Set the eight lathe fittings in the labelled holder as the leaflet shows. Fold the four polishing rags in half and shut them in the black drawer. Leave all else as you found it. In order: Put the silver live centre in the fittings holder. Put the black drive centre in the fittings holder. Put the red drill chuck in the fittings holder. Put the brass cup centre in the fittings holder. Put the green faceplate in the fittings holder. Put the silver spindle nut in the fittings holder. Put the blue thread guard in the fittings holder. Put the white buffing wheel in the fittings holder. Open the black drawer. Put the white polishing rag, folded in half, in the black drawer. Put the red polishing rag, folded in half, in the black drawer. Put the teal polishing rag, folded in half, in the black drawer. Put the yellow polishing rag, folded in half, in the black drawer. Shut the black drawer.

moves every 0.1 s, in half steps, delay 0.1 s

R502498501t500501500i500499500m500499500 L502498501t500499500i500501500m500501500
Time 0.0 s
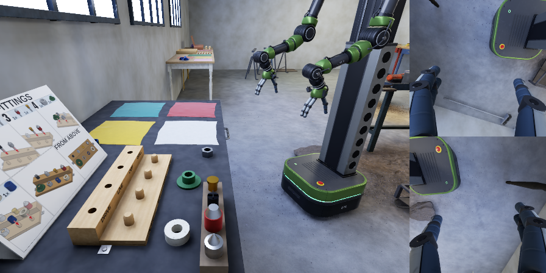C526 R603598627500600500405500469126t500425646i512574647m488574647e660509652 L650607545500600500595500531126t500575645i512426647m488426647e710513556

R498496499495494502500t500509500i500491500m500491500 L496494501502506505500t500491500i500509500m500509500
R495494496487482508500t500512500i500488500m500488500 L486488497507516515500t500488500i500512500m500512500
R494490494479474512500t500511500i500489500m500489500 L478482497511526523500t500489500i500511500m500511500
R493488491476468513500t500510499i500490499m500490499 L476480496514530528500t500489500i500511500m500511500
R494486492476466513500t500511500i500489500m500489500 L476476496514532528500t500489500i500511500m500511500
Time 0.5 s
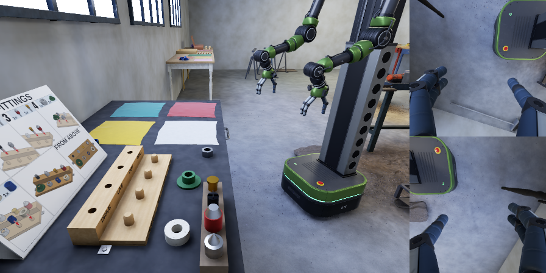C526 R602597626496600492409493460107t500437646i512561647m488561647e662510653 L647605545492600505597507522107t500563646i512438647m488438647e712514556

R494484494476464515500t500511500i500489500m500489500 L476474496512534527500t500489500i500511500m500511500
R496482494478464516500t500512500i500488500m500488500 L478472497510536527500t500489500i500511500m500511500
R498480495480464516500t500501500i500500499m500500499 L482470496508536526500t500494500i500503500m500503500
R501478498482464515500t500507500i500495500m500495500 L485468495508536526500t500494500i500505500m500505500
R503476499482462515500t500503500i500496500m500496500 L487466495506538525500t500497500
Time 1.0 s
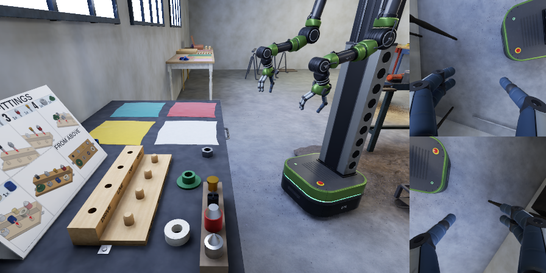C526 R600593624490596473425475438082t500450646i512549646m488549646e671513657 L642599544474595518596527497079t500548646i512452647m488452647e718514557

R504474501484462516500 L489464494506538525500t500496500i500504500m500504500
R508472503487460514500t500503500 L494462494502538524500
R509472505487460514500t500513499i500491500m500491500 L496462492500538523500t500487498i500510499m500510499
R511470506488460515500t500501500i500499500m500499500 L499460491501540522500t500500499i500501500m500501500
R510470508488460515500t500507499i500494499m500494499 L501460492499540521500t500493499i500507499m500507499
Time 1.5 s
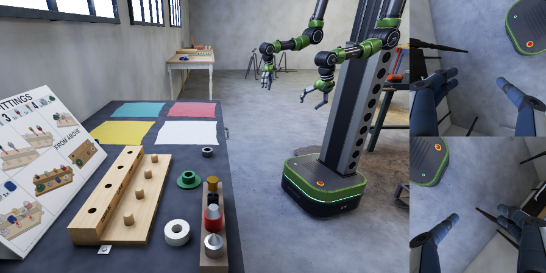C526 R601588624490591461446462425064t500460646i512541647m488541647e677514659 L640592543465589528587542474064t500540645i512459647m488459647e723515559

R514468509490460516500t500495500i500503500m500503500 L505460491497540520500t500505501i500497500m500497500
R515468512493460514500 L508460490495540520500
R516468514495458515500 L512460489494542517500
R518466515497458516500 L513458488492542516500
R519466517497458516500 L515460488492542516500
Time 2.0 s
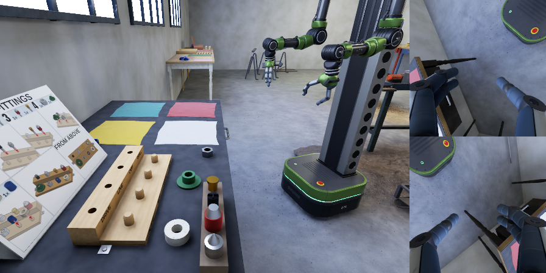C526 R604581626494588453475453415069t500456645i512543647m488543647e684514662 L641584541463585537569552449069t500543646i512457646m488457646e728514561

R521466520499458515500 L517460487490542516500
R520466522501458515500 L520460486489542513500
R521466524504460514500 L525460483487540512500
R522464527506460515500 L526460481486540510500
R524464529506460515500 L528460480484542509500
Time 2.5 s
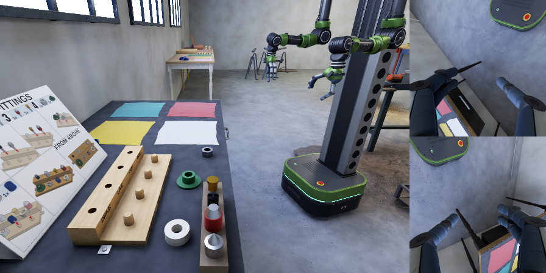C526 R608574630499588452507452413070t500456645i512543647m488543647e692514665 L645575538467585542545553428069t500543646i512457646m488457646e733514563

R523462531507458515500 L531460479482542509500
R525462532508458513500 L531458477482540509500
R524462534511460512500 L534460476481540506500
R524462536512460513500 L534460476480540504500
R523462538514460513500 L534460474478540503500
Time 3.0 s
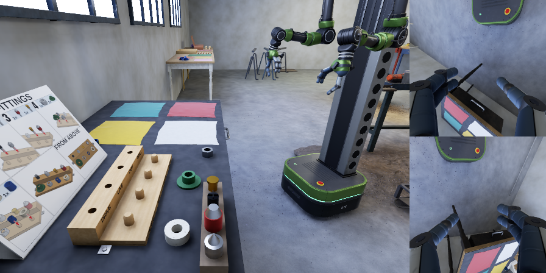C526 R612567637504590457537459417070t500456645i512543647m488543647e700514666 L651567533474588540517545412069t500543646i512457646m488457646e738513566

R524460540514460513500 L537458473477538500500
R524460542517462512500 L538456469477538500500
R523458544519462513500 L541456468475538498500
R523456544519462511500 L542456466473538497500
R522454546521462512500 L542456466472536496500
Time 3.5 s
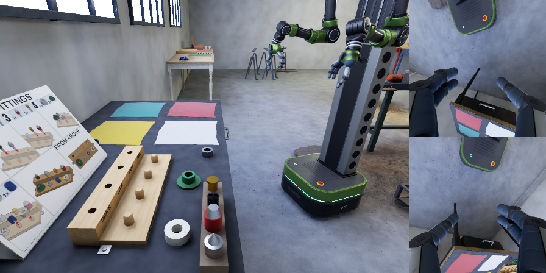C526 R617558647505596471565475429070t500456645i512543647m488543647e709512668 L660557526486595529488527404069t500543646i512457646m488457646e743512571

R522454548521464512500 L542454464472534495500
R521452550524464510500 L542452464473534493500
R521450550526466511500 L543450462471534492500
R520448551526466509500 L543450462470532490500
R520448551528468510500 L543448460470532490500
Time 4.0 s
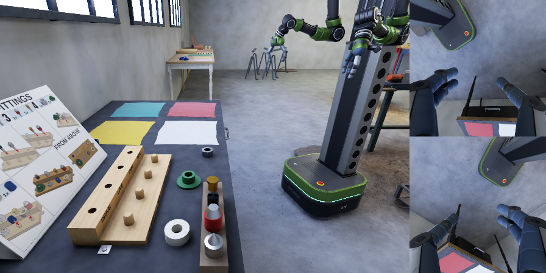C526 R621549656503599488582490443070t500456645i512543647m488543647e715511669 L668549519494599513467510406069t500543646i512457646m488457646e747510574

R515458541523474508500 L536458468475524491500
R510474525 L522474480485516495500
L509488493
R501496503502498501500
hold
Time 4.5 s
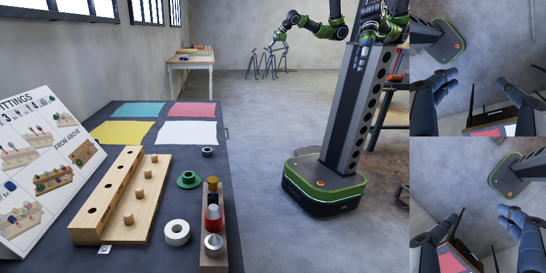C526 R624542663500600500589500455070t500456645i512543647m488543647e721509669 L673542513500600500455500411069t500543646i512457646m488457646e749509577

hold
hold
B501502499
B504506499
B507511498
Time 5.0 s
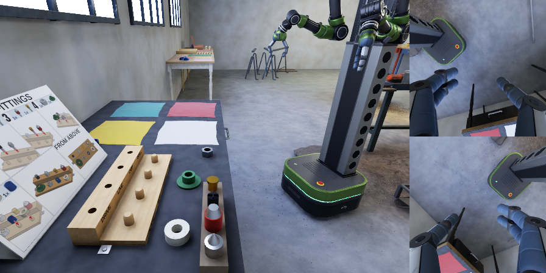C526 R623542663500600500589500455070t500456645i512543647m488543647e721509669 L673542513500600500455500411069t500543646i512457646m488457646e749509576

B509515497
B511519496
B513523495
B516527494
B518530494
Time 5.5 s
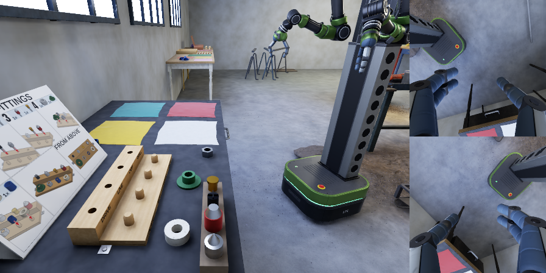C526 R621542651500600500588500453070t500456645i512543647m488543647e719509656 L668542501500600500453500412069t500543646i512457646m488457646e745509563

B520534493
B522537492
B525541491
B527544491
B528547490
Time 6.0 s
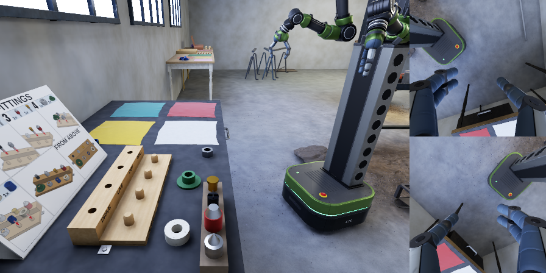C526 R617542633500600500587500451070t500456645i512543647m488543647e716509638 L660542482500600500451500413069t500543646i512457646m488457646e740509544

B529549489
B531552489
B533554488
B534556488
B535558488
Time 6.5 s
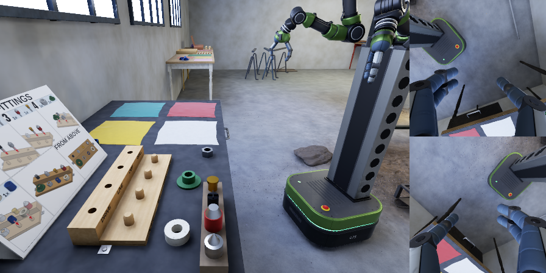C526 R611542606500600500585500447070t500456645i512543647m488543647e709509607 L647542452500600500447500415069t500543646i512457646m488457646e729509512

B536560487
B537561486
B538562487
B539563487
B539564486
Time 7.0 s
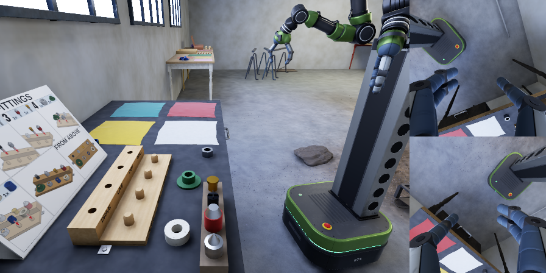C526 R600542570500600500582500443070t500456645i512543647m488543647e697509563 L628542415500600500443500418069t500543646i512457646m488457646e712509467

B539564486
B538564486
B538564487
B538563487
B538562487
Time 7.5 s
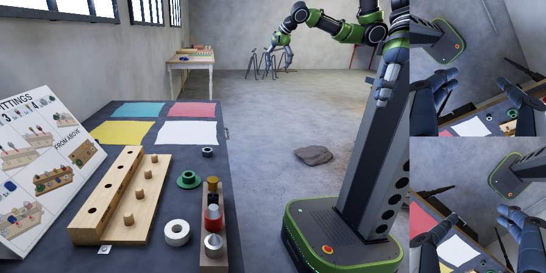C526 R588542537500600500579500439070t500456645i512543647m488543647e685509525 L608542380500600500438500421069t500543646i512457646m488457646e694509428

B537561486
B536560487
B536559488
B535557488
B533554488
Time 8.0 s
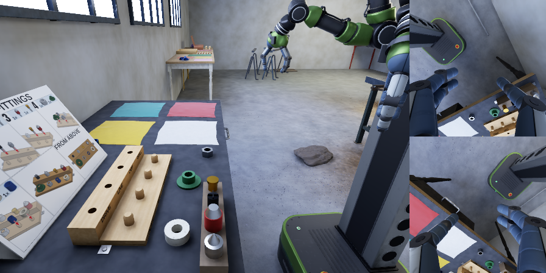C526 R575542506500600500576500435070t500456645i512543647m488543647e671509490 L587542349500600500435500424069t500543646i512457646m488457646e676509393

B531552489
B530550489
B528547490
B526544491
B524541491
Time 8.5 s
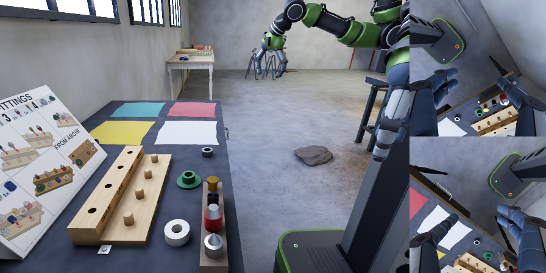C526 R564542484500600500573500432070t500456645i512543647m488543647e661509467 L571542327500600500432500427069t500543646i512457646m488457646e663509370

B523537491
B521534493
B518531494
B516527494
B514523495
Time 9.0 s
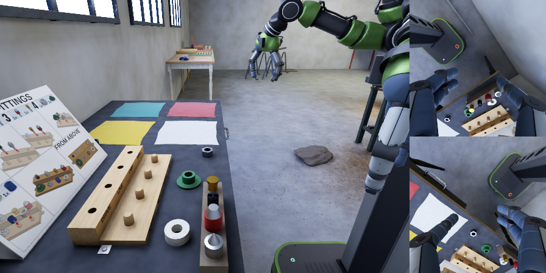C526 R555542466500600500571500430070t500456645i512543647m488543647e650509443 L557542309500600500430500429069t500543646i512457646m488457646e649509346

B511519496
B509515497
B506511498
B504506499
hold
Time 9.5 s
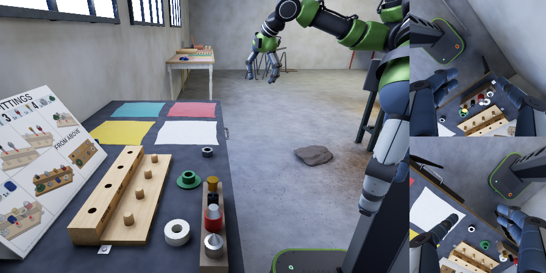C526 R552542460500600500571500429070t500456645i512543647m488543647e647509436 L552542302500600500429500430069t500543646i512457646m488457646e644509339

hold
hold
hold
hold
hold
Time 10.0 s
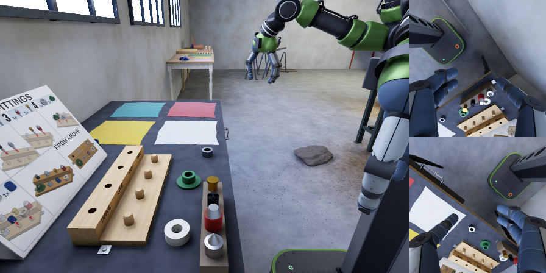C526 R552542460500600500571500429070t500456645i512543647m488543647e646509435 L552542303500600500429500430069t500543646i512457646m488457646e644509339

hold
B506499500
B515498500
B527497499
B537497499
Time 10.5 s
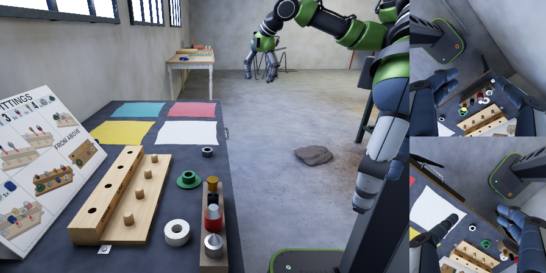C526 R549541460500600500571500429070t500456645i512543647m488543647e644509436 L549542303499600500429500430069t500543646i512457646m488457646e641509339

B545496499
B552495499
B557494498
B559494498
B558494499
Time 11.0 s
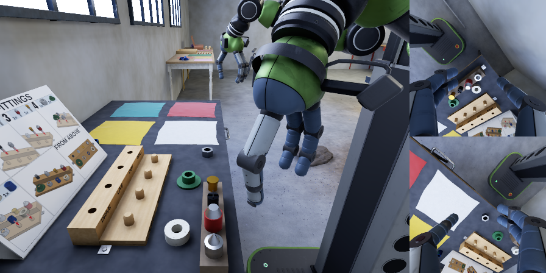C526 R521542464500600500570500429070t500456645i512543647m488543647e618509438 L520542306500600500429500430069t500543646i512457646m488457646e615509341

B556495499
B553495499
B547495499
B539496499
B530497499
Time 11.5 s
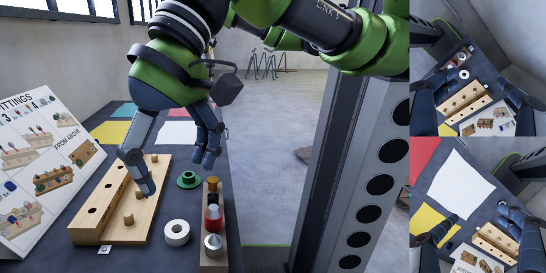C526 R490542467501600500570500428070t500456645i512543647m488543647e585509442 L488542310500600500428500430069t500543646i512457646m488457646e582509345

B520498499
B509499500
hold
hold
hold
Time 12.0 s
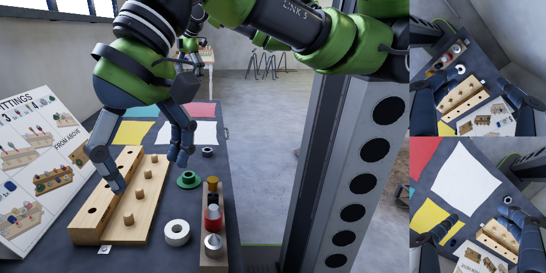C526 R486542468500600500570500428070t500456645i512543647m488543647e580508442 L484542310500600500428500430069t500543646i512457646m488457646e577509346

hold
hold
hold
hold
hold
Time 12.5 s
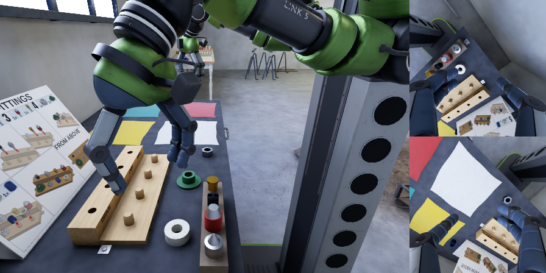C526 R485542468500600500570500428070t500456645i512543647m488543647e580509442 L483542310500600500428500430069t500543646i512457646m488457646e576509346

hold
L528524512500508500500t500495499i500505500m500505500
L548550522500514500500
L552556524500516500500t500495500i500505500m500505500
L536536516t500496500i500505500m500505500
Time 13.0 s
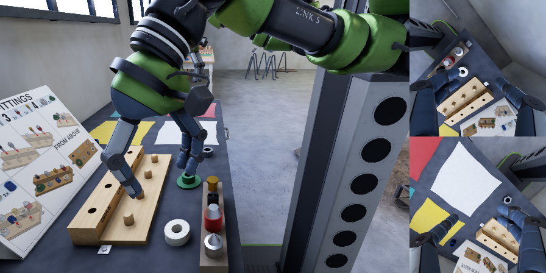C526 R485542468500600500570500428070t500456645i512543647m488543647e580509442 L488547312500600500425500434062t500539645i512461646m488461646e581507347

Lt500494500i500505500m500505500
Lt500498500i500503500m500503500
Lt500493499i500505499m500505499
Lt500501500i500500501m500500501
Li500499500m500499500
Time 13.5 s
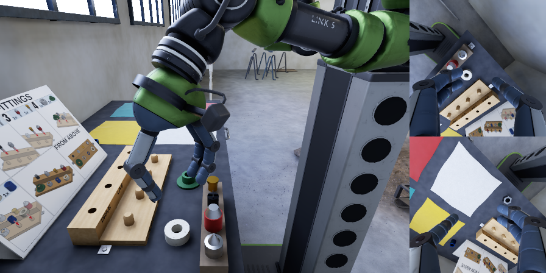C526 R486542468500600500570500428070t500456645i512543647m488543647e580509442 L491550314500600500423500436050t500533645i512467646m488467646e587504349

hold
B498503500
B492512501
B487521501
B486521501
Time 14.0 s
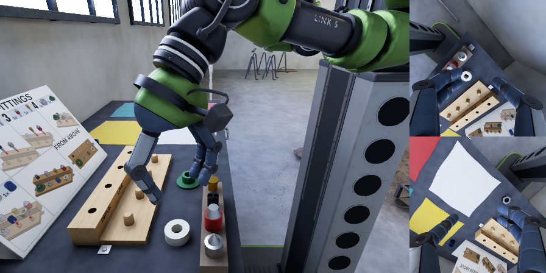C526 R487543466500600499570499428070t500456645i512543647m488543647e581509440 L493550312500600499423500436054t500536645i512465646m488465646e588505347

B492512501
hold
hold
hold
hold
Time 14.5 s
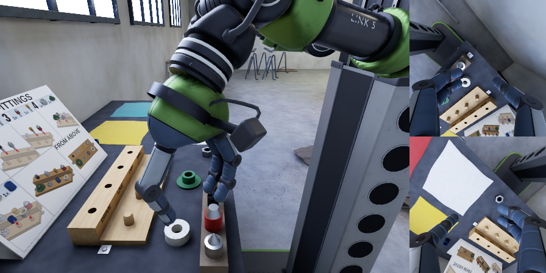C526 R491542459500600500570500429070t500456645i512543647m488543647e585509434 L497550305500600500423500436054t500536645i512465646m488465646e592504340

hold
hold
hold
hold
hold
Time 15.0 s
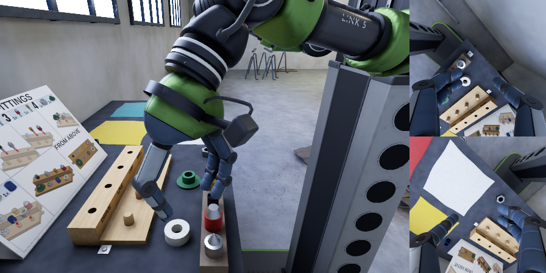C526 R490542460500600500570500429070t500456645i512543647m488543647e585509435 L497550305500600500423500436054t500536645i512465646m488465646e592505341

hold
L510524526500506500500
L522548544500512500500
L534568558500518500500
L536574562500518500500
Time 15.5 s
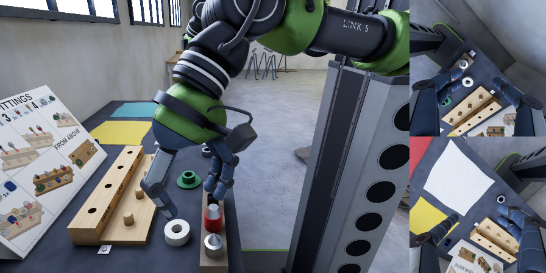C526 R490542460500600500570500429070t500456645i512543647m488543647e585509435 L498555310500600500421500439054t500536645i512465646m488465646e595503340

L534576558500516500500
L526574550500514500500
L518572532
L508564518
L504546508
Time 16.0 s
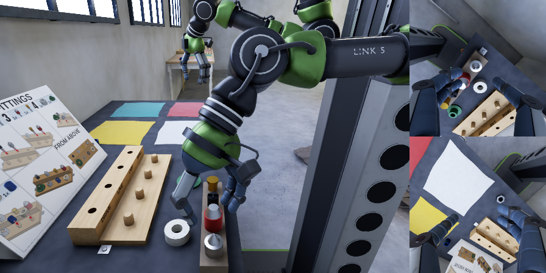C526 R490542460500600500570500429070t500456645i512543647m488543647e585509435 L504570320500600500415500447054t500536645i512465646m488465646e603499328

hold
hold
hold
hold
L500516498
L502532496500502500500
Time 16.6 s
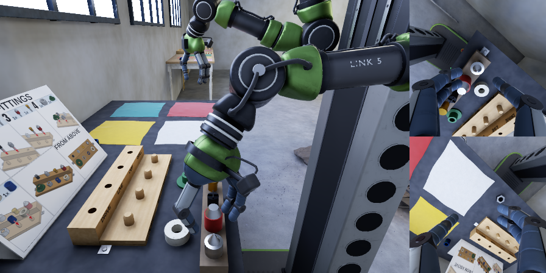C526 R490542460500600500570500429070t500456645i512543647m488543647e585509435 L504575321500600500415500448054t500536645i512465646m488465646e603499327

L502544496
L502544498
L500542498
L502540498
L502538498
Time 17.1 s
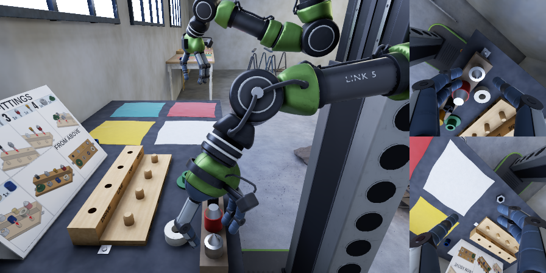C526 R490542460500600500570500429070t500456645i512543647m488543647e585509435 L504582321500600500414500448054t500536645i512465646m488465646e601500328

L502534500
L500524500
hold
hold
hold
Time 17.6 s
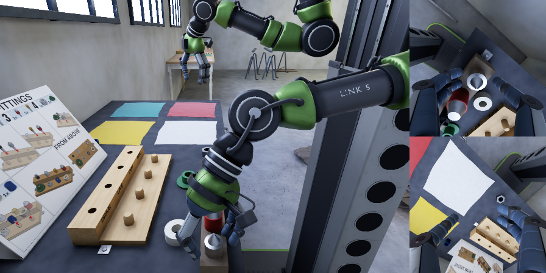C526 R490542460500600500570500429070t500456645i512543647m488543647e585509435 L504589320500600500414500448054t500536645i512465646m488465646e600501329

hold
Lt500495500i500505500m500505500
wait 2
Lt500495500i500505500m500505500
Lt500495500i500505500m500505500
Li500505500m500505500
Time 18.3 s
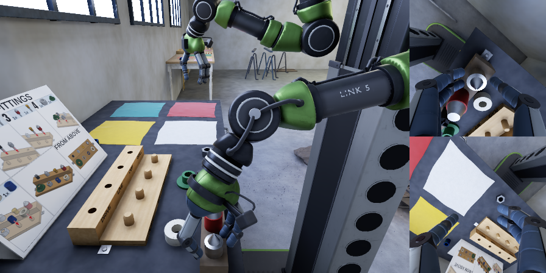C526 R490542460500600500570500429070t500456645i512543647m488543647e585509435 L504589320500600500414500448042t500530645i512470646m488470646e599501329

Lt500495500i500505500m500505500
Lt500496500i500505500m500505500
Lt500496500i500505500m500505500
Lt500496500i500505500m500505500
Lt500496500i500505500m500501500
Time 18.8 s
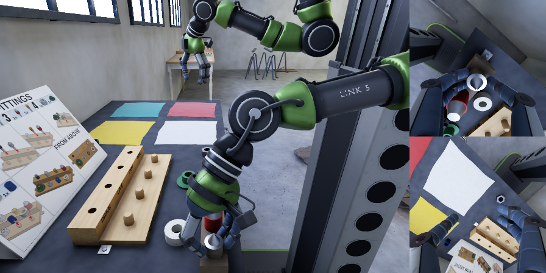C526 R490542460500600500570500429070t500456645i512543647m488543647e585509435 L504589320500600500414500448029t500524645i512477647m488477647e600501329

Lt500496499i500503499m500503499
Lt500487495i500510497m500510497
Lt500479491i500516494m500517494
Lt500478490i500517493m500518493
Li500519493m500519493
hold
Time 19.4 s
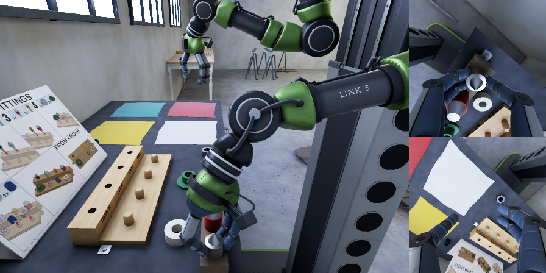C526 R490542460500600500570500429070t500456645i512543647m488543647e585509435 L504589320500600500414500448025t500520644i512479646m488479646e599501329

hold
L500484500
L500470500
L500456500
L500452500
L500450502
L502452502
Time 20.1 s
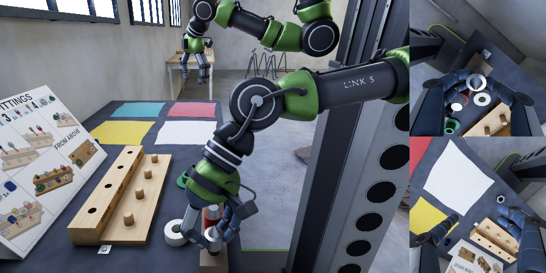C526 R490542460500600500570500429070t500456645i512543647m488543647e585509435 L504583320500600500414500448025t500520644i512479646m488479646e601500329

L500448500
L498446502
L488442508
L474446520
L450460536
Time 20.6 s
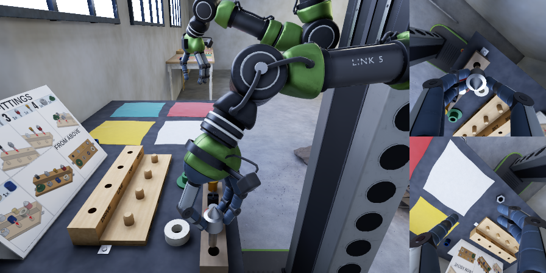C526 R490542460500600500570500429070t500456645i512543647m488543647e585509435 L503571321500600500414500448025t500520644i512479646m488479646e602499327

L428478552
L414492562
L408498566
L406498568
L406498569
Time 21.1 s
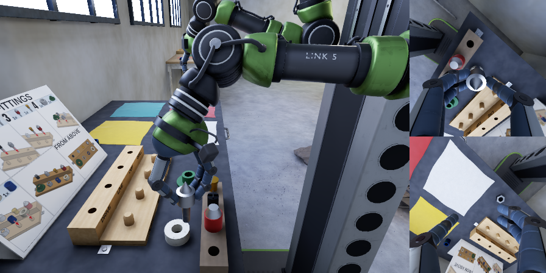C526 R490542460500600500570500429070t500456645i512543647m488543647e585509435 L490568331500600500414500448025t500520644i512479646m488479646e588507321

L408498570
L408498568
L410498568
L410498568
L410498568
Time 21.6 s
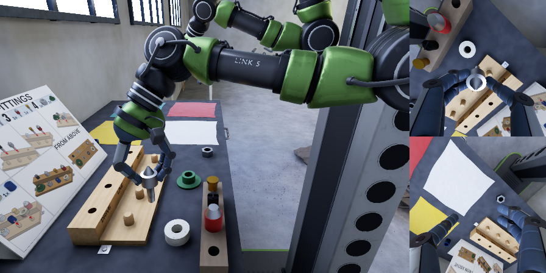C526 R490542460500600500570500429070t500456645i512543647m488543647e585509435 L470568345500600499414500448025t500520644i512479646m488479646e565513324

L408496568
L408496566
L410496566
L410498566
L414502564
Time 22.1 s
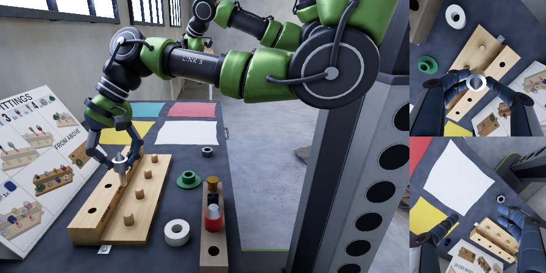C526 R490542460500600500570500429070t500456645i512543647m488543647e585509435 L450568359501600499414500448025t500520644i512479646m488479646e544514333

L432512552502500502500
L454522536
L478520518
hold
hold
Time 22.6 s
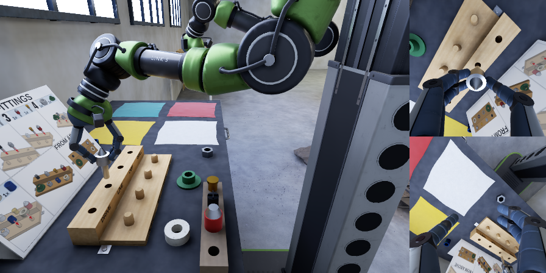C526 R490542460500600500570500429070t500456645i512543647m488543647e585509435 L436572369500600500414500448025t500520644i512479646m488479646e529511340

hold
Lt500480492
hold
hold
L502496498
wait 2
L504496498
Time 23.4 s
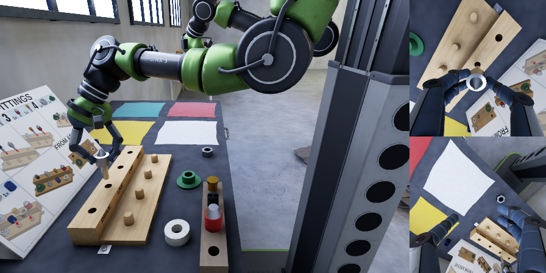C526 R490542460500600500570500429070t500456645i512543647m488543647e585509435 L436572369500600500414500448025t500520644i512479646m488479646e529511340

hold
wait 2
L502504498
L502510496502500498500
L502516494504500498500
L502518494504500498500
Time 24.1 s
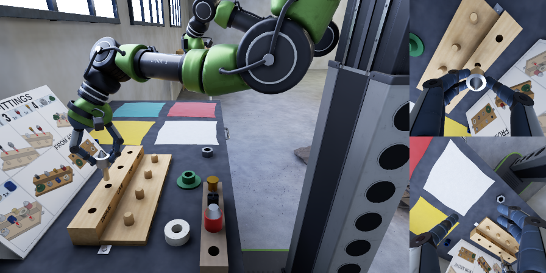C526 R490542460500600500570500429070t500456645i512543647m488543647e585509435 L437573369500600501414501448025t500520644i512479646m488479646e529511340

L502518496504500498500
L502518496
L500516498
L502518498
L502518500
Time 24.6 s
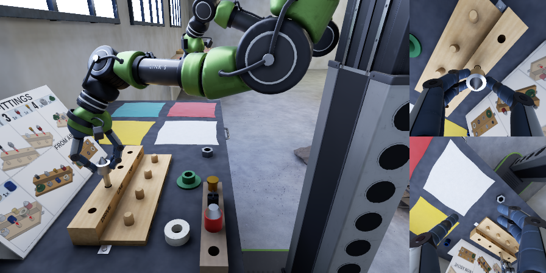C526 R490542460500600500570500429070t500456645i512543647m488543647e585509435 L436578368502600503414503448025t500520644i512479646m488479646e529511340

L502518500
L502520500
L502524500
L502526500
L502528500
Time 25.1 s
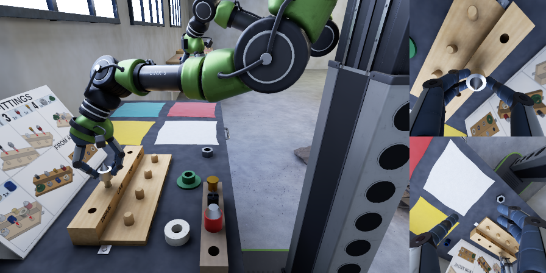C526 R490542460500600500570500429070t500456645i512543647m488543647e585509435 L436583368502600503414503448025t500520644i512479646m488479646e528511340

L502528498
L502528498
hold
L502508498
hold
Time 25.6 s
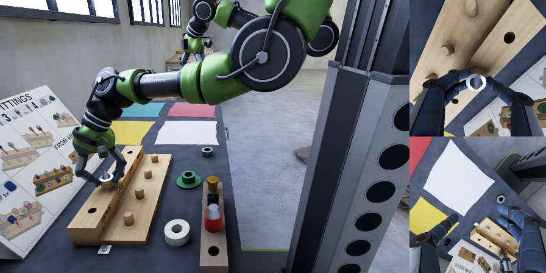C526 R490542460500600500570500429070t500456645i512543647m488543647e585509435 L436588368502600503414503448025t500520644i512479646m488479646e527511341

hold
Lt500481493i500519492
hold
L502500500t500490497i500510497m500510497
Lt500499500i500500501m500500501
Lt500501500i500498500m500498500
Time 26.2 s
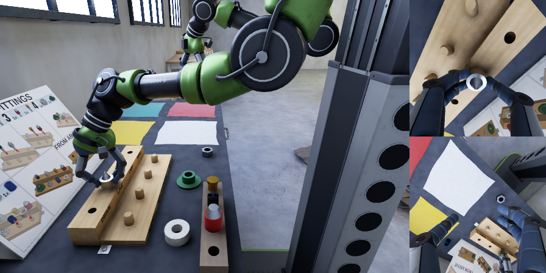C526 R490542460500600500570500429070t500456645i512543647m488543647e585509435 L436589368502600503414503448025t500521645i512479646m488479646e527510341

L502498498t500502500i500497500m500497500
Lt500503499i500497499m500497499
Lt500508500i500492500m500492500
Lt500508500
Lt500507501
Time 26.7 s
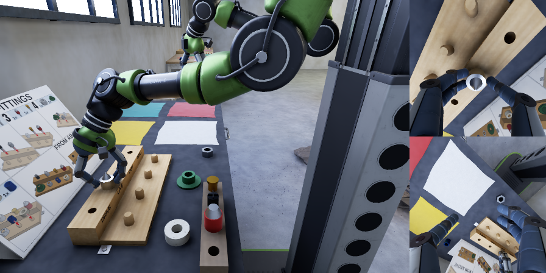C526 R490542460500600500570500429070t500456645i512543647m488543647e585509435 L436589368502600503414503448038t500527645i512473646m488472646e527510341

hold
hold
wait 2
L502476500
L502452500
L502434500
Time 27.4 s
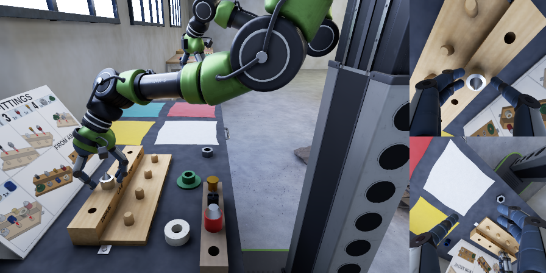C526 R490542460500600500570500429070t500456645i512543647m488543647e585509435 L436587368502600503415503448046t500532645i512469647m488469647e527511340

L504430498
L506430498
L516434496
L542448488500502500500
L574466480500504500500
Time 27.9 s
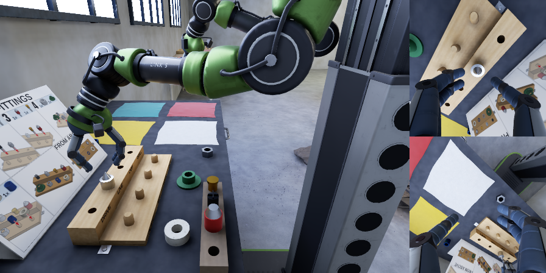C526 R490542460500600500570500429070t500456645i512543647m488543647e585509435 L437574368501600503415503448046t500532645i512469647m488469647e530511339

L596482475500506500500
L608492473498506500500
L610498471498506500500
L610500471498506500500
L608500471498508500500
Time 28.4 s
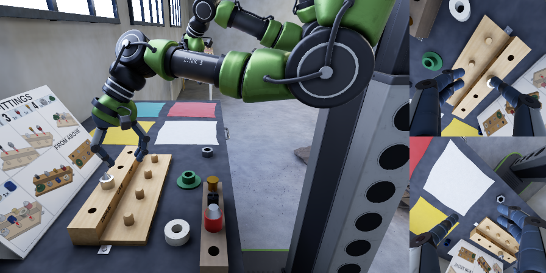C526 R490542460500600500570500429070t500456645i512543647m488543647e585509435 L455570363501600502413502451046t500532645i512469647m488469647e547514331

L608500471
L610500471500506500500
L610500473500506500500
L610498473498508500500
L610498473
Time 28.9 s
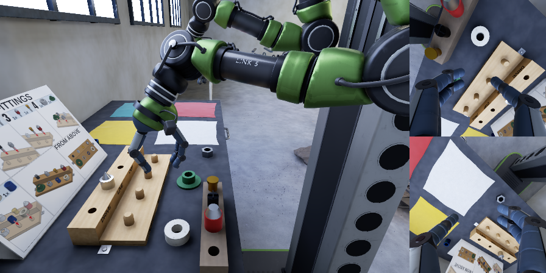C526 R490542460500600500570500429070t500456645i512543647m488543647e585509435 L478570357501600501410501455046t500532645i512469647m488469647e567513319

L610500471498506500500
L606504471500506500500
L588516476500506500500
L564530482
L538544490
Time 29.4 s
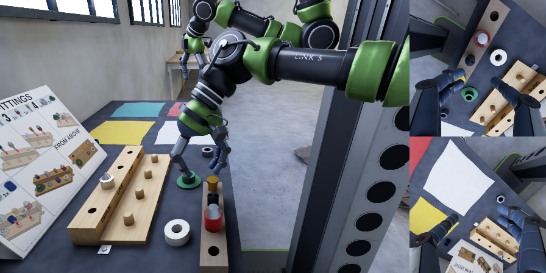C526 R490542460500600500570500429070t500456645i512543647m488543647e585509435 L500571351500600500409500460046t500532645i512469647m488469647e582506303

L518548496
L506536500
hold
hold
L500502500
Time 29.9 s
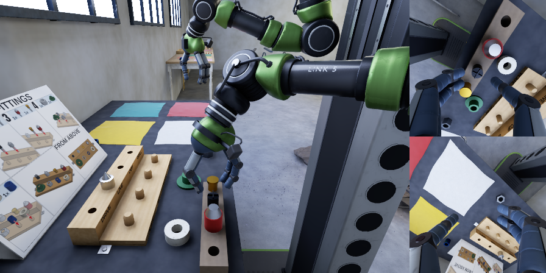C526 R490542460500600500570500429070t500456645i512543647m488543647e585509435 L505578350500600500408500460046t500532645i512469647m488469647e583504300

hold
hold
L500510500
L500522502
L500530502
L500532502
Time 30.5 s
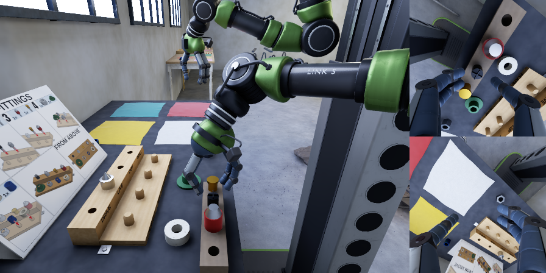C526 R490542460500600500570500429070t500456645i512543647m488543647e585509435 L505580350500600500408500460046t500532645i512469647m488469647e583504300

L500530502
L500528502
L500528500
L500526500
L500518500
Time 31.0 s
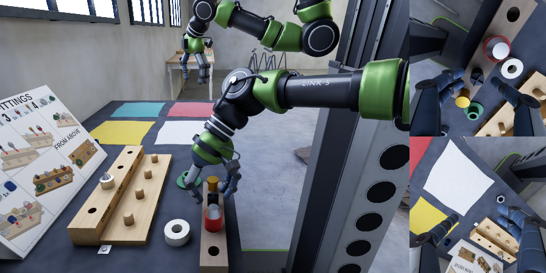C526 R490542460500600500570500429070t500456645i512543647m488543647e585509435 L505587351500600500408500460046t500532645i512469647m488469647e581505302

hold
hold
hold
Lt500496500i500504500m500504500
Lt500495500i500505500m500505500
Lt500495500i500505500m500505500
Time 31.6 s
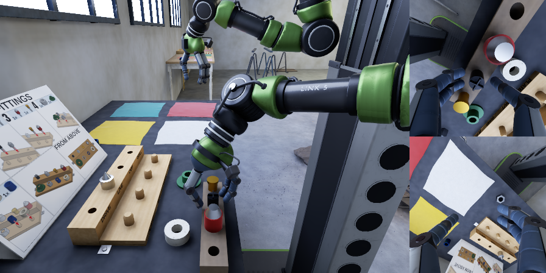C526 R490542460500600500570500429070t500456645i512543647m488543647e585509435 L505589351500600500408500460043t500530645i512470647m488470647e581506302

Lt500495500i500505500m500505500
Lt500495500i500505500m500505500
Lt500495500i500505500m500505500
Lt500495500i500505500m500505500
Lt500495500i500505500m500505500
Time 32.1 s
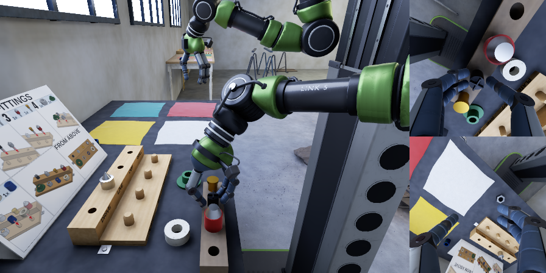C526 R490542460500600500570500429070t500456645i512543647m488543647e585509435 L505589351500600500408500460028t500523645i512478647m488477647e581506302

Lt500495500i500505500m500505500
Lt500495500i500505500m500505500
Lt500501500i500505500m500505500
Lt500499500i500501500m500501500
Lt500490496i500507497m500506497
Lt500480492i500512495m500512495
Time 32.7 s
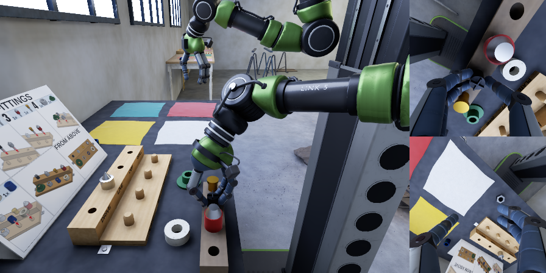C526 R490542460500600500570500429070t500456645i512543647m488543647e585509435 L505589351500600500408500460020t500520646i512483647m488483647e581506302

Lt500476488i500517492m500517493
Lt500478489
Lt500479490i500518492m500517493
Lt500480491
hold
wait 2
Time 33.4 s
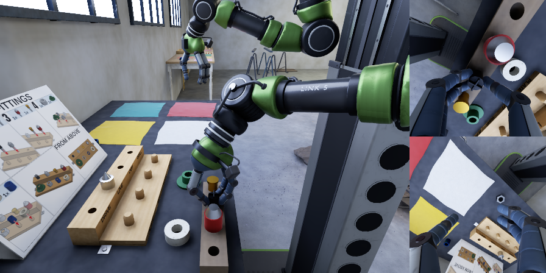C526 R490542460500600500570500429070t500456645i512543647m488543647e585509435 L505589351500600500408500460016t500516644i512483646m488483646e581506302

L500484500
L500468500
L502456500
L502452500
L502452500
L502452500
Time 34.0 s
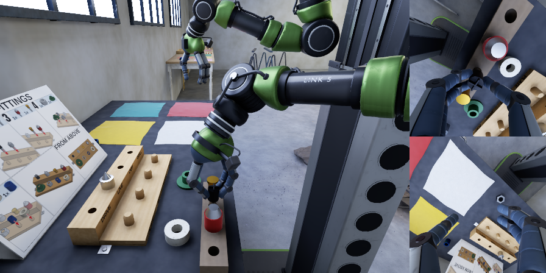C526 R490542460500600500570500429070t500456645i512543647m488543647e585509435 L505582351500600500408500460016t500516644i512483646m488483646e582505301

L500446500
L494440500
L466446500
L436458498
L408476496
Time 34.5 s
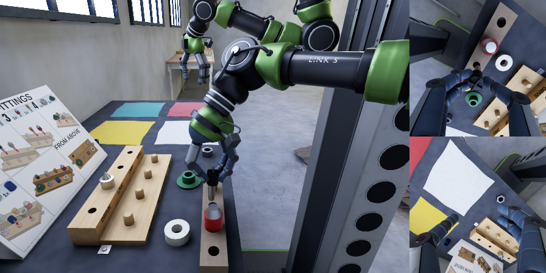C526 R490542460500600500570500429070t500456645i512543647m488543647e585509435 L503572350500600500408500460016t500516644i512483646m488483646e584504301

L392488493
L384496493
L382498493
L382498491
L384498491
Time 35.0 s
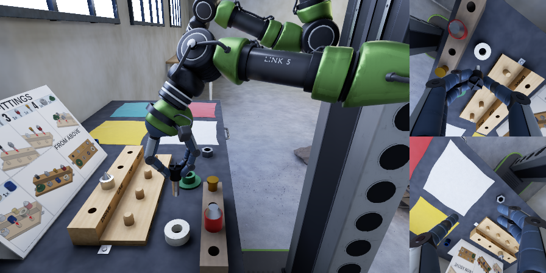C526 R490542460500600500570500429070t500456645i512543647m488543647e585509435 L482569349501600500408501460016t500516644i512483646m488483646e575511318

L384498491
L384498493498500502500
L384498493
L384498493
L386500493
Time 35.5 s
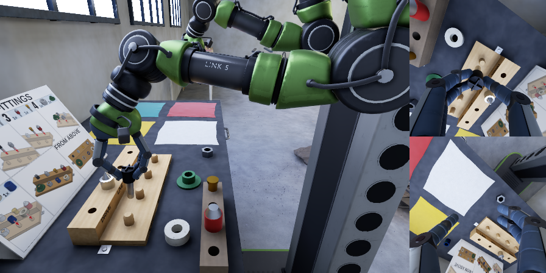C526 R490542460500600500570500429070t500456645i512543647m488543647e585509435 L457569348500600500408500460016t500516644i512483646m488483646e555514328

L392504493
L420518496
L452528496
L480526498t500481492i500519492m500518492
hold
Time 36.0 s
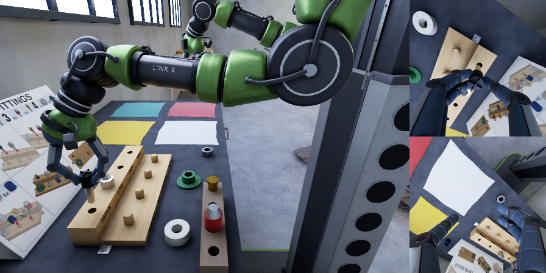C526 R490542460500600500570500429070t500456645i512543647m488543647e585509435 L436573347501600500408500460016t500516644i512483646m488484646e536513333

hold
hold
hold
hold
L502504498502500498500
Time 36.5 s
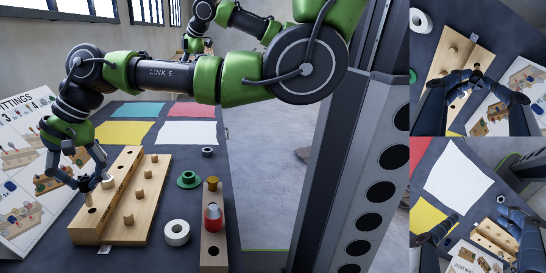C526 R490542460500600500570500429070t500456645i512543647m488543647e585509435 L436574347500600500408500460016t500516644i512483646m488484646e536513333

L502510496506500498500
L502514496506500498500
L502516496504500498500
L504518498
L502518498
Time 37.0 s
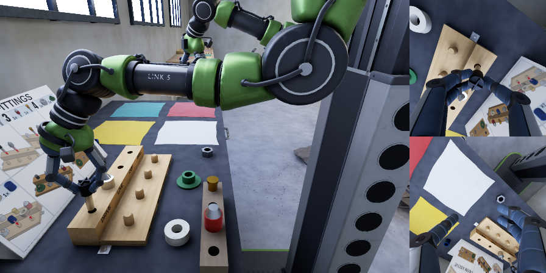C526 R490542460500600500570500429070t500456645i512543647m488543647e585509435 L436577346502600502408502460016t500516644i512483646m488484646e535513333

L502518500
L502520500
L502522500
L502526500
L502528500
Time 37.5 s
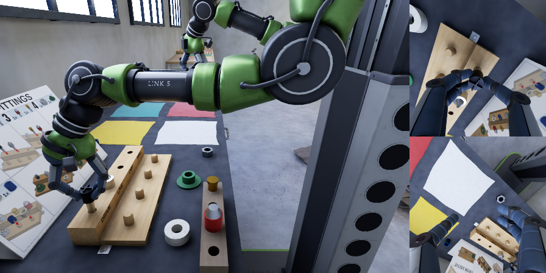C526 R490542460500600500570500429070t500456645i512543647m488543647e585509435 L436582346502600502408503460016t500516644i512483646m488484646e534513333

L502528500
L502530500
L502528498
L502520498
L502510498502500500500
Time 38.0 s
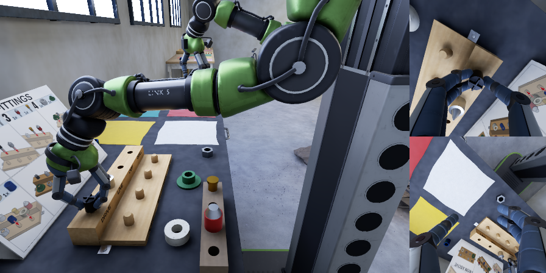C526 R490542460500600500570500429070t500456645i512543647m488543647e585509435 L436589346502600502408503460016t500516644i512483646m488484646e533513333

hold
L504498500
hold
hold
L502498500t500490497i500510497m500509497
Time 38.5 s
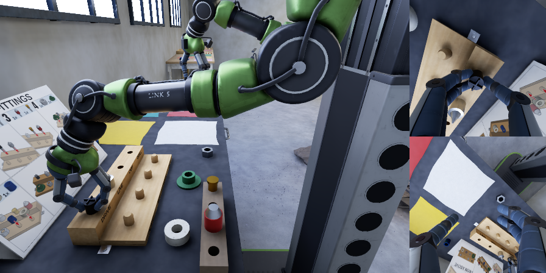C526 R490542460500600500570500429070t500456645i512543647m488543647e585509435 L436589346502600503408503460016t500516644i512483646m488484646e533513333

Lt500499500i500501500m500501500
Lt500501500i500498500m500498500
Lt500502500i500497500m500497500
Lt500503499i500496499m500497499
Lt500508500i500492500m500492500
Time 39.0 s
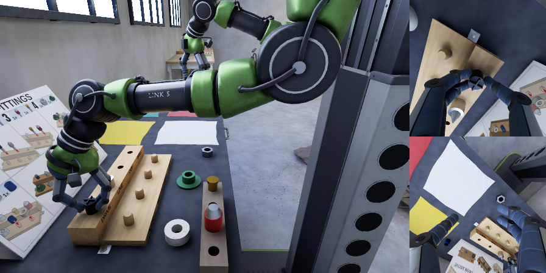C526 R490542460500600500570500429070t500456645i512543647m488543647e585509435 L436589346502600503408503460021t500519645i512480647m488481646e533513333

Lt500510500i500492500m500491500
Lt500508501
hold
hold
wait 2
L502476500t500509500i500491500m500492500
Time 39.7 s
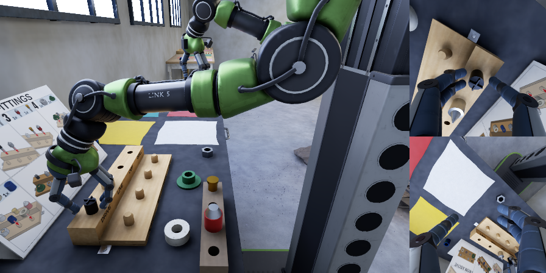C526 R490542460500600500570500429070t500456645i512543647m488543647e585509435 L436589346502600503408503460040t500529646i512472646m488472646e533513333

L502452500m500491500
L502432500
L504426500
L510426498
L522430496
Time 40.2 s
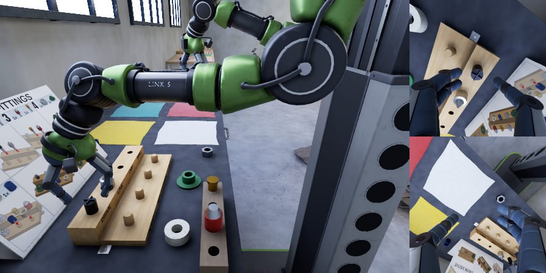C526 R490542460500600500570500429070t500456645i512543647m488543647e585509435 L436580346502600503408503460057t500537646i512464646m488464646e535513333

L554450492498500500500
L586470486
L608486483
L616492481
L618494481498500500500
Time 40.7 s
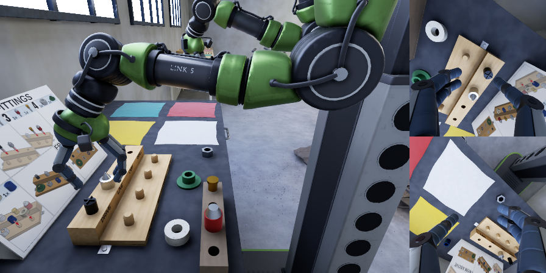C526 R490542460500600500570500429070t500456645i512543647m488543647e585509435 L448570344502600502408502460057t500538645i512463646m488463646e547514330

L618496483
L618498483498500500500
L618498483
L618498481498500502500
L618496481
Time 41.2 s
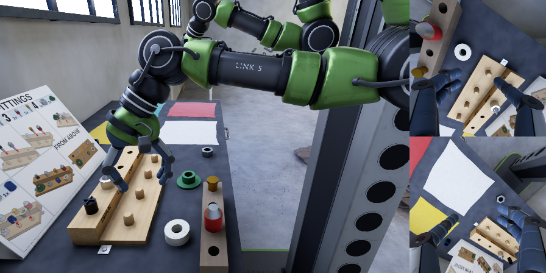C526 R490542460500600500570500429070t500456645i512543647m488543647e585509435 L472569340501600501408501460057t500538645i512463646m488463646e571512324

L618496481
L616498483
L606508483498500500500
L590520486
L560534490
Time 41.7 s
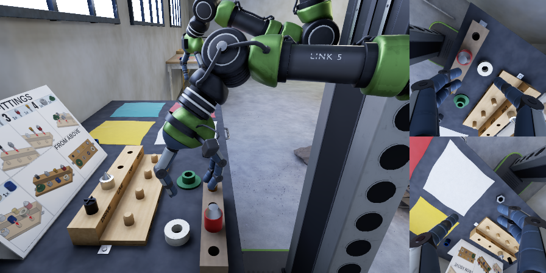C526 R490542460500600500570500429070t500456645i512543647m488543647e585509435 L497569337500600500408500460057t500538645i512463646m488463646e593503314

L532544496
L512536498
hold
hold
hold
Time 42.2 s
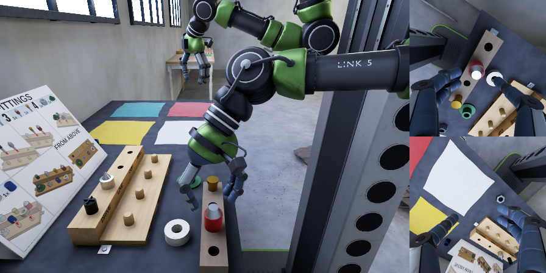C526 R490542460500600500570500429070t500456645i512543647m488543647e585509435 L504576335500600500408500460057t500538645i512463646m488463646e598500309

hold
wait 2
L500500502
L498502502
hold
L500500500
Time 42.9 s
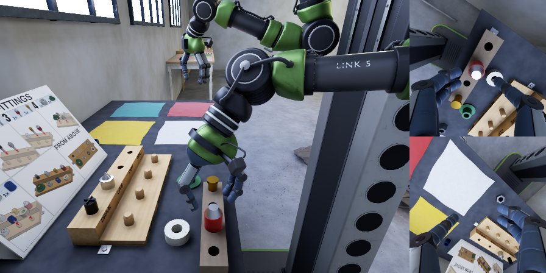C526 R490542460500600500570500429070t500456645i512543647m488543647e585509435 L504576336500600500408500460057t500538645i512463646m488463646e597500309

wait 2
L502512500
L502524500
L502532500
L502534500
L500532500
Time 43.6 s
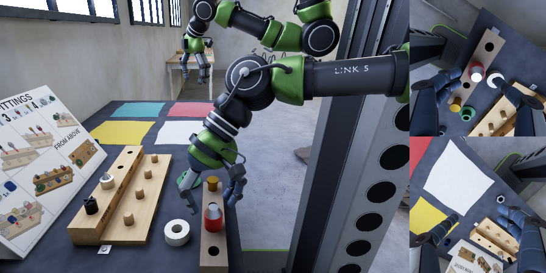C526 R490542460500600500570500429070t500456645i512543647m488543647e585509435 L504579335500600500408500460057t500538645i512463646m488463646e597501310

L500530500
L500530500
L500528500
L500520500
hold
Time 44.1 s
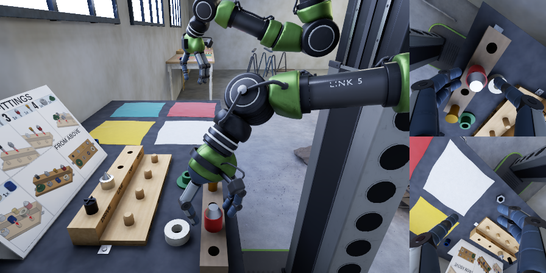C526 R490542460500600500570500429070t500456645i512543647m488543647e585509435 L504586335500600500408500460057t500538645i512463646m488463646e595502310

hold
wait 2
Lt500495500i500505500m500505500
hold
Lt500495500i500505500
Lt500495500i500505500m500505500
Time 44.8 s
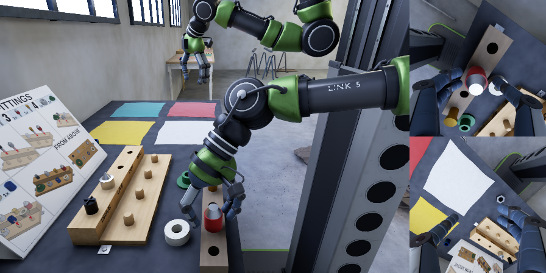C526 R490542460500600500570500429070t500456645i512543647m488543647e585509435 L504587335500600500408500460051t500534646i512466646m488466646e595502311

Lt500495500i500505500m500505500
Lt500495500i500505500
Lt500495500i500505500m500504500
Lt500495500i500505500m500504500
Lt500495500i500505500m500504500
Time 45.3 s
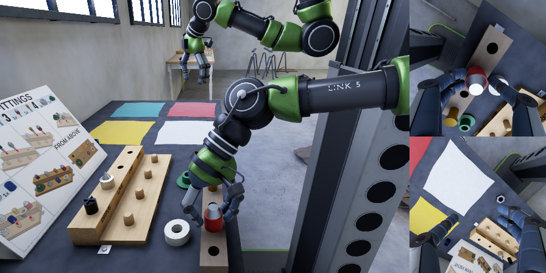C526 R490542460500600500570500429070t500456645i512543647m488543647e585509435 L504587335500600500408500460038t500528646i512473646m488472646e595502310

Lt500495500i500500501m500504500
Lt500499500i500499500m500501500
Lt500492497i500507498m500506499
Lt500484494i500515496m500512497
Lt500483494i500515496
Lm500513496
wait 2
L500484500
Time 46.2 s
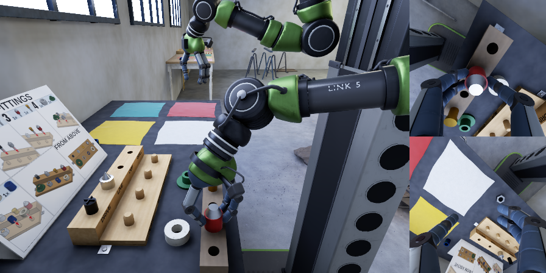C526 R490542460500600500570500429070t500456645i512543647m488543647e585509435 L504587335500600500408500460030t500522645i512476646m488476646e595502311

L500468500
L500456500t500483494i500515496m500513496
L502454500t500484494i500514496
L500450502t500482493i500515495m500514496
L500448502t500480492i500517494m500516495
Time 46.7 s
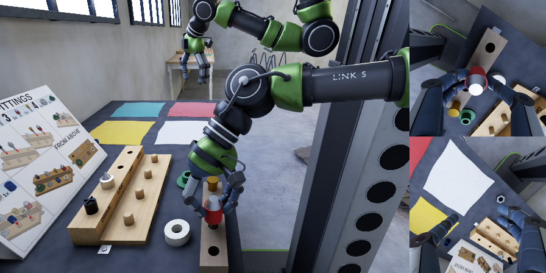C526 R490542460500600500570500429070t500456645i512543647m488543647e585509435 L504580335500600500408500460029t500522645i512476647m488476646e597501310

L500444500t500478491i500519493m500518494
L498442504
L484446520
L466454540
L446470562
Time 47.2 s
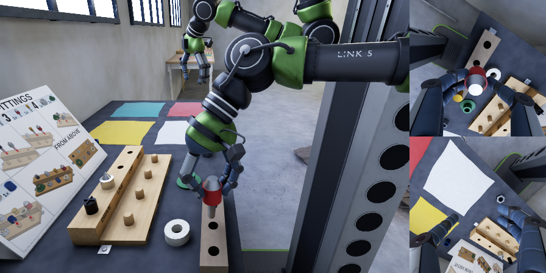C526 R490542460500600500570500429070t500456645i512543647m488543647e585509435 L503570337500600500408500460029t500522645i512476646m488476646e597500309

L434484578
L428494586
L428498588
L428498588
L428496588
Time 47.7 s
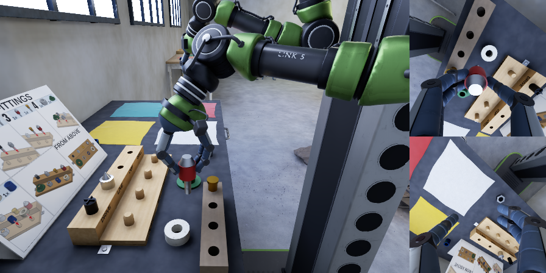C526 R490542460500600500570500429070t500456645i512543647m488543647e585509435 L489568353500600499408500460029t500522645i512476646m488476646e579509311

L428496588
L428496588
L428496586
L426496586
L428496586
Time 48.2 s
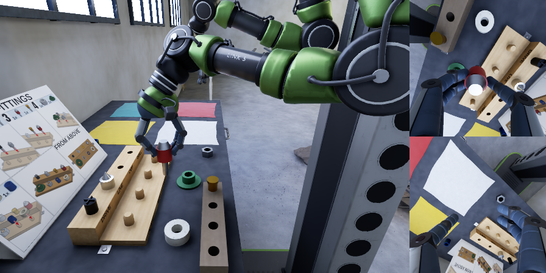C526 R490542460500600500570500429070t500456645i512543647m488543647e585509435 L473568371500600499408500460029t500522645i512476646m488476646e559514323

L428496588
L428496588
L428496586
L428496586
L430496586
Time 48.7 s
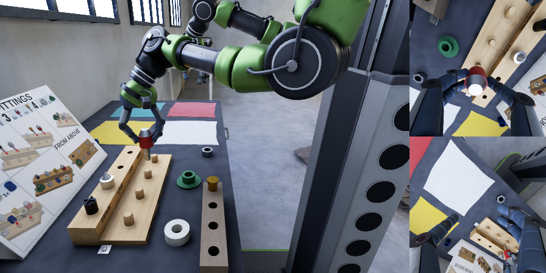C526 R490542460500600500570500429070t500456645i512543647m488543647e585509435 L458568390500600499408500460029t500522645i512476646m488476646e541513339

L430496586
L430496586
L430498584
L434502578
L450516558
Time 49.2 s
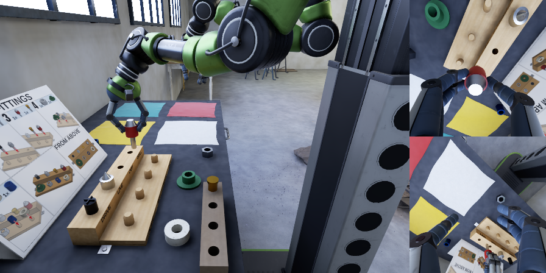C526 R490542460500600500570500429070t500456645i512543647m488543647e585509435 L442568408500600499408500460029t500522645i512476646m488476646e523506355

L472528534
L490524514
hold
hold
hold
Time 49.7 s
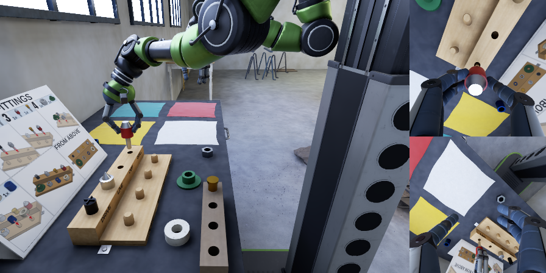C526 R490542460500600500570500429070t500456645i512543647m488543647e585509435 L437573414500600499408500460029t500522645i512476646m488476646e515500363

hold
hold
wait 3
L504496496
hold
hold
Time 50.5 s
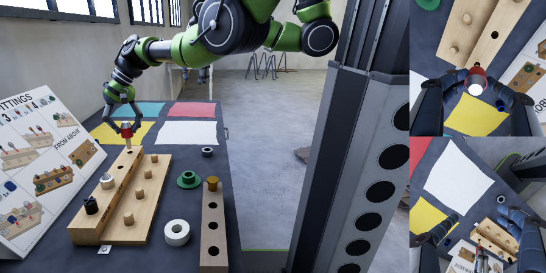C526 R490542460500600500570500429070t500456645i512543647m488543647e585509435 L437573414500600500408500460029t500522645i512476646m488476646e515500363

hold
L500502496502500498500
L500508496
L500512496
L502514496
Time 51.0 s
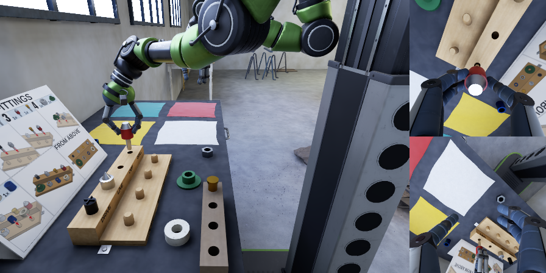C526 R490542460500600500570500429070t500456645i512543647m488543647e585509435 L437574414501600500408501460029t500522645i512476646m488476646e515500363

L502516496
L502516498
L502518498
L502518498
L502522498t500479492m500519493
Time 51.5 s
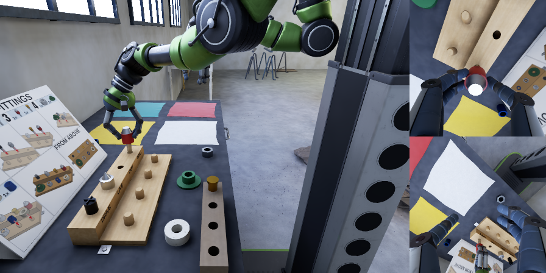C526 R490542460500600500570500429070t500456645i512543647m488543647e585509435 L437578414501600500408501460029t500522645i512476646m488476646e514500364

L502524498
L502526498
L502526498
L502526498
L502526498
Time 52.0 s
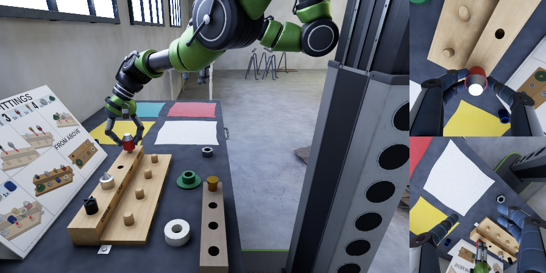C526 R490542460500600500570500429070t500456645i512543647m488543647e585509435 L437584414501600500408501460029t500522645i512476646m488476646e512498365

L502518498
hold
hold
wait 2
L502498498t500489497i500510497m500510497
Lt500500501i500501500m500501500
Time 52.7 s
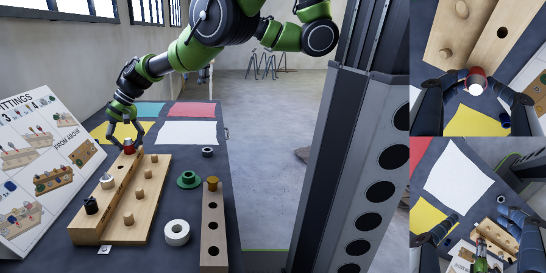C526 R490542460500600500570500429070t500456645i512543647m488543647e585509435 L437587414501600500408501460029t500522645i512476646m488476646e511497367

Lt500501500i500498500m500498500
Lt500502499i500497500m500497500
Lt500503499i500497500m500497500
Lt500509500i500492500m500492500
Lt500509500i500494500m500494500
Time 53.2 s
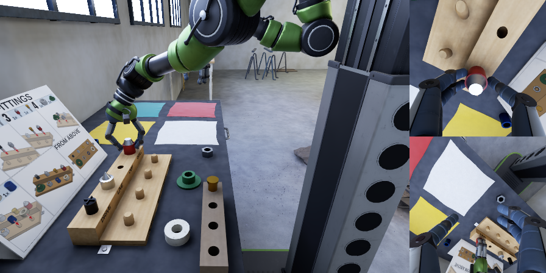C526 R490542460500600500570500429070t500456645i512543647m488543647e585509435 L437587414501600500408501460039t500527645i512472647m488471646e511497367

Li500495500
Lt500503500
hold
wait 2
L502476498
L502452498
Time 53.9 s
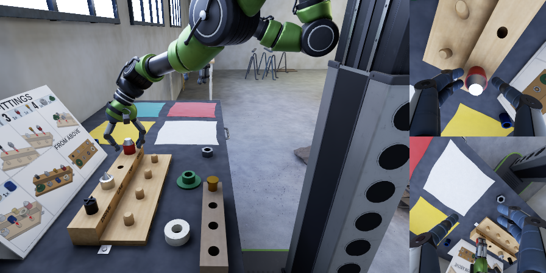C526 R490542460500600500570500429070t500456645i512543647m488543647e585509435 L437587414501600500408501460050t500534645i512467647m488467646e511497367

L502432498
L504428496
L508428494500500498500
L518432486
L540450470
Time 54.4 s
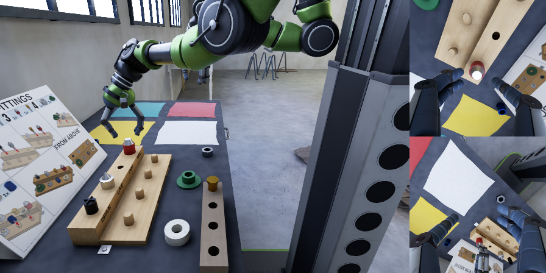C526 R490542460500600500570500429070t500456645i512543647m488543647e585509435 L437574413501600501408501460050t500534645i512467647m488467646e515500363

L568472452500500500500
L586488438
L594496433
L596500431
L596502431
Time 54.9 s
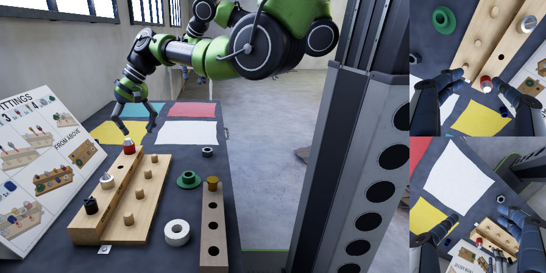C526 R490542460500600500570500429070t500456645i512543647m488543647e585509435 L452569403501600501408501460050t500534645i512467647m488467646e528509351

L594504433
L594504433
L594504433
L596502433
L596502431498500502500
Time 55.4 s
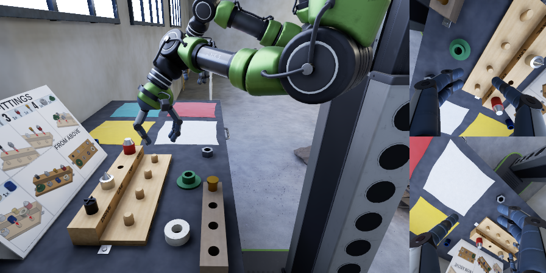C526 R490542460500600500570500429070t500456645i512543647m488543647e585509435 L471570389501600501408501460050t500534645i512467647m488467646e546514335

L596502433
L596504433
L594504433
L594504433
L592506434
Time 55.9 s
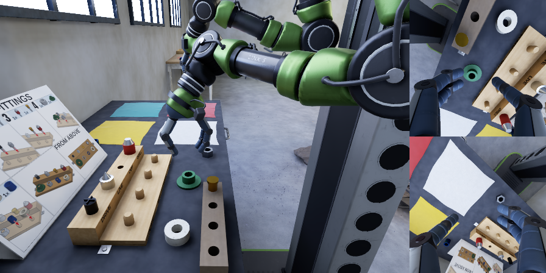C526 R490542460500600500570500429070t500456645i512543647m488543647e585509435 L491570375500600500408500460050t500534645i512467647m488467646e561513317

L578518444
L558532458
L534544476
L516548490
L506536496
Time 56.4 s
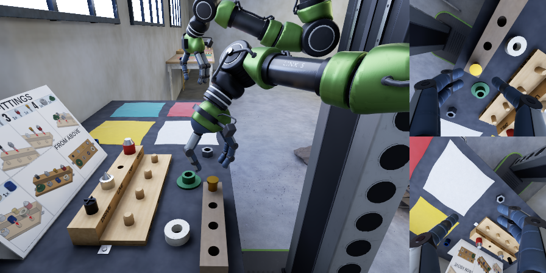C526 R490542460500600500570500429070t500456645i512543647m488543647e585509435 L505576365500600500408500460050t500534645i512467647m488467646e570509303

L502520500
hold
hold
hold
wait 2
L500500502
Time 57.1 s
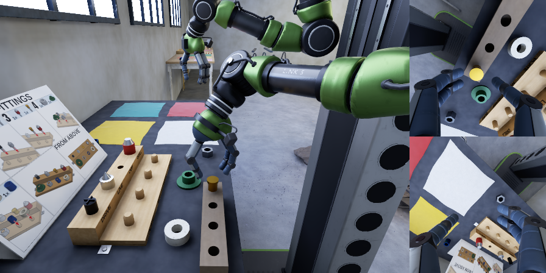C526 R490542460500600500570500429070t500456645i512543647m488543647e585509435 L505580365500600500408500460050t500534645i512467647m488467646e570509303

hold
hold
L500500500
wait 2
L500510500t500499500i500502500m500501500
L500522500t500494499i500506499m500505499
L500530500t500498500i500502500m500502500
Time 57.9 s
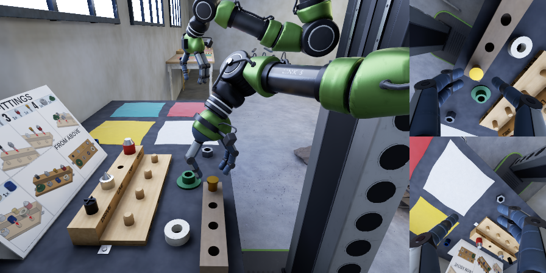C526 R490542460500600500570500429070t500456645i512543647m488543647e585509435 L505580365500600500408500460050t500534645i512467647m488467646e570509303

L500532500t500492499i500506499m500506499
L500530500t500501501i500498500m500499501
L500528500t500502501i500498500
L502526498
L502524498m500499500
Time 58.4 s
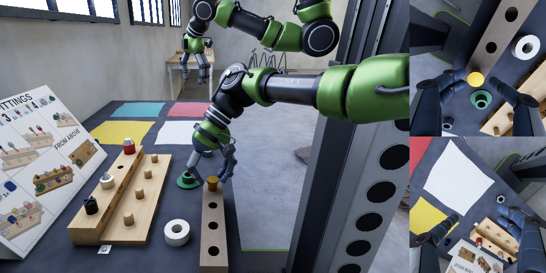C526 R490542460500600500570500429070t500456645i512543647m488543647e585509435 L504587365500600500408500460044t500531645i512470646m488470647e569510305

L502518500
hold
hold
L500500500
hold
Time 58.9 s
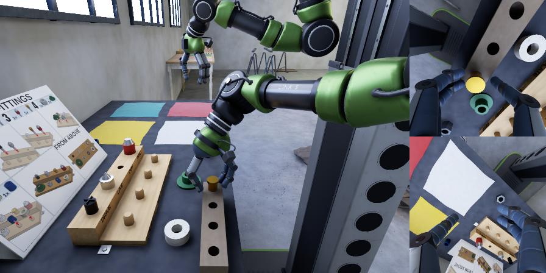C526 R490542460500600500570500429070t500456645i512543647m488543647e585509435 L505590365500600500408500460046t500532646i512469646m488469647e569510305

hold
Lt500495500i500504500m500505500
hold
Lt500495500i500504500m500505500
Lt500495500i500504500m500505500
Lt500495500i500504500m500505500
Lt500495500i500504500m500505500
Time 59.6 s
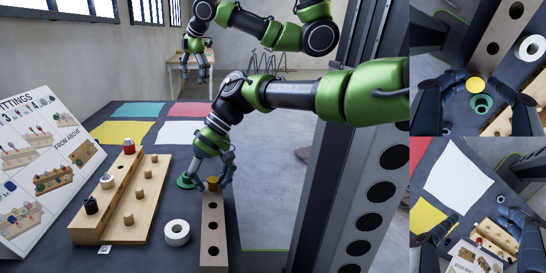C526 R490542460500600500570500429070t500456645i512543647m488543647e585509435 L504590365500600500408500460035t500526646i512473646m488475647e569510305

Lt500495500i500504500m500505500
Lt500495500i500504500m500505500
Lt500495500i500504500m500505500
Lt500495500i500504500m500505500
Lt500495500i500504500m500500499
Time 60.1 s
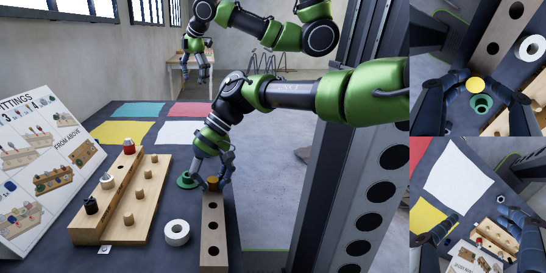C526 R490542460500600500570500429070t500456645i512543647m488543647e585509435 L504590365500600500408500460021t500519646i512479646m488481647e569510305

Lt500499500i500504501m500499500
Li500504501
Lt500494498i500503499m500506499
Lt500485494i500509496m500512496
hold
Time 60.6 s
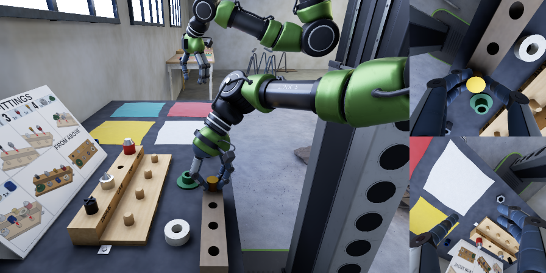C526 R490542460500600500570500429070t500456645i512543647m488543647e585509435 L504590365500600500408500460016t500516646i512482647m488483647e569510305

Lt500485493i500511495m500512496
Lt500485493i500512495
Lm500513495
hold
hold
L500484500
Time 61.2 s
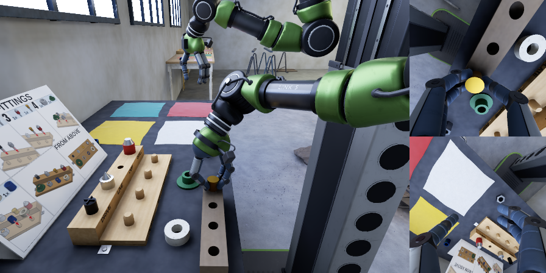C526 R490542460500600500570500429070t500456645i512543647m488543647e585509435 L504590365500600500408500460014t500514645i512482646m488483646e569510305

L500470500
L502458500
L502454500
L502452500t500485493i500513495m500514495
L500452500t500483492i500515494m500516494
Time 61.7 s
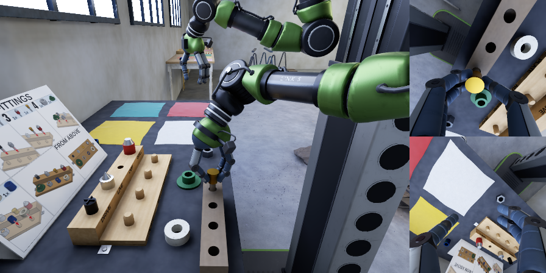C526 R490542460500600500570500429070t500456645i512543647m488543647e585509435 L505583365500600500408500460014t500514645i512482646m488483646e569509304

L500448500t500480491i500517493m500517493
L496444502t500480490i500518493m500518493
L480446508
L456454518
L430470528
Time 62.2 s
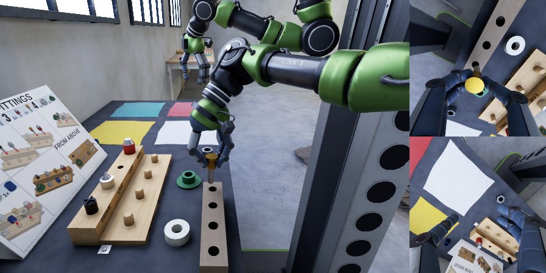C526 R490542460500600500570500429070t500456645i512543647m488543647e585509435 L503573366500600500408500460014t500513644i512483646m488483646e570509303

L410484534
L400494537
L396496539
L396498539
L396498539
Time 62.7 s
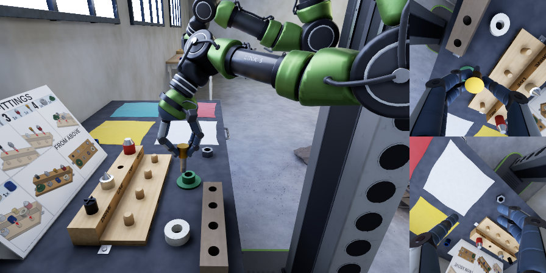C526 R490542460500600500570500429070t500456645i512543647m488543647e585509435 L481570374501600500408501460014t500513644i512483646m488483646e559514322

L396498539
L396498539
L396496539
L396496539
L396496539
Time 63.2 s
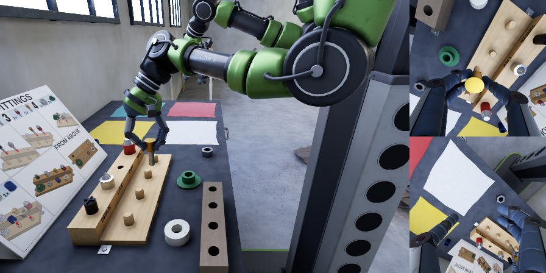C526 R490542460500600500570500429070t500456645i512543647m488543647e585509435 L461570382501600500408501460014t500513644i512483646m488483646e546514334

L398498539
L400500537
L406504535
L430518526
L458528516
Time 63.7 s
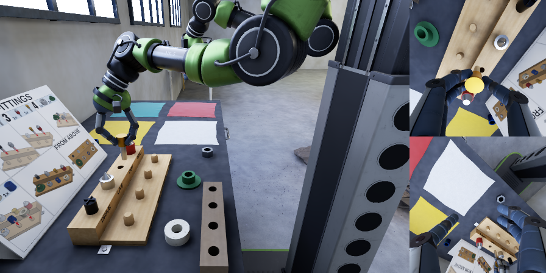C526 R490542460500600500570500429070t500456645i512543647m488543647e585509435 L440571390501600500408501460014t500513644i512483646m488483646e528510346

L484526506
Lt500481491i500518492m500519492
hold
hold
hold
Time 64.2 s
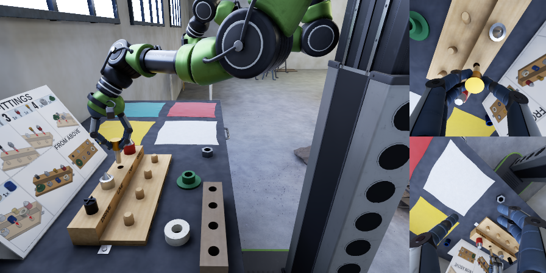C526 R490542460500600500570500429070t500456645i512543647m488543647e585509435 L436575391500600500408500460013t500514644i512483646m488483646e522508350

hold
hold
L502498498
hold
L504498496
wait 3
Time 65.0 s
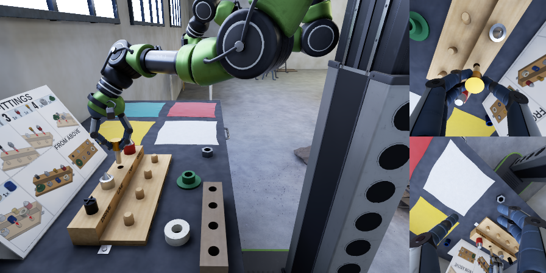C526 R490542460500600500570500429070t500456645i512543647m488543647e585509435 L436575391500600500408500460013t500514644i512483646m488483646e523508349

L500502498504500500500
L500508498506500498500
L500514498
L502516498504500498500
L502518500504500498500
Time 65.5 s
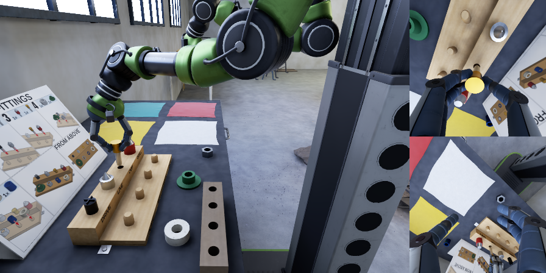C526 R490542460500600500570500429070t500456645i512543647m488543647e585509435 L436577391501600502408502460013t500514644i512483646m488483646e522508349

L502520498
L502520500
L502520498t500482492i500519492
L502522498
L502524498
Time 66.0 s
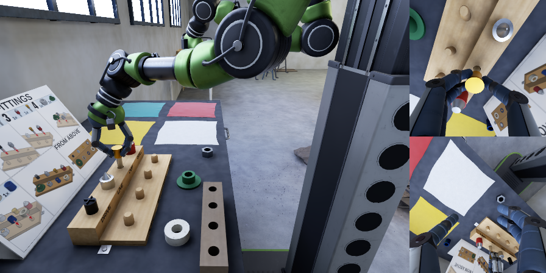C526 R490542460500600500570500429070t500456645i512543647m488543647e585509435 L436581391502600504408503460014t500514644i512483646m488483646e522507349

L502528498
L502528500
L502528500
L502526500
L502518498
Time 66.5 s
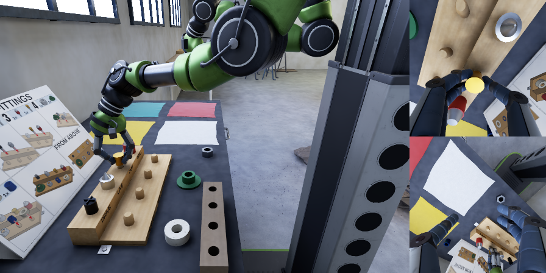C526 R490542460500600500570500429070t500456645i512543647m488543647e585509435 L436588391502600504408503460014t500514645i512483646m488484646e520507350

L502510498
hold
hold
hold
Lt500486494i500514494m500514494
Lt500495498i500505498m500505498
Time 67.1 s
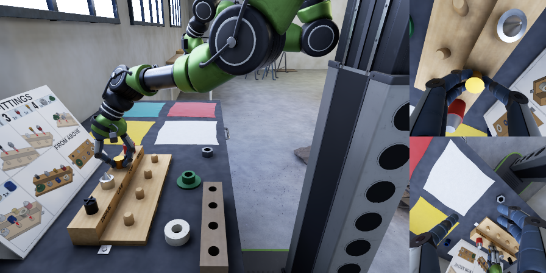C526 R490542460500600500570500429070t500456645i512543647m488543647e585509435 L436590391502600504408503460014t500514645i512483646m488484646e520506350

Lt500501500i500499500m500499500
Lt500502500i500498500m500498500
Lt500503500i500497500m500497500
Lt500503500i500496500m500496500
Lt500514500i500488500m500488500
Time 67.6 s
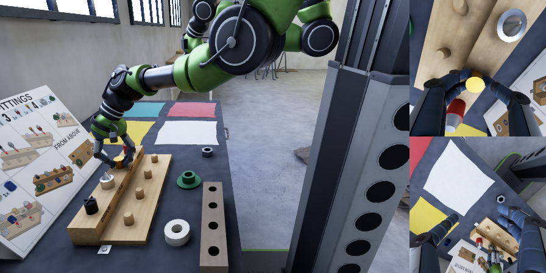C526 R490542460500600500570500429070t500456645i512543647m488543647e585509435 L436590391502600504408503460020t500517645i512480646m488481646e520506350

Li500490500m500490500
Li500493500
Lt500504500
hold
hold
L502476500t500508500i500493500m500493500
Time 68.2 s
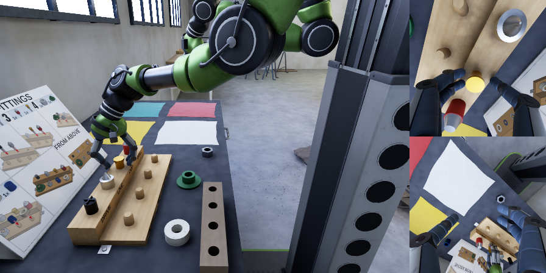C526 R490542460500600500570500429070t500456645i512543647m488543647e585509435 L436590391502600504408503460043t500531645i512470646m488470646e520506350

L502452498
L504434498
L508430498500498500500
L528440498498490500500
L556454498498480500500
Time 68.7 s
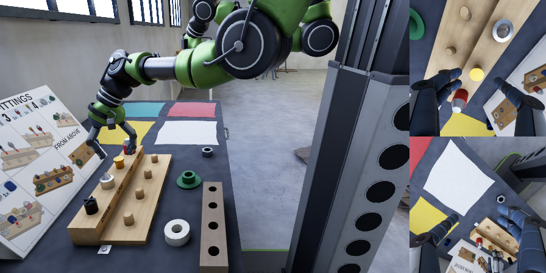C526 R490542460500600500570500429070t500456645i512543647m488543647e585509435 L437578391502600504409503459057t500538645i512464646m488464646e523508348

L584474496498470500500
L602488495498464500500
L612498495498460500500
L614502495498458500500
L616502495498456500500
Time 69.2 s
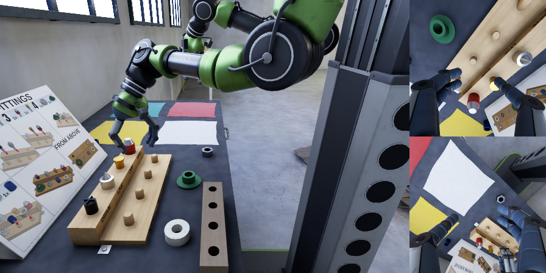C526 R490542460500600500570500429070t500456645i512543647m488543647e585509435 L455575390501600503420502440058t500538645i512464646m488464646e533511344

L616502493496456500500
L614504495496456498500
L612506495498458498500
L598516495498464498500
L580526494498470500500
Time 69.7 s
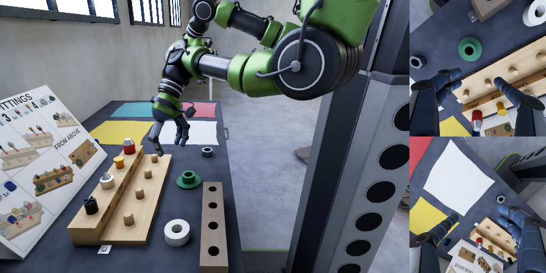C526 R490542460500600500570500429070t500456645i512543647m488543647e585509435 L480577389500600501445501417058t500538645i512464646m488464646e545514337

L552538496
L530546498500490498500
L514552500
L506552500
L502538500500500500500
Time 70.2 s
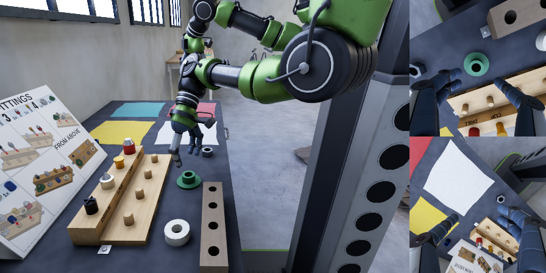C526 R490542460500600500570500429070t500456645i512543647m488543647e585509435 L487585389500600500452500412058t500538645i512464646m488464646e546514336

hold
hold
hold
hold
L502512498
L502524498
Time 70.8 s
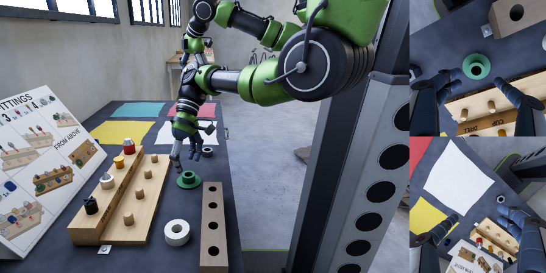C526 R490542460500600500570500429070t500456645i512543647m488543647e585509435 L487589389500600500452500412058t500538645i512464646m488464646e546514337

L502532498
L502534498
L502532498
L502532498
L502530500
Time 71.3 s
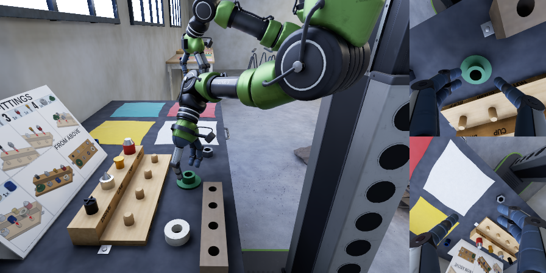C526 R490542460500600500570500429070t500456645i512543647m488543647e585509435 L487595389500600500452500412058t500538645i512464646m488464646e545514338

L502526500
L502518500
hold
hold
hold
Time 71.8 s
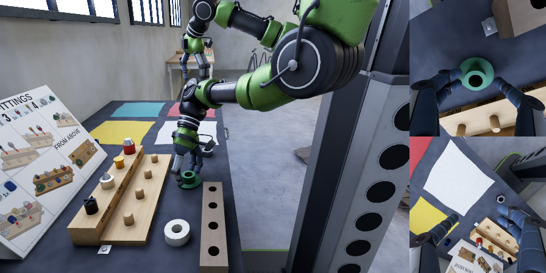C526 R490542460500600500570500429070t500456645i512543647m488543647e585509435 L487600389500600500452500412058t500538645i512464646m488464646e544514339

hold
Lt500495500i500505500m500505500
hold
Lm500505500
Lt500495500i500505500m500505500
Li500505500m500505500
Lt500495500m500505500
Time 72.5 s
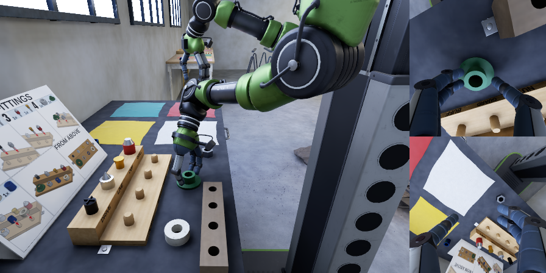C526 R490542460500600500570500429070t500456645i512543647m488543647e585509435 L487600389500600500452500412048t500533645i512468646m488469646e544514339

Lt500496500i500505500m500505500
Lt500496500i500504500m500505500
Lt500496500i500504500m500499500
Lt500496500i500499500m500499500
Lt500496500i500499500
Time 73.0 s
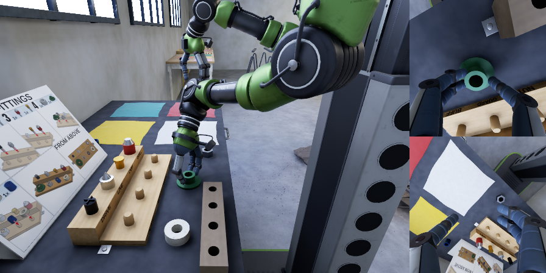C526 R490542460500600500570500429070t500456645i512543647m488543647e585509435 L488600389500600500452500412036t500527645i512474647m488473647e544514339

Lt500496500
Lt500496500
Lt500496499i500504499m500505499
Lt500488496i500512497m500512497
Lt500480492i500518495m500519495
Lt500479490i500518494m500519494
Lt500478490i500519494m500519494
Lt500478491
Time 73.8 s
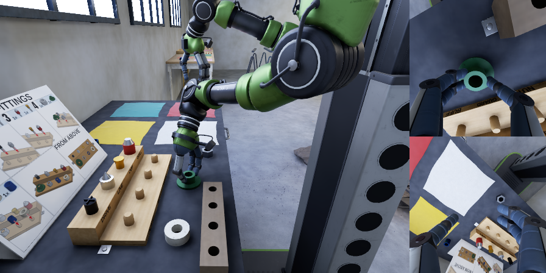C526 R490542460500600500570500429070t500456645i512543647m488543647e585509435 L487600389500600500452500412030t500521644i512475646m488474646e544514339

hold
hold
L502484500
L502470500
L502460500
L502454498
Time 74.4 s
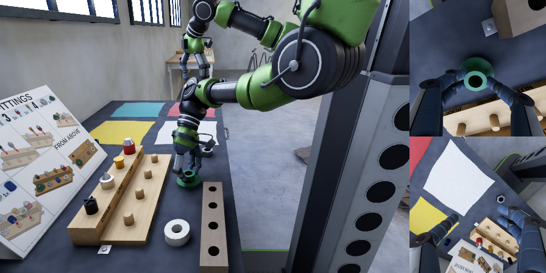C526 R490542460500600500570500429070t500456645i512543647m488543647e585509435 L487598389500600500452500412030t500521644i512475646m488474646e544514339

L502444498
L498436496
L490436482
L476444466
L460462442
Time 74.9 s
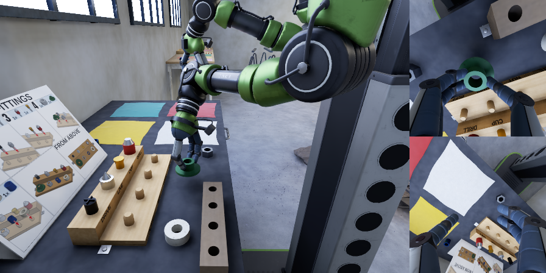C526 R490542460500600500570500429070t500456645i512543647m488543647e585509435 L487587388500600500452500412030t500521644i512475646m488474646e546514336

L446480424
L438492410
L434496408
L434498406
L437500406
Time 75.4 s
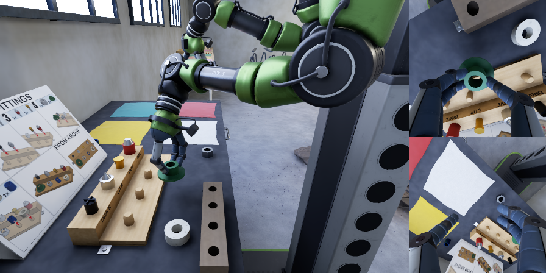C526 R490542460500600500570500429070t500456645i512543647m488543647e585509435 L476583373501600501452501412030t500521644i512475646m488474646e548514332

L437500406
L436500408
L436502408
L440504414
L456514438
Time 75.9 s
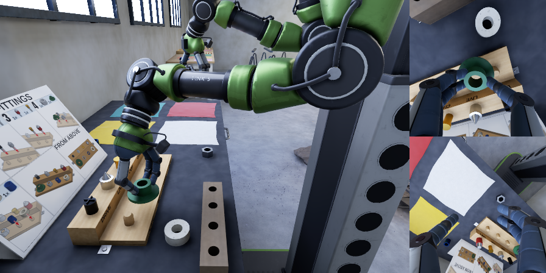C526 R490542460500600500570500429070t500456645i512543647m488543647e585509435 L462583354501600501452501412030t500521644i512475646m488474646e547514331

L474522464
L492520484
hold
hold
hold
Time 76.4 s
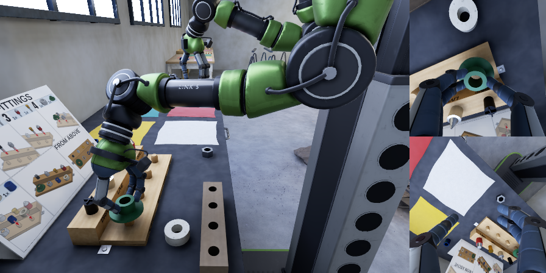C526 R490542460500600500570500429070t500456645i512543647m488543647e585509435 L456587345500600500452500412030t500521644i512475646m488474646e544514332

hold
L500502500
L500508502
L500510502
L502512502
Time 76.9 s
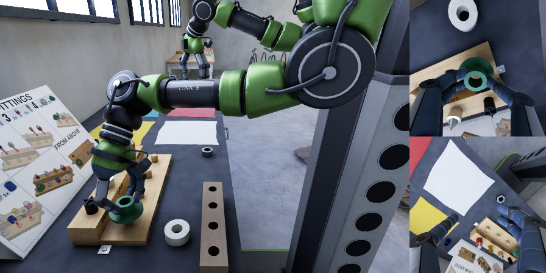C526 R490542460500600500570500429070t500456645i512543647m488543647e585509435 L456588345500600500452500412030t500521644i512475646m488474646e544514332

L502512500
L502512500
L502514500
L502514500
L502516498
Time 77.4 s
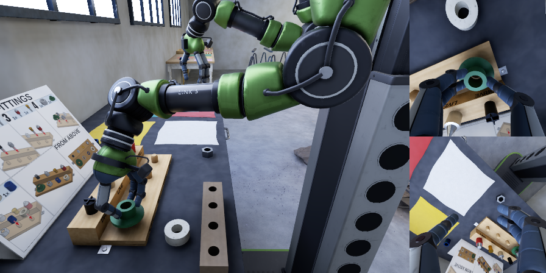C526 R490542460500600500570500429070t500456645i512543647m488543647e585509435 L456591346500600500452500412030t500521644i512475646m488474646e543514332

L502516498
L502518500
L502518500
Lt500479492m500519494
L502504500
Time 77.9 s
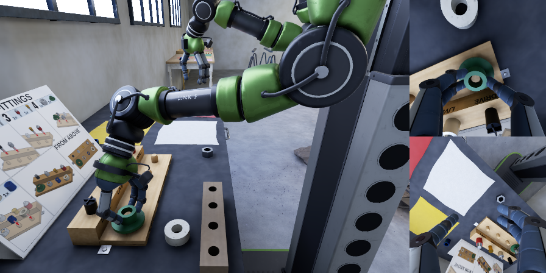C526 R490542460500600500570500429070t500456645i512543647m488543647e585509435 L456595345500600500452500412030t500521644i512475646m488474646e542514333

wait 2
L502500500t500484494i500514496m500515496
Lt500495498i500505499m500505499
Lt500501500i500499500m500499500
Lt500502500i500498500m500498500
Lt500503500i500497500m500497500
Lt500503500i500496500m500496500
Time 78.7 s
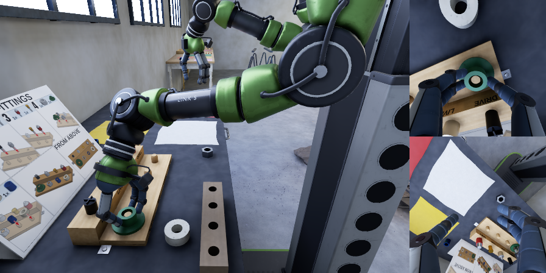C526 R490542460500600500570500429070t500456645i512543647m488543647e585509435 L456596346500600500452500412034t500524645i512473646m488472646e542514333

Lt500512500i500491500m500491500
Lt500510501i500493500m500494500
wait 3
Lt500501500
hold
hold
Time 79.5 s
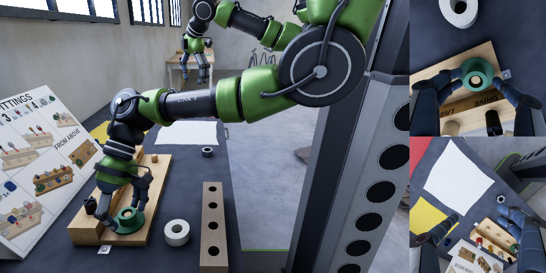C526 R490542460500600500570500429070t500456645i512543647m488543647e585509435 L456596346500600500452500412053t500536645i512465646m488465646e542514333

R508516484500502500500t500501500i500499500m500499500 L502480500
R514534470500504500500t500507500i500495500m500495500 L502460500
R520550458500504500500t500503500i500497500m500497500 L502446500
R522554456500506500500t500507500i500495500m500495500 L504442498
R522554454t500515497i500488498m500488498 L504440496
R522554454500506502500t500504500i500497500m500497500 L506440494
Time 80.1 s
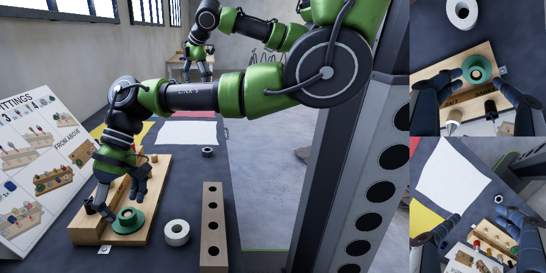C526 R492549454500600500568500427062t500461646i512540647m488540647e589507438 L456589346500600500452500412054t500536645i512465646m488465646e544514332

R520554454500506502500t500496500i500501500m500501500 L510440486
R520554454500506500500i500505501m500505501 L518438476
R520554454500506500500 L526440462
R522554454 L534442450
R522554454500506500500 L538444444
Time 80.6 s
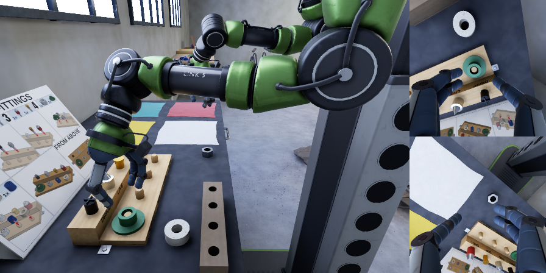C526 R496561445500600500565500424059t500462645i512537647m488537647e592505447 L458576342500600500452500412054t500536645i512465646m488465646e549514330

R522554454 L540446440
R520554456500506500500 L540446440
R518556458498506500500 L540448440
R514556466 L540446442
R512554472498504500500 L538446442
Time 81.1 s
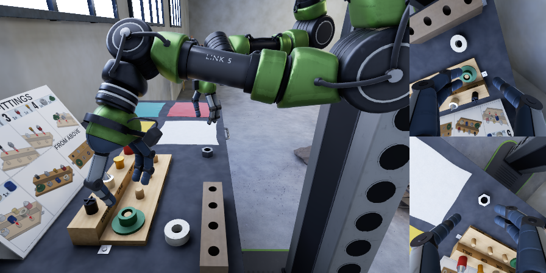C526 R501574435500600500562500421060t500461645i512538647m488538647e588506457 L467564329500600501452500412054t500536645i512465646m488465646e561514328

R508552480 L540446440
R506550486 L540448440
R504548494 L540448440
R502548498 L540448442
R502548500 L540446440
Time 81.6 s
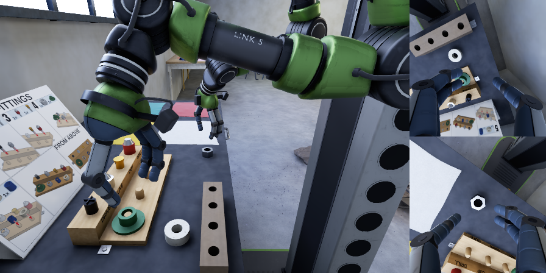C526 R502584431500600500561500420060t500461645i512538647m488538647e585507458 L474554317500600501452501412054t500536645i512465646m488465646e567513328

R502546500 L538450444
R502532500 L526464460
hold
hold
L502498498
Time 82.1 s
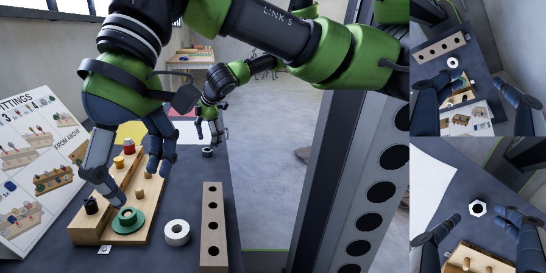C526 R502592431500600500561500421060t500461645i512538647m488538647e583507457 L481545308500600501452500412054t500536645i512465646m488465646e572512331

hold
hold
R500510500
R500522500
R500530502502500500500
R500530502
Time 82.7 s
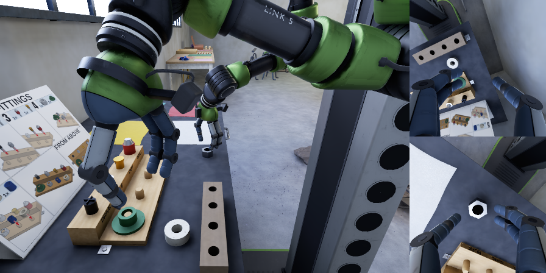C526 R502594431500600500561500421060t500461645i512538647m488538647e583508457 L481545307500600500452500412054t500536645i512465646m488465646e572512331

R500528502
R502528500
R502528500
R502526500
hold
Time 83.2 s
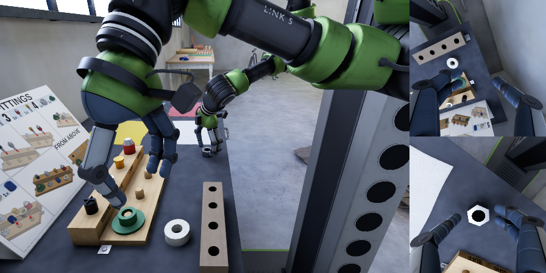C526 R502601431500600501561500421060t500461645i512538647m488538647e580509456 L481545307500600500452500412054t500536645i512465646m488465646e572512331

R500508500
hold
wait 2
Rt500504501i500496500m500496500
Rt500505501i500495500m500495500
Rt500505500i500495500m500495500
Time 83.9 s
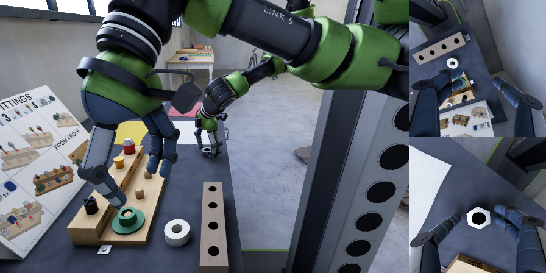C526 R502602431500600501561500421059t500462645i512537647m488537647e580509455 L481545307500600500452500412054t500536645i512465646m488465646e572512331

Rt500505500i500495500m500495500
Rt500506500i500495500m500495500
Rt500505500i500495500m500495500
Rt500505500i500494500m500494500
Rt500506500i500494500m500494500
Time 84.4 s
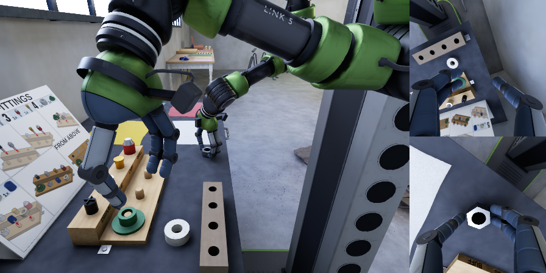C526 R502602431500600501561500421043t500470646i512530647m488530647e580509455 L481545307500600500452500412054t500536645i512465646m488465646e572512331

Ri500494500m500494500
Rt500502500i500498500m500499500
Rt500509497i500493498m500493498
Rt500518493i500486495m500486495
Rt500524490i500481493m500481493
hold
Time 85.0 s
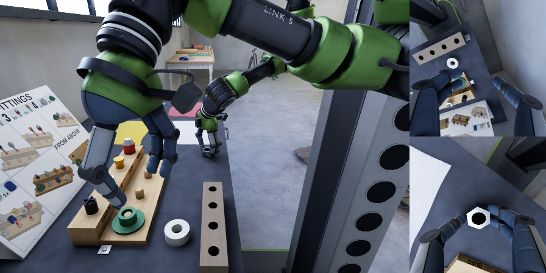C526 R502602431500600501561500421033t500475645i512525647m488525647e580509455 L481545307500600500452500412054t500536645i512465646m488465646e572512331

Ri500481494m500480494
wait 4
R502498500
hold
hold
R502484500
R502468500
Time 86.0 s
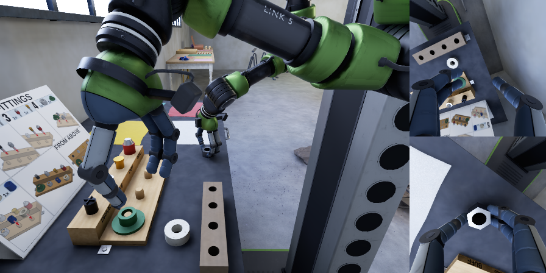C526 R502602431500600501561500421032t500476645i512525647m488525647e580509455 L481545307500600500452500412054t500536645i512465646m488465646e572512331

R502458498
R500452498
R500444498
R498436496
R486438480500506500500
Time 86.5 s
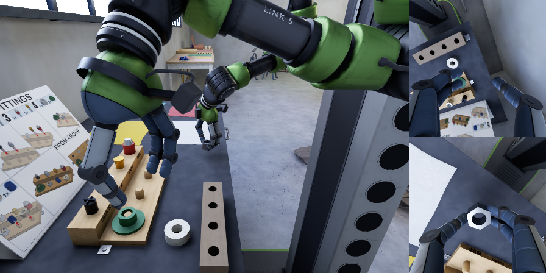C526 R502592431500600501561500421032t500476645i512525647m488525647e582508457 L481545307500600500452500412054t500536645i512465646m488465646e572512331

R470448458500512500500
R452466434500520500500
R440482418500524500500
R434494408500528500500
R431498404500528500500
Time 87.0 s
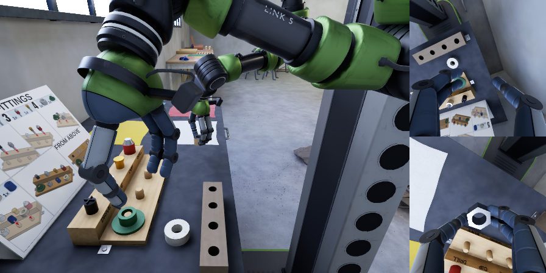C526 R494584420500600501551501414032t500476645i512525647m488525647e574511455 L481545307500600500452500412054t500536645i512465646m488465646e572512331

R433500402500528500500
R433498402500528500500
R433498404500528500500
R433498404498528500500
R432498406498528500500
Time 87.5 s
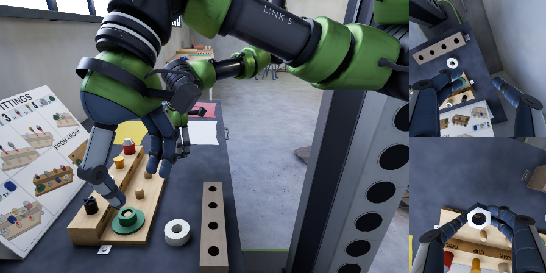C526 R479585400500600501532501405032t500476645i512525647m488525647e552515439 L481545307500600500452500412054t500536645i512465646m488465646e572512331

R433498404498528500500
R432498406500528500500
R433498406500530500500
R433500406500530502500
R438502412500528502500
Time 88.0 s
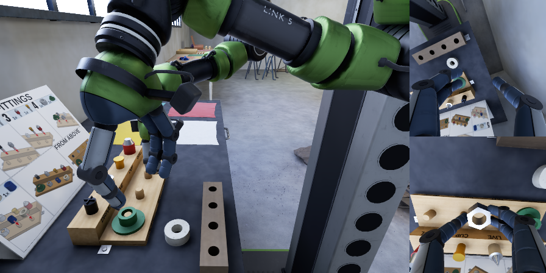C526 R464585379500600501512501401032t500476645i512525647m488525647e531510420 L481545307500600500452500412054t500536645i512465646m488465646e572512331

R454512436500520500500
R474520464
R490520486498504500500
hold
hold
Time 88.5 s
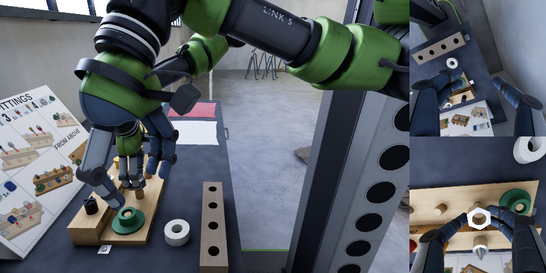C526 R456589368500600501501501400032t500476645i512525647m488525647e515500405 L480545307500600500452500412054t500536645i512465646m488465646e572512331

hold
hold
Rt500521492i500480493m500479493
hold
hold
R504502504
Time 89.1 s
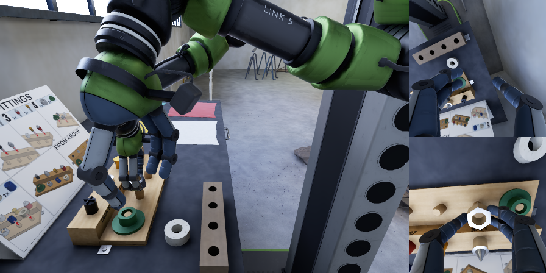C526 R456589368500600500501500400032t500476645i512525646m488525647e515500405 L480545307500600500452500412054t500536645i512465646m488465646e572512331

R504508504
R504512504
R502514504
R502514502
R502514502
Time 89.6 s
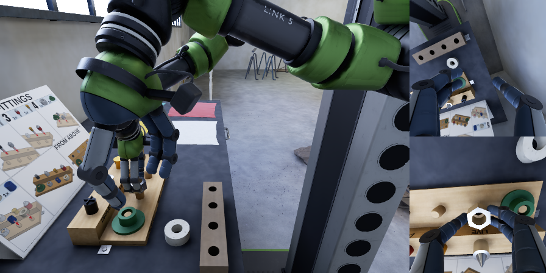C526 R457592369500600500501500400032t500476645i512525646m488525647e514499404 L481545307500600500452500412054t500536645i512465646m488465646e572512331

R502514500500500500500
R502514502
R502516502
R502518502
R502518502
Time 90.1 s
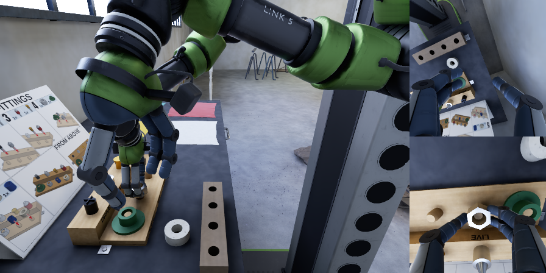C526 R457596369500600501501501400032t500476645i512525646m488525647e512496402 L481545307500600500452500412054t500536645i512465646m488465646e572512331

R502518502
hold
hold
R502500502
hold
hold
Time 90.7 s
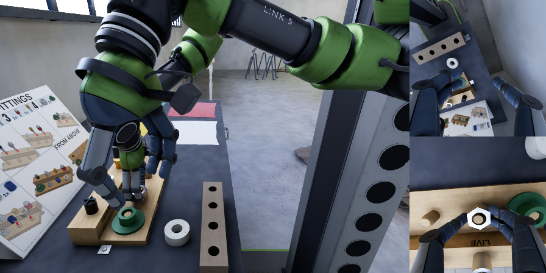C526 R457598369500600501501501400032t500476645i512525646m488525647e510494400 L481545307500600500452500412054t500536645i512465646m488465646e572512331

hold
hold
hold
hold
R504498504
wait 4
R502500502t500511497i500490497m500489497
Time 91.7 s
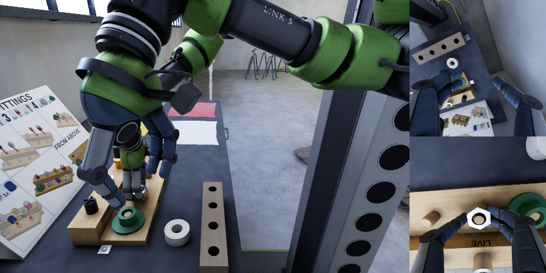C526 R457598369500600501501501400032t500476645i512525646m488525647e510495400 L481545307500600500452500412054t500536645i512465646m488465646e572512331

Rt500499500i500499500m500499500
Rt500499500i500502500m500502500
Rt500498500i500503500m500503500
Rt500498500i500504500m500504500
Rt500493500i500508500m500508500
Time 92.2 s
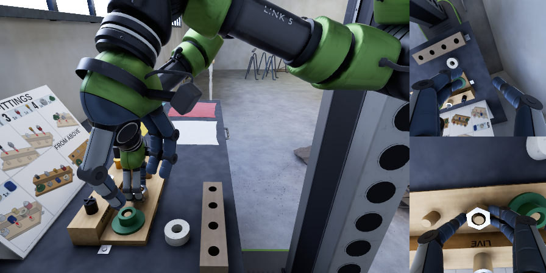C526 R457598369500600501501501400038t500472645i512527647m488528647e510495400 L481545307500600500452500412054t500536645i512465646m488465646e572512331

Rt500492500
hold
hold
hold
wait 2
R502480500
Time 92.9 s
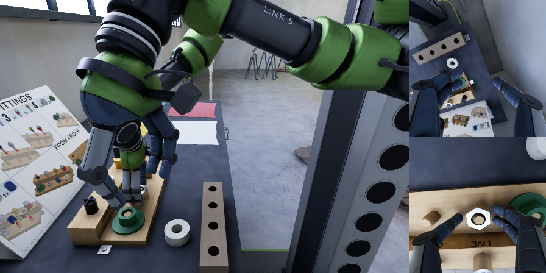C526 R457598369500600501501501400053t500465645i512534646m488534647e510495400 L481545307500600500452500412054t500536645i512465646m488465646e572512331

R502462500
R502448502
R502442504
R502442504
R502442504
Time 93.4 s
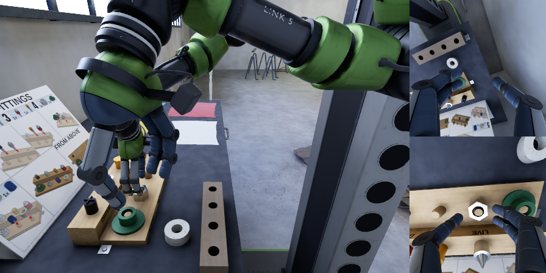C526 R457590369500600500501500400053t500464645i512534646m488534647e515499405 L481545307500600500452500412054t500536645i512465646m488465646e572512331

R500444508
R496444516500498500500
R492446532500488500500
R486446548500478500500
R480450568500466500500
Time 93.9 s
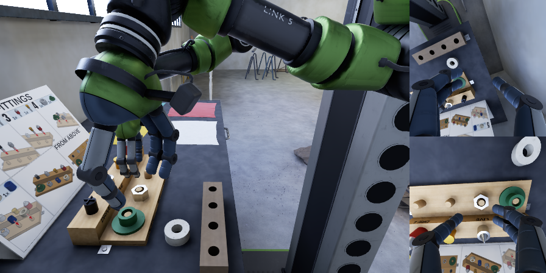C526 R456578372500600500505500400053t500464645i512534646m488534647e519503410 L480545307500600500452500412054t500536645i512465646m488465646e572512331

R474454586500460500500
R469460596500456500500
R467462600500456500500
R465464600502456500500
R465464600502456502500
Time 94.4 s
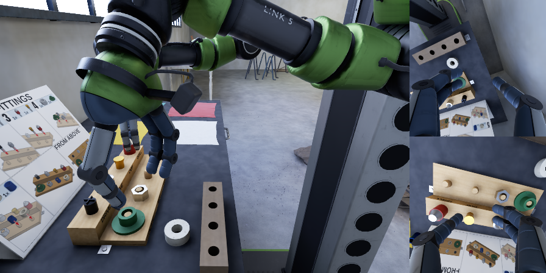C526 R449569390501600500533499406053t500464645i512534646m488534647e526509421 L481545307500600500452500412054t500536645i512465646m488465646e572512331

R463464600502454502500
R461466598500454502500
R457468596500454500500
R452470592500456500500
R444474590502458502500
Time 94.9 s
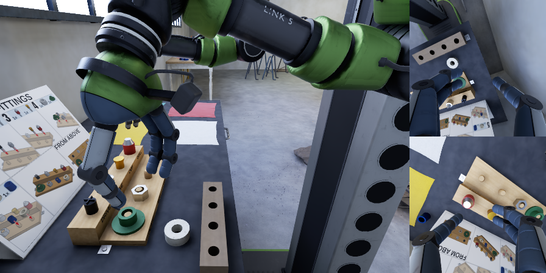C526 R441562410501600500562499422053t500464645i512534646m488534647e531511430 L481545307500600500452500412054t500536645i512465646m488465646e572512331

R438476586502462502500
R430478582500466502500
R424480580500468502500
R420482576500470502500
R418484574500470502500
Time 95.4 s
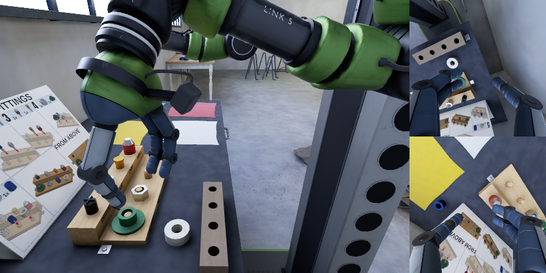C526 R426558428500600500581500441053t500464645i512534646m488534647e526510434 L481545307500600500452500412054t500536645i512465646m488465646e572512331

R416484570500470502500
R414486570500470500500
R414486570502468500500
R418486566502470502500
R444488548500480502500
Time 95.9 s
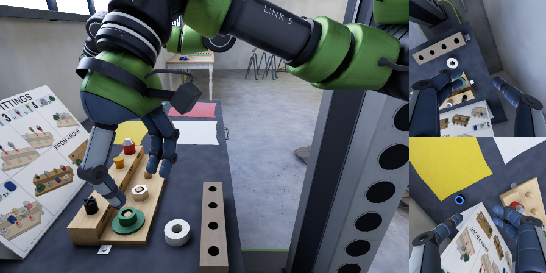C526 R408555443501600500592499460053t500464645i512534646m488534647e511505438 L481545307500600500452500412054t500536645i512465646m488465646e572512331

R472492526500490502500
hold
hold
hold
hold
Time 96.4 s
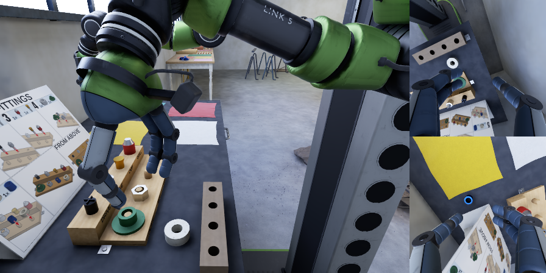C526 R402554447500600500594500466053t500464645i512534646m488534647e505502440 L481545307500600500452500412054t500536645i512465646m488465646e572512331

hold
hold
R500500498
hold
R502498498
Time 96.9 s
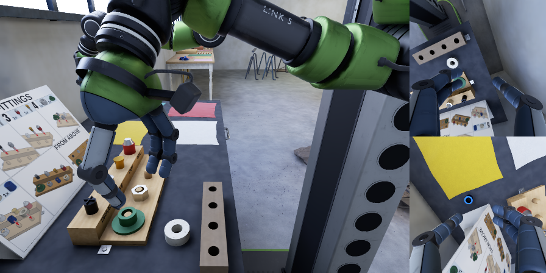C526 R402555447500600501594500466053t500464645i512534646m488534647e505502440 L480545307500600500452500412054t500536645i512465646m488465646e572512331

hold
hold
R502502500 L502502500
R502514500e498514500 L502514500e498516500
R502530500e498532500 L502530500e498534500
R502548500e498548500 L502550500e498548500
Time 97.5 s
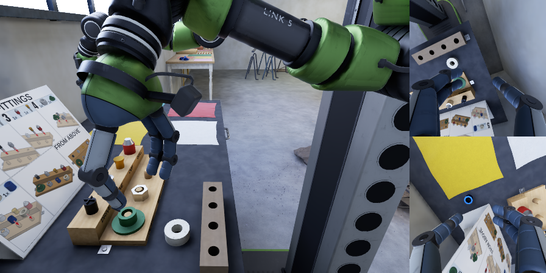C526 R402556447500600501594500466053t500464645i512534646m488534647e505502440 L481546307500600500452500412054t500536645i512465646m488465646e572513331

R502562500e498552500 L502562500e500554500
R502564500e498554500 L502564500e500554500
R502558500e498554500 L502558500e500554500
R502552500e498554500 L502552500e498554500
R502552500e498554500 L502552500e498554500
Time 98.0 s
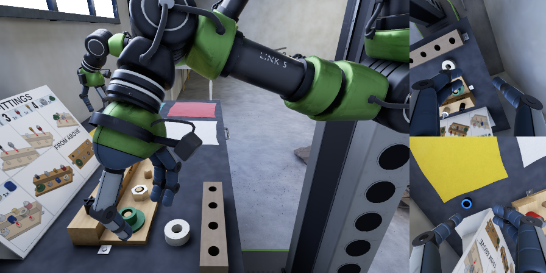C526 R402569447500600501594500466053t500464645i512534646m488534647e505515440 L481560307500600500452500412054t500536645i512465646m488465646e572525331

R502552500e498554500 L502552500e498554498
R502550500e498554500 L502550500e496554498
R502540500e498554500 L502540500e494556498
R502524500e498538500 L502524500e494540498
hold
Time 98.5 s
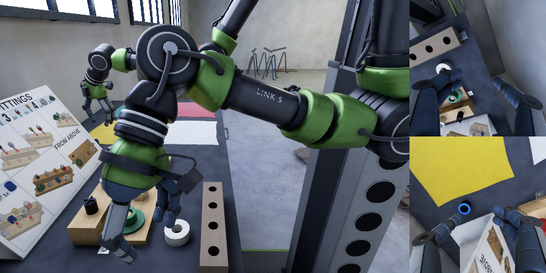C526 R402579447500600501594500466053t500464645i512534646m488534647e505524440 L481569307500600500452500412054t500536645i512465646m488465646e572535331

hold
hold
R484508500
R466518500
R452526500
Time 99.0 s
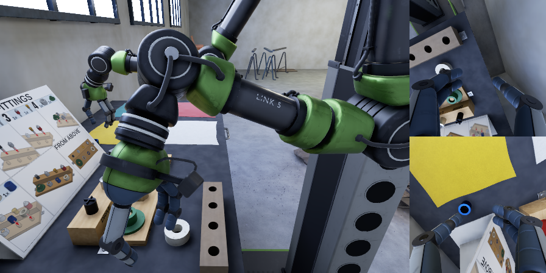C526 R401580447500600501594500466053t500464645i512534646m488534647e505527440 L481569307500600500452500412054t500536645i512465646m488465646e572537331

R448530498
R454532498
R464532498
R480534500
R492532500
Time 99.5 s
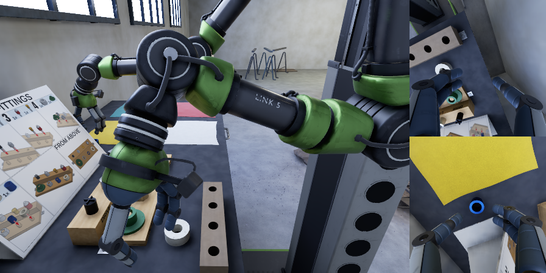C526 R391587446500600501594500466053t500464645i512534646m488534647e494519440 L480570307500600500452500412054t500536645i512465646m488465646e572537331

R498522500
R502512500
hold
hold
hold
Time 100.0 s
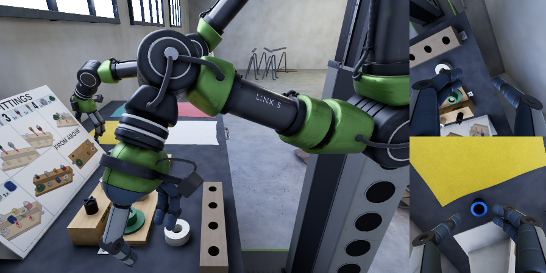C526 R390591446500600500594500466053t500464645i512534646m488534647e491517440 L481570307500600500452500412054t500536645i512465646m488465646e572537331

hold
hold
R502498500498500500500
R502498502
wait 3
R502512500
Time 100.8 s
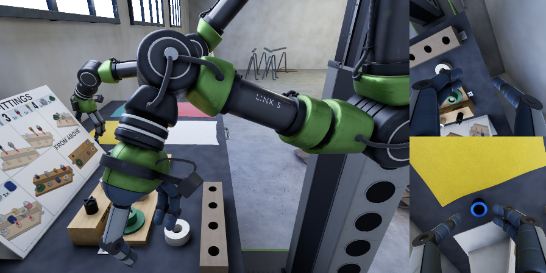C526 R390591447500600500594500466053t500464645i512534646m488534647e491517440 L481570307500600500452500412054t500536645i512465646m488465646e572537331

R502526500
R502536500
R502536500
R502534500502498502500
R504532500
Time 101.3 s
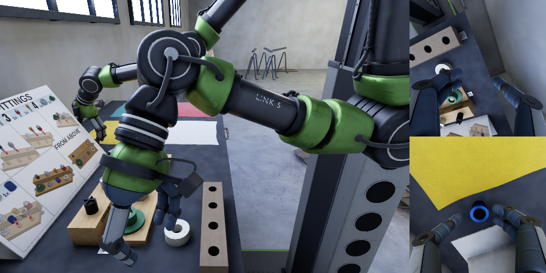C526 R390597447500600500594500467053t500464645i512534646m488534647e489515440 L481570307500600500452500412054t500536645i512465646m488465646e572537331

R504522498
R502510500500500500500
hold
hold
hold
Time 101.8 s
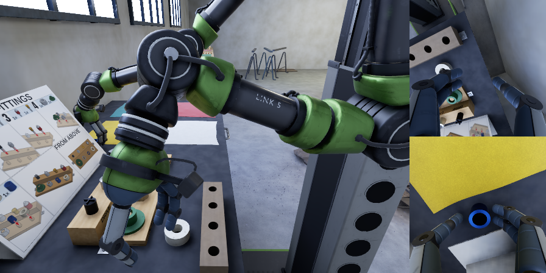C526 R390600447500600500594500467053t500464645i512534646m488534647e488514440 L481570307500600500452500412054t500536645i512465646m488465646e572537331

hold
Rt500504500i500495500m500495500
hold
Rt500505500i500495500m500495500
Rt500504500i500495500m500495500
Rt500504500i500495500m500495500
Rt500504500i500495500m500495500
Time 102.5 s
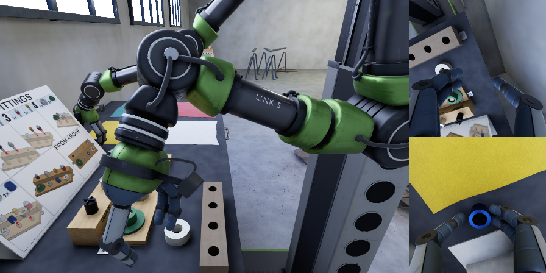C526 R390600447500600500594500467041t500470645i512528647m488528647e488514440 L481570307500600500452500412054t500536645i512465646m488465646e572537331

Rt500504500i500495500m500495500
Rt500504500i500495500m500495500
Rt500504500i500495500m500495500
Rt500504500i500495500m500495500
Ri500497499m500497499
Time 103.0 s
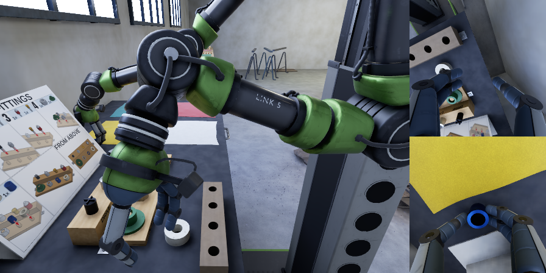C526 R390601447500600500594500467031t500475645i512522647m488523647e488514440 L481570307500600500452500412054t500536645i512465646m488465646e572537331

Rt500512496i500491497m500490497
Rt500520492i500485494m500484494
Rt500523490i500483493m500482493
Rt500522491i500482493m500481493
Rt500521492
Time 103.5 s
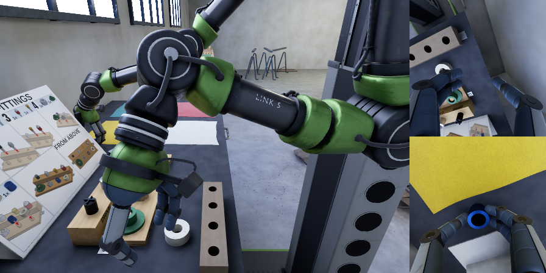C526 R390601447500600500594500467026t500478644i512521646m488521647e488514440 L481570307500600500452500412054t500536645i512465646m488465646e572537331

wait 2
R504484500
R504470500
R504458500
R504454500
R510454498
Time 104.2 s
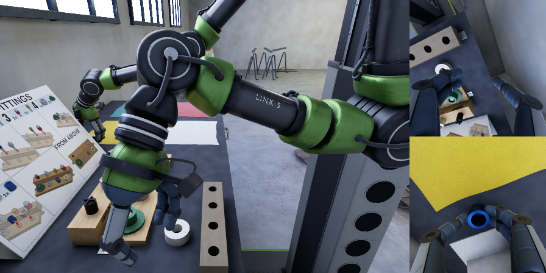C526 R390597447500600500594500467026t500478644i512521646m488521647e490516440 L481570307500600500452500412054t500536645i512465646m488465646e572537331

R520456498500504500500
R550460496500510500500
R580466496500518500500
R604470495500524500500
R612472495500526500500
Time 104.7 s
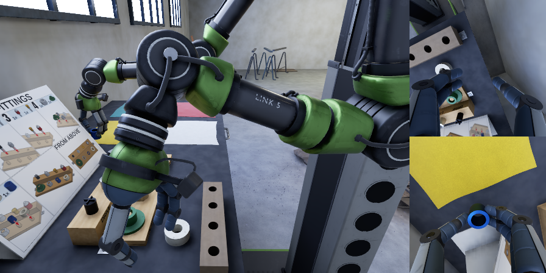C526 R396589446500600500593500462026t500478644i512521646m488521647e499523440 L480570307500600500452500412054t500536645i512465646m488465646e572537331

R616476495500526500500
R614478493500526498500
R614478493500526498500
R614478493500526498500
R614478489500528498500
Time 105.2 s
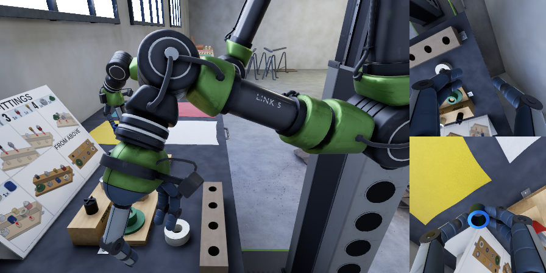C526 R420583445499600500584501446026t500478644i512521646m488521647e521534438 L481570307500600500452500412054t500536645i512465646m488465646e572537331

R612480481500528500500
R604482465500528500500
R592488448500526498500
R574492430500524498500
R556496418500520498500
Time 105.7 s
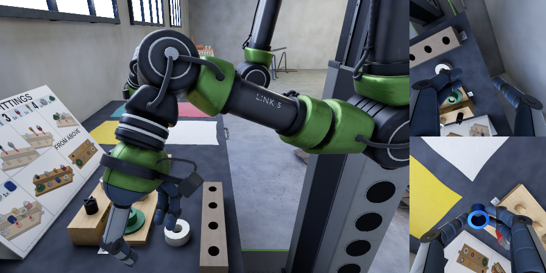C526 R444579438499600500570501429026t500478644i512521646m488521647e542539438 L481569307500600500452500412054t500536645i512465646m488465646e572537331

R542500410500518498500
R531502406500516500500
R525504404500516500500
R523504402500514500500
R521506400498514500500
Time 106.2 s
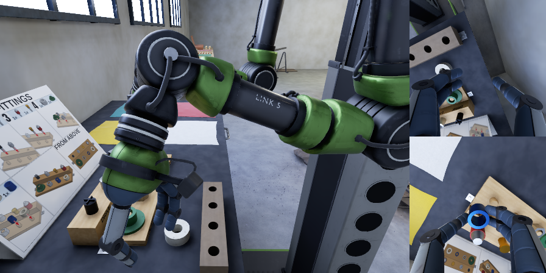C526 R452580419499600501561501421026t500478644i512521646m488521647e542539435 L481570307500600500452500412054t500536645i512465646m488465646e572537331

R521506402498514500500
R521506402498514498500
R518506406500514498500
R518514418500512500500
R514522438500510500500
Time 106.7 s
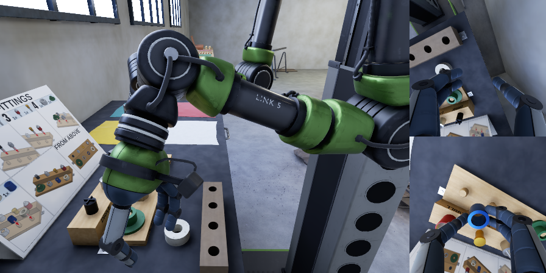C526 R455581400500600501553501415026t500478644i512521646m488521647e537538430 L481570307500600500452500412054t500536645i512465646m488465646e572537331

R510532462
R504534484
R502526496498500500500
hold
hold
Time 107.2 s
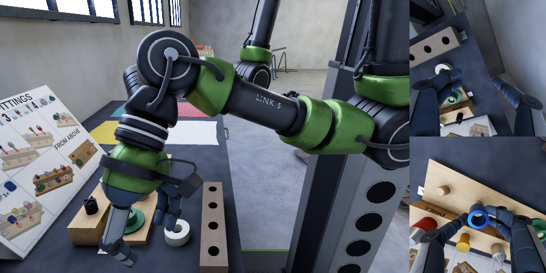C526 R457587392500600501549501413026t500478644i512521646m488521647e535537427 L481570307500600500452500412054t500536645i512465646m488465646e572537331

hold
hold
R504504500498500500500
R504508500t500520493m500480492
R504514500498500498500
R504514500
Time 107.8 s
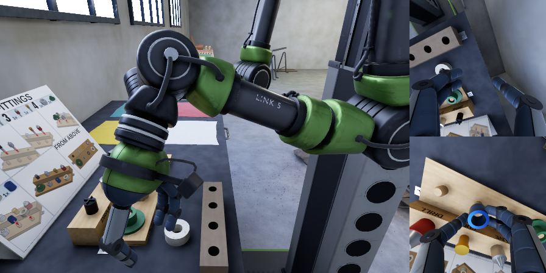C526 R457588392500600500550500413026t500478644i512520646m488521646e535537427 L481570307500600500452500412054t500536645i512465646m488465646e572537331

R502514500498500500500
R502514500
R502516502
R502516502
R502518500
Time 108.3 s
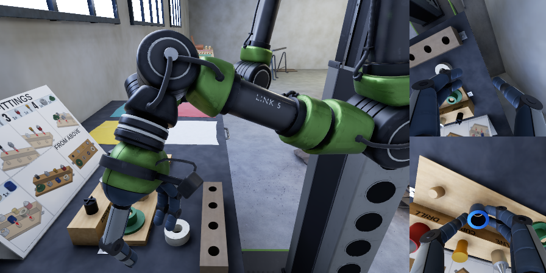C526 R457592391500600499549499413026t500477644i512520646m488521646e536537427 L481570307500600500452500412054t500536645i512465646m488465646e572537331

R502518500
R502518500
R502518502
R502512502
hold
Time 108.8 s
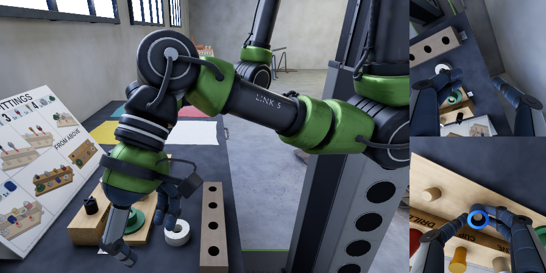C526 R457596391500600499549499413026t500477644i512520646m488521646e536537427 L481570307500600500452500412054t500536645i512465646m488465646e572537331

hold
hold
R502500500t500516495i500486496m500485495
Rt500505499i500495499m500495499
Rt500499500i500501500m500501500
Rt500498500i500502500m500502500
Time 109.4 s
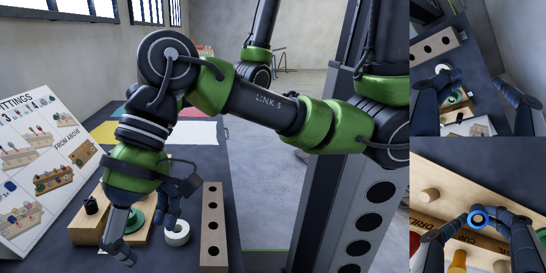C526 R457597391500600499550499413028t500476645i512521646m488521647e536537427 L481570307500600500452500412054t500536645i512465646m488465646e572537331

Rt500497500i500503500m500503500
Rt500497500i500504500m500504500
Rt500491500i500510500m500510500
Rt500493500
Ri500507500
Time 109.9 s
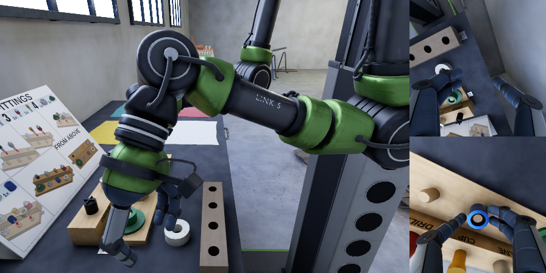C526 R457597391500600499550499413042t500469645i512528646m488529647e536537427 L481570307500600500452500412054t500536645i512465646m488465646e572537331

Rt500498501
hold
hold
R502480502 L504504510t500509500i500492500m500491500
R502460502 L504506518498498500500t500511500i500489500m500489500
R502446502 L506510526t500510500m500490500
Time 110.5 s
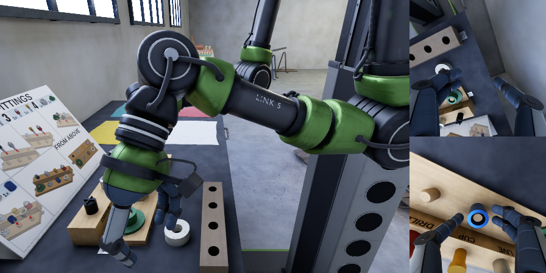C526 R457595391500600499549499413050t500466646i512533646m488533647e536537427 L481570308500600500452500412061t500540646i512462646m488462647e572537331

R502442502 L504510528500498500500
R504442506 L504510528500498500500
R506444516 L504510528
R516452544500498500500 L506510528500498500500
R526462572500496500500 L506510528
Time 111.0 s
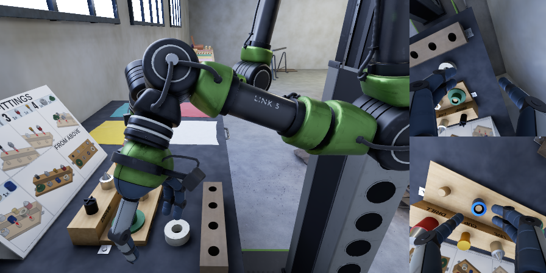C526 R458584393500600498550499413050t500466646i512533646m488533647e536537428 L481572313500600500453500412076t500547646i512454646m488454647e573537329

R533474594500494500500 L506510528500496500500
R537482606502494500500 L506510530
R537488608502494500500 L506510530
R537490610502494500500 L506512532500498500500
R537492610502492500500 L506516538500496500500
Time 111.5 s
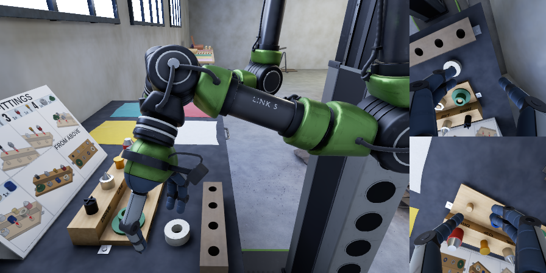C526 R464579413500600499553499415050t500466646i512533646m488533647e547539437 L482575319500600500455500411076t500547646i512454646m488454647e574537327

R537492610 L508520546
R539492610502494500500 L508522552500494500500
R539492610502494502500 L510522554500494500500
R539492608502492502500 L510522554500494500500
R539492608 L510522552
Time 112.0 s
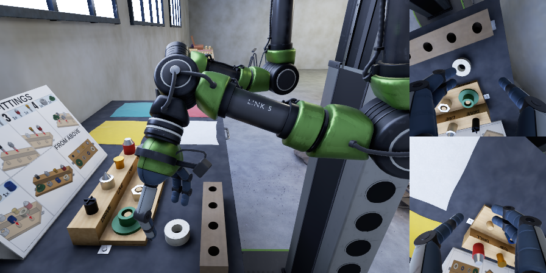C526 R472577436500600499557499418050t500466646i512533646m488533647e562539442 L483579329500600499458499409076t500547646i512454646m488454647e573537324

R537490608502494500500 L508524550502494500500
R537490610502494500500 L508528548502494500500
R537492610502492500500 L506532538
R539492610 L504536526
R539492608502494502500 L504540512
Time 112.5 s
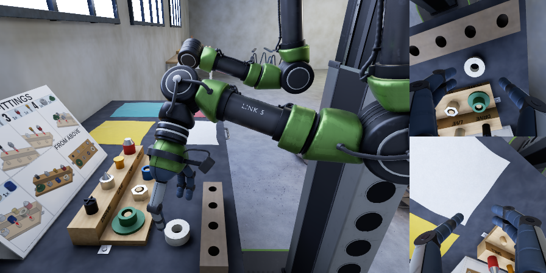C526 R479576459500600499561499421050t500466646i512533646m488533647e573537438 L485585339500600499462500408076t500547646i512454646m488454647e570537321

R537492602502494502500 L504540504
R528494572 L502528500
R514496540 L502514500
hold
hold
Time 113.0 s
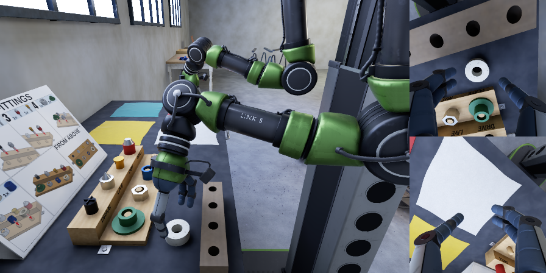C526 R485575475499600500564500423050t500466646i512533646m488533647e575536431 L485591340500600500462500408076t500547646i512454646m488454647e570537321

hold
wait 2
L500510500
L500522498
L498532498
L500534498
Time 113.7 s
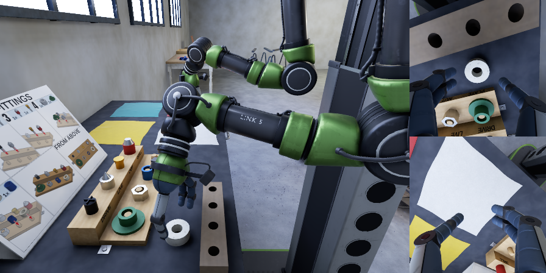C526 R485575476499600500564501423050t500466646i512533646m488533647e575536431 L485593340500600500462500408076t500547646i512454646m488454647e570537321

L500532500
L502530500
L502530500
L502528500
L500518500
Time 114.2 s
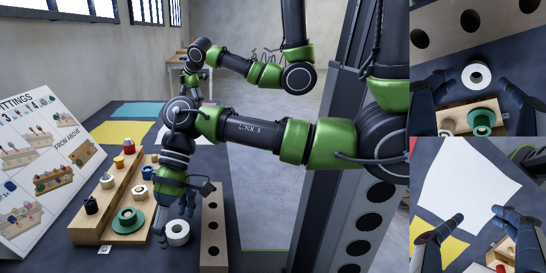C526 R485575476499600500564501423050t500466646i512533646m488533647e575536431 L485600340500600500462500408076t500547646i512454646m488454647e570537321

hold
L500502500
hold
hold
Lt500495500i500506500m500505500
hold
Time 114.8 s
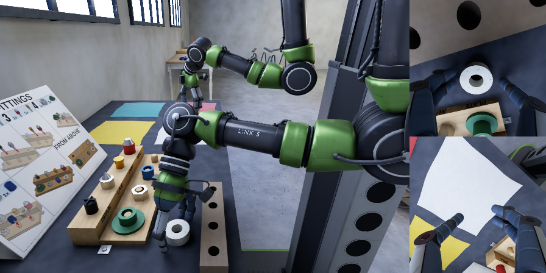C526 R485575476499600500564501423050t500466646i512533646m488533647e575536431 L484602340500600500462500408076t500547646i512454646m488454647e569538321

Lt500495500m500505500
Lt500495500i500505500m500505500
Lt500495500i500505500m500505500
Lt500495500i500505500m500505500
Lt500495500i500505500m500505500
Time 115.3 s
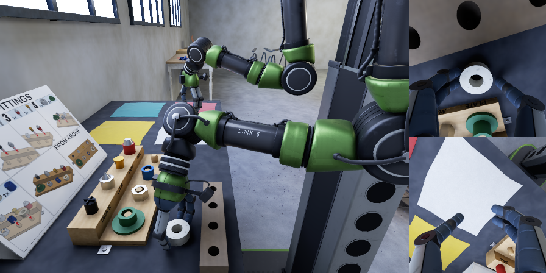C526 R485575476499600500564501423050t500466646i512533646m488533647e575536431 L484602340500600500462500408060t500539646i512463646m488462647e569538321

Lt500495500i500505500m500505500
Lt500495500i500505500m500505500
Lt500495500i500505500m500505500
Lt500499500i500499500m500505500
Lt500495499i500503500m500503500
Lt500490498i500507499m500506499
Lt500485496i500511498m500510498
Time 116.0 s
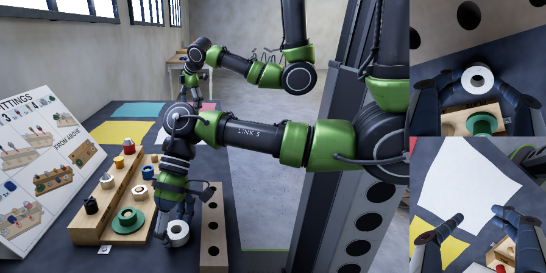C526 R485575476499600500564501423050t500466646i512533646m488533647e575536431 L484602340500600500462500408050t500534646i512467646m488467647e569538321

hold
Li500511498m500511498
Li500512498m500512497
hold
hold
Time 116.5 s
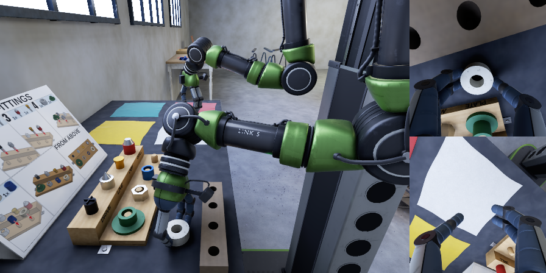C526 R485575476499600500564501423050t500466646i512533646m488533647e575536431 L484602340500600500462500408047t500532645i512468646m488468647e569538321

L502486500
L502472500
L502460500
L502456498
L502448500
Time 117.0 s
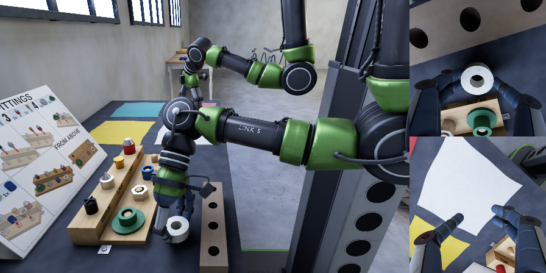C526 R485575476499600500564501423050t500466646i512533646m488533647e575536431 L484599340500600500462500408047t500532645i512468646m488468646e570537321

L500442502
L496438514
L490442530500502500500
L480458556
L470476582500504500500
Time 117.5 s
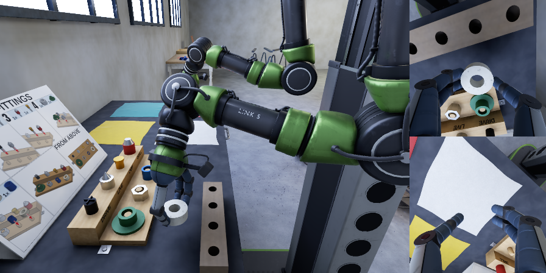C526 R485575475499600500564501423050t500466646i512533646m488533647e575536431 L484587342500600500462500408047t500532645i512468646m488468646e568538321

L463492598500504500500
L461498604500504500500
L461500606500504500500
L461498606502504500500
L461498604502504500500
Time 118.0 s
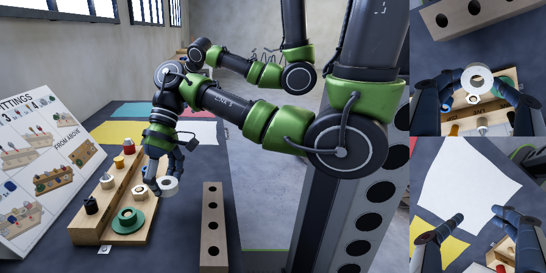C526 R485575476499600500564501423050t500466646i512533646m488533647e575536431 L476584361500600499459499409047t500532645i512468646m488468646e553540328

L463498604502504500500
L463500604500504500500
L463500604500506500500
L461498604
L461498604502504500500
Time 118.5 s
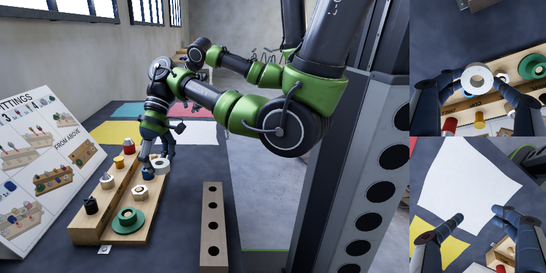C526 R485575476499600500564501423050t500466646i512533646m488533647e575536431 L468585383500600499456499410047t500532645i512468646m488468646e539538341

L461498604502504500500
L463500604502504500500
L465502598502504502500
L470508588502504502500
L480518560
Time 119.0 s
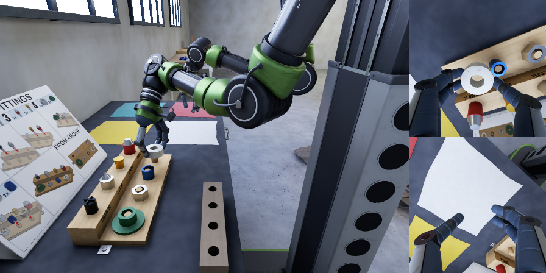C526 R485575476499600500564501423050t500466646i512533646m488533647e575536431 L460585405500600499454499411047t500532645i512468646m488468646e526532357

L490526532
L498522510
hold
hold
hold
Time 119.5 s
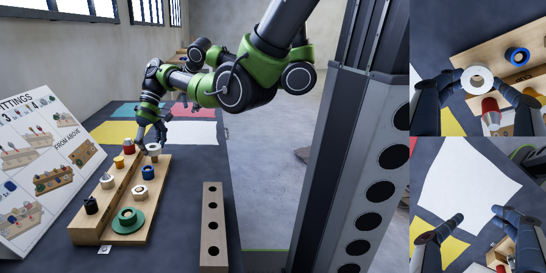C526 R485575476499600500564500423050t500466646i512533646m488533647e575536431 L457589413500600500452500412047t500532645i512468646m488468646e522528364

hold
L502504498500500498500
R502498498 L504508498500500496500
L504512498
L504514498
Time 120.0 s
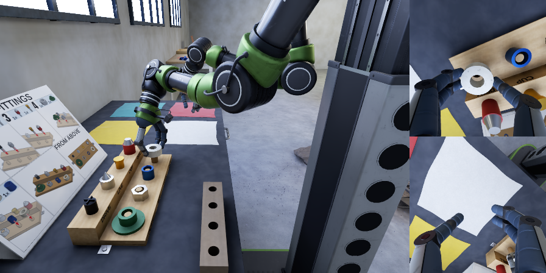C526 R485575476499600500564500423050t500466646i512533646m488533647e575536431 L457590413501600500452500412047t500532645i512468646m488468646e521528364

L502514498
L502514498
L502516498
L502516498
L502518498
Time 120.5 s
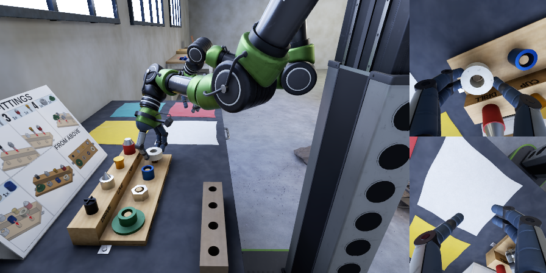C526 R485575476499600500564500423050t500466646i512533646m488533647e575536431 L457594413502600500452501412047t500532645i512468646m488468646e521527364

L502520498
L502520498
L502518498
L502512498
hold
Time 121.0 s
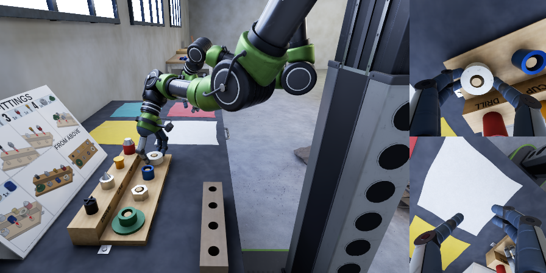C526 R485575476499600500564500423050t500466646i512533646m488533647e575536431 L457598413502600500453501412047t500532645i512468646m488468646e521527365

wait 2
Lt500491498i500509498m500508498
Lt500497500i500503500m500503500
Lt500501500i500499500m500499500
Lt500502500i500498500m500498500
Lt500503500i500497500m500497500
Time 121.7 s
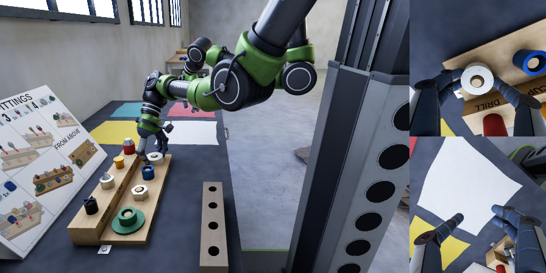C526 R485575476499600500564500423050t500466646i512533646m488533647e575536431 L457598413502600500453501412052t500534645i512466647m488466647e521527365

Lt500504500i500496500m500496500
Lt500508500i500492500m500492500
hold
hold
Li500498500m500498500
hold
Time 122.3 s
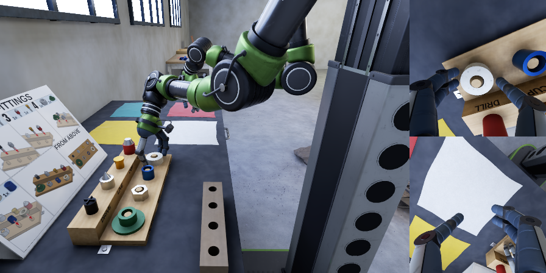C526 R485575476499600500564500423050t500466646i512533646m488533647e575536431 L457598413502600500452501412067t500542645i512458647m488458647e521527365

hold
L502480498t500491500i500508500m500508500
L502462498t500497500i500502500m500502500
L502448498t500489499i500508499m500508499
L502442494500502500500t500495500i500505500m500505500
L504438482500508500500
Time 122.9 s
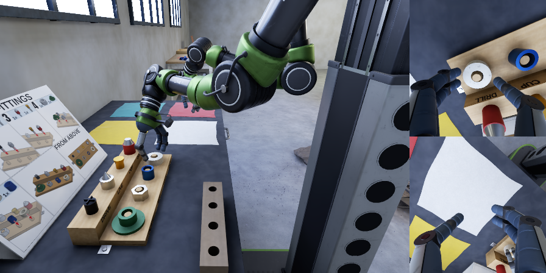C526 R485575476499600500564500423050t500466646i512533646m488533647e575536431 L457592413501600500452501412054t500535645i512464646m488464646e521527364

L504434466500516500500t500500501i500500501m500501501
L506432444500526500500t500491499i500507499m500507499
L506430426500534502500t500499500i500503500m500503500
L506430412500540502500t500494499i500506499m500505499
L507432406500544502500t500504501i500499501m500499501
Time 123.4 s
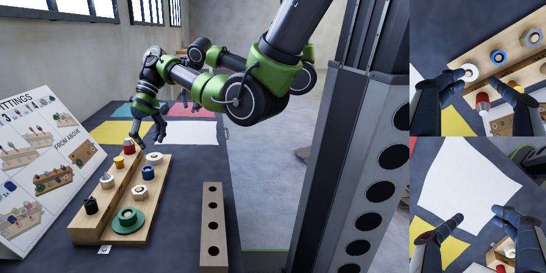C526 R485575476499600500564500423050t500466646i512533646m488533647e575536431 L458579404501600500439501421042t500529645i512470646m488470646e526532357

L503434404500542502500i500499500m500499500
L499436404498540502500
L493438402498538502500i500499500
L489440402498536502500
L485442402500534500500
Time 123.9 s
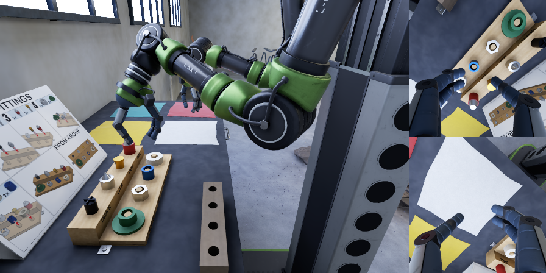C526 R485575476499600500564500423050t500466646i512533646m488533647e575536431 L457565384500600500418500442046t500532646i512469646m488469646e534537344

L483442400500532500500
L483442400500532500500
L483442400498532500500
L483444402498534502500
L482446408498532502500
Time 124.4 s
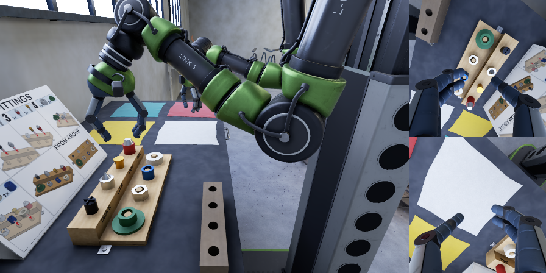C526 R485575476499600500564500423050t500466646i512533646m488533647e575536431 L453552361500600500406500466046t500532646i512469647m488469646e537538336

L488462434498522502500
L494478464
L500492486500504500500
hold
hold
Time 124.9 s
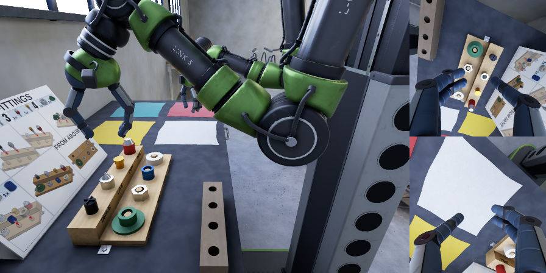C526 R485575475499600500564501423050t500466646i512533646m488533647e575536431 L451547353500600500403500475046t500532646i512469647m488469646e537538334

hold
L502500500 B499499500
B495496500
B489492500
B482487500
B477483500
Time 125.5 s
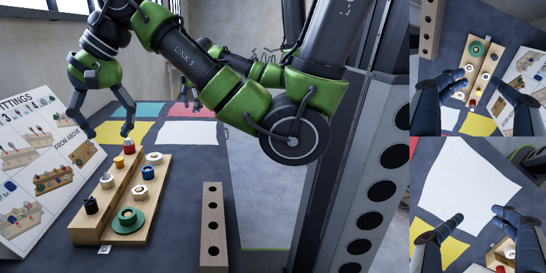C526 R486575477500600500564501423050t500466646i512533646m488533647e577536432 L452548354500600500403500475046t500532646i512469647m488469646e539538336

B472479500
B467475500
B462472500
B458469500
B454466500
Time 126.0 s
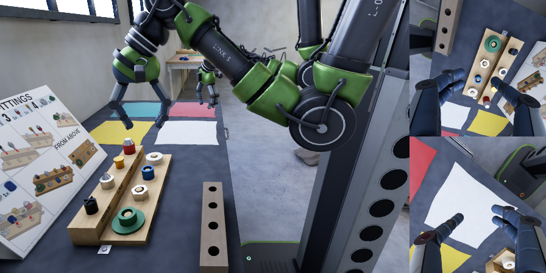C526 R503575489499600500564501423050t500466646i512533646m488533647e594536444 L469547366500600500403500475046t500532646i512469647m488469646e555538348

B451463500
B448461500
B446459499
B444458499
B443458500
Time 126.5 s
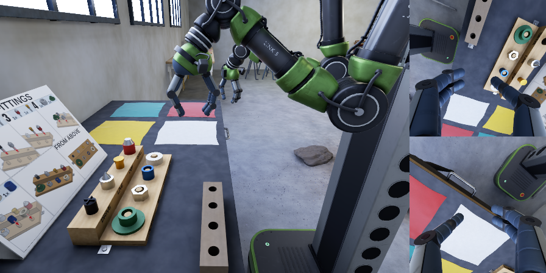C526 R531575509499600500564501423050t500466646i512533646m488533647e621536464 L497547387500600500403500475046t500532646i512469647m488469646e583538368

B442457500
B442457500
B443458500
B445459500
B447460500
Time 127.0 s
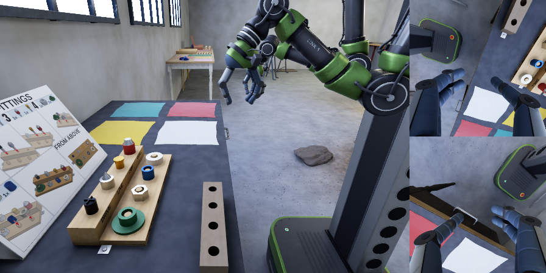C526 R563575532499600500564501423050t500466646i512533646m488533647e653536487 L529547410500600500403500475046t500532646i512469647m488469646e614538391

B449462500
B452464500
B456467500
B460470500
B464473499
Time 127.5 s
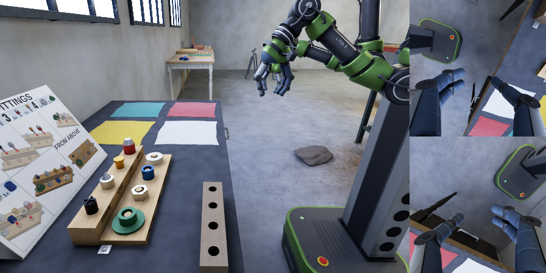C526 R590575553499600500564501423050t500466646i512533646m488533647e680536508 L556547430500600500403500475046t500532646i512469647m488469646e642538411

B469477499
B475481500
B480485500
B485489500
B491493500
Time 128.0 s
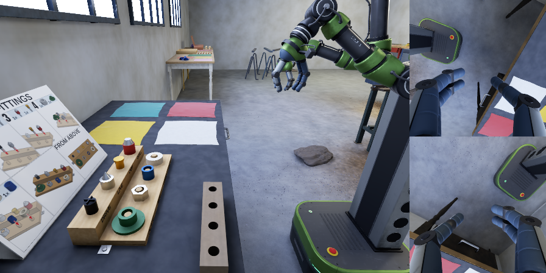C526 R606575565499600500563501423050t500466646i512533646m488533647e696536519 L572547442500600500403500475046t500532646i512469647m488469646e657538423

hold
hold
hold
R500504498 L500504498
R504514500e500516500 L504514500e500516500
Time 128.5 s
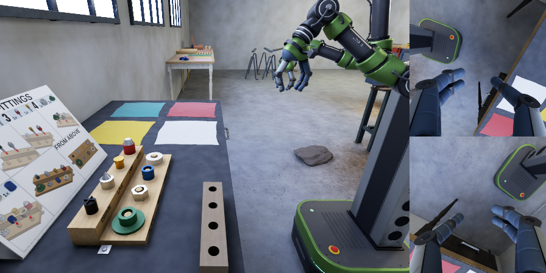C526 R608575566499600500563500423050t500466646i512533646m488533647e698536521 L574547444500600500403500475046t500532646i512469647m488469646e660538425

R506530500e500532500 L506528500e500532500
R504546500e500548500 L504546500e500548500
R500560500e500552500 L502560500e504554498
R500562500e500554500 L500564500e504554498
R500558500e500554500 L500560498e504554498
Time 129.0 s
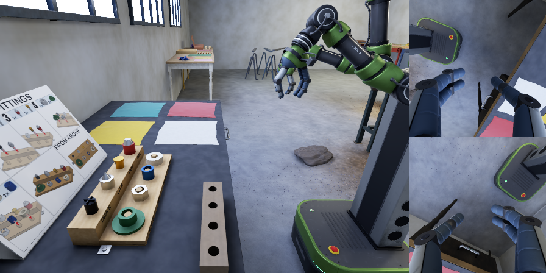C526 R608582566499600500563500423050t500466646i512533646m488533647e698543521 L574554444500600500403500475046t500532646i512469647m488469646e660545424

R502552498e500554500 L502552498e500554500
R504552498e500554500 L504552498e500554500
R504554500e500554500 L504552500e500554500
R502554500e500554500 L502552500e500554500
R502552500e498554500 L500552500e498554500
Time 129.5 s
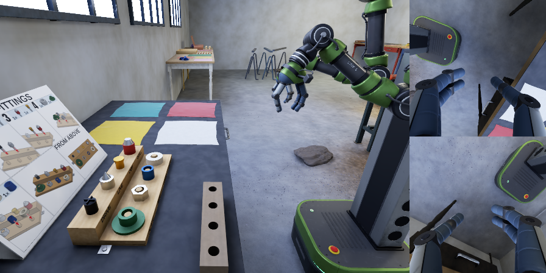C526 R608594566499600500563501423050t500466646i512533646m488533647e699554521 L574567443500600500403500475046t500532646i512469647m488469646e661556424

R500550500e498554500 L500550500e498554500
R502542500e498554502 L502544500e494552502
R502528500e498544502 L502530500e492542502
R502514498
hold
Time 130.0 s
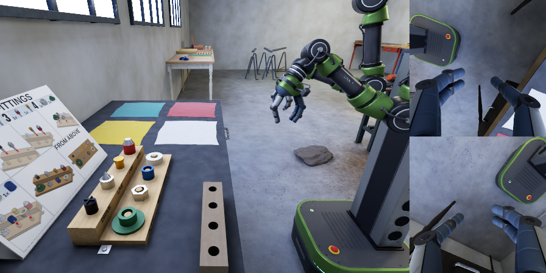C526 R608604566499600500563500423050t500466646i512533646m488533647e698565521 L574577444500600500403500475046t500532646i512469647m488469646e660567424

L502500498
hold
R502500500
hold
R500500498t500503500i500497500m500497500
R486506486492508508500t500505499
R468512470482518514500t500503500i500498500
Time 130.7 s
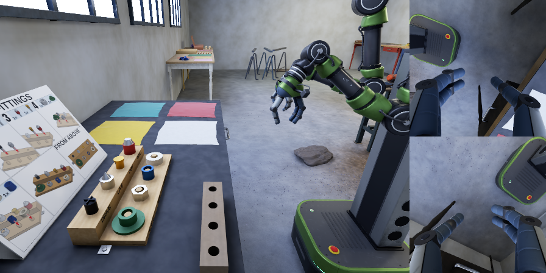C526 R608605566499600500563500423048t500467646i512532646m488532647e698566521 L574577443500600500403500475046t500532646i512469647m488469646e660568425

R454518458476526520500t500506499i500496500m500496500
R448518454472530522500t500499500i500499500m500499500
R448518452470530522500t500499500
R448514452470530522500i500501500
R448512454470530522500
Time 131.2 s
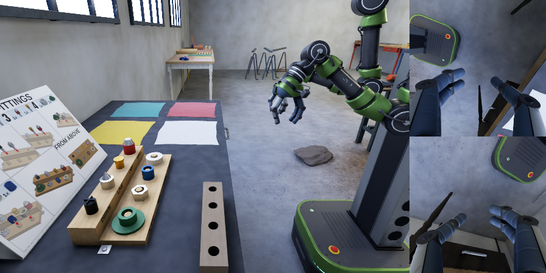C526 R599608558486598485550494413042t500470645i512529646m488529647e696567523 L574577443500600500403500475046t500532646i512469647m488469646e660568425

R448510454470532520500
R450510456470532520500
R450508458470532518500
R452506460470532518500
R452504460470532518500
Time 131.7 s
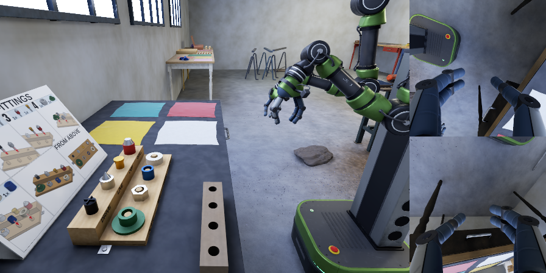C526 R586610547465589469529479407043t500469645i512529646m488530647e693568525 L574577443500600500403500475046t500532646i512469647m488469646e660568425

R452504462470534516500
R454504464470534514500
R456502466470534514500
R456502468470534514500
R458502470470534514500
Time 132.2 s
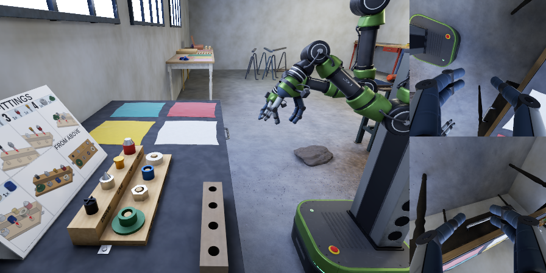C526 R576611539447576462509461408043t500469645i512529646m488530647e691568527 L574577443500600500403500475046t500532646i512469647m488469646e660568425

R458502472468534512500
R460502474468534510500
R462500476470534510500
R464502478470534510500
R464502480470534508500
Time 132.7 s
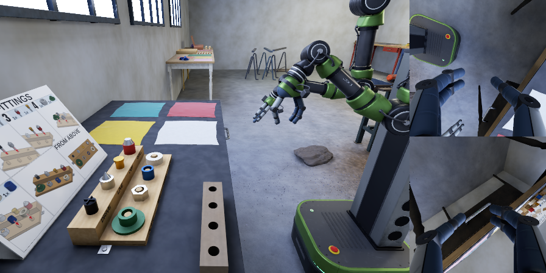C526 R567611534433564461493443418043t500469645i512529646m488530647e688569528 L574577443500600500403500475046t500532646i512469647m488469646e660568425

R466502480470536508500
R468504482470536506500
R470506484470536506500
R472506484470536506500
R474506486470536504500
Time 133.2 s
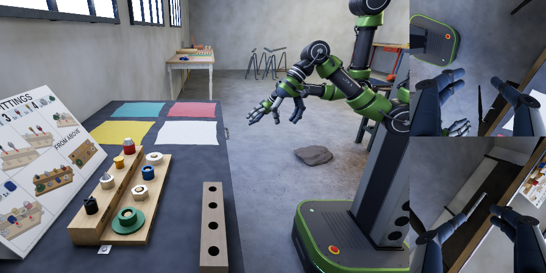C526 R559612530421552468478426436043t500469645i512529646m488530647e686569529 L574577443500600500403500475046t500532646i512469647m488469646e660568425

R476508488470536504500
R478510490470536502500
R480512490470536502500
R482512490472536500500
R484514492472538500500
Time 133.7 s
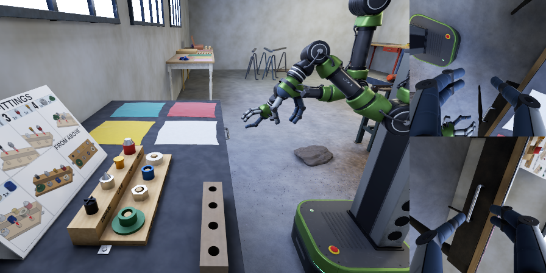C526 R553614528412543481465413465043t500469645i512529646m488530647e682569530 L574577443500600500403500475046t500532646i512469647m488469646e660568425

R486516492472538500500
R488518492472538500500
R488518494474534498500
R484520494478530498500
R472520498484520498500
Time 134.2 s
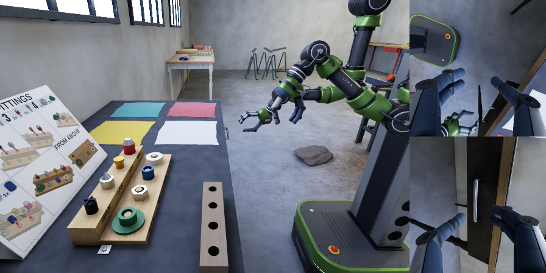C526 R550618527409542497459409493043t500469645i512529646m488530647e678569530 L574577443500600500403500475046t500532646i512469647m488469646e660568425

R460522498
R452522500496504500500
R452522500
R464516500
R482508500
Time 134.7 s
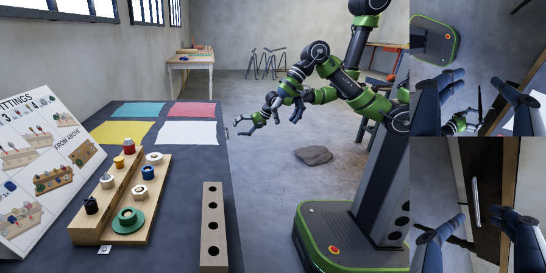C526 R542622527409542501458409501043t500469645i512530646m488530647e670569530 L574577443500600500403500475046t500532646i512469647m488469646e660568425

hold
hold
hold
hold
R492504500
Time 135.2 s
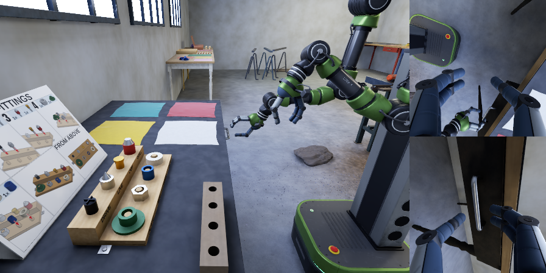C526 R539624527409542501458409501043t500469645i512530646m488530647e668569530 L574577443500600500403500475046t500532646i512469647m488469646e660568425

R482508500
R474512500
R472514500
R470514500
R470514500
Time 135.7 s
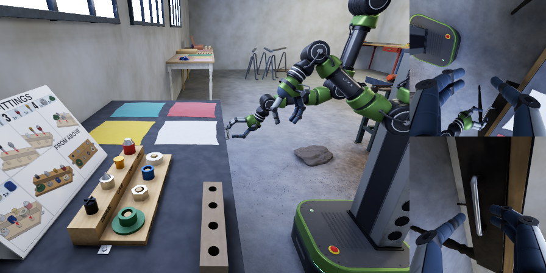C526 R535626527409542501458409501043t500469645i512530646m488530647e664569530 L574577443500600500403500475046t500532646i512469647m488469646e660568425

R470514500
R474514500
R482508500502500500500
R492504500
hold
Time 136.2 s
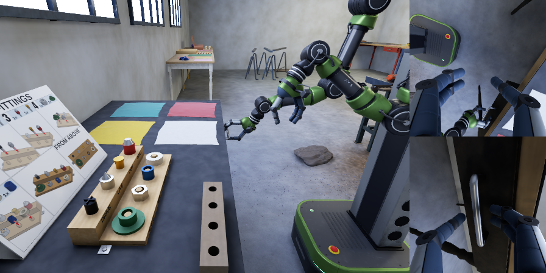C526 R529629527409542501458409500043t500469645i512530646m488530647e656567529 L574577443500600500403500475046t500532646i512469647m488469646e660568425

hold
hold
Rt500505500i500495500m500495500
hold
Rm500495500
Rt500505500i500495500m500495500
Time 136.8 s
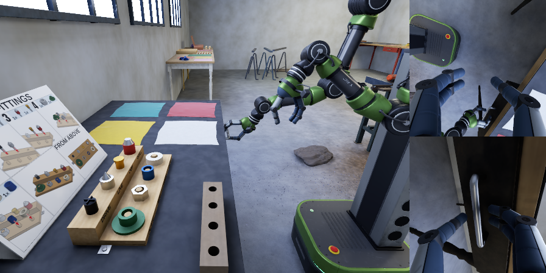C526 R529629527409542501458409500036t500473645i512526646m488526647e656567529 L574577443500600500403500475046t500532646i512469647m488469646e660568425

Rt500505500i500495500m500495500
Rm500495500
Rt500505500i500495500m500495500
Rt500505500i500495500m500495500
Rm500495500
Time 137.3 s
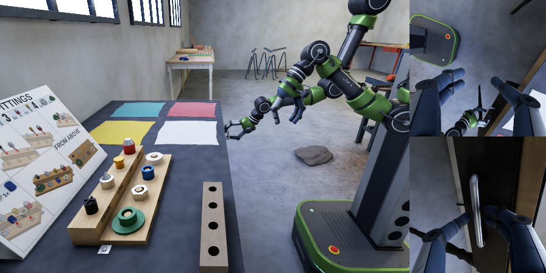C526 R529629527409542501458409500021t500481645i512519646m488518647e656567529 L574577443500600500403500475046t500532646i512469647m488469646e660568425

Rt500505500i500495500m500495500
Rt500505500i500495500m500495500
Ri500495500m500495500
Rt500505500i500495500m500495500
Rt500505500i500495500m500495500
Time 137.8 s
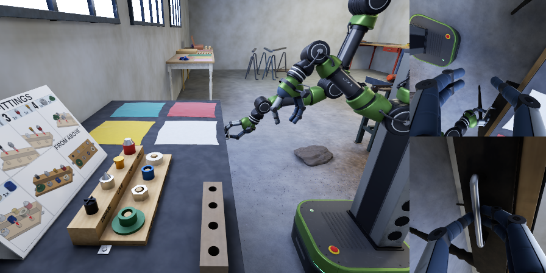C526 R529629527409542501458409500009t500486645i512513646m488512647e656567529 L574577443500600500403500475046t500532646i512469647m488469646e660568425

Rt500505500i500495500m500495500
Rt500499500i500495500m500495500
Rt500499500i500495500m500497500
Rt500506497i500497498m500496498
Rt500515493i500491495m500490495
Rt500522488i500485491m500484491
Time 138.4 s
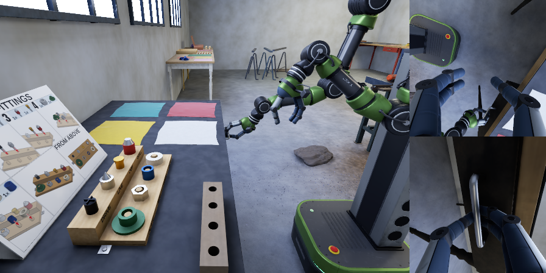C526 R529629527409542501458409500000t500490645i512507647m488507647e656567529 L574577443500600500403500475046t500532646i512469647m488469646e660568425

Rt500522488i500484491m500483491
L504498500
Rt500518490i500486493
Rt500517491
Ri500487494
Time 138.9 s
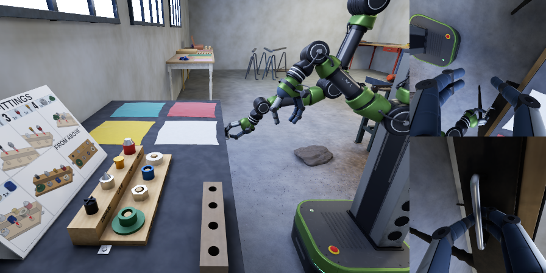C526 R528630527409542501458409500000t500494643i512504644m488504645e655567529 L574577444500600500403500475046t500532646i512469647m488469646e660568424

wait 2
R516492498
R522492498
R530494498
R536494498t500519490
R544492498
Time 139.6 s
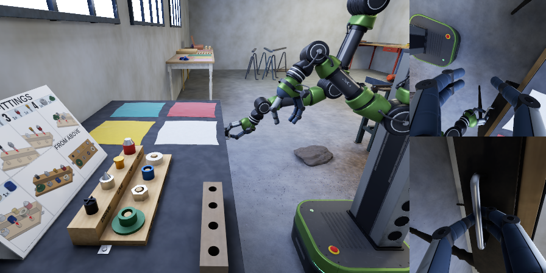C526 R529630527409542501458409500000t500494643i512504645m488504645e656568529 L573577444500600500403500475046t500532646i512469647m488469646e660568424

R550492498
R558492498
R566492498
R574492498500500500500
R576492498
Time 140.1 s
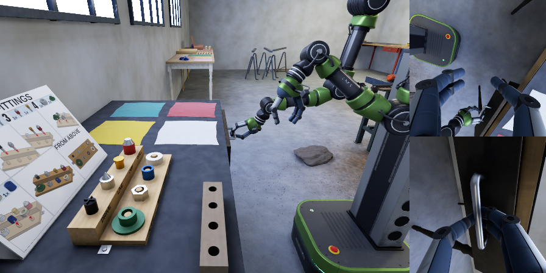C526 R538630527409542501458409500000t500494644i512504645m488504645e664569529 L574577444500600500403500475046t500532646i512469647m488469646e660568424

R578492498
R576492498
R576492498
R576492498
R578492500
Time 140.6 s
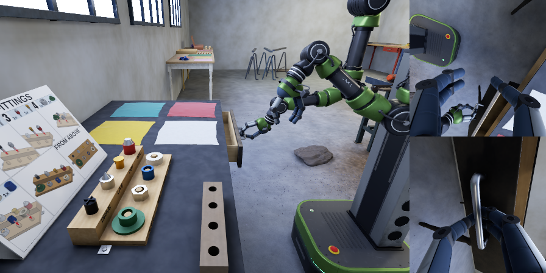C526 R551630526410543501457410500000t500494644i512504645m488504645e677569530 L574577444500600500403500475046t500532646i512469647m488469646e660568424

R578492500
R578492500
R576492500
R576492500
R578492500
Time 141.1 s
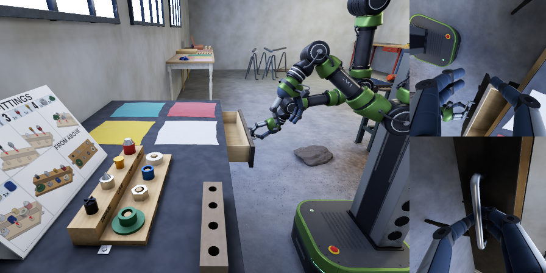C526 R565630526409542501458409500000t500494644i512504645m488504645e692568531 L574577443500600500403500475046t500532646i512469647m488469646e660568424

R578492500
R578492500
R578492500
R576492500
R570494500
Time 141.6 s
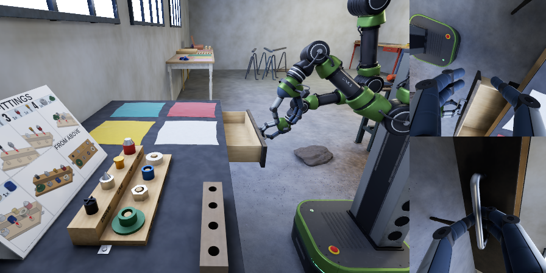C526 R577630526409542501458409500000t500494644i512504645m488504645e702566532 L574577443500600500403500475046t500532646i512469647m488469646e660568424

R562492500
R556492500
R550492500
R540492500
hold
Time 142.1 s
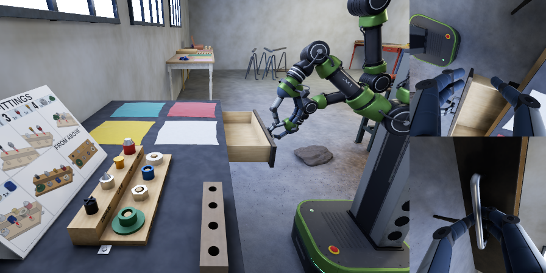C526 R586630526409542501458409500000t500494644i512504645m488504645e711563534 L574577444500600500403500475046t500532646i512469647m488469646e660568425

hold
hold
hold
R526492500
R538492500
R548492500
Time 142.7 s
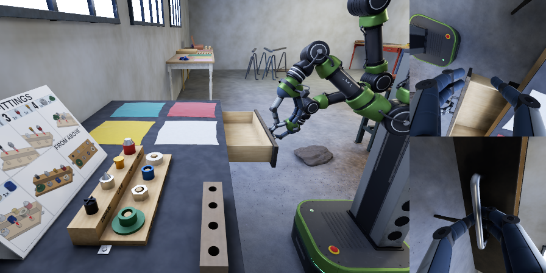C526 R588630526409542501458409500000t500494644i512504645m488504645e713562534 L574577444500600500403500475046t500532646i512469647m488469646e660568425

R548492500
R538492500
hold
R518492502
hold
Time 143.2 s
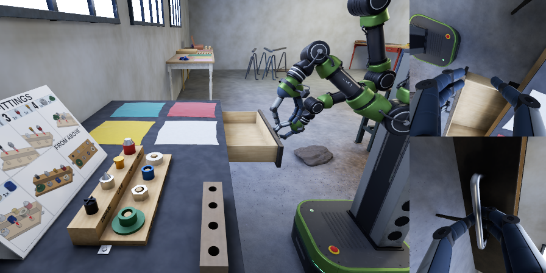C526 R593630526409542501458409500000t500494644i512504645m488504645e717560535 L574577444500600500403500475046t500532646i512469647m488469646e660568425

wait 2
R526492500
R538492500
R548492500
R550492500
R540492502
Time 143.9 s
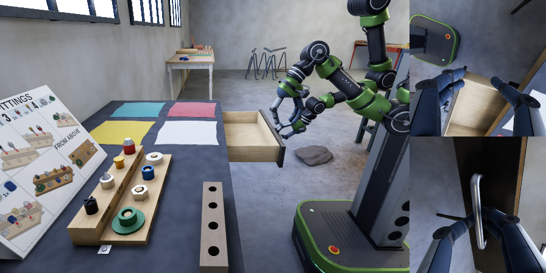C526 R596630526409542501458409500000t500494644i512504645m488504645e719558536 L574577444500600500403500475046t500532646i512469647m488469646e660568425

hold
hold
hold
R526492500
R538492500
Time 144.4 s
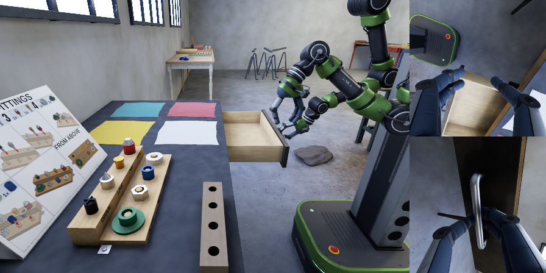C526 R599630526409542501458409500000t500494644i512504645m488504645e722557537 L574577443500600500403500475046t500532646i512469647m488469646e660568425

R548492500
R550492502
R540492502
hold
hold
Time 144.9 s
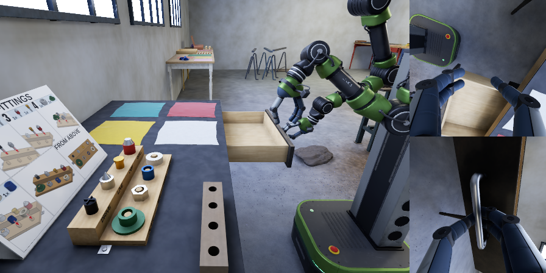C526 R605630526409542501458409500000t500494644i512504645m488504645e726554539 L574577443500600500403500475046t500532646i512469647m488469646e660568425

hold
R526492502
R538492502
R548492502
R548492502
R540492502
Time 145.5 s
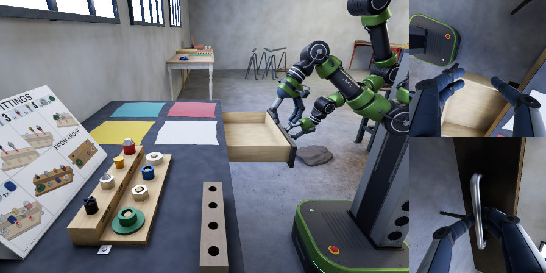C526 R608630526409542501458409500000t500494644i512504645m488504645e728553541 L574577443500600500403500475046t500532646i512469647m488469646e660568425

hold
hold
hold
hold
Rt500510495i500493497m500493497
Rt500499500i500499500m500499500
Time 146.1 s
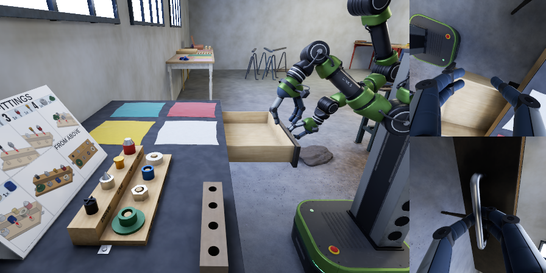C526 R611630526409542501458409500000t500494644i512504645m488504646e730551543 L574577443500600500403500475046t500532646i512469647m488469646e660568425

Rt500499500i500501500m500501500
Rt500498499i500502499m500502499
Rt500498499i500503499m500503499
Rt500494499i500507499m500508499
Rt500483500i500516499m500516499
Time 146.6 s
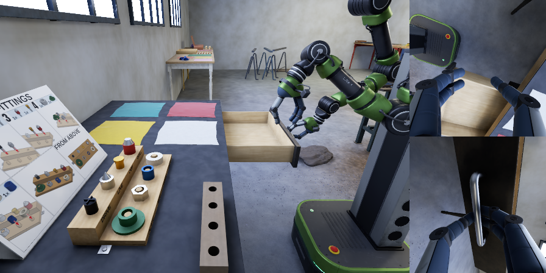C526 R613629526409542501458409500005t500488645i512510646m488510647e731551543 L574577444500600500403500475046t500532646i512469647m488469646e660568425

Rt500476500i500520499m500521499
Rt500483501i500519500m500519500
Rt500493500i500510500m500510500
Ri500503501
Rt500501500i500500501m500500501
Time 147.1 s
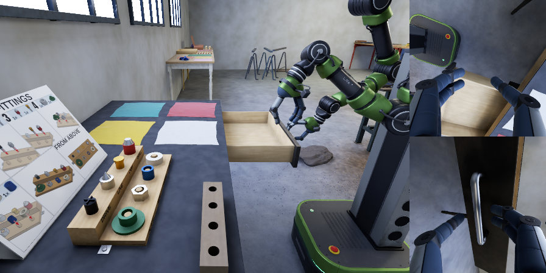C526 R613629526409542501458409500047t500467645i512531646m488532646e731550543 L574577444500600500403500475046t500532646i512469647m488469646e660568425

hold
hold
Rm500499500
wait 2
R514492498t500498500i500502500m500502500 L496500498t500502500i500498500m500498500
R528486498 L490500496
R538478498 L484500494500502500500
R536470500 L484500494
R524448500 L482500494
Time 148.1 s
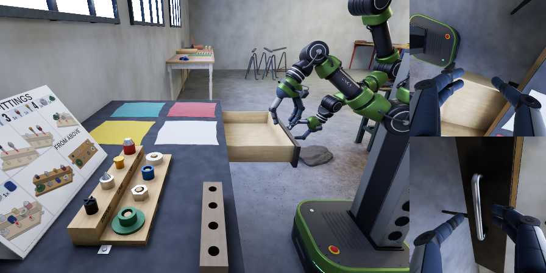C526 R616627526409542501458409500049t500466645i512532647m488533647e733548547 L573577443500600500403500475049t500534646i512468647m488468646e659568425

R508426500 L482500494
R496408498 L482502494500502500500
R488400498 L484502494
R486398498 L484502494
R484400500 L484500494
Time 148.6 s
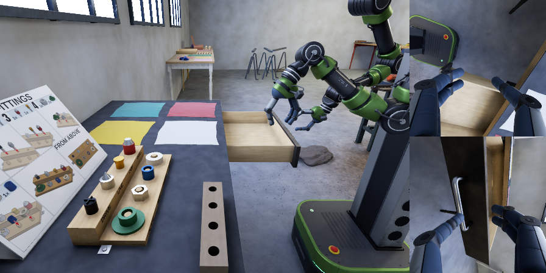C526 R618612526410543501457410500050t500466645i512533647m488533647e738543552 L569578442500600500403500477050t500534646i512467647m488467646e656567425

R482408496502496500500 L482500494
R476418490504492502500 L482500494500502502500
R466442478510480502500 L482502494
R458466466516470504500 L484502492500502500500
R452484458520464504500 L484502494
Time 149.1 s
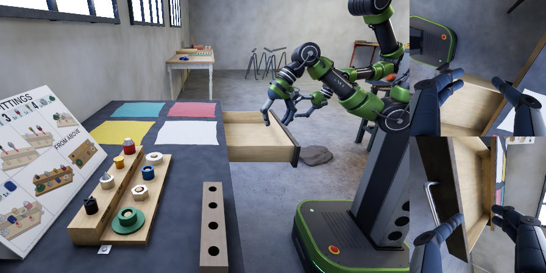C526 R614594524409542498458409496050t500466645i512533647m488533647e739543548 L565578441500600500403500478050t500534646i512467647m488467646e653567425

R450490454522460504500 L482500494500502500500
R450492454522460504500 L482500494
R450494454522458502500 L482502494
R452494454522460502500 L484502494500502500500
R452494454522460502500 L484500494
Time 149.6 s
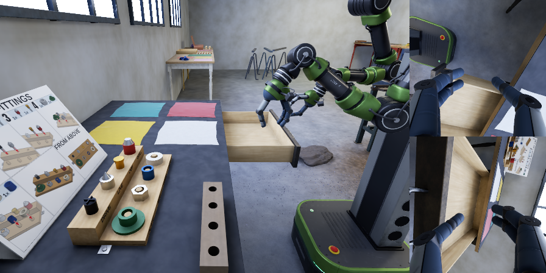C526 R603592515412542479465411471050t500466645i512533647m488533647e729551546 L561579440500600500402500479050t500534646i512467647m488467646e650566426

R454492454522460502500 L484500494
R454492456522460502500 L484500494
R454492456522460502500 L484500494500502500500
R454492458524460502500 L484502494
R456492458524460504500 L484502494
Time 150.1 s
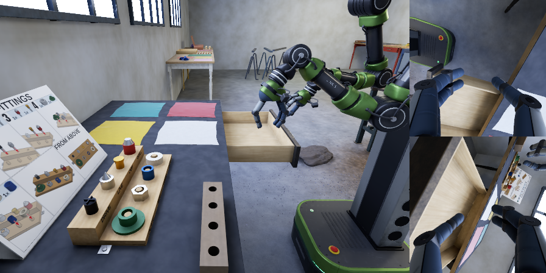C526 R593591505420546461478417449050t500466645i512533647m488533647e716559542 L557579438500600500402500480050t500534646i512467647m488467646e648565426

R456492460524460502500 L484500494500502502500
R458492460524460502500 L484500494
R460492464522462502500 L484500494
R472494474516474502500
hold
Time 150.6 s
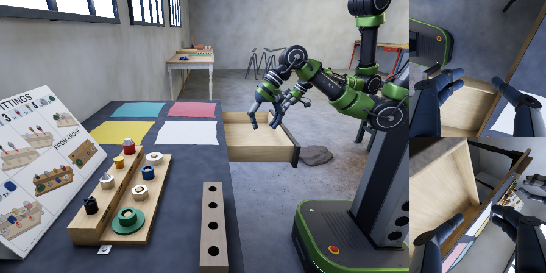C526 R583589495434553447498428430050t500466645i512533647m488533647e699566538 L553580437500600500402500481050t500534646i512467647m488467646e645564426

hold
hold
hold
R502498500500500500500
hold
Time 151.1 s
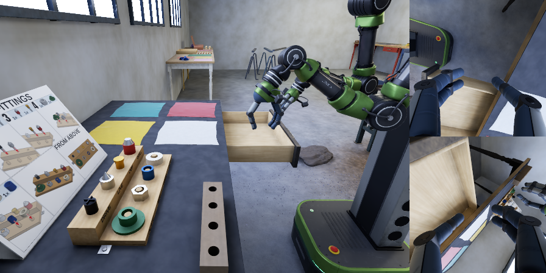C526 R582589494435554446501430428050t500466645i512533647m488533647e698566537 L552580437500600500402500481050t500534646i512467647m488467646e645564426

hold
L502500502
hold
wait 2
R486498490508486500500 L496500498
R472496478516474502500 L490500496500502500500
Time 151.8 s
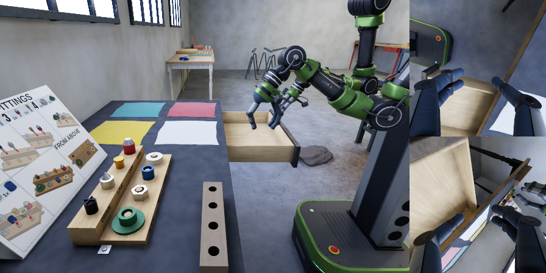C526 R582589494435554446501430428050t500466645i512533647m488533647e698566537 L552580437500600500402500481050t500534646i512467647m488467646e645564426

R462492470522464502500 L484500494
R458492468524462502500 L482500494
R458490470526462502500 L482500494
R460490472526462502500 L484500494500502500500
R460490474526462502500 L486500494
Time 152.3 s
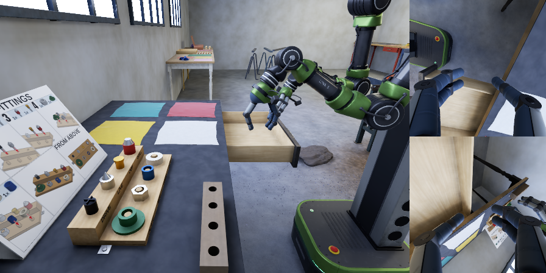C526 R575588489448562441519441421050t500466645i512533647m488533647e686569533 L549580436500600500402500482050t500534646i512467647m488467646e642564426

R460492476526462500500 L484500494
R460492478526462500500 L484500494
R460492478526462500500 L482502494500502500500
R458490482526462502500 L484500494
R458490484528462502500 L484500496
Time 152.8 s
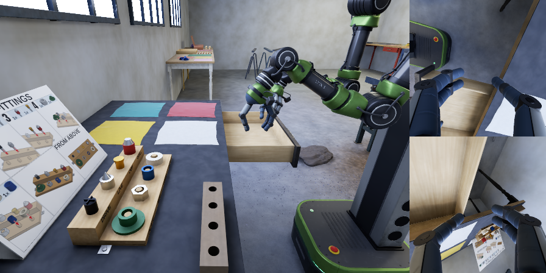C526 R567587484464573442542456420050t500466645i512533647m488533647e671569528 L545581435500600500401500483050t500534646i512467647m488467646e639563425

R458490486528462502500 L484500496
R458490486528462500500 L484500496
R458490490528464500500 L484500494500502500500
R458490492528464500500 L484502494
R458492494528464502500 L484500494
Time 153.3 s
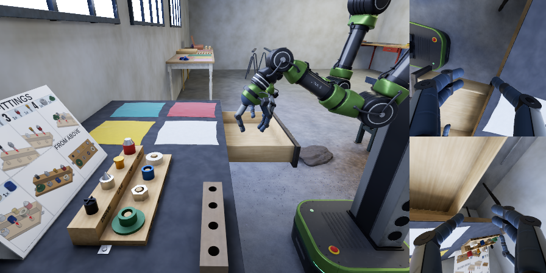C526 R558586481479584449563472428050t500466645i512533647m488533647e656567523 L542581434500600500401500484050t500534646i512467647m488467646e636561425

R458492494528464502500 L484500494500502502500
R458490496528464500500 L484500494
R456490498528464500500 L484500496
R456490500528464500500 L484500496500502500500
R456492502528464500500 L484502496
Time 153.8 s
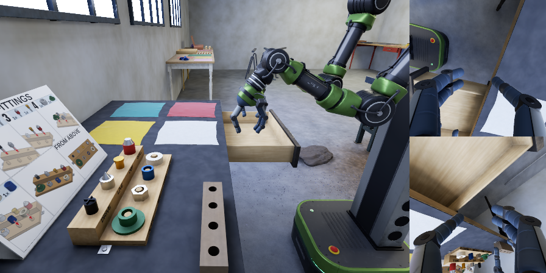C526 R549584480491593464581486443050t500466645i512533647m488533647e643563518 L538581433500600500401500485050t500534646i512467647m488467646e634560425

R456492502528464500500 L484500496
R454492504530464500500 L484500496
R454490504530464500500 L484500494500502500500
R454490506530464500500 L484500494
R454492508530466500500 L484500494
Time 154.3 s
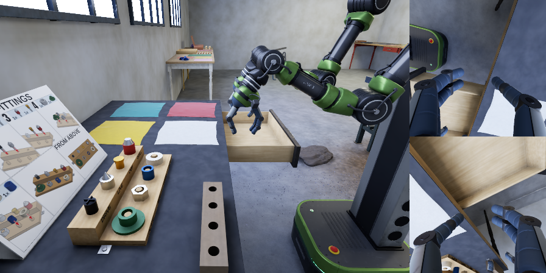C526 R539583481499599483593495464050t500466645i512533647m488533647e632557513 L534582432500600500401500486050t500534646i512467647m488467646e631559425

R458492508528468500500 L484500496
R470494506520476502500
L496500498
hold
hold
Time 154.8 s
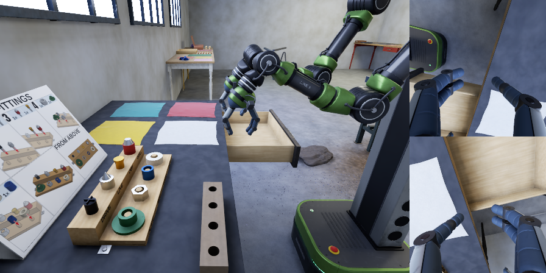C526 R531582482500600500599500483050t500466645i512533647m488533647e625552510 L531582431500600500401500487050t500534646i512467647m488467646e629557425

hold
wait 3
R502498502
hold
hold
R504500502 B502498500
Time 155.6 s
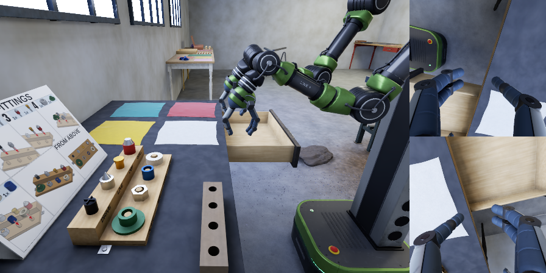C526 R531582482500600500599500484050t500466645i512533647m488533647e625552510 L531582431500600500401500487050t500534646i512467647m488467646e629557425

B509494500
B519489500
B530483500
L494502506 B538478500
B544475500
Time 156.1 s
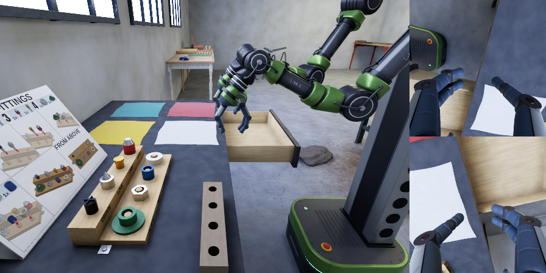C526 R522582488499600501599501484050t500466645i512533647m488533647e618552514 L522582436500600500401500487050t500534646i512467647m488467646e621557429

B548473500
R504496500 B550471500
R504496500500500500500 B549472500
B546474500
B541477500
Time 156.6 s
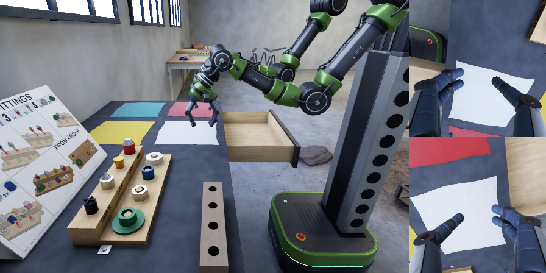C526 R495582504500600500599500484050t500466645i512533647m488533647e592552530 L495582452500600500401500487050t500534646i512467647m488467646e595557444

B534480500
R506496498 B525485500
B515491500
B506497500
hold
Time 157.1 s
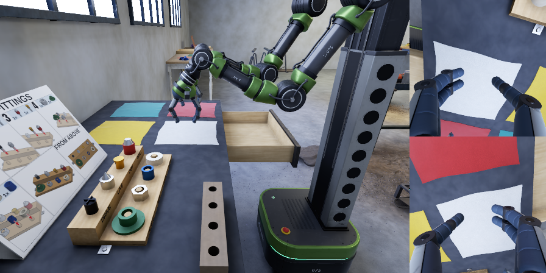C526 R481583513500600500599500484050t500466645i512533647m488533647e576552539 L480583461501600500401500487050t500534646i512467647m488467646e579558454

hold
hold
hold
hold
hold
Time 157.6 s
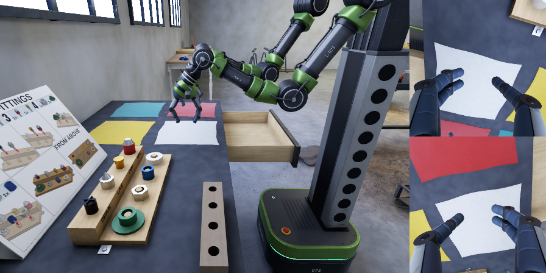C526 R481582512500600500599500484050t500466645i512533647m488533647e576552539 L481583460500600500401500487050t500534646i512467647m488467646e579557454

hold
hold
hold
hold
R502502502 L502502502
R502522502 L502522500
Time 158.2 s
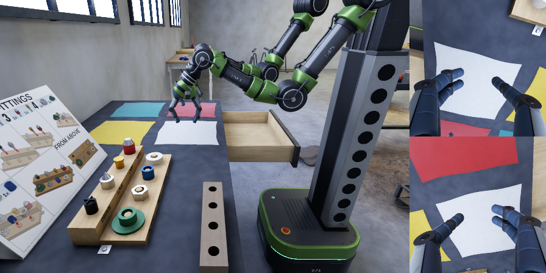C526 R481582512500600500599500484050t500466645i512533647m488533647e576552539 L481582460500600500401500487050t500534646i512467647m488467646e579557454

R502544500 L502544500
R502562500500500498500 L502562498500500498500
R502570500 L500568498
R502570500 L500568498
R502564500498500498500 L500564500
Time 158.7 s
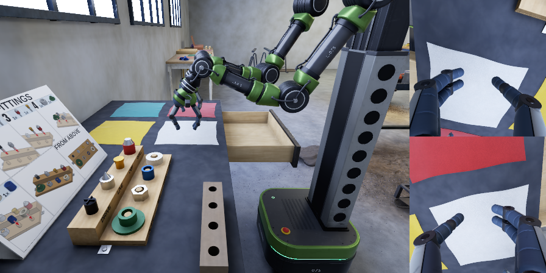C526 R481591512501600500599499484050t500466645i512533647m488533647e577553540 L481591460501600500401501487050t500534646i512467647m488467646e581558454

R502548500 L502550500500502500500
R502534502 L502534500
R502524502 L502522500
R502518502 L502518502500500500500
R502512500 L502512502
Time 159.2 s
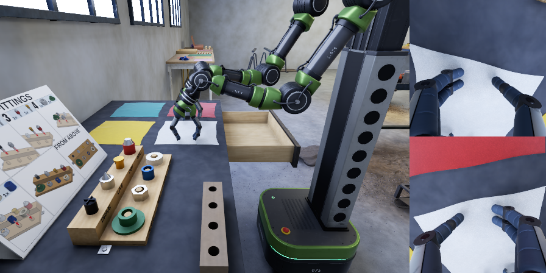C526 R481602512502600500599498484050t500466645i512533647m488533647e578554541 L481602460502600500401502487050t500534646i512467647m488467646e583559453

R502506500
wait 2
R502500500 L502502500
R502502500
L502504500
hold
R502502502i500501500
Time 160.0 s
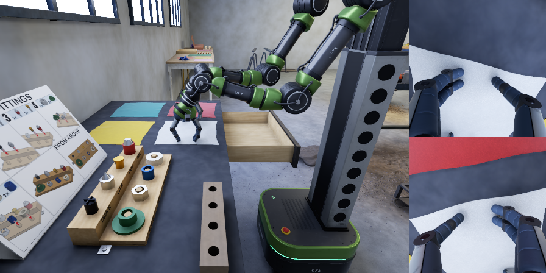C526 R481603512502600500599498484050t500466645i512532647m488533647e578554541 L481603460501600500401501487049t500534645i512467647m488467646e583559453

Lt500501500
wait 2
Rt500504500i500495500m500495500 Lt500496500i500505500m500504500
hold
Rt500505500m500495500 Lt500495500m500504500
Rt500505500i500495500m500495500 Li500505500m500504500
Ri500495500m500495500 Lt500500501i500505500m500504500
Rt500505500i500495500m500495500 Li500505500m500504500
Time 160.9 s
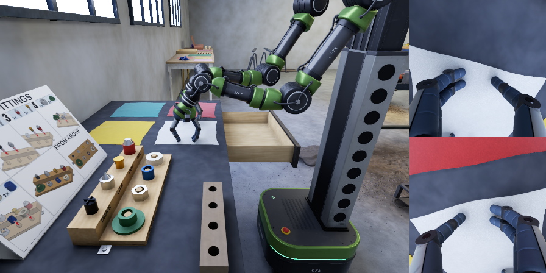C526 R481603512502600499599498484042t500470645i512529647m488528647e578554541 L480603460501600500401501487044t500532645i512470647m488472646e583559453

Rt500505500i500495500m500494500 Li500505500m500504500
Rt500505500i500495500m500494500 Li500505500m500504501
Rt500505500i500494500m500494500 Lt500500499i500505500m500504500
Rt500505500i500494500m500493499 Li500505500m500505500
Rt500505500i500494500m500498499 Li500505500m500505500
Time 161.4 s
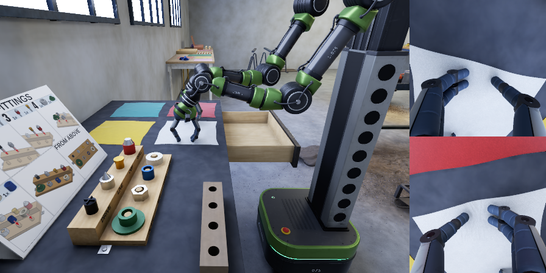C526 R481603512502600499599498484032t500476645i512525647m488525648e578554541 L481603460501600500401501487039t500533646i512477647m488477647e583559453

Rt500505500i500494500 Li500506500m500505500
Rt500505500i500494499 Lm500505500
Rt500505500i500498499 Lt500500501i500501500m500505500
Rt500505500 Lm500505500
Rt500505500 Lm500505500
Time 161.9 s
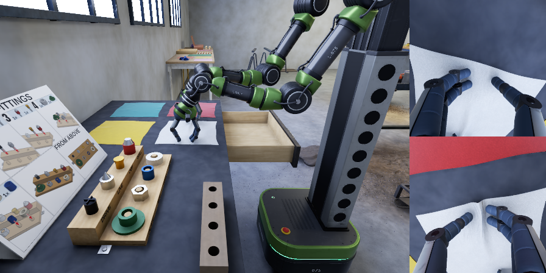C526 R481603512502600499599498484023t500483645i512522647m488523647e578554541 L481603460502600500401502487035t500534645i512479647m488484647e582559453

Rt500505500i500499500 Lt500501500m500505500
Rt500505500 Lm500505500
Rt500506500 Lm500505500
Rt500506500 Lm500505500
Rt500506500 Lm500506500
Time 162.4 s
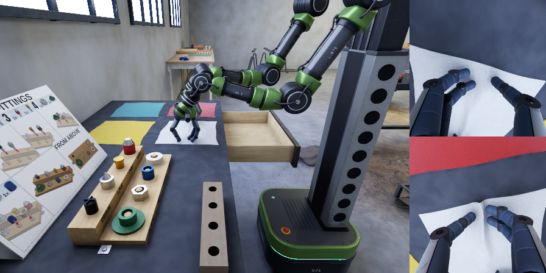C526 R481603512501600499599498484017t500489646i512522647m488523647e578554541 L481603460502600500401502487031t500533645i512478647m488491647e583559453

Rt500507499 Lm500506499
R504504500t500507499 Lt500499500i500502499m500502499
Rt500505497i500496499m500497499 Lt500490498i500508497m500508496
Rt500512493i500489497m500489497 Lt500481495i500514495m500514493
Rt500518489i500483495m500483495 Lt500475492i500517494m500517491
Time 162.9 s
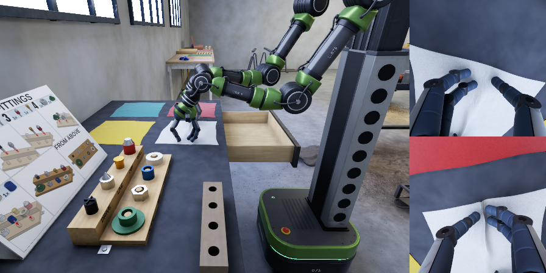C526 R481603512502600500599498484009t500497645i512521646m488523646e578554541 L481603460502600500401502487028t500532645i512481646m488494646e583559453

Rt500518489i500481493m500483494 Lt500480493i500515495m500514493
Lt500487496i500511497m500511496
Rt500515491i500483494m500486495 Lt500489496m500512495
Lt500489496i500505499m500513495
Lt500487495i500506498
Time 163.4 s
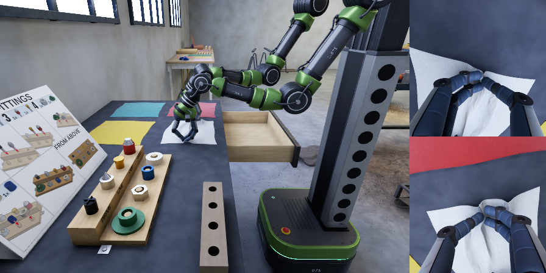C526 R481603511502600499599498484000t500502642i512519646m488518645e578554540 L481604460502600500401502487000t500515641i512499641m488504643e583559453

Ri500483494
hold
Lt500488495i500505498
Rm500486495
hold
L502500500t500489496i500504499m500511494
L502498502t500498500i500493502m500497499
L502496502t500512504i500478505m500478503
L502494502500500502500t500520504i500468505m500464503
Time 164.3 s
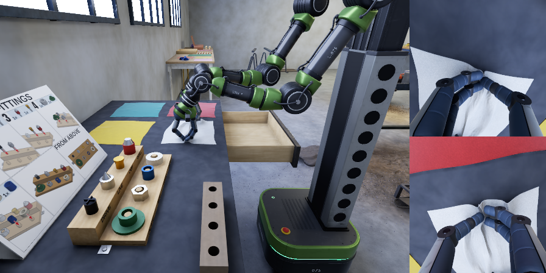C526 R481603511502600499599498484000t500503642i512518646m488517645e578554540 L481603460502600500401502487000t500513641i512498642m488502644e583559453

L504490502t500521503i500473503m500468502
Ri500483494 L504490502500500504500t500512501i500483501m500479500
L504490502
L504492502i500496500
hold
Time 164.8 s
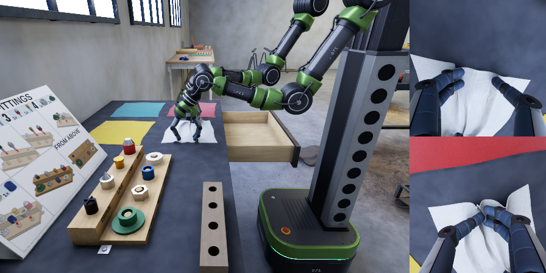C526 R481603511502600499599498484000t500504641i512518646m488515645e578554540 L481602460500600500401500487049t500534645i512468647m488468647e584560453

L504496502i500499500
hold
L504496502
hold
L504496502
hold
L504496502
hold
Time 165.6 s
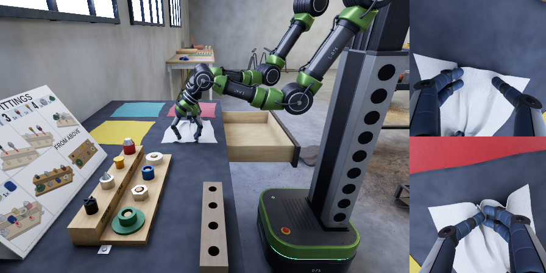C526 R481603511502600499599498484000t500504641i512518646m488515645e578554540 L482601460500600500401500487050t500534645i512467647m488467646e584560453

L504498502
L504498502
hold
hold
L504496504t500499500i500502500m500502500
L504494506t500496500i500505500m500505500
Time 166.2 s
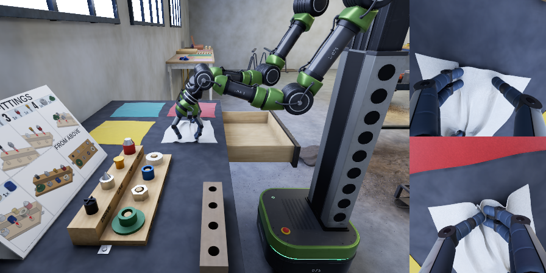C526 R481603511502600499599498484000t500504641i512518646m488515645e578554540 L482601460500600500401500487050t500534645i512467647m488467646e584560453

L506492508
L506492508t500495500i500505500m500505500
L508494508t500500501i500501500m500501500
L508496508t500494499i500505499m500505499
L508498508t500498500i500502500m500501500
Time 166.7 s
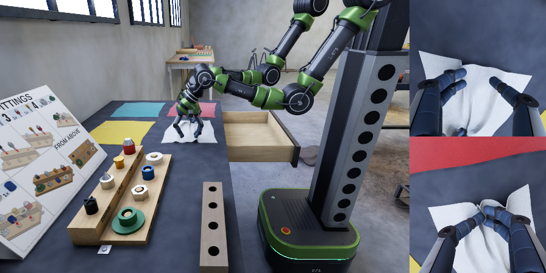C526 R481603511502600499599498484000t500504641i512518646m488515645e578554540 L483600462500600500401500487041t500530646i512472647m488473646e585561454

L508500508t500494498i500505499m500504499
L508502508t500501500i500499500m500499500
L508504508t500501501i500499501
L506508506i500499501m500499501
L506510504
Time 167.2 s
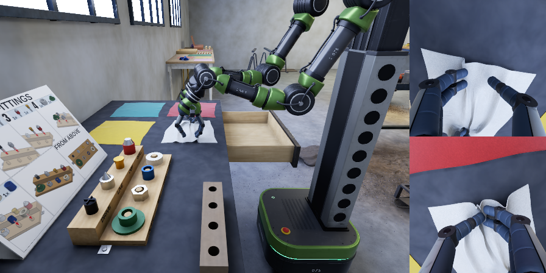C526 R481603511502600499599498484000t500504641i512518646m488515645e578554540 L485600463500600500401500487036t500527645i512474647m488474646e586561454

L504512502
L502512502
L502514500
L502512500
L502510500
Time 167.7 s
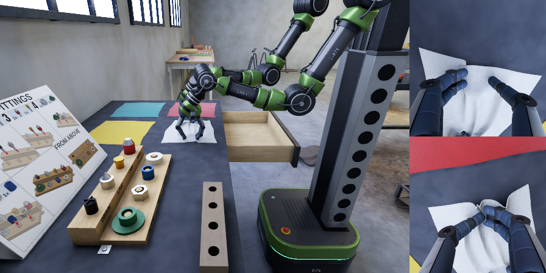C526 R481603511502600499599498484000t500504641i512518646m488515645e578554540 L485603463500600500401500487037t500528646i512474647m488474647e587561454

hold
hold
Rt500513492
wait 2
Lt500494500i500505500m500505500
hold
Lt500494500m500505500
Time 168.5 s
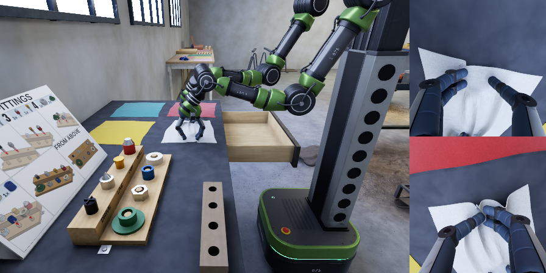C526 R481603512502600499599498484000t500504641i512517646m488515645e578554540 L485603463500600500401500487035t500527646i512474646m488474647e587561454

Lt500494500i500504501m500506500
Lt500494500i500504501m500501500
Lt500494500i500505500
Lt500494500i500506500
Lt500494500i500501500
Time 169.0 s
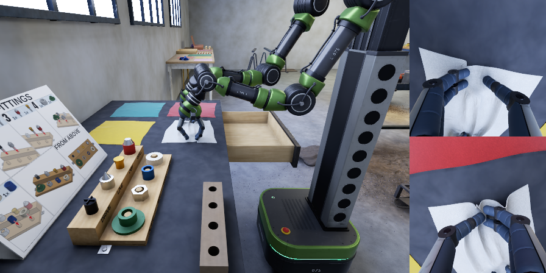C526 R481603512502600499599498484000t500504641i512517646m488515645e578554540 L485603463500600500401500487023t500517646i512478647m488475647e587561454

Lt500494500
Lt500494500
Lt500494500
Lt500494500
Lt500493500
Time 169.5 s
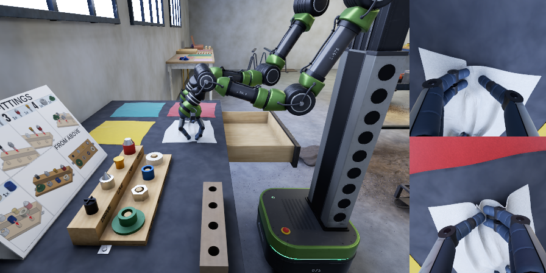C526 R481603512502600499599498484000t500504641i512517646m488515645e578554540 L485603463500600500401500487016t500509646i512477647m488475647e587561454

Lt500495498i500504499m500504499
Lt500487493i500512497m500512497
Lt500481488i500519494m500519494
Lt500481488i500519494m500518494
Li500517494m500515495
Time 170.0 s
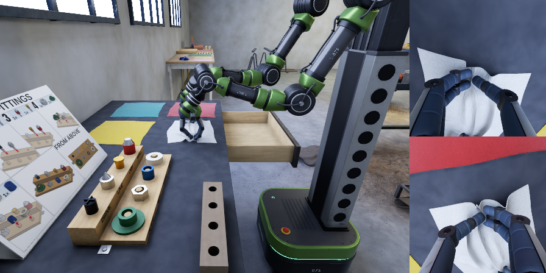C526 R481603512502600499599498484000t500504641i512518646m488515645e578554540 L485604463500600500401500487000t500498642i512482646m488482645e587561454

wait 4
R502498502 L500496500
R502492504502500502500 L500492500
R504488504 L498486500
R504484502m500487496 L500484500
R506482502500500502500 L500482500
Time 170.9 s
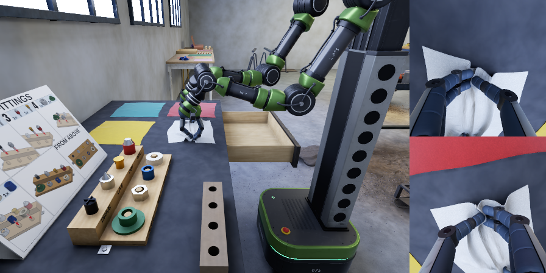C526 R481603512501600500599499484000t500504641i512516646m488516645e578554541 L485603463500600500401500487000t500498642i512484645m488482645e587561454

R504482500 L500482498
R504478502500500502500t500514492m500487495 L500478498
R506476502i500484494 L500474498m500513495
R506472502 L498470498
R506470502 L498468498
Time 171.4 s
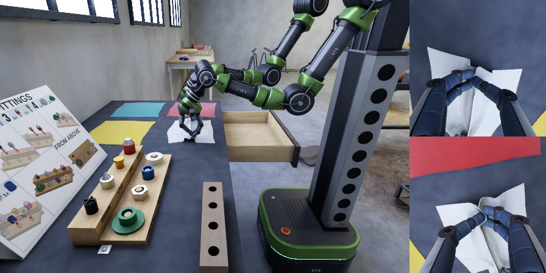C526 R482599512500600500599500484000t500504641i512516646m488515645e579555541 L484599463500600500401500487000t500496641i512485645m488484645e586561454

R506468504t500514491 L498466498
R506466504m500486495 L500468500
R506468504 L498468500
R506468504 L498470498
R506478502 L500476498
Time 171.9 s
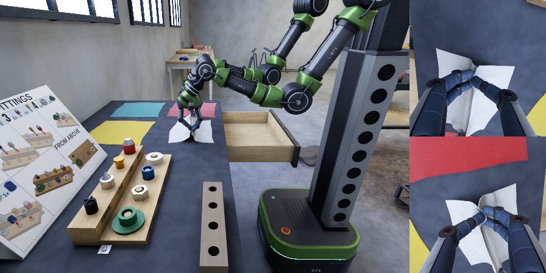C526 R483592512500600500599500484000t500504641i512516646m488516645e579555541 L484592463500600500401500487000t500496641i512484645m488484645e584560454

hold
hold
L502498500
hold
hold
R502482502 L502482500
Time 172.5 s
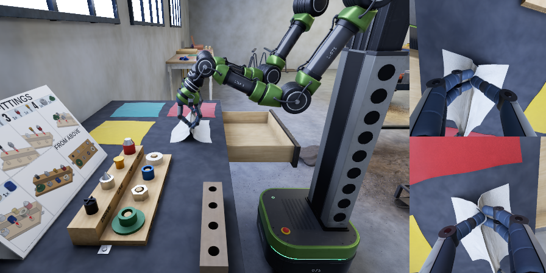C526 R483590512500600500599500484000t500504641i512516646m488516645e579555540 L483590463500600500401500487000t500496641i512484645m488484645e583560454

R504464502 L502464500
R504450502 L504450500
R504446502 L504446500
R504446502 L504446500
R504444502 L504444500
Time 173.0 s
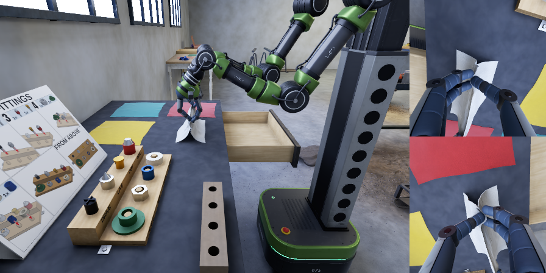C526 R484582512500600500599500484000t500504641i512516646m488516645e578554540 L484582463500600500401500487000t500496641i512484645m488484645e581559455

R506446502 L504444500
R506446502 L504444502
R512448506 L510446504
R520450512 L518450510
R536458524 L534458522
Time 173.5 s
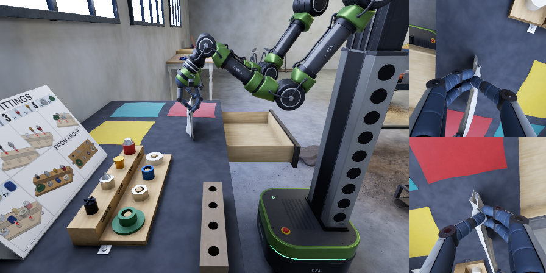C526 R485571513500600500599500484000t500504641i512516646m488516645e575552539 L484571463500600500401500487000t500496641i512484645m488484645e578557455

R550470534 L550470534
R562484544 L564484542
R570494548 L570494546
R572500550 L572500546
R570502548 L572502548
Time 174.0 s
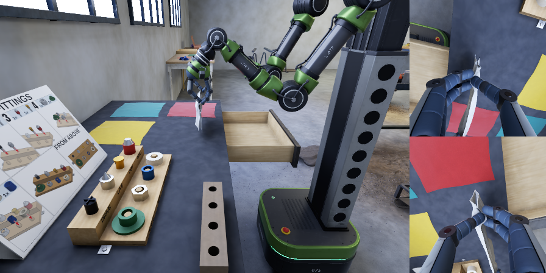C526 R496566520500600500599500484000t500504641i512516646m488516645e581556542 L495566471499600500401500487000t500496641i512484645m488484645e582559458

R570502548 L572502548
R570502548 L572502548
R570502550 L570502548
R570502548 L572502548
R570502548 L572504546
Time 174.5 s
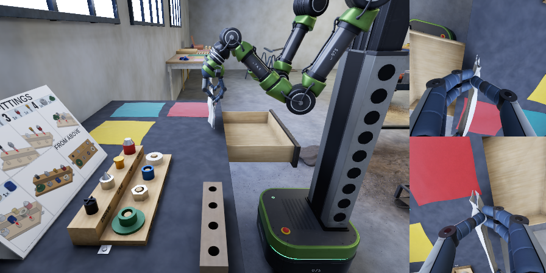C526 R510567530500600500599500484000t500504641i512516646m488516645e592562548 L509567481500600500401500487000t500496641i512484645m488484645e592563460

R570502548 L572502546
R570502548 L570502546
R570502548 L570502548
R570502548 L572504548
R570504548 L572504546
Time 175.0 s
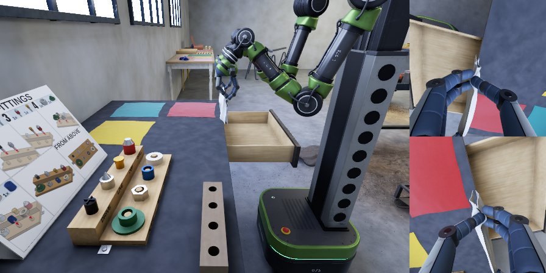C526 R524568540500600500599500484000t500504641i512516646m488516645e605567554 L524567491499600500401499487000t500496641i512484645m488484645e600565461

R570508548 L572508546
R566514544 L568514544
R556526538 L558526538
R544536530 L546538528
R530544520 L530546518
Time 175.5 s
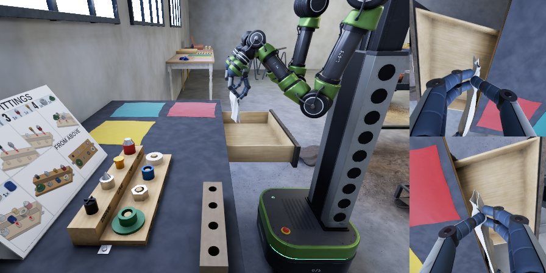C526 R537571550500600500599500484000t500504641i512516646m488516645e619569558 L537571500500600500401500487000t500496641i512484645m488484645e608567461

R518548510 L520550510
R510550504 L510552504
R504552502 L506554500
R502554500 L504554498
R500554500 L504554498
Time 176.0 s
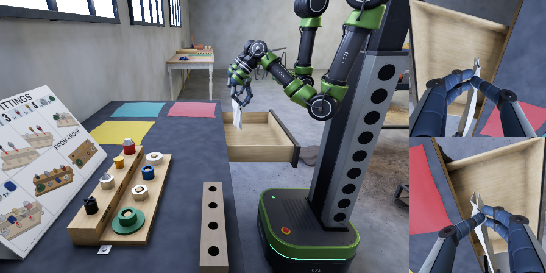C526 R540581552500600500599500484000t500504641i512516646m488516645e630569560 L540581502500600500401500487000t500496641i512484645m488484645e614569457

R502554500 L502554498
R500552500 L502554498
R502552500 L502556498
R500550500 L502552498
R500536500 L502536498
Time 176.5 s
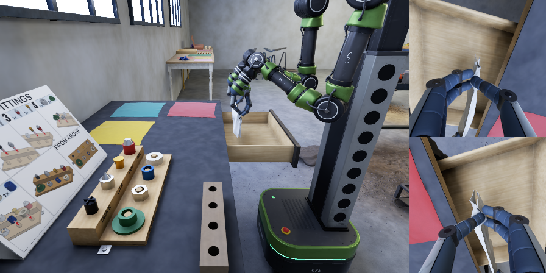C526 R541592552500600500599500484000t500504641i512516646m488516645e636569561 L540592502500600500401500487000t500496641i512484645m488484645e619569454

L504520498
hold
hold
hold
hold
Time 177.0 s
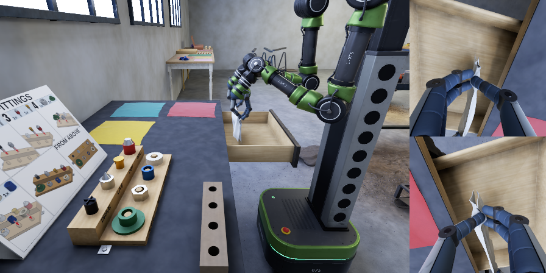C526 R541596552500600500599500484000t500504641i512516646m488516645e638569561 L540596502500600500401500487000t500496641i512484645m488484645e620569453

hold
hold
R490508500 L490508498
R480516500 L482518500
R478526500500500502500 L480528500
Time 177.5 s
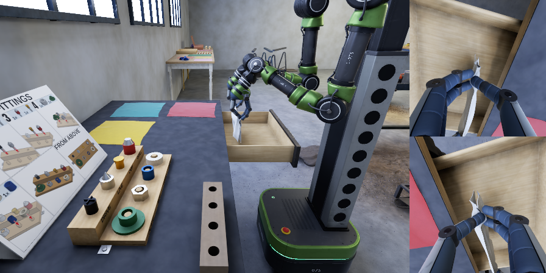C526 R540597552500600500599500484000t500504641i512516646m488516645e638569561 L539596502500600500401500487000t500496641i512484645m488484645e620569453

R486530500 L486532498500500502500
R502530500500500504500 L502532498500500504500
R518528500500500506500 L518530496500500506500
R528526500500500506500 L530528498500500506500
R532526498500500506500 L534528498500500506500
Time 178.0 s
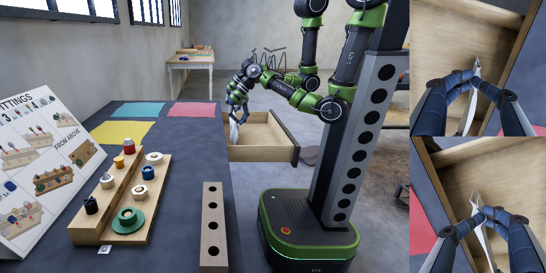C526 R540603552498600500599502484000t500504641i512516646m488516645e641568562 L539603502498600500401498487000t500496641i512484645m488484645e622569451

R532526498500500506500 L536528498500500506500
R532528498500500506500 L534528498500500506500
R532528500500500506500 L534528498500500506500
R532528500502500506500 L534528498500500506500
R532528500500500506500 L534528496500500506500
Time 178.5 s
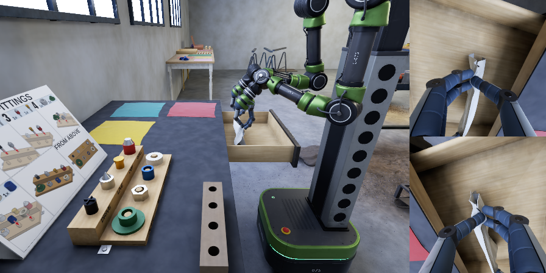C526 R546609552494600500598506484000t500504641i512516646m488516645e651566564 L545609502493600500401493487000t500496641i512484645m488484645e628569446

R532528498500500508500 L534528496500500506500
R532528500500500508500 L534530498500500506500
R532528500 L534530498500500506500i500515494
R532528500500500506500 L534530498500500506500
R532528498500500506500 L534530498500500506500
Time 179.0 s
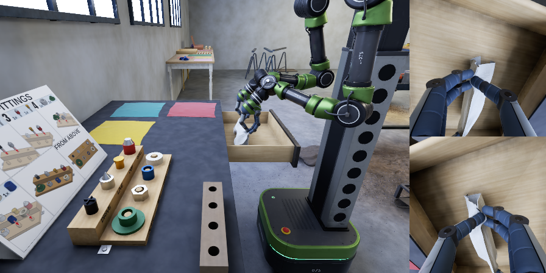C526 R552614552489599500598510484000t500504641i512516646m488516645e659563566 L551614502489599500401489487000t500496641i512485645m488484645e632569441

R532528498500500508500 L534530498500500506500
R532526498 L534528498500500506500
R532526500500500508500 L534526496500500506500
R532524500 L532526498500500506500
R532524500502500506500 L532524498500500506500
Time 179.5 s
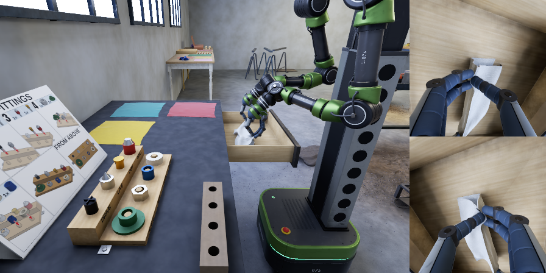C526 R558620551485599500597515483000t500504641i512516646m488516645e666560570 L558620502485599500402485487000t500496641i512485645m488484645e635568436

R530522500502500506500 L532524498500500506500
R530520498500500508500 L532522498500500506500
R530520500500500508500 L532522496500500506500
R530520498500500506500 L532520496500500506500
R530520500500500506500 L532520498500500506500
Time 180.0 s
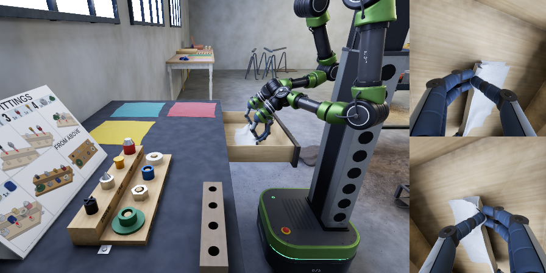C526 R564624551480598500597520483000t500504641i512516646m488516645e672556574 L564624502480598500403480487000t500496641i512485645m488484645e636567431

R532520500500500506500 L534522498500500506500
R532520500500500506500 L534522498500500506500
R530520500500500506500 L532520498500500506500
R528518500500500506500 L530518498500500506500
R520514500 L522514496
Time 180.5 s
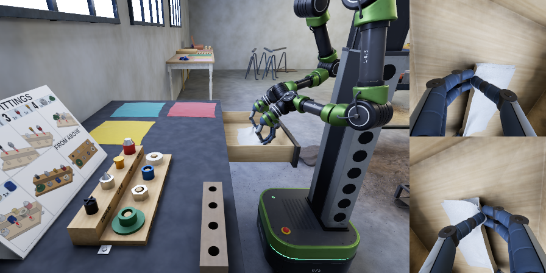C526 R571629551476597500596524483000t500504641i512516646m488516645e676552581 L570628502476597500404476487000t500496641i512485645m488484645e635566426

hold
hold
hold
hold
R502498500t500510493i500486494m500488495 L502500498t500490493i500512495m500511496
R504498500t500494501i500496498m500498499 Lt500506500i500503498m500502499
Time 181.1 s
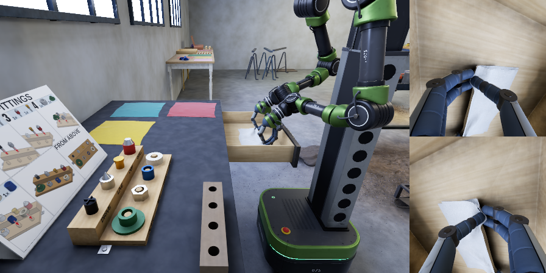C526 R573630551474597500595525484000t500504641i512516646m488516645e676551584 L572630502474597500404475487000t500496641i512485645m488484645e634566425

R504498500t500479503i500508500m500508501 L504498498t500521503i500492501m500492501
R504498500t500474504i500513501m500512501 L504498498t500527504i500487501m500488501
Rt500474503i500514501m500513501 L504498500t500527504i500486502m500487502
R504498498t500482502i500508501m500508501 L504498500i500492501m500493501
R504498498t500491500 L504498500
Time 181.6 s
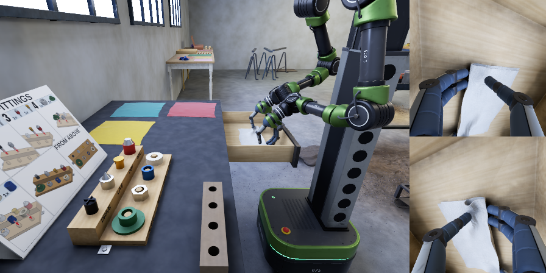C526 R573630551475597500595525483033t500477645i512527646m488526646e676550585 L573630501474597500404475487034t500524645i512474646m488473646e634566424

R504498500t500496500m500501500 L506498500
R504498500
R504496500 L506498500
R506494498 L504496500
R504492500 L504492500
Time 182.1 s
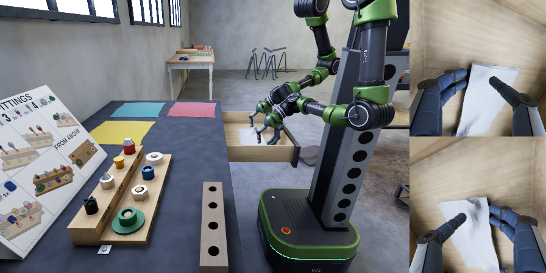C526 R574629551474597500595525483040t500471645i512528647m488528646e676550586 L574629501474597500404475487040t500529646i512472646m488472646e634566424

R504490500500500498500 L502490500500500498500
R502488500500500496500 L502488500500500496500
R502486500500500496500 L502486500
R500484498500500494500 L502482500502500494500
R498472498500500492500 L498472500500500492500
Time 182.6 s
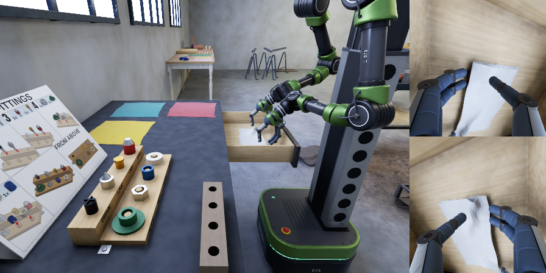C526 R575627551476597500596523483040t500471645i512528647m488528646e677549587 L575627502476597500404476487040t500529646i512472646m488472646e634566424

R492460498500500488500 L492460498500500488500
R488450500500500486500 L488450500500500486500
R486446500500500484500 L486446500500500484500
R486444500500500484500 L484444500500500484500
R486446500500500484500 L486446500500500484500
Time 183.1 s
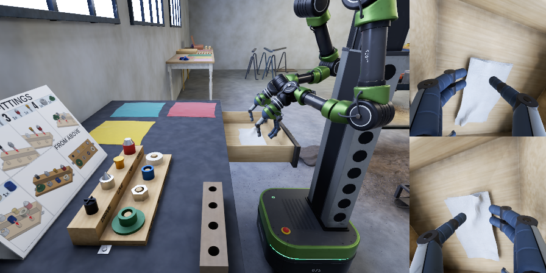C526 R573618551485599500597515483040t500471645i512528647m488528646e678551581 L573618502485599500402485487040t500529646i512472646m488472646e635566426

R490462500 L490462500
R496478498500498494500
hold
L500498498
R500500500
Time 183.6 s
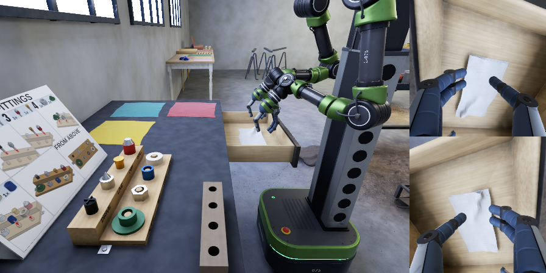C526 R572612551491600500598509484040t500471645i512528647m488528646e675553577 L571612502491600500401491487040t500529646i512472646m488472646e636567429

hold
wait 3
R498500498 L500500500
R496500498500502500500 L498500500
hold
hold
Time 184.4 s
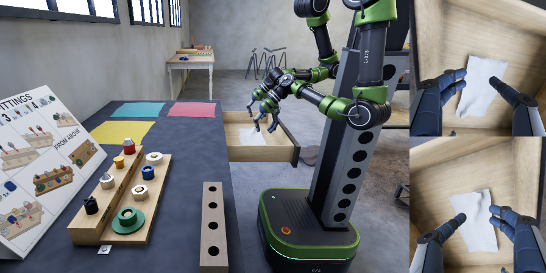C526 R571612551491600500598509483040t500471645i512528647m488528646e675554576 L571612502491600500401491487040t500529646i512472646m488472646e636567429

R500500500
hold
hold
R484472500500500498500t500497500i500503500m500503500 L484472500500502496500t500503500i500497500m500497500
R468444500500500494500 L466444500500504494500
R454422500500500492500 L452420500500506492500
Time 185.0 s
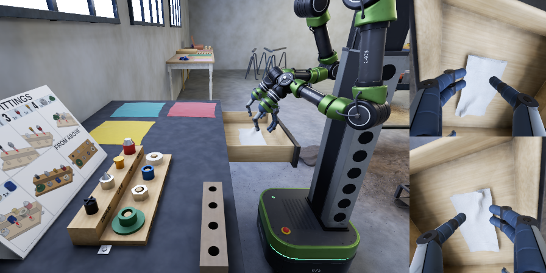C526 R570610551492600500598508483043t500470645i512529647m488529646e674554576 L570610502492600500401492487042t500530646i512471647m488471646e636567430

R448416500500498490500 L446414500500506492500
R444418500500498490500 L440416500498506490500
R438422498500498492500 L434422498498506490500
R426432498500500494500 L422434496
R414444498500500494500 L408446496500504496500
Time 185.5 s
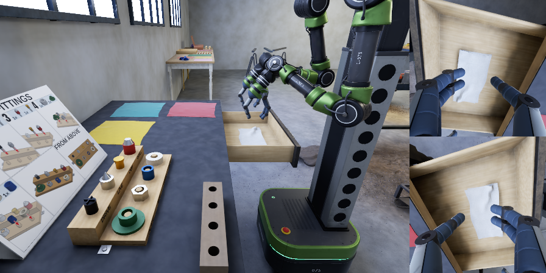C526 R559594551498600500599502484046t500468645i512531647m488531646e660563567 L558593502499600500400499492046t500532646i512469647m488470646e631569442

R402462496 L396464494
R394476496500498498500 L388480492
R390488496 L386492490
R390494496 L386496490
R390498494 L386498492500502502500
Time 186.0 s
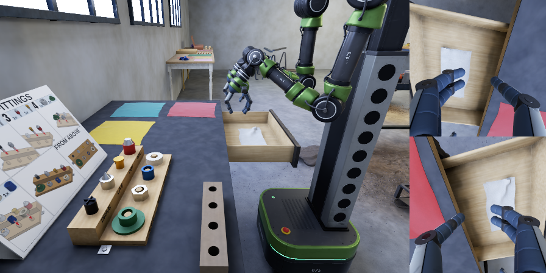C526 R537587550501600500599499485046t500468645i512531647m488531646e633569561 L535587500501600500400501493046t500532646i512469647m488470646e617569455

R390498494500498502500 L386498492
R388498494 L386500490
R388498494 L386498490500502502500
R390498494 L386498490
R390496494500498502500 L386498492
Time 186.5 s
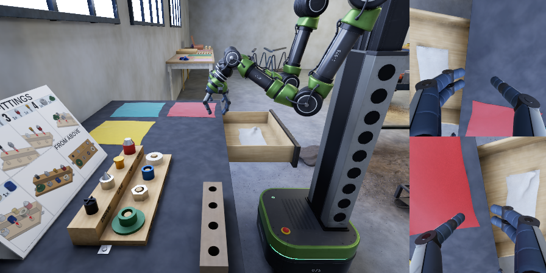C526 R511588549501600500599499486046t500468645i512531647m488531646e606567557 L508588498501600500400501495046t500532646i512469647m488470646e597564463

R390496496 L386498490500502500500
R390496496 L386498490
R388498496 L386498490
R396498494500498502500 L394498492
R426498496 L424498494
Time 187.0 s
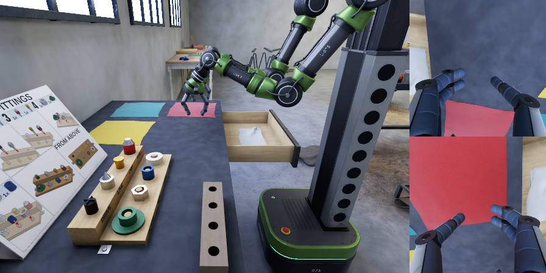C526 R489587548500600500599499486046t500468645i512531647m488531646e590562555 L486588497502600500400502495046t500532646i512469647m488470646e582557466

hold
R490496498
L502496498
hold
hold
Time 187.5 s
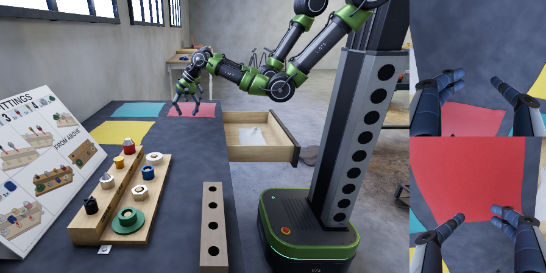C526 R482587548500600500599500487046t500468645i512531647m488531646e582558555 L479587496501600500400501495046t500532646i512469647m488470646e575553468

hold
B500499500
B500492500
B500479500
R504500504500500500500 B499465500
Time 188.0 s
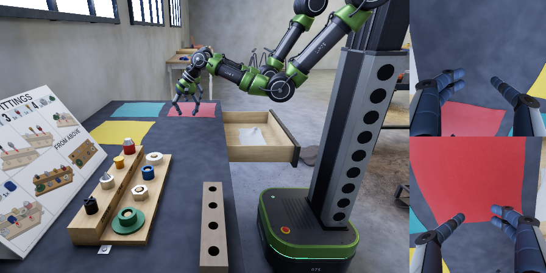C526 R482587549500600500599500487046t500468645i512531647m488531646e582558556 L479588497501600500400501495046t500532646i512469647m488470646e575553469

B499453500
R502500512 B499446500
B499443500
B499446500
R502498494 B500453501
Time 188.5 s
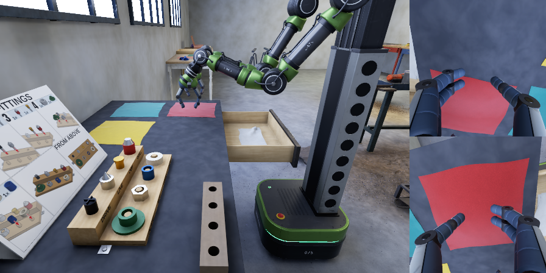C526 R483587578500600500599500487046t500468645i512531647m488531646e583558581 L480588526501600500400501496046t500532646i512469647m488470646e576553494

B500463501
B500476500
B500490499
hold
hold
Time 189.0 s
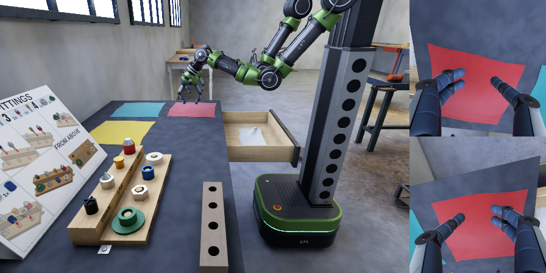C526 R483588592500600500599500487046t500468645i512531647m488531646e583558598 L480588540501600499400501495046t500532646i512469647m488470646e576553511

L502498498
hold
hold
hold
hold
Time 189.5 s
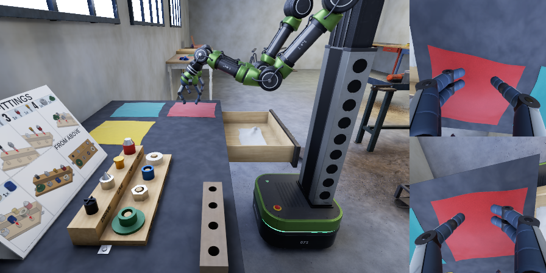C526 R483587591500600500599500487046t500468645i512531647m488531646e583558598 L480588540501600500400501495046t500532646i512469647m488470646e576553511

hold
hold
hold
hold
R502520500 L502518500
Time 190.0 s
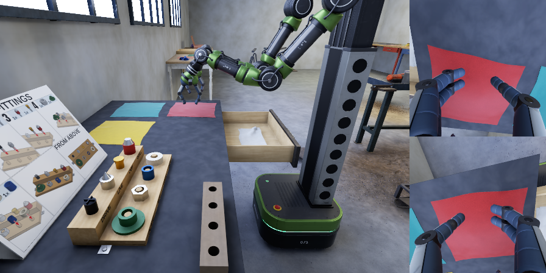C526 R483587591500600500599500487046t500468645i512531647m488531646e583558598 L480588539501600500400501495046t500532646i512469647m488470646e576553511

R502540502 L504540500
R504556502500500498500 L504556500
R504558502 L504558500
R504554500 L504552500
R504544500 L504542500
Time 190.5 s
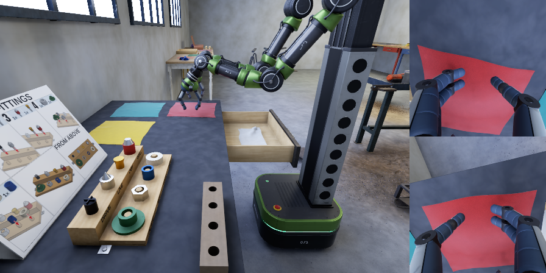C526 R483596592501600500599499487046t500468645i512531647m488531646e584559598 L480597539501600500400501495046t500532646i512469647m488470646e577554511

R502532500 L502530500
R502522500 L502522500
R502516500 L502518500
R502514500 L502516498500500502500
R502510500
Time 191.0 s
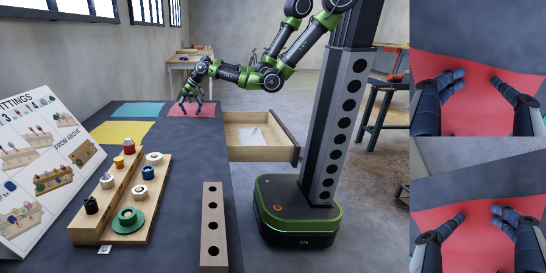C526 R484603592501600500599499487046t500468645i512531647m488531646e586560598 L480603540501600500400501495046t500532646i512469647m488470646e578555510

hold
hold
Lm500499500
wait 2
Rt500505500i500495500m500496500 Lt500495500i500504500m500504500
hold
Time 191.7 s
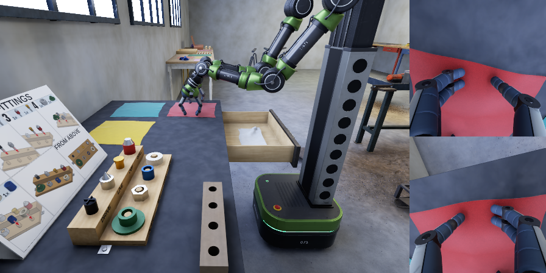C526 R484603592501600500599499487046t500468645i512531646m488531646e586560598 L480603540500600500400500495046t500532646i512469646m488469646e578555510

Rm500496500 Lt500495500m500504500
Rt500505500m500496500 Lt500494500i500505500m500504500
Ri500495500m500496500 Lm500504500
Rt500505500i500500501m500496500 Lt500494499i500501500m500504500
Rt500505500m500496500 Lt500494499m500504500
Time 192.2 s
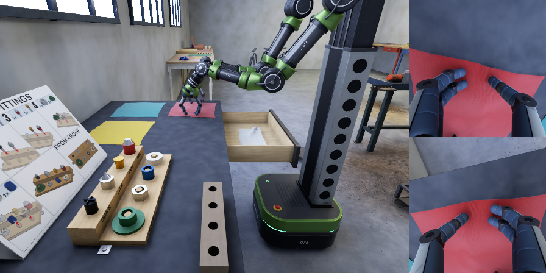C526 R484603592501600500599499487035t500475645i512530647m488525646e586560598 L480603540500600500400500495037t500527646i512470647m488475646e578555510

Rt500505500m500496500 Lt500494500m500504501
Rt500505500i500499500m500496500 Lt500495500m500504500
Rt500505500m500496500 Lt500495500m500505500
Rt500505500m500496500 Lt500494500m500506500
Rt500505500m500496500 Lt500494500
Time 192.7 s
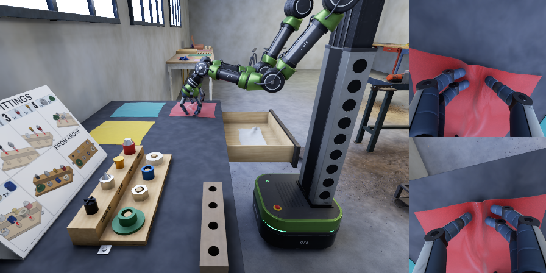C526 R484603592501600500599499487026t500482645i512531647m488519646e586560598 L480603540500600500400500495030t500521646i512470647m488478647e578555510

Rt500505500m500496500 Lt500494500m500501500
Rt500505500m500496500 Lt500494499
Rt500505500m500495500 Lt500494499i500499500
Rt500506500m500495500 Lt500494499
Rt500506500i500499500m500494500 Lt500495500
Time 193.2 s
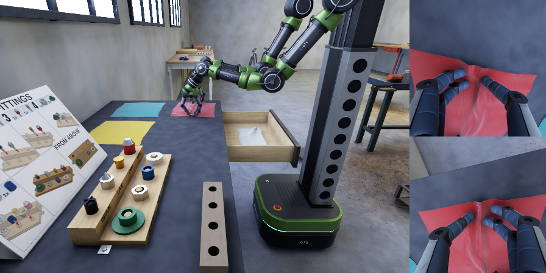C526 R483603592501600500599499487019t500487646i512531647m488516647e586560598 L480603540500600500400500496023t500513645i512470647m488478647e578555510

Rt500507499m500494500 Lt500495500
Rt500508499m500494500 Lt500495500
Rt500508499m500494500 Lt500494500
Rt500507499i500501500m500493499 Lt500494499
Rt500507499m500493499 Lt500495498i500504500m500506499
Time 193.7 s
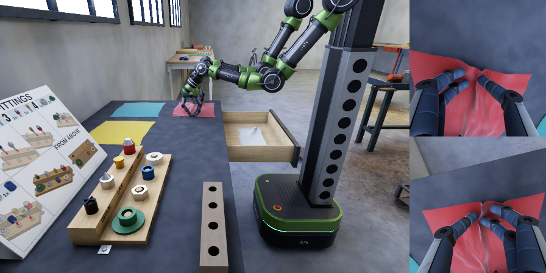C526 R483603592500600500599500487011t500492647i512530647m488511648e586560598 L480603540500600500400500495018t500508646i512469647m488477647e578555510

Rt500508496i500496499m500493497 Lt500487493i500512498m500513496
Rt500517491i500488497m500486494 Lt500481488i500518495m500519493
Rt500524485i500481495m500480490 Lt500481489i500519495m500518493
Rt500525485i500483496m500478490
Rt500523486i500489497 Lt500486492
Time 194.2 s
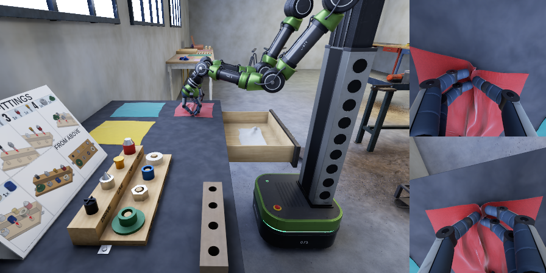C526 R484603592500600500599500487000t500497645i512517643m488511647e586560598 L480604540500600500400500495000t500499641i512477645m488485645e579555510

hold
Rt500523486m500477490
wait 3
R502498500 L502496500
R502492500 L502488500
R502486500 L502482500
R502478500 L502478500t500486492
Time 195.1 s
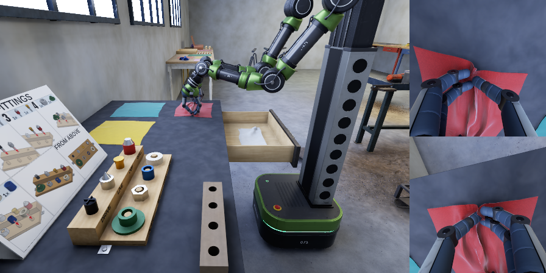C526 R484603591501600500599499487000t500499645i512513642m488511647e586560598 L480603540500600500400500495000t500498641i512479645m488485645e579555510

R502472500t500521487 L502474500i500512496
R504470500500502502500 L502470500
R502464500 L502464498t500485491m500516494
R502460500 L502460498
R502456498 L502458500
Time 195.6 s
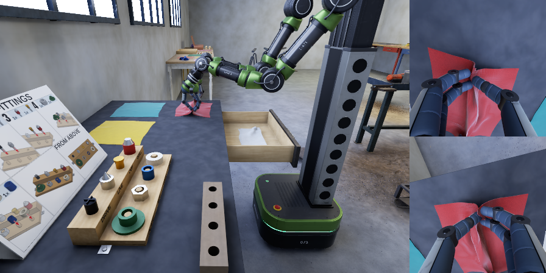C526 R484596591500600500599500486000t500499644i512513643m488511647e585560598 L480596540500600500400500495000t500498641i512479645m488485645e578554511

R502456498 L502456500
R502456498 L502456500
R502458498 L502458500
R502470500 L502470500
L502482500
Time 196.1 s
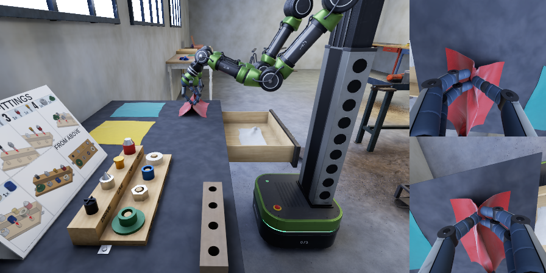C526 R484588591500600500599500486000t500499644i512513643m488511647e583559598 L480588540500600500400500495000t500498641i512479645m488485645e576553511

hold
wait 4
R502498498
R504496498 L504498498
hold
hold
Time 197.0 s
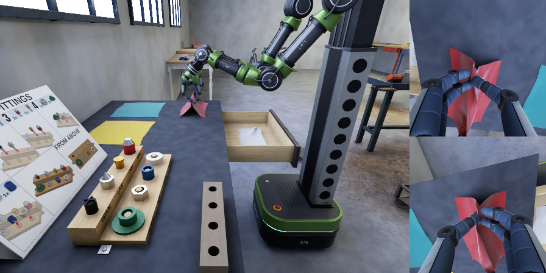C526 R484587591500600500599500486000t500499644i512513643m488511647e583558598 L480587540500600500400500495000t500498641i512479645m488485645e576553511

hold
R500480500 L502480498
R500462500 L504460500
R498446500 L504446500
R498442500 L506442500
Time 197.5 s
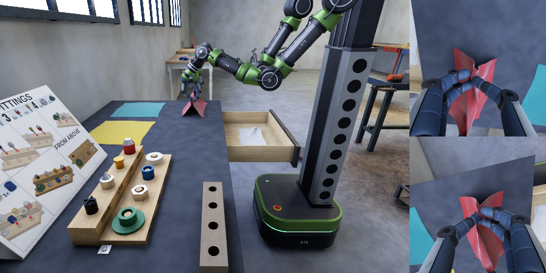C526 R484583591500600500599500486000t500499644i512513643m488511647e582558598 L481583540500600500400500495000t500498641i512479645m488485645e576553511

R498442500 L506442498500498500500
R500442500 L508442498
R504440496 L510442496
R512444490 L518444492
R526454480 L532454480500498500500
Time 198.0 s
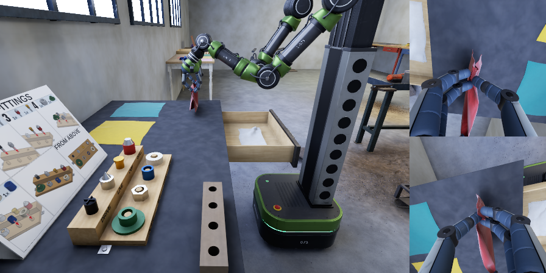C526 R483570591500600500599500486000t500499644i512513643m488511647e577555597 L482570540500600500400500494000t500498641i512479645m488485645e573551513

R544466468 L548466470
R558480460500498500500 L560480460500496500500
R564490456 L566490456
R568498454 L568498454500496498500
R568502454 L568502454
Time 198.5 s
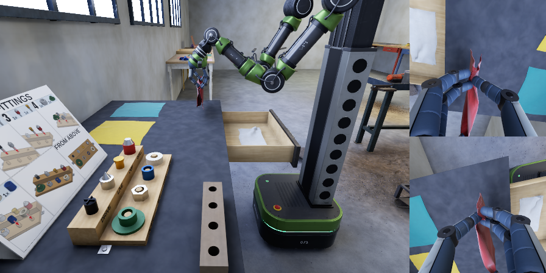C526 R493566584499600500599501487000t500499644i512513643m488511647e581557595 L492566533499600500400499492000t500498641i512479645m488485645e578555510

R568502456 L568504454500496498500
R568502456 L568502454
R568502454 L568502454
R568502454 L568502454498498500500
R568502454 L568502454498496500500
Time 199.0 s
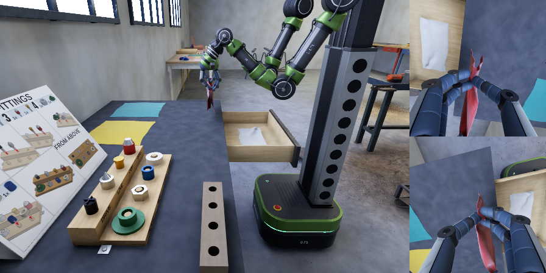C526 R507567574499600500599501487000t500499644i512513643m488511647e591562592 L506567523500600500400500490000t500498641i512479645m488485645e589561504

R568502456 L568502454
R568502456500498498500 L568502454500496500500
R568502456 L568502454i500512496
R568502454 L568502454
R568504454 L568502454500498498500
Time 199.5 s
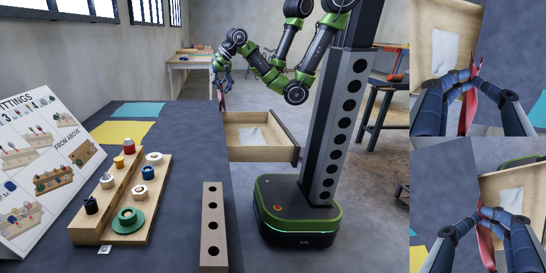C526 R521567565500600500599500488000t500499644i512513643m488511647e599565591 L520567514499600500401499488000t500498641i512479645m488485645e601566499

R566506456 L568506456500496498500
R564512458 L566510456
R556522464500500500500 L556522462
R546534470 L546532470498498500500
R530542480 L532542480
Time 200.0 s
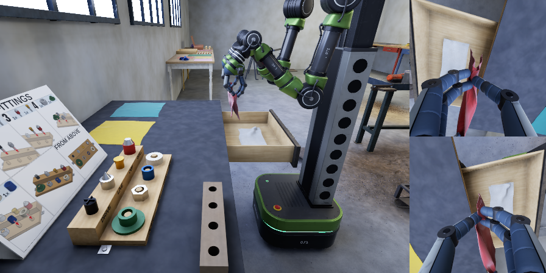C526 R534570556500600500599500488000t500499644i512513643m488511647e608567591 L533570505500600500401500486000t500498641i512479645m488485645e614569495

R518548488 L518546488
R508548494 L508550494
R504550498 L502552498
R500550500 L502550500
R500550500 L502550500
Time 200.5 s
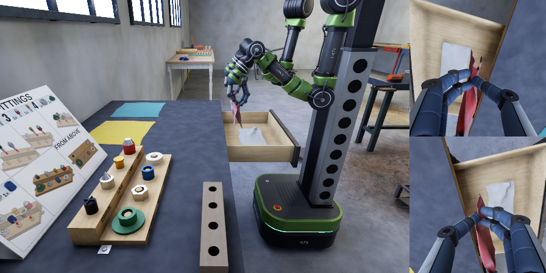C526 R536580554500600500599500488000t500499644i512513643m488511647e614568594 L536580503500600500401500485000t500498641i512479645m488485645e625569492

R500552502 L500550500
R500550502 L500552500
R500552502 L500550500
R500548500 L500548500
R500534500 L500534500
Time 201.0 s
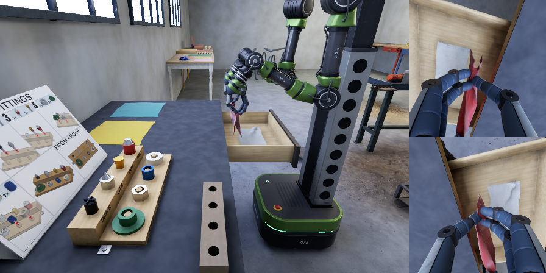C526 R536591554500600500599500488000t500499644i512513643m488511647e618569597 L535591503500600500401500485000t500498641i512479645m488485645e630569491

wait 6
L502498502
hold
hold
hold
R498512500 L498510500
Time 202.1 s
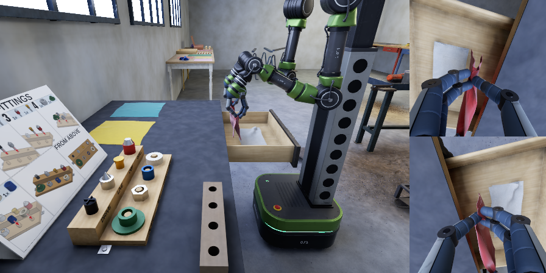C526 R536594554500600500599500488000t500499644i512513643m488511647e620569598 L535594503500600500401500485000t500498641i512479645m488485645e632569491

R496524500 L496524500
R498534502 L498534500
R502536502 L502536500
R512534502500500502500 L512534500500500502500
R520532500500500504500 L520532502500500504500
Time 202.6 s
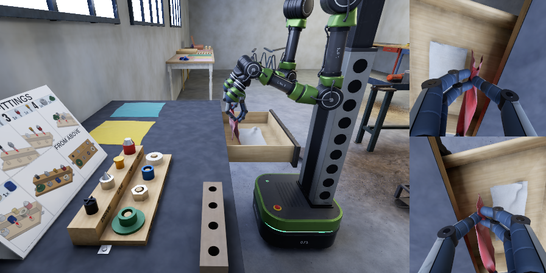C526 R535600554500600500599500488000t500499644i512513643m488511647e621569598 L535600503500600500401500485000t500498641i512479645m488485645e633569491

R528528500500500506500 L528528502500500506500
R530526500500500506500 L530526500500500506500
R532524500500500506500 L532524500500500506500
R532524500500500506500 L532524500500500506500
R532524500500500506500 L532524500500500506500
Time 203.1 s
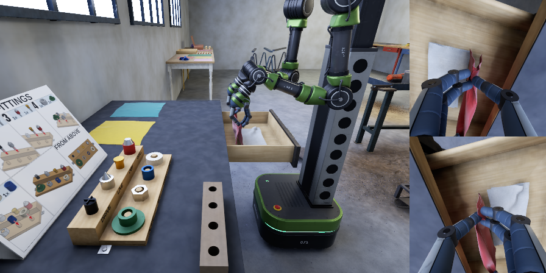C526 R541606553496600500599503488000t500499644i512513643m488511647e626569602 L540606503496600500401496485000t500498641i512479645m488485645e642568489

R532524500500500506500 L534524500500500506500
R534524502500500506500 L534524500502500506500
R534524500500500506500 L534522500500500506500
R534524502500500506500 L534522500500500508500
R532524500500500508500 L534524500500500508500
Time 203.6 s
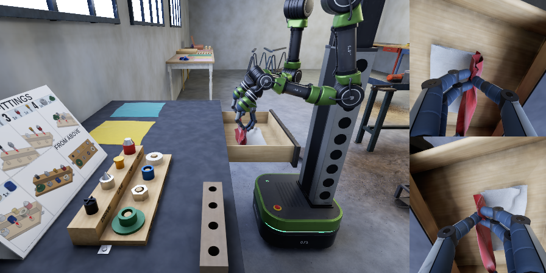C526 R547611553492600500599508488000t500499644i512513643m488511647e632569608 L547611503492600500401492485000t500498641i512479645m488485645e651566487

R532524500500500508500 L534524500
R534524500500500506500 L534524500500500506500
R534524500500500506500 L534524500500500506500
R534522500500500506500 L534522500500500508500
R534522500500500506500 L532522500500500508500
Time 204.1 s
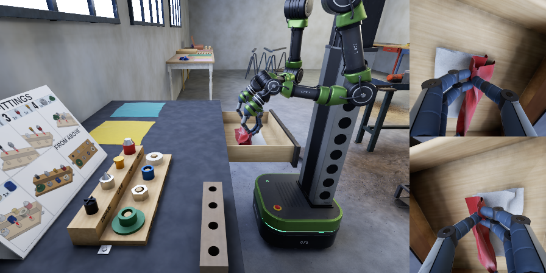C526 R555617553487599500598513488000t500499644i512513642m488511647e638568615 L554617503487599500402487485000t500498641i512479645m488485645e662562482

R532522500500500508500 L532522498500500508500
R532522502 L532520500
R530520500500498506500 L530520500500502506500
R530518500500500506500 L530518500500502506500
R530518500500500506500 L530518500500500508500
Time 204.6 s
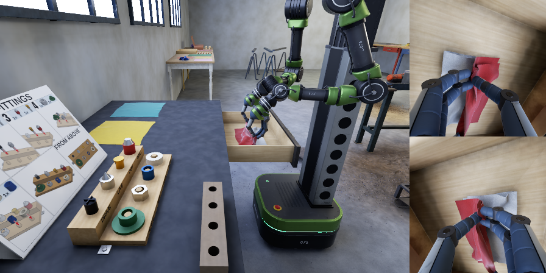C526 R560621553482598500598517489000t500499644i512513642m488511647e640567619 L560621503482598500403483485000t500498641i512479645m488485645e667559479

R530518500500500508500 L530518500500500508500
R530518502 L530518500
R530518500500500506500 L530518500500500506500
R530518500500500506500 L530518500500500506500
R530518500500500508500 L530518500500500506500
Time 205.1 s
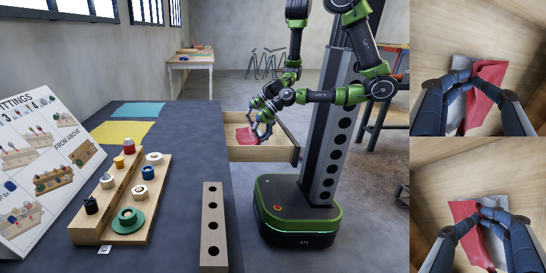C526 R566625553478597500597522488000t500499644i512513642m488511647e640566624 L566625503478597500404478485000t500498641i512479645m488485645e672555473

R528516500 L528516500500500506500
R520510500500500504500 L520512500500500506500
R510506500 L512506500
hold
hold
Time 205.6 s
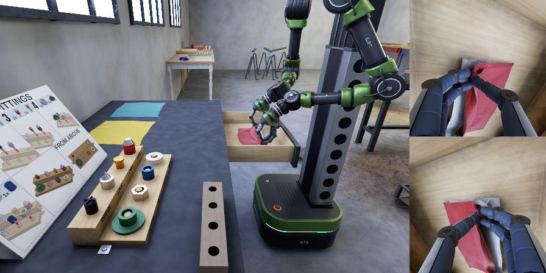C526 R571627553474597500596526488000t500499644i512513643m488511647e639565628 L570627502474597500405474485000t500498641i512479645m488485645e674552467

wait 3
L500500500
R498500502
hold
L500500500
hold
hold
L500500500
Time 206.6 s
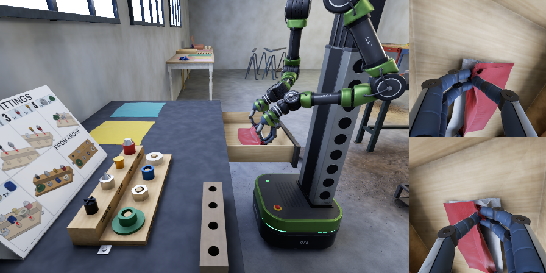C526 R570627553474597500596525489000t500499644i512513642m488511647e639565628 L570627502474597500405474485000t500498641i512479645m488485645e674552467

Rt500517489i500497499m500480491 Lt500489493i500511497m500514495
R502500500t500502496i500502502m500492496 Lt500503499i500506499m500506498
Rt500484501i500507504m500506499 L502500500t500519504i500501501m500497501
Rt500480501i500508504m500511500 Lt500523504i500498501m500493501
Rt500477502i500507503m500514501 Lt500522504m500491502
Rt500488501i500504501m500509501 Lt500512501m500494501
Rm500503500 Lt500504500
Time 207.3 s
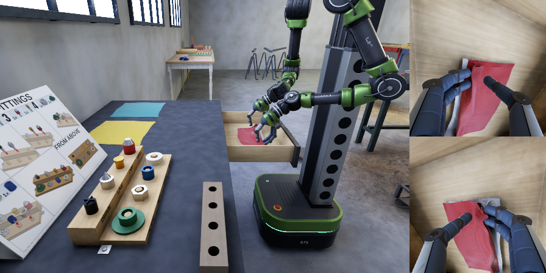C526 R570628553474597500596525489025t500478645i512521647m488521647e639565628 L570627502474597500405474485025t500521646i512479646m488479647e674552467

hold
Rt500501500
R502500500
L502500500
hold
R504500500 L504500500
hold
R506498500500500498500 L506498500500500496500
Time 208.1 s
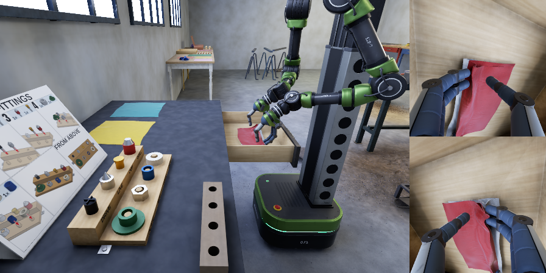C526 R571628553474597500596525489028t500477645i512522647m488522647e639565628 L571628502474597500404474485028t500523645i512478646m488478647e674552467

R510498502500500496500 L510498500500500494500
R514498502500500492500 L514498500500500492500
R516498502500500490500 L516498502500500490500
R516498500500500490500 L516498502500500490500
R516500500500500490500 L516498500500500490500
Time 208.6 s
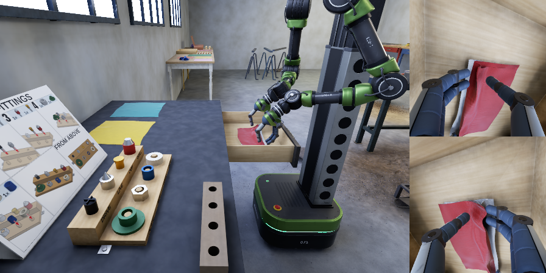C526 R573627553479598500597521489028t500477645i512522647m488522647e639565628 L573627502479598500403479485028t500523645i512478646m488478647e675551466

R516500500500500490500 L516500500500500490500
R516500500500500490500 L516500500500500490500
R518498500500500490500 L516498500500500490500
R516496500500500488500 L516496500500500488500
R514492500500500490500 L514492500500500490500
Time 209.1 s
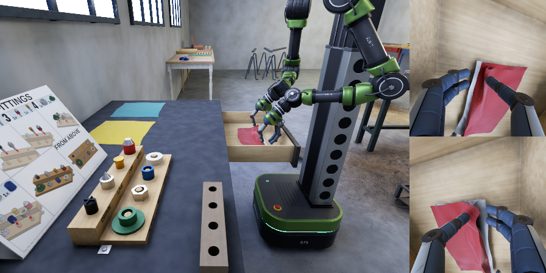C526 R577627553487599500598513489028t500477645i512522647m488522647e639565628 L577627502487599500402487485028t500523645i512478646m488478647e675551467

R510486500500500492500 L510488500500500492500
R508482500500500494500 L508482500500500494500
R506480500500500494500 L506480500500500494500
R502476500500500494500 L502474500500500494500
R498472500500500494500 L498472502500500494500
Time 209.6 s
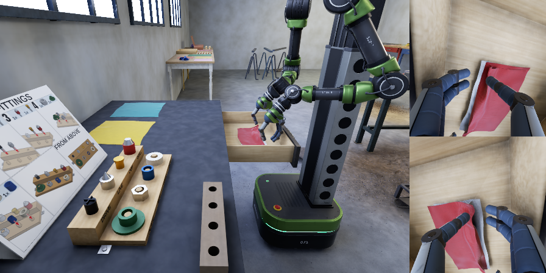C526 R579624553492600500599508489028t500477645i512522647m488522647e639565628 L579624502492600500401492485028t500523645i512478646m488478647e676551467

R492464502500500494500 L492464502500500494500
R484456502500500494500 L486456502500500494500
R480452500500500494500 L480450500500500494500
R478448500500500494500 L476448500500500494500
R476448500500500494500 L476448500500500492500
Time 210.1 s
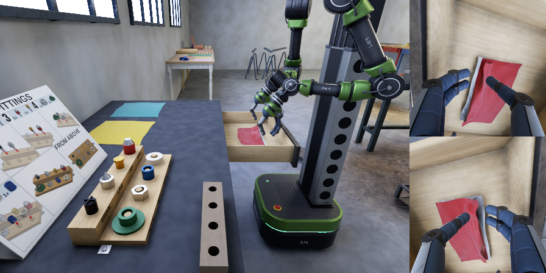C526 R577616553496600500599504489028t500477645i512522647m488522647e640566626 L576616502496600500401496485028t500523645i512478646m488478647e675552471

R476446500500500492500 L476446500500500492500
R480456500 L482456500
R488472500 L488472500
hold
hold
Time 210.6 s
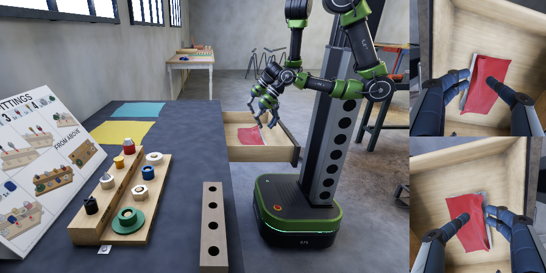C526 R573607553500600500599500489028t500477645i512522647m488522647e639567621 L572607502500600500401500485028t500523645i512478646m488478647e672556476

hold
hold
R480474500t500494500i500505500m500506500 L480474502t500505500i500494500m500495500
R460446500 L460448502498502500500
R442426502500498500500m500505500 L442426502
R436422502 L434422502
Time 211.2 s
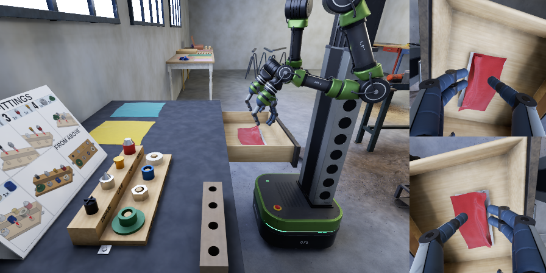C526 R568600553500600500599500489038t500472646i512527647m488527647e637568616 L567600502500600500401500486037t500528645i512473646m488474647e666560480

R426428504500498500500 L426428502500502498500m500499500
R416436504500498500500 L416438502
R400452504500498500500 L400454504
R384468506500498500500 L384468506
R374484508500498500500 L374482506
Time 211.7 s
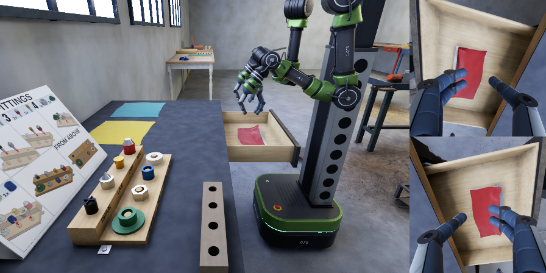C526 R551589554500600500600500490039t500471646i512527647m488528647e629569605 L551589503501600500401500487039t500528645i512472646m488473647e648567487

R370492508 L370490506
R370496510500498502500 L370496508500502500500
R370496510500498502500 L370498508
R372498510500498502500 L372498508
R370498508500498502500 L372498506
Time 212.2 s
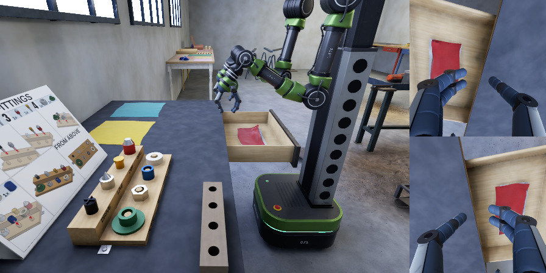C526 R521587556501600500600499492039t500471646i512527647m488528647e607567592 L521588504501600500401501488039t500528645i512472646m488473647e614569494

R370498508500498502500 L372498508
R370498508 L370498506
R372498508500498502500 L370496506
R372498508 L372496506
R372498510500498502500 L372498508
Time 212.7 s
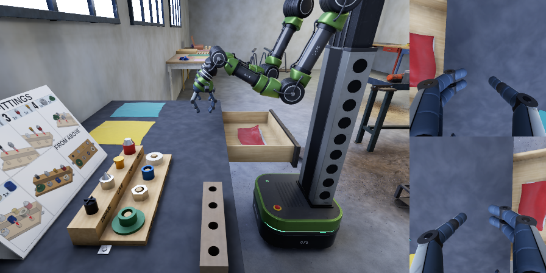C526 R496588557501600500600499493039t500471646i512527647m488528647e591561587 L496588505502600500401502488039t500528645i512472646m488473647e594564497

R370496510 L372498508500502504500
R370496508498498502500 L372498508
R370496508 L372498508
R372498508500498502500 L372498508
R378498508500498502500 L378496508
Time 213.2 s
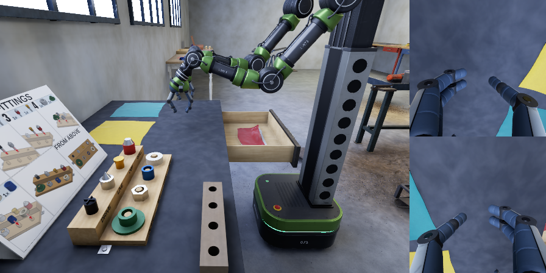C526 R465588559501600500600499495039t500471646i512527647m488528647e564543583 L465588507501600500401501489039t500528645i512472646m488473647e567548499

R416498506 L414496504
R458496502 L456496502500500502500
hold
R502496500
hold
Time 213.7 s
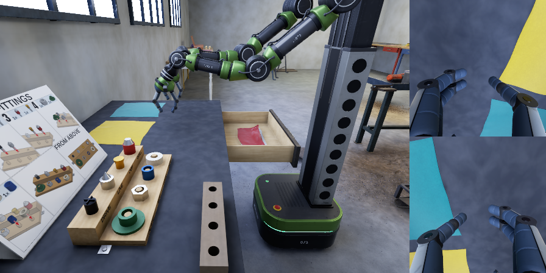C526 R454587559501600500600499495039t500471646i512527647m488528647e555533582 L454588507501600500401501489039t500528645i512472646m488473647e557540500

hold
B502497500
B510489500
B520478500
B528468500
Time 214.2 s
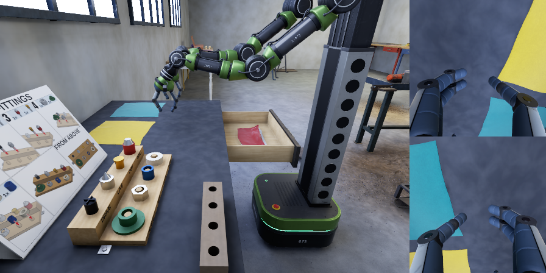C526 R452587561500600500600500495039t500471645i512527647m488528647e554533584 L452587509500600500401500489039t500528645i512472646m488473647e556540502

B534460500
B538456500
B538457500
B534461500
L508496494 B528468500
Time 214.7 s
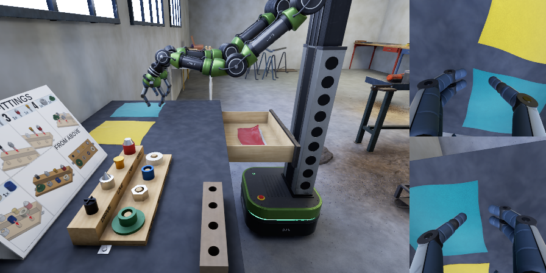C526 R432588585501600499600499495039t500471645i512527647m488528647e535533605 L432588533501600499401500489039t500528645i512472646m488473647e538540523

B519478500
B509490500
B506498500
B513501500
B525501500
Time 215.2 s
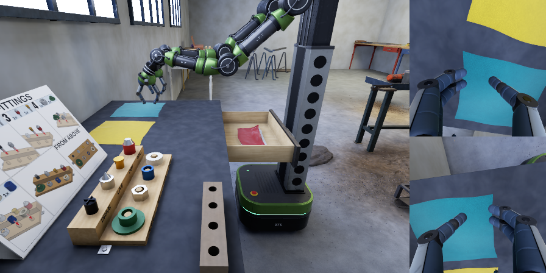C526 R425587593500600500600500495039t500471646i512527647m488528647e527533616 L425587541500600500401500489039t500528645i512472646m488473647e529540533

B534500500
B539499500
B538499500
B531500500
B519500500
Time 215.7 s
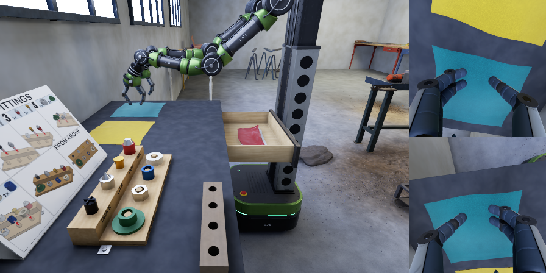C526 R404589593501600500600499495039t500471646i512527647m488528647e508532616 L404589541501600500401501489039t500528645i512472646m488473647e511539533

hold
hold
hold
hold
hold
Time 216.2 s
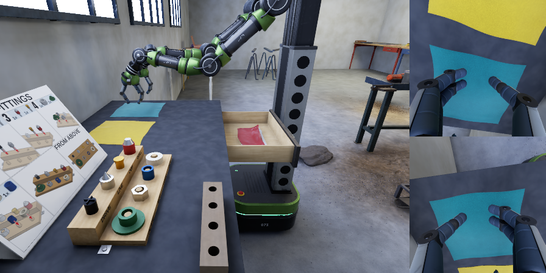C526 R404587593500600500600500495039t500471646i512527647m488528647e505533616 L404587541500600500401500489039t500528645i512472646m488473647e507540533

hold
hold
hold
hold
hold
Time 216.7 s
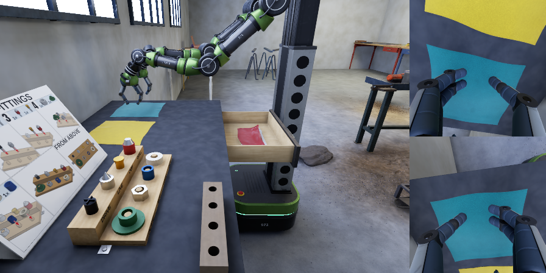C526 R403587593500600500600500495039t500471646i512527647m488528647e504533616 L403588541500600500401500489039t500528645i512472646m488473647e506540533

hold
hold
hold
R502518500 L504518500
R504538500 L504538500
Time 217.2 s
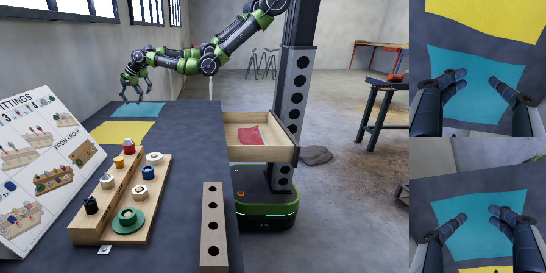C526 R403588593500600500600500495039t500471645i512527647m488528647e504533616 L403588541500600500401500489039t500528645i512472646m488473647e506540533

R502556500 L504556500
R502558500 L502558500
R502552500 L502550500
R502542502 L504540500
R502528502 L504528500
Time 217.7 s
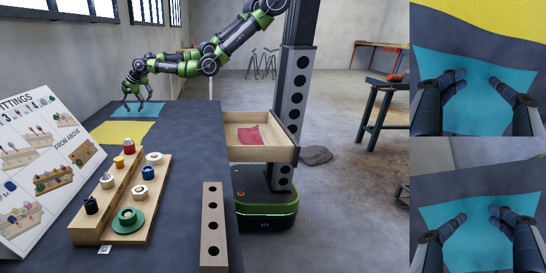C526 R403599592501600500600499495039t500471645i512527647m488528647e503532615 L403599541501600500401501489039t500528645i512472646m488473647e507540533

R502520502500500500500 L504522500
R504516500 L502516500
R504514500 L502514500
R504510500
hold
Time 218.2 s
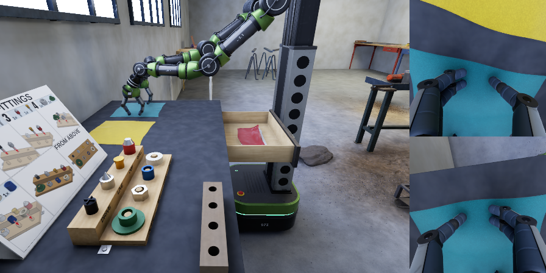C526 R402603593501600500600499495039t500471645i512528647m488528647e502529615 L403603541500600500401500489039t500528645i512472646m488473647e507540533

hold
Li500500501m500499500
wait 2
Rt500505500i500495500m500495500 Lt500495500i500505500m500504500
hold
Lt500495500m500505500
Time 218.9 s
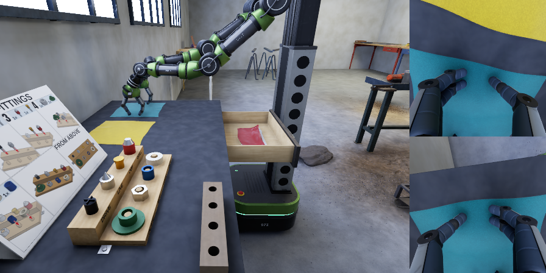C526 R402603593501600500600499495038t500472645i512527647m488528647e501529615 L403603541500600500401500489038t500528645i512473647m488473646e506540533

Rt500505500i500495500m500494500 Lt500495500i500505500m500505500
Rt500505500i500494500 Lt500495500i500505500m500505500
Rt500505500m500494500 Lt500495500i500506500m500505500
Rt500505500i500494499m500498499 Lt500495500i500501500m500505500
Rt500505500i500499499 L500504500t500495500m500505500
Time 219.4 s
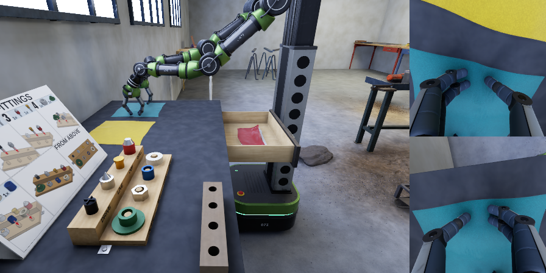C526 R403603592501600500600499495028t500480645i512525647m488525648e501528615 L403603541501600500401500489025t500519646i512474647m488481646e506540533

Rt500505500 Lt500495500m500505500
Rt500505500 Lt500495500m500505500
Rt500505500i500499500 Lt500495500m500505500
Rt500506500i500499500 Lt500494500i500502499m500505500
Rt500506500 Lt500494499m500505500
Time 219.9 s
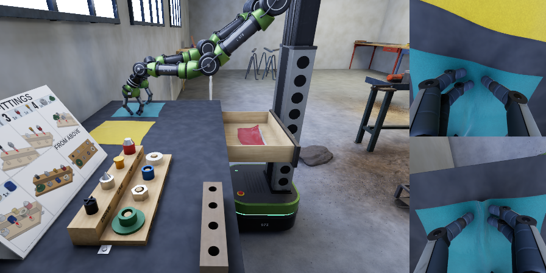C526 R402603592501600500600499495023t500486646i512527647m488524647e501528615 L403603541500600500401500489017t500514646i512472647m488488647e506539533

Rt500506499 Lt500496499m500505500
R508504502t500507499 Lt500499499m500505500
Rt500507499 Lm500505500
Rt500506499 Lm500505500
Rt500506499 Lm500505500
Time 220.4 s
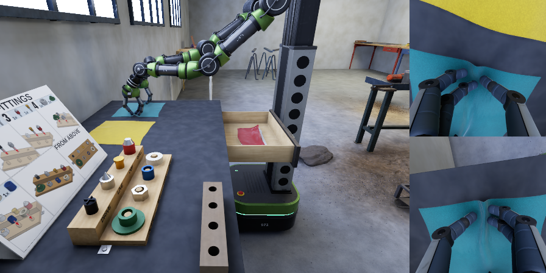C526 R402603592500600500600500495017t500491646i512526647m488524646e501529615 L402603541500600500401500489011t500512646i512474646m488494647e506540533

Rt500506500 Lt500495498i500503500m500503498
Rt500504498i500497499m500497499 Lt500486494i500510498m500510495
Rt500511494i500490498m500490498 Lt500479489i500517495m500515491
Rt500519488i500483495m500483495 Lt500481490i500518495m500515492
Rt500519488i500481494m500483494 Lt500484491m500515492
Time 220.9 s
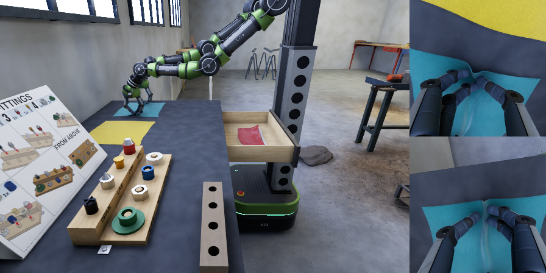C526 R402604592501600500600499495007t500499644i512524646m488521646e501529615 L403604541500600500401500489000t500504642i512480645m488499645e506540533

Rt500514491i500485495 Lt500487493
Ri500487496m500485495 Lm500515492
hold
Li500507497
Lm500515492
Lt500487493
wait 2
R502492502 L504494500
R502486502 L504486502
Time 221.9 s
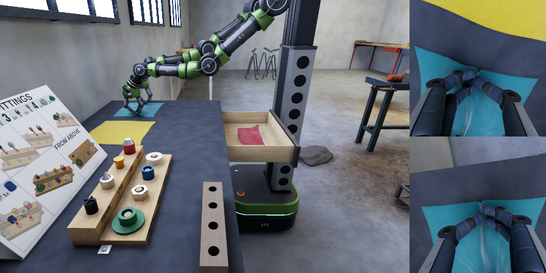C526 R403604592501600500600499495000t500503641i512517645m488518645e501529615 L403604541500600500401500489000t500500641i512487643m488500645e506540533

R504480502t500514491 L502482502m500516492
R504478500500500502500 L502476502i500507498
R504474500t500514492 L502474502
R504470500i500488496 L502470502i500507498
R504464500 L502464502t500487493m500516492
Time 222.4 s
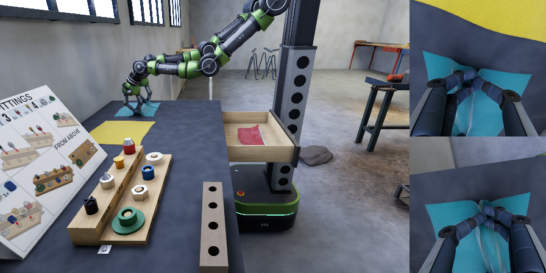C526 R402600592500600500600500495000t500504641i512517645m488516645e503531615 L403600541500600500401500489000t500500641i512488643m488500645e507540533

R504460500m500486495 L502460502
R504456500t500514491i500487495 L502456502t500486492i500507497
R504458500 L504458500m500517491
R504470500 L504468500
Lt500486492
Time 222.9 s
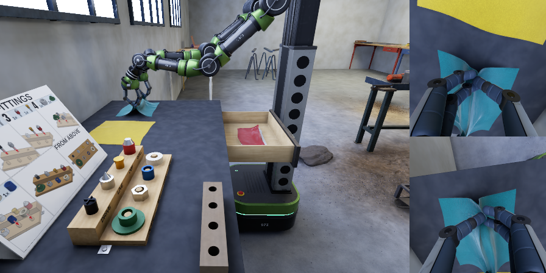C526 R403591592500600500600500495000t500505641i512517645m488516645e504533615 L403591541500600500401500489000t500500641i512488643m488501646e507540533

hold
Li500508497
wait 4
R504496502
L504496502
R504496502
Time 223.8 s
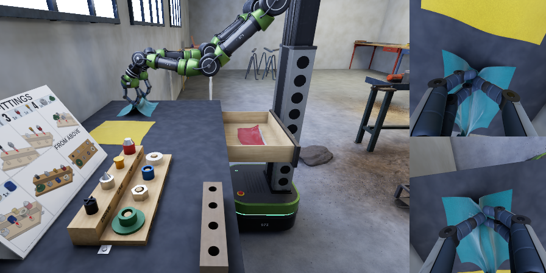C526 R403591592500600500600500495000t500505641i512517645m488516645e504533615 L403591541500600500401500489000t500500641i512489644m488501646e507540533

hold
hold
R504482500 L504484500
R506468500 L504470500
R506456500 L504458500
R508454502500502500500 L504454500
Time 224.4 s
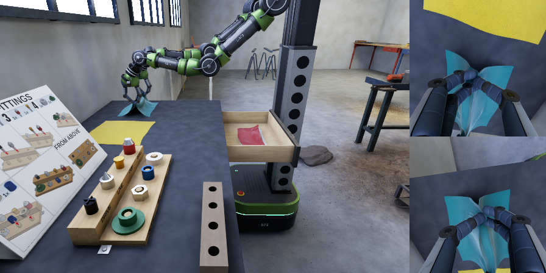C526 R403589592500600500600500495000t500505641i512517645m488516645e504533615 L403589541500600500401500489000t500500641i512489644m488501646e507540534

R506452502 L504452500
R506452500 L502452500
R504452500500502500500 L504452500
R506454500 L504452500
R506454502500502500500 L504454500
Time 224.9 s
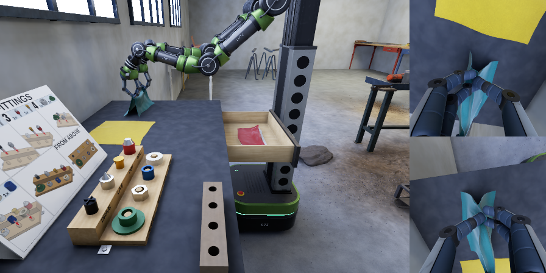C526 R404579592500600500600500494000t500505641i512517645m488516645e505533615 L404579541500600500401500489000t500500641i512489644m488501646e506539534

R508454502 L506454500
R512454502500502500500 L510454502
R518456502 L516456502
R534460502500502500500 L534460504
R552466504 L552466504
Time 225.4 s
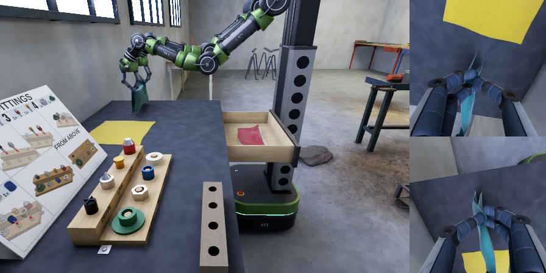C526 R405570592500600500600500493000t500505641i512517645m488516645e505533615 L405570541500600500401500489000t500500641i512489644m488501646e505538534

R570478506 L570478506
R580490506 L580488506
R586496506 L584496506
R586498506 L586500506
R586500506 L586500506
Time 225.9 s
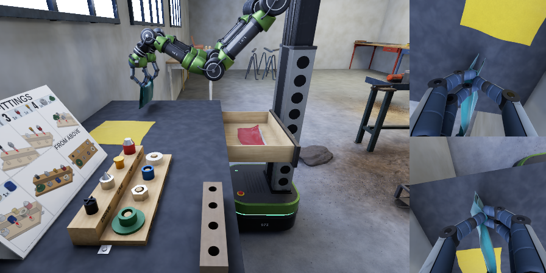C526 R418566593499600500600501492000t500505641i512517645m488516645e513543616 L418566542500600500401500489000t500500641i512489644m488501646e514547534

R586502508 L586500506
R586502508 L586500506
R586500506 L586500506
R586500506 L586500508
R586500506 L586500508
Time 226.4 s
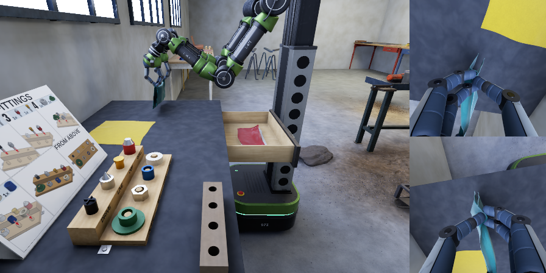C526 R436566595499600500600501492000t500505641i512517645m488516645e525553618 L436566543500600500401500489000t500500641i512489644m488501646e526556534

R586500508 L586500506
R586500506 L586500506
R586500506 L586500506
R586500506 L586500506
R586500508 L586500506
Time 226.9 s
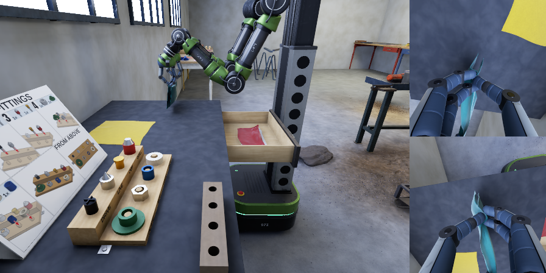C526 R454566596499600500600501492000t500505641i512517645m488516645e538560621 L453566545500600500401500489000t500500641i512489644m488501646e539562533

R588500506 L586500506
R586500506 L586500506
R586500506 L586500506
R586500506 L586502506
R582502508 L582502506
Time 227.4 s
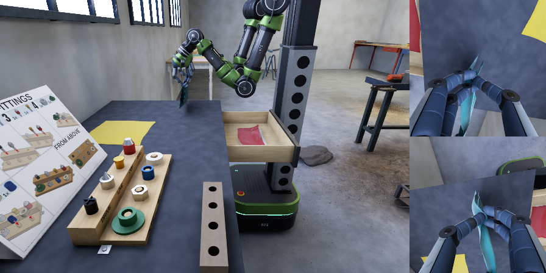C526 R472567597499600500600501492000t500505641i512517645m488516645e551565624 L471566546500600500401500489000t500500641i512489644m488501646e553567532

R558500506 L558500504
R532500502
hold
R502500500 L502500500
hold
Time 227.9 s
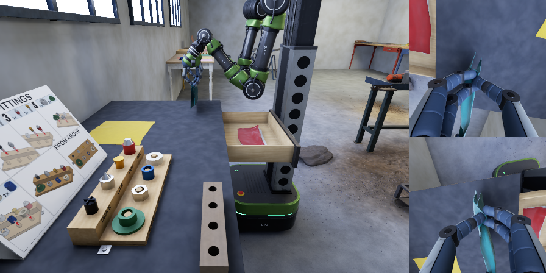C526 R483567598500600500600500492000t500505641i512517645m488516645e558567627 L482567547500600500401500489000t500500641i512489644m488501646e561568530

hold
hold
hold
hold
hold
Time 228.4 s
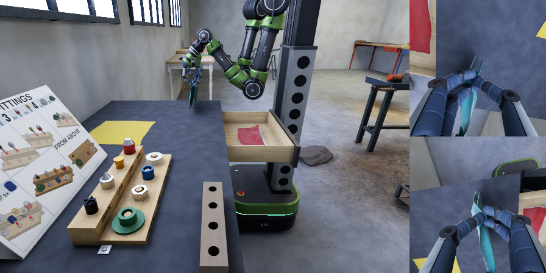C526 R483567598500600500600500492000t500505641i512517645m488516645e558567627 L482567547500600500401500489000t500500641i512489644m488501646e561568530

hold
hold
hold
hold
hold
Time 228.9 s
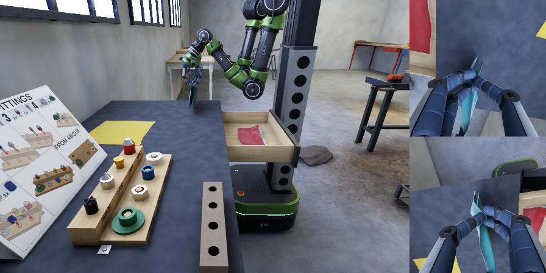C526 R483567598500600500600500492000t500505641i512517645m488516645e558567627 L482567547500600500401500489000t500500641i512489644m488501646e561568530

hold
hold
hold
hold
hold
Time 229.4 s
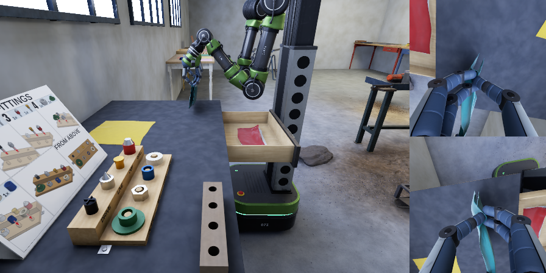C526 R483567598500600500600500492000t500505641i512517645m488516645e558567627 L482567547500600500401500489000t500500641i512489644m488501646e561568530

hold
hold
hold
hold
hold
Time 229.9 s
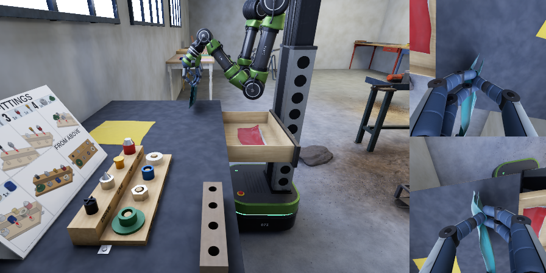C526 R483567598500600500600500492000t500505641i512517645m488516645e558567627 L482567547500600500401500489000t500500641i512489644m488501646e561568530

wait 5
B492500500
B477500500
B462501500
B455501500
B457501500
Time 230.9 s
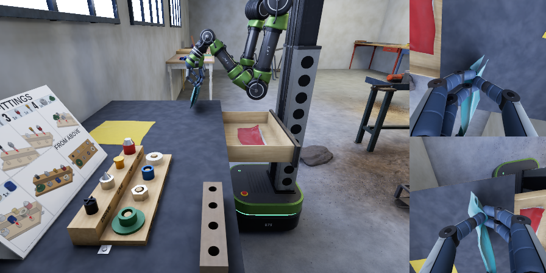C526 R490568598501600500600499492000t500505641i512517645m488516645e567567627 L489567547501600500401501489000t500500641i512489644m488501646e570568530

B468500500
B485501500
B495505500
B493515500
B484527500
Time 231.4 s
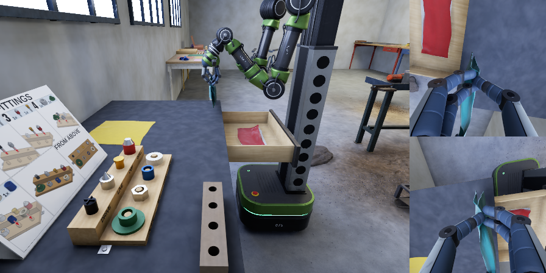C526 R507567597499600499600501492000t500505641i512517645m488516645e581567626 L506566546500600500401500489000t500500641i512489644m488501646e584568529

B475537500
B469544500
B465549500
B465550500
B467548500
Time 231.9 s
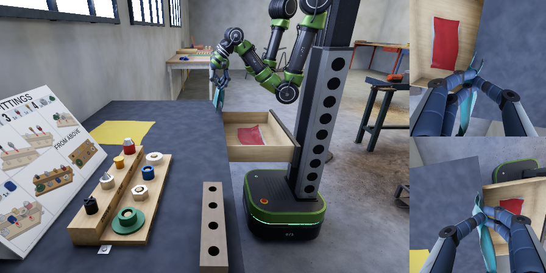C526 R520566576499600500600501492000t500505641i512517645m488516645e595567605 L519566525500600500401500489000t500500641i512489644m488501646e598568508

B471543500
B476536500
B482526500
B489515500
hold
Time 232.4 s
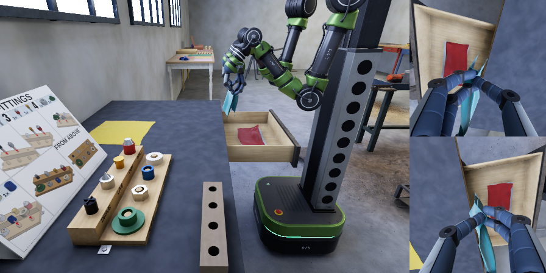C526 R534567553500600500600500492000t500505641i512517645m488516645e610567582 L534567502500600500401500489000t500500641i512489644m488501646e612568485

hold
hold
hold
hold
hold
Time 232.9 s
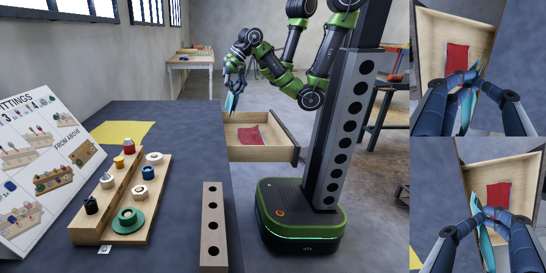C526 R534567554500600499600500492000t500505641i512517645m488516645e610567582 L533567503501600500401500489000t500500641i512489644m488501646e612568485

hold
hold
hold
hold
hold
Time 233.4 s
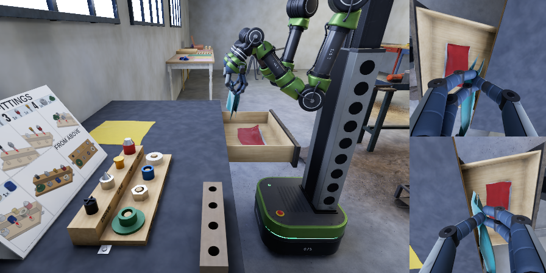C526 R534567553500600500600500492000t500505641i512517645m488516645e610567582 L534567502500600500401500489000t500500641i512489644m488501646e613568485

hold
hold
hold
hold
hold
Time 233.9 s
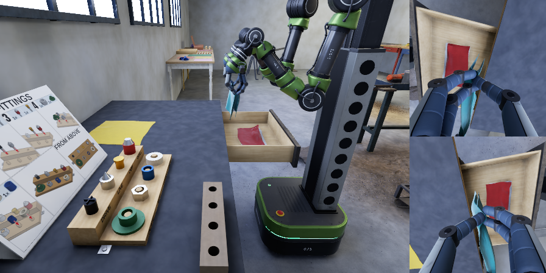C526 R534567553500600500600500492000t500505641i512517645m488516645e610567582 L534567502500600500401500489000t500500641i512489644m488501646e613568485

hold
hold
hold
hold
hold
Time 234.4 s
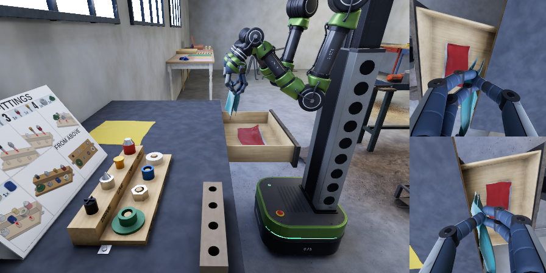C526 R534567553500600500600500492000t500505641i512517645m488516645e610567582 L534567502500600500401500489000t500500641i512489644m488501646e613568485

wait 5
R502522500 L502522500
R502546500 L502546500
R502564500 L502564500
R502568500 L502570500
R500570500 L502570502
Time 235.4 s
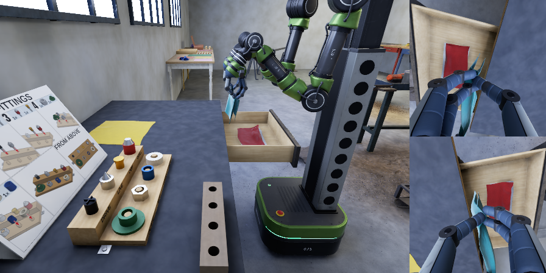C526 R534573553500600500600500492000t500505641i512517645m488516645e614568584 L534573502501600500401500489000t500500641i512489644m488501646e617569484

R500570500 L502570502
R500564500 L500564502
R500556500 L498556500
R498548500 L498550500
R498544500 L498544500
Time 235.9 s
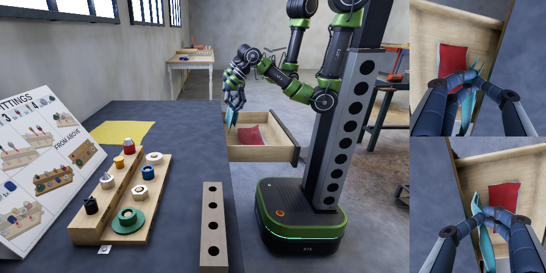C526 R534587553500600500600500492000t500505641i512517645m488516645e620569588 L533587502501600500401501489000t500500641i512489644m488501646e624569482

R498540500 L498540500
R498540500 L498538500
R498538502 L498538500
R498538502 L498538500
R502536500500500502500 L504538500500500502500
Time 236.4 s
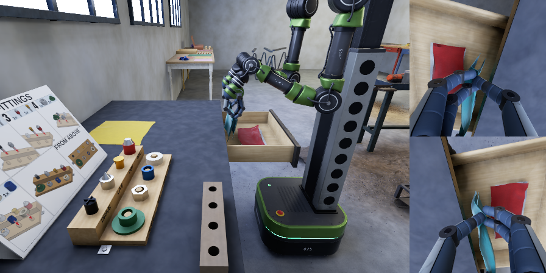C526 R533597553500600500600500492000t500505641i512517645m488516645e623569589 L532597502501600500401501489000t500500641i512489644m488501646e628569481

R510536500 L510536500500500504500
R520532500500500504500 L520532500
R528528500500500506500 L526528500500500506500
R530526500500500506500 L532526500
R532524500500500506500 L532524500500500506500
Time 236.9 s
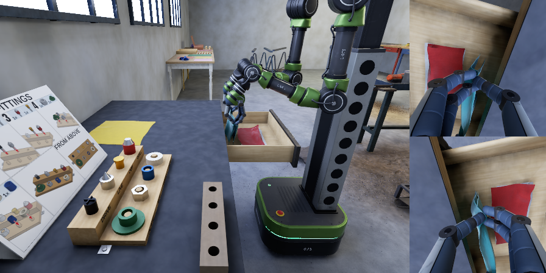C526 R535603553498600500600502492000t500505641i512517645m488516645e627569591 L535603502499600500401499489000t500500641i512489644m488501646e633569479

R532524500500500506500 L532524500500500506500
R534524500500500506500 L532524500500500506500
R534524500500500506500 L534524500500500506500
R534522500500500506500 L536522500500500506500
R536522500500500506500 L536522500502500508500
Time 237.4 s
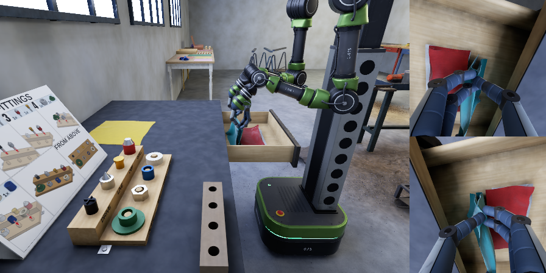C526 R542609553494600500599506492000t500505641i512517645m488516645e636569597 L542609502494600500401494489000t500500641i512489644m488501646e643568475

R534522500500500506500 L536522498
R536522500500500508500 L536522498500500508500
R534522500500500508500 L534522500500502508500
R536522500500500508500 L534522500500502508500
R536522500500500506500 L536522500500500506500
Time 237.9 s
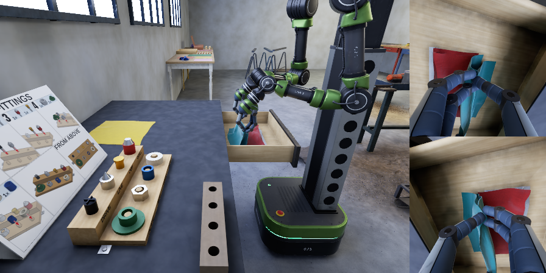C526 R548613553489599500599511492000t500505641i512517645m488516645e642568602 L548614502489599500401489489000t500500641i512489644m488501646e651566471

R536522500500500506500 L536522500500500506500
R534522500500500506500 L536520500500500508500
R534520500500500508500 L534520500500500508500
R532518500500500508500 L532518500500500508500
R532516500500500508500 L532516500500500506500
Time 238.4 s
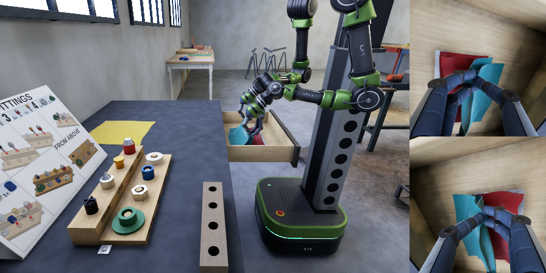C526 R555618553484599500598516492000t500505641i512517645m488516645e647566608 L555618502484599500402484489000t500500641i512489644m488501646e658563465

R532516500500500506500 L532516498500500506500
R532516500500500506500 L532516500500500506500
R532516500500500506500 L532516500500500506500
R532516500500500506500 L532516500500500508500
R532516500500500506500 L532516500500500508500
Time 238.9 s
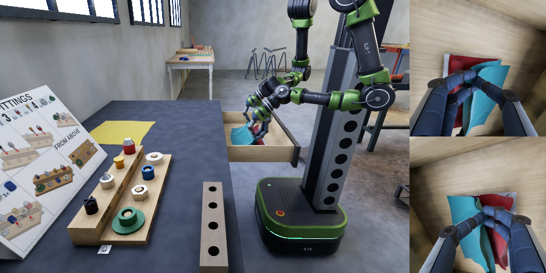C526 R562622553479598500597521492000t500505641i512517645m488516645e649564615 L561622502479598500403480489000t500500641i512489644m488501646e662559458

R532516500500500508500 L532516500500500508500
R528514500 L530516500500500506500
R520510500500500504500 L520510500
R510506500
R504502500
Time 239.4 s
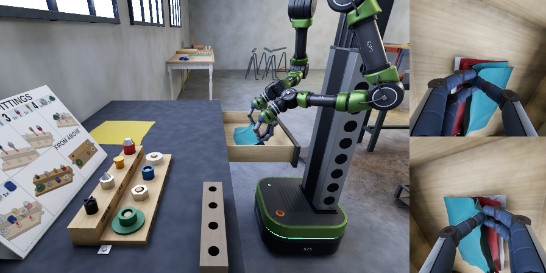C526 R568625553475597500596525492000t500505641i512517645m488516645e648562621 L567625502475597500404475489000t500500641i512489644m488501646e663556450

L502500500t500486492
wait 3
L500500500
R498500498 L498500500
L498502500
hold
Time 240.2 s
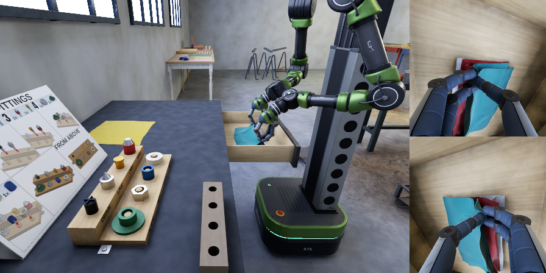C526 R568625553475597500596525492000t500505641i512517645m488516645e648562621 L568625502475597500404475489000t500499642i512489644m488501646e663556450

hold
R500500500500500502500
hold
hold
hold
Rt500509494i500489496m500488496 Lt500490494i500506498m500513493
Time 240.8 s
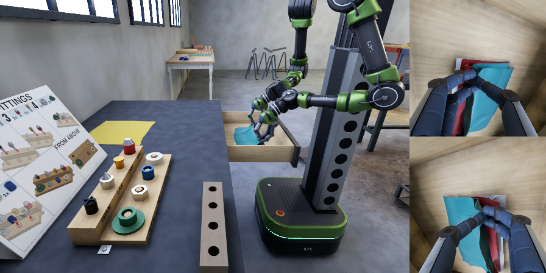C526 R568625553474596500596526492000t500505641i512517645m488516645e648562621 L568625502475597500404475489000t500499642i512489644m488501646e663556450

Rt500494500i500496499m500496499 Lt500504500i500499500m500498498
R502500500t500479504i500503501m500503501 L502498500t500517503i500492502m500482501
Rt500475504i500506501m500506501 Lt500521504i500489503m500484501
Rt500477504i500507502m500508502 Lt500521504m500486501
Rt500488501m500505501 Lt500511502m500489501
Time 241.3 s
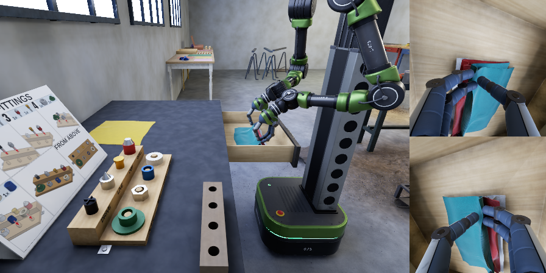C526 R568625552474596500596526492012t500489644i512518645m488517646e648562621 L568625502475597500404475489009t500512644i512483645m488490646e663556450

L500500500
hold
Lm500497500
L502500500
R502500500
hold
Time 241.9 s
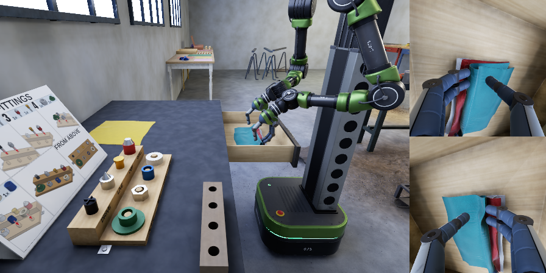C526 R568625553474596500596526492028t500477645i512522647m488522647e648562621 L568625502475597500404475489028t500523646i512478647m488478647e663556450

R504500500 L502500500
hold
R506498502500500498500 L506500500
R510498502500500494500 L510498500500500496500
R514498500500500492500 L514498500500500492500
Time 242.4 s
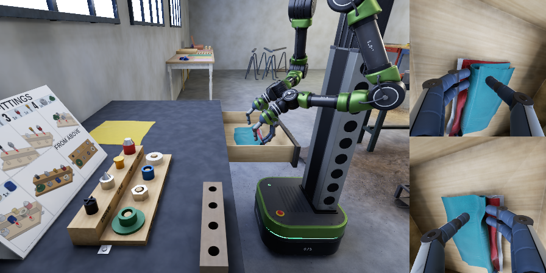C526 R569625553474597500596526492028t500477645i512522647m488522647e648562621 L568625502475597500404475489028t500523646i512478647m488478647e663556450

R516500500500500490500 L516498500500500490500
R516500500500500490500 L516500500500500490500
R516500500500500490500 L516498500500500490500
R516498500500500490500 L516498500500500490500
R516498500500500490500 L516498500500500490500
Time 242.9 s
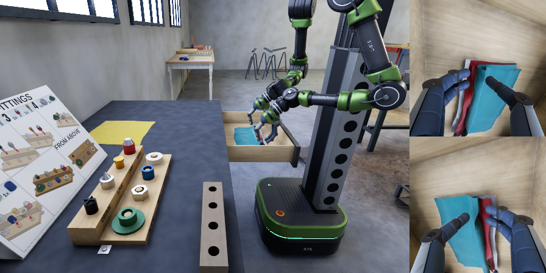C526 R572625552481598500598519492028t500477645i512522647m488522647e648562622 L572625502481598500402481489028t500523646i512478647m488478647e664556449

R516498500500500490500 L516500500500500490500
R516498500500500490500 L516498500500500490500
R514496500500500490500 L516496500500500490500
R512490500500500490500 L514490500500500492500
R510484500 L510484500500500492500
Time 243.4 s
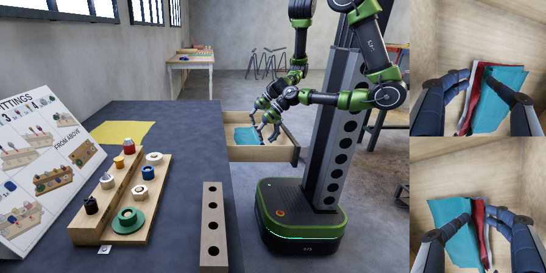C526 R576624553489599500599511492028t500477645i512522647m488522647e648562621 L576625502489599500401489489028t500523646i512478647m488478647e664556449

R506480500500500494500 L506480500
R504480500 L502478500500500494500
R500478500500500496500 L500478500
R494472500500500494500 L496472500500500494500
R488462500500500492500 L488464500500500494500
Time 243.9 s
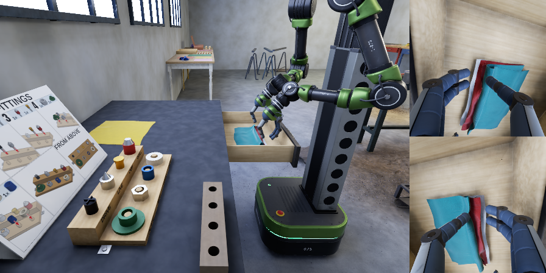C526 R577621552492600500599508492028t500477645i512522647m488522647e649562621 L576621502492600500401492489028t500523646i512478647m488478647e665556450

R480454500500500492500 L480454502500500492500
R476450500500500492500 L476452502500500492500
R474450502500500492500 L474450502500500492500
R474452502500500492500 L474450500500500492500
R480460500 L478460500
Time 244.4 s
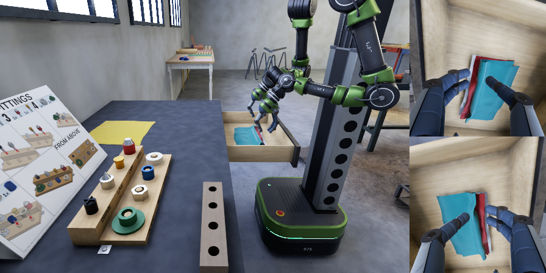C526 R572611553498600500600502492028t500477645i512522647m488522647e649564616 L572611502498600500401498489028t500523646i512478647m488478647e664558456

R488476500
L496490500
hold
hold
hold
R494474502t500495500i500505500m500505500 L492474502t500505500i500496500m500496500
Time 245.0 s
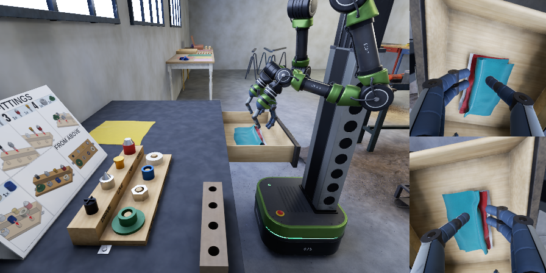C526 R570607553500600500600500492028t500477645i512522647m488522647e648565612 L570607502500600500401500489028t500523646i512478647m488478647e662560460

R484448504t500492500i500508500m500508500 L482448504500502500500t500508500i500492500m500492500
R474430506 L474428508
R466426508500502500500 L466426508
R448430510 L446430512498504500500
R428438514 L426438514
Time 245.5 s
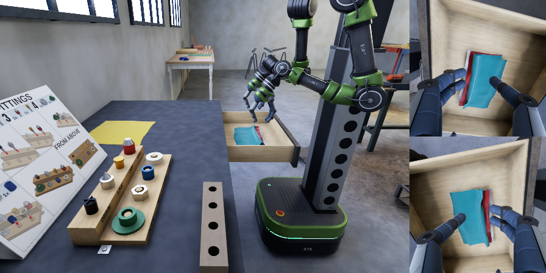C526 R567598553500600500600500492043t500469645i512529647m488529647e645566608 L566598503500600500401500490042t500530646i512471647m488471647e657563464

R406452518 L404452518500506500500
R392462522 L390464520
R384470524500502500500 L382470522500506500500
R380474524 L380474522
R380478524 L378476524500504500500
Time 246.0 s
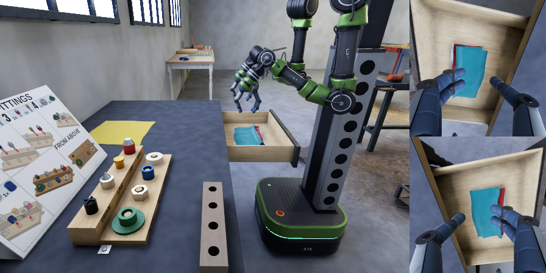C526 R545587557500600500600500491044t500469645i512530647m488530647e628569592 L544587507500600500400500494044t500531646i512470647m488470647e630569479

R380480526 L378480524500504500500
R380486526 L378486524
R380492528 L380492524500504502500
R382498528 L380498526500504502500
R382500530 L380502526500504502500
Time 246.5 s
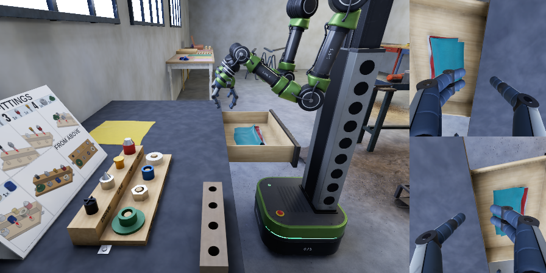C526 R522584562501600500600499490044t500469645i512530647m488530647e612568586 L521584511501600500400501496044t500531646i512470647m488470647e610568487

R382502530 L378504526500504502500
R380504530 L378504526
R380504528 L378504526500504502500
R380504528 L380504526
R382502528 L380504526500504502500
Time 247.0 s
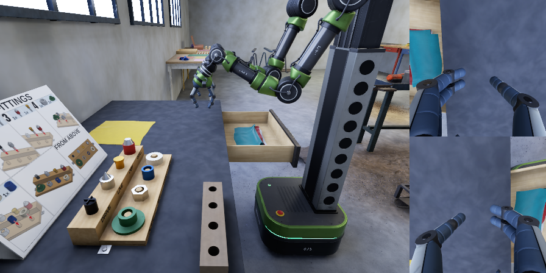C526 R496585568501600500600499491044t500469645i512530647m488530647e592562583 L494585517501600499400501499044t500531646i512470647m488470647e589561493

R382502528 L380504526
R382502530 L380504526502504502500
R382504528 L380504526
R382504528 L380504526502504502500
R388504526 L386502526
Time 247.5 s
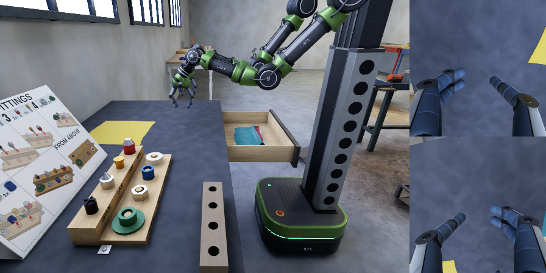C526 R470586574501600500600499490044t500469645i512530647m488530647e571550584 L468587522501600500400501501044t500531646i512470647m488470647e568547498

R422500520 L420500518
R460498510 L460498510
hold
hold
hold
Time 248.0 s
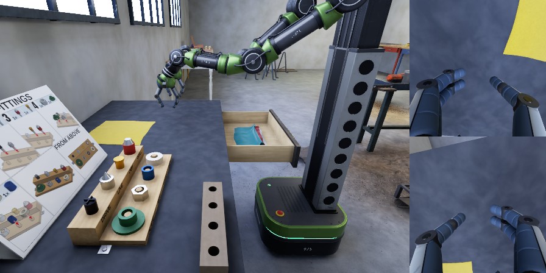C526 R455587578500600500600500490044t500469645i512530647m488530647e559539585 L453587526501600500400501503044t500531646i512470647m488470647e554532502

hold
hold
L502500500
hold
L504498498
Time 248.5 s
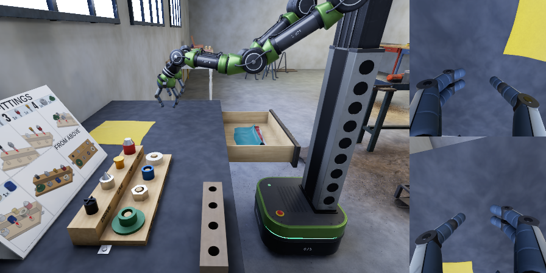C526 R455587578500600500600500490044t500469645i512530647m488530647e559539585 L453588526500600500400500503044t500531646i512470647m488470647e554532502

hold
L504498498
hold
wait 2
B503506500
B507516500
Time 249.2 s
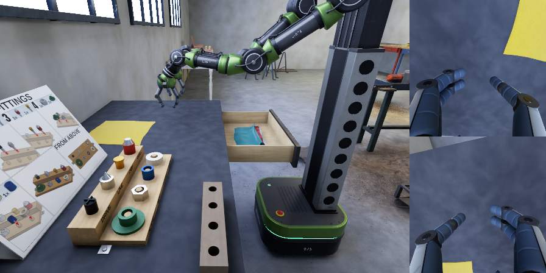C526 R455587578500600500600500490044t500469645i512530647m488530647e559539585 L453588526500600500400500503044t500531646i512470647m488470647e554532501

B512527500
B517537500
B521547500
B524553500
B525557500
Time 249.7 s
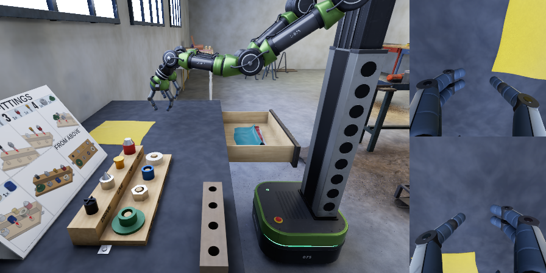C526 R448587562500600500600500490044t500469645i512530647m488530647e551539568 L445588510500600500400500503044t500531646i512470647m488470647e547532485

B526558500
B526558499
B525556500
B523551500
B520544500
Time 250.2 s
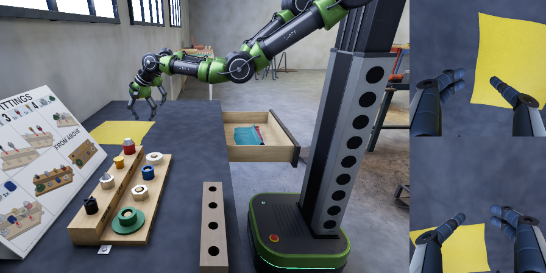C526 R432587528500600500600500490044t500469645i512530647m488530647e535539532 L430588476500600500400500503044t500531646i512470647m488470647e530532449

B516536500
B511526500
B507515500
B504505500
B509500500
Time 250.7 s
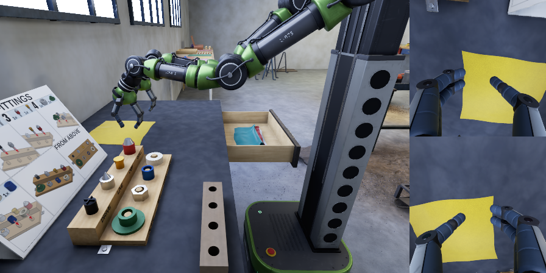C526 R425587513500600500600500490044t500469645i512530647m488530647e529540520 L423588460500600501400500503044t500531646i512470647m488470647e525533437

B520499500
B532500500
B538501500
B538502500
B533502500
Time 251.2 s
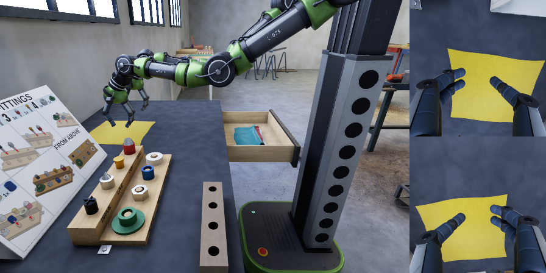C526 R413587514500600500600500490044t500469645i512530647m488530647e517539520 L411588462500600500400500503044t500531646i512470647m488470647e512531437

B524501500
B511500500
hold
hold
hold
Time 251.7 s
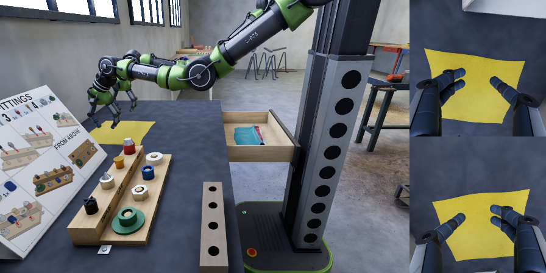C526 R402587513500600500600500490044t500469645i512530647m488530647e507540520 L400588461500600500400500503044t500531646i512470647m488470647e502533437

hold
hold
hold
hold
hold
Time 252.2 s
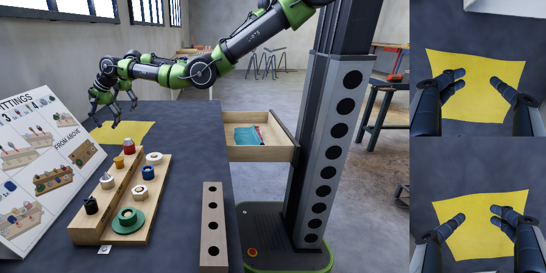C526 R402587513500600500600500490044t500469645i512530647m488530647e506539520 L400588461500600500400500503044t500531646i512470647m488470647e502532437

hold
hold
hold
R502520500 L502520498
R504540498 L504540498
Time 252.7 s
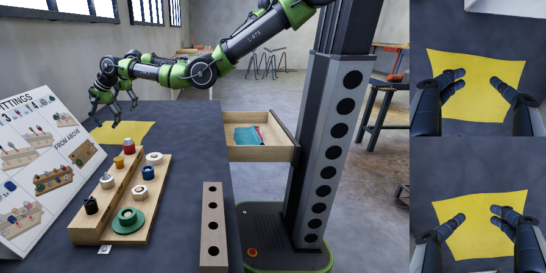C526 R403587513500600500600500490044t500469645i512530647m488530647e507539520 L400588461500600500400500503044t500531646i512470647m488470647e502532437

R506556498500500498500 L506556496
R504558498 L506558496
R502552500 L504550496
R502544500 L504542498
R502532500 L504530498
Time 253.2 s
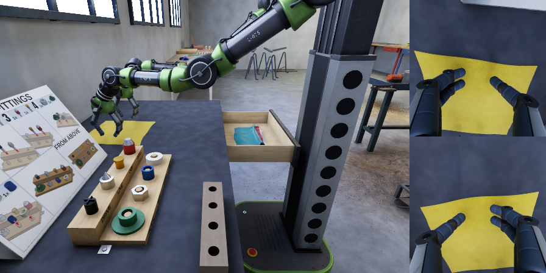C526 R403597513501600500600499490044t500469645i512530647m488530647e507539520 L401598461500600500400500503044t500531646i512470647m488470647e502532437

R504524500 L504522498
R504518498 L504516500
R504514498 L504512500
R502510498 L504508500
R502504500 Lt500501500
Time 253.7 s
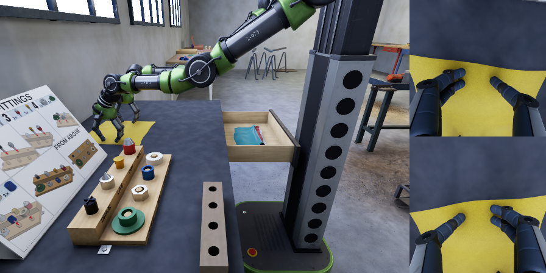C526 R403603513501600500600499490044t500469645i512530647m488530647e506539520 L401603460500600500400500503044t500530646i512470647m488470647e501531437

hold
hold
Rt500504500i500496500m500496500 Lt500495500i500504500m500504500
Rm500495500 Li500505500m500505500
Rt500504500 Lt500495500
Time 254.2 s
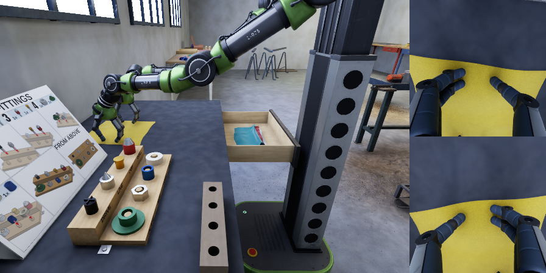C526 R403603513501600500600499490044t500470645i512530646m488530647e506539520 L401603460500600500400500503043t500530646i512470646m488470647e500530437

Rt500504500i500495500m500495500 Lt500495500m500505500
Rt500504500m500495500 Lt500495500i500505500m500505500
Rt500504500i500495500 Lt500495500m500505500
Rt500504500m500494500 Lt500494500i500501500m500505500
Rt500504501i500495500m500499500 Lt500494500m500505500
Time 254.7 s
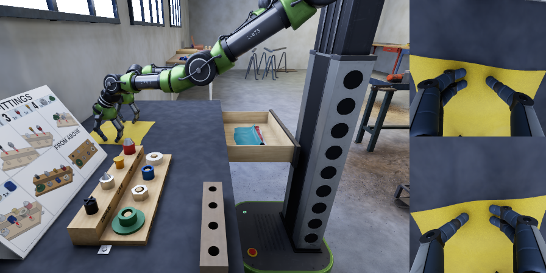C526 R403603513501600500600499490035t500476645i512528647m488528647e506539520 L401603460501600500400501503031t500521646i512471647m488476647e500530437

Rt500504501 Lt500494500m500505500
Rt500505500i500499500 Lt500494500m500506500
Rt500506500 Lt500494500i500501500m500502500
Rt500507499 Lt500494500
Rt500506500i500499500 Lt500494500m500502499
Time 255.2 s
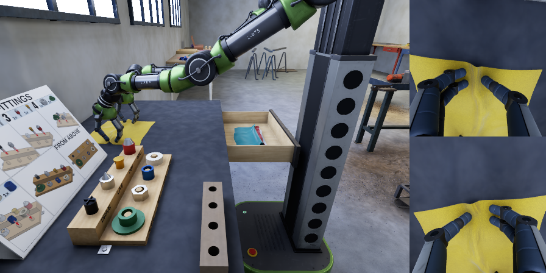C526 R403603513501600500600499490030t500481646i512528647m488528647e506538520 L401603460501600500400501503023t500514646i512471647m488476647e500530437

Rt500506500 Lt500494500
Rt500506500 Lt500494500
Rt500507499 Lt500494500i500501500m500501500
Rt500507499i500499499 Lt500493499i500501500
Rt500507499 Lt500490495i500508498m500507498
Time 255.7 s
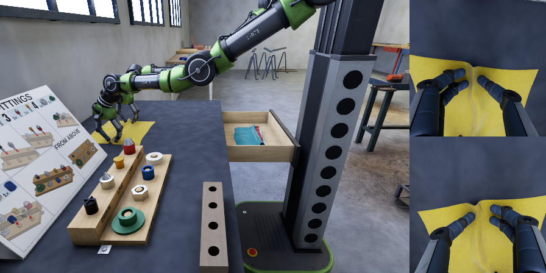C526 R402603513501600500600499490024t500488646i512530647m488528647e506539520 L400603460500600500400500503016t500507647i512470647m488477647e500530437

Rt500506500 Lt500482489i500516496m500515495
Rt500506499 Lt500479486i500521494m500520493
Rt500506497i500496500m500494499 Lt500485490m500515495
Rt500514492i500489498m500487497 Li500515496
Rt500520487i500482495m500480494
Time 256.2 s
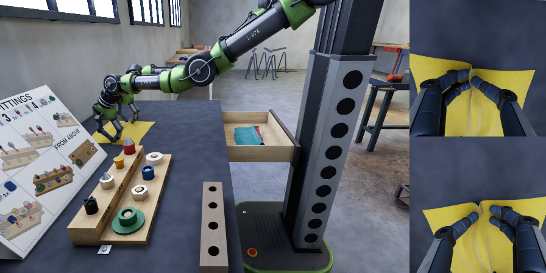C526 R402603513500600500600500490017t500494646i512529646m488528647e506539520 L401604461500600500400500503000t500496641i512478645m488483645e500530437

Rt500518489i500483495m500482494
Rt500512493i500486496m500487496
Ri500487497
hold
hold
Ri500487496m500486495
Rt500513493
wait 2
R502494500m500485495 L502494498
R502488498 L502488500
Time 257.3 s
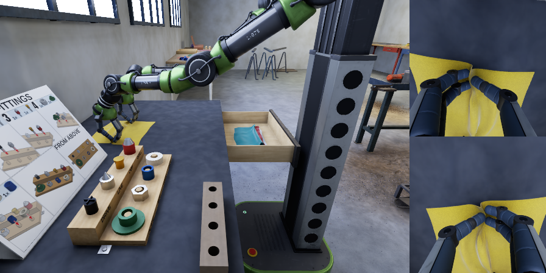C526 R403604513501600500600499490000t500505641i512521645m488520646e506539520 L401604461500600500400500503000t500496641i512478645m488483645e500530437

R502482498t500513492i500486495 L502482500m500515495
R504478498 L504476500
R504474498500500502500 L504472500
R504470498 L504468500
R502464498 L504464500
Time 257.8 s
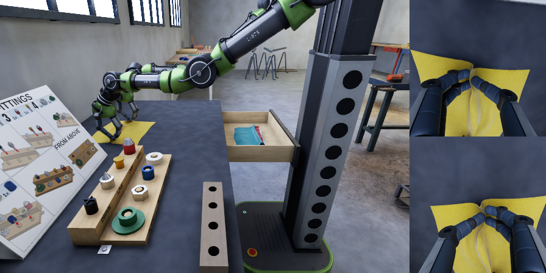C526 R403600513500600500600500490000t500505641i512521645m488520646e507540520 L401600461500600500400500503000t500497642i512479645m488483645e501532437

R502460498 L504460500
R502456498 L504458500
R504454498 L502456500
R502454500 L502456500
R502456500 L502456500
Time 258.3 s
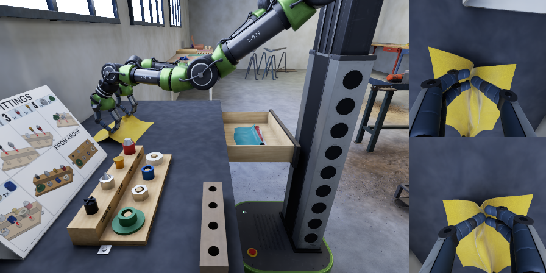C526 R403593512500600500600500490000t500505641i512521645m488520646e507540520 L401593461500600500400500503000t500497642i512479645m488483645e502533437

R502470500 L504468500
R502482500
hold
hold
hold
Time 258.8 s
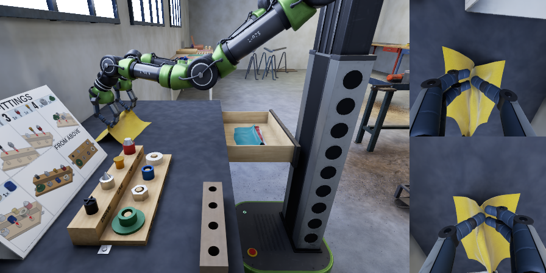C526 R403587513500600500600500490000t500505641i512521645m488520646e507539520 L401587461500600500400500503000t500497642i512479645m488483645e502533437

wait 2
R504498500
hold
R506498498
hold
L504496500
R502498500
hold
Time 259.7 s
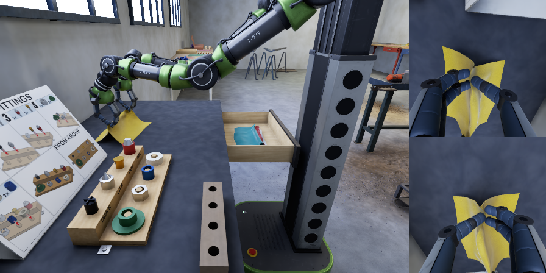C526 R403587512500600500600500490000t500505641i512521645m488520646e507540519 L401587461500600500400500503000t500497642i512479645m488483645e502533437

L502498498
R502494500 L502494498
R502478500 L502480498
R504462500 L504462500
R504450500 L504452500
R506448498 L504446500
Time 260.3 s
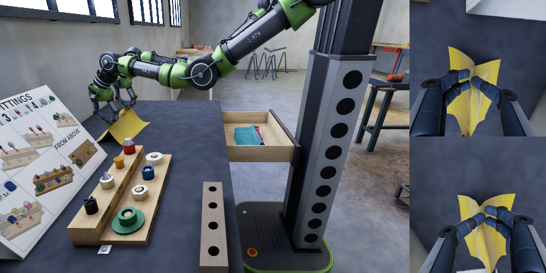C526 R403584513500600500600500490000t500505641i512521645m488520646e507540520 L401584461500600500400500503000t500497642i512479645m488483645e502533437

R504448498 L504446500
R504448498 L504446500
R506448500 L506446498
R510448500 L514448498
R526454500 L530454498
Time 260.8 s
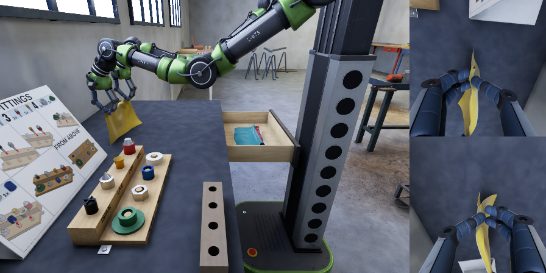C526 R404573512500600500600500490000t500505641i512521645m488520646e506538519 L401573461500600500400500503000t500497642i512479645m488483645e502532437

R544462498 L548464498
R560472498 L562474498
R570480498 L570482500
R578486498 L580488500
R584492498 L588492498
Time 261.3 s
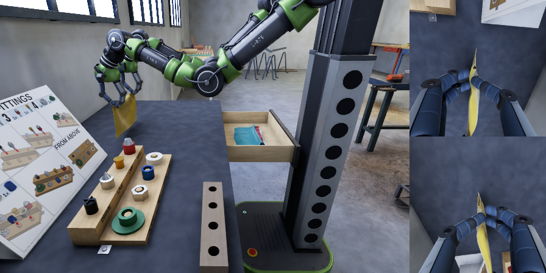C526 R414566512499600500600501490000t500505641i512521645m488520646e510543519 L412566461500600500400500503000t500497642i512479645m488483645e507539437

R592496498 L594496498
R598498498 L600498498500498498500
R602500500 L602500498
R602500500500502498500 L604500498
R602500500 L602500498
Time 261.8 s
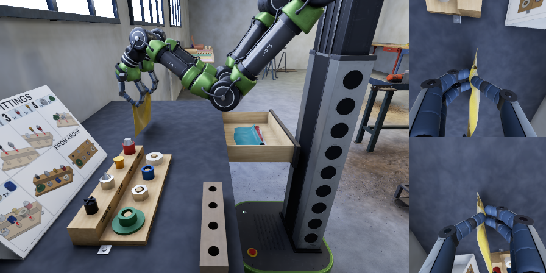C526 R435566512499600500600501490000t500505641i512521645m488520646e526556520 L434566461500600500400500502000t500497642i512479645m488483645e523552435

R600500498 L602500498500498500500
R600500496 L602500498
R602500496 L604500498
R602500498 L604500498498498498500
R602500500 L604500498
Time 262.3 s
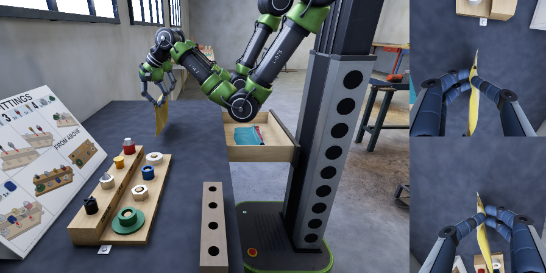C526 R454566512500600500599500490000t500505641i512521645m488520646e538562521 L453566460499600500400499501000t500497642i512479645m488483645e535559433

R602500500 L602500498
R600500498500502498500 L602500498500498498500
R600500498 L602500498
R592500498 L594500498
R566500498 L566500498
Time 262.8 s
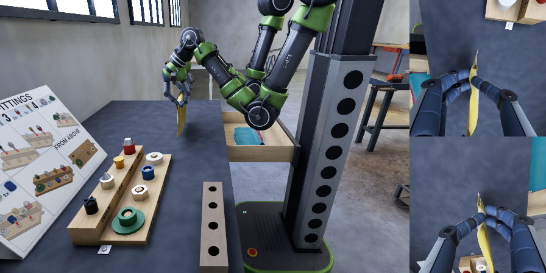C526 R475566512500600500599500489000t500505641i512521645m488520646e555567522 L474566460500600500400500500000t500497642i512479645m488483645e549565429

hold
R512500500 L512500500
hold
hold
hold
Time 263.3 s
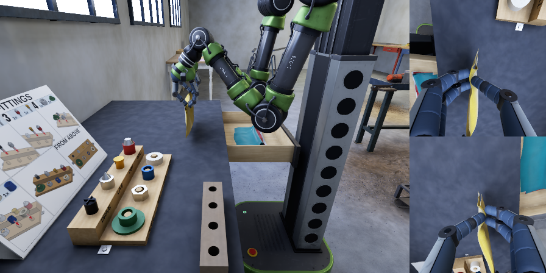C526 R481567512501600500599499489000t500505641i512521645m488520646e561568523 L480567460500600500400500499000t500497642i512479645m488483645e555567428

hold
hold
hold
hold
hold
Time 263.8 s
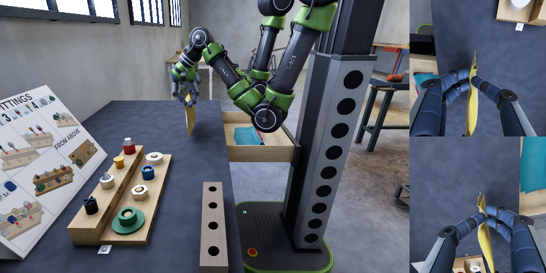C526 R481567512501600500599499489000t500505641i512521645m488520646e561568523 L481566460501600500400501500000t500497642i512479645m488483645e555567428

hold
hold
R502498500500500502500
hold
hold
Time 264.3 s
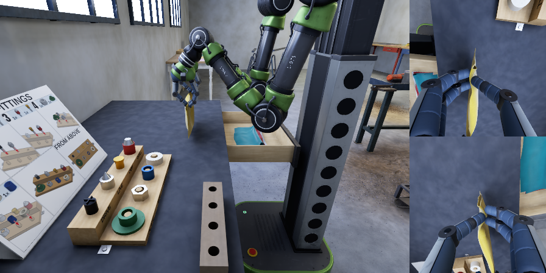C526 R481566512500600500599500489000t500505641i512521645m488520646e561568524 L480566460501600500400501500000t500497642i512479645m488483645e555567428

hold
hold
hold
hold
hold
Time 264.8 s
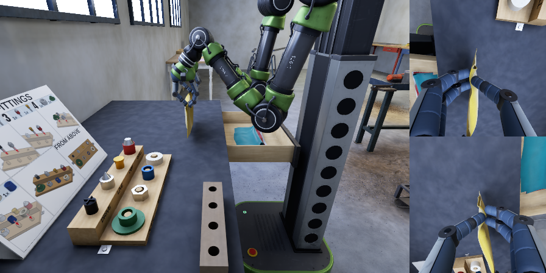C526 R481566512500600500599500489000t500505641i512521645m488520646e561568524 L480566460501600500400501500000t500497642i512479645m488483645e555567428

hold
hold
hold
hold
hold
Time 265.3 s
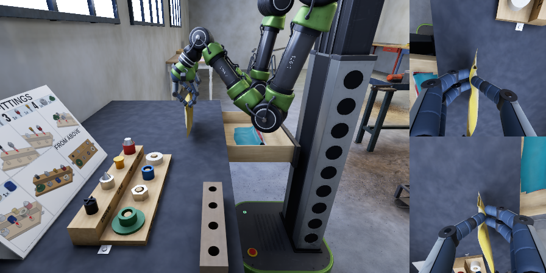C526 R481566512500600500599500489000t500505641i512521645m488520646e561568524 L480566460501600500400501500000t500497642i512479645m488483645e555567428

hold
hold
hold
hold
hold
B496500500
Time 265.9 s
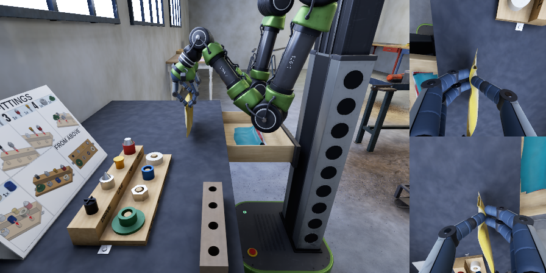C526 R481566512500600500599500489000t500505641i512521645m488520646e561568524 L480566460501600500400501500000t500497642i512479645m488483645e555567428

B485500500
B469500500
B457499500
B454499500
L508496500500500502500 B461499500
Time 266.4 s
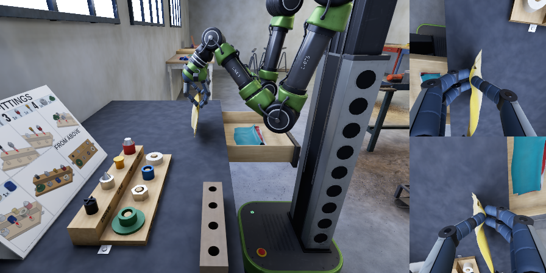C526 R495566512500600500599500489000t500505641i512521645m488520646e573568524 L495566460501600500400501500000t500497642i512479645m488483645e566567427

B475500500
B490498500
L484506498 B495491500
B489480500
R504498506500500500500 B479469500
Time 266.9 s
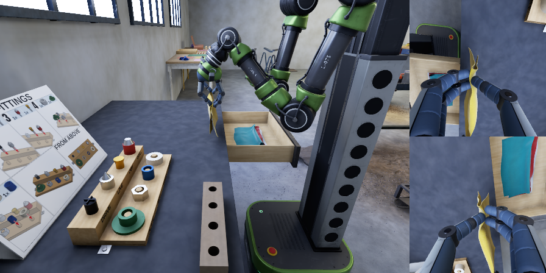C526 R504567513500600500599500489000t500505641i512521645m488520646e585568525 L504567462501600500400501499000t500497642i512479645m488483645e579567429

B471461500
B465455499
B463451499
R496502498 B465452500
B469456500
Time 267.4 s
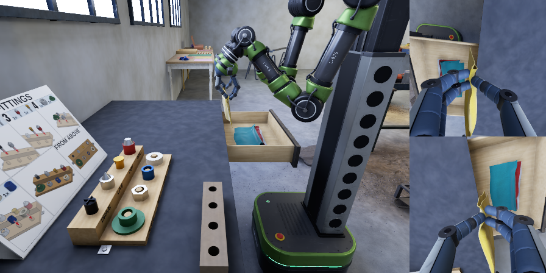C526 R524566538500600500599500488000t500505641i512521645m488520646e601568546 L524566486500600500400500500000t500497642i512479645m488483645e595567450

B473462500
B479470500
B486481500
hold
hold
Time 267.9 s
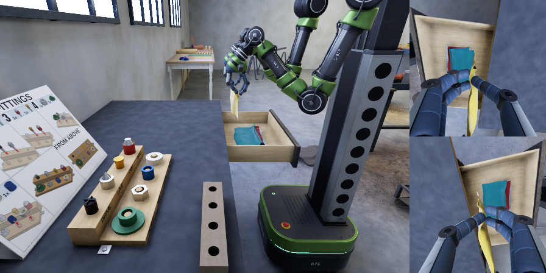C526 R535566555500600500599500488000t500505641i512521645m488520646e615568565 L535566503500600499400500500000t500497642i512479645m488483645e608567469

hold
hold
hold
hold
R506498502
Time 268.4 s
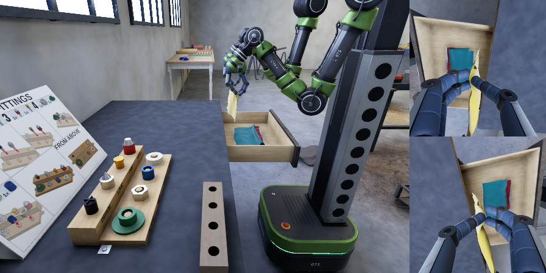C526 R535566553500600500599500488000t500505641i512521645m488520646e615568565 L534566502500600500400500500000t500497642i512479645m488483645e608567469

hold
hold
hold
hold
hold
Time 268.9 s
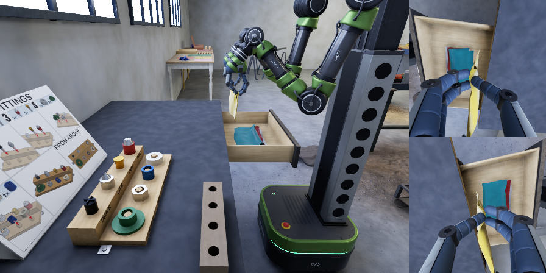C526 R535567553500600500599500488000t500505641i512521645m488520646e615568565 L534566502500600500400500500000t500497642i512479645m488483645e608567469

hold
hold
hold
hold
hold
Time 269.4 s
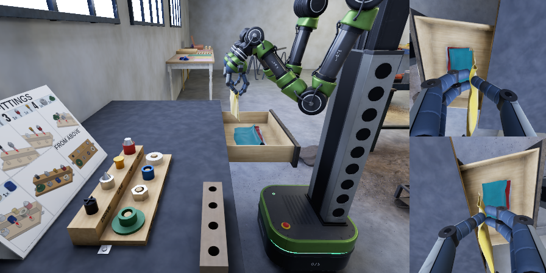C526 R535566553500600500599500488000t500505641i512521645m488520646e615568565 L534566502500600500400500500000t500497642i512479645m488483645e608567469

hold
hold
hold
hold
hold
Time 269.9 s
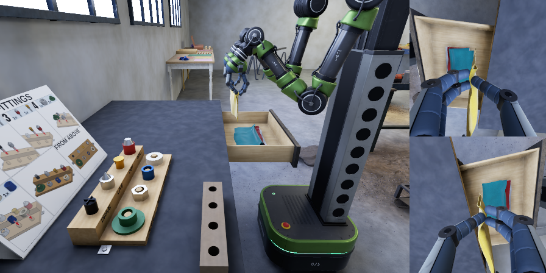C526 R535566553500600500599500488000t500505641i512521645m488520646e615568565 L534566502500600500400500500000t500497642i512479645m488483645e608567469

hold
hold
hold
hold
hold
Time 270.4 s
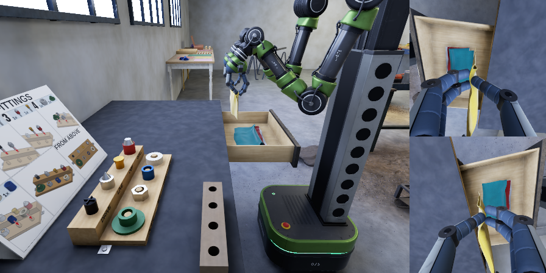C526 R535566553500600500599500488000t500505641i512521645m488520646e615568565 L534566502500600500400500500000t500497642i512479645m488483645e608567469

hold
hold
hold
hold
hold
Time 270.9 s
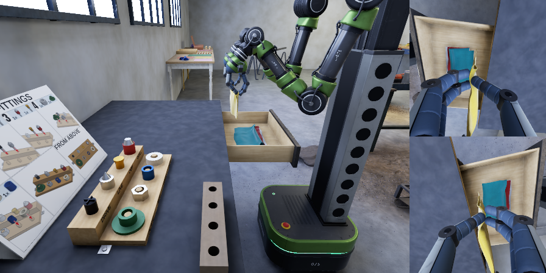C526 R535566553500600500599500488000t500505641i512521645m488520646e615568565 L534566502500600500400500500000t500497642i512479645m488483645e608567469

hold
R502522500 L502522500
R500546500 L500546500
R498566500 L500566500
R498570500 L498570500
R498572500 L498572498
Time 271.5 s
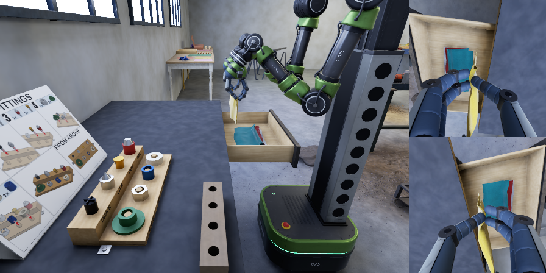C526 R534574553500600500599500489000t500505641i512521645m488520646e619569566 L534574502500600500400500500000t500497642i512479645m488483645e611568467

R498572500 L496572498
R498566500 L498566498
R496556500 L496558500
R496548500 L496550500
R496544500 L496544500
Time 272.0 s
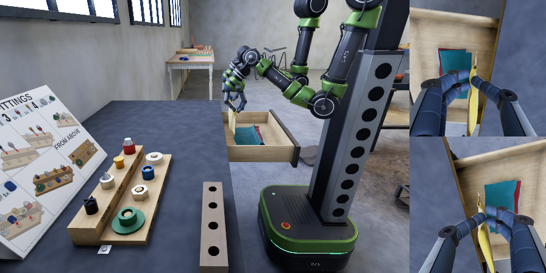C526 R533588553500600500599500489000t500505641i512521645m488520646e626569568 L533588502501600500400501500000t500497642i512479645m488483645e618569463

R496540500 L496540500
R496540500 L496540500
R496538500 L496540500
R498540500 L498540500
R506536500500500502500 L506536500500500502500
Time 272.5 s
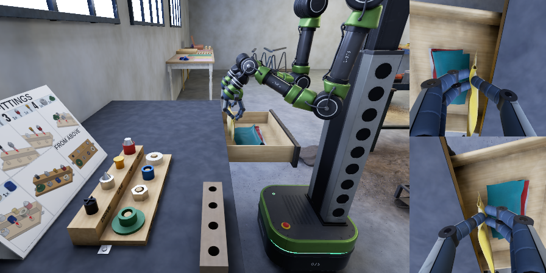C526 R532597553500600500599500488000t500505641i512521645m488520646e629569568 L531597502500600500400500500000t500497642i512479645m488483645e620569462

R514534500500500504500 L514534498500500504500
R524530498500500506500 L524530498500500506500
R530528498500500506500 L530528498
R534526500500500506500 L534526500502500506500
R534524500500500506500 L534526500500500506500
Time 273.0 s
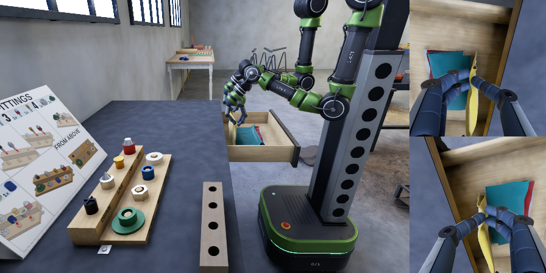C526 R535604553497600500599503489000t500505641i512521645m488520646e635569570 L535604502498600500400498500000t500497642i512479645m488483645e625569459

R534524500500500506500 L534524500500500506500
R534524498500500506500 L534524500500500506500
R536524498500500506500 L536522500500500506500
R536522500500500508500 L536522500502500508500
R536522500500500508500 L536522498500500508500
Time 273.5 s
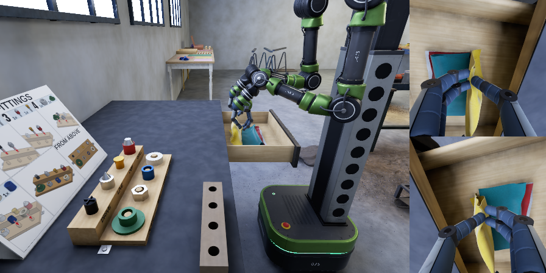C526 R543610553492600500599507488000t500505641i512521645m488520646e647568573 L542610502493600500400493499000t500497642i512479645m488483645e634569453

R536522500500500508500 L538522498500500508500
R536522500500500508500 L536522500500500508500
R538520500500500508500 L538522500500500508500
R538520500500500508500 L536520500500500508500
R538520498500500508500 L538520498500500506500
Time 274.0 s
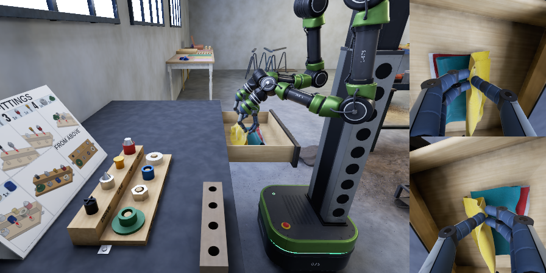C526 R550614553487599500599513488000t500505641i512521645m488520646e655565576 L549614502487599500401487499000t500497642i512479645m488483645e639568448

R536520500500500508500 L536518498502500506500
R534518500500500508500 L534518498502500508500
R534516500500500508500 L534518500500500508500
R534516500500500506500 L534516500500500508500
R534516500500498506500 L534516500500500506500
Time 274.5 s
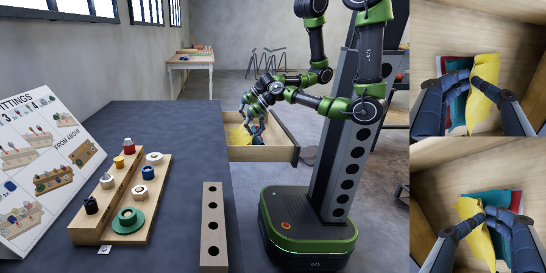C526 R557618553482598500598518488000t500505641i512521645m488520646e664562581 L556618502482598500402482499000t500497642i512479645m488483645e644567441

R532514498500498508500 L534516500500500508500
R534516498500500508500 L534516500500500508500
R534516498500500508500 L532514500500500508500
R534516500500502508500 L532514498500500506500
R530514500500500506500 L530514498500500506500
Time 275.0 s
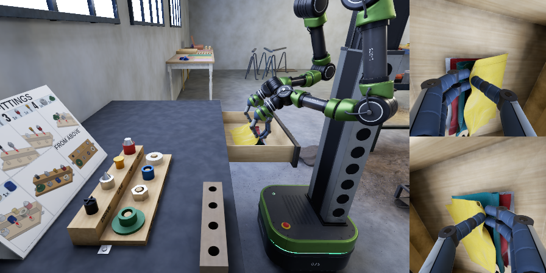C526 R563621553476597500597523489000t500505641i512521645m488520646e670558587 L563621502477597500403477499000t500497642i512479645m488483645e646565435

R522510500500500504500 L522510500
L512506500
hold
L502500500
hold
hold
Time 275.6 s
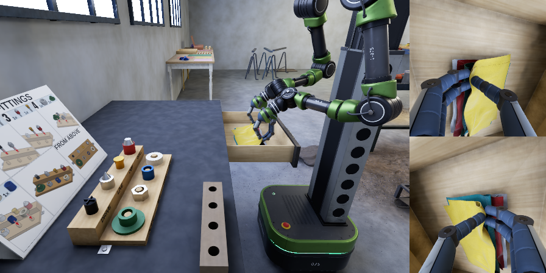C526 R567623553474597500596526489000t500505641i512521645m488520646e672556592 L566623501475597500403475499000t500497642i512479645m488483645e646564431

hold
hold
R498500500 L498500500
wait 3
L500500500
Ri500486496 Lt500486491
Rt500502498i500490498m500489497 Lt500496497i500509498m500510497
Rt500484503i500497500m500497499 L502500500t500514502i500503500m500501500
R502500500t500475504i500501501m500502501 Lt500522503i500499501m500496501
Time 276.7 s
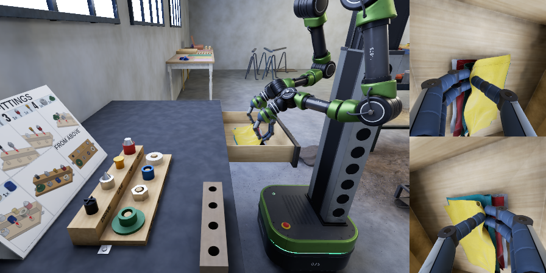C526 R567623553474597500596526489000t500503641i512520646m488519646e672556592 L566623502475597500403475499000t500498642i512480645m488483645e646564431

Rt500474504i500504501m500505501 Lt500525504i500497502m500494501
Rt500484502
Rt500493501 Lt500508501
hold
hold
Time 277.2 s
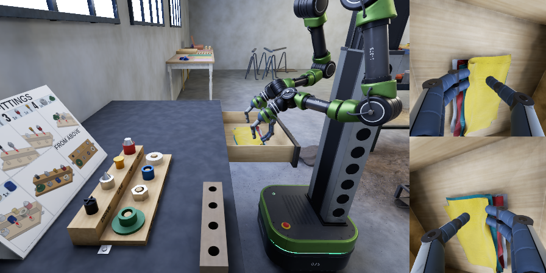C526 R567623553474597500596526489028t500477646i512522646m488522646e672556592 L566623502475597500403475499029t500523646i512478647m488478646e646564431

hold
R502498500 L502500500
hold
L504500500
R504500500 L504498500
R506500500 L506498500
R510500500500500496500 L508498500500500496500
R514500498500500492500 L512500500500500494500
R516498498500500490500 L516500500500500490500
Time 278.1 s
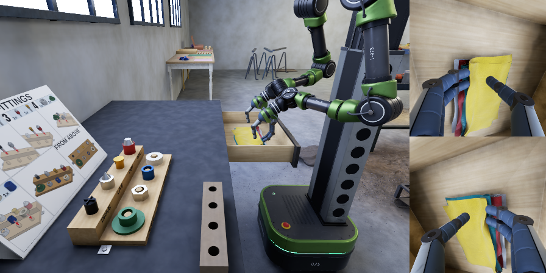C526 R568623553475597500596525489028t500477646i512522646m488522646e672555592 L567623502475597500403475499029t500523646i512478647m488478646e646564430

R516498498500500490500 L518500500500500490500
R516498500500500490500 L518498500500500490500
R518500500500500490500 L516498500500500490500
R518500500500500490500 L516498498500500490500
R516498500500500490500 L516498498500500490500
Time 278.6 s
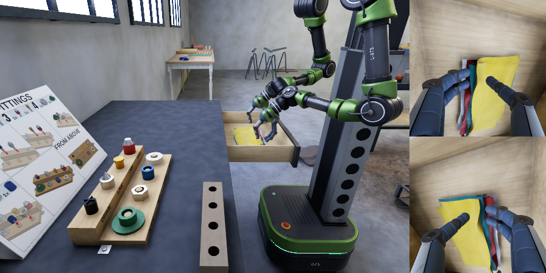C526 R571623553482598500598518488028t500477646i512522646m488522646e672555593 L571623502482598500402482499029t500523646i512478647m488478646e646564430

R516496500500500490500 L516498500500500488500
R514494500500500490500 L516494500500500488500
R512488500500500490500 L512488500500500490500
R508484500500500492500 L508484500
R506480500500500494500 L504480500500500496500
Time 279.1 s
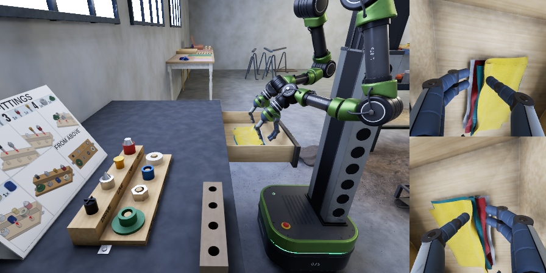C526 R574622553489599500599511489028t500477646i512522646m488522646e672555592 L574622502490599500401490499029t500523646i512478647m488478646e646564430

R502476500500500494500 L502476500500500494500
R498472500500500494500 L496472500500500494500
R490466500500500494500 L490466500500500494500
R482460498500500492500 L482460500500500492500
R474454498500500492500 L474454500500500492500
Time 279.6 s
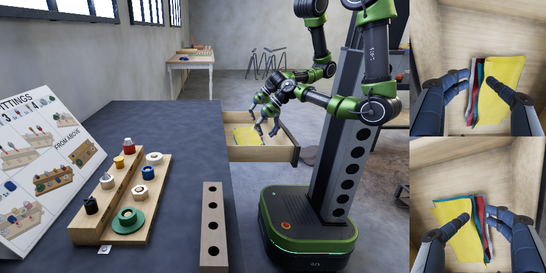C526 R575617553493600500599507489028t500477646i512522646m488522646e672556590 L574617502493600500400493499029t500523646i512478647m488478646e646564432

R470452500500500490500 L470452498500500490500
R470454500500500492500 L470454500500500492500
R480468500500500494500 L480470500
L490484500
R498494500
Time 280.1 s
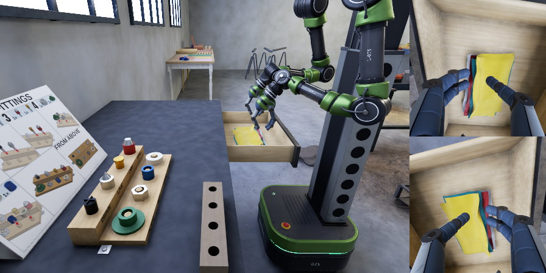C526 R569608553499600500599501488028t500477646i512522646m488522646e667560584 L569608502499600500400499499029t500523646i512478647m488478646e645566439

hold
hold
R500498500 L500496500t500499500i500501500
R496486500 L498484498500500512500t500495500i500506500m500504500
R492474500 L494468494500500526500
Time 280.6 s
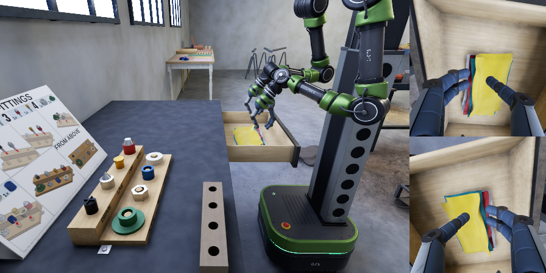C526 R569607553500600500599500488028t500477646i512522646m488522646e666561583 L568607501499600500400499499028t500523646i512478647m488478646e644566440

R490464500500502500500 L490464488500500536500t500495500i500506500m500504500
R490460500 L486466486500500540500t500495500i500506500m500504500
R490460500 L488476486500498542500t500495500i500506500m500504500
R486460500500502500500 L490484490502498544500t500495500i500506500m500504500
R484460502 L490492490502500544500t500495500i500506500m500504500
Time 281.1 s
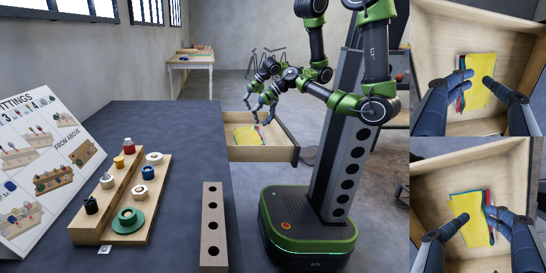C526 R567600553500600500599500488028t500477646i512522646m488522646e663562581 L565601499474596500404474499012t500515646i512487647m488484646e647563429

R478458502 L490498490502500544500t500495500i500506500m500504500
R472456502 L490500490500500544500t500495500i500506500m500504500
R466454502500502500500 L490502490500500544500t500495500m500505500
R462454504 L490502490500500542500t500495500m500505500
R458454506500502500500 L488502490502500542500m500505500
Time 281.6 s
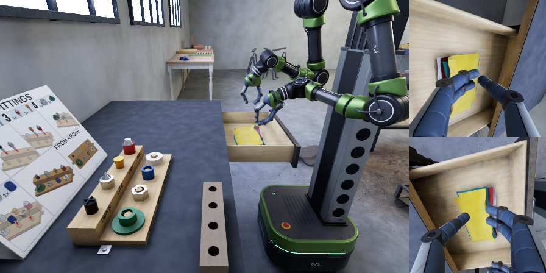C526 R562592554500600500599500487028t500477646i512522646m488522646e656565577 L563600497447585500415447498000t500509646i512494647m488489646e646560421

R458454506500502500500 L488502490502500544500m500505500
R460458506 L488502490502500542500t500497498i500503498m500502499
R472470504 L492500494500500530500t500492496i500507497m500505498
R484484502 Lt500486493i500512495m500509496
Lt500488494i500510495m500508496
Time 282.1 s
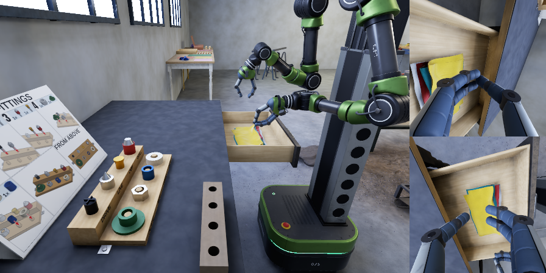C526 R554583555500600500599500485028t500477646i512522646m488522646e644568572 L559600495425566501434425497000t500504645i512496646m488494646e643558416

Lt500496498i500504498m500502499
Lt500500501i500501499m500499500
L502500500t500501500
Lt500499499
Lt500499499
B499500500
B492500500
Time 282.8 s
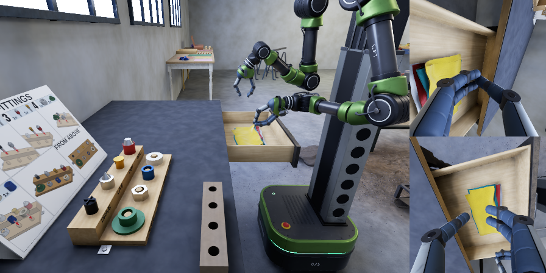C526 R553582555500600500599500485028t500477646i512522646m488522646e643568572 L559600495424564501436424497000t500504644i512496646m488494646e643559416

B479500500
B465500501
B453500501
B444500501
B439499501
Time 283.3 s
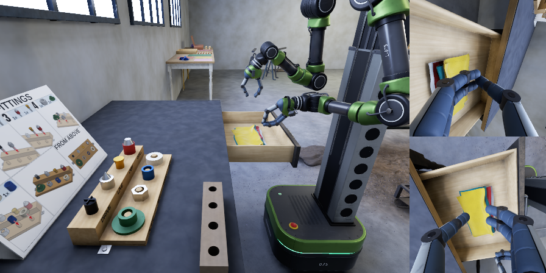C526 R569582554500600500599500486028t500477646i512522646m488522646e664568572 L576600495424565501435424497000t500504644i512496646m488494646e663558416

B439499502
B442500501
B448500501
B457500501
B468500501
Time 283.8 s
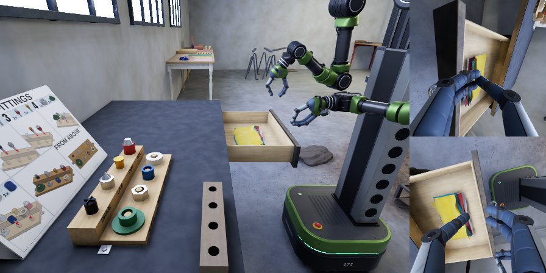C526 R599582554499600500599501486028t500477646i512522646m488522646e688568572 L606600494423564500436423497000t500504644i512496646m488494646e689559416

B481500500
hold
hold
Lt500498500
hold
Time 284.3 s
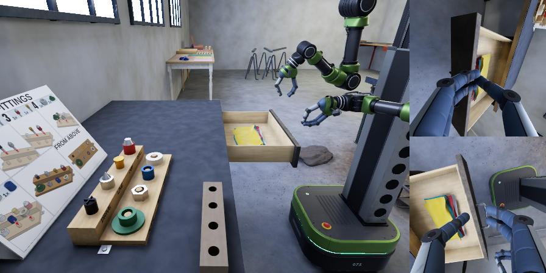C526 R608582554499600500599500486028t500477646i512522646m488522646e697568572 L615600494423564500436424497000t500504644i512496646m488494646e699559416

Li500503499
Lt500498499
Lt500499499i500502499
hold
hold
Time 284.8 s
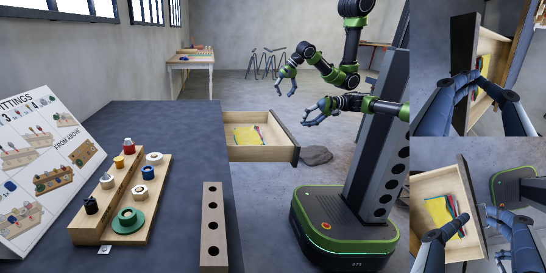C526 R608582553500600500599500486028t500477646i512522646m488522646e697568572 L615600494423564500436424497000t500504645i512496646m488494646e698559416

L500526500
L500554502
L500574502
L498580502
L498582500t500498499i500503499
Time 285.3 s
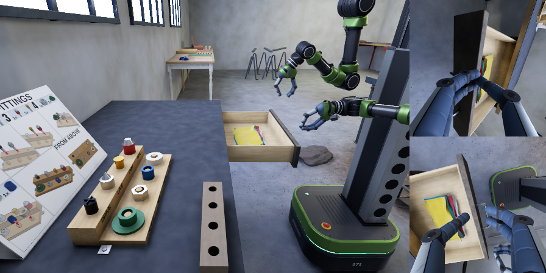C526 R607582553500600500599500486028t500477646i512522646m488522646e697568572 L614607494423564500436423497000t500504645i512496646m488494646e698560418

L498582502
L498582502
L498580502
L492570502i500502499
L486556500
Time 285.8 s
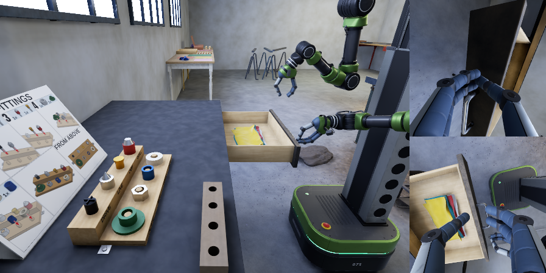C526 R607582554500600500599500486028t500477646i512522646m488522646e697568572 L613624495423564500436423497000t500504644i512496646m488494646e696562424

L478536502
L472520500
L472508500
L474504500
L476502500500502500500
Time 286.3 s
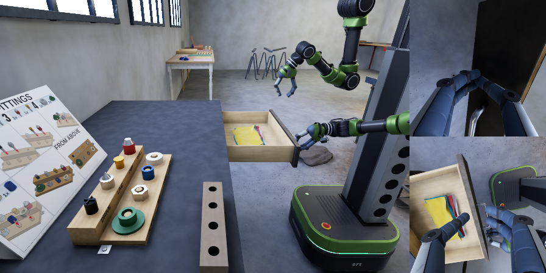C526 R607582554500600500599500486028t500477646i512522646m488522646e697568572 L609632495423564500436424497000t500504644i512496646m488494646e697564430

L476500500
L474498500
L470498502t500494497i500509496m500507497
L460500502t500488493i500516492m500514493
L448502502t500490494i500517492
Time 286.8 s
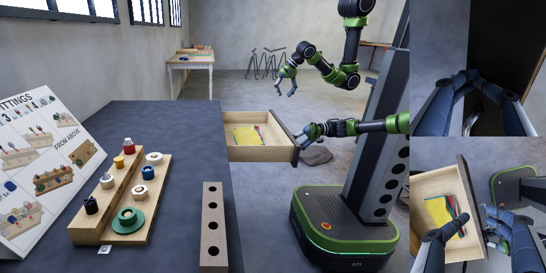C526 R608582554500600500599500486028t500477646i512522646m488522646e697568572 L605632495424564501436424498000t500498642i512494647m488493646e699565433

L436502501t500494497i500514495m500510496
L426500501t500497500i500511497m500506498
L418500501t500501502i500507499m500503500
L418500501t500501501m500502499
L438500501
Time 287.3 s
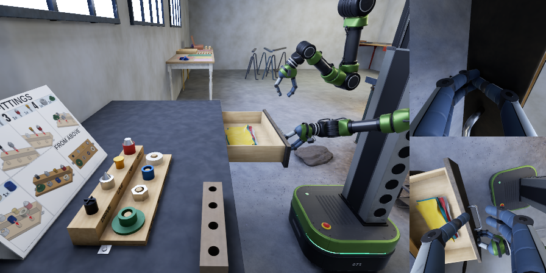C526 R608582554500600500599500486028t500477646i512522646m488522646e697568572 L593632495424565501435424498000t500498642i512495647m488494646e698567441

L462500502
hold
hold
hold
L464500502
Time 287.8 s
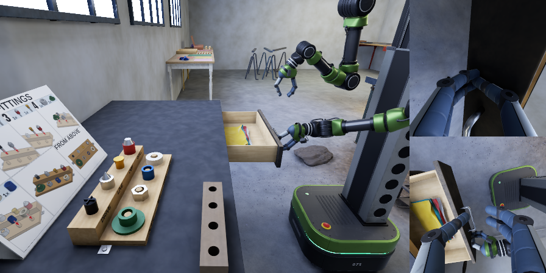C526 R608582554500600500599500486028t500477646i512522646m488522646e697568572 L587632495424565501435424498000t500499642i512495647m488493646e697568445

L440500502
L418500501
L412500501
L410500501
L412500501
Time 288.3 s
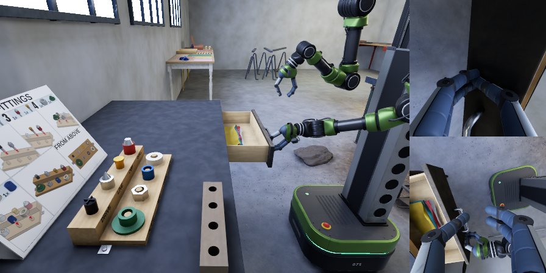C526 R608582554500600500599500486028t500477646i512522646m488522646e697568572 L576632495424565501435424498000t500499642i512495647m488493646e692569450

L412500501
L412500501
L412500501
L412500501
L410500501
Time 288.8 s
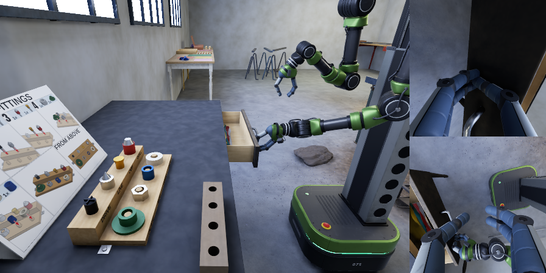C526 R608582554500600500599500486028t500477646i512522646m488522646e697568572 L558632495424565501435424498000t500499642i512495647m488493646e679569459

L410500501
L410500501
L412500501
L414500501
L416500501
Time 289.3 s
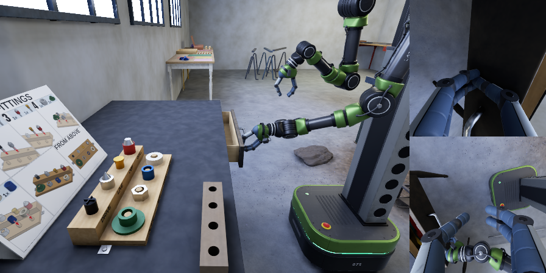C526 R608582554500600500599500486028t500477646i512522646m488522646e697568572 L543633495424565501435424498000t500499642i512495647m488493646e667568464

L426500501
L436498501
L444498500
L448498500
L456498500
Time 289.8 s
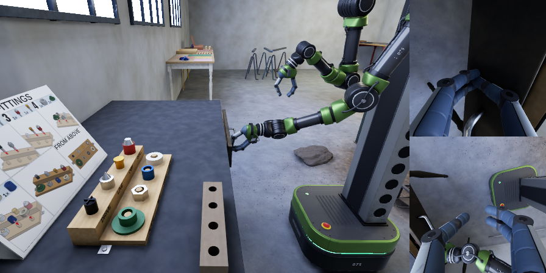C526 R608582554500600500599500486028t500477646i512522646m488522646e697568572 L531633495424565501435424498000t500499642i512495647m488493646e654564469

L464498500
L468498500
L472498500
L472498500
L474498500
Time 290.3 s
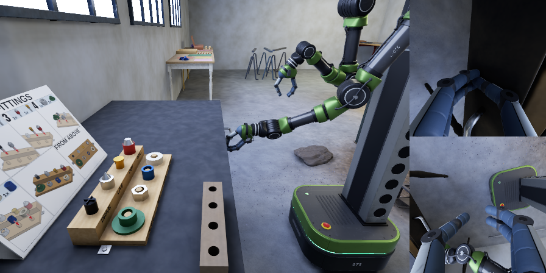C526 R608582554500600500599500486028t500477646i512522646m488522646e697568572 L526633496424565501435424498000t500499642i512495647m488493646e646561471

L478498500
hold
hold
hold
L488498500
L486498500
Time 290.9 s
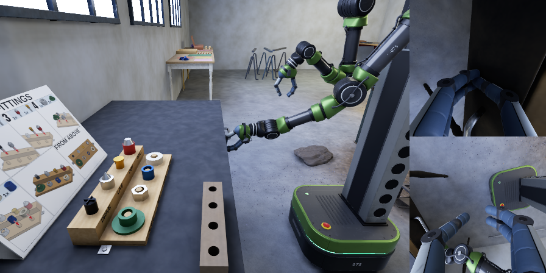C526 R607582554500600500599500486028t500477646i512522646m488522646e697568572 L523633496424565501435424498000t500499642i512495647m488493646e643559472

L482498500
L482498500
hold
hold
hold
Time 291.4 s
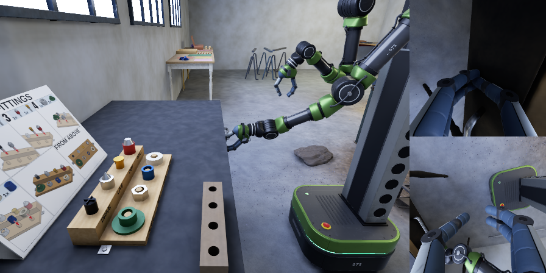C526 R607582554500600500599500486028t500477646i512522646m488522646e697568572 L522633496424565501435424498000t500499642i512495647m488493646e641558472

Rt500496500i500504500m500505500 L504498500t500501501i500506498m500503499
Rt500487500i500513500m500513500 L518498500t500515505i500492502m500490502
Rt500479500i500521500m500521500 L534498500t500537506i500470503m500467503
Rt500475500i500526500m500526500 L548496500500500500500t500551504i500454501m500452501
Rt500475500i500526500m500526500 L564486499500500498500t500553500i500454498m500460499
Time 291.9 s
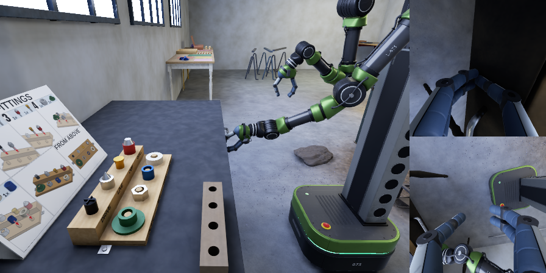C526 R607582554500600500599500486050t500466646i512532647m488533647e697568572 L524633495424565501435424498005t500508645i512488649m488484648e644560471

L578478497500500496500t500548496m500474497
L590476497500500494500t500540493
L600478495500500492500t500519495m500495499
Rm500501500 L602474493500500492500t500498500
L600468491500500490500t500490503
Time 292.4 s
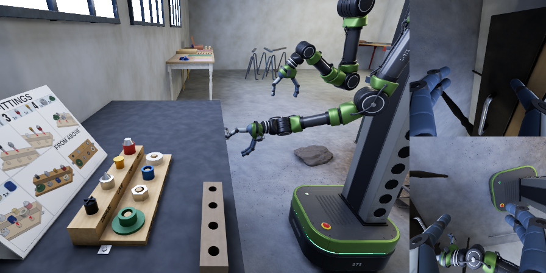C526 R607582554500600500599500486100t500441646i512558647m488558647e697568572 L540630495426568500432427498111t500571642i512443647m488443647e665567465

L596458489500498486500t500490503
L588450485502498478500t500494502
L582442485502498472500
L578436483502498470500
L574432483500498468500
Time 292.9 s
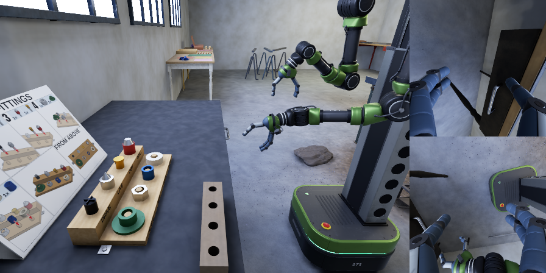C526 R607582554500600500599500486100t500441646i512558647m488558647e697568572 L560622492435576500424435496101t500560646i512442647m488442647e685569456

L574430481500498468500
L574430481500498466500
L574430481502498466500
L572430481502498466500
L572430481500498466500
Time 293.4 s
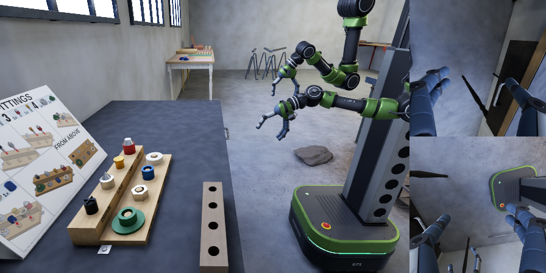C526 R607582554500600500599500486100t500441646i512558647m488558647e697568572 L576608488454589499411455493100t500559646i512442647m488442647e694569452

L572430481500498466500
L572430481500498468500
L572430479502498468500
L568434479500498470500
L548452484500498476500
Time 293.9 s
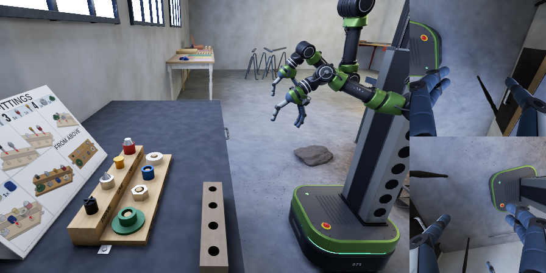C526 R607582554500600500599500486100t500441646i512558647m488558647e697568572 L593592483478598500403479492100t500559646i512442647m488442647e696568451

L526474492
L510490498500498494500
hold
hold
hold
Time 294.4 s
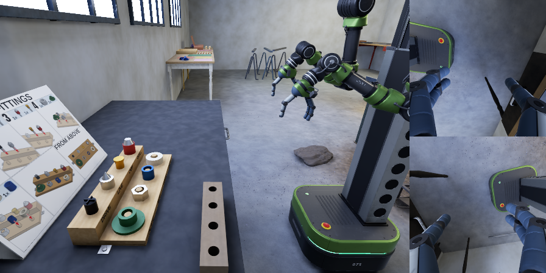C526 R607582554500600500599500486100t500441646i512558647m488558647e697568572 L597587482486599500401486491100t500559646i512442647m488442647e695568452

hold
hold
R504498500
hold
hold
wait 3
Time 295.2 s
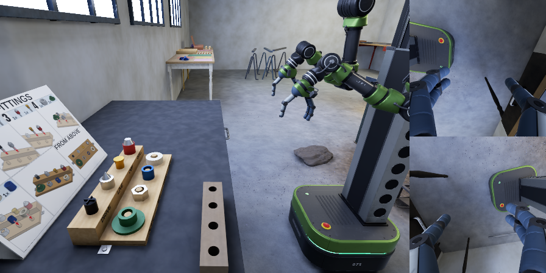C526 R608582554500600500599500486100t500441646i512558647m488558647e698568572 L597587482486599500401486491100t500559646i512442647m488442647e695569452

hold
hold
hold
hold
hold
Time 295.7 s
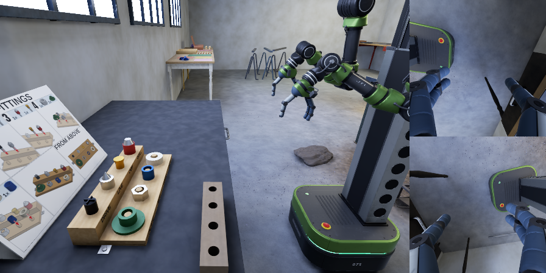C526 R608582554500600500599500486100t500441646i512558647m488558647e698568572 L597587482486599500401486491100t500559646i512442647m488442647e695569452

done
